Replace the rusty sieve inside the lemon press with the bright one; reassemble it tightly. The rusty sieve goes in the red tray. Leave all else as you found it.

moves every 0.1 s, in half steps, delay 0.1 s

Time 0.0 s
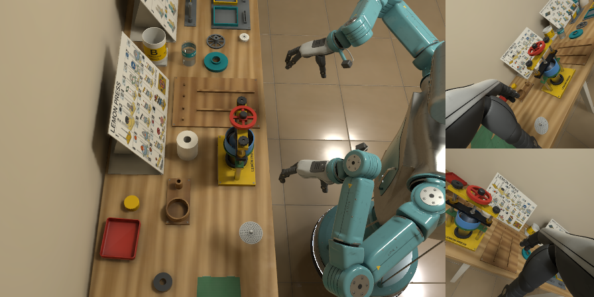C558 R580779501500600500405500531096t515488623i521606624m504606625e641750554 L571782401500600500595500469096t515512623i521394624m504394625e589772331

hold
B504502499
B515508496
B528516491
B539523488
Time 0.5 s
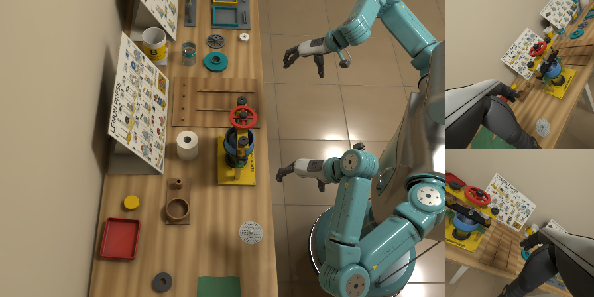C558 R577778501499600500405500532096t515488623i521606624m504606625e639750553 L567782402499600500595500468096t515512623i521394624m504394625e585771331

B546526486
B547526486
B542524487
B532519490
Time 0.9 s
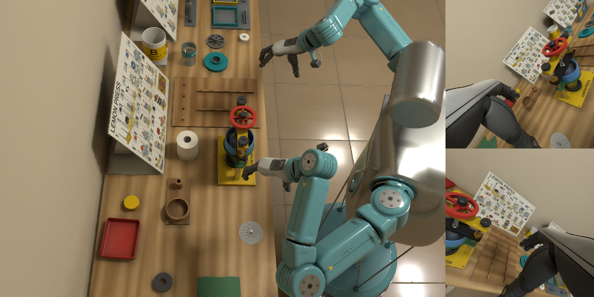C558 R556779501500600500407500536096t515488623i521606624m504606625e623750551 L542782402500600500593500464096t515512623i521394624m504394625e560772331

B519511494
hold
hold
hold
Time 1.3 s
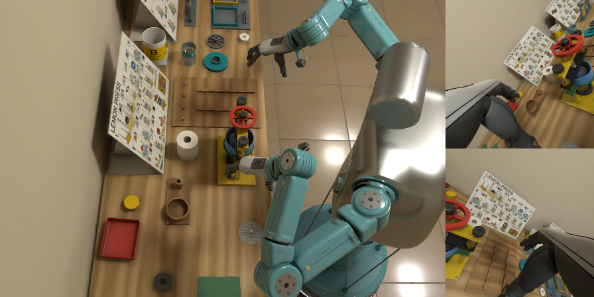C558 R549779502500600500407500537096t515488623i521606624m504606625e614750550 L534782403500600500593500463096t515512623i521394624m504394625e547771332

hold
hold
hold
hold
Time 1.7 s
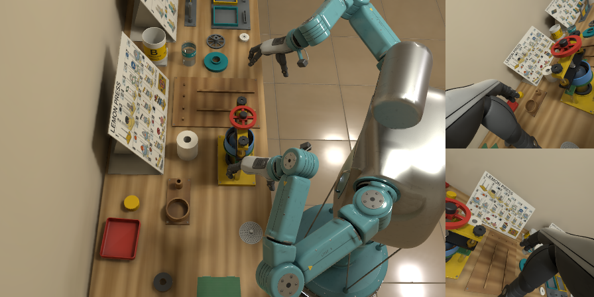C558 R550779502500600500407500537096t515488623i521606624m504606625e615750550 L534782403500600500593500463096t515512623i521394624m504394625e548772332

hold
hold
E512508
E537526
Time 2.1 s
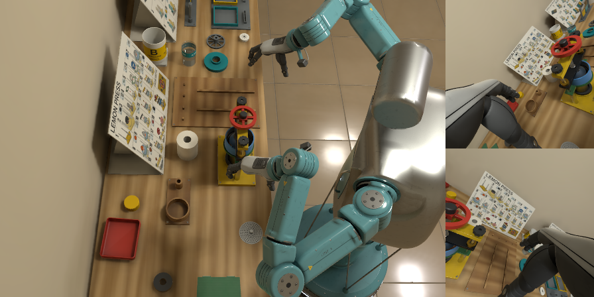C558 R550779502500600500407500537096t515488623i521606624m504606625e615750550 L534782403500600500593500463096t515512623i521394624m504394625e548772332

E564545
E577554
E568548
E543530
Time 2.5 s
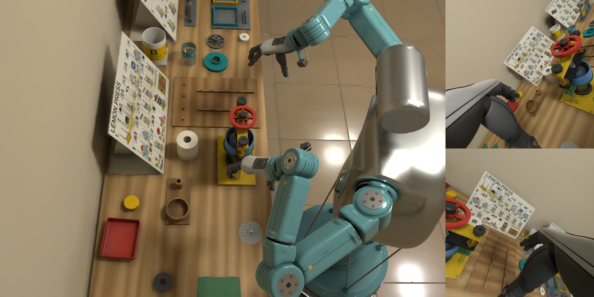C558 R550779502500600500407500537096t515488623i521606624m504606625e615750550 L534782403500600500593500463096t515512623i521394624m504394625e547772332

hold
hold
hold
hold
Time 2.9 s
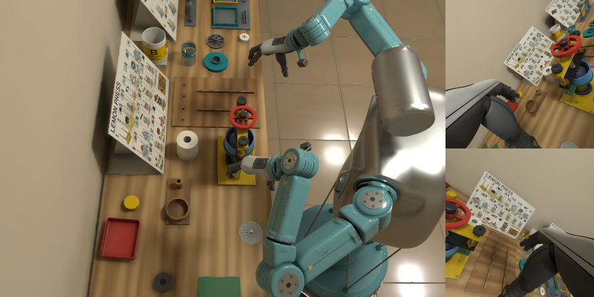C558 R550779502500600500407500537096t515488623i521606624m504606625e615750550 L534782403500600500593500463096t515512623i521394624m504394625e547772332

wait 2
R494502494500494500500t500504501i500497501m500496500 L500500506t500497501i500503501m500504500
R488504486500488500500t500509501i500491501m500491500 L498502516t500491501i500509501m500509500e492492512
R478508478500478500500t500510501i500489501m500488500 L496502530500498500500t500488501i500511501m500512500e484484522
R470510470500472500500t500513500i500488500m500488500 L496504542500496500500t500488500i500512500m500512500e476482536
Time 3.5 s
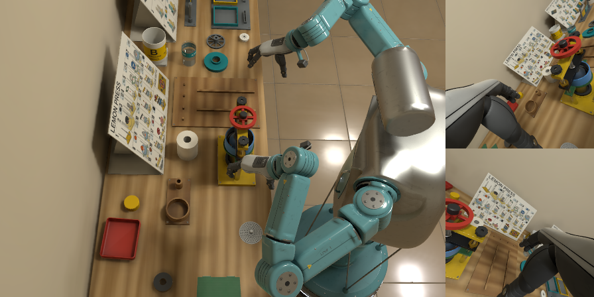C558 R549779500500600500406500533094t515492624i521601625m504602625e614750550 L534782404500600500593500463095t515508624i521399625m504398625e547771333

R466510466500468500500t500512500i500489500m500488500 L494504558500496500500t500489500i500511500m500512500e470476550
R466510466500466500500t500512500i500489500m500488500 L492506570500496500500t500488500i500511500m500512500e468470558
R468512466500466502500t500512500i500489500m500488500 L490506576502496500500t500487500i500511500m500512500e472464562
R468512466498468502500t500506500i500498500m500499500 L492506578502496500500t500494500i500502500m500501500e476462564
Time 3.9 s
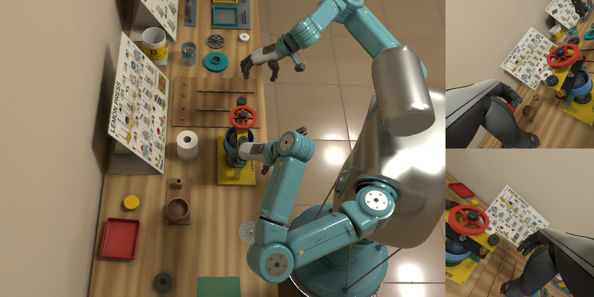C558 R542781493501600501401501511064t515507624i521586626m504586625e609752547 L533783416500600500594500465064t515493624i521414626m504414625e541766343

R466510466498468500500t501520497i500489499m500495499 L492506576500496500500t501480498i500511499m500505499e480460564
R466510466500468500500t500501500i500496500m500496500 L492506574500496502500t500499500i500504500m500504500e486454558
R466510466500468502500t500507499i500493499m500495499 L492506564502496502500t500493499i500507499m500505499e492460550
R470510466500468502500t499494501i500502500m500498500 L494504550502496500500t499506500i500498500m500502500e496468540
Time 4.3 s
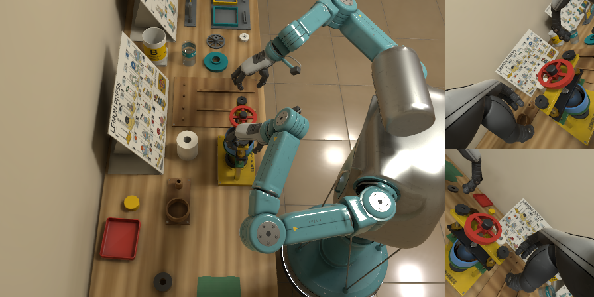C558 R535783486500600500401500487040t516522623i521576625m504579625e604755543 L531785432500600499595499468040t516478624i521424625m504421625e536757356

R476508474500474500500 L496502532
R484506482500484500500 L498500520
R492502490498492500500t500498500
hold
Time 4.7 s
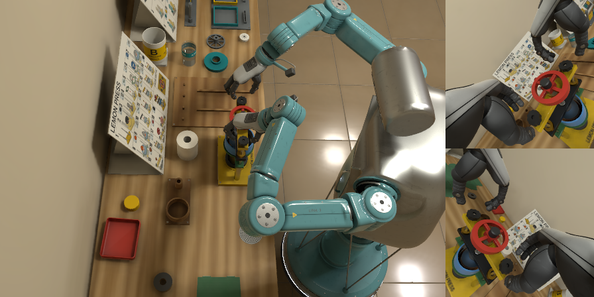C558 R530785480500600500405500469045t515517624i521577625m504577625e600757540 L530785440500600500595499470045t515483624i521423625m504423625e535753363

hold
L500500500
R500504502t500503500i500498500m500498500 L500502500t500497500i500502500m500502500
R498514508t501506500i500497500m500499500 L498514494t501494500i500503500m500501500
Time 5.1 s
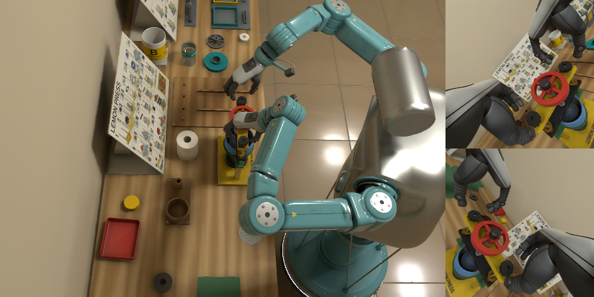C558 R529785480500600500405500468046t515516624i521577625m504577625e600757540 L530785440500600500595500470046t515483624i521423625m504423625e535753363

R496526516t502518497i500489498m500495499 L494526486t501482497i500511498m500505499
R496530522t500503500i500496500m500496500 L488532480t500497500i500504500m500504500
R500530526t499500500i500500501m500500501 L482530478i500500501m500500501
R512520528t500510498i500493499m500496500 L474520482t501490498i500508499m500504500
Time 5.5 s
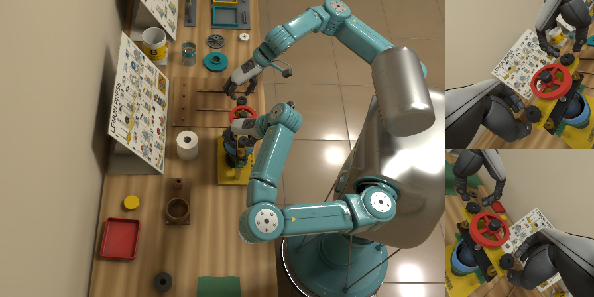C558 R529790484500600500405500468030t516526623i521570625m504573625e601760541 L528791437500600500595500470030t515473623i521430625m504427625e535756360

R520510520t500497500i500500501m500499500 L470510496t500503501i500500501m500501500
R528504474t500495501i500501500m500498500 L490504538t500494499i500505499m500504499
R524502430 L520502572t499508502i500495501m500500501
R490502422i501500500 L552500550i500497500e492486562
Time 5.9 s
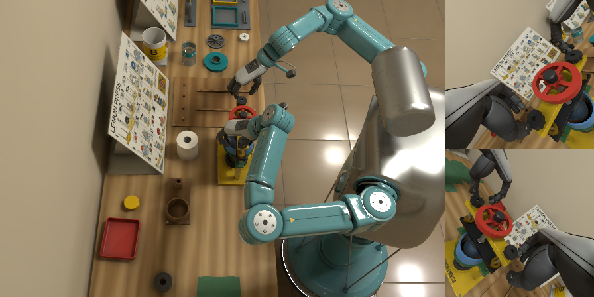C558 R532792484499600500405499469035t515524624i519576626m504571625e604762544 L524793441501600499595499470025t509471623i521433625m504430625e535758360

R456502452i502491499 L574498504t513507502e502472518
R446498522 L546496458t518502502e510472456
R462500572 L492500426t506500500e518490416
R506500574t492508499 L452504444t501499500i499507499m500509497
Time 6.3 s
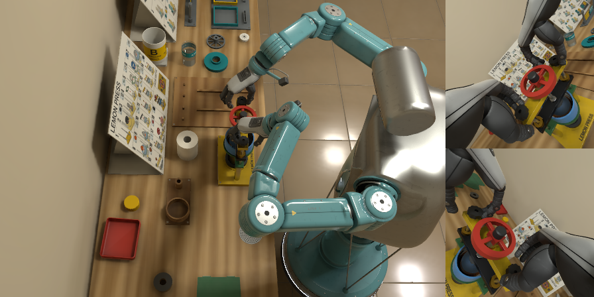C558 R525792480501600500405501468044t522512625i521571625m504571625e597761537 L533792439499600501595501470042t516479624i523419626m504424627e535754363

R552500536t495510499 L436500496t498499500i499510499m500503499
R560500480t499503499e522492520 L466498554i500502500m500500499
R536500434 L512500580m500499500
R490500422t501499500 L550500548
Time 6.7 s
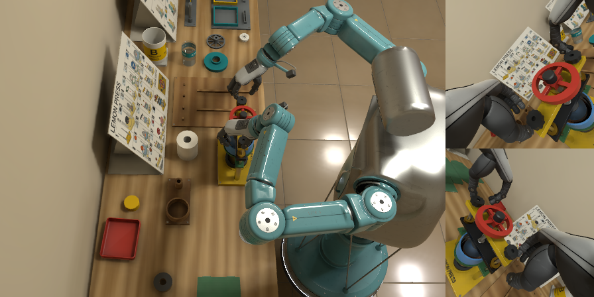C558 R532792484499600500405499469036t514523624i519577626m504571625e604762544 L525793441501600499595499470036t507481624i521429625m504429625e536755359

R454500450i502490500 L570498502t515493501
R444498522i501497500 L538498450t512491500e508494458
R460500570 L490502422t503497500
R504500572t493509499 L456504446t499500500m500509499
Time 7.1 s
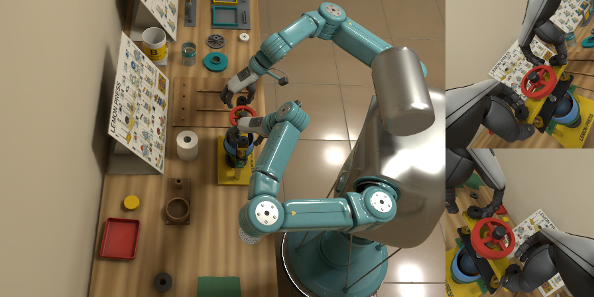C558 R525792480501600500405501468044t522512625i521571625m504571625e597761537 L533792439499600501595501470040t517477625i523420626m504425626e535753363

R550500532t495510499i500501500 L440502500i498509499m500503500
R560500478t499503500e520494518 L468498554i499502500m500501500
R536500436e486488486 L512500576m500499500
R492502426t501499500e462488462 L548500546
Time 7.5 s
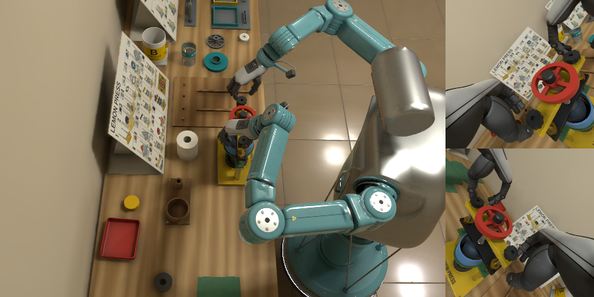C558 R532792483499600500405499469037t514523624i520579626m504571625e604762544 L525793441501600499595499470036t508481624i521429626m504430625e536755360

R458502456i501490499 L562498504t513493501
R448500522i500497499 L532498454t508493500
R464500566i500499500 L490502424t502498500
R504500570t494508499i500501500 L456504446t499500499i500505499m499508498
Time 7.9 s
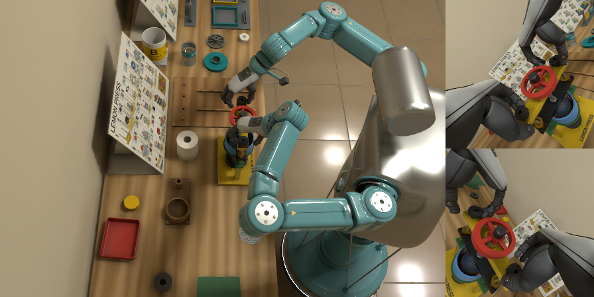C558 R526792480501600500405501468043t521513625i521570625m504571625e597760537 L533792439500600501595501470040t517477625i522421626m505425626e535754364

R546500534t495510499 L442502498t498500500i500508499m500502500e502504486
R556500480t499503500 L470498552i500502500e490494546
R534500436t500500501 L512498576e486490578
R492500426 L546498546t502500500i500499500e492490556
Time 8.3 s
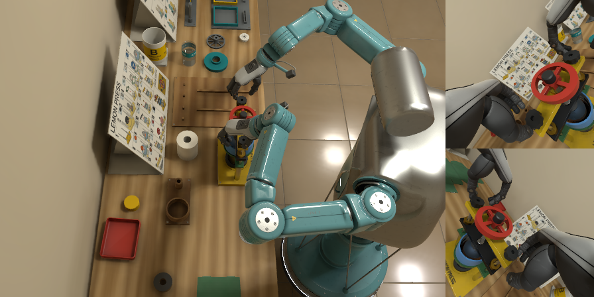C558 R532792483499600500405499469036t515524624i519579626m504571625e604762544 L525792441501600499595499470037t507481624i521429626m504429626e536755360

R460500458t500499500i501490500 L562498502t513493501e500490518
R448500522i500497500 L532500454t509493500
R462500566 L490502426t502498500
R504500568t494508499i500501500 L456504446t499500499i499505499m499507498
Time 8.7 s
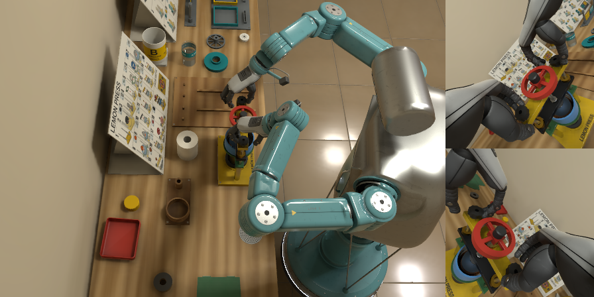C558 R526792480501600500405501468042t520513625i521570625m504571625e597761537 L533792439500600501595501470039t517477625i522421626m505425626e535753364

R546502534t496509499 L442502496i499509499
R556500480t500502500 L470498552t499500500i500502500m500500499
R534500436e486486486 L512500576
R492500428 L546500546m500499500
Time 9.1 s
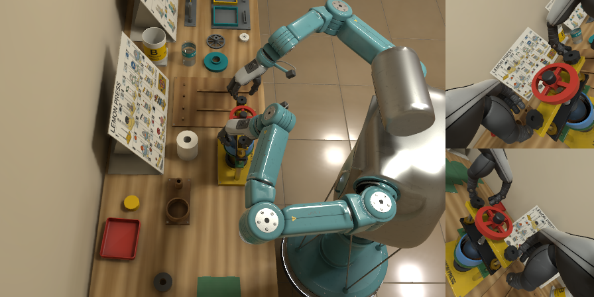C558 R532792483499600500405499469037t514523624i519579626m504571625e604762544 L525792441501600499595499470037t508481624i521429625m504429625e535756360

R458500458i502490499 L562498502t512492501e500486516
R448500522i501497500 L532500454t508493500
R464500566 L490502426t502498500
R504500568t494508499i500501500 L456504446t499500499m500507499
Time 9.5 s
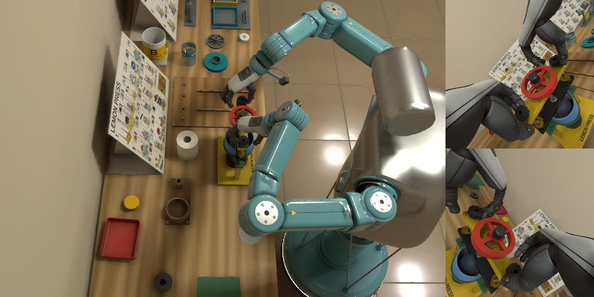C558 R526792480501600500405501468042t521513625i521570626m504571625e597760537 L533792439499600501595501470039t517477625i523421626m504425626e535754364

R544500534t495509499 L442502496i498509499
R556500480t499503500 L470498550i499502499m500501500
R536500436t501500500 L512500576
R494502426t501499500 L546500546i500499500e492488556
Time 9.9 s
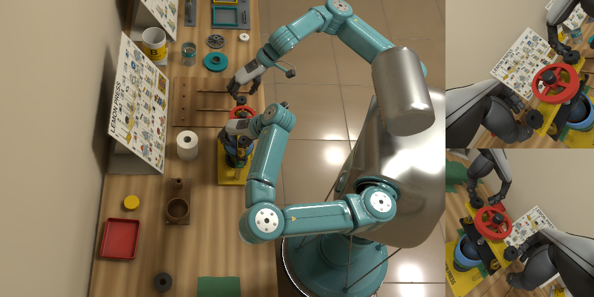C558 R532792483499600500405499469037t514523624i520579626m504571625e604761544 L525792441501600499595499470036t508481624i521430625m504429625e535756360

R458502458i501490499 L562498504t512493501e500486518
R448500522i500497500 L532500454t508493500e506498458
R464500566 L490502426t502498500e514506422
R504500570t494508499i500501500 L456504446
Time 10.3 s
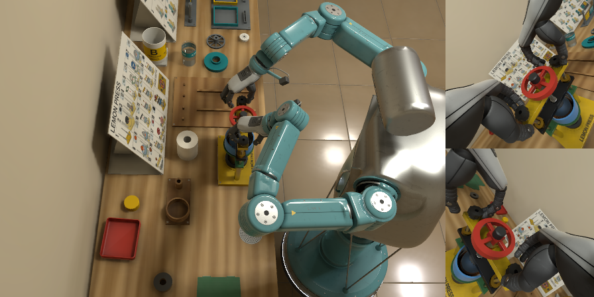C558 R526792480501600500405501468042t520513625i521570625m504571625e597761537 L533791439500600501595501470039t516477624i522421626m504426626e535754364

R544500534t495509499 L442502496t499500500i499508499
R554500480t499503500e520492518 L470500550i500502500
R536500436t501500500 L512500576
R494500428t501499500 L546498546
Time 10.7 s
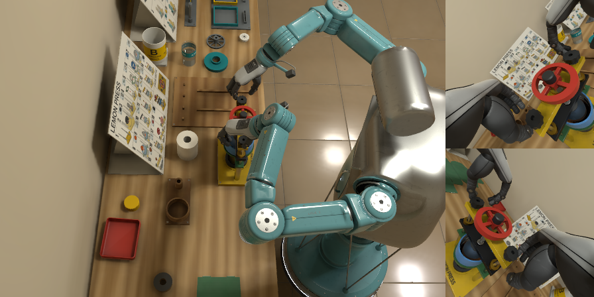C558 R532792483499600500405499469036t514523624i520579626m504571625e604761544 L525792441501600499595499470037t508480624i521429625m504429625e536755360

R458502458i501491499 L562498504t512493501
R446500522i500497500 L532500454t508493500
R458500564i500499500 L494502424t502498500
R474500560t494508499 L488504436t499500500m500507499
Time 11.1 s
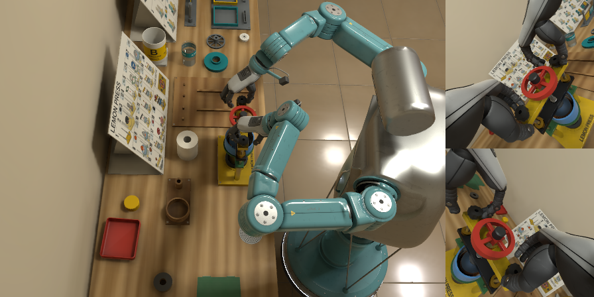C558 R526792480501600500405501468043t520513625i521571625m504571625e597760537 L533791439500600501595501470039t517477624i522421626m504425626e535755364

Rt496510499i500501500 L496502472i499509499m500502500
Rt499503500 Li500503499
Li500501500m500499500
R504500502t501499500 L494500502i500499500e502490502
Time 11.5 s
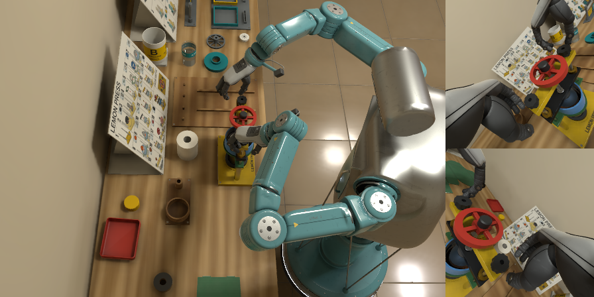C558 R523792485500600500405500468033t514523624i521571625m504571625e599761539 L532792433500600500595500470033t515477624i521430625m504429625e537756355

R530500510 L468500510
R558498512 L446500524
R556500476 L470500554
R534500434e486486486 L512500574
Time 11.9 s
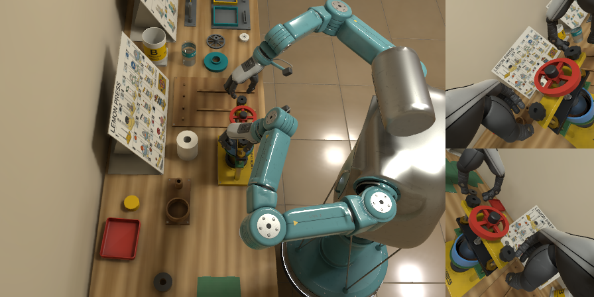C558 R531791486500600500405500468034t515522624i521572625m504571625e603762543 L525792437501600500595499470034t515477624i521429625m504428625e536755357

R492500428i501497500 L548500546
R460500458i501491499 L564498504t513494501
R448500522 L532500454t509493500
R462500566i500499500 L488500426t502498500
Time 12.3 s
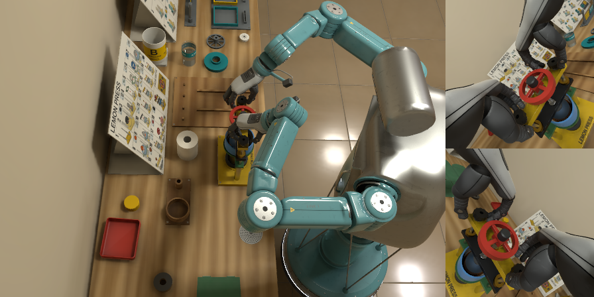C558 R528791476501600500405501468038t518519625i521571625m504572625e598760538 L533791443500600500595500470039t515479625i521428625m504422627e535754367

R504500570t494508499i500501500 L456502446m500508499
R546500534t495508499 L442502496t498500500i499508500m500502500e504500486
R556500480t499502500 L470500552i500502500
R536500436 L512500576t499500500
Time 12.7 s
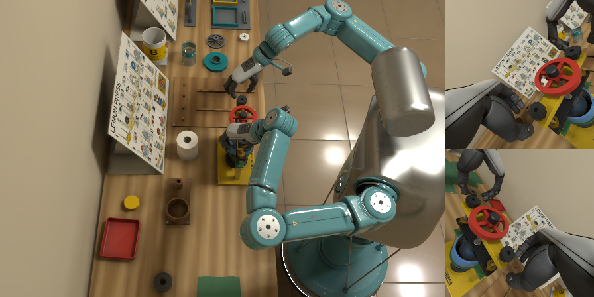C558 R531791486500600500405500468034t514523624i521572625m504571625e603761543 L525792437501600500595499470033t515477625i521429626m504429626e536756356

R492502428 L548500546t502500500
R458502460i501491499e460490458 L562498504t513494501
R446500524500500500500 L532500454t509493500
R464500566i500499500 L490500424t502498500
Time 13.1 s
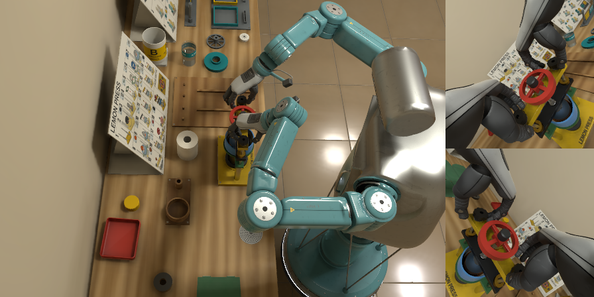C558 R528791476501600500405501468037t517519625i521571625m504572625e598760538 L533791443500600500595500470038t515479625i521429626m504423627e535754367

R506500568t495508499 L456502446m500507498
R546500532t498507499i500501500 L442502498t498501500i499508499m500502499
R554500480t500502500 L470500552i500502500e490496544
R534502436 L512500576e488484580
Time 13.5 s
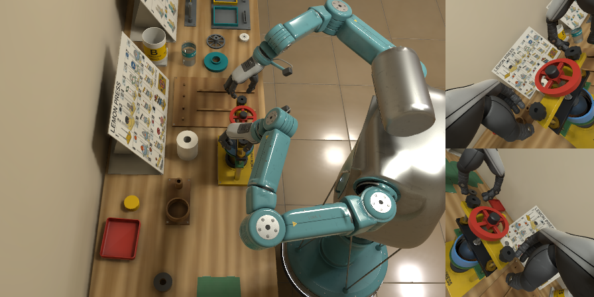C558 R531791486500600500405500468034t515523624i521571625m504571625e603761543 L525792437501600500595499470033t516477625i521429625m504429625e536756357

R494502428i501497500 L546500546
R458502460i501491500 L562498504t513493500
R446500524i500497500 L532500454t508493499
R464500566i500499500e512500514 L490500424t502498500
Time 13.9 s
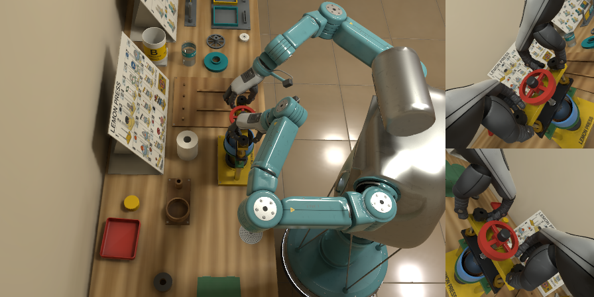C558 R527791476500600500405500468037t517519625i521571626m504572625e598760538 L533791443500600500595500470038t515479624i521429626m504423626e535754367

R506500570 L456502446t499500500i499504499m500507499
R546502532t498508499i500501500 L442502496i498508499m500502500
R556500480t499502500 L470500552i499502499
R536500436 L512500576m500499500e488488580
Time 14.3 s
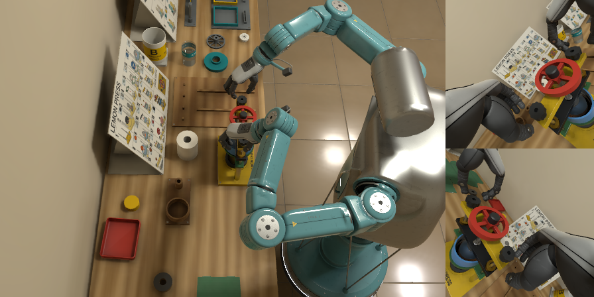C558 R531791486500600500405500468033t515523624i521571625m504571625e603761543 L525791437501600500595500470033t515478624i521429625m504429625e536756357

R492500428t500499500 L546500546i500499500e494484558
R458502460i500490499 L562498504t512492501
R446502524i500497500 L532500454t508493500
R464500566 L488500424t502498500
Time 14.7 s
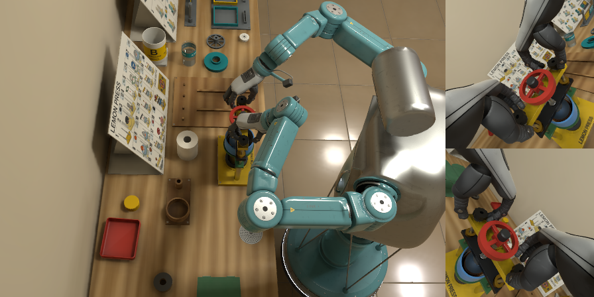C558 R527791476500600500405500468037t517519625i521571625m504572625e598760538 L533791443500600500595500470038t515478625i521428625m504422626e534754367

R506500568t496508499i500501500 L456504446t499500500m500507499
R546502532t499507499 L442502498i500508500
R554500480t500502500e520492518 L470500552i500502500m500501500
R536500436 L512500576
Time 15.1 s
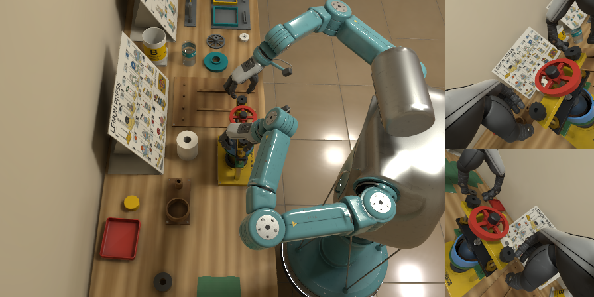C558 R531791486500600500405500468034t515522624i521571625m504571625e603762543 L525791437501600500595499470033t515477625i521429626m504429625e536757357

R494500430 L546500546e494484558
R458502462i501491499 L560498502t511492500
R446502524i500497500 L532500452t506493499
R458502564i500499500 L494502422t501498500
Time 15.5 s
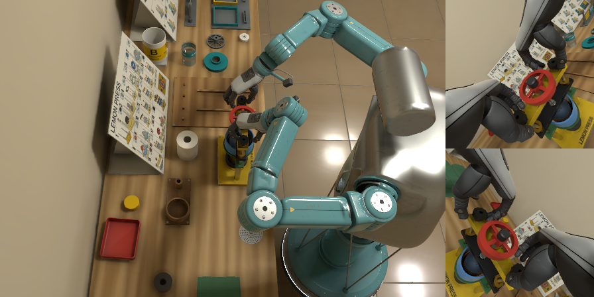C558 R528791476500600500405500468038t517519625i521571625m504572625e598759538 L533791443500600500595500470038t515479624i521429626m504423627e535754367

R474500556t496508499i500501500 L488504438
R490500520t499507499 Li500509499
R500500504t500502500 Li500502500
L500500500
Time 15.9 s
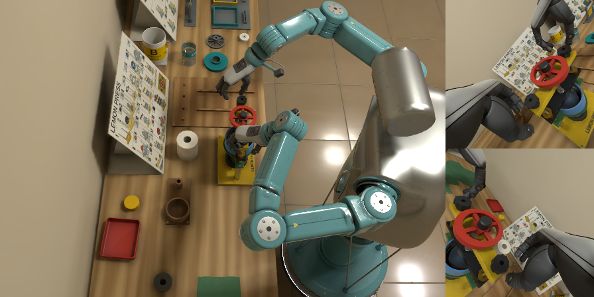C558 R523791485500600500405500468034t515523624i521571625m504571625e599761539 L532791433500600500595500470033t515477625i521430625m504429625e536756356

Li500499500
hold
R502500502500502500500t500496500i500503500m500504500 L498500500500502500500t500504500i500496500m500496500
R508500502500504500500 L492500504500504500500
R516500502500510500500m500503500 L484500508500510500500
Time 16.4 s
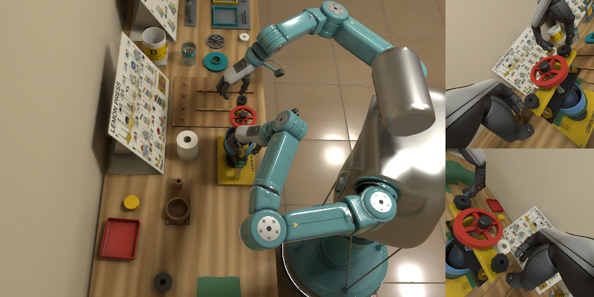C558 R523791485500600500405500468035t515522625i521572625m504572625e599761539 L532791433500600500595500470035t515478625i521428625m504428625e536756355

R528500504500516500500 L476500512500516500500
R528500496500522500500 L480500518500520502500
R520500480500526500500 L498500528500524502500
R510500470500520500500 L510500532500522500500
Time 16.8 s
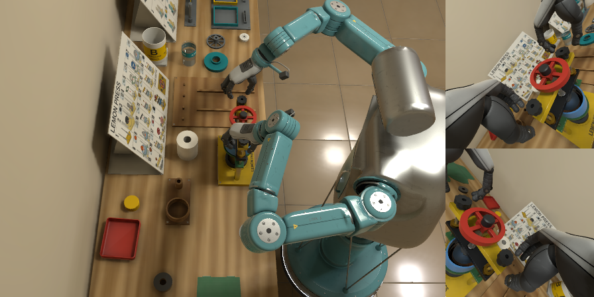C558 R528791485500600500402500479041t515519625i521574625m504575625e601760542 L528791436500600500592500460041t515481625i521426626m504425625e537757355

R504500468500510500500 L514500528
R502500478 L512500520
R502500490
hold
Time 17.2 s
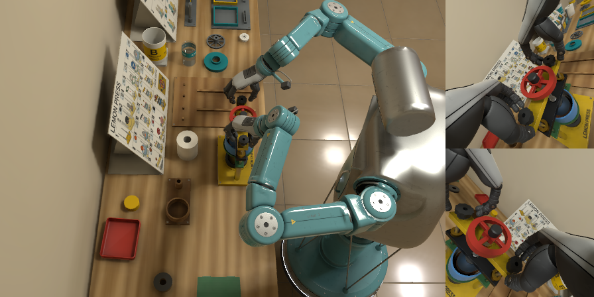C558 R530791479500600500401500489041t515519625i521574625m504575625e599759539 L530791441500600500587500451041t515481625i521426626m504425625e535757359

hold
Rt500507500i500495500m500495500 Lt500493500i500505500m500505500
hold
Rt500506500i500495500m500495500 Lt500494500i500506500m500505500
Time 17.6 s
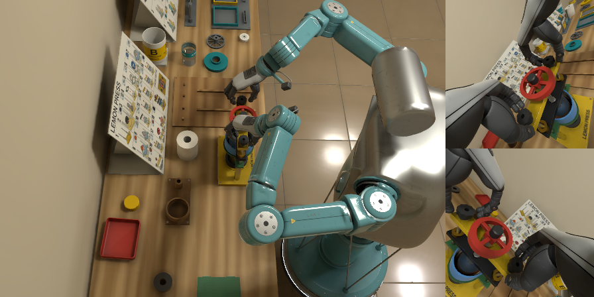C558 R530791479500600500401500488035t515522625i521572625m504572625e598759538 L530791442500600500587500451036t515478625i521428626m504427626e535757359

Rt500505500i500495500m500495500 L500502500t500495500i500506500m500505500
Rt500505500i500495500m500495500 Lt500500499i500506500m500505500
Rt500500499i499500500m500495500 Li500501500m500506500
Rt500504499i500498500m500499500 Lm500506500
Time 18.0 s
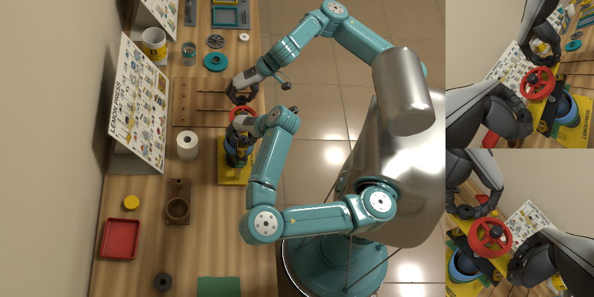C558 R530791479500600500401500488026t515526625i521568626m504567626e598759538 L530791442500600500587500451027t515476625i521433626m504434626e535757359

Rt501510498i500494499m500498499 Lm500506499
Rt501513497i500491498 Lt500494500i500506499m500501499
Rm500497498 Lt500489498i500509498m500502498
Rt501512497i499491498m500495499 Lt500490498
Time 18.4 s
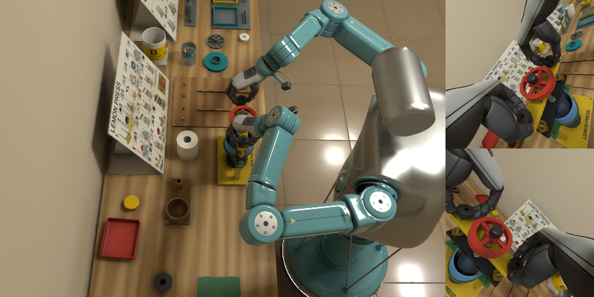C558 R530791479500600500401500488024t515528624i522567626m504567625e598759538 L530792442500600500587500451026t516476624i521434626m504436626e535758359

Rt501512497m500495499 Lt500489498m500504499
Lm500504499
Rt501513497i499491497 Li499508498
Rm501495498
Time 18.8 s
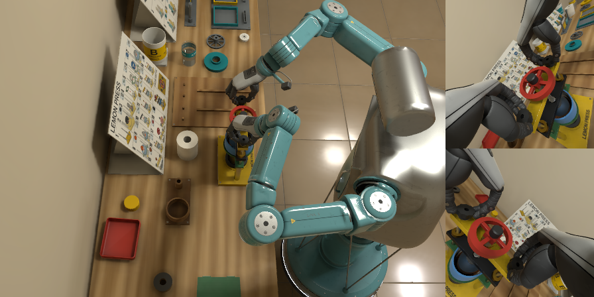C558 R530791479500600500401500488024t515528624i521567626m504567626e598759538 L530792442500600500587500451024t515475624i522435626m504436625e535758359

R500500500500494500500t500514496 L500500500500494500500t501489497
R500500500500484500500 L500498500500484500500e498490512
R500498500500474500500t500515496i500491498e506498506 L500498500500474500500t501488497i499509497
R500496500500466500500t501515496 L500496500500466500500
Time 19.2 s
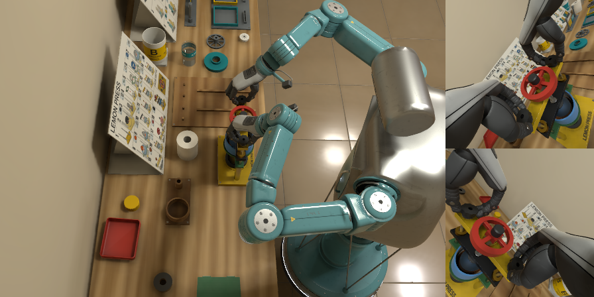C558 R530791479500600500402500481024t515528624i521567625m504566625e599760539 L530792442500600500591500458024t515474624i521435626m504436625e535757360

R500490500500462500500i500490497 L500490500500464500500m501505498e500472532
R500486500500462500500 L500484500500462500500e504454530
R498476506500472500500t501517495i499489497m500494498 L494480492500470500500t501487497e510444510
R494470516i499490497 L488480480e510464484
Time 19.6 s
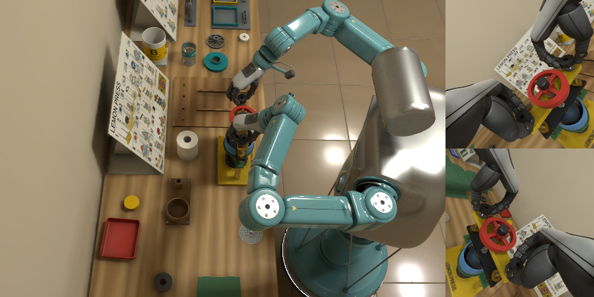C558 R530789479500600500410500456024t515528624i522566625m504567625e600760540 L530789442500600500599500483024t515475624i521435625m504436625e535751366

R484478536500506500500 L478500460t501486496i500510497m500505498e508496456
R474504558500516500500 L468534440500504500500e508526426
R470530574500520500500 L460558428500506500500
R468548576500520500500 L456566426500506500500
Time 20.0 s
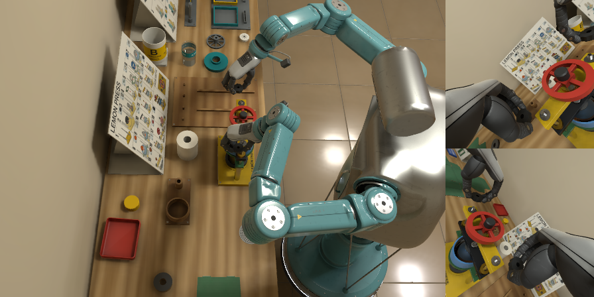C558 R526787488500600500408500460023t515528624i522566625m504566625e601759541 L524792432500600500599500485024t515475624i521435625m504436625e537749358

R472560568500518500500 L458568424500506500500
R478574552500516500500 L458568424500506500500
R486586536500510502500 L458566422500506502500
R492594520500506502500 L458566424500506502500
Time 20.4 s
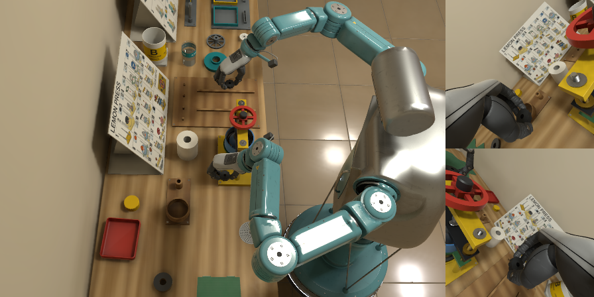C558 R520801501500600500404500471023t515528624i522566625m504566625e604766545 L515807416500600500598500481024t515475624i521435625m504436625e543759339

R496596508e510540504 L458570426
R500598502 L460574428500504500500
R500598500 L464582436500504500500
R500598500 L472590450500504500500
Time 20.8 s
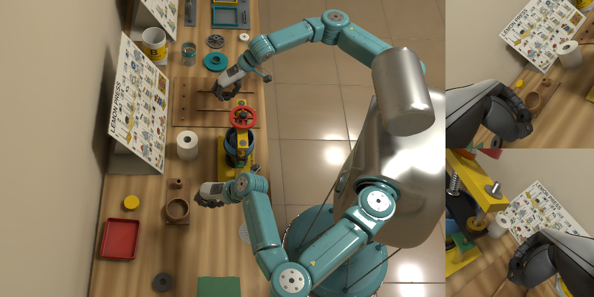C558 R520822503500600500404500473023t515528624i522566625m504566625e606775545 L507822400500600500597500477024t515475624i521435625m504436625e552766325

R500596500 L480598464
R500596500 L488604478
R500586500e500534488 L496596490
R500570500 L498580498
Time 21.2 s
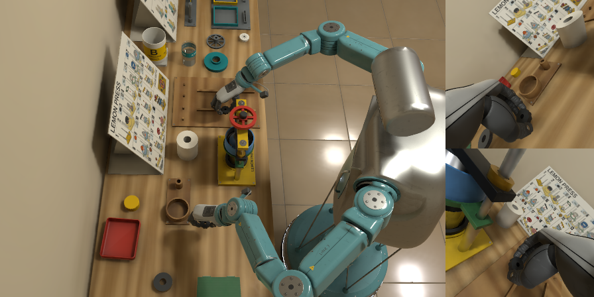C558 R519842503500600499404500473023t515528624i522566625m504566625e607785543 L503843393500600500597500476024t515475624i521435625m504436625e555773322

R500550500 L500558500
R502534500 L500538500
R500520500 L500522500
R500512500 L500512500
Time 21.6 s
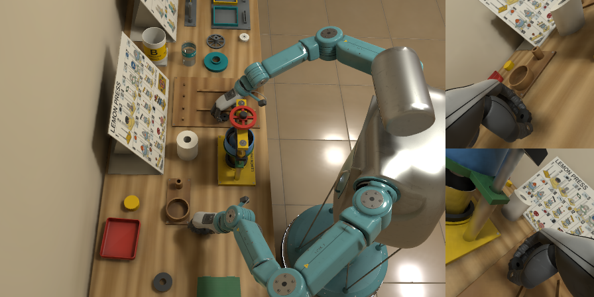C558 R519852503499600500404499473023t515528624i522566625m504566625e607790541 L503854393500600500597500476024t515475624i521435625m504436625e554777325

R500506500t501508498i499495499m500497499 L500506500t501493499i500505499m500502499e496496504
Rt499500500i500499500m500499500 Lt500499500i500501500m500501500
Rt500499500i500501500m500501500 Lt500501500i500499500m500499500
Rt500499500i500502500m500502500 Lt500501500i500498500m500498500
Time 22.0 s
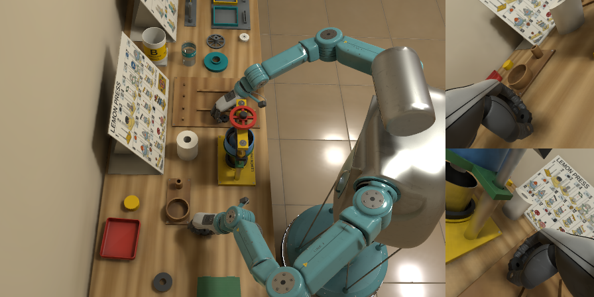C558 R519853503499600500404499473026t515526625i521567626m504567626e607791541 L503855393500600500597500476026t515476624i522435626m504436625e553777325

Rt500499500i500502500m500503500 Lt500502500i500498500m500497500
R500500500t500498500i500503500m500503500 Lt500502500i500497500m500497500
Rt500493500i500506500m500506500 Lt500506500i500493500m500492500
Rt500494500i500505500 Lt500504500
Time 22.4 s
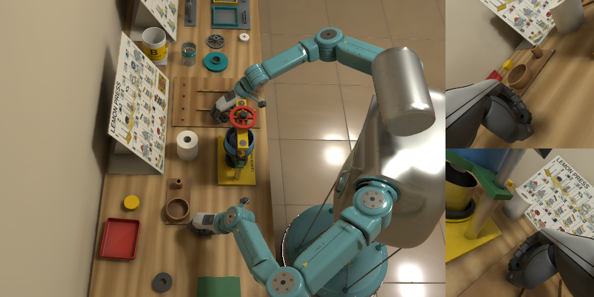C558 R519853503499600500404499473031t515524625i522570626m504570626e607791541 L503856393500600500597500476031t515478624i522431625m504432625e553777325

Lt500502500
hold
Li499499500
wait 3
R500486500t501496500i500504500m500504500 L500494500
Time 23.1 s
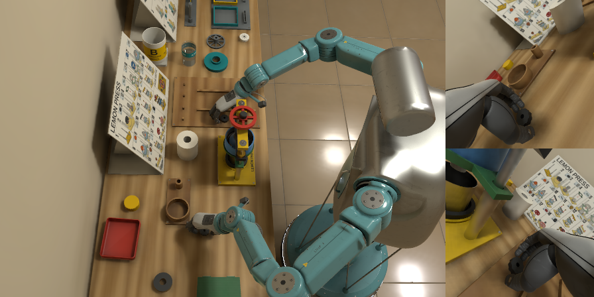C558 R519853503499600500404499473040t514519625i522574626m504575626e607791541 L503855393500600500597500476041t515481624i521426626m504426625e553777325

R500470500t501490500i500510500m500510500 L500486500
R500444500t500485500i500514500m500514500 L500472500
R500424500t500483500i499517500m500516500 L500458500
R500406500t500482500i499517500m500517500 L500446502
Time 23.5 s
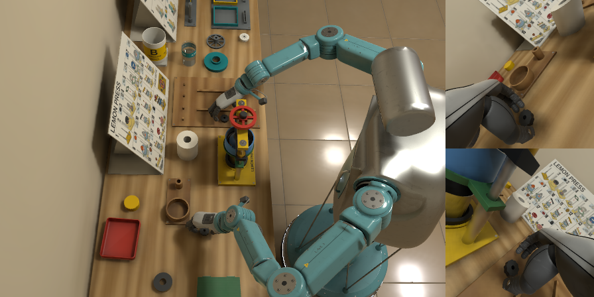C558 R520847503499600500404499473058t515510625i522584626m504584626e607788542 L503853393500600500597500476041t515481624i521426626m504426625e554776325

R500398500t500486499i500512499m500513499e496448514 L500440500t500502500i500497500m500497500
R500394500t500493499i500506499 L500442500t500508500i500492500m500491500
R500396500 L500452500t500513500i500487500m500486500
R500396498 L500466500t500517500i500484500m500484500
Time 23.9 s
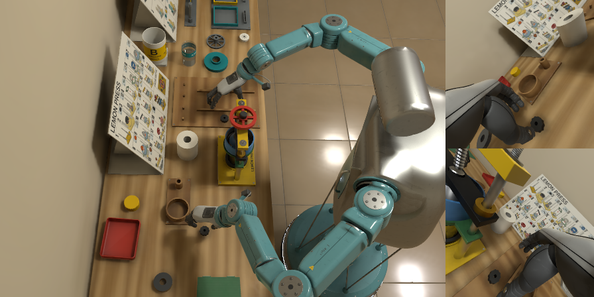C558 R519826503499600500404499473094t515492624i521601625m504601625e607778545 L503841393500600500597500476046t515483624i521422626m504422625e556772322

R500396498 L500480500t500518500i500483500m500483500
R502398486e488446494 L500492500t500518499i500483499m500483500
R506402472 L500498500t500513498i500488498m500487499
R512414450500498498500
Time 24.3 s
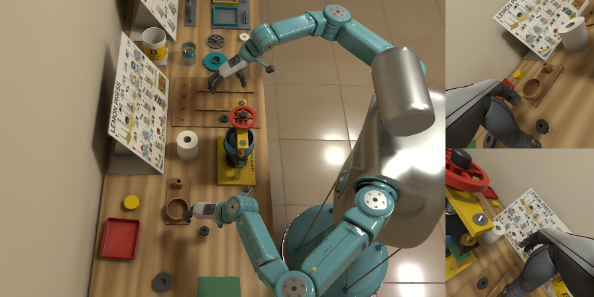C558 R520804502499600499404499473095t515492624i521602625m504602625e605768545 L503836393500600500597500476090t515506624i521400626m504401626e556771321

R516428432500496498500 Lm500497500
R520444416
R522458408500498500500
R522466402500496500500e470470464
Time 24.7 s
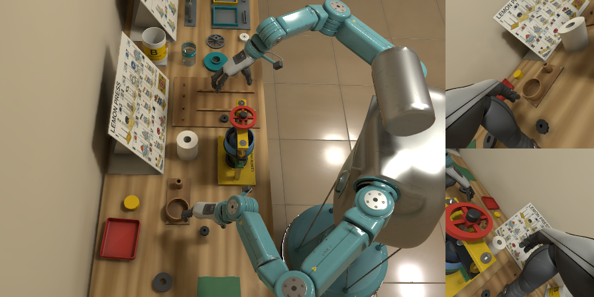C558 R523788489500600500404500471095t515492624i521602625m504602625e600759540 L503836393500600500597500476096t515512623i521398625m504393625e556771321

R522470404500496500500e470470460
R522474412500496500500e472470458
R520476422
R514484444500498500500
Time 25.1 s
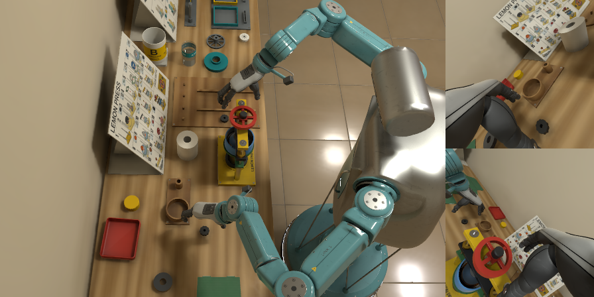C558 R528781469500600500405500469095t515492624i521602625m504602625e594753532 L503835393500600500597500476096t515512623i521398625m504393625e556771321

R506490466
R502494484
hold
hold
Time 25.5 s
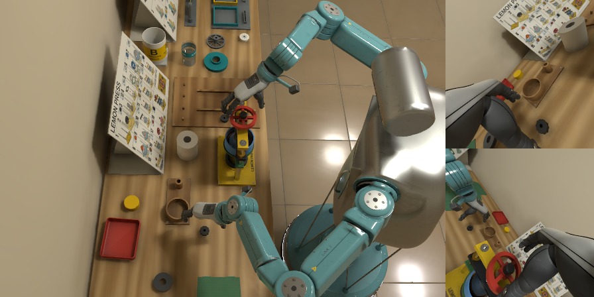C558 R530779460500600500405500468095t515492624i521602625m504602625e591750527 L503836393500600500597500476096t515512623i521398625m504393625e556771321

hold
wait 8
R500510500
R500522500
R500534502
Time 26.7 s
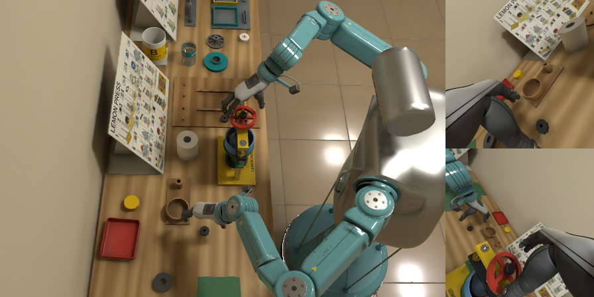C558 R530779460500600500405500468095t515492624i521602625m504602625e591751527 L503836393500600500597500476096t515512623i521398625m504393625e556771321

R500540500
R500536500
R500526500
R500516500
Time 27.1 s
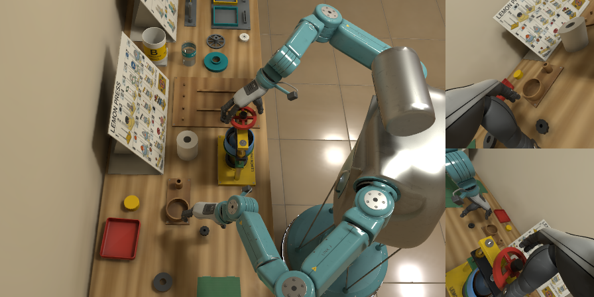C558 R530787460500600500405500468095t515492624i521602625m504602625e591755528 L503836393500600500597500476096t515512623i521398625m504393625e556771321

R500506500
hold
Rt500504500i500496500m501496500
Rt500506500i500494500m501494500
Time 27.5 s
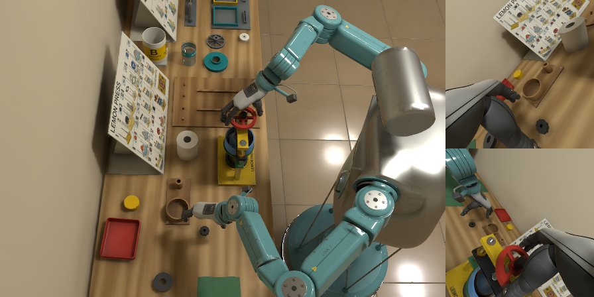C558 R530789460500600500405500468095t515492624i521602625m504602625e591756529 L503836393500600500597500476096t515512623i521398625m504393625e556771321

Ri500494500m500494500
Rt500505500i500494500m500494500
Rt500506500i500494500m500494500
Rt500506500i500494500m500494500
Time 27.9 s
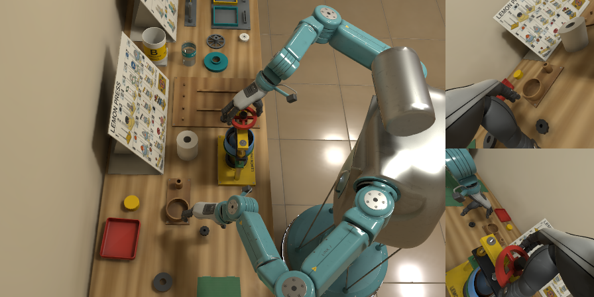C558 R530789460500600500405500468080t515499624i521594625m504594625e591756529 L503836393500600500597500476096t515512623i521398625m504393625e556771321

Rt500501500i500499500m500499500
Rt500511501i500493501m500497500
Rt501522500i500486501m500494500
Rt501530499i500481500m500490500
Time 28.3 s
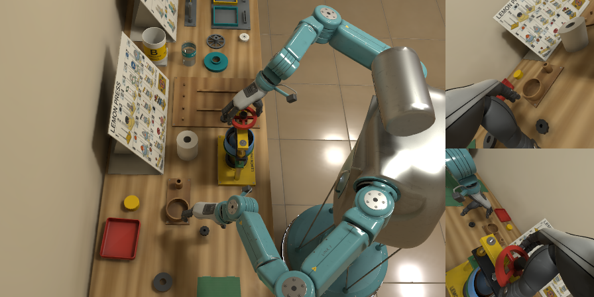C558 R530789460500600500405500468077t515500624i521592625m504592625e591756529 L503836393500600500597500476096t515512623i521398625m504393625e556771321

hold
Rt501529498i499480499m500490499
Rt502529498
hold
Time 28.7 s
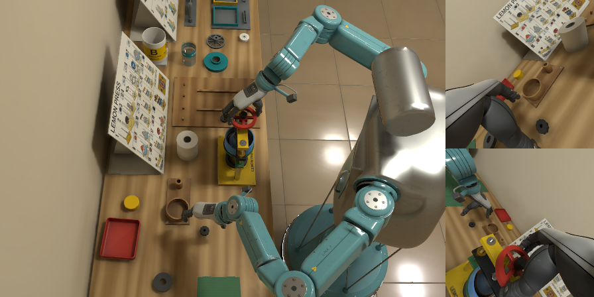C558 R530789460500600500405500468075t515501624i521592625m504592625e591756529 L503836393500600500597500476096t515512623i521398625m504393625e556771321

hold
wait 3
R500496500
R500492500
R500486500
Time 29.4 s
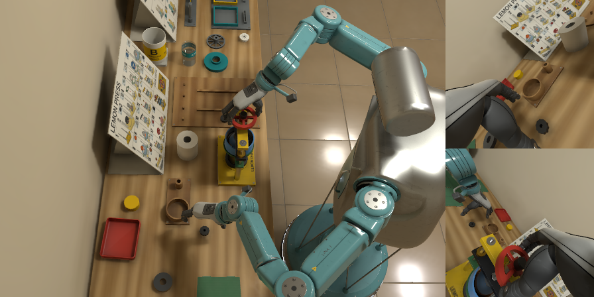C558 R530789460500600500405500468075t515501624i521592625m504591625e591756529 L503836393500600500597500476096t515512623i521398625m504393625e556771321

R500478500
R500476500
R500474500
R502474500
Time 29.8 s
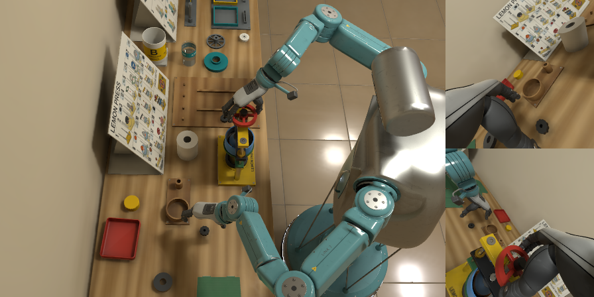C558 R530785460500600500405500468075t515501624i521591625m504591625e591755528 L503836393500600500597500476096t515512623i521398625m504393625e556771321

R502474500
R500480500
R500486498
R500492498
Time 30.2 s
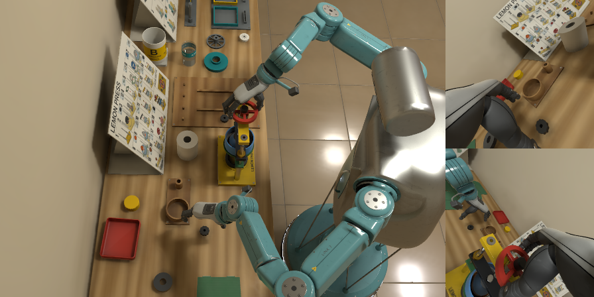C558 R530781460500600500405500468075t515501624i521591625m504591625e591752528 L503836393500600500597500476096t515512623i521398625m504393625e556771321

hold
hold
hold
hold
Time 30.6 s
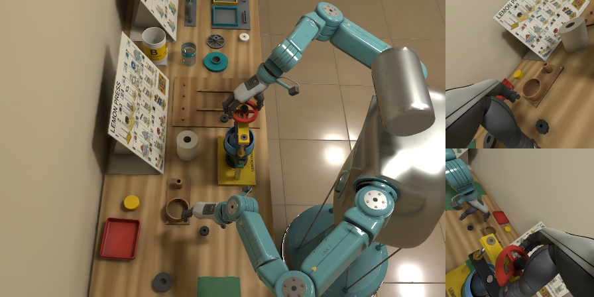C558 R530780460500600500405500468075t515501624i521591625m504591625e591752527 L503836393500600500597500476096t515512623i521398625m504393625e556771321

hold
hold
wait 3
R500488502 L500494510
R496480506 L500486522
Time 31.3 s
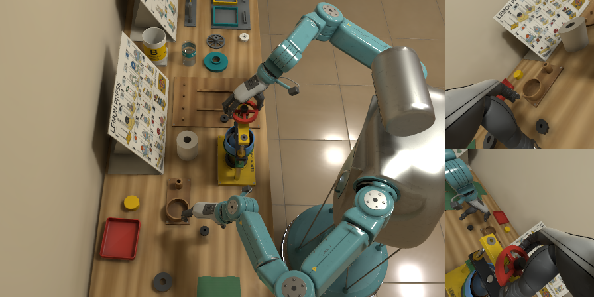C558 R530781460500600500405500468075t515501624i521591625m504591625e591752527 L503836393500600500597500476096t515512623i521397625m504393625e556771321

R482482522 L500472542500496500500
R468488540 L500462560500494500500e460488544
R458494562e508504514 L500452576500494500500
R456496580e514506522 L500446584498492500500
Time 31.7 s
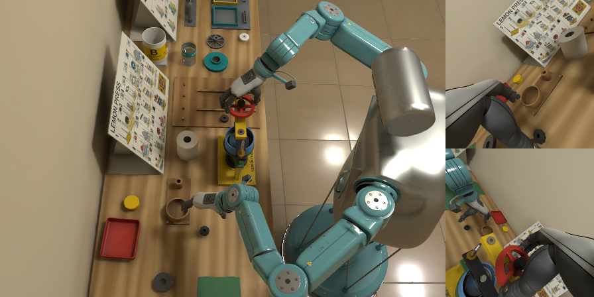C558 R526778464500600500405500468075t515501624i521591625m504591625e591752528 L503830401500600500598500478096t515512623i521397625m504393625e551770327

R468498594e522506532 L500444588500492500500
R482498602e530510540 L500444590500492500500
R489496606e532510540 L500444588500492500500
R495496606e532510538 L502444588500492500500
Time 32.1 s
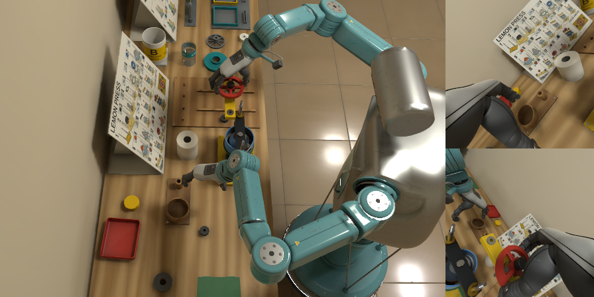C558 R519778483500600500405500468075t515501624i521591625m504591625e596753534 L503819420500600500599500484096t515512623i521397625m504393625e540766343

R497496604e530508534 L510448588500492500500
R498498598t500529498i500481500e528506528 L520454588500490500500
R498496582 L538466586500490502500
R500496564 L554480582500490502500
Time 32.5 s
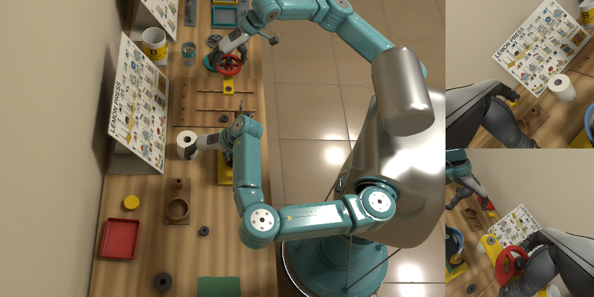C558 R518778506500600500405500468075t515501624i521591625m504591625e602756542 L504808439501600500600499490096t515512623i521397625m504393625e534760363

R500496544 L572498570500492500500
R500496528 L580510560500492500500
L578514548500492500500e504504566
L570514540502494500500e508490558
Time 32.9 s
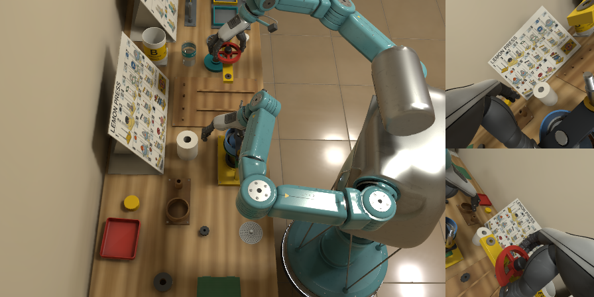C558 R518778516500600500405500468075t514501624i521592625m504592625e604756544 L518806454500600500600500497096t515512623i521397625m504393625e534760381

L550510528500496500500e508482542
L532506516e506484526
R500498500 L514504506500498500500e504490514
Le502496506
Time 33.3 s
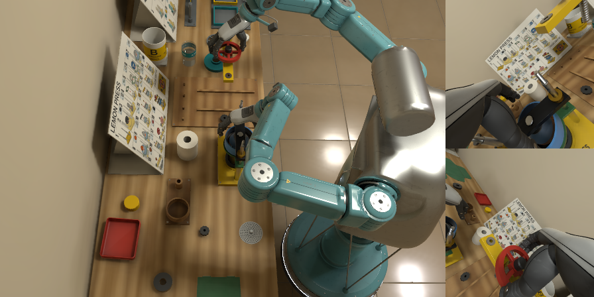C558 R518778516500600500405500468075t514501624i521592625m504592625e604756544 L529809461500600500600500501096t515512623i521397625m504393625e535757390

Rt502529499 L500500500
hold
hold
hold
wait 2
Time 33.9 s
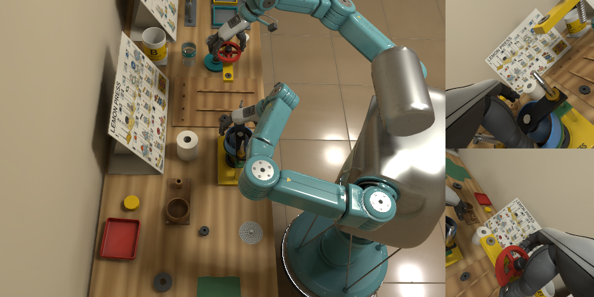C558 R518778517500600500405500468075t515501625i521591625m504592625e604756544 L530809461500600500600500501096t515512623i521396625m504393625e535757391

hold
hold
Rt503530498
hold
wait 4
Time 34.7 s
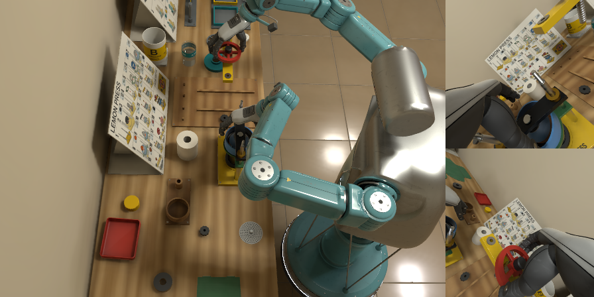C558 R518778517500600500405500468075t516501625i521592625m504592625e604756544 L530809461500600500600500501096t515512623i521396625m504393625e535757391

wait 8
Rt500529498i499480500
hold
hold
hold
hold
hold
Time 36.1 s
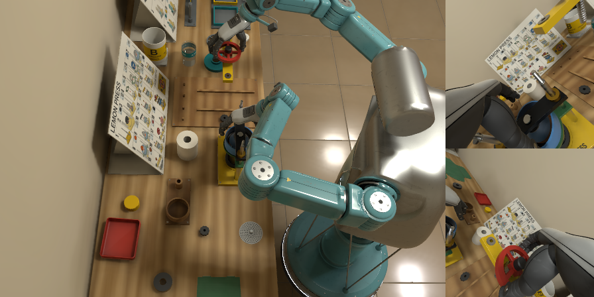C558 R518778516500600500405500468075t515502625i521592625m504592625e604756544 L530809461500600500600500501096t515512623i521396625m504393625e535757391

hold
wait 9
L500510500
L500524500
L500538498
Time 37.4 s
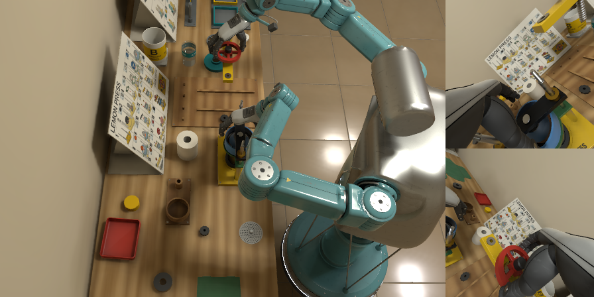C558 R518778516500600500405500468075t515502625i521592625m504592625e604756544 L530810461500600500600500501096t515512623i521396625m504393625e535757391

L500544498
L500540500
L502530500
L502516500
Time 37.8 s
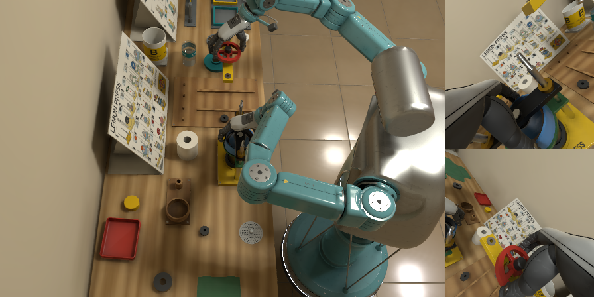C558 R518778516500600500405500468075t515502625i521592625m504592625e604756544 L530819461500600500600500501096t515512623i521396625m504393625e535762391

hold
hold
Lt500491502i500501500m500503500
Lt500489502m500505500
Lt500490501
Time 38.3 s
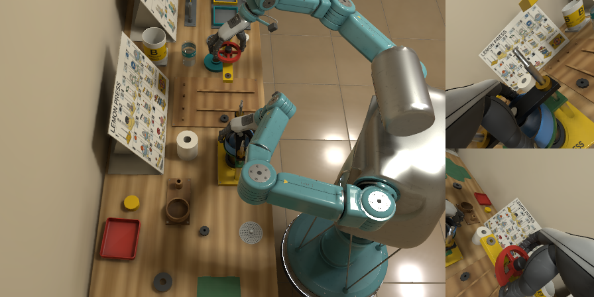C558 R518778516500600500405500468075t515502625i521592625m504592625e604756544 L530820461499600500600501501096t515511623i521395625m504394625e535763391

Lt500497501m500505500
Lm500505500
Lm500505500
Lt500489502i500504501m500501500
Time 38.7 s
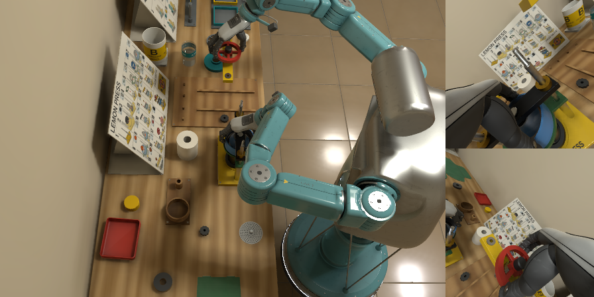C558 R518778516500600500405500468075t515502625i521592625m504592625e604756544 L530820461499600500600501501096t515509623i521396625m504400625e535763391

Lt500487502
hold
Li500504501m500502500
Lt500488502i500505501
hold
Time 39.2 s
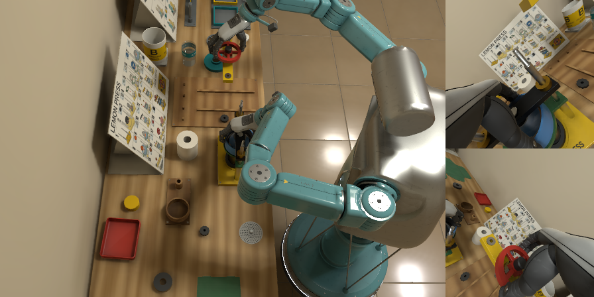C558 R518778516500600500405500468075t515502625i521592625m504592625e604756544 L530820461499600500600501501094t515507624i521397625m504400625e535763391

Lt500486502i500507502m500503500
Lt500484502
L500494500
L500482500t500482502i500508502m500504500
L500464500t500482503i499509503m500505501
L500450500t501480503i499510503
L500442498e502464496
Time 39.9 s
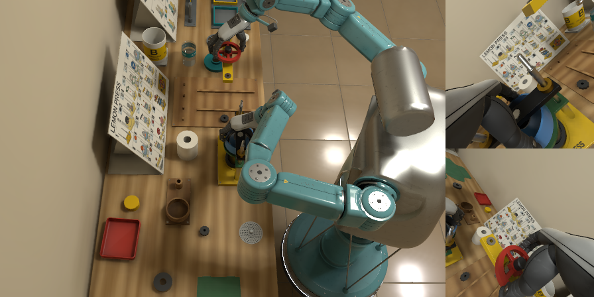C558 R518778517500600500405500468075t515502625i521592625m504592625e604756544 L530817461500600500600500501093t515507624i521397625m504400625e535762391

L500440500t501479502i500512503m500507500e504460498
L500442500e506454498
L502442500t501477502i499514503m500508500e508448496
L502442500t501475502e510448496
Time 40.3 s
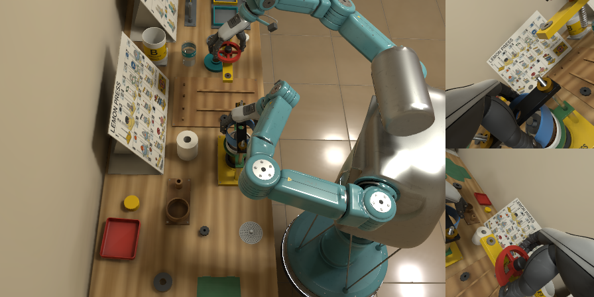C558 R518778517500600500405500468075t515502625i521592625m504592625e604756544 L530805461500600500600500501093t515506624i521397625m504400626e536754391

L498444498e512450496
L480448488t501472502i499515503e508454478
L456454474t501471501m501508500e502468462
L430464460t501470501i499516503e498484448
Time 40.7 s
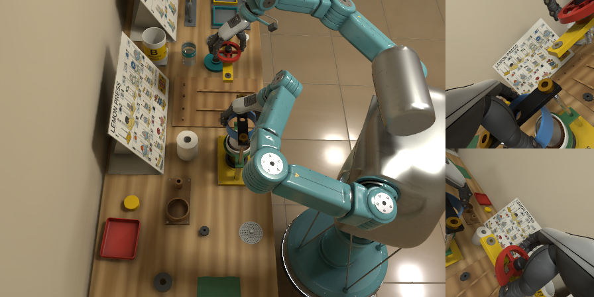C558 R518778517500600500405500468075t515502625i521592625m504592625e604756544 L528793460500600500600500501093t515507624i521397625m504401626e538743389

L416474450t501469501
L418494438t501467501i499517503m501509500
L428516430
L456544428t502465501i499519504m500510500
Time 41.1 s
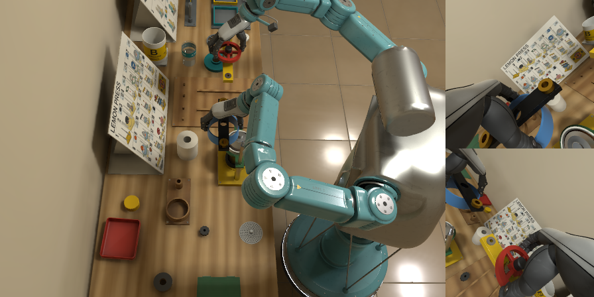C558 R518778516500600500405500468075t515502625i521592625m504592625e604756544 L512789450500600500600500501092t514506624i521398625m504401626e537742376

L488568430
L514582438t503463501i498520504m500511500
L526588444t503462500i498520503
L530590446
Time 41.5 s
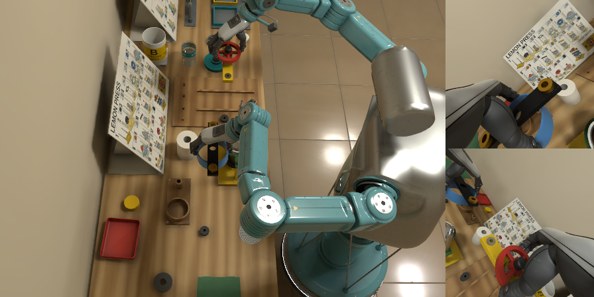C558 R518778516500600500405500468075t515502625i521592625m504592625e604756544 L508802435500600500600500501092t514506624i521398626m504401626e536751362

L528590448
L526592454
L522596460e506544472
L518600470t500464500i500521504m501513500e504544484
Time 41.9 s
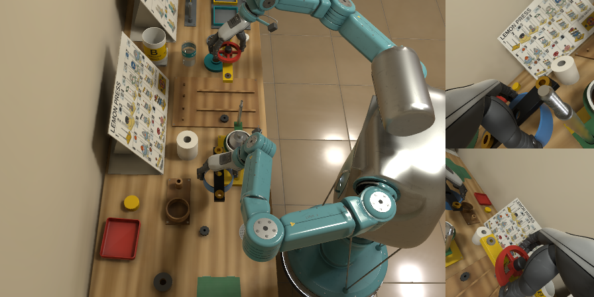C558 R518778516500600500405500468075t515502625i521592625m504592625e604756544 L514822424499600500600501501091t516505624i520398625m504400625e537761352

L512598478e504548494
L508584488e502542504
L504568494e500534508
L502546500e500526508
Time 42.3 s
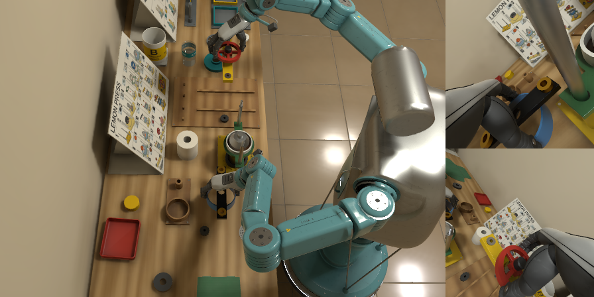C558 R518778516500600500405500468075t515502625i521592625m504592625e604756544 L516842419500600500600500501091t515505624i521397625m504400625e538771350

L500528500e500516506
L502516500e500508504
L500512500t501473501i499516503m500510500e500504502
Lt500491501i500505501m500503500
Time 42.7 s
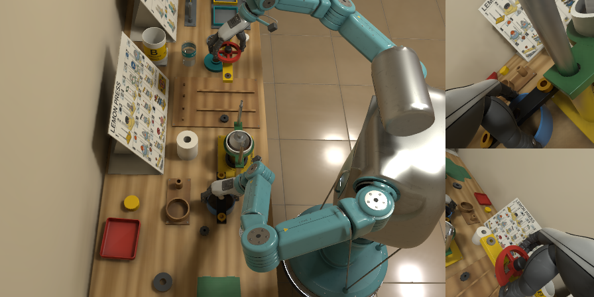C558 R518778516500600500405500468075t515502625i521592625m504592625e604756544 L517850419500600500600500501091t515505624i522397625m504400625e538775351

Lt500501500i500499500m500499500
Lt500501500i500498499m500499500
Lt500502500i500499500m500499500
Lt500501500m500498500
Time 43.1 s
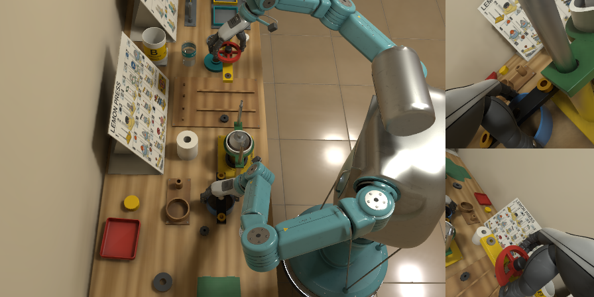C558 R518778517500600500405500468075t515502625i521592625m504592625e604756544 L516851419499600500600501501096t515508624i522395624m504398625e538775352

Lt500505499m500496500
hold
L502500498i499500500
hold
hold
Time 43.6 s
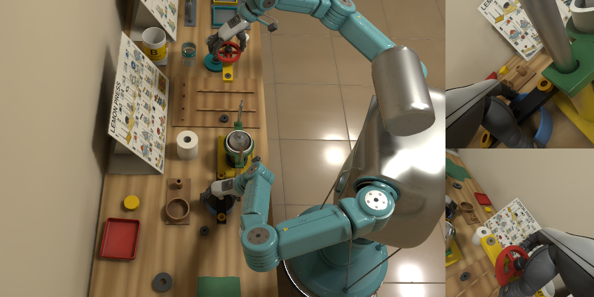C558 R518778517500600500405500468075t515502625i521592625m504592625e604756544 L516851419500600500600500501096t515513623i521394624m504394625e538775352

hold
hold
L500500500
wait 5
Li500501500
hold
hold
hold
Li500499500
hold
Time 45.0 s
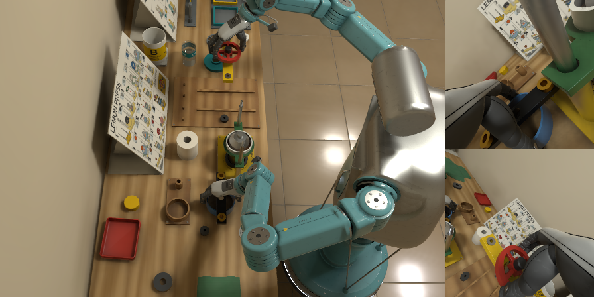C558 R518778517500600500405500468075t515502625i521592625m504592625e604756544 L516851419500600500600500501096t515513623i521395624m504394625e538775352

hold
hold
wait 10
L500488500
L502474500
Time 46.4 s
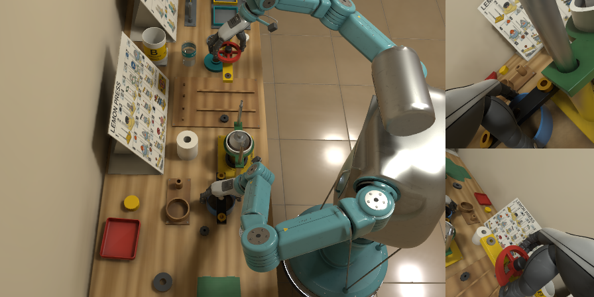C558 R518778517500600500405500468075t515502625i521592625m504592625e604756544 L516850419500600500600500501096t515513623i521394624m504394625e538775352

L500454500
L500438500t500491502i500503501m500503500
L500428500t500486502i500508501m500509500e500462490
L498426504t500483501i500511501m500513500e500460496
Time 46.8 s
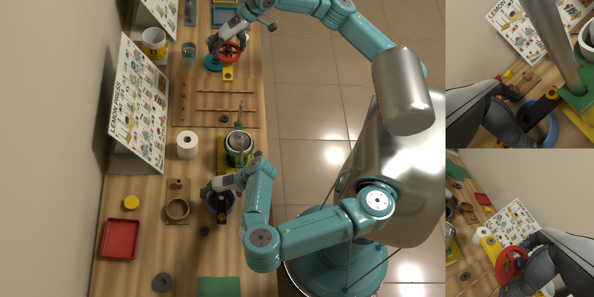C558 R518778516500600500405500468075t515502625i521592625m504592625e604756544 L516840419500600500600500501096t515508624i521396625m504396625e538771350

L492424512t500487500i500513500m500512500e498460504
L490424520t500489500i500512500m500512500e496460512
L484428530t500488500i500512500m500512500
L480432538t500485500i500512500m500512500
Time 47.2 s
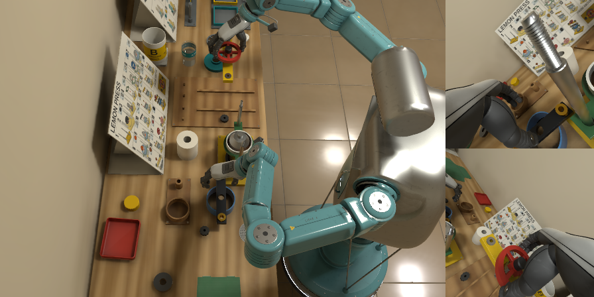C558 R518778516500600500405500468075t515502625i521592625m504592625e604756544 L515824423500600500600500501064t515491624i521412625m504412625e538763350

L476438546t500488500i500512500m500512500
L472444554t500491500i500512500m500512500
L474450560t500498500i500510500m500511500
L482456564t500498500i500505500m500505500e494472562
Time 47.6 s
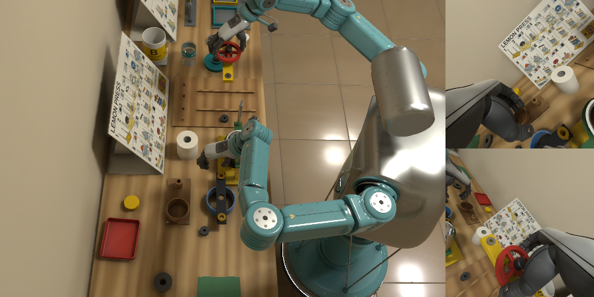C558 R518778516500600500405500468075t515502625i521592625m504592625e604756544 L509811433500600500600500501035t515477625i521428626m504427625e536757358

L500464568t500501500i500501500m500499500
L518474570t501491498i500506499m500502499
L540490564t500498500i500501500m500502500
L554502554t501493499i500505499m500503500
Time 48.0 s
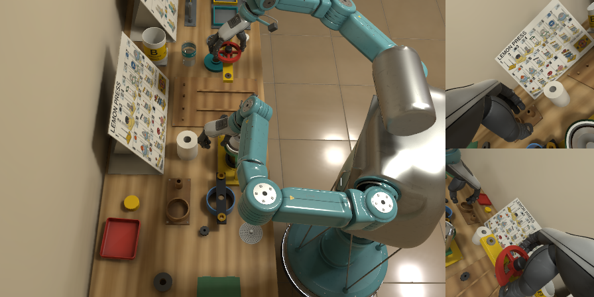C558 R518778517500600500405500468075t515502625i521592625m504592625e604756544 L510804447500600500600500501026t515473624i521433625m504431625e535752372

L564508546t501484496i500511497m500506499
L566512538t500502500i500498500m500500501e504498548
L560512532m500499500e506494544
L548510526m500497501
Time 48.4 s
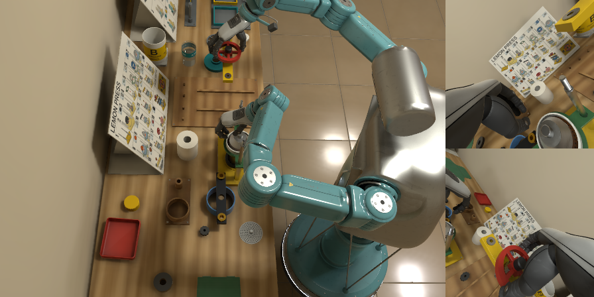C558 R518778517500600500405500468075t515502625i521592625m504592625e604756544 L523806457500600500600500501017t516467623i521437624m504434625e535752384

L532506518m500499500
L520506510
hold
hold
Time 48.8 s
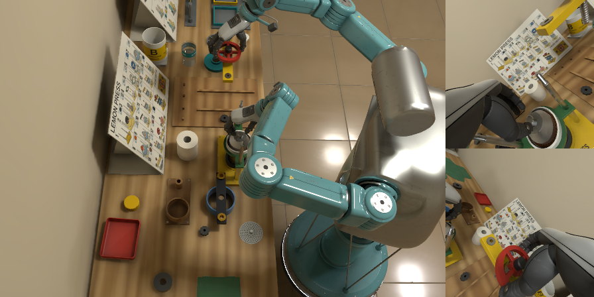C558 R518778516500600500405500468075t515502625i521592625m504592625e604756544 L530808460500600500600500501027t515474624i521432625m504432625e536752390

hold
L502510500
L502522500
L502528500
L500526498
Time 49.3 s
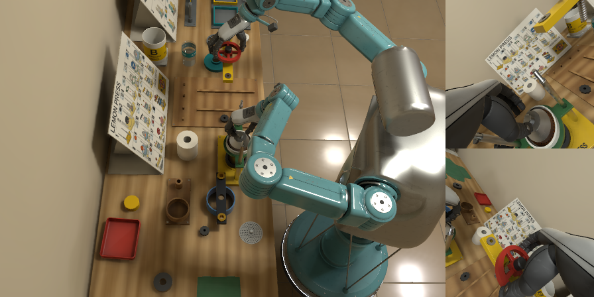C558 R518778516500600500405500468075t515502625i521592625m504592625e604756544 L530810460500600500600500501027t515474624i521432625m504432625e536754391

L500518498
hold
hold
Lt500498500i500502500m500503500
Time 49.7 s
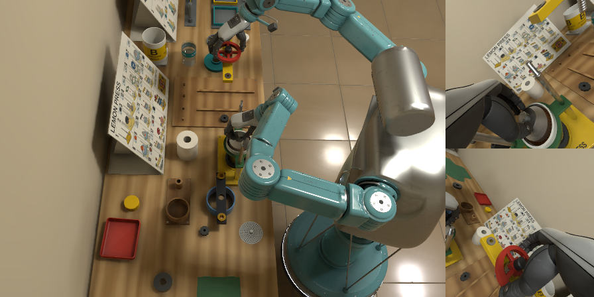C558 R518778517500600500405500468075t515502625i521592625m504592625e604756544 L530814460500600500600500501027t515474624i521432625m504432625e535756391

Lt500496500i500504500m500505500
Lm500505500
Lt500497500i500504500m500505500
Lt500497500i500504500m500505500
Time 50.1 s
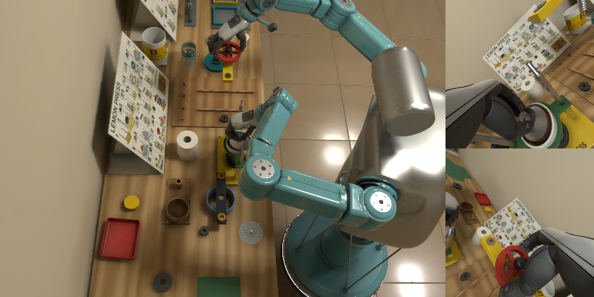C558 R518778517500600500405500468075t515502625i521592625m504592625e604756544 L530814460500600500600500501020t515471624i521436625m504437625e535756391

Li500504500m500505500
Lt500497500i500504500m500505500
Lt500501500i500504500m500505500
Li500499500m500505500
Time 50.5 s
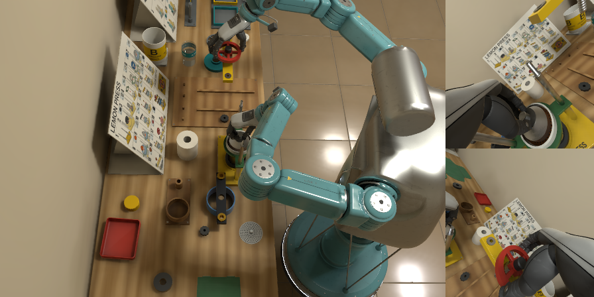C558 R518778517500600500405500468075t515502625i521592625m504592625e604756544 L530814460500600500600500501013t515469624i521439625m504443626e535756391

Lt500496499i500502499m500501499
Lt501487497i500506498m500501498
Lt501485496i500508497m500502498
Lt501488496
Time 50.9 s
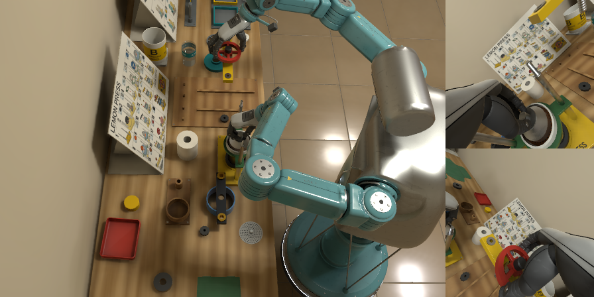C558 R518778517500600500405500468075t515502625i521592625m504592625e604756544 L530814460500600500600500501011t516468624i521440625m504444625e535756391

Li499508497m500504498
Lt501489497
Lt501488497i499509498
hold
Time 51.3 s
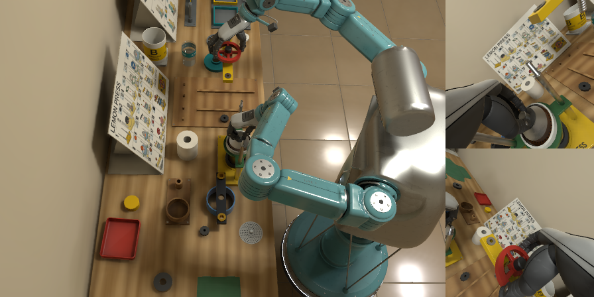C558 R518778517500600500405500468075t515502625i521592625m504592625e604756544 L530814460500600500600500501010t516467624i521440625m504445625e535756391

Lt501487496i500510497
hold
L502498500t501486496m501504499
L502492500i499510496
L500480500
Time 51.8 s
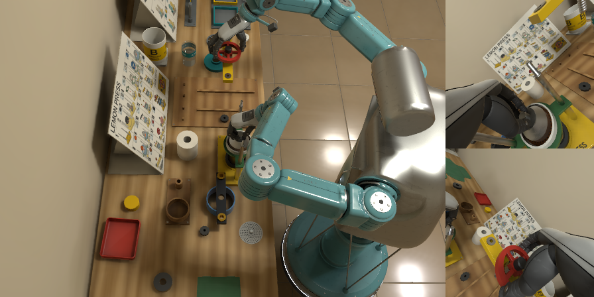C558 R518778516500600500405500468075t515502625i521592625m504592625e604756544 L530814460500600500600500501009t516467624i522441625m504445625e535756391

L500468500t501485495m500504498
L500460500i499511496
L500454498t501484495m500505498
L486454490i499512496
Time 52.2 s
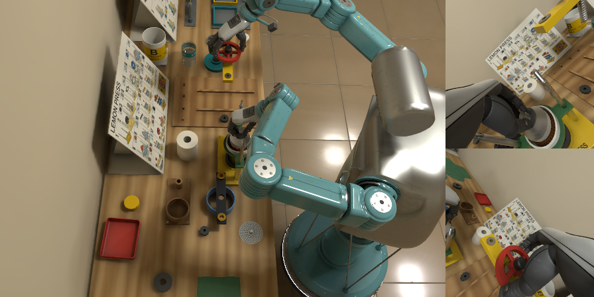C558 R518778516500600500405500468075t515502625i521592625m504592625e604756544 L530808460500600500600500501009t515467624i522441625m504445625e536753390

L464460476e498478464
L440474462t502484494i499512495e496484450
L420494450e494498438
L410512446
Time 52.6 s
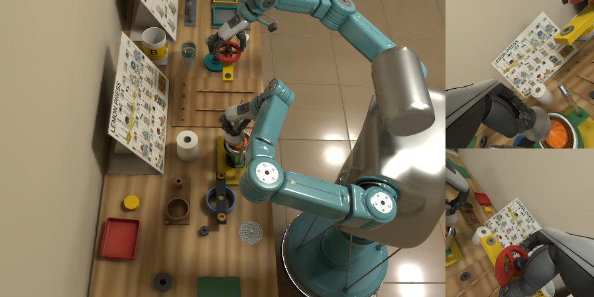C558 R518778517500600500405500468075t515502625i521592625m504592625e604756544 L523800456500600500600500501009t515467624i522441625m504445625e535749384

L408524448
L410536454
L412544460
L414554464
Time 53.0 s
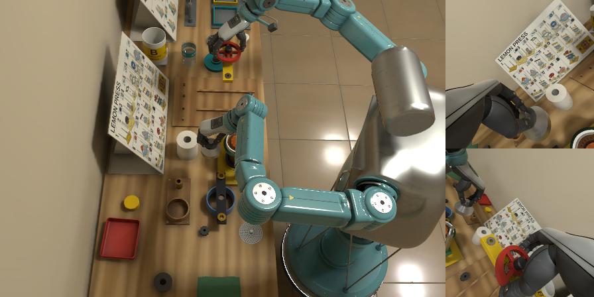C558 R518778516500600500405500468075t515502625i521592625m504592625e604756544 L503805445500600500600500501009t516467624i522441625m504445625e534753372

L416558466
L416560468e498530492
L416562470e498528502
L418562472
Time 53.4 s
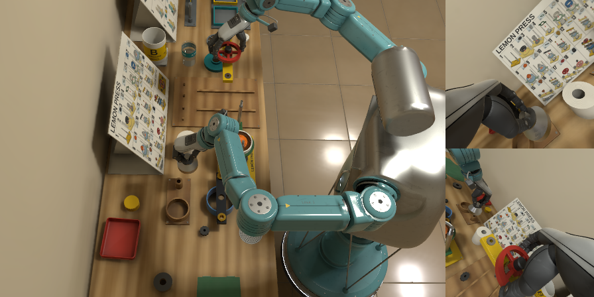C558 R518778516500600500405500468075t515502625i521592625m504592625e604756544 L485817438500600500600500501009t516467624i522441625m504445625e534760368

L418562472
L418562472
Rt500529498m501490500 L418560472
L432558478
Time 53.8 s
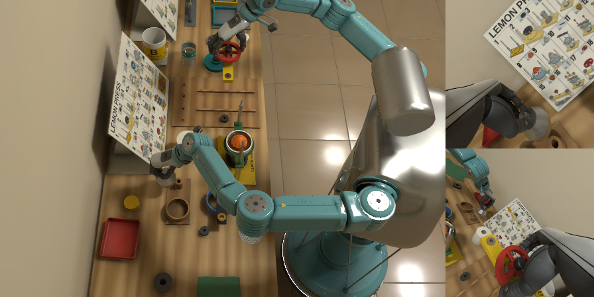C558 R518778516500600500405500468075t515502625i521592625m504592625e604756544 L467830431500600499600500501009t516467624i522441625m504445625e533768372

L452556486
L474546494
L490532500
L500522502
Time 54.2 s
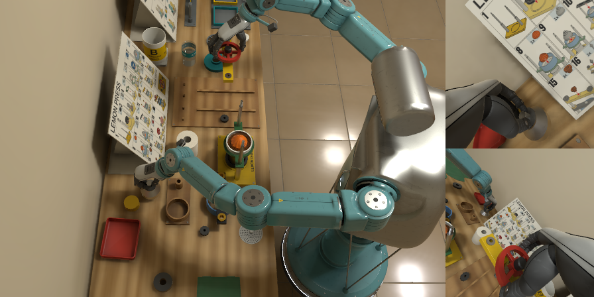C558 R518778517500600500405500468075t514502625i521592625m505592625e604756544 L456842427500600500600500501009t516467624i522441625m504445625e534777380

L502514502
L500508502t501492498i499507498m500502499
Lt500499500i500501500m500501500
Lt500501500i500499500m500499500
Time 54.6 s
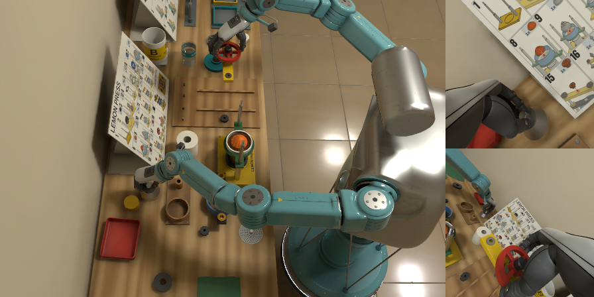C558 R518778516500600500405500468075t514502625i521592625m505592625e604756544 L456846427500600500600500501009t516467624i522441625m504445625e535779381

Lt500501500i500498500m500498500
Rt502528498 Lt500501500i500498500m500497500
Lt500502500i500497500m500496500
Lt500506500i500495500m500489500
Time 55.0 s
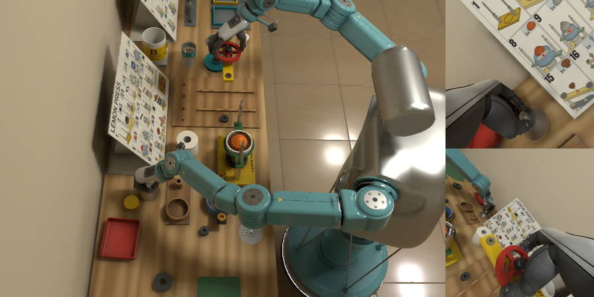C558 R518778516500600500405500468075t514501624i521592625m505592626e604756544 L456846427500600500600500501014t515469624i522438625m504443625e535779381

Lt500505500i499497500m500491500
Lt500502500i499498500
Lt500499500
hold
Rt503529498m500490499
hold
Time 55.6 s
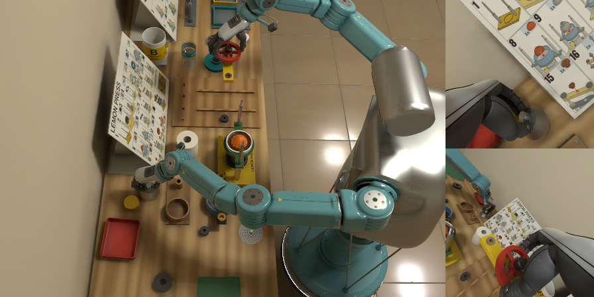C558 R518778517500600500405500468075t514501624i521592625m505592626e604756544 L456846427500600500600500501024t515473624i521434625m504433625e535779381

hold
hold
L502486500t500503500i500497500m500497500
L502468500t500509500i500491500m500492500
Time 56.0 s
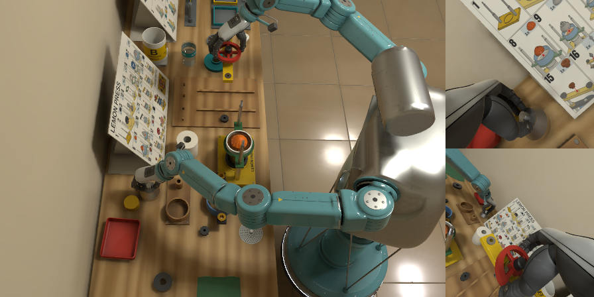C558 R518778517500600500405500468075t516501624i521592625m505592625e604756544 L456846427500600500600500501024t515473624i521434625m504433625e535779381

L508442502t500513500i500487500m500488500e492462480
L524426510t500510500e492450470
L550426522500500502500e496450460
L576438532500500504500
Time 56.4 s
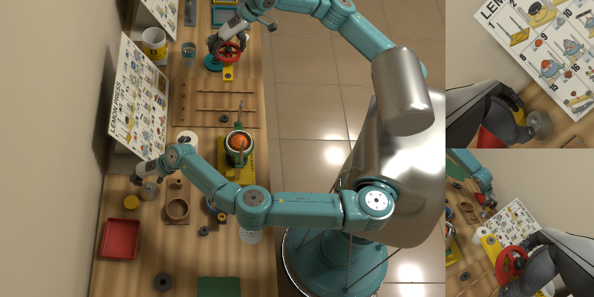C558 R518778517500600500405500468075t516501624i521592625m505592625e604756544 L458835428499600500600501501047t515484624i521422625m504422625e533772377

L594454540500500506500
L600466544500500506500
L602472546500500506500
L602472544500500506500e500478510
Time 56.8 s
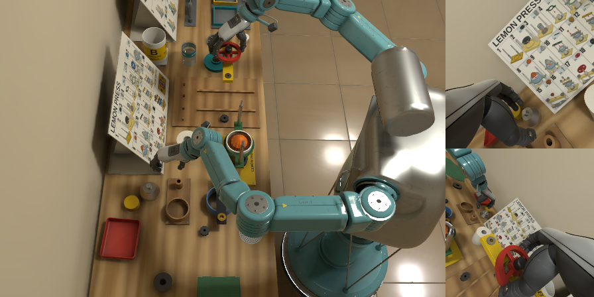C558 R518778516500600500405500468075t516501624i521592625m505592625e604756544 L476825436494600500600506501050t515486624i521421625m504421625e533765370

L602472544500500504500e500476520
L602470546500500504500e500480532
L602472546498500504500e500486542
L602472546498500506500e502484550
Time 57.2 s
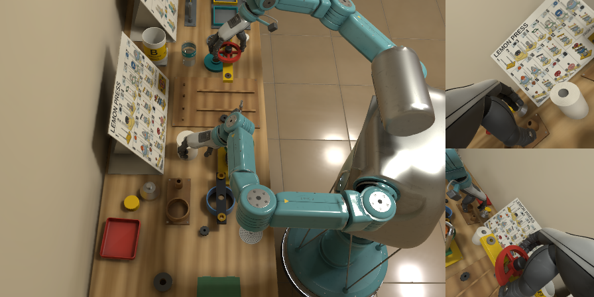C558 R518778516500600500405500468075t516501624i521592625m505592625e604756544 L497818445490599500599510501050t515486624i521421625m504421625e533761373

L604472547500500506500e504486556
L602474546500500506500e508484566
L596482542500500504500e512482570
L582490536500500504500e516472566
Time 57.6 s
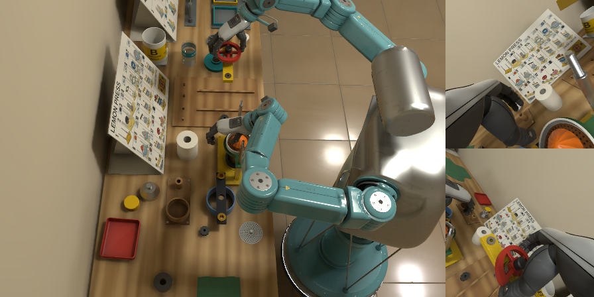C558 R518778516500600500405500468075t516501624i521592625m505592625e604756544 L518812455485599500599515501050t515486624i521421625m504421625e534757385

L552506522e512482544
L524520510
L506518502
Rt500529498
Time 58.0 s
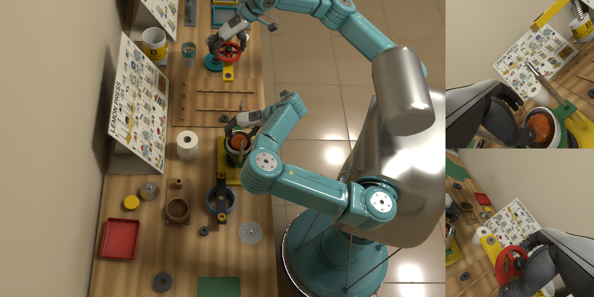C558 R518778517500600500405500468075t516501624i521592625m505592625e604756544 L530813460483598500598517501050t515486624i521421625m504421625e536754394

L500500500
hold
hold
L500508500
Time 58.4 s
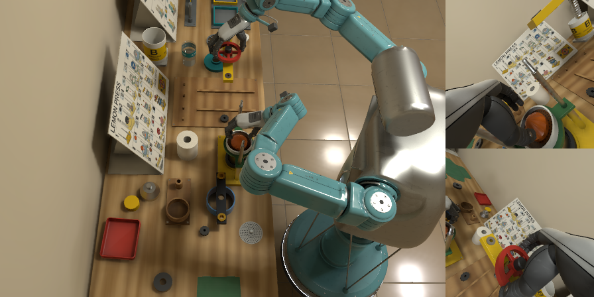C558 R518778516500600500405500468075t515502624i521592625m505592625e604756544 L530814460483599500599517501050t515486624i521421625m504421625e536755395

L502518500
L502530500
L500536500
L500534500
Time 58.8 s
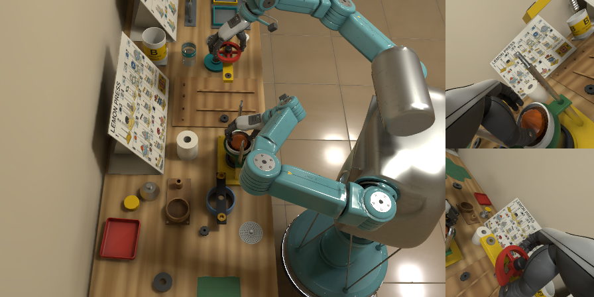C558 R518778517500600500405500468075t515502624i521592625m505592625e604756544 L530819461483599500599517501050t515486624i521421625m504421625e536757395

L500524500
L500512500
hold
Lm501500500
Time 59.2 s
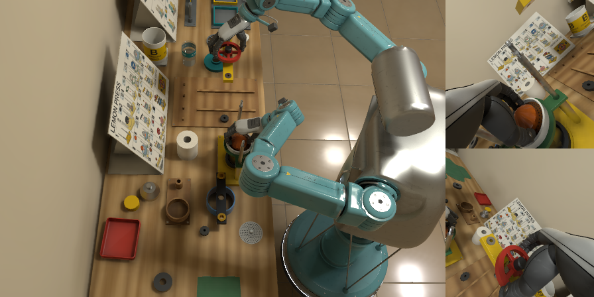C558 R518778516500600500405500468075t515502624i521592625m505592625e604756544 L530823461483599500599517501050t515485624i521421625m504421625e536761396

Li500505500m501505500
hold
Li500505500m500505500
L502502498t500495500i500502500m500500499
Lt501487499i500506499m500502499
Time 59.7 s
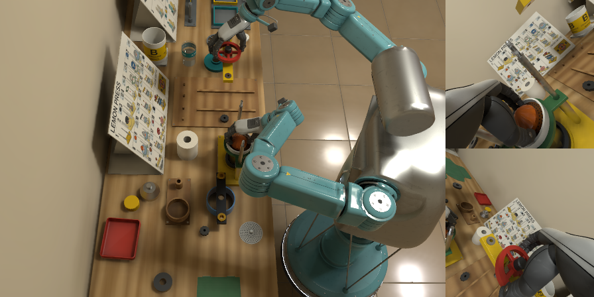C558 R518778516500600500405500468075t515502624i521592625m505592625e604756544 L530823461483599500599517501047t515486624i521424626m504424626e536761396

Lt501480497i500511498m500505499
Lt501480497i499513498m500507499
Lt501480496i499514497m500508498
hold
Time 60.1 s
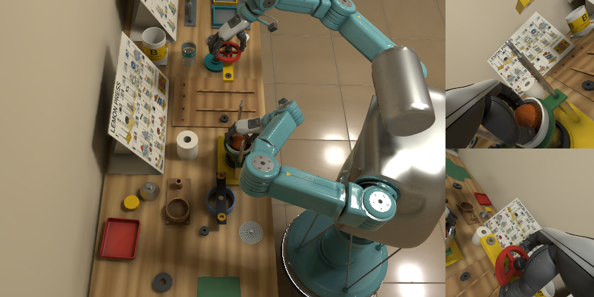C558 R518778517500600500405500468075t515502624i521592625m505592625e604756544 L530823460483599500599517501044t515483624i521424625m504424625e536761396

Lt501480496
hold
L500500500
L500498500
L502496500
hold
L502494500
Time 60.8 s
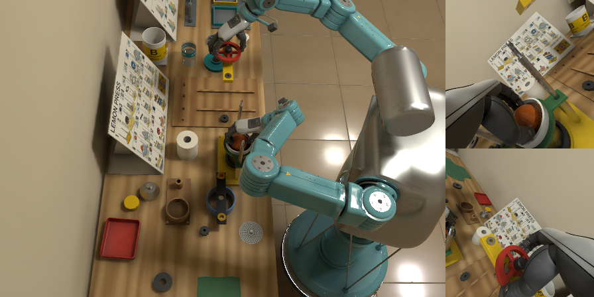C558 R518778516500600500405500468075t515502624i521592625m505592625e604756544 L531822460483599500599517501044t515483624i521424625m504424625e536761396

L500492500
Rt502529498m499490499 L500490500
L500492498
L500492498e502488502
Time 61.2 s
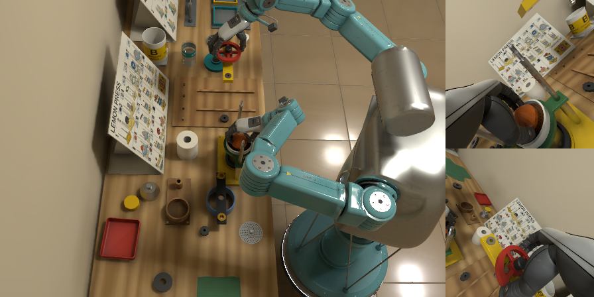C558 R518778517500600500405500468075t515502624i521592625m504592625e604756544 L531821461483599500599517501044t515483624i521424625m504424625e536760396

L500490500
L500488500
L500488500
L500490500
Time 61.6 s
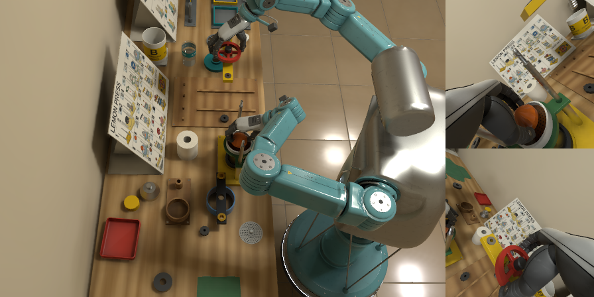C558 R518778517500600500405500468075t516501624i521592625m504592625e604756544 L530819460483599500599517501044t515483624i521424625m504424625e536758396

hold
hold
hold
L492500498
L484500498
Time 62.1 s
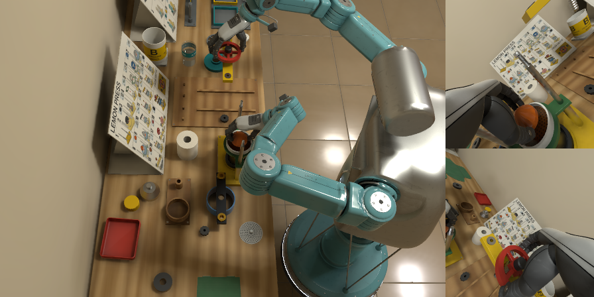C558 R518778517500600500405500468075t516501624i521592625m504592625e604756544 L530818461483599500599517501044t515483624i521424625m504424625e536757395

L476502500
L476502500t501485498i500510499m500506499
L484502500t500495500i500503500m500502500
Rt500529498m501490499 L494502500t500501500i500499500m500499500
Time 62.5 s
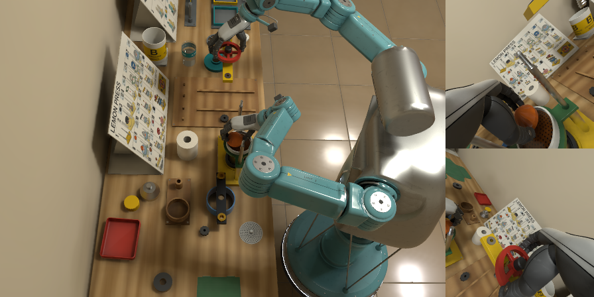C558 R518778517500600500405500468075t516501624i521592625m504592625e604756544 L526818460483599500599517501044t515483624i521424625m504424625e536758394

L498496498500500498500t500501500i500499500m500499500
L498490498500500494500t500501500i500498500m500498500
L496490500500500484500t500503500i500497500m500497500
L496496500500500474500t500506500i500494500m500494500
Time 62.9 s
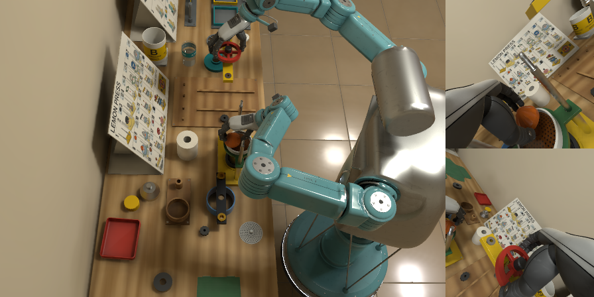C558 R518778517500600500405500468075t515502624i521592625m504592625e604756544 L525818460485599500599515501047t515484624i521423626m504423625e536757393

L494500500500500470500
L492502500500500470500
L494502500500500474500t501501500
L496502500502500478500e498500490
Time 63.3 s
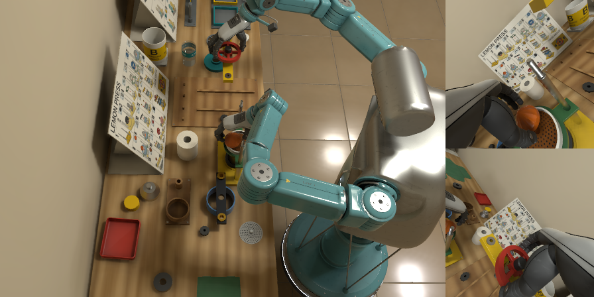C558 R518778516500600500405500468075t515502624i521592625m504592625e604756544 L524817460505600500600495501058t515490624i521417626m504417625e535758389

hold
L498498500500500496500
L500498500
hold
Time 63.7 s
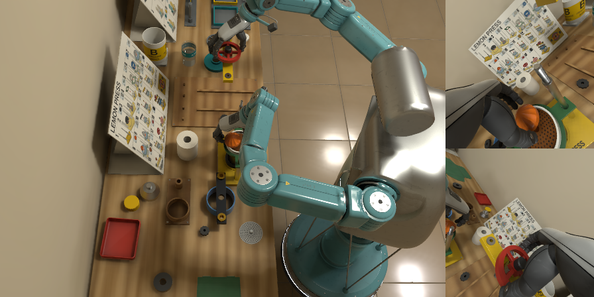C558 R518778516500600500405500468075t515502624i521592625m504592625e604756544 L524818460516599500599484501058t515490624i521417625m504417625e534758388

hold
hold
L498508498502500500500
L498514498506500498500
L498518498
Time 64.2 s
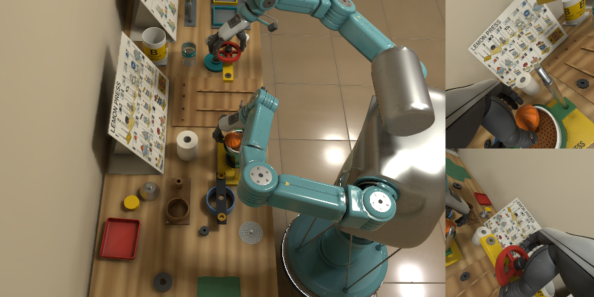C558 R518778517500600500405500468075t515502624i521592625m504592625e604756544 L524818460516599501599484501058t515490624i521417625m504417625e534759387

L500516498
L500510500
hold
hold
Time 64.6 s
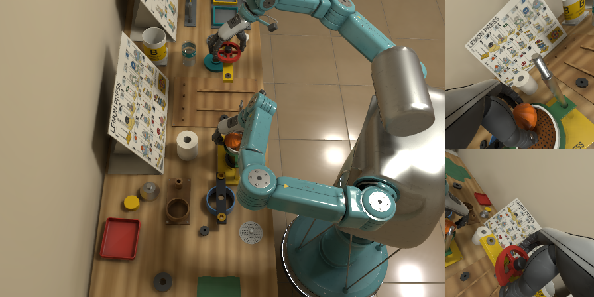C558 R518778517500600500405500468075t515502624i521592625m504592625e604756544 L524821460517599503599483501058t515490624i521417625m504417625e534761386

Lt500497500i500503500m500503500
Lt500495500i500505500m500505500
Lt500495500m500505500
Lt500495500i500505500m500505500
Lt500501500i500505500m500505500
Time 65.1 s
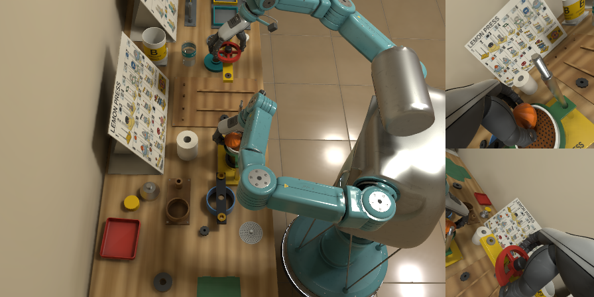C558 R518778517500600500405500468075t515502624i521592625m504592625e604756544 L524821460517599503599483501051t515486624i521421626m504421625e534761386

Lt500497500i500502500m500501500
Lt500488499i499505499m500502499
Lt501479497i499509499m500504499
Lt501479496i499511498m500506498
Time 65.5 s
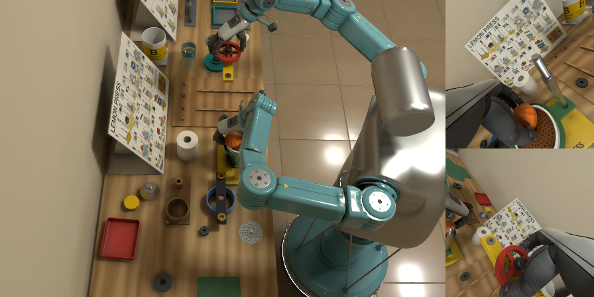C558 R518778517500600500405500468075t515502624i521592625m504592625e604756544 L524821460517599503599483501048t515486625i521423626m504423625e534761386

Lt501479496i500514497m500509498
Lt501480496i500515497
hold
hold
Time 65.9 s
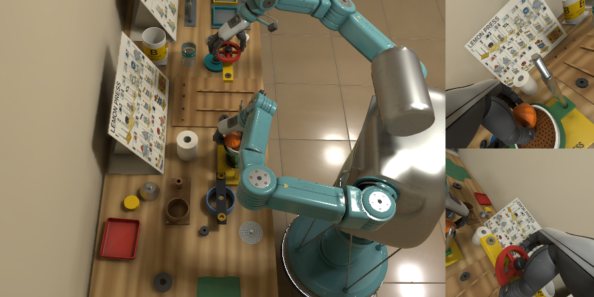C558 R518778517500600500405500468075t515502624i521592625m504592625e604756544 L524821460517599503599483501046t515484624i521423625m504423625e534761386

L500496498
L500492498
L500484500
L498478498
L484472484500500502500
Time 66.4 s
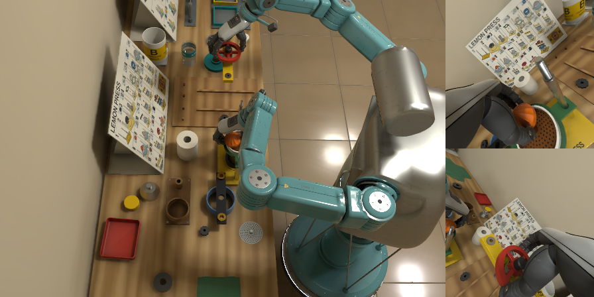C558 R518778516500600500405500468075t515502624i521592625m504592625e604756544 L524820460517599503599483501046t515484624i522423625m504423625e534760386

L466472466500500504500
L452482442498500508500
L448496424498500510500e498494428
L462508408498500512500e502498414
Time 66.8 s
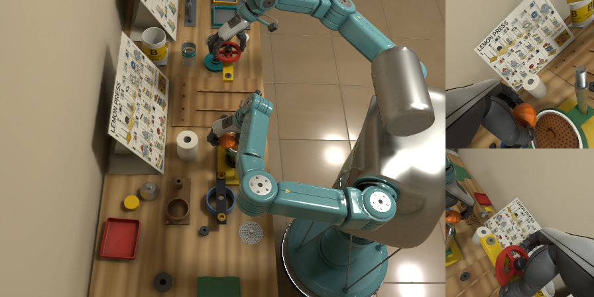C558 R518778517500600500405500468075t515502624i521592625m504592625e604756544 L517815453513599502599487501046t515484624i522423625m504423625e534758379

L482514402498500512500e508502408
L504522400498500510500e514508408
L520532404498500508500
L524554420498500508500
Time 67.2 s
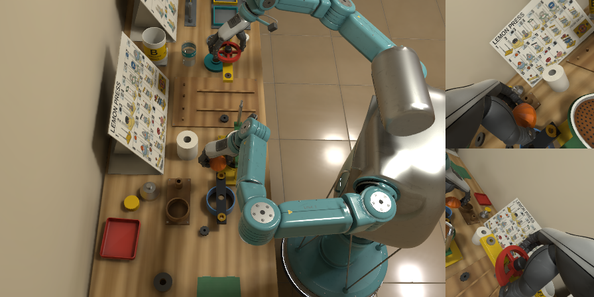C558 R518777516500600500405500468075t515502624i521592625m504592625e604756544 L512817433505600501600495501046t515484624i522423625m504423625e535758360

L518572438498498506500
L512576464
Rt502529498m500490499 L506570484498500500500e500530498
L502552496e498520506
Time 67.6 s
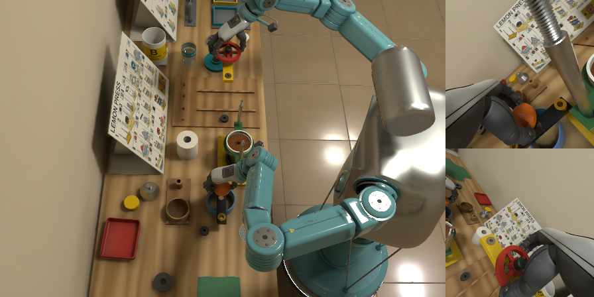C558 R518778516500600500405500468075t515502624i521592625m504592625e604756544 L516831420501600500600499501046t515484624i522423625m504423625e538766348

L500532500e498514504
L500514500e500508502
Le500502500
hold
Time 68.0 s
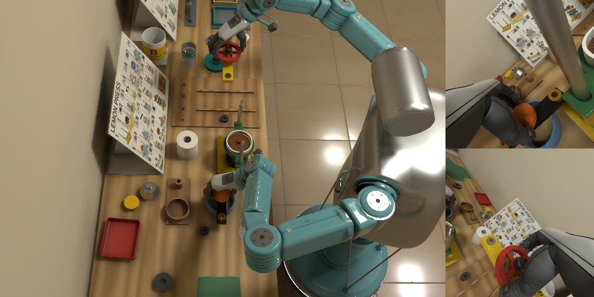C558 R518778516500600500405500468075t515502624i521592625m504592625e604756544 L516839419501600500600499501046t515484624i522423625m504423625e538769349

hold
hold
L500508500
L500518500
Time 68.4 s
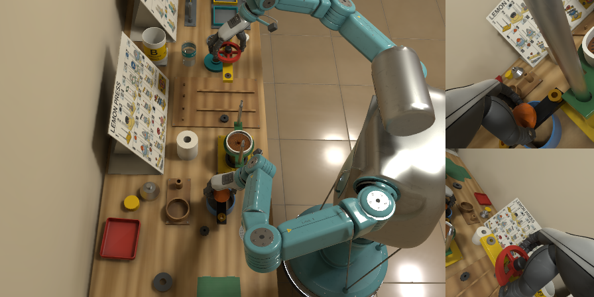C558 R518778517500600500405500468075t515502624i521592625m504592625e604756544 L516839419501600500600499501046t515484624i522423625m504423625e538769349

L500524500
L500522500t501484498i499510499m501506499
Lt500495500i500503500m500502500
L500504500t500501500i500499500m500499500
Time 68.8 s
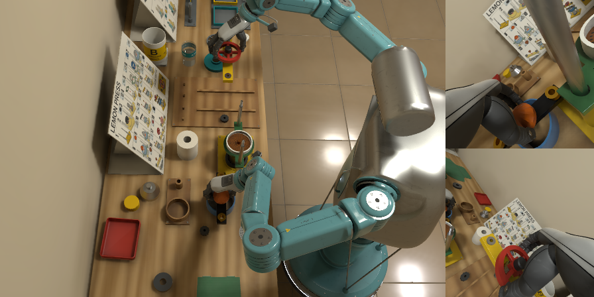C558 R518778517500600500405500468075t515502624i521592625m504592625e604756544 L516843419501600500600499501046t515484624i521423625m504423625e538771350

Lt500501500i500499500m500499500
Lt500501500i500498500m500498500
Lt500501500i500498500m500498500
hold
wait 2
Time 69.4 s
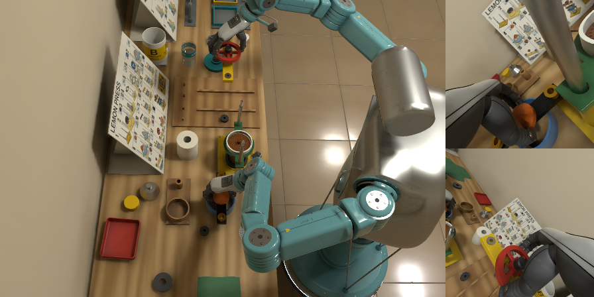C558 R518778517500600500405500468075t515502624i521592625m504592625e604756544 L516844419501600500600499501052t515487625i522420625m504420625e538772350

L500492500
L500484500
L500472498
L500458500t500496500i500503500m500503500
L498430504t500491500i500509500m500509500e500460494
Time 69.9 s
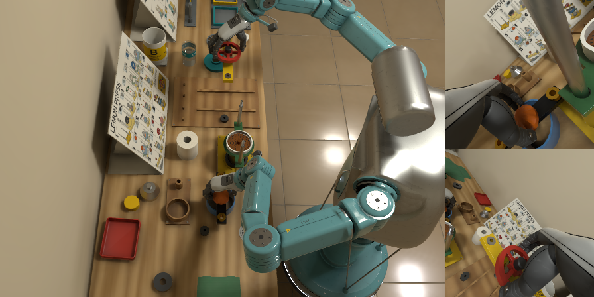C558 R518778517500600500405500468075t515502624i521592625m504592625e604756544 L516841419501600500600499501052t515487625i522420625m504420625e538770349

L496408510t500487500i500512500m500512500e500448498
L484404532500500502500t500488500i500512500m500512500e494450522
L474416556500500506500t500496500i500506500m500506500e486458548
L464440580500500508500t500496500i500504500m500503500
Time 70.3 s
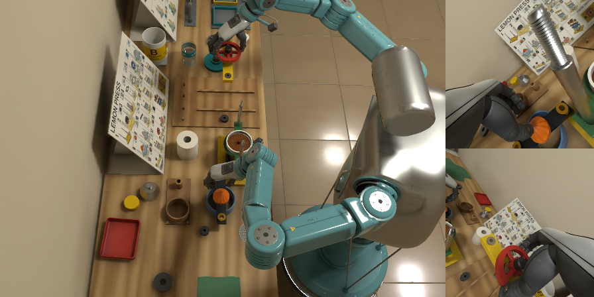C558 R518777516500600500405500468075t515502624i521592625m504592625e604756544 L514824422500600500600500501029t515476625i522432626m504432626e538761350

Rt500529498 L464460594500500510500t500497499i499503499m500502499
L490474600500500512500t501490497i499507498m501504498
L524482598500500514500t500499500i500499500m501500500e493488606
L562490584500500514500i500498501m500499501
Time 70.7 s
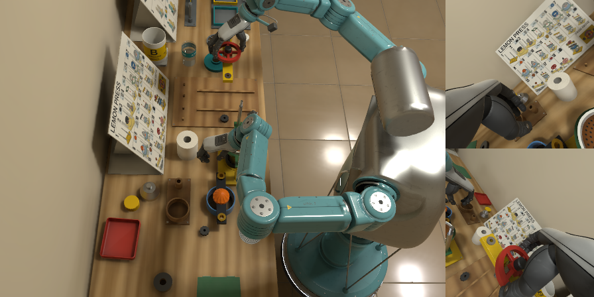C558 R518778516500600500405500468075t515502624i521592625m504592625e604756544 L508814441494600500600506501018t515470624i521437625m504436625e534757368

L586496568500500512500
L592506554502500510500
L580514544502500508500e514496574
L552522526e514486554
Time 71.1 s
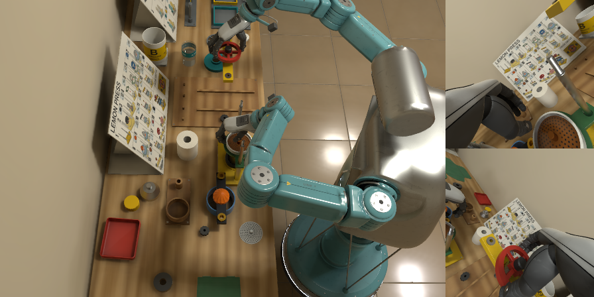C558 R518778517500600500405500468075t515502624i521592625m504592625e604756544 L524813457485599500599515501021t515471624i521435626m504435626e535757388

L524526510e508492528
L506518502
hold
hold
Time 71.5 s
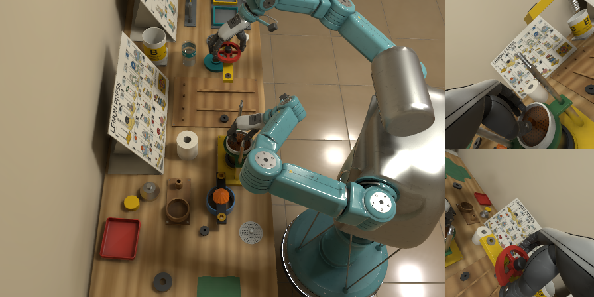C558 R518778516500600500405500468075t515502624i521592625m504592625e604756544 L530817460483599500599517501021t515471624i521435626m504435626e537755395

hold
hold
L500512498
L500524498
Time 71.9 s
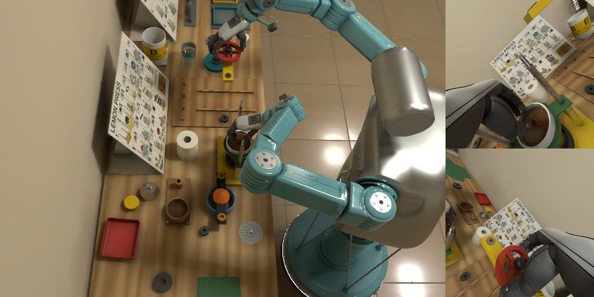C558 R518778516500600500405500468075t515502624i521592625m504592625e604756544 L530817460483599500599517501021t515471624i521435626m504435626e536755395

L498528498500500502500
L498526500
L502516500
L502504500
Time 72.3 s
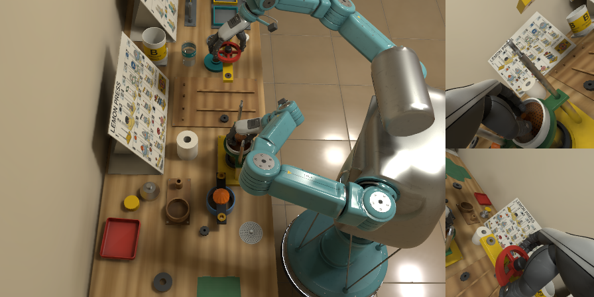C558 R518778517500600500405500468075t515502624i521592625m504592625e604756544 L530823460482598500598518501021t515471624i521435626m504435626e536759396

hold
Lt500497500i500503500m500503500
L500502500t500495500i500506500m500506500
hold
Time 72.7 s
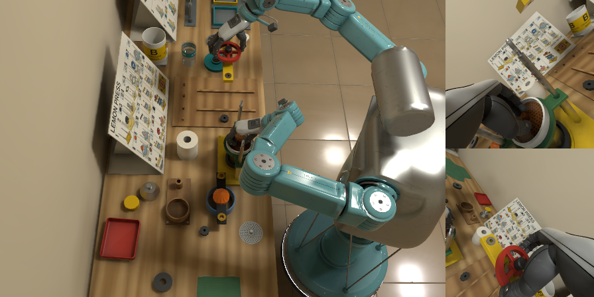C558 R518778516500600500405500468075t515502624i521592625m504592625e604756544 L530823460483598500598517501018t515469624i521437626m504437626e536759396

Lt500495500i500506500m500506500
Lt500496500i500501500m500506500
Rt502530498 Lt500496500m500506499
Li500500499m500506499
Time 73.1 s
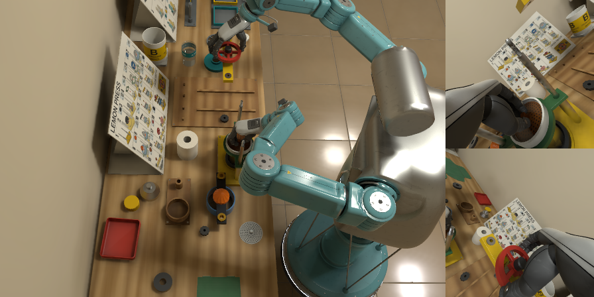C558 R518778517500600500405500468075t515502624i521592625m504592625e604756544 L530823460483598500598517501007t515464624i521441626m504444626e536759396

Lt500497499i500506498m500501499
Lt501492497i500510497m500501499
Lt501489496i499512497m500501499
Lt501489496i499510497m500502499
Lt501489496i499510497
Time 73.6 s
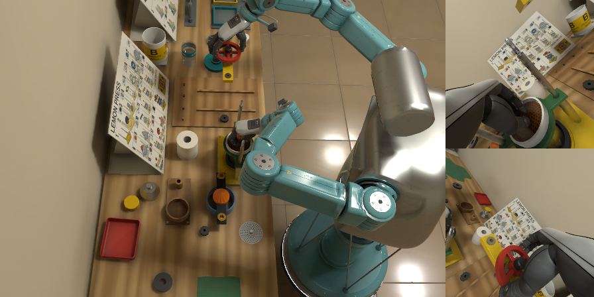C558 R518778517500600500405500468075t515502624i521592625m504592625e604756544 L530823460483598500598517501003t515463624i521442626m504447624e536759396

Lt502488496i499511496
hold
Lm501502499
Lt502487496
L500496498
L500488500i499512496m500502499
L500476500
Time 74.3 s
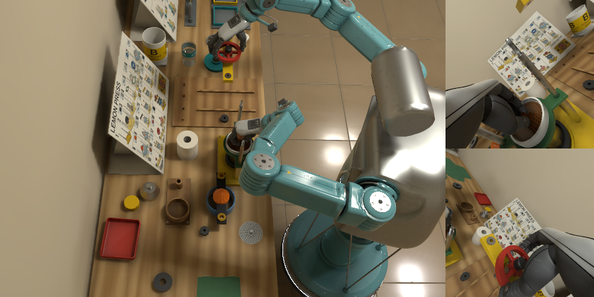C558 R518778517500600500405500468075t515502624i521592625m504592625e604756544 L530823460483598500598517501003t515463624i521442626m505448624e536759396

L496464498
L476458486
L450456472e494468452
L428464460e492472434
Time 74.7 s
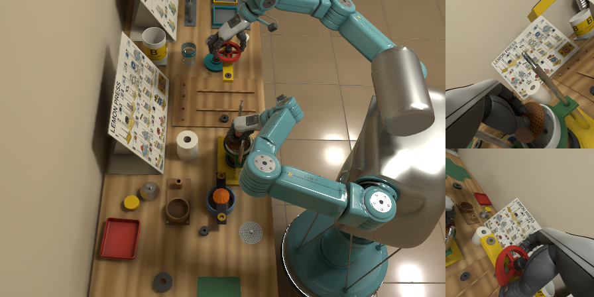C558 R518778517500600500405500468075t515502624i521592625m504592625e604756544 L527815458482598500598518501003t515463624i521443626m504448624e536756393

L414476450e492484424
L408488444e494496424
L406494442e498500430
L410506440
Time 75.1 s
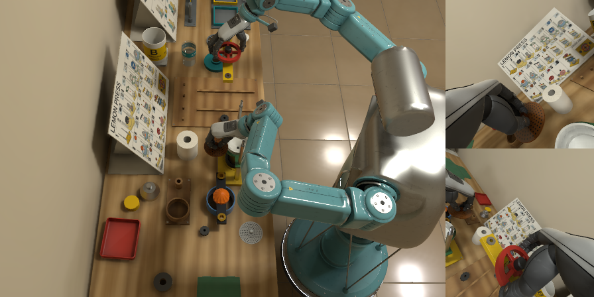C558 R518778517500600500405500468075t515502624i521592625m504592625e604756544 L508811448483598500598517501003t515463624i521443626m504448624e534752378

L414518436
L418532434
L422538434e504522448
L426544434e504522458
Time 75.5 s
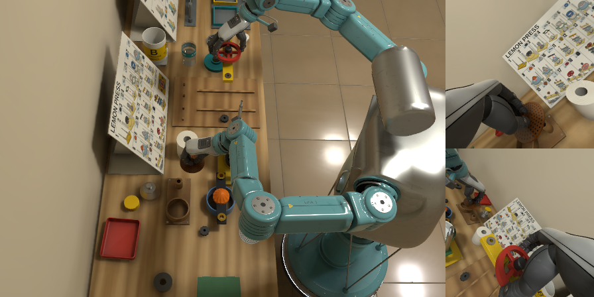C558 R518778517500600500405500468075t515502624i521592625m504592625e604756544 L490816434483599500599517501003t515463624i521443626m504448624e535755365

L426542434e506522460
L426544434e506526466
L426544434e504526476
L426544434t503486495m500501500e504526480
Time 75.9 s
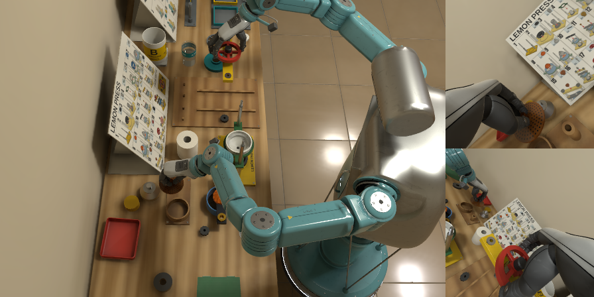C558 R518778516500600500405500468075t515502624i521592625m504592625e604756544 L474825420483599500599517501003t515463624i521443626m504448624e536760356

L426544434e502526488
L426544432e502526494
L426544434e500530502
L426544436e496532514
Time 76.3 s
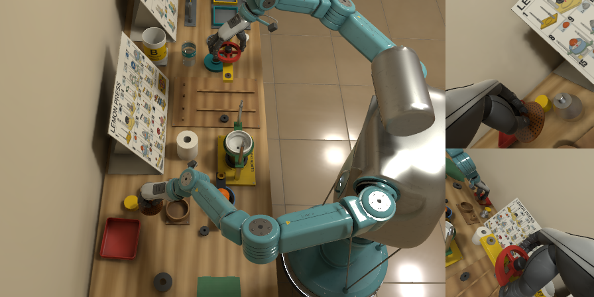C558 R518778516500600500405500468075t515502624i521592625m504592625e604756544 L458835405483599500599517501003t515462624i521442626m504448625e536766354

L428544438e494534524
L436538444e494534532
L446532454
L462522468
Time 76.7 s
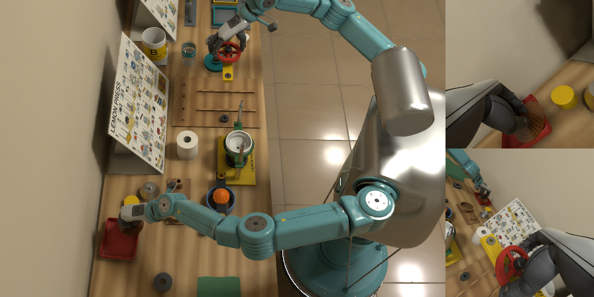C558 R518778516500600500405500468075t515502624i521592625m504592625e604756544 L444844392483599500599517501003t515462624i521442626m504448625e535773358

L476514482
L488504494
L496500498
hold
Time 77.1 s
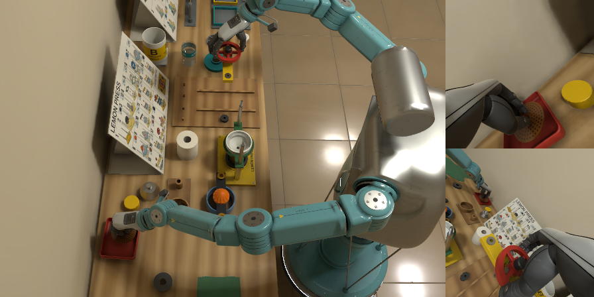C558 R518778517500600500405500468075t515502624i521592625m504592625e604756544 L439846389483598500598517501003t515462624i521442626m504448625e535777363

hold
L496506498
L494514496
L494524496
L496528498
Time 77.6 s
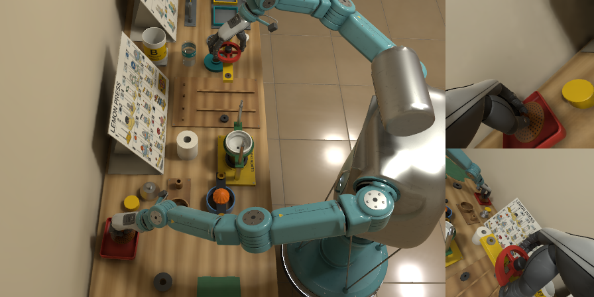C558 R518778517500600500405500468075t515502624i521592625m504592625e604756544 L439848388483598500598517501003t515462624i521442626m504448625e535779365

L500528500
L500520500t502490497i500509497m500501500
L500512498t501497499i500503499m500501500
Lt500501500i500499500m500499500
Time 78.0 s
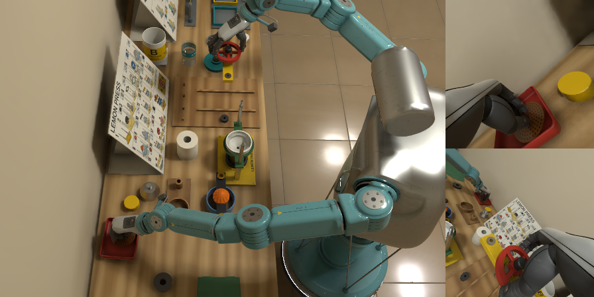C558 R518778517500600500405500468075t515502624i521592625m504592625e604756544 L438853388483598500598517501003t515462624i521442626m504448625e536784369

Lt500501500m500498500
Lt500502500i499498500m500497500
Lt500502500i499498500m500497500
Lt500506500i500495499m500492500
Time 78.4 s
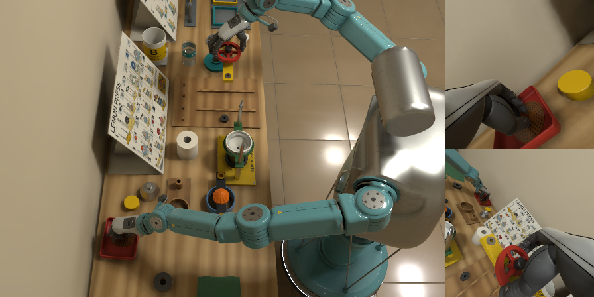C558 R518778516500600500405500468075t515502624i521592625m504592625e604756544 L438854388482598500598518501007t515464624i521440626m504445625e536785370

Lt500507500i500497499
Lt501507500
Lt501507501i501500500
Li501501500
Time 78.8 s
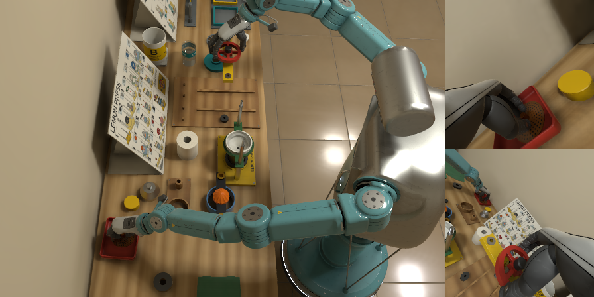C558 R518778517500600500405500468075t515502624i521592625m504592625e604756544 L438854388482598500598518501016t515469623i520437625m504438625e536785370

hold
hold
L502496500t500506501i500498500m500497500
L500490500t500507501
L500476500t500505501
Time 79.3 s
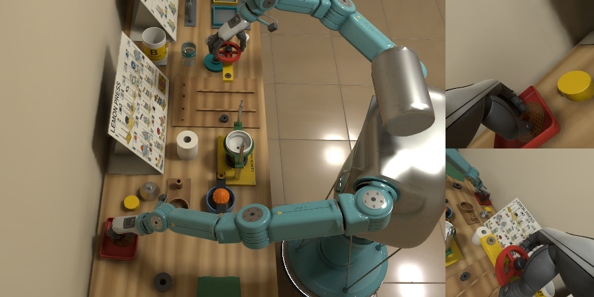C558 R518778517500600500405500468075t515502624i521592625m504592625e604756544 L438853388483598500598517501022t515474625i521437625m504436625e536784369

L502462500500502500500t500498500
L520448498500508500500t500495499
L544442500500516500500e508432410
L572458500500524500500t500497500
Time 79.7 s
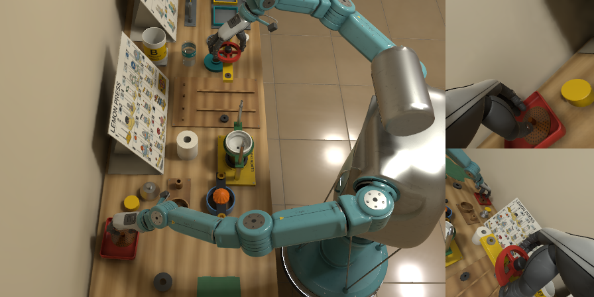C558 R518778517500600500405500468075t515502624i521592625m504592625e604756544 L441845388482598500598518497023t515473624i521435625m504435625e535778362

L592482502500532498500
L598496502502536498500
L600498502502536498500
L600496502500536498500
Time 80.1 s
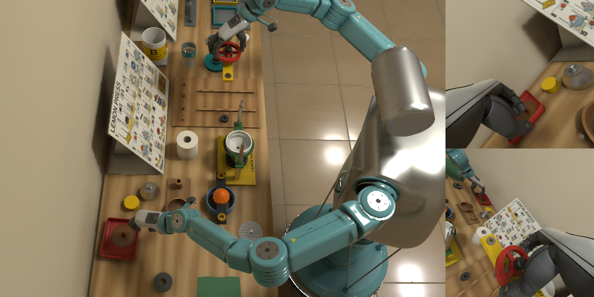C558 R518778516500600500405500468075t515502624i521592625m504592625e604756544 L459841389483598505595518475021t515471625i521435625m504435625e542769341

L600496504500536498500e544486436
L598498502500538498500e546486442
L598498502500538498500e546492446
L598498502500536498500e548496450
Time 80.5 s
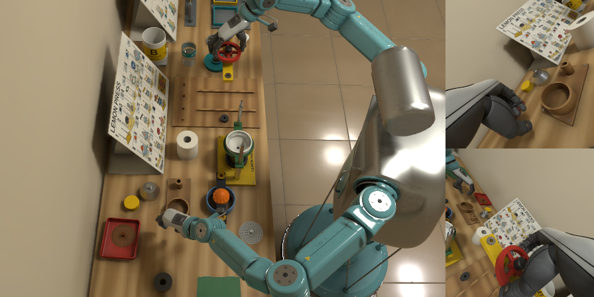C558 R518778517500600500405500468075t515502624i521592625m504592625e604756544 L480839390484598508585518451021t515471625i521435625m504435625e552767326

L598500504502536498500
L598496504502536500500
L598498502500536500500
L598498504500536498500
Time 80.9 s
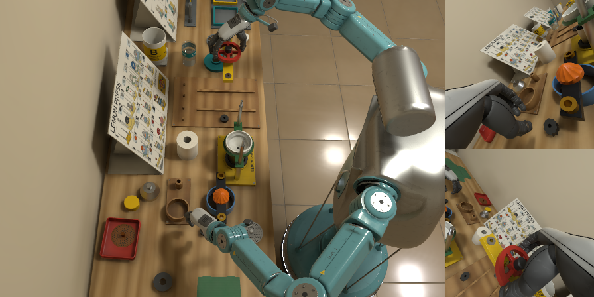C558 R518778516500600500405500468075t515502624i521592625m504592625e604756544 L501839390487598512570518431021t515471625i521435625m504435625e562766316

L598498504500536498500
L598498502500538498500
L598498502500538500500
L598502504500536500500
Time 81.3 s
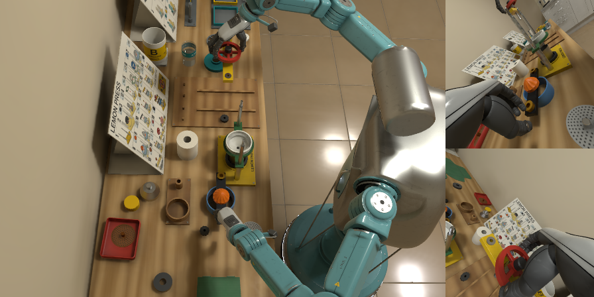C558 R518778516500600500405500468075t515502624i521592625m504592625e604756544 L522838391491598515550518415021t515471625i521435625m504435625e573768309

L594510504500534498500
L574532502500528498500
L552552500500520498500
L528550500500512498500
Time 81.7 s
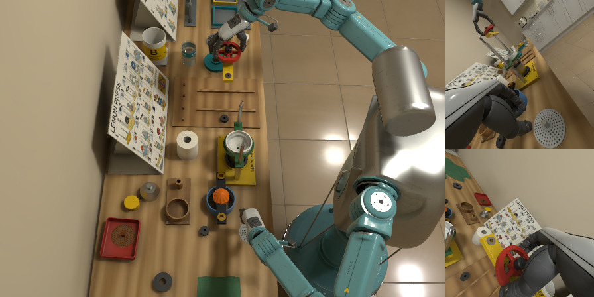C558 R518778516500600500405500468075t515502624i521592625m504592625e604756544 L539842392494598517530518406021t515471625i521435625m504435625e581770305

L512534500
L504518500
hold
hold
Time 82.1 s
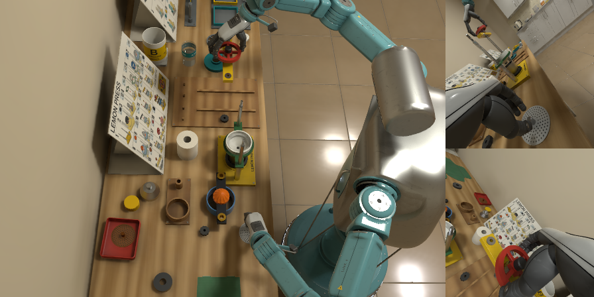C558 R518778517500600500405500468075t515502624i521592625m504592625e604756544 L542849392496598517527517405021t515471625i521435625m504435625e578770306

hold
L498510504
L496522506
L498528504
Rt500530498m500490498 L500526502
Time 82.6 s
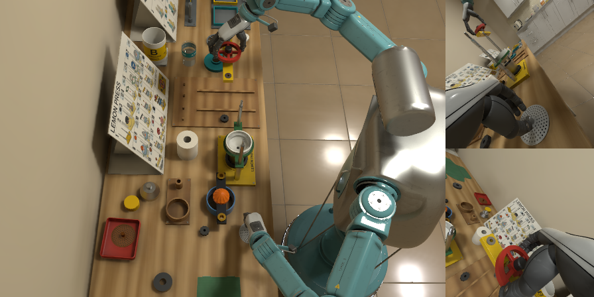C558 R518778517500600500405500468075t515502624i521592625m504592625e604756544 L541851393496598517527517405021t515471625i521435625m504435625e576770308

L500516500
L500506500
hold
Lt499497500i500503500m500502500
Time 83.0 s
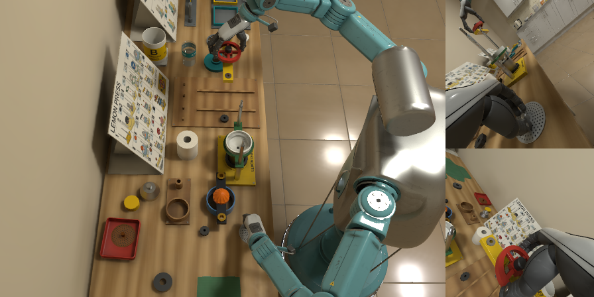C558 R518778516500600500405500468075t514502624i521592625m504592625e604756544 L541854393496598517527517405020t516470625i521435625m504435625e573770309

Lt500495500i500505500m500505500
Li500505500
Lt500495500i500505500m500505500
Lt500495500i500505500m500505500
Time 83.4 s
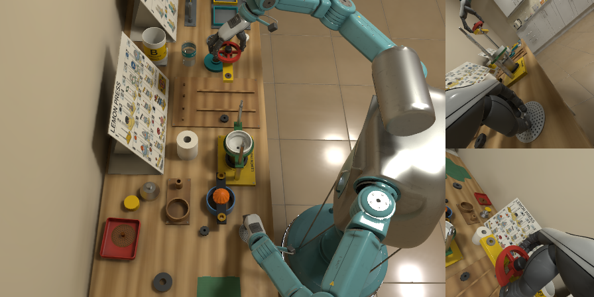C558 R518778516500600500405500468075t514502624i521592625m504592625e604756544 L541855393496599517527517405013t516467625i521440625m504439625e573770309

Lt500495500i500502500m500505500
Lt499500500i500500499m500505500
Rt502530498 Lm500505500
Lt500498499i499502499m500503500
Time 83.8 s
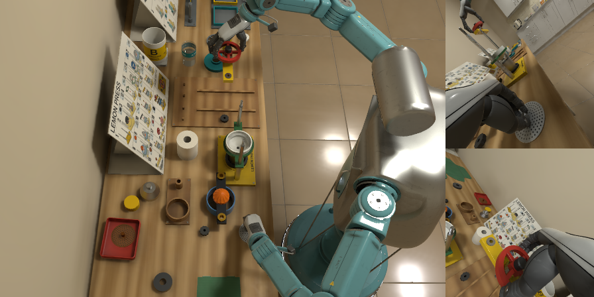C558 R518778516500600500405500468075t514502624i521592625m504592625e604756544 L541855393496598517527517405006t515464625i522441626m504445625e573770309

Lt500492498i499506499m500500499
Lt501487496i499509498m500501498
Lt501484495i499511497m500502498
Li499511496
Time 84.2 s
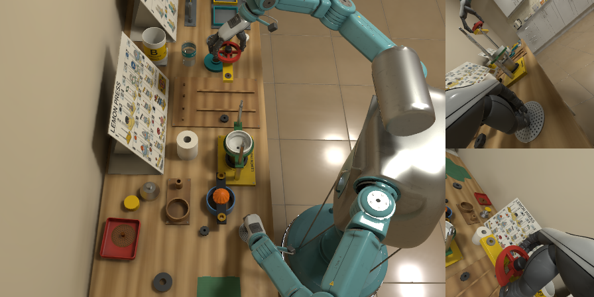C558 R518778517500600500405500468075t514502624i521592625m504592625e604756544 L541855393496598517527517405003t515462624i521441626m504447624e573770309

Lt502488496i500510496
Lt502487496i500511496
Lt502491497i500508497m501501500
hold
L500500500
L500494500
L500482500
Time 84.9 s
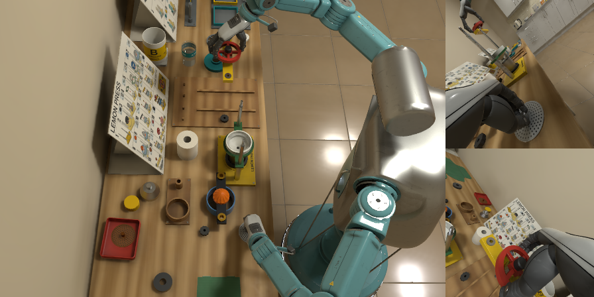C558 R518778517500600500405500468075t514502624i521592625m504592625e604756544 L541855393496598517527517405003t515462624i522441626m505447625e573770309

L496460506500498500500
L492442516500492500500
L484438530500484500500
L474442546500476500500
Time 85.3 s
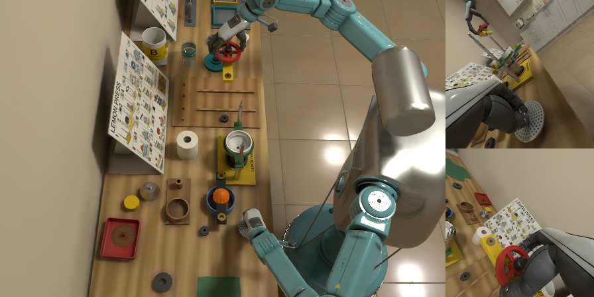C558 R518778516500600500405500468075t514502624i521592625m504592625e604756544 L540846395495599516531517406003t515462624i522442626m505447625e576770307

Rt503530498 L466444558500470500500
L462440566500466500500
L458436570502462500500e436496542
L458436572502462502500t502490497i499509497
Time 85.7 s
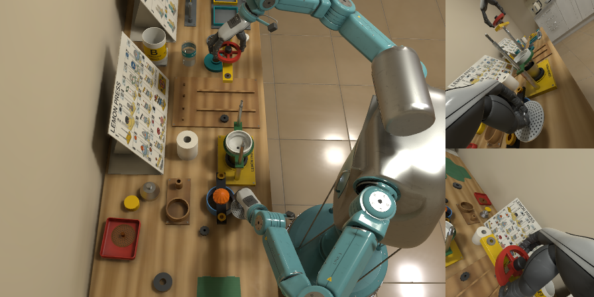C558 R518778516500600500405500468075t516502624i521592625m504592625e604756544 L532833408492599514550517415003t515462624i522442626m505447625e568768312

L460440572502462500500t502488496i499510497m500502499
L458438572500462500500t503487495i498511496
L458438572500462500500t503489496i498510496
L458438570500462502500t502490497i499509497
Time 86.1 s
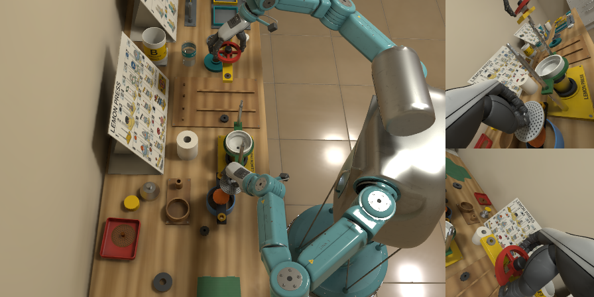C558 R518778516500600500405500468075t516502624i521592625m504592625e604756544 L523820423488599512572517432002t515461624i521442626m505447624e552766325

L460438570500462502500m500501499e442464598
L462438572500462500500t502491497e449460604
L472446570500462500500t502489496e459462606
L488460568500462500500t502491497
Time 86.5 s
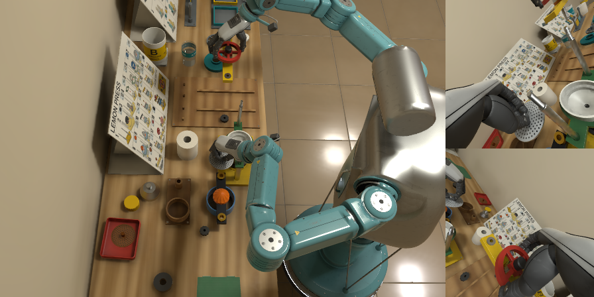C558 R518778516500600500405500468075t516502624i521592625m504592625e604756544 L514807438485599508588517455002t516462624i522442626m505447624e539759346

L510474564500464502500
Rt500530498m500490499 L534488562500464502500t502489497i499510497e485482612
L554506558500464502500t502488496i499511496e495484618
L570524554500464500500t502486495i498512495m500502499e503498622
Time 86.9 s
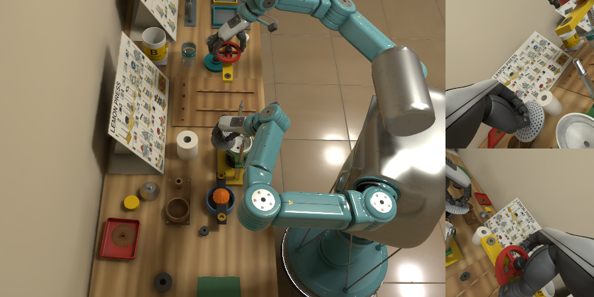C558 R518778516500600500405500468075t516502624i521592625m504592625e604756544 L518803451483599504597517481002t516462624i522442626m504447624e534754370

L568542546500468500500e509506608
L548560532500478500500e512510582
L526556518500488500500e510514552
L512542506e504518524
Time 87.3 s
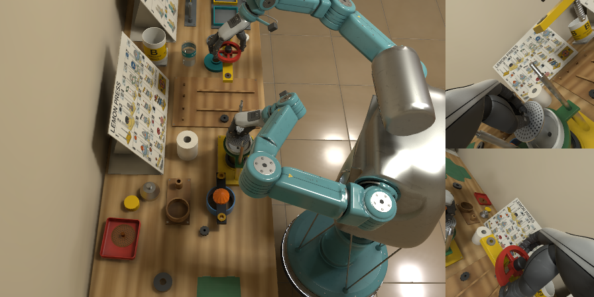C558 R518778517500600500405500468075t515502624i521592625m504592625e604756544 L530813460483598500598517500002t515461624i521441626m504447624e536755392

L504524500t502489496i500511496m500501500
Lt502491497i500509497m500500501
hold
hold
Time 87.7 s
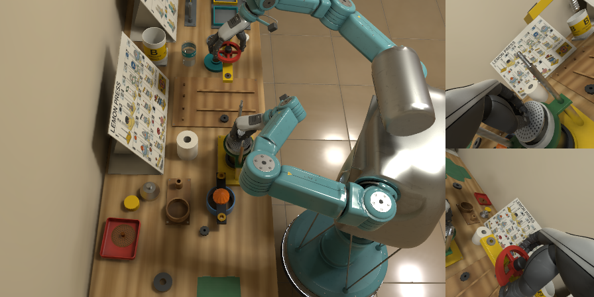C558 R518778516500600500405500468075t515502624i521592625m504592625e604756544 L531817460483599500599517501002t515462624i522442626m504447625e536758395

L500502500m500501499
L500506500
L502510500500500498500
L502512500
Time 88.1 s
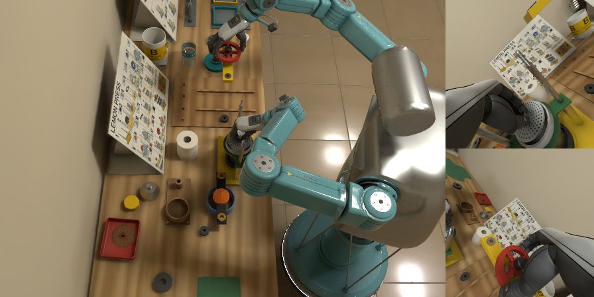C558 R518778516500600500405500468075t515502624i521592625m504592625e604756544 L531818460483599500599517501002t516462624i522441626m504447624e536758395

L500512500
L500510500
L500510500
L500512500
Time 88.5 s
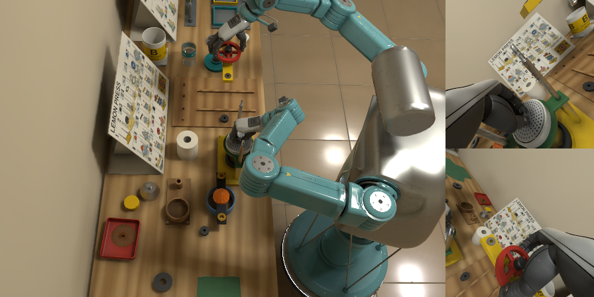C558 R518778517500600500405500468075t515502624i521592625m504592625e604756544 L531821460484599500599516501002t515462624i522441626m504447624e536760395

L500512500
L502512500t502492497
Lt501496499i500504499
L500502498t500501500i500499500m500499500
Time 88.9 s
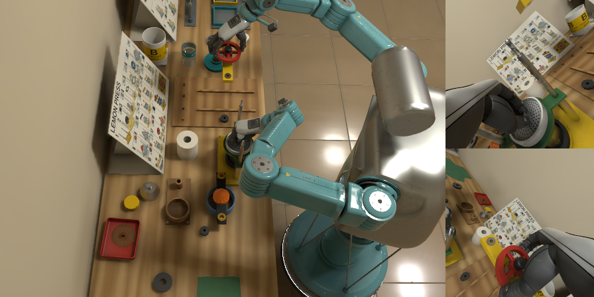C558 R518778517500600500405500468075t515502624i521592625m504592625e604756544 L531823460484599500599516501003t516462624i522442626m504447624e536761395

Li500499500
Lt500501500i500498500m500498500
Lt500502500i500498500m500497500
Lt500504500i500496500m500495500
Lt500506500m500493501
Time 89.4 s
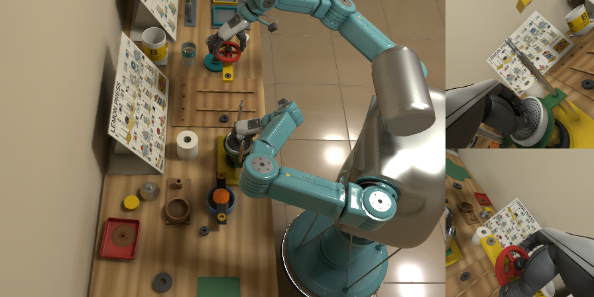C558 R518778517500600500405500468075t515502624i521592625m504592625e604756544 L531823460484599500599516501006t516463624i522439626m504445624e536761395

Lt500507500i499499500m500494501
Li499501500
Lt499505500
hold
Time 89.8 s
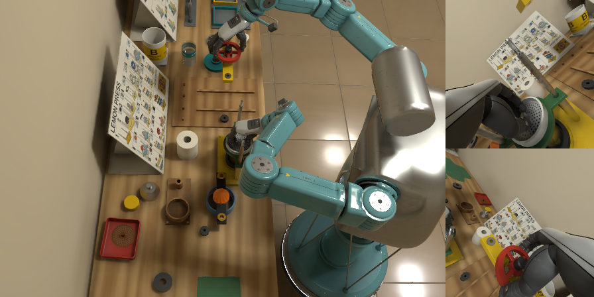C558 R518778516500600500405500468075t515502624i521592625m504592625e604756544 L531823460484599500599516501016t516468624i521437626m504438625e536761395

Lt499504501
hold
Lt500502501
Lt500501501
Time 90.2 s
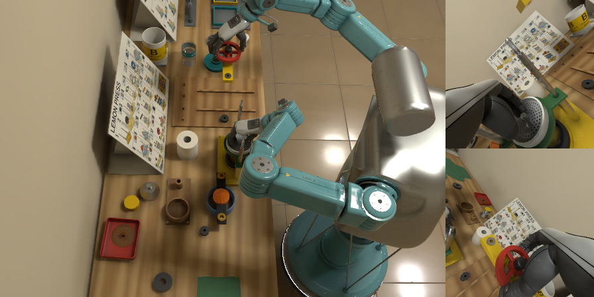C558 R518778516500600500405500468075t515502624i521592625m504592625e604756544 L531823460484599500599516501018t515471624i521437626m504438625e536761395

Lt500502501i500499500m500498500
L500498500t500509500i500493499m500492500
L500494500t500516500i500487500m500487500
L500486500t500523499i500484500m500484500
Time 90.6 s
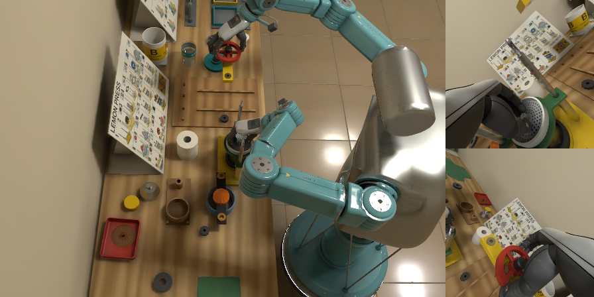C558 R518778516500600500405500468075t515502624i521592625m504592625e604756544 L531823460484599500599516501022t515472625i521436626m504435625e536761395

L500478500t500521498i500486500m500486500
L482468490500500498500t500509499
L458458476500500496500t500504500e494468458
L432462462500500494500t500497501e492470438
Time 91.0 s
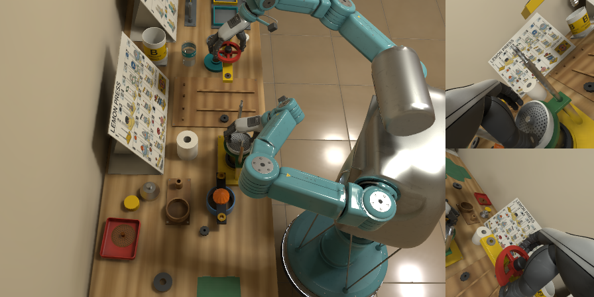C558 R518778517500600500405500468075t515502624i521592625m504592625e604756544 L529819459485599500599515501062t515494623i521418626m504418625e536759393

L416472452500500492500t500496501e492482426
L416484438500500492500e494492416
L428496422500500492500e498500408
L460512410500500490500t500499500e504506406
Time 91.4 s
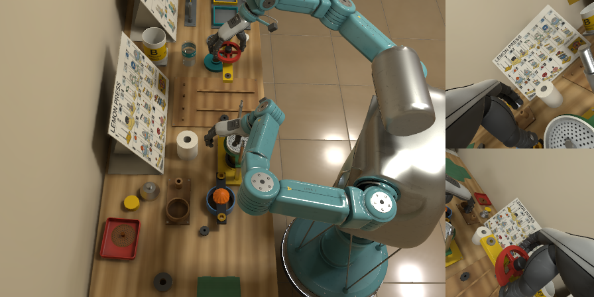C558 R518778517500600500405500468075t515502624i521592625m504592625e604756544 L513813450490599500599510501059t515491625i521417625m504417625e534754378

L494528404500500490500
L520544408500500492500
L534554414500500492500
L534564434
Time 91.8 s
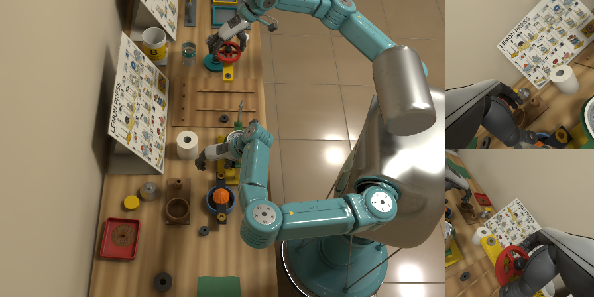C558 R518778516500600500405500468075t515502624i521592625m504592625e604756544 L510818430497600500600503501058t515490625i521417625m504417625e536757358

L526572454500498496500e510534464
L514564474e504526486
L504544490500500498500e500516498
L502522498
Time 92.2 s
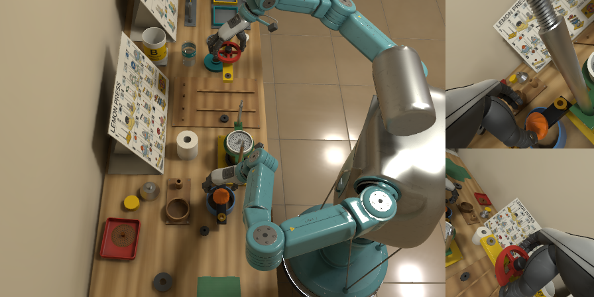C558 R518778516500600500405500468075t515502624i521592625m504592625e604756544 L516832419500600500600500501058t515490625i521417625m504417625e538764349

L500508500
L500500500
hold
hold
L500506500
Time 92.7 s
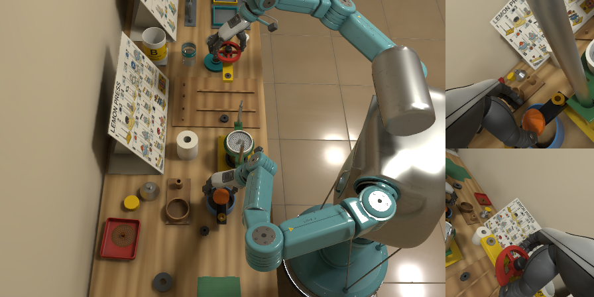C558 R518778517500600500405500468075t515502624i521592625m504592625e604756544 L516835419500600500600500501058t515490625i521417625m504417625e538765349

L500514500
L500526498
L500536498
L500534500
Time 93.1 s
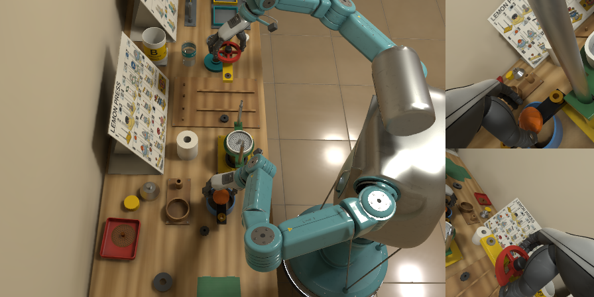C558 R518778517500600500405500468075t515502624i521592625m504592625e604756544 L516839419500600500600500501058t515490625i521417625m504417625e538767349

L500528500
L500516500
hold
hold
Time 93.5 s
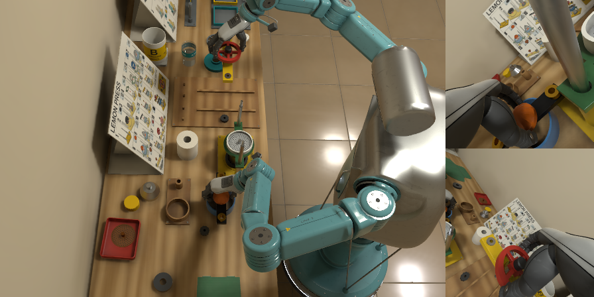C558 R518778516500600500405500468075t515502624i521592625m504592625e604756544 L516844419500600500600500501058t515490625i521417625m504417625e538770350

Lt500497500i500504500m500504500
Lt500495500i500505500m500505500
Li500505500m500505500
Lt500496500i500505500m500505500
Lt500501500i500501500m500505500
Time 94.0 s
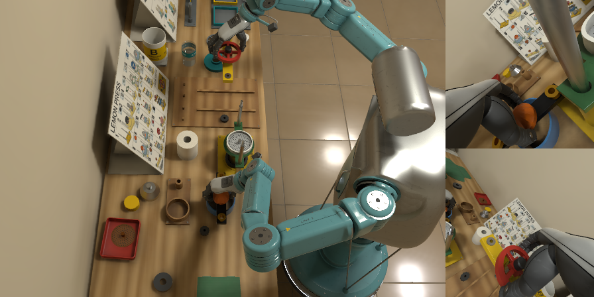C558 R518778516500600500405500468075t515502624i521592625m504592625e604756544 L516844419500600500600500501051t515487625i521421625m504421625e538770350

Lt500500499m500501500
Lt501491499i500505499m500501499
Lt501482498i500510499m500503499
Lt501479497i500513498m500506499
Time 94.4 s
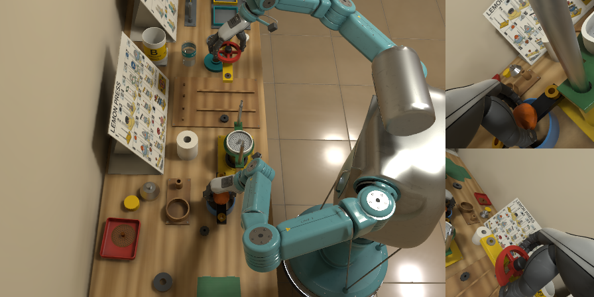C558 R518778517500600500405500468075t515502624i521592625m504592625e604756544 L516844419500600500600500501049t515487624i521422625m504423625e538770350

Lm500506499
Lt501480496i499515497m500509498
hold
hold
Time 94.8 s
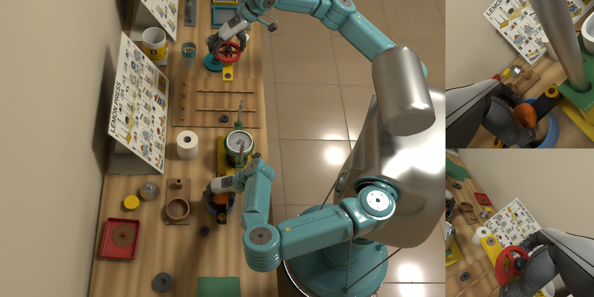C558 R518778517500600500405500468075t515502624i521592625m504592625e604756544 L516844419500600500600500501046t515484624i521423625m504423625e538770350

L502492500
L502482500
L500462500
L498442504e500466496
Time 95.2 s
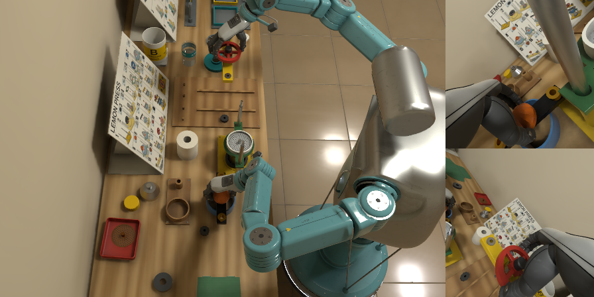C558 R518778517500600500405500468075t515502624i521592625m504592625e604756544 L516841419500600500600500501046t515485624i521424625m504424625e538770350

L496422514e498456506
L494410528e496452518
L488412548
L484422566
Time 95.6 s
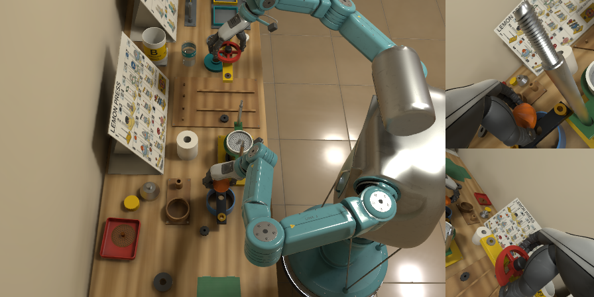C558 R518778516500600500405500468075t515502624i521592625m504592625e604756544 L515824423500600500600500501046t515485624i521424625m504424625e538761351

L486438580
L490450588
L510466592e492476594
L534480590
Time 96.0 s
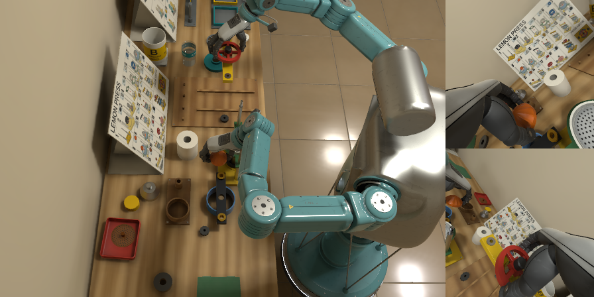C558 R518778517500600500405500468075t515502624i521592625m504592625e604756544 L512812441500600500600500501046t515485624i521424625m504424625e535755365

L556498580
L570512566
L566526550
L552534536
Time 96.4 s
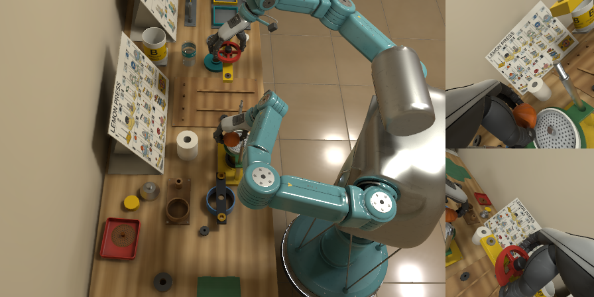C558 R518778516500600500405500468075t515502624i521592625m504592625e604756544 L524812457500600500600500501046t515485624i521424625m504424625e535754384

L530532518e504512530
L512524506
L502512500
L500506500
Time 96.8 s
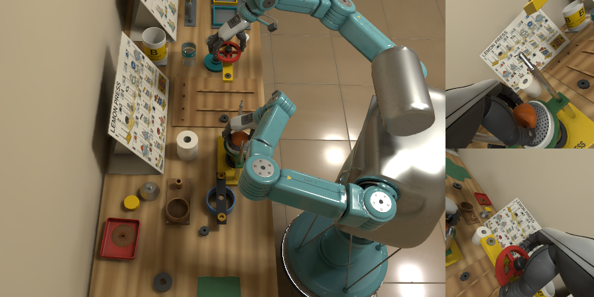C558 R518778516500600500405500468075t515502624i521592625m504592625e604756544 L530819460500600500600500501046t515485624i521424625m504424625e535757391

hold
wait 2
L502502500
L504508500
L506510502
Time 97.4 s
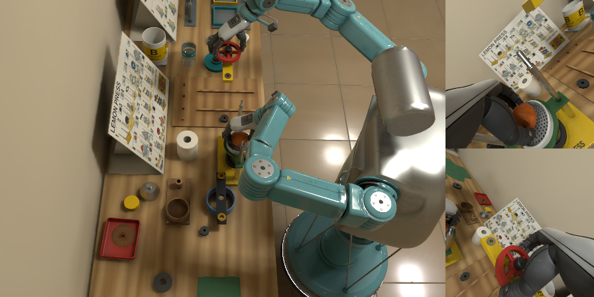C558 R518778516500600500405500468075t515502624i521592625m504592625e604756544 L530819460500600500600500501046t515485624i521424625m504424625e535757391

Rt500530498i500481500m501490500 L504510502
L502510500
L500512500
L500510500t500490499i500507499m501504499
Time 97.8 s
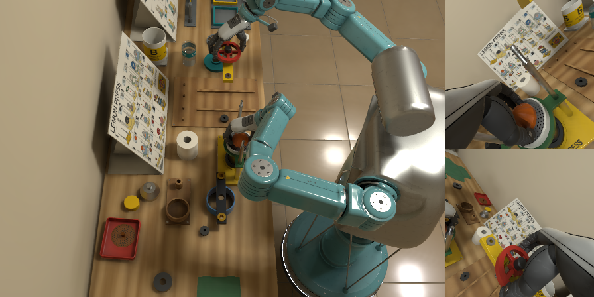C558 R518778517500600500405500468075t514502624i521592625m505592625e604756544 L530821461500600500600500501046t515485624i521424625m504424625e535759392

Lt500499500i500501500m500501500
Lt500501500i500499500m500499500
Lt500501500i500498500m500498500
Lt500502500i500498500m500497500
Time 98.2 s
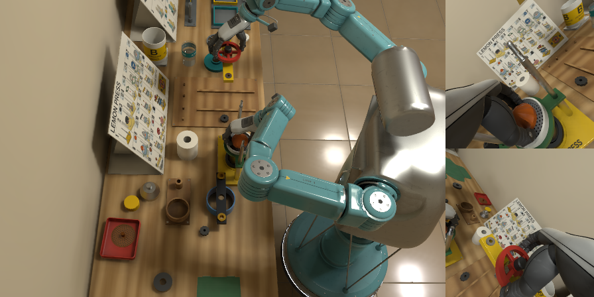C558 R518778516500600500405500468075t514502624i521592625m505592625e604756544 L530823461500600500600500501049t515486624i521422625m504423625e535760392

hold
Rt503529498 Lt500503500
hold
Lt500504500m500498500
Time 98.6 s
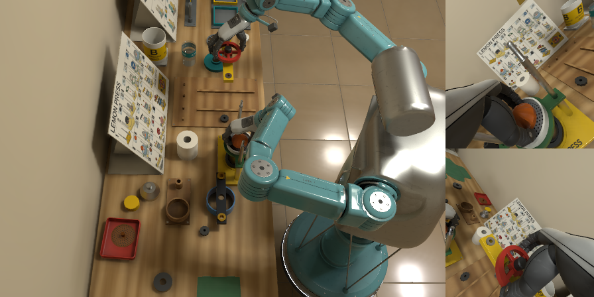C558 R518778516500600500405500468075t514502624i521592625m505592625e604756544 L530823461500600500600500501049t515486624i521421625m504422625e535759392

Li499499500
Lt500505500m500497500
Li500498500
Lt500506500i500498500
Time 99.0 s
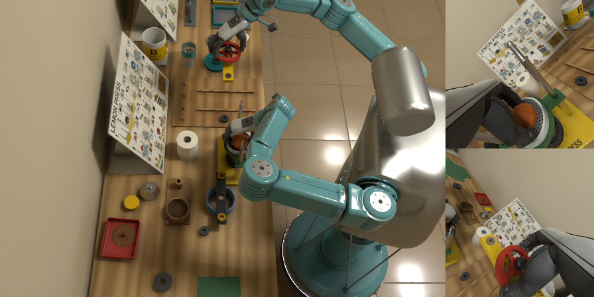C558 R518778516500600500405500468075t515502624i521592625m505592625e604756544 L530823461500600500600500501050t515486624i521421625m504421625e535759392

Lm499497501
L500498500t500507500
L500492500
L500480500t501507500
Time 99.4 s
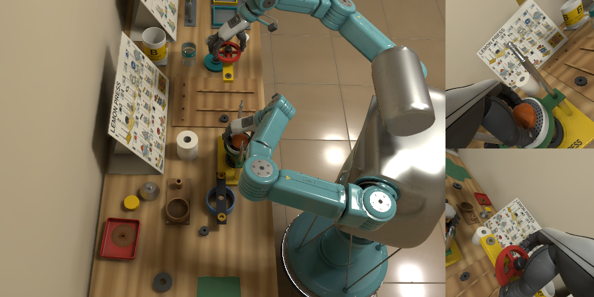C558 R518778517500600500405500468075t515502624i521592625m505592625e604756544 L530822461500600500600500501051t515487624i521420625m503421625e535759392

L500464498t501506500
L488458488t500492500i500506500m501506500
L464462472t500486500i500512500m501512500
L440476458t500486500i500512500m501512500e494482444
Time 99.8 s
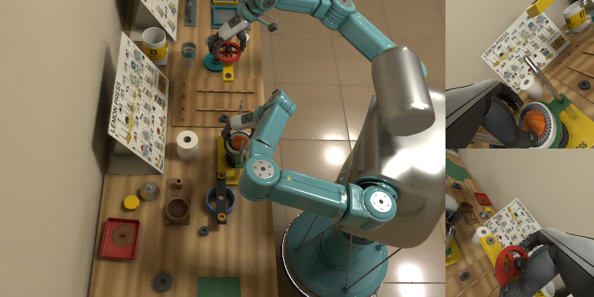C558 R518778517500600500405500468075t515502624i521592625m505592625e604756544 L528815459500600500600500501051t515488624i521422625m503422626e535756390

Rt503530498 L422496448t500489500i500505500m500506500e494492436
L414512446t500499500i500502500m500502499
L410524450t500492499i500507499m500504499
L410530458t500498500i500501500m500501500
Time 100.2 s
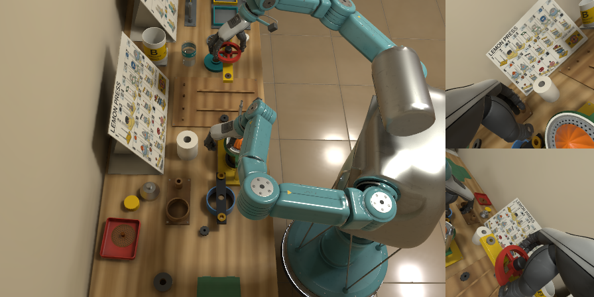C558 R518778516500600500405500468075t516502624i521592625m505592625e604756544 L512815449500600500600500501031t515477624i521431625m504431625e534755377

L410536462t500496500i500502500m500502500
L410540466t500501500i500497500m500499500e500520478
L410542466
L410542468t500501500
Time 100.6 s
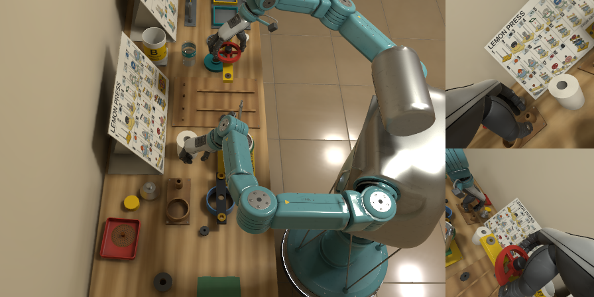C558 R518778516500600500405500468075t516502624i521592625m505592625e604756544 L492823441501600500600499501026t515474624i521433625m504433625e534760370

L410542466
L410542466
L410542468
L414538470
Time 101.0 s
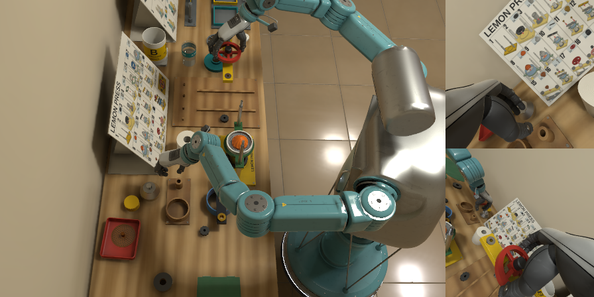C558 R518778516500600500405500468075t516502624i521592625m505592625e604756544 L473832433501600500600499501027t515474624i521432625m504432625e533766371

L422534472
L440528480
L460520488
L478510496
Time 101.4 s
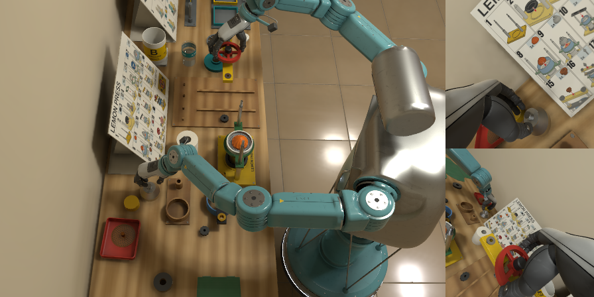C558 R518778516500600500405500468075t516502624i521592625m505592625e604756544 L458839428501600500600499501027t515474624i521432625m504432625e534773377

hold
L498500500
hold
hold
L500512500
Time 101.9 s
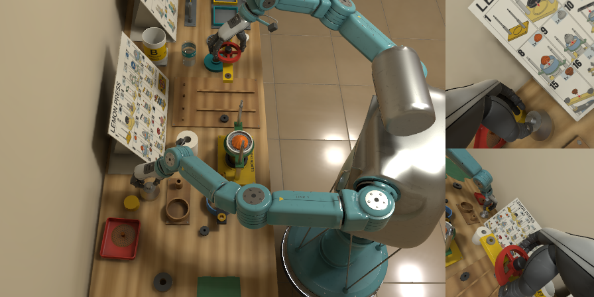C558 R518778516500600500405500468075t516502625i521592625m505592625e604756544 L456840427500600500600500501027t515474624i521432625m504432625e534774379

L498522500
L498528500
L500526500
L500516500
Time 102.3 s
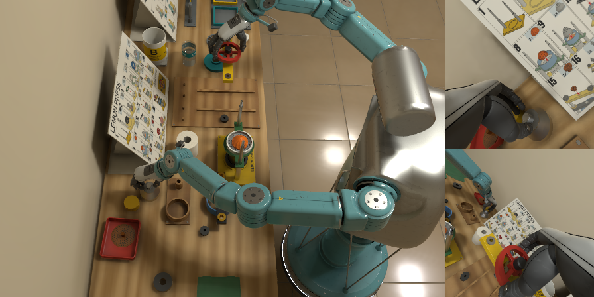C558 R518778516500600500405500468075t516502625i521592625m505592625e604756544 L456844427500600500600500501027t515474624i521432625m504432625e534777381

Le500496504
hold
Rt500530498 Lt500498500i500501500m500502500
Lt500496500i500503500m500504500
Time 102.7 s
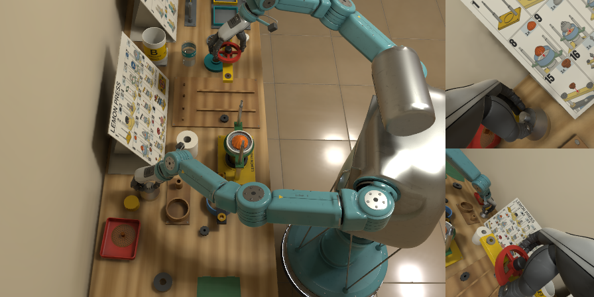C558 R518778517500600500405500468075t516502624i521592625m505592625e604756544 L456846427500600500600500501027t515474624i521432625m504432625e534777382

Lm500504500
Lt500497500i500503500m500504500
Lt500497500i500503500m500504500
Lt500497500i500503500m500504500
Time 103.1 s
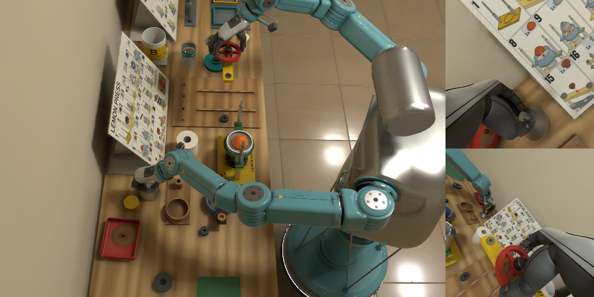C558 R518778517500600500405500468075t515502624i521592625m505592625e604756544 L456846427500600500600500501020t516471624i521435625m504437625e534777382

Lt500497500i500503500m500504500
Lt500502500i500504500m500504500
Lm500505500
Li500499500m500505500
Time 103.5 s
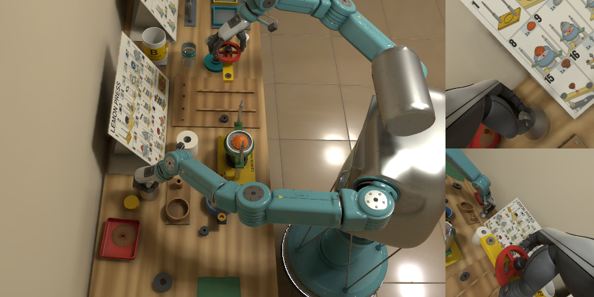C558 R518778517500600500405500468075t515502624i521592625m505592625e604756544 L456846427500600500600500501014t516469624i521438625m504442625e534777382

Lm500505500
Rt502530498 Lt500499500i501500500m501500500
Lt500493499i500505499m500501499
Lt500491498i500506498
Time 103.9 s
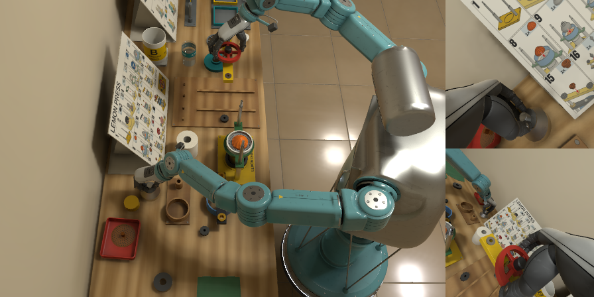C558 R518778516500600500405500468075t515502624i521592625m505592625e604756544 L456846427500600500600500501015t515471624i521438625m504446626e534777382

Lm500502499
Lt500492498i500505499m500503498
Lt501491498i499506499m501504498
Lt501490497i499507498
Lt501489497i499508497m500504498
Lt501488497i500509497m500505498
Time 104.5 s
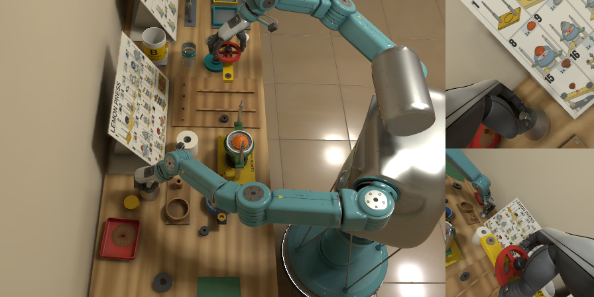C558 R518778516500600500405500468075t515502624i521592625m505592625e604756544 L456846427500600500600500501010t516468624i521441625m504446625e534777382

L500492500
L500480500
L504458500
L512440504
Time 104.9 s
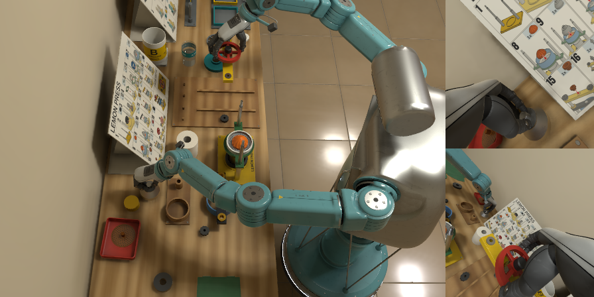C558 R518778517500600500405500468075t515502624i521592625m505592625e604756544 L456843427500600500600500501009t516468624i522441625m504447625e534776381

L532424510t501487496i499509497
L552418518t501485495i499511496
L572426526t501483494i499512496e500446462
L586440530e502452470
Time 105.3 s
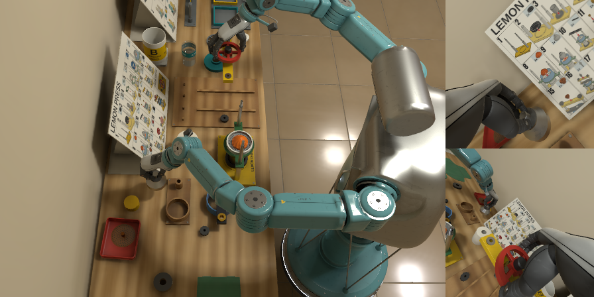C558 R518778516500600500405500468075t515502624i521592625m505592625e604756544 L464828430500600500600500501009t516468624i522441625m504447625e533768374

L592446532m500505498e502458482
L592446532
L592446532
Rt503530498i499481499m499490499 L592448532
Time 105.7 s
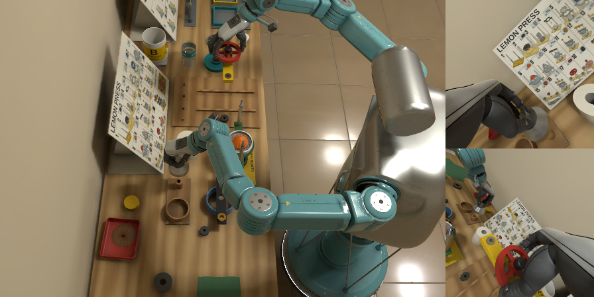C558 R518778517500600500405500468075t515502624i521592625m505592625e604756544 L483816437499600500600501501008t516467624i522441625m504447625e534758369

L592448534
L592448534e504464522
L594452538e506460530
L596462542
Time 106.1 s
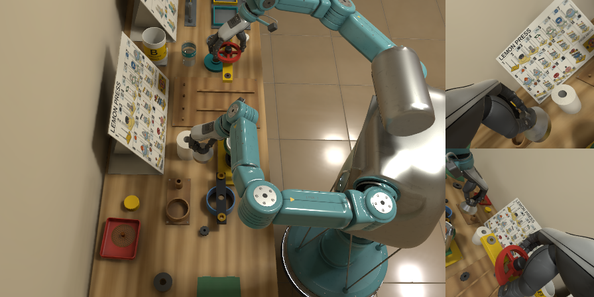C558 R518778517500600500405500468075t517501625i521592625m504592625e604756544 L502805444499600500600501501008t516467624i522441625m504447625e535752370

L596476548t501485495i498513495m501504498
L594492552
L582506550
Rt500530498m501490499 L568512544
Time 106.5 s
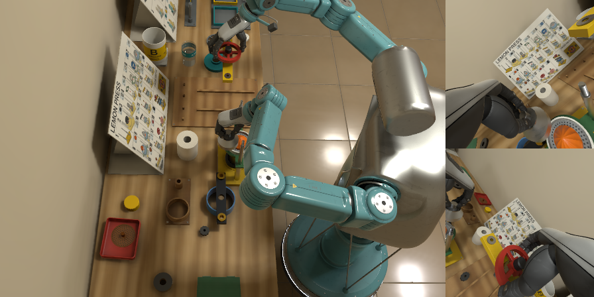C558 R518778517500600500405500468075t517501625i521592625m504592625e604756544 L522801454500600500600500501008t516467624i521440625m504447625e536747380

L546512530
L528510518e506496528
L512504508
L504500504
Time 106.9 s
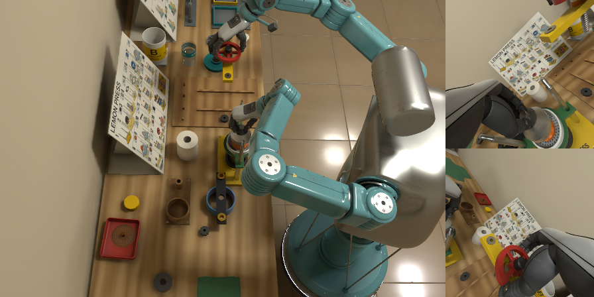C558 R518778516500600500405500468075t516501624i521592625m504592625e604756544 L530804460500600500600500501008t516467624i521440625m504447625e537747390

hold
hold
Li499514495m500503499
L500502498
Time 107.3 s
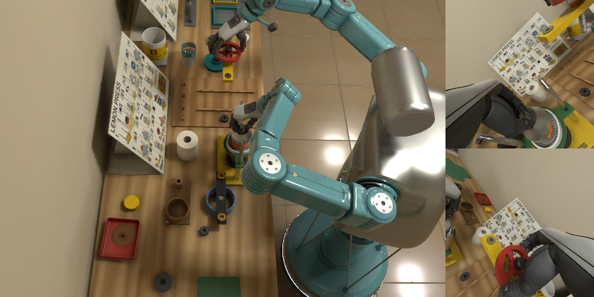C558 R518778516500600500405500468075t516501624i521592625m504592625e604756544 L530804461500600500600500501008t516467624i521440625m504447625e537747390

L498512496
L496524496502500502500
L496536498
L498540498500500502500
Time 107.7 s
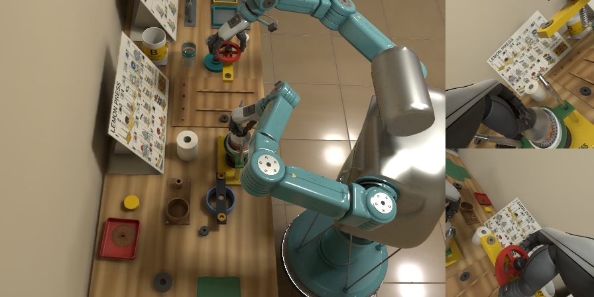C558 R518778516500600500405500468075t516501624i521592625m504592625e604756544 L530807460499600501600501501008t516467624i520440626m504447625e537748390

L502534500
L502522500t500489497i500511496m500502499
L500510500t500496499i500504499m500501500
Lt500501500i500499500m500499500
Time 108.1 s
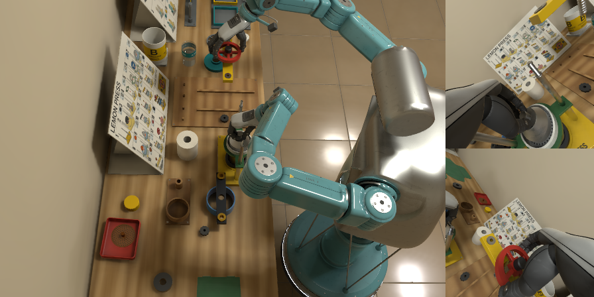C558 R518778517500600500405500468075t516501624i521592625m504592625e604756544 L530814460499600501600501501009t516467624i521440625m504447625e536752391

Li499498500m500498500
Rt499530498 Lt500501500i499498500m500497500
Lt500502500i500498500m500497500
Lt500505500i500495500m500492500
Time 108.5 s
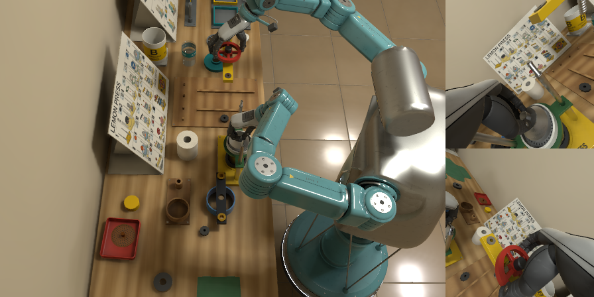C558 R518778517500600500405500468075t515502624i521592625m504592625e604756544 L530814460499600501600501501013t516469624i520438626m504445625e536753391

Lt500506500i501496500m500489500
Lt500503500
Rt502530498 Lt500499500
hold
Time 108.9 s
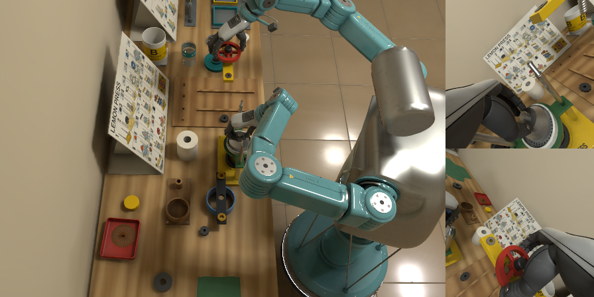C558 R518778517500600500405500468075t514502624i521592625m505592625e604756544 L530814460499600501600501501025t515474624i521434626m504434625e536753391

hold
L500488498t500505500i500494500m501494500
L498474498t499511500i500489500m501489500
L486466492t500516500i500484499m500485500
L468468482t500518500i500483499m500483500
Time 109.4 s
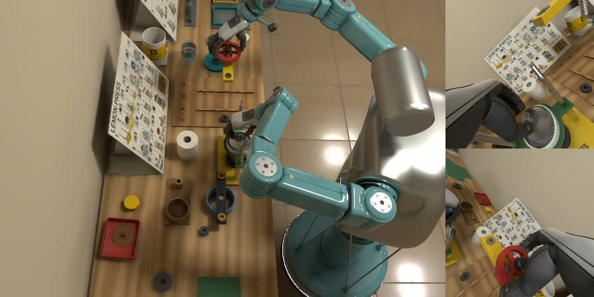C558 R518778517500600500405500468075t514502624i521592625m505592625e604756544 L529811460499600501600501501034t515477624i521428626m504428625e536751390

L450480470t500518500i500483500m500482500e496490458
L436494462t500518500i500483500m500482500e496494452
L430500458t500518499i500487500m500483500
Rt503530498 L434504454i500491500m500488500
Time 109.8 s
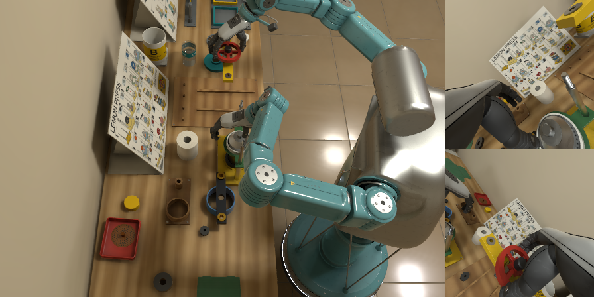C558 R518778516500600500405500468075t514502624i521592625m505592625e604756544 L520807454499600501600501501079t515500625i521406626m504406625e535749382

L446512444500500500500t500506499i500493499
L462518434t500502499
L486526428
L508532428e508508434
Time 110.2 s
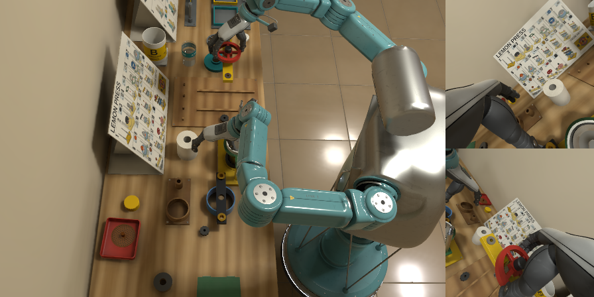C558 R518778517500600500405500468075t516502624i521592625m505592625e604756544 L508809443499600501600501501096t515512623i521394624m504394625e535752369

L522538432498500498500e510508438
L530540438e510516444
L530550444
L526560452
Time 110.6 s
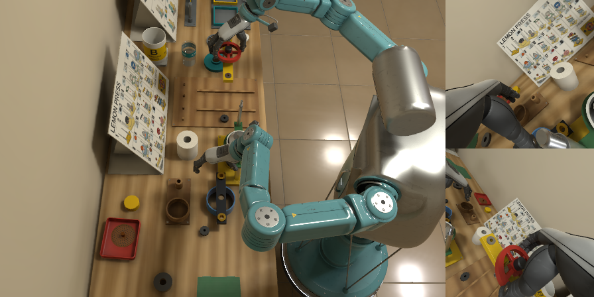C558 R518778517500600500405500468075t516502624i521592625m505592625e604756544 L512817428500600500600500501096t515512623i521395624m504394625e537755356

L520568464
L514572476
L508564486
L504554494e498524504
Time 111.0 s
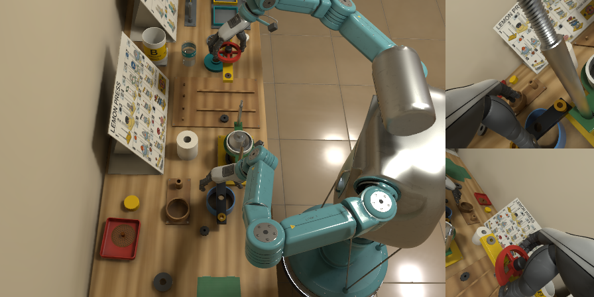C558 R518778516500600500405500468075t516502624i521592625m505592625e604756544 L516831420500600500600500501096t515512623i521395624m504394625e538763350

L502536498e498514506
L500522500e498508504
L500510500
hold
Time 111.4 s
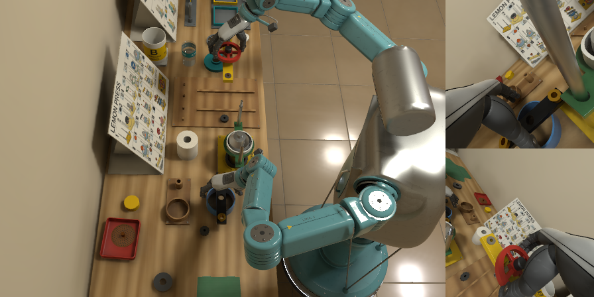C558 R518778517500600500405500468075t516502624i521592625m505592625e604756544 L516839419500600500600500501096t515512623i521395624m504394625e538766350

hold
hold
hold
L500510500
L500524500
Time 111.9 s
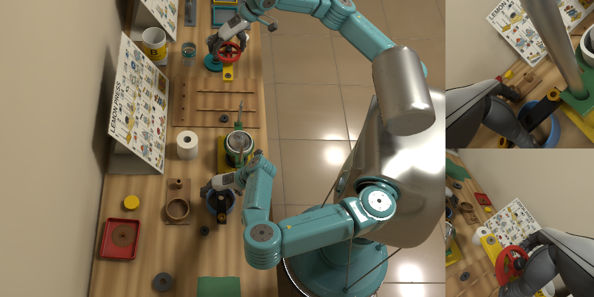C558 R518778516500600500405500468075t516502624i521592625m505592625e604756544 L516840419500600500600500501096t515512623i521395624m504394625e538767351

L500538500
L500544500
L500540500
L502530500
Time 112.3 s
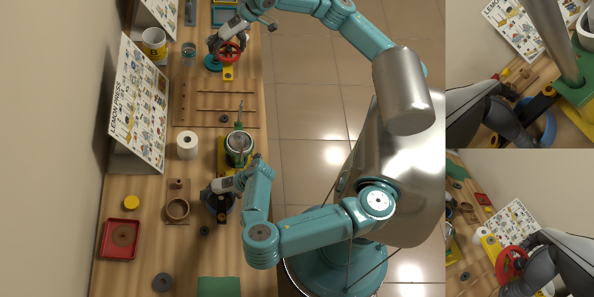C558 R518778517500600500405500468075t516502624i521592625m505592625e604756544 L516847419500600500600500501096t515512623i521395624m504394625e537771352

L502516498
hold
hold
Lt500494502m500502500
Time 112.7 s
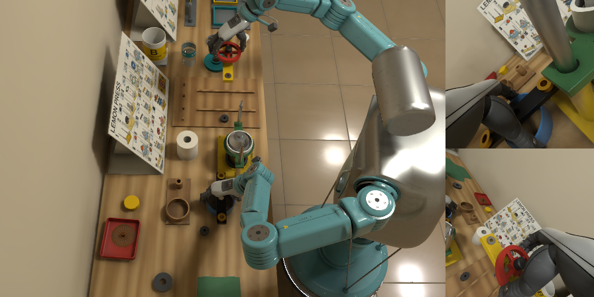C558 R518778517500600500405500468075t516502624i521592625m505592625e604756544 L516851419500600500600500501096t515512623i521394624m504394625e537773352

L500502500t500492502m500505500
Rt500530498m500490499 Lt500496501
Lt500498501m500505500
Lt500493502i500504501m500501500
Lt500491503i500505502m500501500
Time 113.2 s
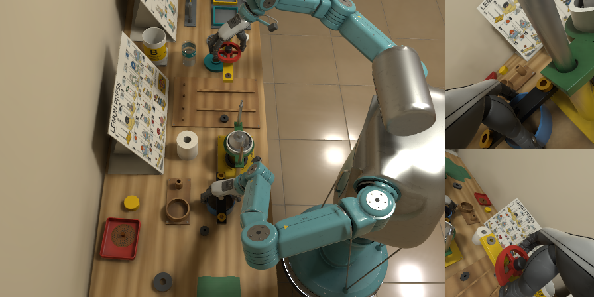C558 R518778516500600500405500468075t515502624i521592625m504592625e604756544 L517851419500600500600500501096t515510623i521394624m504398625e537773352

hold
Lm500502500
hold
Lt500492502i500505502
hold
Lt500490502i499507502m500503501
Lt500493501i499504501m500502500
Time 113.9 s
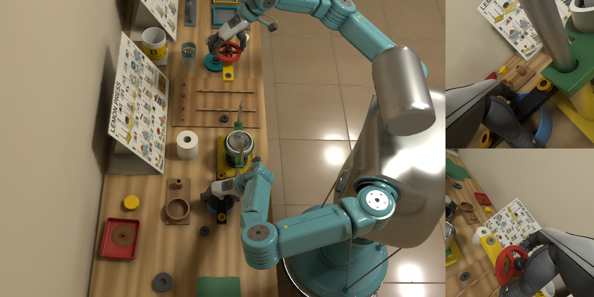C558 R518778517500600500405500468075t515502624i521592625m504592625e604756544 L516851419500600500600500501096t515508624i521395625m504398625e537773352

hold
hold
hold
hold
Rt502530498 L502494498e498490500
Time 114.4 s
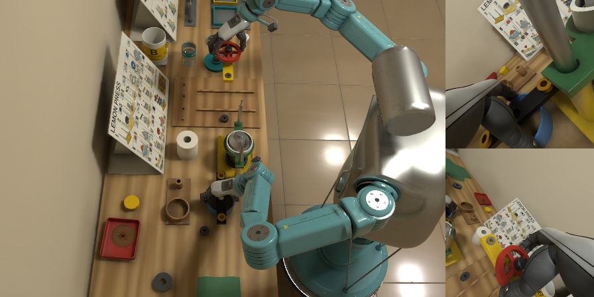C558 R518778517500600500405500468075t515502624i521592625m504592625e604756544 L516851419499600500600501501095t515508624i521396625m504399625e537773353

L502484498e498484498
L500460500e500474492
L498434502t500492503i500502501m500501501e502464488
L498412504t500489502i500502501m500505501e504454486
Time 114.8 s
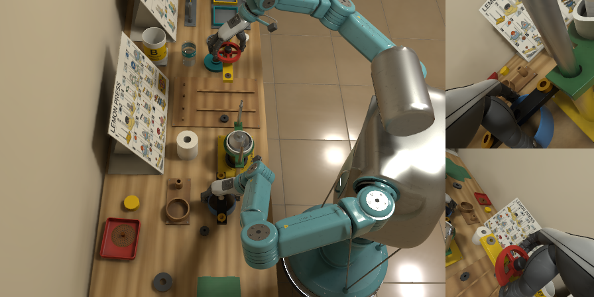C558 R518778517500600500405500468075t515502624i521592625m504592625e604756544 L516847419500600500600500501093t515507624i521399626m504399625e537770352

L496402508t500491501i500503500m500504500e504452490
L490396518t500492501i500504501e502448500
L490416520t500504498i501498498m500502499e500456508
L494458512t500505498i501495498m500505500
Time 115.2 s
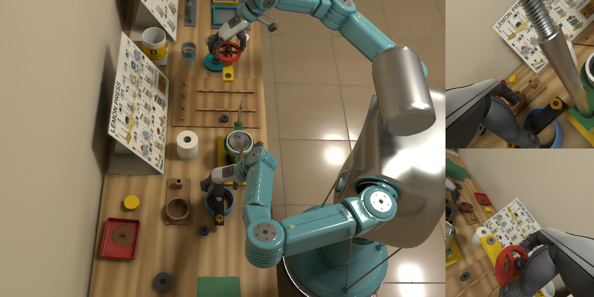C558 R518778516500600500405500468075t515502624i521592625m504592625e604756544 L515827421500600500600500501075t515495626i520406628m504404625e538760350

Lt500504498m500505500
Lt500498499i500495498m500505500
L500500500t500495500m500505500
Lt500494500m500505500
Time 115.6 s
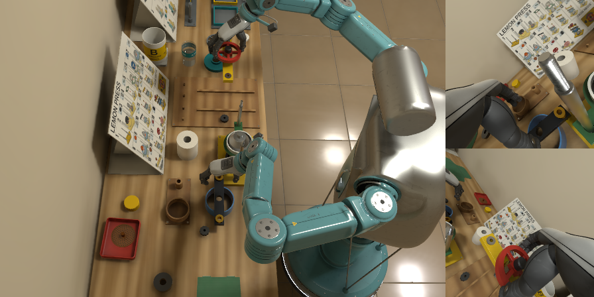C558 R518778516500600500405500468075t515502624i521592625m504592625e604756544 L514822423500600500600500501076t515498624i521405627m504409625e538757351

Lt500494500i500491497m500505500
Lt500495500m500505500
Lt500495500m500505500
Lt500495500m500505500
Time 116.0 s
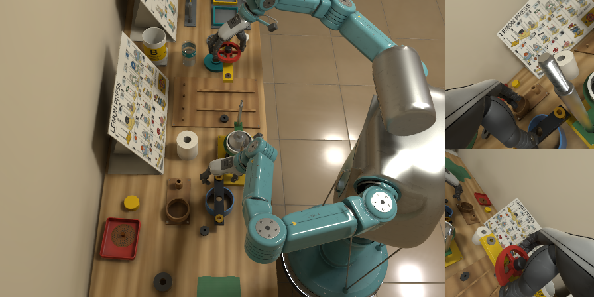C558 R518778516500600500405500468075t515502624i521592625m504592625e604756544 L514822423500600500600500501068t515491624i521402626m504415625e538757351

Lt500495500m500505500
Lm500505500
Lt500497500m500505500
Lt500497500m500505500
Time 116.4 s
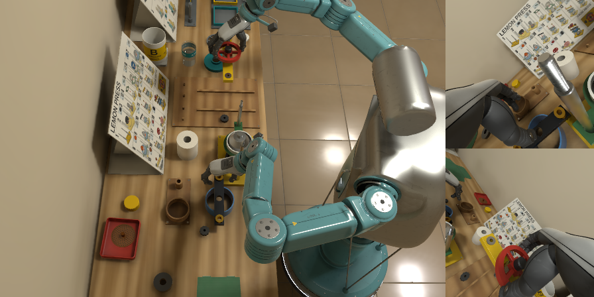C558 R518778517500600500405500468075t515502624i521592625m504592625e604756544 L514822423500600500600500501060t515486624i521400626m504421625e538757351

Lt500497500m500505500
Lt500497500m500505500
Lm500505500
Lt500498500m500505500
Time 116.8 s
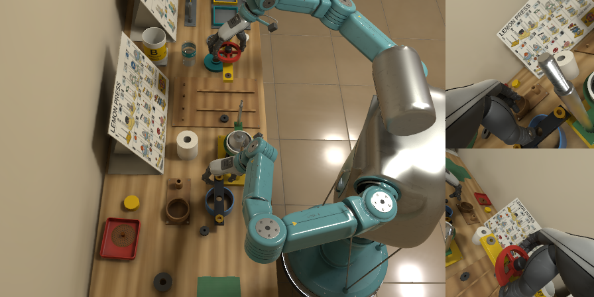C558 R518778517500600500405500468075t515502624i521592625m504592625e604756544 L514822423500600500600500501054t515483624i521400626m504428625e538757351

Lt500497500m500505500
Lm500505500
Lt500498500m500505500
Lt500498500m500505500
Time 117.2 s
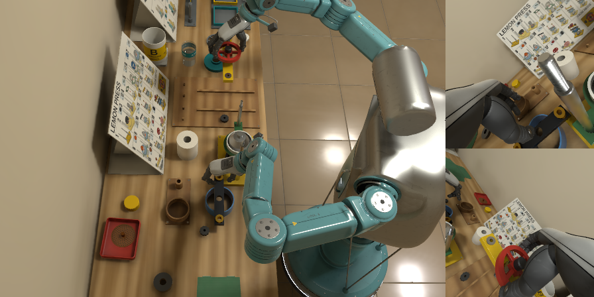C558 R518778517500600500405500468075t515502624i521592625m504592625e604756544 L514822423500600500600500501048t516480624i521400626m504434625e538757351

Lt500498500m500505500
Lt500497500m500505500
Lm500505500
Lt499497500m500505500
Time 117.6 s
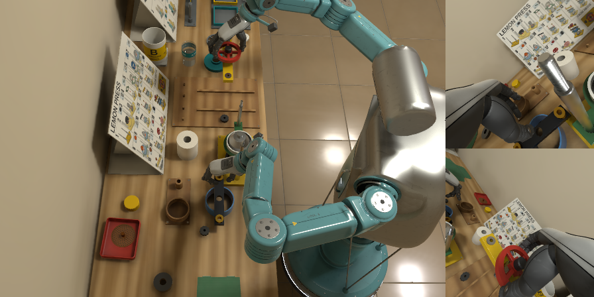C558 R518778517500600500405500468075t515502624i521592625m504592625e604756544 L514822423500600500600500501043t516478624i521400626m504440625e538757351

Lm500505500
Lt500497500m500505500
Lt500497500m500505500
Lt500497500
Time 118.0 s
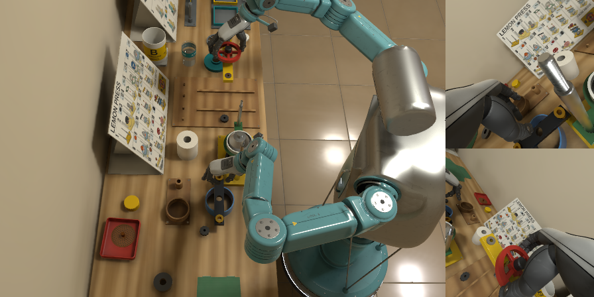C558 R518778517500600500405500468075t515502624i521592625m504592625e604756544 L514822423500600500600500501037t515475624i521400626m504446626e538757351

Lt500497500
Lt500497500
Lt500497500
Lt500497500
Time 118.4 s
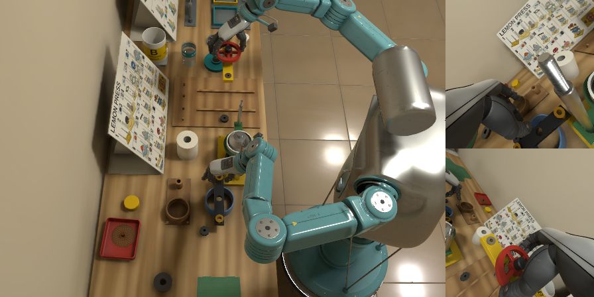C558 R518778517500600500405500468075t515502624i521592625m504592625e604756544 L514822423500600500600500501032t515471624i521400626m504450626e538757351

Lt500497500
Lt500497500
Lt500497500
Lt500497500
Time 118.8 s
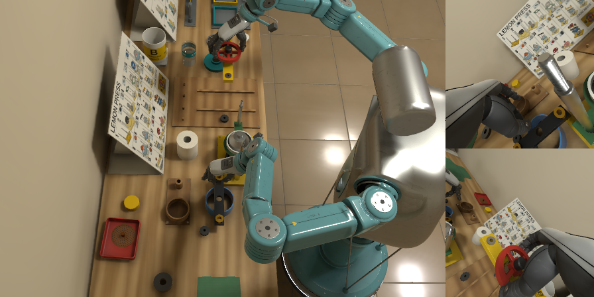C558 R518778517500600500405500468075t515502624i521592625m504592625e604756544 L514822423500600500600500501028t515468624i521400626m504450626e538757351

Lt500497500
Lt500497500
Lt500497500
Lt499497500
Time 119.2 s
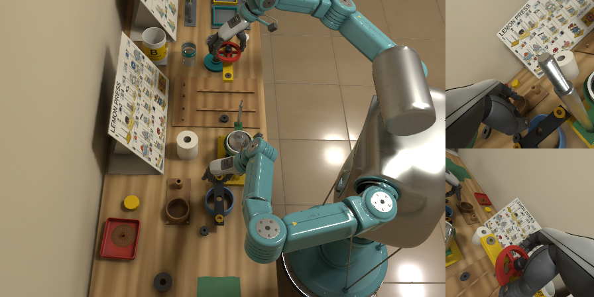C558 R518778517500600500405500468075t515502624i521592625m504592625e604756544 L514822423500600500600500501025t516464624i521400626m504450626e538757351

Lt499497500
Lt500497500
Rt503530498i499480500 Lt500497500
Lt500497500
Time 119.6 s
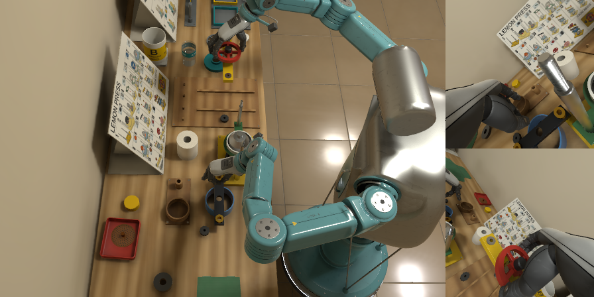C558 R518778517500600500405500468075t515502624i521592625m504592625e604756544 L514822423500600500600500501021t515461624i521400626m504450626e538757351

Li500498499m500501499
Lt501487495i500507502m500505498
Lt500498500i500498499m499500500
Li501498498m500499500
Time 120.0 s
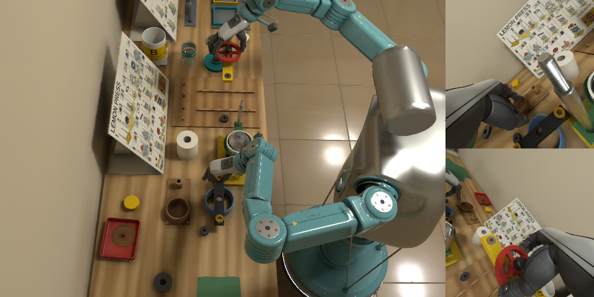C558 R518778517500600500405500468075t517502625i521592625m504592625e604756544 L514822423500600500600500501015t515457624i521403627m504450625e538757351

hold
Li500497498
Rt500530498i500480500 Li500496498
Li500496498
Lt500496498i500495499m500502499
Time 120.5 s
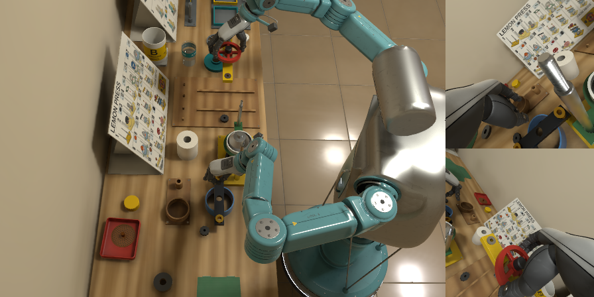C558 R518778517500600500405500468075t516502625i521592625m504592625e604756544 L514822423500600500600500501014t516456624i521405627m504449625e538757351

Lt501484493i500504501m500506497
Lt503475487i500513502m501509495
hold
Lt500496498i500503501m500502499
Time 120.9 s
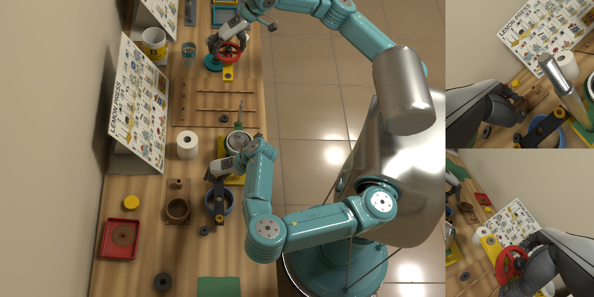C558 R518778517500600500405500468075t516502624i521592625m504592625e604756544 L514822423500600500600500501000t518443619i521409628m505454623e538757351

Lt497511506i500491499m499498502
Lt496517509i500486498m500495503
Lt497522509i500488498m499488505
L502500498t497541508i500490497m499468506
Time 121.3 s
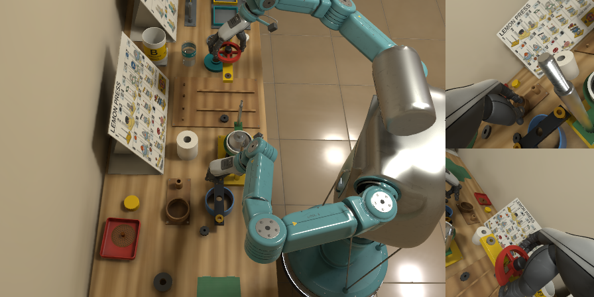C558 R518778517500600500405500468075t516502624i521592625m504592625e604756544 L514822423500600500600500501000t517444619i521408628m505454623e538757351

Lt498556503i500492497m499449503
Lt499552498i500493498m500453499
hold
L500500500m501487497
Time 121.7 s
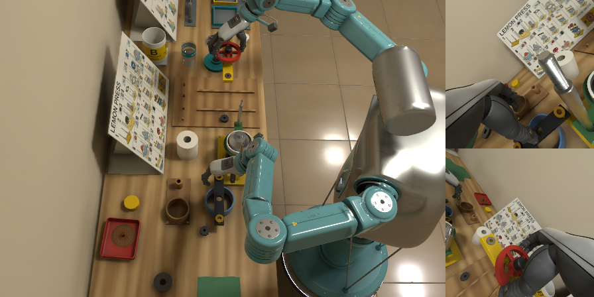C558 R518778516500600500405500468075t516502624i521592625m504592625e604756544 L515822423500600500600500501080t515498626i521399626m504406628e538757351

hold
Lm500498499
hold
hold
hold
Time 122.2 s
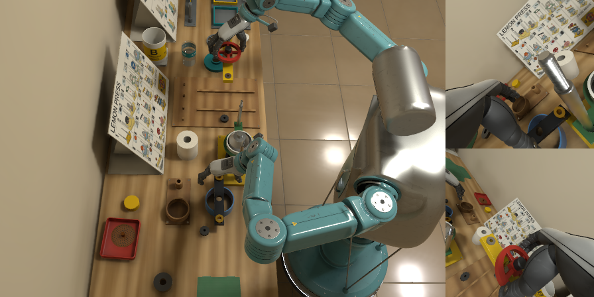C558 R518778517500600500405500468075t516502624i521592625m504592625e604756544 L515822423500600500600500501096t515512623i521395624m504393625e538757351

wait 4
L500502498
L500504496
L502506496
L502508496
L502510494
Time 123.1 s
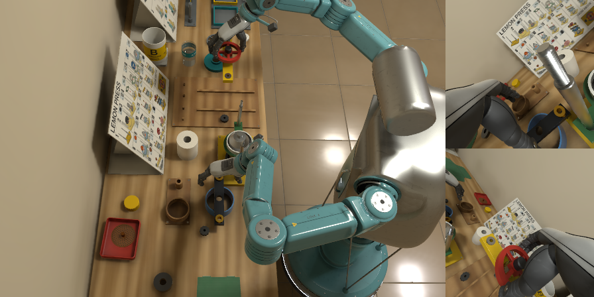C558 R518778516500600500405500468075t516502624i521592625m504592625e604756544 L515823422500600500600500501096t515512623i521395624m504393625e538758351

L500510494
L500510494
L502512494
L502516494
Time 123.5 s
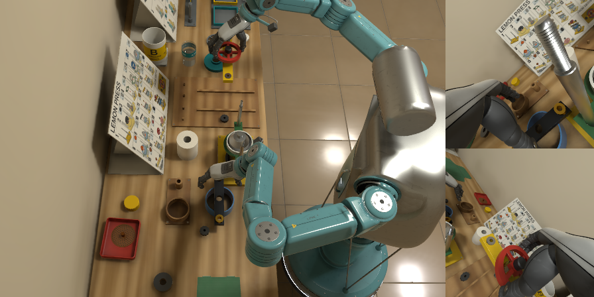C558 R518778517500600500405500468075t516502624i521592625m504592625e604756544 L515825421500600500600500501096t515512623i521395624m504393625e538759350

L502518492
L502518492
L502518494
L502520494
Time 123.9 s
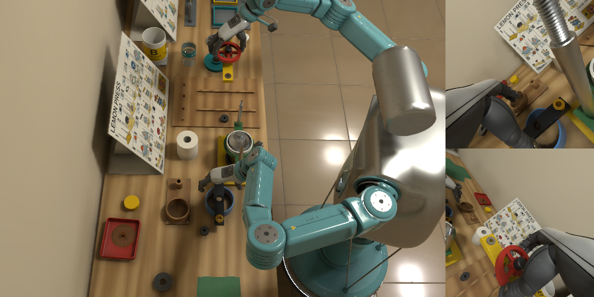C558 R518778516500600500405500468075t516502624i521592625m504592625e604756544 L515829419500600500600500501096t515512623i521395624m504393625e538761349

L500522494
L500522496
L500518498
L502518498
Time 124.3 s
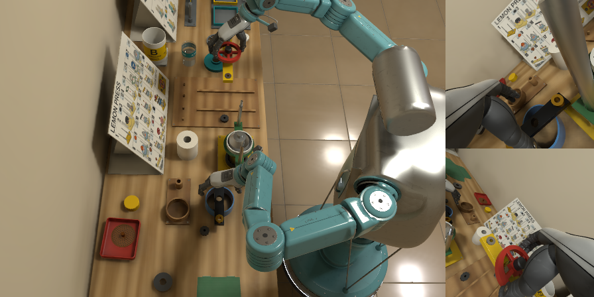C558 R518778516500600500405500468075t516502624i521592625m504592625e604756544 L515834419500600500600500501096t515512623i521395624m504393625e538764348

L500516500
L500514500e498500504
L502512500
L502512500
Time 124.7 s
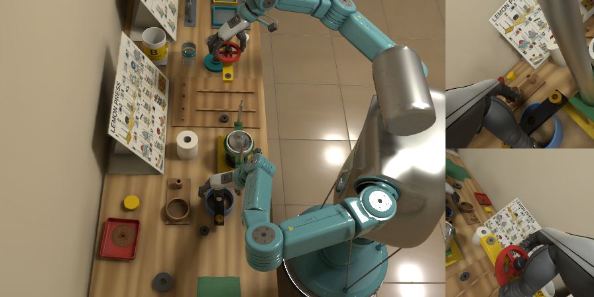C558 R518778517500600500405500468075t516502624i521592625m504592625e604756544 L515837418500600500600500501096t515512623i521395624m504393625e538765349

L500510500
L500508500
L500506500
L500506500
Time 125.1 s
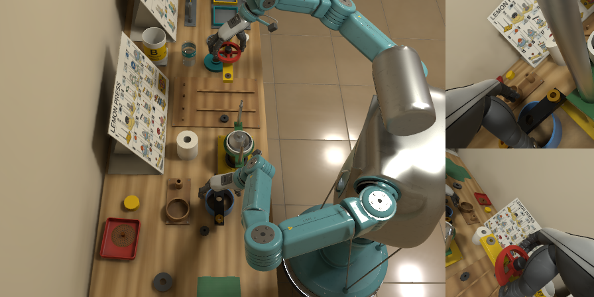C558 R518778516500600500405500468075t516502624i521592625m504592625e604756544 L515839418500600500600500501096t515512623i521395624m504393625e538766349

hold
L502502498
hold
Rt500530498
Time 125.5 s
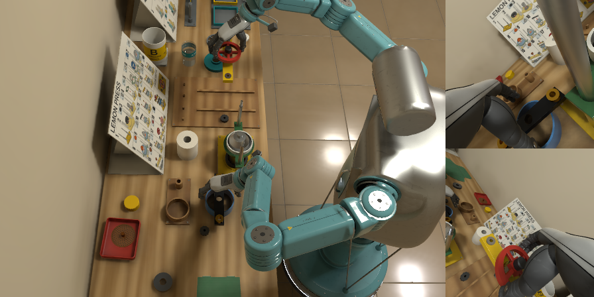C558 R518778517500600500405500468075t516502624i521592625m504592625e604756544 L515840418500600500600500501096t515512623i521395624m504393625e538766349

L500500500
hold
hold
L500510500
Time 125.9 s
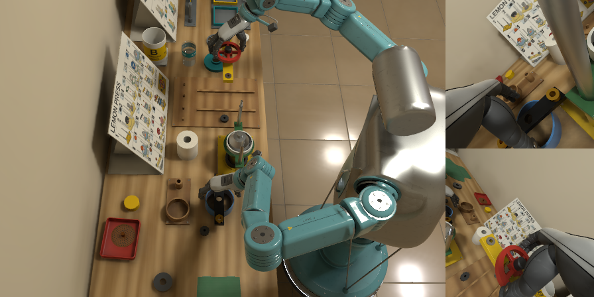C558 R518778517500600500405500468075t515502624i521592625m504592625e604756544 L515840418500600500600500501096t515512623i521395624m504393625e538766349

L500524500
L502538500
L502544500
L500540500
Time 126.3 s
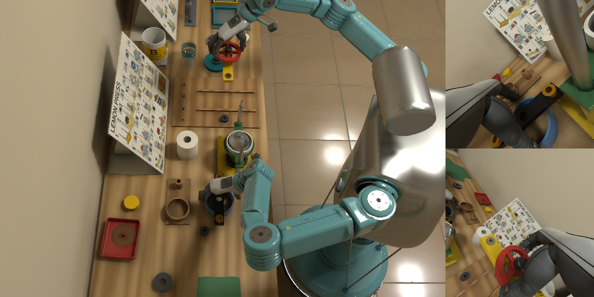C558 R518778517500600500405500468075t515502624i521592625m504592625e604756544 L515846418500600500600500501096t515512623i521395624m504393625e538769350

L500530500
L502516500
hold
L500502500500502500500
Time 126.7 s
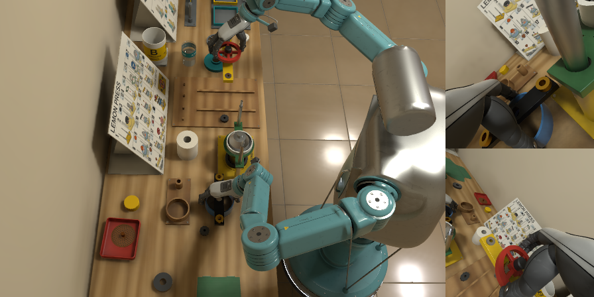C558 R518778517500600500405500468075t515502624i521592625m504592625e604756544 L515851419500600500600500501096t515512623i521394624m504393625e538773352

Lt500492501m500503500
Lt500490501m500505500
Lm500505500
Lt500499501m500505500
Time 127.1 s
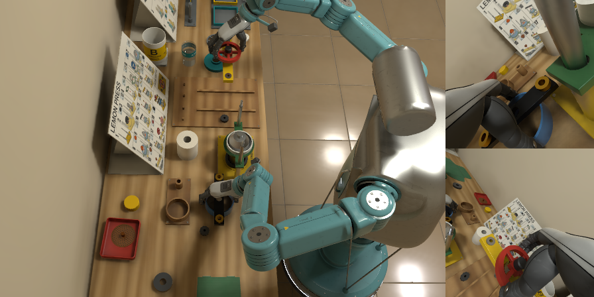C558 R518778517500600500405500468075t515502624i521592625m504592625e604756544 L515851419500600500600500500096t515506624i521393624m504397625e538773351

Lt500496501m500501500
Lt501483502i500510503m500504501
Lt501468501i500518505m500508501
Lt501461499i499524505m500513501
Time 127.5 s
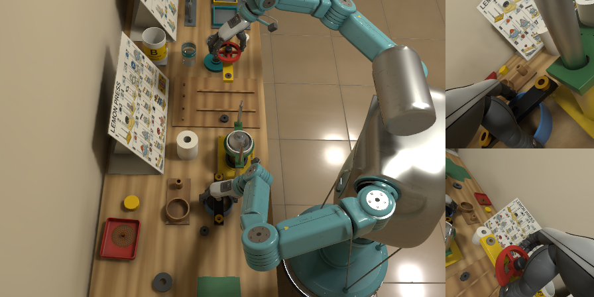C558 R518778517500600500405500468075t515502624i521592625m504592625e604756544 L515851419500600500600500500093t515504624i521394624m504397625e538773351

Rt502530498 Li499524505m500514500
hold
hold
L500494500e498490500
L500482500e500486496
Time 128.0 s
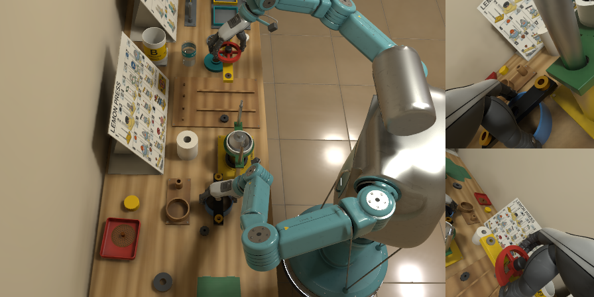C558 R518778517500600500405500468075t515502624i521592625m504592625e604756544 L515851419500600500600500500092t515503624i521394624m504398625e538773351

L500458500e500472494
L500434500
L500412504
L496396508
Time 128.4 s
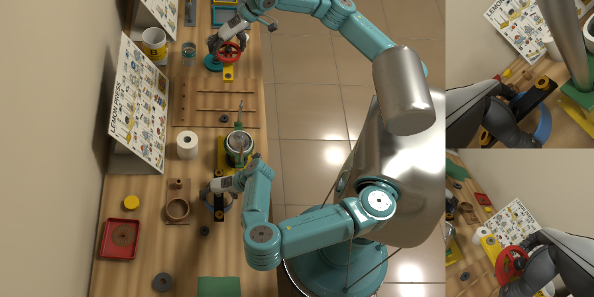C558 R518778517500600500405500468075t515502624i521592625m504592625e604756544 L515841418500600500600500500092t515503624i521394624m504398625e538768350

L492392518e502446500
L486394528e498446518
L480400542e494450532
L476406550e494450542
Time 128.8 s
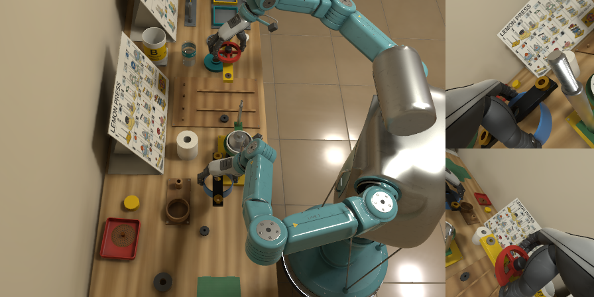C558 R518778516500600500405500468075t515502624i521592625m504592625e604756544 L513819423500600500600500500092t515503624i521394624m504398625e538757350

L472408556
L474410562
L482416568
L496422572
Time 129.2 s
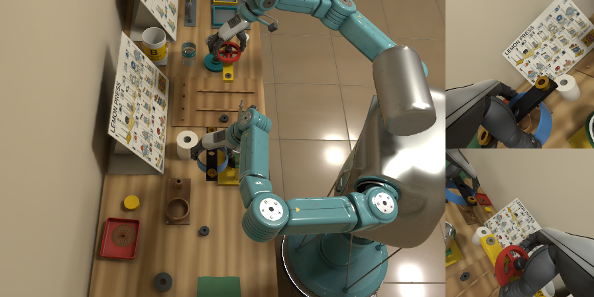C558 R518778516500600500405500468075t515502624i521592625m504592625e604756544 L507800436501600500600499500092t515503624i521394624m504398625e537748361

Re500496500 L526436574e504462572
L556452572e508466570
L578472564500498502500e510474570
L586490556e510484566
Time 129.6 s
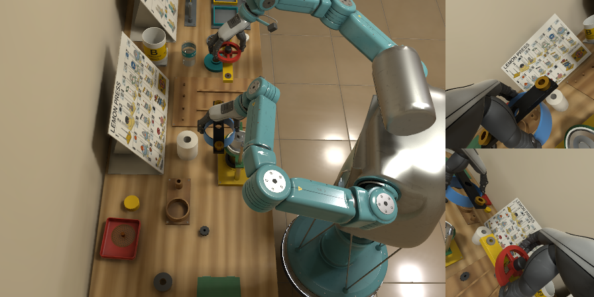C558 R518778517500600500405500468075t515502624i521592625m504592625e605755544 L515788451500600500600500500092t515503624i521394624m504398625e537740376

L580506546e510490556
L564516534e508496544
L538522520e502506526
L516520508e498510510
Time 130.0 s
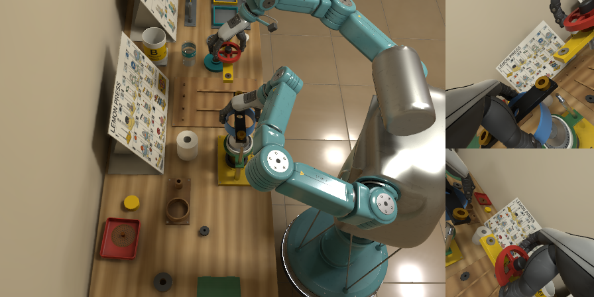C558 R518778517500600500405500468075t515502624i521592625m504592625e605756544 L530790460500600500600500501092t515503624i521394624m504398625e539738388

Rt503530498 L504514500500500498500e498508504
Le498504498
Li498524505m502514501
hold
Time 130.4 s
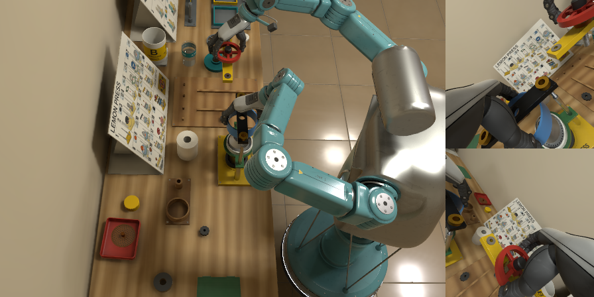C558 R518778517500600500405500468075t516502625i521592625m504592625e605755544 L531793461501600500600499501092t515503624i521394624m504398625e539740390

hold
L502502502
L506508502
L506518502
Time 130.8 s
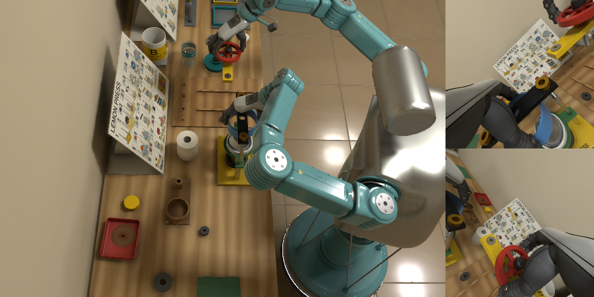C558 R518778517500600500405500468075t516501625i521592625m504592625e605755544 L531793461501600500600499501092t515503624i521394624m504398626e539740390

L502526500
L500534500
L502538500e496514502
Rt500530498 L502532500
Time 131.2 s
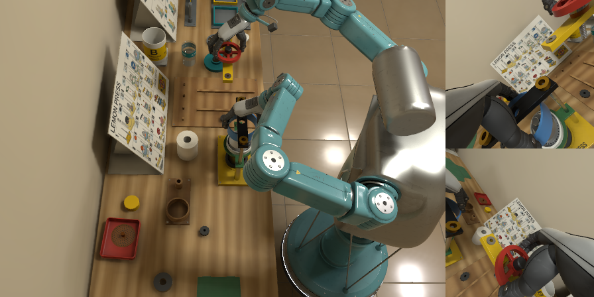C558 R518778517500600500405500468075t516501625i521592625m504592625e605756544 L531800461501600500600499501092t515503624i521394624m504398626e538743391

L502522500
hold
hold
hold
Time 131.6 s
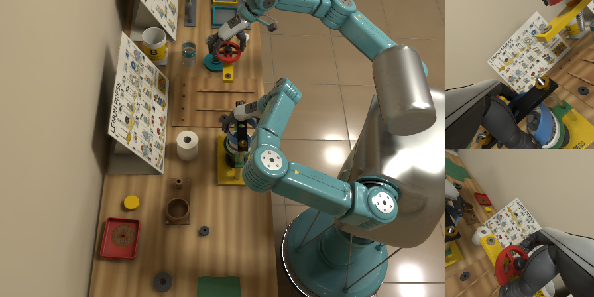C558 R518778517500600500405500468075t516502624i521592625m504592625e605755544 L531804461501600500600499501092t515503624i521394624m504398626e538745391

hold
L500498498
L498504498500500498500
L498514498500500496500
L496526500500500494500
L492536498500500492500
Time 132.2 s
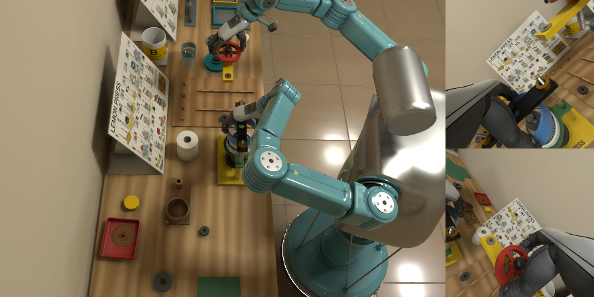C558 R518778517500600500405500468075t516502624i521592625m504592625e605755544 L531805461502600500600498501092t515503624i521394624m504398626e537746391

L490536498500500490500
L492530498500500492500t503463499m501513500
L496518498500500496500
L500508498
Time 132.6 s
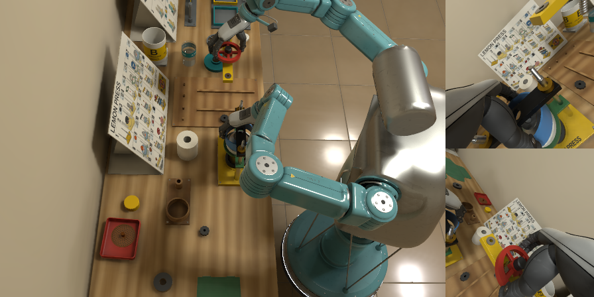C558 R518778516500600500405500468075t516502624i521592625m504592625e605755544 L530813461508600499600492501092t515503624i521395624m504398626e536751390

hold
hold
hold
L500500500
L500504500
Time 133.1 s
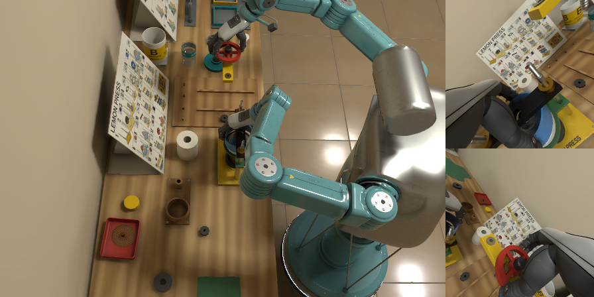C558 R518778517500600500405500468075t516502624i521592625m504592625e605755544 L530814460509600500600491501092t516504624i521394624m504399626e536752390

L502508500
L504506500
L508504500t501463499
L510504500500500506500
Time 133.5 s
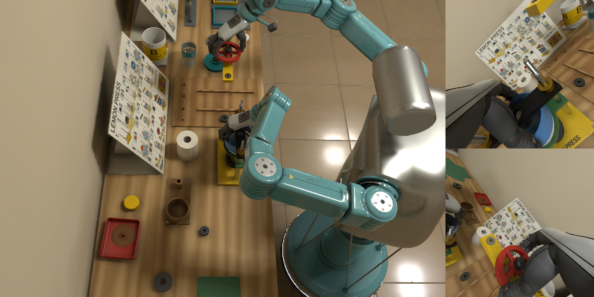C558 R518778517500600500405500468075t516502624i521592625m504592625e605755544 L530816461509600500600491501092t516503624i521394624m504398626e536753390

L510506500500500512500e504494514
L508508500500500512500e504494514
L504508500500500508500
L500508500
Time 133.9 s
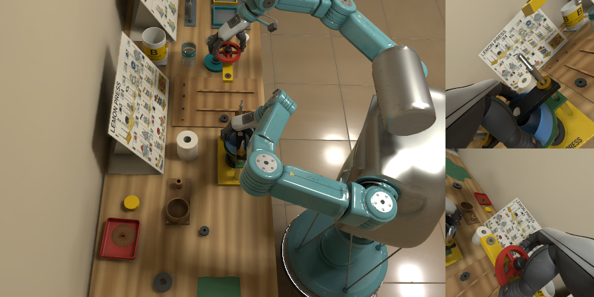C558 R518778517500600500405500468075t516502624i521592625m504592625e605756544 L531818461502600499600498501092t516503624i521394624m504398626e536752392

L498510500
L496510500t500469500i499520504m501511500
L498508500t500487501i499508502m500505500
Lt501500500i500499500m500499500
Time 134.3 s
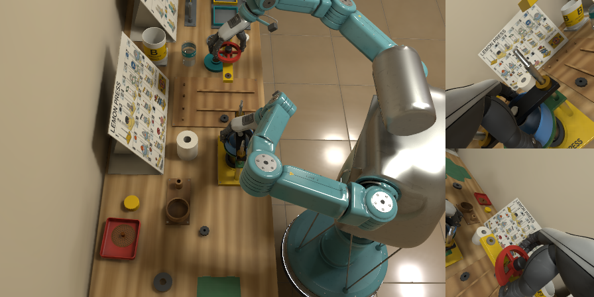C558 R518778516500600500405500468075t516502624i521592625m504592625e605755544 L531820461501600500600499501093t515505624i521395624m504399626e536754393

Lt501500501m500498500
L500502500t500501501m500498500
Lt500500501m500498500
Lt501500500
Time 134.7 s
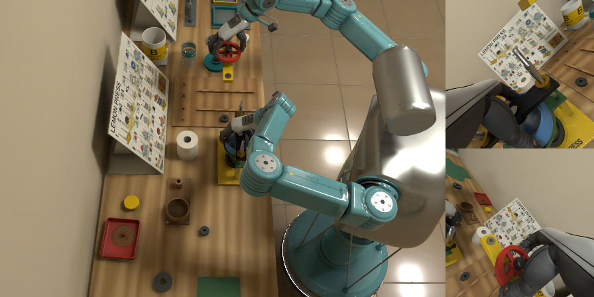C558 R518778516500600500405500468075t516502624i521592625m504592625e605755544 L531820461501600500600499501096t515509624i521394624m504397626e536754393

hold
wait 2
Lt501498500
hold
Lt501498500
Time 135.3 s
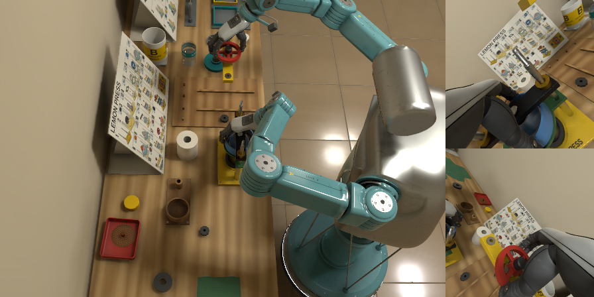C558 R518778516500600500405500468075t516502624i521592625m504592625e605755544 L530820461501600500600499501096t516508624i521394624m504396626e536754393

Lt501497500i500499500
Lt501496501
Lt501495501
hold
Lt501495501
Lt500495501i500501500
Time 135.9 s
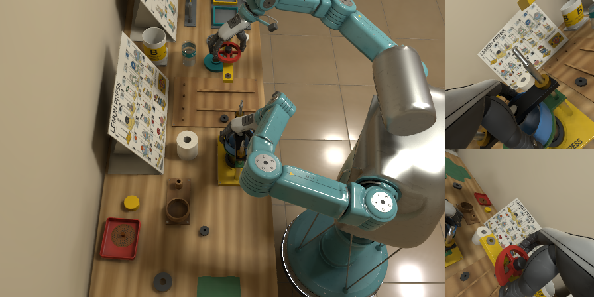C558 R518778516500600500405500468075t516502624i521592625m504592625e605755544 L531820461501600499600499501096t516505624i521392623m504396626e536754393

Lt500494501
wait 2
Lt500494501i500501500
hold
Lt500494502
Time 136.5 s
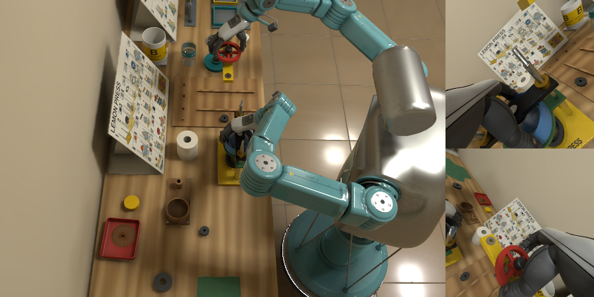C558 R518778517500600500405500468075t516502624i521592625m504592625e605755544 L531820461501600499600499501095t516504624i521393623m504395626e536754393

Li500503501
Li500505501m501500500
Li500507502
Li500508502
Lt501493501i500509503
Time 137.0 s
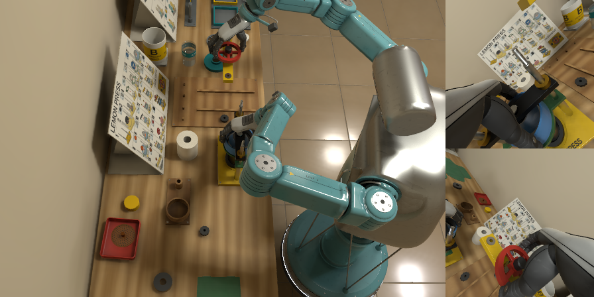C558 R518778517500600500405500468075t516502624i521592625m504592625e605755544 L531820461501600499600499501095t516505625i521396624m505395626e536754393

Li500511503
Lt500492501i500513503
Lm499500500
Lt500491502i499512503
Lt500490502
Lt501489502
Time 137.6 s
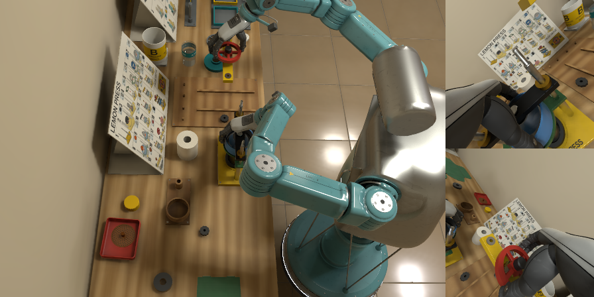C558 R518778516500600500405500468075t516502624i521592625m504592625e605755544 L530820461501600500600499501095t516506624i521398625m504395626e536754393

Lt501488502
Lt501488502
Lt501487502
hold
Lt501487502
Lt501486502i499512502
hold
hold
Lt501486502
Lt501486502i499512503
Lt501485502
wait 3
Lt501485502
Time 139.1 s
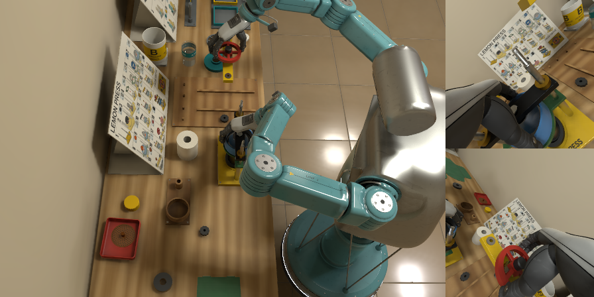C558 R518778517500600500405500468075t516502624i521592625m504592625e605755544 L531820461501600499600499501094t516504625i521396624m504395626e536754393

hold
Lt501484502
hold
hold
hold
hold
hold
hold
Lt501484502
hold
Lt501483502
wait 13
Lt500483501
Li500513503
hold
hold
hold
Lt500483502
hold
L500494500
L500482500
L500462500t501484502
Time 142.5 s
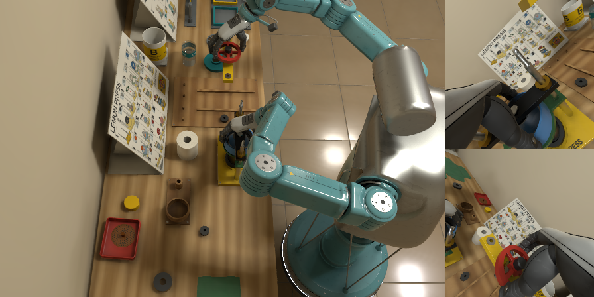C558 R518778517500600500405500468075t516502624i521592625m504592625e605755544 L531819461501600499600499501093t516503625i521396624m504395626e536754393

L500442498t501486502m500499499
L482438490t500497501i499507503m500505500
L456450476500504500500t500501500i499505502m500511500e498472458
R500498494 L432470460500506500500t500501500i500504501m500512500e494484438
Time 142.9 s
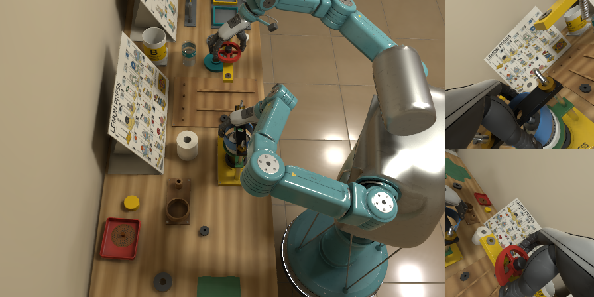C558 R518778517500600500405500468075t516502624i521592625m504592625e605755544 L528809459501600499600499501094t515506625i521396625m504397625e537749390

R500498486 L418486450500508500500t500491502i500507502m500499500e492500428
R502496470 L416502442500510500500t500474503i499513502m501500500e494508424
R500498454 L408518426500508502500t496465506i499512502m500501501e496516416
R492500432 L404536408500506504500t491459509e500522406
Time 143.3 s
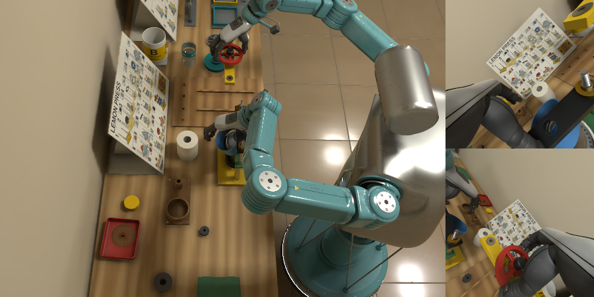C558 R520777513499600500405499468075t515502624i521592625m504592625e604755543 L516805450502600500600498493096t525523619i521410628m504401626e535747377

R490504434 L444544428502508500500i500501499m500503500
R504492466 L488514468t499491500i500499499m500502500
L506498496t499516497i501482496m500502499
L502500502498500500500t499512497i501487496m500507499
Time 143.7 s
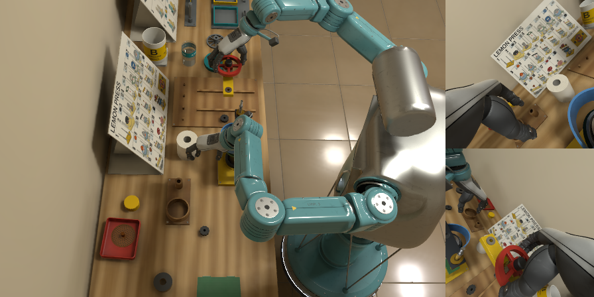C558 R519777502500600500405500468075t515502624i521592625m504592625e601755541 L504811438500600501600500490057t516483627i520419629m504405626e536751362

Lt499505498i501492497m500511500
Lt500493499i500501498m500512500
Lt500489500i500507499m500512500
Lt500489500i500509500m500507500
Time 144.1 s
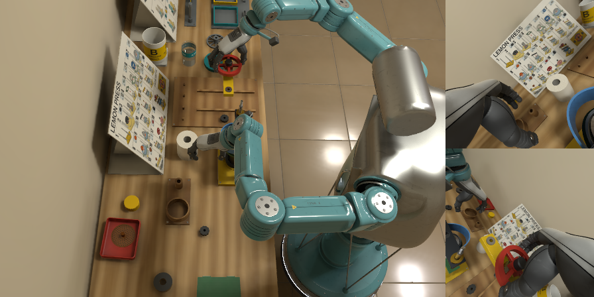C558 R518778503500600500405500468075t515502624i521592625m504592625e602755541 L504811438500600500600500490062t515490625i521409626m504417626e536751363

Lt500497500i500509500m500505500
Lt500498500i500510500m500504500
Lt500497499i500501499m500502499
Lt501483497i500508499m500507499
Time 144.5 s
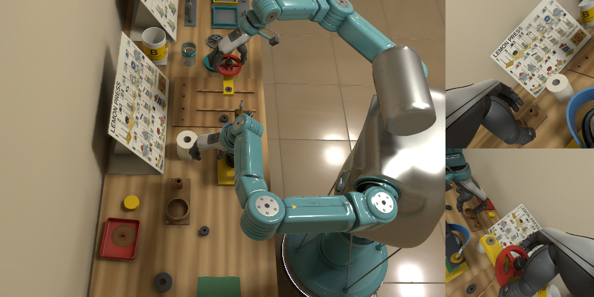C558 R518778503500600500405500468075t515502624i521592625m504592625e602755541 L504811438500600500600500490046t515483625i521421626m504424625e536751363

Lt500503500i500500499m500496500
L500496500t500513500i500494500m500489500
L500494500t499522501i500486500m500483500
L502486500t500520500i500483500m500482500
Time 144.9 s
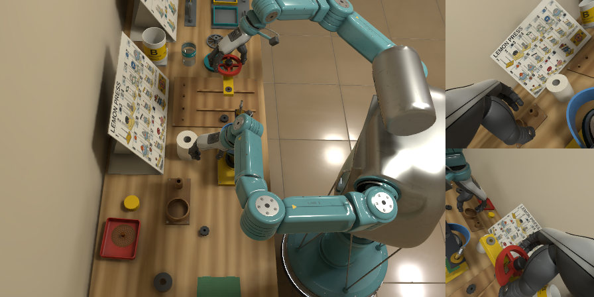C558 R518778503500600500405500468075t515502624i521592625m504592625e602755541 L504811438500600500600500490052t515486624i521418625m504419625e536751363

L502480502t500519500i500483500m500483500
L504474508t500517499i500487500m500483500
L508470514500498500500i500491499m500489500
L514468524500496500500
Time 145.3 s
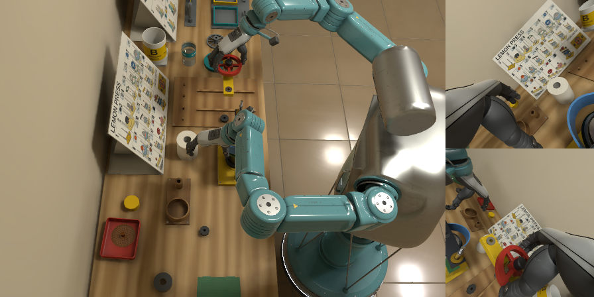C558 R518778503500600500405500468075t515502624i521592625m504592625e602755541 L505806439500600500600500490096t515509624i521397625m504397625e536749363

L520470532500496500500i500498499
L526478538500496500500
L532486540500494500500
L536496540500494500500e502486546
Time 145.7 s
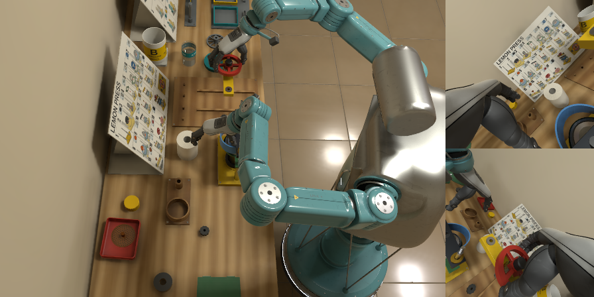C558 R518778503500600500405500468075t515502624i521592625m504592625e602755541 L509801446500600500600500494096t515512623i521398625m504394625e536746370

L540506536500494500500
L542512534
L540514534500496500500
L536514530500496500500
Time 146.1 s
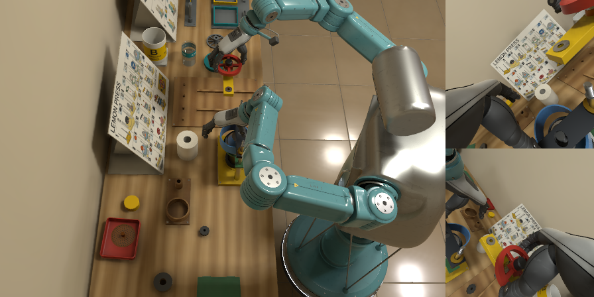C558 R518778503500600500405500468075t515502624i521592625m504592625e602755541 L518802454500600500600500497096t515512623i521398626m504394625e536745379

L532512526500496500500
L526510520
L520506516500498500500
L514504512
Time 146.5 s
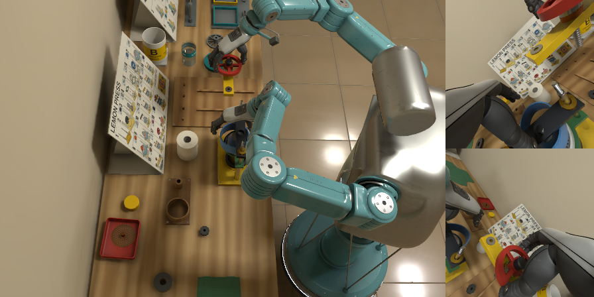C558 R518778503500600500405500468075t515502624i521592625m504592625e602755541 L524805459500600500600500500096t515512623i521398626m504394625e537746387

L508502506
L504502502
hold
hold
hold
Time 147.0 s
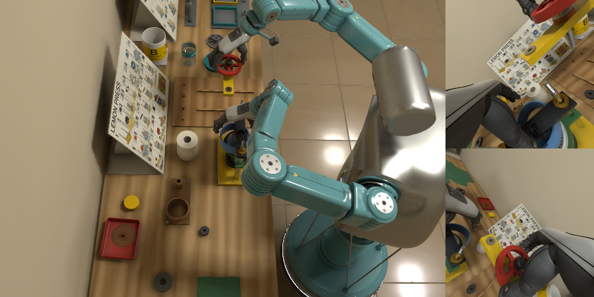C558 R518778503500600500405500468075t515502624i521592625m504592625e602755541 L525805461500600500600500500096t515512623i521398626m504394625e537746389

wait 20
Rt502531498i498480499
hold
hold
hold
hold
hold
hold
hold
hold
hold
hold
Rt500531498m501490499
hold
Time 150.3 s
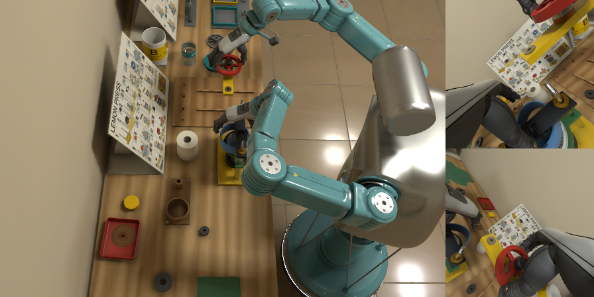C558 R518778503500600500405500468075t516502624i520592625m504592625e602755541 L525805461500600500600500500096t515512623i521398626m504394625e537746389

hold
hold
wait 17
Ri500481500
hold
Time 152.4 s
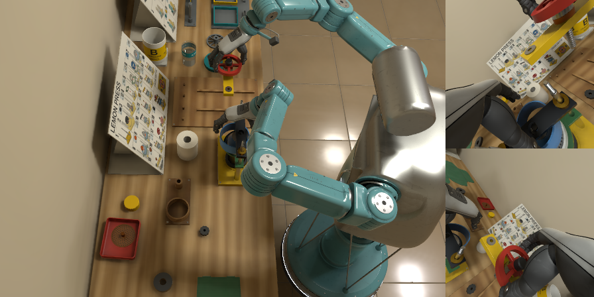C558 R518778503500600500405500468075t515501624i520592625m504592625e602755541 L525805461500600500600500500096t515512623i521398626m504394625e537746389

hold
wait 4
Lt500504499i500491497m500498499
Lt500512494i500482491m500491495
Lt500518489i500478487m500483489
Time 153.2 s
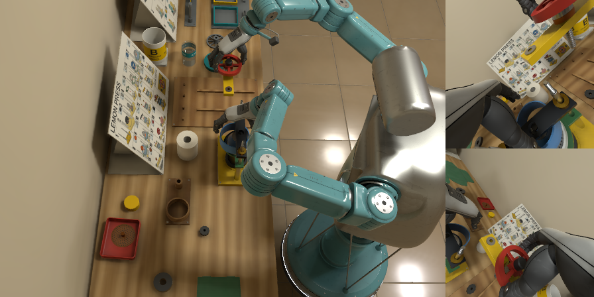C558 R518778503500600500405500468075t515502624i521592625m505592625e602755541 L525805461500600500600500500096t515513623i521397625m504393625e537746389

Lt501518486i500480486m500481486
Lt499513489i500486488m500486489
Li500493493m500492493
Lt499503497m500496497
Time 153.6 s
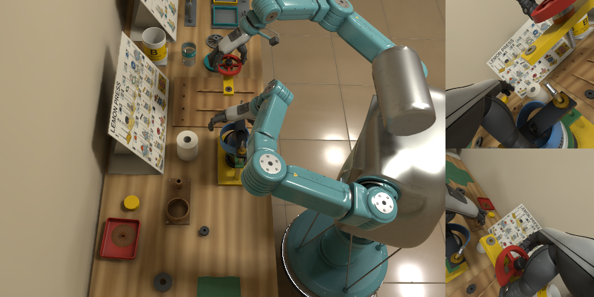C558 R518778503500600500405500468075t515502624i521592625m505592625e602755541 L525805460500600500600500500096t515534609i521373610m504373611e537746389

Lt501501499
L502502500t501497502i500506504m500504503
L502510500t501491507i500512509m500510508
Rt502531498m500490499 L502520500t500488509i500513510m500512510
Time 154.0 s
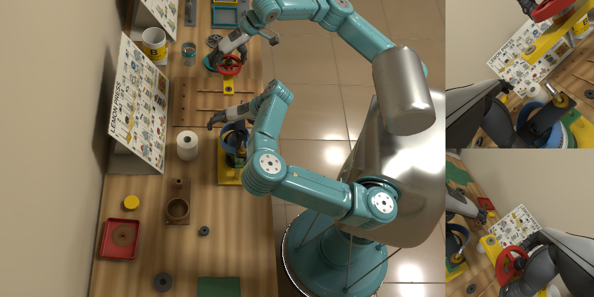C558 R518778503500600500405500468075t515502624i521592625m505592625e602755541 L526805461500600500600500500096t515535608i521373610m504372610e537746389

L500528500500498500500t500490508i500512509m500512509
L500532500t500493505i500505504m500505504e498510502
L502530500t500495503i500505503m500506504
L502526500t500496502m500503502
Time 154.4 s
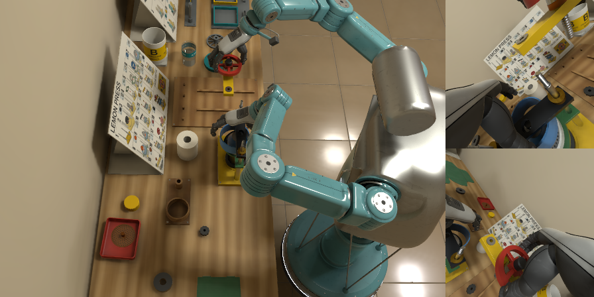C558 R518778503500600500405500468075t515502624i521592625m504592625e602755541 L525811461500600500600500501096t515523617i521386620m504384620e537749390

L500524500m500501500
L500518500t500498500i500506502m500504501
L500510498t500505498i501500500m500501501
Lt500500501i501500500m500501500
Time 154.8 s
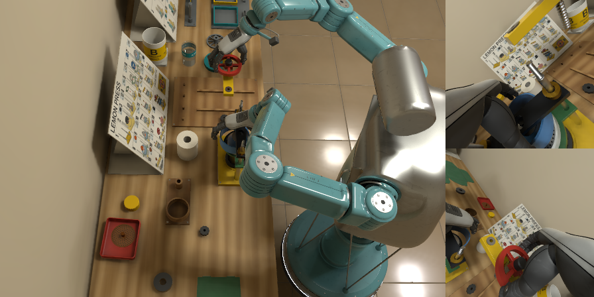C558 R518778503500600500405500468075t515502624i521592625m504592625e602755541 L526816461500600500600500501096t515519619i521391622m504388622e536751391

Lt500489504i500506502m500503501
Lt500497501i500498499m500499500
Lt500497502i500500501m500502502
Lt500499501i500500501m500504502
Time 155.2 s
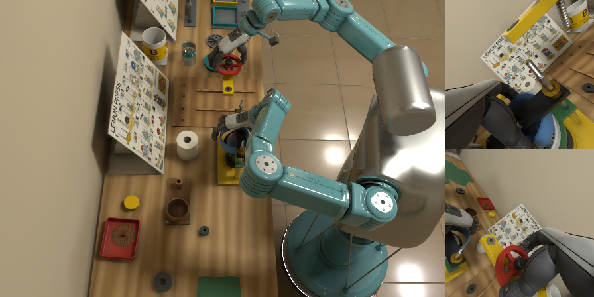C558 R518778503500600500405500468075t515502624i521592625m504592625e602755541 L526816460500600500600500501096t515515621i521391622m504389623e536752391

Lt500496502i500505502m500505502
Lt500494502i500506502m500505501
Lm500504501
Lm500504501
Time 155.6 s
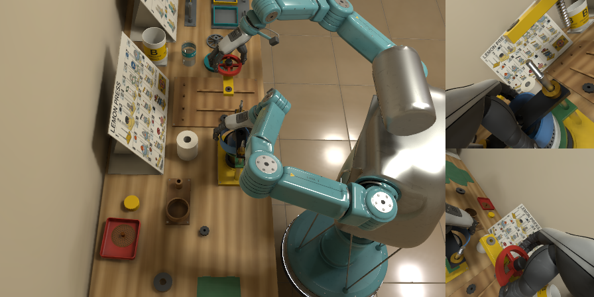C558 R518778503500600500405500468075t515502624i521592625m504592625e602755541 L526816460500600500600500501096t515511623i521396624m504395625e536752391

Li500503501m500506500
Lt500498501i500508501
Lt500493501i500504501m500505500
Lt500491502i500503501m500501500
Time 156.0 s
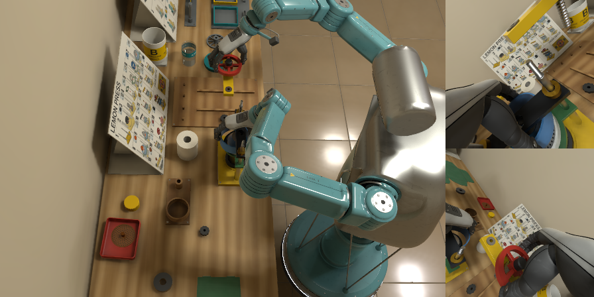C558 R518778503500600500405500468075t515502624i521592625m504592625e602755541 L526816460500600500600500501096t515511623i521400625m504400625e536752391

Lt500483503i500506502m500503501
Lt500478503i499514503m500507501
Lt501477503i499516503m500508501
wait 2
L502500500
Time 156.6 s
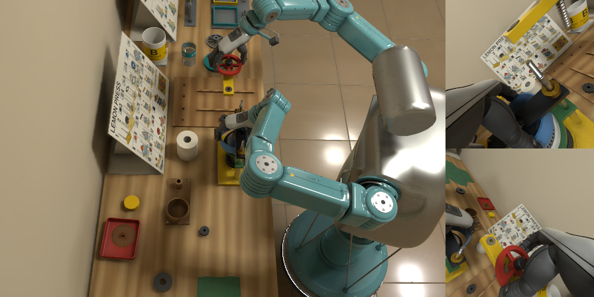C558 R518778503500600500405500468075t515502624i521592625m504592625e602755541 L526816460500600500600500501092t515506624i521399625m504400626e536752391

L504498500500500502500
L506496500
L508496500
L510496500
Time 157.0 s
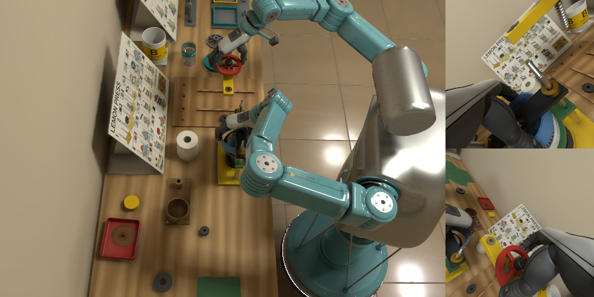C558 R518778503500600500405500468075t515502624i521592625m504592625e602755541 L526816460499600500600501501092t515506624i521399625m504400626e536751391

L512498500
L512498500
L512498500
L512498500
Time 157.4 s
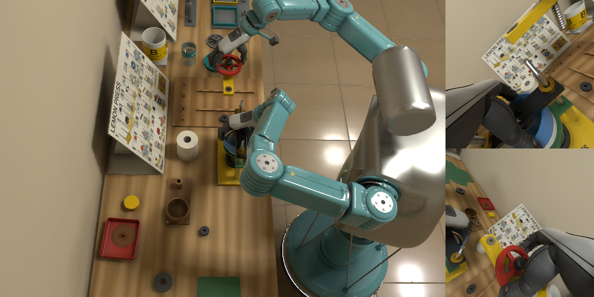C558 R518778503500600500405500468075t515502624i521592625m504592625e602755541 L529816460499600500600501501092t515506624i521399625m504400626e536751391

L512500500
L510500500t500479502m501508500
Rt503531498m499490499 L510498500
L512498500
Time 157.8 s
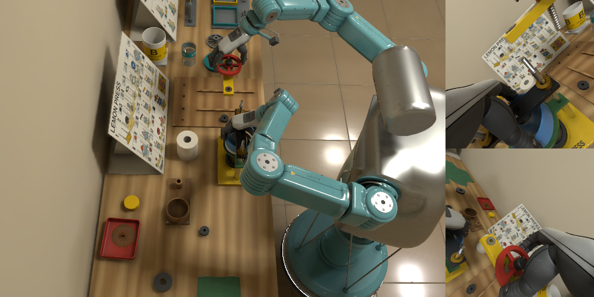C558 R518778503500600500405500468075t515502624i521592625m504592625e602755541 L531816460499600500600501501092t515506624i521399625m504400626e537751392

L510498500
L510500500
hold
hold
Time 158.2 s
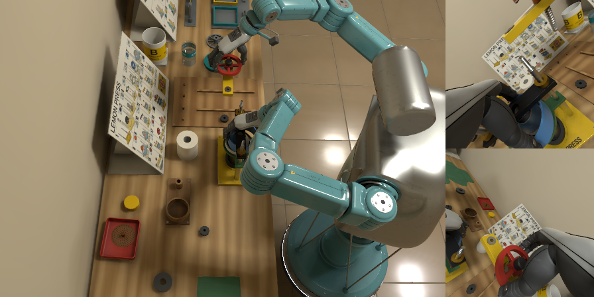C558 R518778503500600500405500468075t516502625i520592625m503592625e602755541 L533816461499600500600501501092t515506624i521399625m504400626e537751393

Rt500530498i500480500
L496498500
L492496502
L490496502
L488498500500500498500
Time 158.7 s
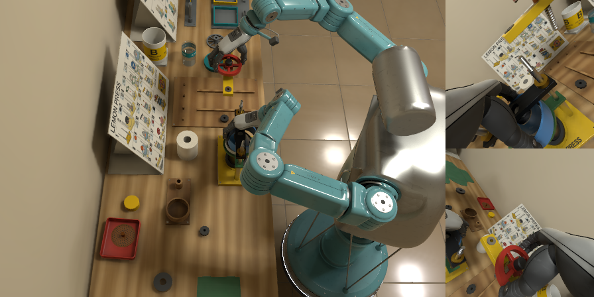C558 R518778503500600500405500468075t516502625i520592625m503592625e602755541 L532816461499600500600501501092t515506624i521399625m504400626e537751393

L488498500
L488498500500500496500
L488498500500500496500
L488498500500500494500
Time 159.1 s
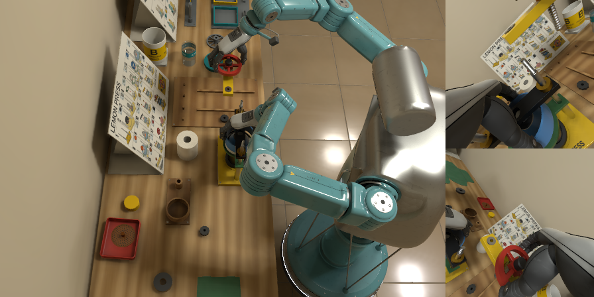C558 R518778503500600500405500468075t516502625i520592625m503592625e602755541 L530816461501600500600499501092t515506624i521399625m504400626e536752392

L488500500500500490500e498498490
L492500500500500492500e500496496
L502500498500500496500
L510500498
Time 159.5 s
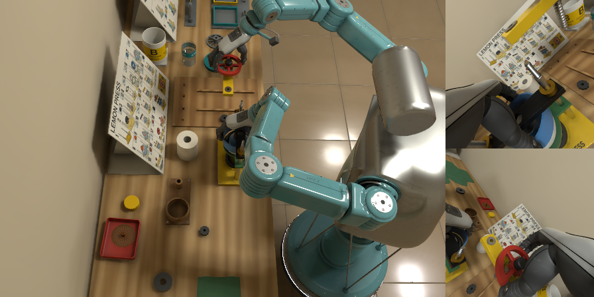C558 R518778503500600500405500468075t516502625i520592625m503592625e602755541 L527816461507600499600493501092t515506624i521399625m504400626e536752391

Rt499530498m501490499 L514500498
L512500498500500504500
L512504500500500510500
L510508500500500514500
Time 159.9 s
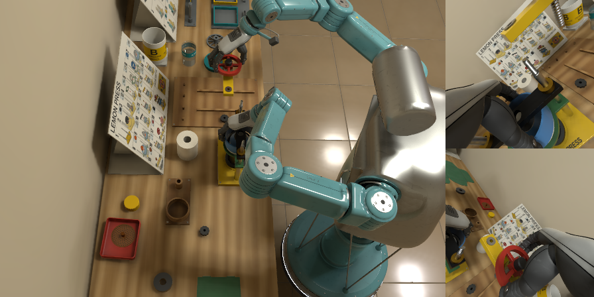C558 R518778503500600500405500468075t514502624i521592625m504592625e602755541 L529816461506600500600494501092t515506624i521399625m504400626e536752391

L506508500500500510500
Rt502530498 L502510500500500504500
L498510498500500502500
L496510500t500480502i499514502
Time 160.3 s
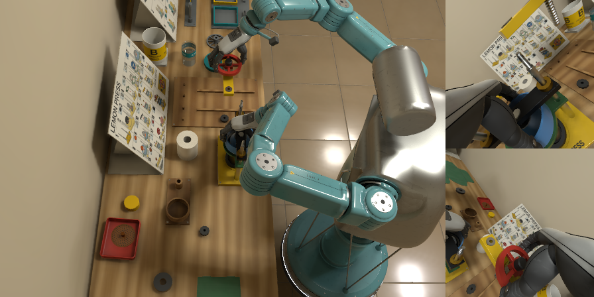C558 R518778503500600500405500468075t514502624i521592625m504592625e602755541 L530819461499600499600501501092t515506624i521399625m504400626e536753393

L498508500t500491501i500507501m500504500
Lt500499500i500499500m500499500
Lt500501500i500498500
Li500498500m500498500
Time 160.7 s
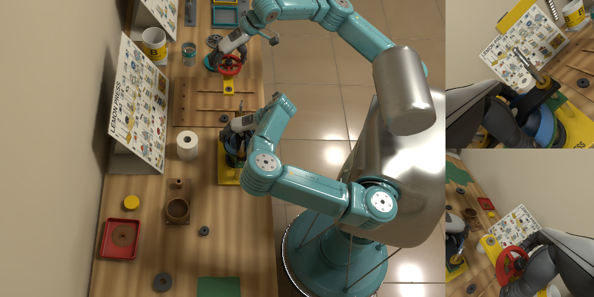C558 R518778503500600500405500468075t514502624i521592625m504592625e602755541 L530820461499600500600501501093t515508624i522399625m504400625e536754393

Lt500501500i500499500m500498500
Lt501502500i500498499m500496500
Rt503530498 Lt501508497i500492496m500491498
Lt501513493i499485491m500489495
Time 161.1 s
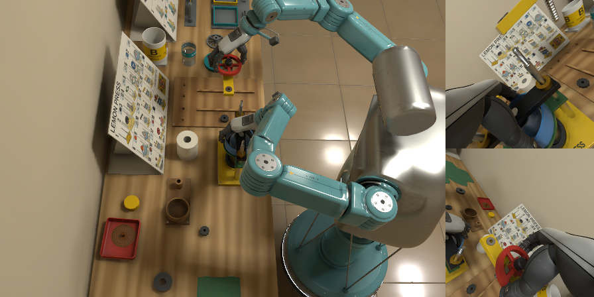C558 R518778503500600500405500468075t514502624i521592625m504592625e602755541 L530820461498600500600502501096t515512623i522395625m504396625e536754393

Li499483490
Lt500504497i500494495
Lt499499501i500502501
Li500505503m500499500
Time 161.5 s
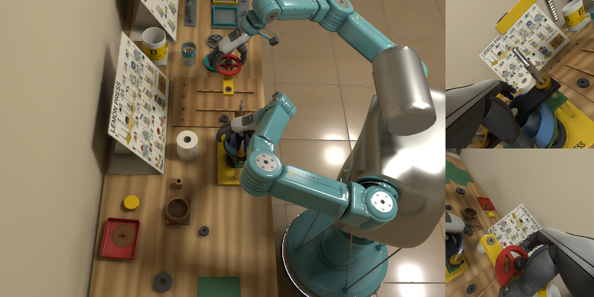C558 R518778503500600500405500468075t515502624i521592625m504592625e602755541 L530820461499600500600501501096t516522619i521382617m504386621e536754393

Lt500499500
hold
hold
L500488500
L500476498
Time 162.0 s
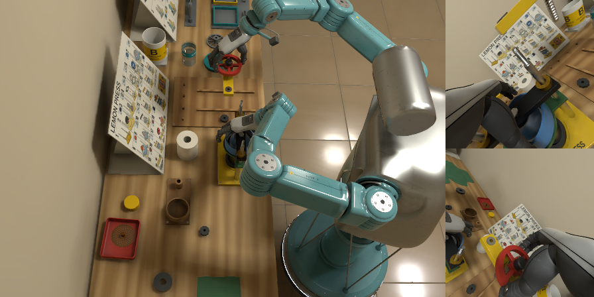C558 R518778503500600500405500468075t515502624i521592625m504592625e602755541 L530820461499600500600501501096t516520619i521386619m504385621e536754393

L500458498
L500448500e506466496
L500454500
L502468500
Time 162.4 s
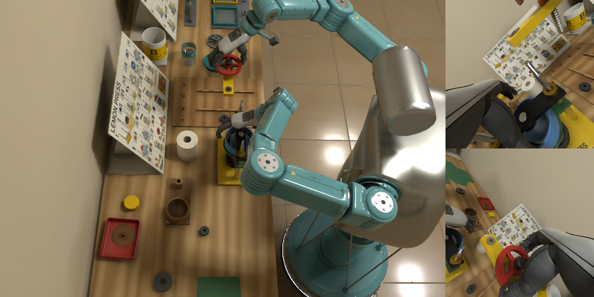C558 R518778503500600500405500468075t515502624i521592625m504592625e602755541 L530812460499600500600501501096t516520619i521386619m504385621e537749392

L500484500
hold
hold
hold
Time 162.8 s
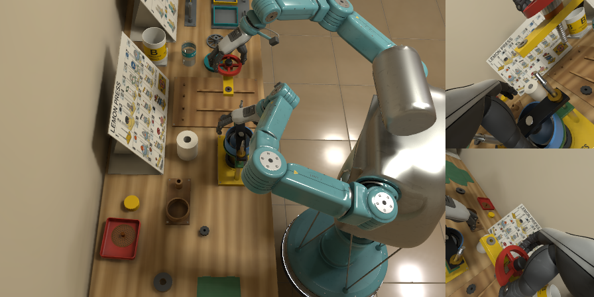C558 R518778503500600500405500468075t515502624i521592625m504592625e602755541 L530808461499600500600501501096t516520619i521386619m504385621e537747391

Li500501501
Lt500498501i500503502m500501501
Lt500496503i500505504m500504503
Lt500493504i500507504m500507504
Lm500507503
hold
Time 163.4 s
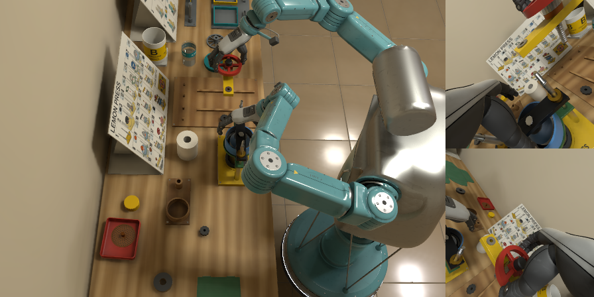C558 R518778503500600500405500468075t515502624i521592625m504592625e602755541 L530808461499600500600501501096t515517621i521390622m504389623e537747391

Lt500498501
hold
hold
L488496494t500494501i500506501m500507500
L474494484500502500500t500489501i500511501m500512500
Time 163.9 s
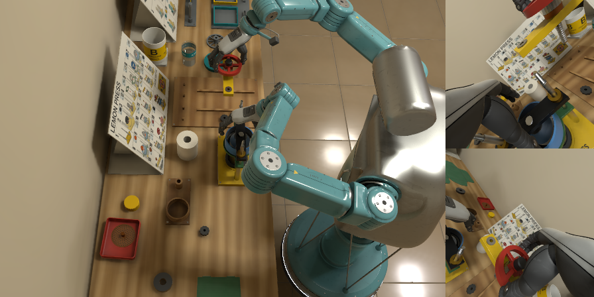C558 R518778503500600500405500468075t515502624i521592625m504592625e602755541 L530808461499600500600501501096t515513623i521394624m504393625e537747391

L450488470500506500500t500487501i500512500m500513500
R500496498 L430484458500508500500t500488501i500512500m500513500
R500496492 L416484444500508500500i500513500m500513500
R502496482 L414492434500510500500i500514500m500512500e496504416
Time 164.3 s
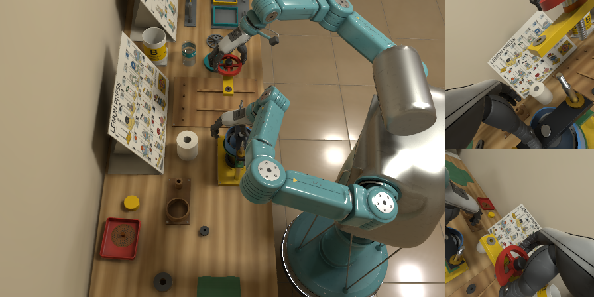C558 R518778503500600500405500468075t515502624i521592625m504592625e602755541 L520806455499600499600501498076t515499626i521408625m504408625e536747382

R502496464 L426510420500510500500t499498498i500513500m500512500e502506408
R502498448 L444528410500510500500t499493499i500505500m500505500
R502494430 L468544406502510500500t500490499i500504500m500505500
R504500416 L486560404500510500500t500489500
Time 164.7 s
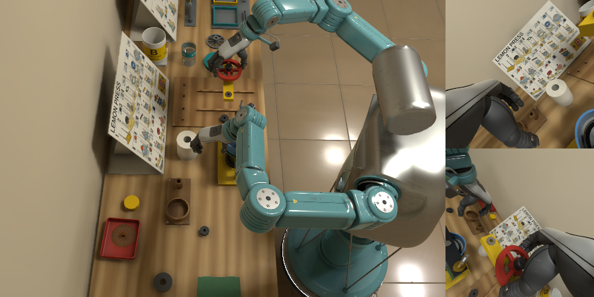C558 R518777496500600500405500468075t515502624i521592625m504592625e600754539 L504807439499600499600501490055t515493625i521423625m504422625e536749364

R504496410 L494564406500510500500t500499500i500503500m500502500
R510496410 L500566406500508498500t500493500i500507500m500504500
R518494422 L504566406500508500500t500497500i501500500m500501500e536530416
R524496436 L502566408500508500500t500494500i500502500m500501500
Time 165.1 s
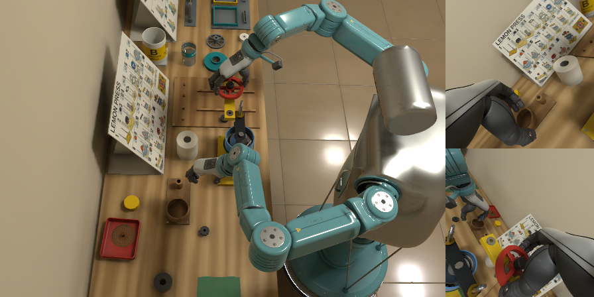C558 R520778477500600500405500468075t515502624i521592625m504592625e594752532 L502821418500600500599500483044t515485624i521427625m504425625e541757343

R530498446e494488488 L502568410500510498500t500499500i500496500m500498500
R536496450e496486490 L500572414500508498500i500498500m500499500
R536498456e496488490 L502578434500506500500
R530504466 L500582456500504500500
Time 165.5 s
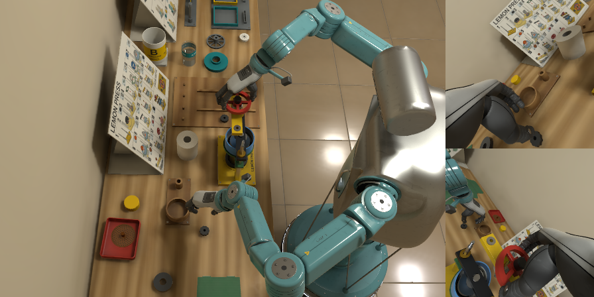C558 R526778465500600500405500468075t515502624i521592625m504592625e592750528 L503836399500600500597500477040t515481624i521426625m504425625e550764328

R518510480 L500566478
R506512492 L500542490
R500506498 L500518498
hold
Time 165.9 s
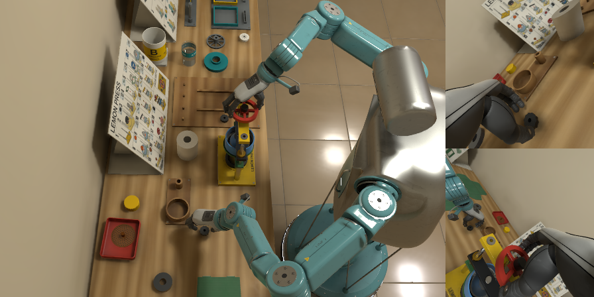C558 R530780460500600500405500468075t515502624i521592625m504592625e592751527 L503849393501600500597499475041t515481624i521426625m504425625e552768326

hold
hold
R502498500
R502502500502500500500
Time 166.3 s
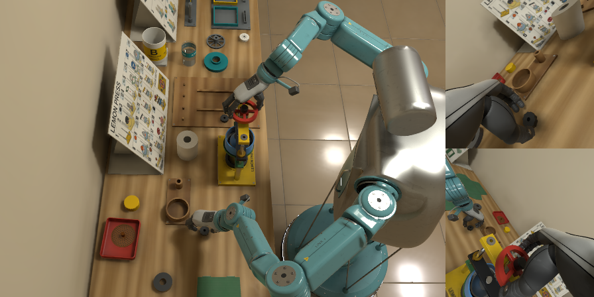C558 R530780460500600500405500468075t515502624i521592625m504592625e592751527 L503850393500600500597500475041t515481624i521426625m504425625e552769326

R500504500504500500500
R500506498
R500506500
R502506500t500530498
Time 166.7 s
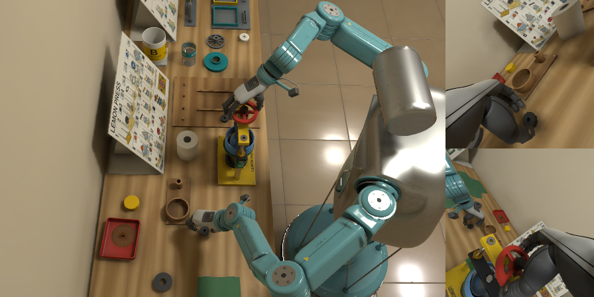C558 R530781460500600502405500468075t515502624i521592625m504592625e591751527 L503850393500600500597500475041t515481624i521426625m504425625e552769326

R500506500
R500506500
R500508500
R500508500
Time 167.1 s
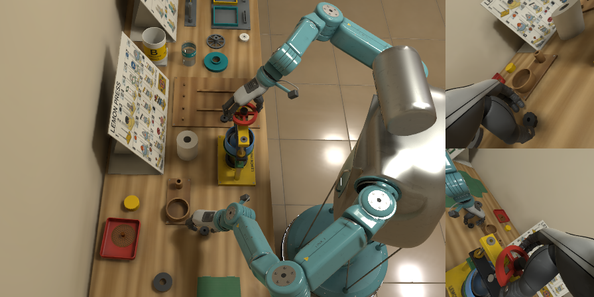C558 R530784460500600502405500468075t514502624i521592625m504592625e591752527 L503850393500600500597500475041t515481624i521426625m504425625e552769326

R500508500
R502508500
R502508500
R500508500
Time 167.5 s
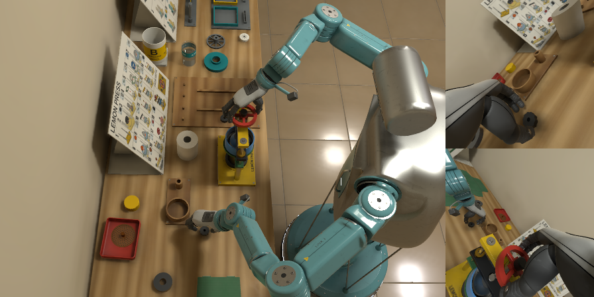C558 R530786460500600502405500468075t514502624i521592625m504592625e591754528 L503850393500600500597500475041t515481624i521426625m504425625e552769326

R500508500
R500506500t502530498
R500506500t501515500i500490500m500495499
Rt499500500i500499500m500499500
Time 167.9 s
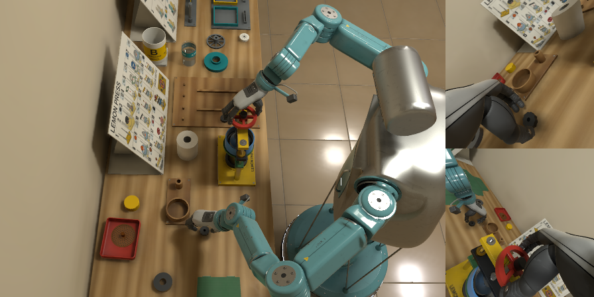C558 R530788460500600502405500468075t514502624i521592625m504592625e591755528 L503850393500600500597500475041t515481624i521426625m504425625e552769326

Rt500499500i500501500m500501500
Rt500499500i500502500m500502500
Rt500499500i500502500m500502500
Rt500498500i500503500m500503500
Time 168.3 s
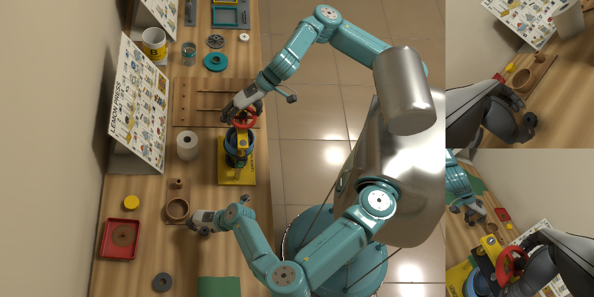C558 R530788460500600502405500468080t514499624i521594625m504594625e591755528 L503850393500600500597500475041t515481624i521426625m504425625e552769326

Rt500495500i500505500m500505500
hold
Rt501498500
hold
hold
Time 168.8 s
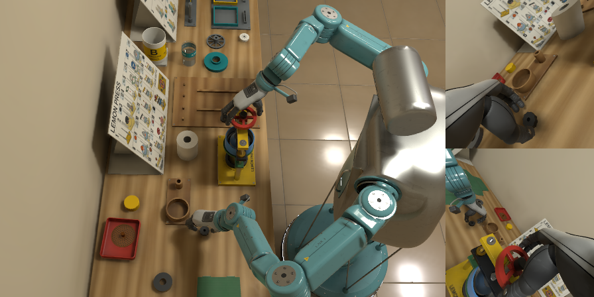C558 R530788460500600502405500468090t515494624i521599625m504599625e591755528 L503850393500600500597500475041t515481624i521426625m504425625e552769326

hold
R500492500
R500482500
R500466500
R500458504t500504500i500497500m500497500
R494462526t500509500i500491500m500491500
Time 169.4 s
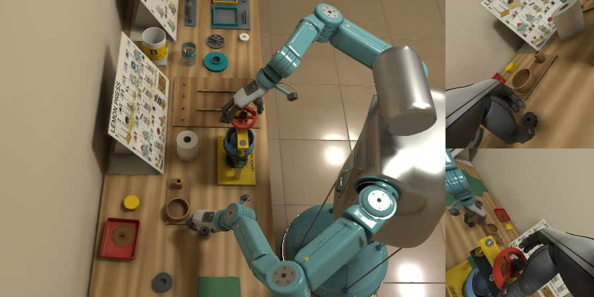C558 R530785460500600502405500468090t515494624i521599625m504599625e591753528 L503850393500600500597500475041t515481624i521426625m504425625e552769326

R486478554500502500500t500513500i500488500m500487500
R482512578498504500500t500512500i500488500m500487500
R478544588498504500500t500512500i500488500m500488500e532528548
R478560592t500512500i500488500m500489500
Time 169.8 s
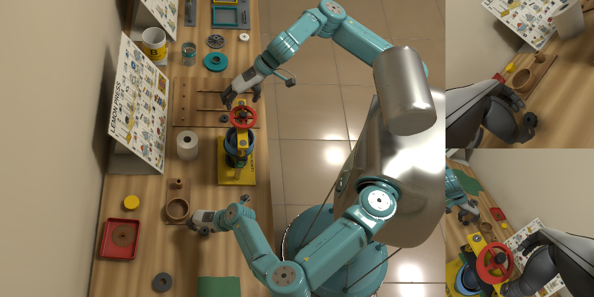C558 R528781470500600501405500469065t515507624i521587625m504586625e594753532 L503850393500600500597500475041t515481624i521426625m504425625e552769326

R478564592500504500500t500506500i500496500m500499500 L500500500
R478568590t500499500i500499500m500499500
R480572586500504500500t500502500i500497500m500497500
R484582572t500506500i500494500m500497500
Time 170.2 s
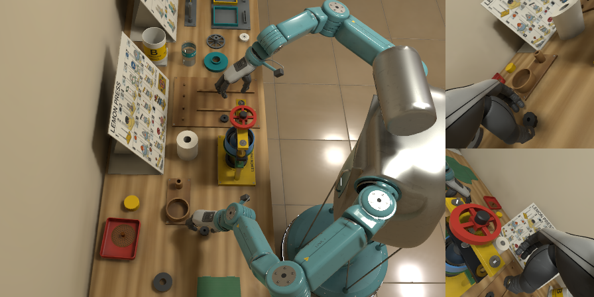C558 R523794489500600501404500472048t515516624i521578625m504579625e601761541 L503850393500600500597500475041t515481624i521426625m504425625e552769326

R486594558500502500500t501517497i500488498m500494499
R490604538t500501500i500499500m500500501
R494610520i500503500m500499500e512548504
R498612508e510546500
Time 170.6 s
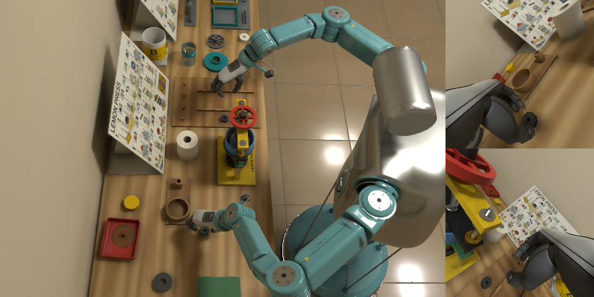C558 R520814502500600500404500473031t516526623i521569624m504574625e605772545 L503850393500600500597500475041t515481624i521426625m504425625e552769326

R500612502e506550494
R500606500e504550490
R500594500e502544488
R500568500
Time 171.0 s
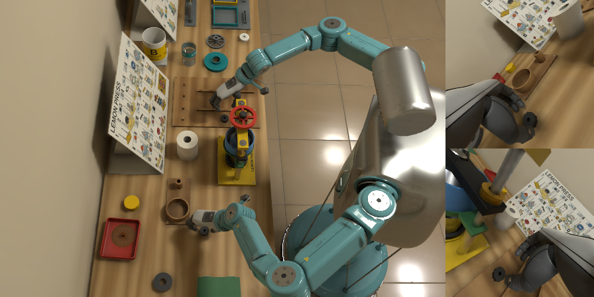C558 R519837503500600500404501473040t515519624i521574625m504574625e606782543 L503850393500600500597500475041t515481624i521426625m504425625e552769326

R500542498
R500520500
hold
hold
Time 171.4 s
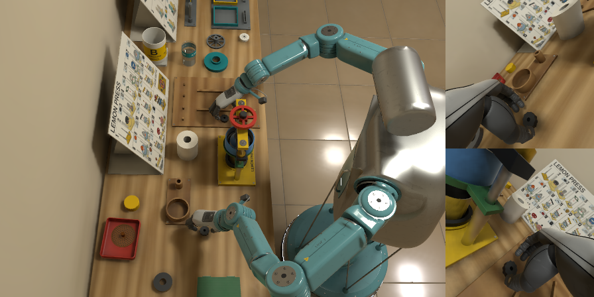C558 R519848503500600500404500473040t515519624i521574625m504574625e606787542 L503850393500600500597500475041t515481624i521426625m504425625e552769326

hold
R500510500 L500512500
R498520502 L500522500
R498526502 L500526500
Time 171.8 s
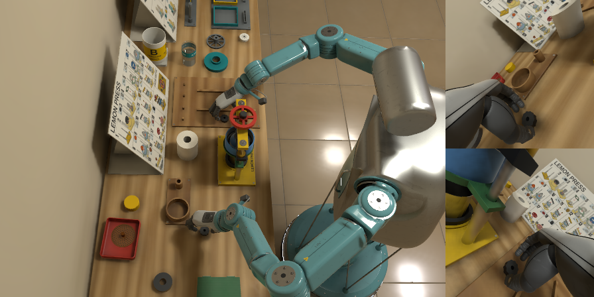C558 R519849503500600500404500473040t515519624i521574625m504574625e606788541 L503852393500600500597500475041t515481624i521426625m504425625e552769326

R500524500 L500524500
R500516498
L500504500
hold
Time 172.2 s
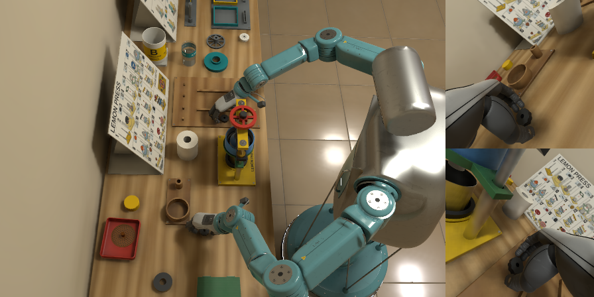C558 R519853503500600500404500473040t515519624i521574625m504574625e606790540 L503855393500600500597500475041t515481624i521426625m504425625e551771327

Rt500503500i500498500m500498500 Lt500497500i500502500m500502500
Rt500506500i500496500m500496500 Lt500495500i500505500m500504500
Lt500495500m500504500
Rt500505500i500496500m500496500 Lt500496500i500504500m500504500
Rt500504500i500496500m500496500 Lt500496500i500504500m500504500
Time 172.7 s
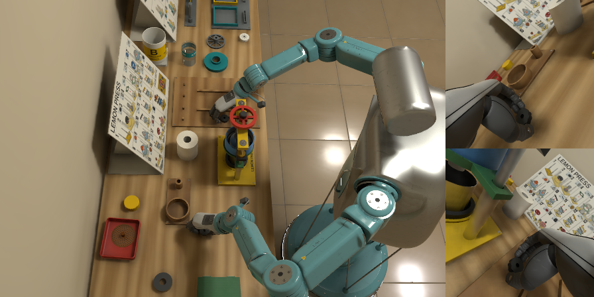C558 R519853503500600500404500473032t515524624i521571625m504571625e606790540 L503855393500600500597500475033t515477624i521430625m504429625e551771327

Rt500504500m500496500 Lt500496500i500504500m500504500
Rt500501500i500496500m500496500 Lt500496500i500505500m500504500
Ri500501500m500501500 Lt500501500i500499500m500504500
Rt500507498i500497499m500499499 Li500499500m500502500
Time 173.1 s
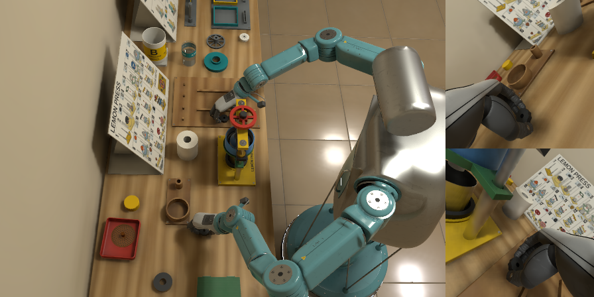C558 R519853503500600500404500473026t515526625i521568625m504567625e606790540 L503855393500600500597500475027t515474625i521433626m504433625e551771327

Rt501514496i500494498m500498499 Lt500493499i500505499m500501500
Rt501516496i500491498m500495499 Lt501486497i500509498m500502499
Lt501489497i500506498m500501499
Ri499491498m500494498 Lt501489497i499506498m500502498
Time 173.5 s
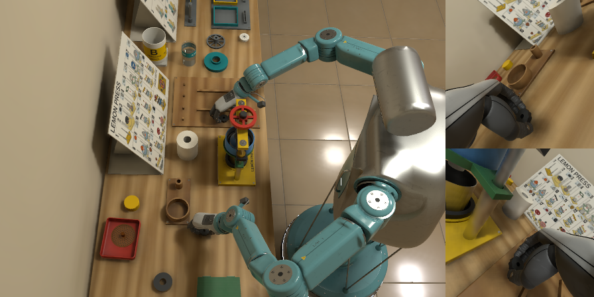C558 R519853503500600500404500473024t516529624i521568625m504568625e606790540 L503855393500600500597500475025t515474625i521434625m504434625e551771327

Ri499490498 Lt501489497i499507498m500503498
Li499508498m500504499
hold
Lt501489497i500509498
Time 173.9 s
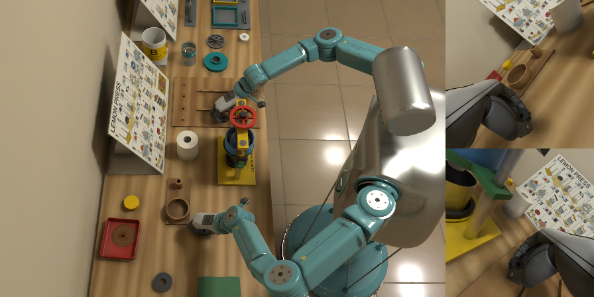C558 R519853503500600500404500473023t516529624i521567625m504567625e606790540 L503855393500600500597500475024t515473624i521433625m504434625e551771327

Lt501488497
R500492500 L498492500
R500482500 L498482500t501487497e502486496
R500464500 L500460500e506478490
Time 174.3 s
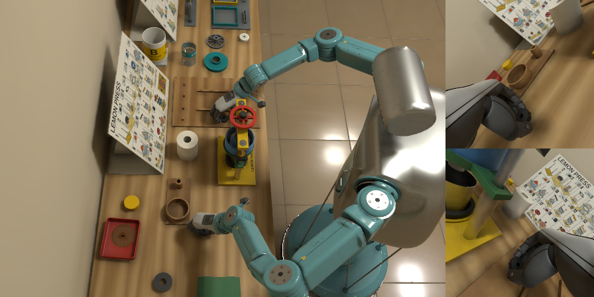C558 R519853503500600500404500473023t516529624i521567625m504567625e606790540 L503855393500600500597500475024t515473624i522434625m504434625e551771327

R500448500 L500438500i499509498e512476484
R500430500 L500416500m500505499e518472478
R500416500 L502400500t501486496i499510497m500505498e518464480
R502408500 L506394508
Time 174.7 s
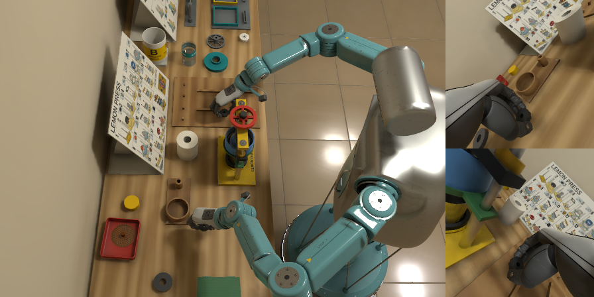C558 R519842503500600501404500473023t516529624i521567625m504567625e606785542 L503843393500600500597500475024t515473624i521434625m504434625e553766324

R500406500 L510396518t501485496
R500404500e496450508 L518400534500502500500
R500404500e498450506 L526408548
R500406498e496452502 L534420564500502500500
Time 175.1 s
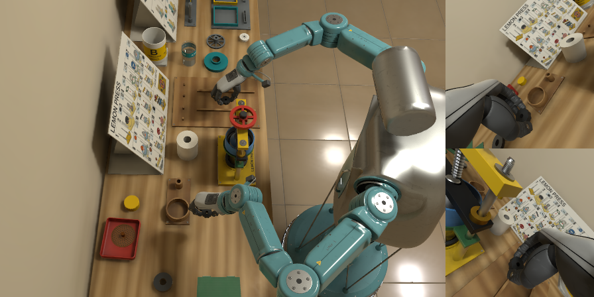C558 R519822503500600500404500473023t516529624i521567625m504567625e606776545 L505821397500600500597500475023t515473624i521434625m504434625e555759323

R502408494 L540432574
R506410484 L544440578500502498500
R512414470500498500500 L544442580500504498500
R520422452 L546442582e470446572
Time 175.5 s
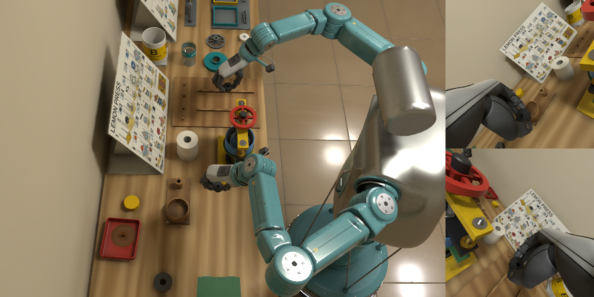C558 R520802502500600500404500473023t516529624i521567625m504567625e605766545 L513805412500600500596500473023t515473624i521434625m504434625e549752332

R526434440500496500500 L546442582500502500500
R530448430500494500500 L546442580500502500500
R530462428 L544444578500504500500
R526482436500496498500e486478484 L538456572
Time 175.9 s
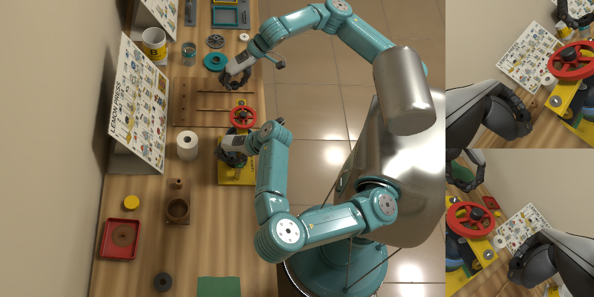C558 R525788490500600501405500470023t516529624i521567625m504567625e602759542 L523793429500600500596500471023t515473624i521434625m504434625e543741348

R520500450500496498500 L532472560
R512512470 L520496536
R504516488 L510514516
hold
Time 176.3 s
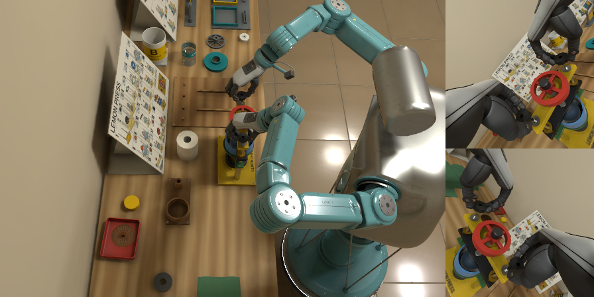C558 R530787479500600501405500468023t516529624i521567625m504567625e600756539 L530787441500600500595500470024t515473624i521434625m504434625e541735361

R500504500 L500506500
hold
Rt500513496
hold
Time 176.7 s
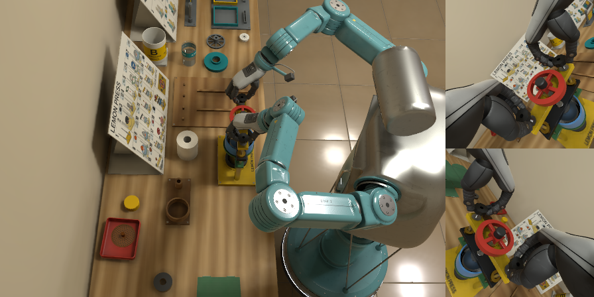C558 R530788478500600501405501468023t516529624i521567625m504567625e600757539 L530788442500600500595500470023t515473624i521434625m504434625e541736362

R502502500 L502504500
R504506500 L502506500
R502508500 L502508500e502494500
R500508500 L500508500e502494500
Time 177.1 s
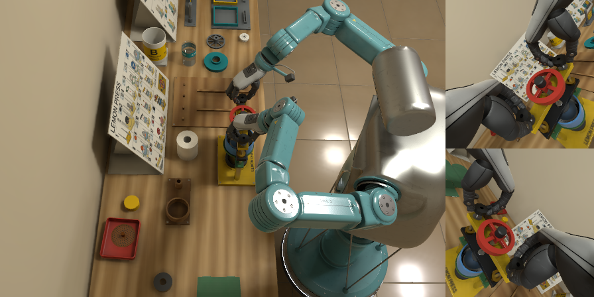C558 R530789478500600501405501468023t515529624i521567625m504567625e600757540 L530789442500600500595500470023t515473624i521434625m504434625e540736362

R500508500 L500506500e500500502
R500510500 L500508500
R500510500 L500510500
R500506500
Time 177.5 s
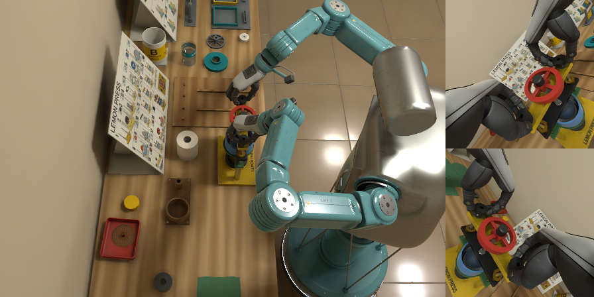C558 R530791479500600501405501468023t515529624i521567625m504567625e600758540 L530791442500600500595500470024t515473624i521434625m504434625e540736362

L500502500
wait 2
Rt500507499i500496499m501497500 L500500498t500492498i500505499m500502499
Rt500501500i500500501m500499500 Lt500499500i500500501m500500501
Rt500499500i500501500m500501500 Lt500501500i500499500m500499500
Rt500499500i500501500m500502500 Lt500502500i500499500m500498500
Rt500498499i500502499m500502499 Li500498499m500498499
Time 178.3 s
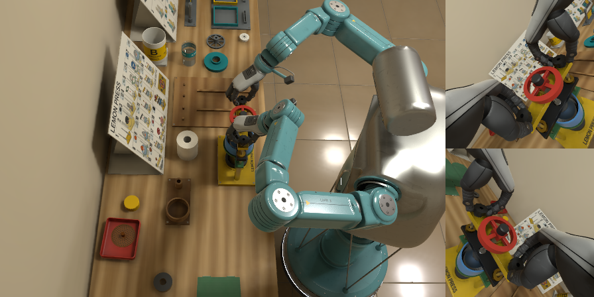C558 R530791479500600501405500468027t515527624i521568626m504569625e600759540 L530791442500600500595500470027t515474624i521432626m504433625e540736362

Rt500497500i500503500m500503500 Lt500502500i500497500m500497500
Rt500497500i500503500 Lt500503500i500496500m500497500
Rt500497500 Lt500503500m500497500
Rt500497500
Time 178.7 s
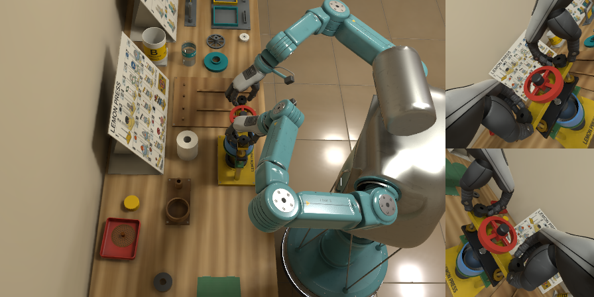C558 R530791478500600501405501468032t514524624i521571625m504572625e600759540 L530792442500600500595500470033t515477624i521429625m504430625e540736362

Ri500501500
R496502512t501500500i500499500 L498500488t500499500i500501500
R486502532i500499500 L494500466
R474500536 L498500456
R464498522 L508498462
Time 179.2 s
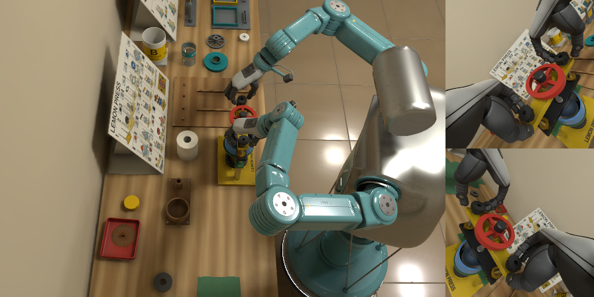C558 R529791482500600501405501468034t515522624i521571625m504572625e601759541 L530792438500600500595500470034t515478624i521429625m504428625e541737358

R476500486 L520498498
R504500442500500502500 L526500550t500501500
R536500440 L506500572
R562500470t509504501 L474500560e492496552
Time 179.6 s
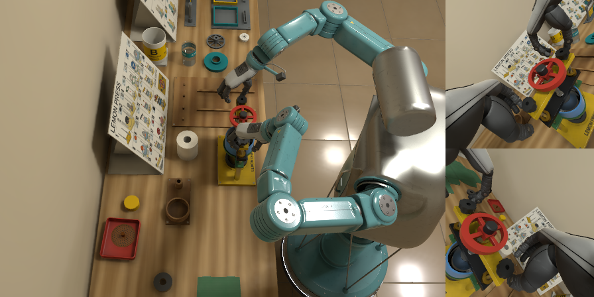C558 R525791480500600501405501468038t507519624i521571625m504572625e598759538 L532791438500600500596500471036t515477624i520424626m504428625e541737359

R550500520t511509500 L450500506i500504499m501502500e500502496
R510500568t503503500 L452500448i500501500
R470502568t500501500m500493499 L482502428t497495499
R442504534m501493499e482498484 L526502444t494489499
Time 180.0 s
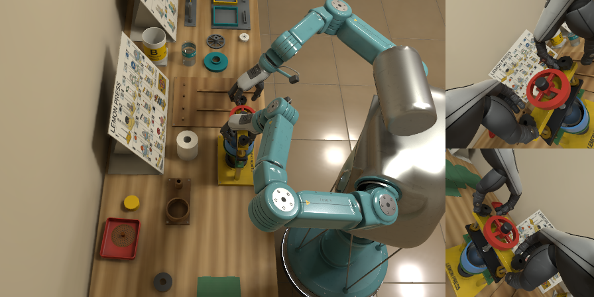C558 R533791481499600500406499467040t517523624i523580626m504577626e603760543 L526791440501600500595499470043t520487625i521429625m504428625e540737360

R454502476t499499500i499494499m500498500e464488464 L554500496t498496500
R492500430500500500500i500499500 L548498550t500499500
R532498436m500501500 L514500570
R560500470t507505500i500501500 L474502560i501506499
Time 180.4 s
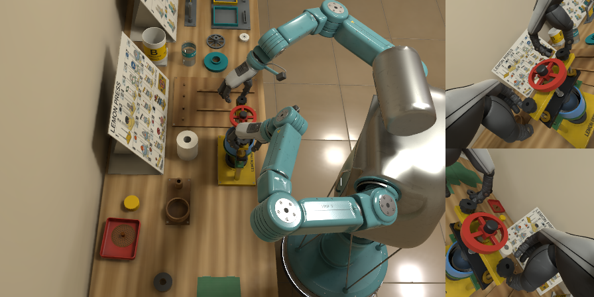C558 R525792480500600501405501468038t508518624i521570625m504571625e598759538 L532791438499600500596501471036t515477624i520423626m504429625e541736359

R548500522t509509500 L450500508
R510500568t503504500 L450502448
R470502568t500501500m500494499 L480502426e514512422
R442504532i498491499m500493498 L526502444t493489499e516498448
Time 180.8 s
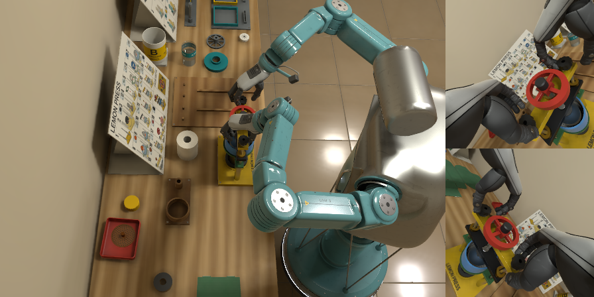C558 R532791481499600500406499467040t516523624i523580626m504577626e603760543 L526791440501600500595499470043t520487625i521429625m504428625e540738360

R454502476t499499500i499494499m500498499 L556500496t498496500e506482504
R492500430i500499500 L548498550t500499500
R532500436 L512500570
R560500470t508504500 L472502560
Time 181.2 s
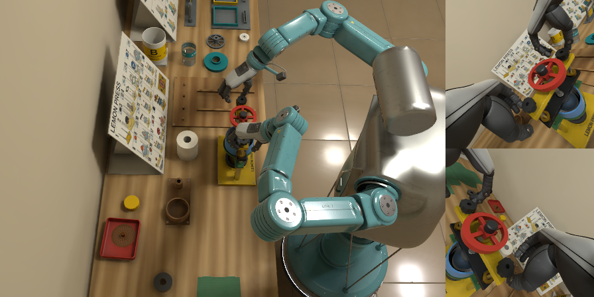C558 R525792480500600501405500468037t508518624i521571625m504571625e598760538 L532791438499600500596501471036t514477624i520423626m504428625e541736359

R548498522t510509500m500501501e536496536 L450502508
R510500568t503504500 L452502448
R470502568t500501500m499494499 L482502426
R442504532i498491499m500493498 L526502442t493489499
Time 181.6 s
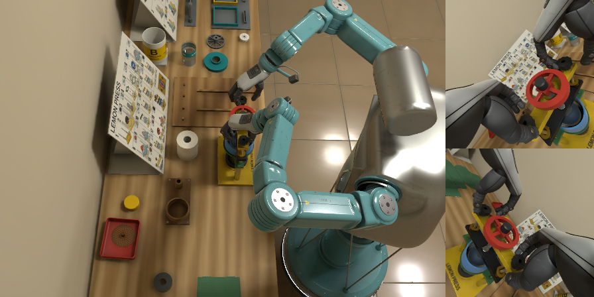C558 R532791481499600500406499467040t516523624i523580626m504577627e603759543 L526792441501600500595499470044t521487625i521429625m504428625e540738360

R452502476i499494499m500498499 L554500494t498496499e506484504
R492500432i500499500 L548500550t500499500e494474564
R532500436m500501500 L512500570
R562500470 L472502560
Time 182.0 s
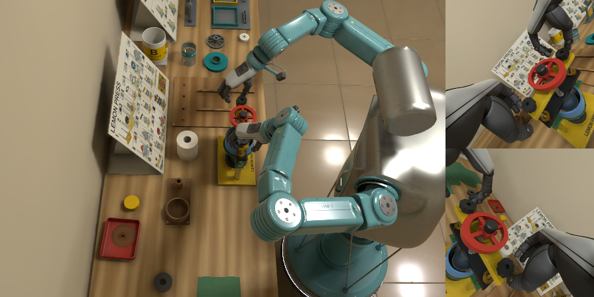C558 R525792480500600501405500468037t508519624i521571625m504571625e598759538 L532792438499600500596501471036t514477624i520423626m504428625e541736359

R550498520t510509500 L450500508
R508500568t503503500e540502538 L452500448
R470504568t500501500m500493499e518500516 L482502426
R442504534i498491499m500493499 L526502444t494489499
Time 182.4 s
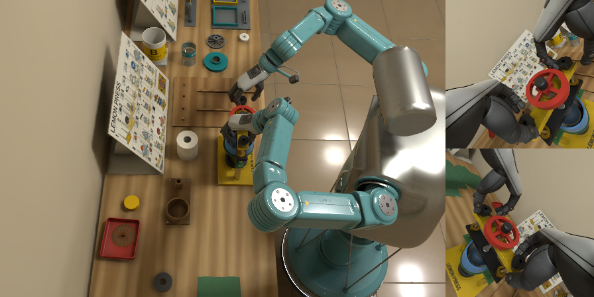C558 R532791481499600500406499467040t516523624i523579626m504577626e603760543 L526792440501600500595499470044t520487625i521429625m504428625e540738360

R454502476t499499500i499494499m500498500 L554500496t498496499
R492500430i500499500 L548500550t500499500e494474564
R530500436m500501500 L512500570e490482578
R560500470t508505500 L472502558e490502550
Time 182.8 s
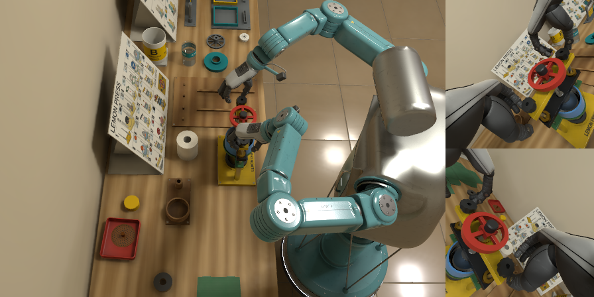C558 R525792480500600501405501468037t508518624i521570625m504571625e598759538 L532792438499600500596501471036t515477624i520423626m504428625e541736359

R550500522t510510500 L450500506e496512494
R508500568t503504500 L452500448
R470502568t500501500m499493499 L482502428
R442504534t499499500i498491499m499493499 L526502444t494489498
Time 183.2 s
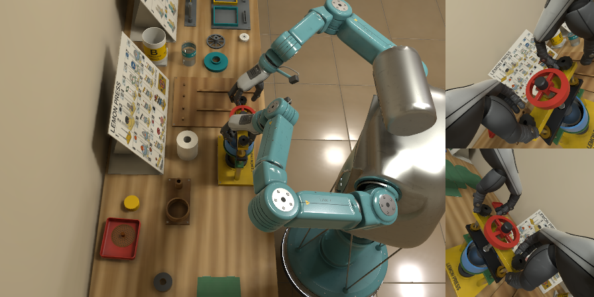C558 R532791481499600500406499467040t516523624i523579626m505577626e603760543 L526792440501600500595499470043t520487625i521429625m504428625e540737360

R454500476t499499500i499494499m500498500 L554500496t498496499
R492500430i500499500e464488462 L548498550t500499500e492476564
R530500436m500501500e488488486 L512500570t501501500
R560500470i500501500e516494516 L472502560
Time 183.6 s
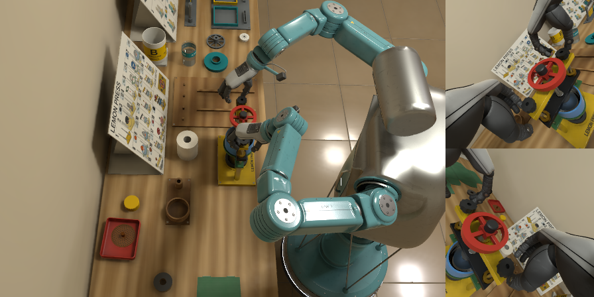C558 R525792480500600501405501468037t508518624i521570625m504571625e598759538 L532792438499600500596501471036t515477624i520423626m504428625e541736359

R550500520t510509500 L450502508t500501500
R510500568t503503500 L450500448
R470502568t500501500m500493499 L482502426t497495500
R442504534i498491499m500493498 L526502444t493488499
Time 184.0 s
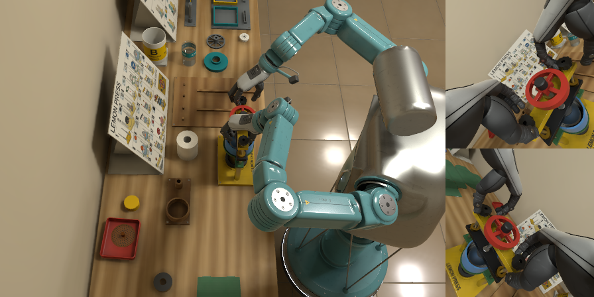C558 R533791481499600500406499467041t516523624i523580626m504577626e603759543 L526792441501600500595499470044t520487625i521429625m504428625e540738360

R452502476i499494499m500498499 L554500496t498495500e504488506
R492500430i500498500 L548500550t500499500e494474564
R532500436i501500500m500501501 L512500570t501501500
R562500470t508504500i500501500 L474502558
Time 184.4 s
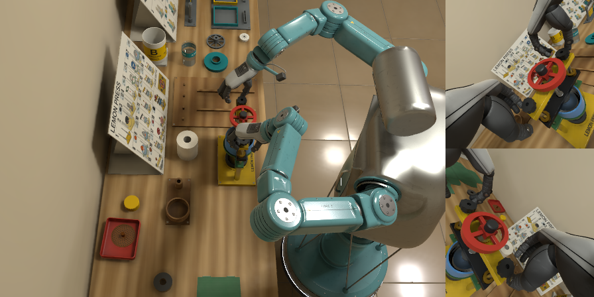C558 R525792480500600501405501468037t508518624i521570625m504570625e598759538 L532792438499600500596501471036t514477624i520423626m504428625e541736359

R548500522t510509500 L450502506
R508500568t503503500e540502538 L450502448
R486502574t500501500m500493498e532498528 L464502432
R490504548i499491499m500493498e516500514 L480500458t494489499
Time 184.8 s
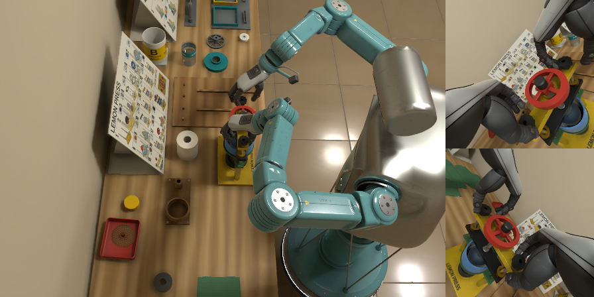C558 R532792481499600500406499467040t516523624i522580626m504576627e603760543 L526792440501600500595499470044t520487625i521429625m504428625e540738360

Rt499499500i499491499m500499499
Ri500498500 Lt500499500
hold
hold
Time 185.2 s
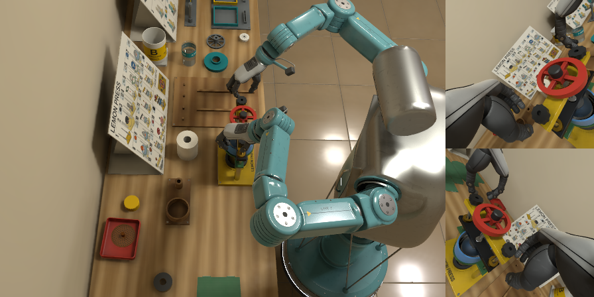C558 R531792487500600500405500468033t515522624i521570625m504571625e605760545 L524792435500600500595500470033t515477624i521429625m504428625e541739354

R468500492i500501500 L530500490
R444500476 L558500488
R468502442 L556500524e498480542
R512500424 L534500568e490476580
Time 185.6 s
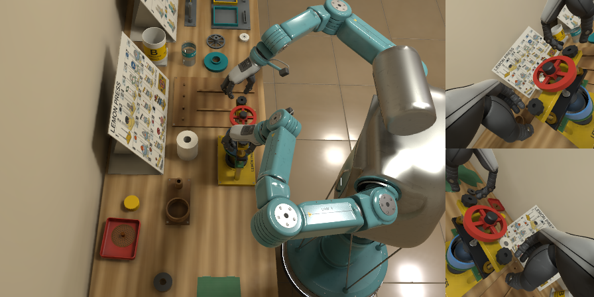C558 R525792485500600500405500468034t515522624i521571625m504571625e601760541 L529792434500600500595500470034t515477624i521429625m504428625e542738354

R550500454 L492500570e490490568
R564500494t512508500 L458502538
R530500546 L446502474
R488502574t501502500m500497500 L462502432
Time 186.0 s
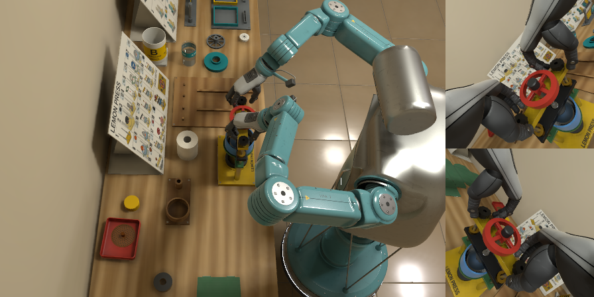C558 R532792477499600500405499468037t514521624i521571625m504574625e601759540 L529792445500600500595500470036t516479625i521429625m504428625e540736365

R454504556m500491499 L502502430t494491499
R444502504i499491499 L546500466t497492499e512492470
R472500450i500497500m500499500 L556500524t499498500
R512500426i500499500m500501500e474488472 L534500566
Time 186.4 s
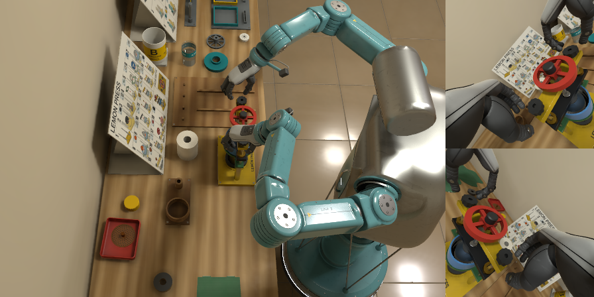C558 R525792485500600500405500468033t515523624i521572625m504570625e601760541 L529792434500600500595500470034t515478624i521429625m504428625e542738354

R548500452t503501500i500501500e502486500 L490500568t501501500
R562500494t511508500 L458502536i501507499
R530500546t506506500 L448502476
R488502574t501502500 L462502434
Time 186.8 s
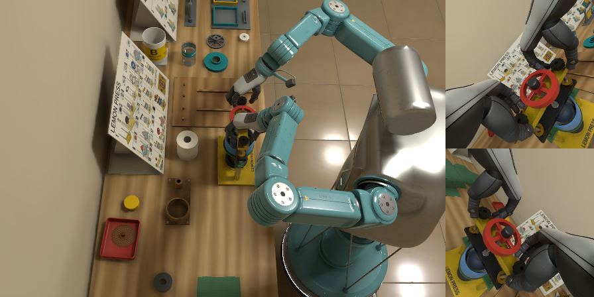C558 R532792477499600500405499468036t514521624i521571625m504574626e601758540 L529792445500600500595500470036t515479625i521429625m504428625e540736365

R454504556t499500500m500491498 L502502432t494491499
R442504506i499491499m500497499 L546500466t497492499i500499500e512492470
R472500450i500497500 L556498522t499498500e500478536
R512500424i500499500 L534500566e490478580
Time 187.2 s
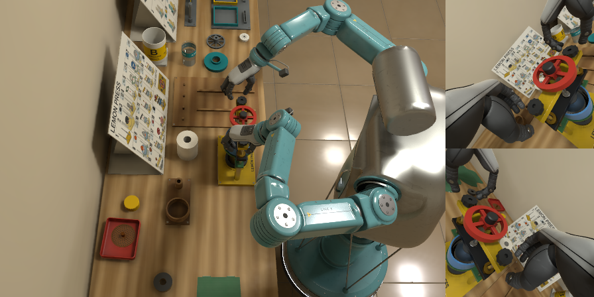C558 R525792485500600500405500468033t515523624i521572625m504571625e601760541 L529792434500600500595500470034t515478624i521429625m504428625e542738354

R548500452 L490500570
R562498494t511508500i500501500 L458502538i501508500
R530500548 L448502474i500503500
R488502574t501502500 L462500432i500501500
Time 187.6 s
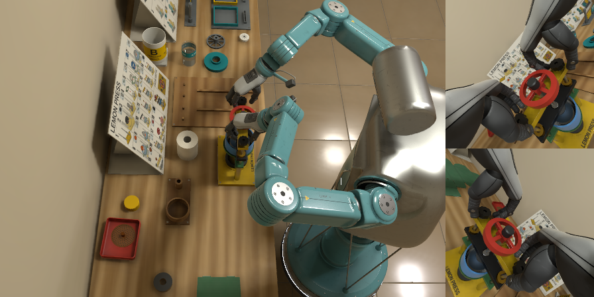C558 R532792477499600500405499468036t514521624i521571625m504574626e600759540 L529792445500600500595500470036t515479625i521428625m504428625e540736365

R452504556m500491498e502500500 L502502432t495491499e518506430
R438502508t499500500i498491499m500497500e472492472 L546500468t498493499
R468498452i499497500 L556500522t500498500
R512500422i500499500m500501500 L534500564
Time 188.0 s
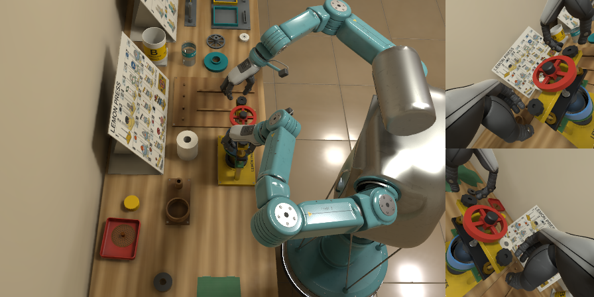C558 R525793485500600500405500468033t515523624i521572625m504571625e601759541 L529792434500600500595500470034t515478624i521429625m504428625e542737354

R552500452m500501500 L490502568t500501500i501501500
R570500494t513507501 L458502538i501507499
R536500548t508507500 L448500476i501502500
R490502576t502502500 L462500432e512512424
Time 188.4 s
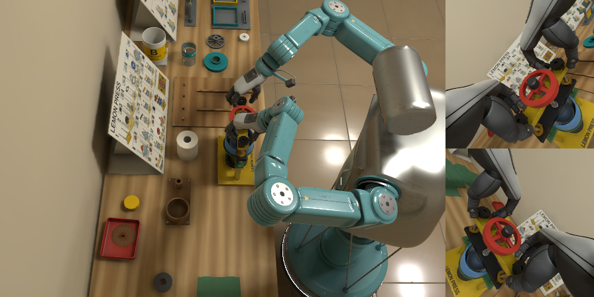C558 R532792477499600500405499468037t514521624i521571625m504575626e601759541 L529793445500600500595500470036t515479625i521428625m504428625e540737365

R450504558t499500500m500489498 L504502430t495491499
R436502508i498489499m500495499 L548500464t497492499
R466500448i499497500m500499500 L558498522t500498500
R510500422e472486470 L534500566
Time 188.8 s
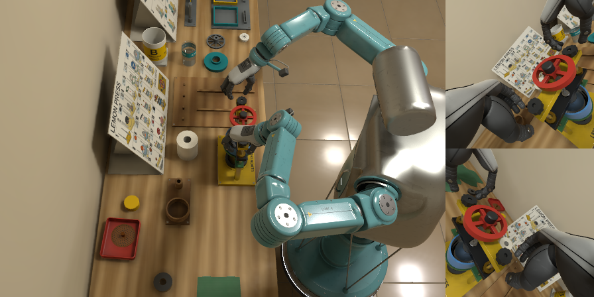C558 R525792485500600500405500468033t515523624i521571625m504570625e601760541 L530793434500600500595500470034t515478624i522429625m504428625e542738353

R552500452i500501500m500501500 L490500574i500501500e490488570
R572498494t515506501 L456500548i501508499
R540498544t514507500 L444498478i500503500
R490502574t503502500 L460502428
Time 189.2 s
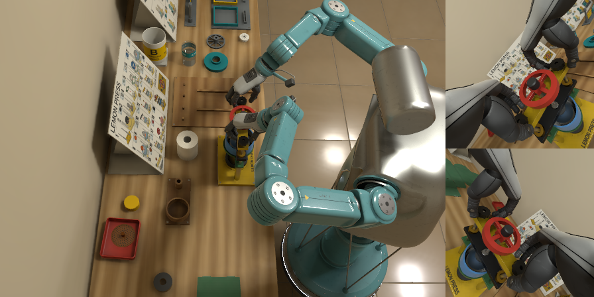C558 R532792477499600500405499467037t513521625i521571625m504575626e601758541 L529792445500600500596500470036t515479625i521428625m504428625e540736365

R448504560t499500500m499489498 L504504426t492492499i501500500
R432504514i497488499 L546502458t489488499
R466500448m500499500 L558498522t497496499e500476534
R512500422i500499500 L536498568t499500500
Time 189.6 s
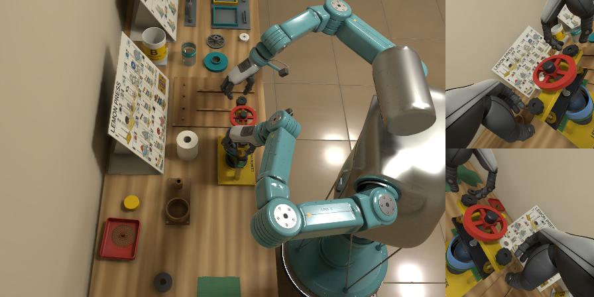C558 R525793485500600500405500467034t516522624i521572625m504571625e601760541 L530793434500600500595500470034t516478624i521429625m504428625e542739353

R552498452i500501500 L488500572
R572498492t515504501 L456498558i504503500
R544496542t519506501e544496542 L446500484i502503500
R496500576t505502500e540500536 L460500426i500501500
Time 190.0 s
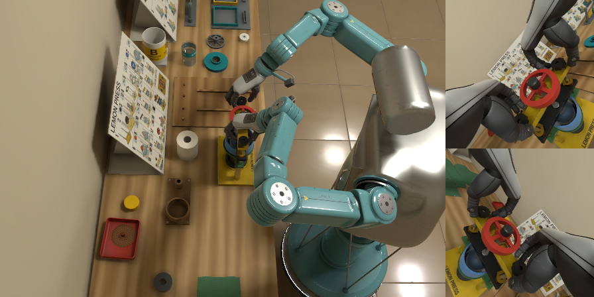C558 R532793477499600500406499467037t512521624i521571625m504575626e601759541 L529793445500600499596499471037t515480625i521428625m504428625e540736365

R484504572t500500501m499487497 L504502426t495490499
R490504552t498499501i495490499m500490498 L550502468t496492499
R502500516t498499500i498491499m500498500 L562498530t499498500e498480540
Ri499498500m500501501 L538498568e490474584
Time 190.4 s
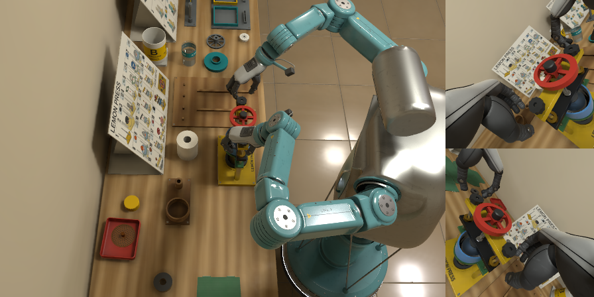C558 R531793488500600500405500467034t516522625i521572626m504570625e606760545 L529793434500600500595500470034t515478624i521429625m504428625e542738353

Ri500501500 L488500570e490490570
L454500556i505506499e492506530
R502500504m500501500 L446500486i502504499
L454500428i500501500
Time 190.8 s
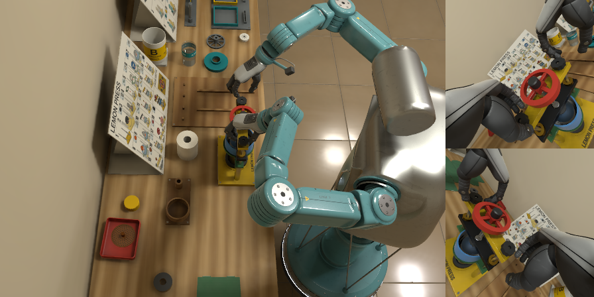C558 R532793489500600500405500468034t515522624i521571625m504571626e606760545 L529793445500600499596499470037t514481625i521428625m504428625e540736365

L468502434t496490498
L484502472t495488498i500499500
Lt499497499
hold
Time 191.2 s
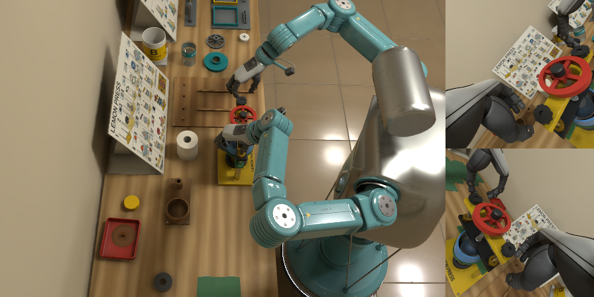C558 R531793488500600500405500468034t515522624i521571625m504572626e606760545 L523793435500600500595500470033t515477624i521429625m504428625e541739354

R494500496 L504500496t501502501
R464500488 L532500488
R442500474 L562500488
R468500440 L562500526e498476542
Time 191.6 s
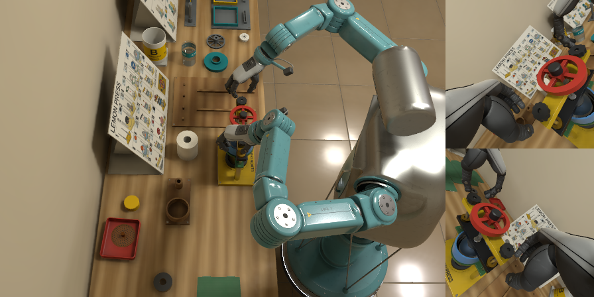C558 R528793487500600500405500468034t515522624i521571625m504572626e604760543 L526793434500600500595500470034t515478624i521428625m504428625e542739353

R512500420 L536500570e490474584
R552500452 L488500574e488492570
R572500494t515506501 L456500550i502507500e492506532
R540498548t514508500 L444498478i501504500
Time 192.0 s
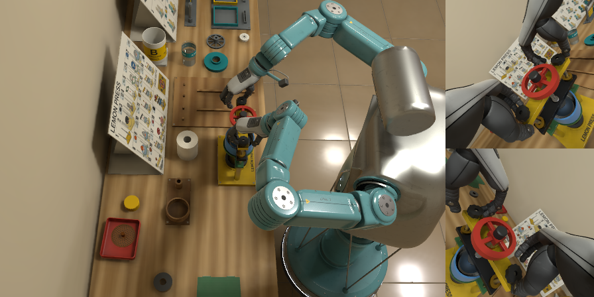C558 R528793476500600500405500467040t505516624i521571625m504572626e599759538 L531793443500600500596500471037t515478625i521426625m504428625e540735364

R496500578t503503500 L454500430i500501500
R484504572t499500500m500488497 L468502438t493490499
R490504550i495488499m500491498
Rm500498499 Lt499498499
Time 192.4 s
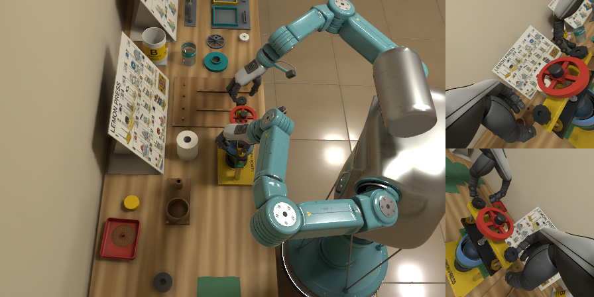C558 R531792486500600500406500467036t516523624i522576626m504572626e605760545 L523793435500600501596500471036t516480625i521429625m504428625e541739354

Ri500499500m500501500
hold
hold
R500498504 L500496496
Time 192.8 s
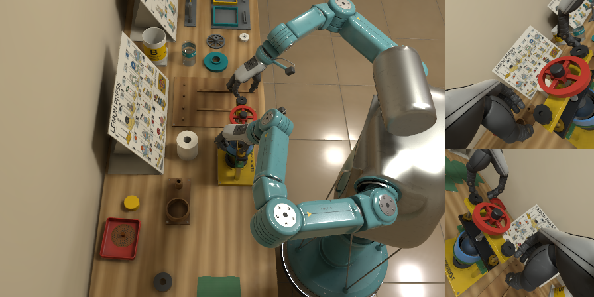C558 R531792488500600500405500468033t515522624i521570625m504571625e606760545 L523793435500600500595500470034t515477624i521429625m504428625e541739354

R500492506 L502490488t500504500i500496500m500497500
R502484514 L504482480t500509500i500491500m500491500
R504478522t500497500i500503500m500503501 L512474474t500514500i500486500m500486500
R512472528t500492500i500509500m500509501 L530470468t500517500i500483500m500483500
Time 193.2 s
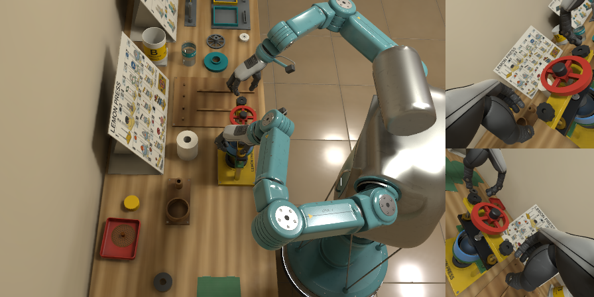C558 R532791489500600500405500468034t515522624i521571625m504571625e607759546 L523791433500600500595500470041t515481624i521425625m504425625e542738352

R520468532t500487500i500514500m500514500 L546468462t500518500i500483500m500483500
R524466534t500483500i500516500m500517500 L552468460t501518500i500486501m500483500
R526466532t500482500i500517500m500517500 L552468462t501515499i500486499m500485500e526480466
R522470528t500482500i500517500m500517500 L546474468
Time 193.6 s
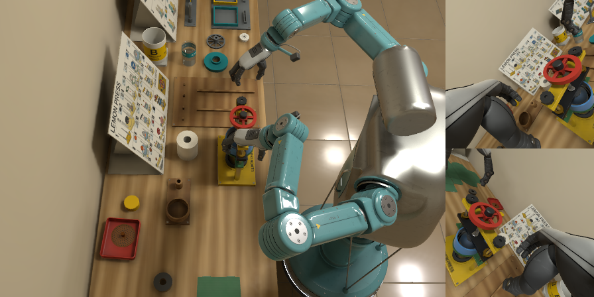C558 R535784496500600500405500468060t515510625i521585626m504585626e611757549 L531784425500600501595500470085t515503624i521403626m504403626e546736344

R518478522t500484498i500512499m500516499e520484510 L536480474t500504499
R512486516i500509498 L524486482
R506490508m500505500 L514492490
R502496504 L506496496
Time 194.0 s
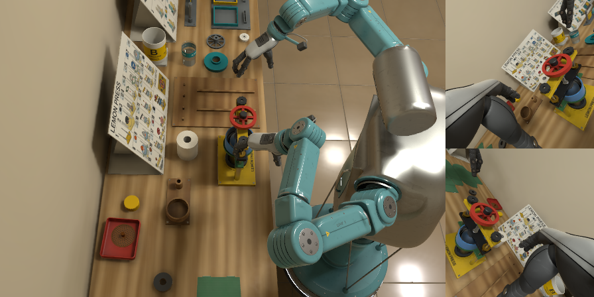C558 R539779501500600500405500468096t515490623i521601626m504605625e616755552 L539779419500600500595500470096t515512623i521396625m504394625e550734339

hold
hold
hold
hold
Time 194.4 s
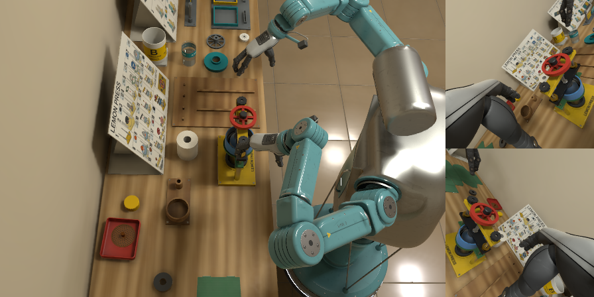C558 R539779501500600500405500468096t515488623i521603625m504606626e616754552 L540779419500600500595500470096t515512623i521396625m504394625e551733339

hold
hold
hold
hold
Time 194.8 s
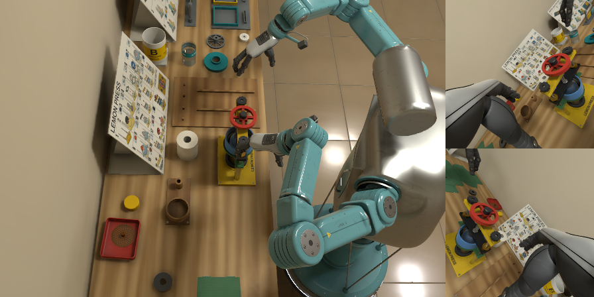C558 R539779501500600500405500468096t515488623i521603625m504606626e616754552 L540779419500600500595500470096t515512623i521396625m504394625e551733339

hold
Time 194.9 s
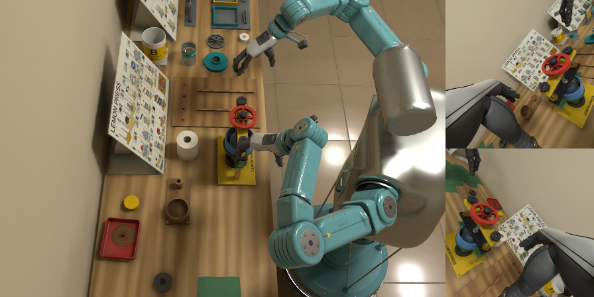C558 R539779501500600500405500468096t515488623i521603625m504606626e616754552 L540779419500600500595500470096t515512623i521396625m504394625e551733339

hold
hold
hold
hold
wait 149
done
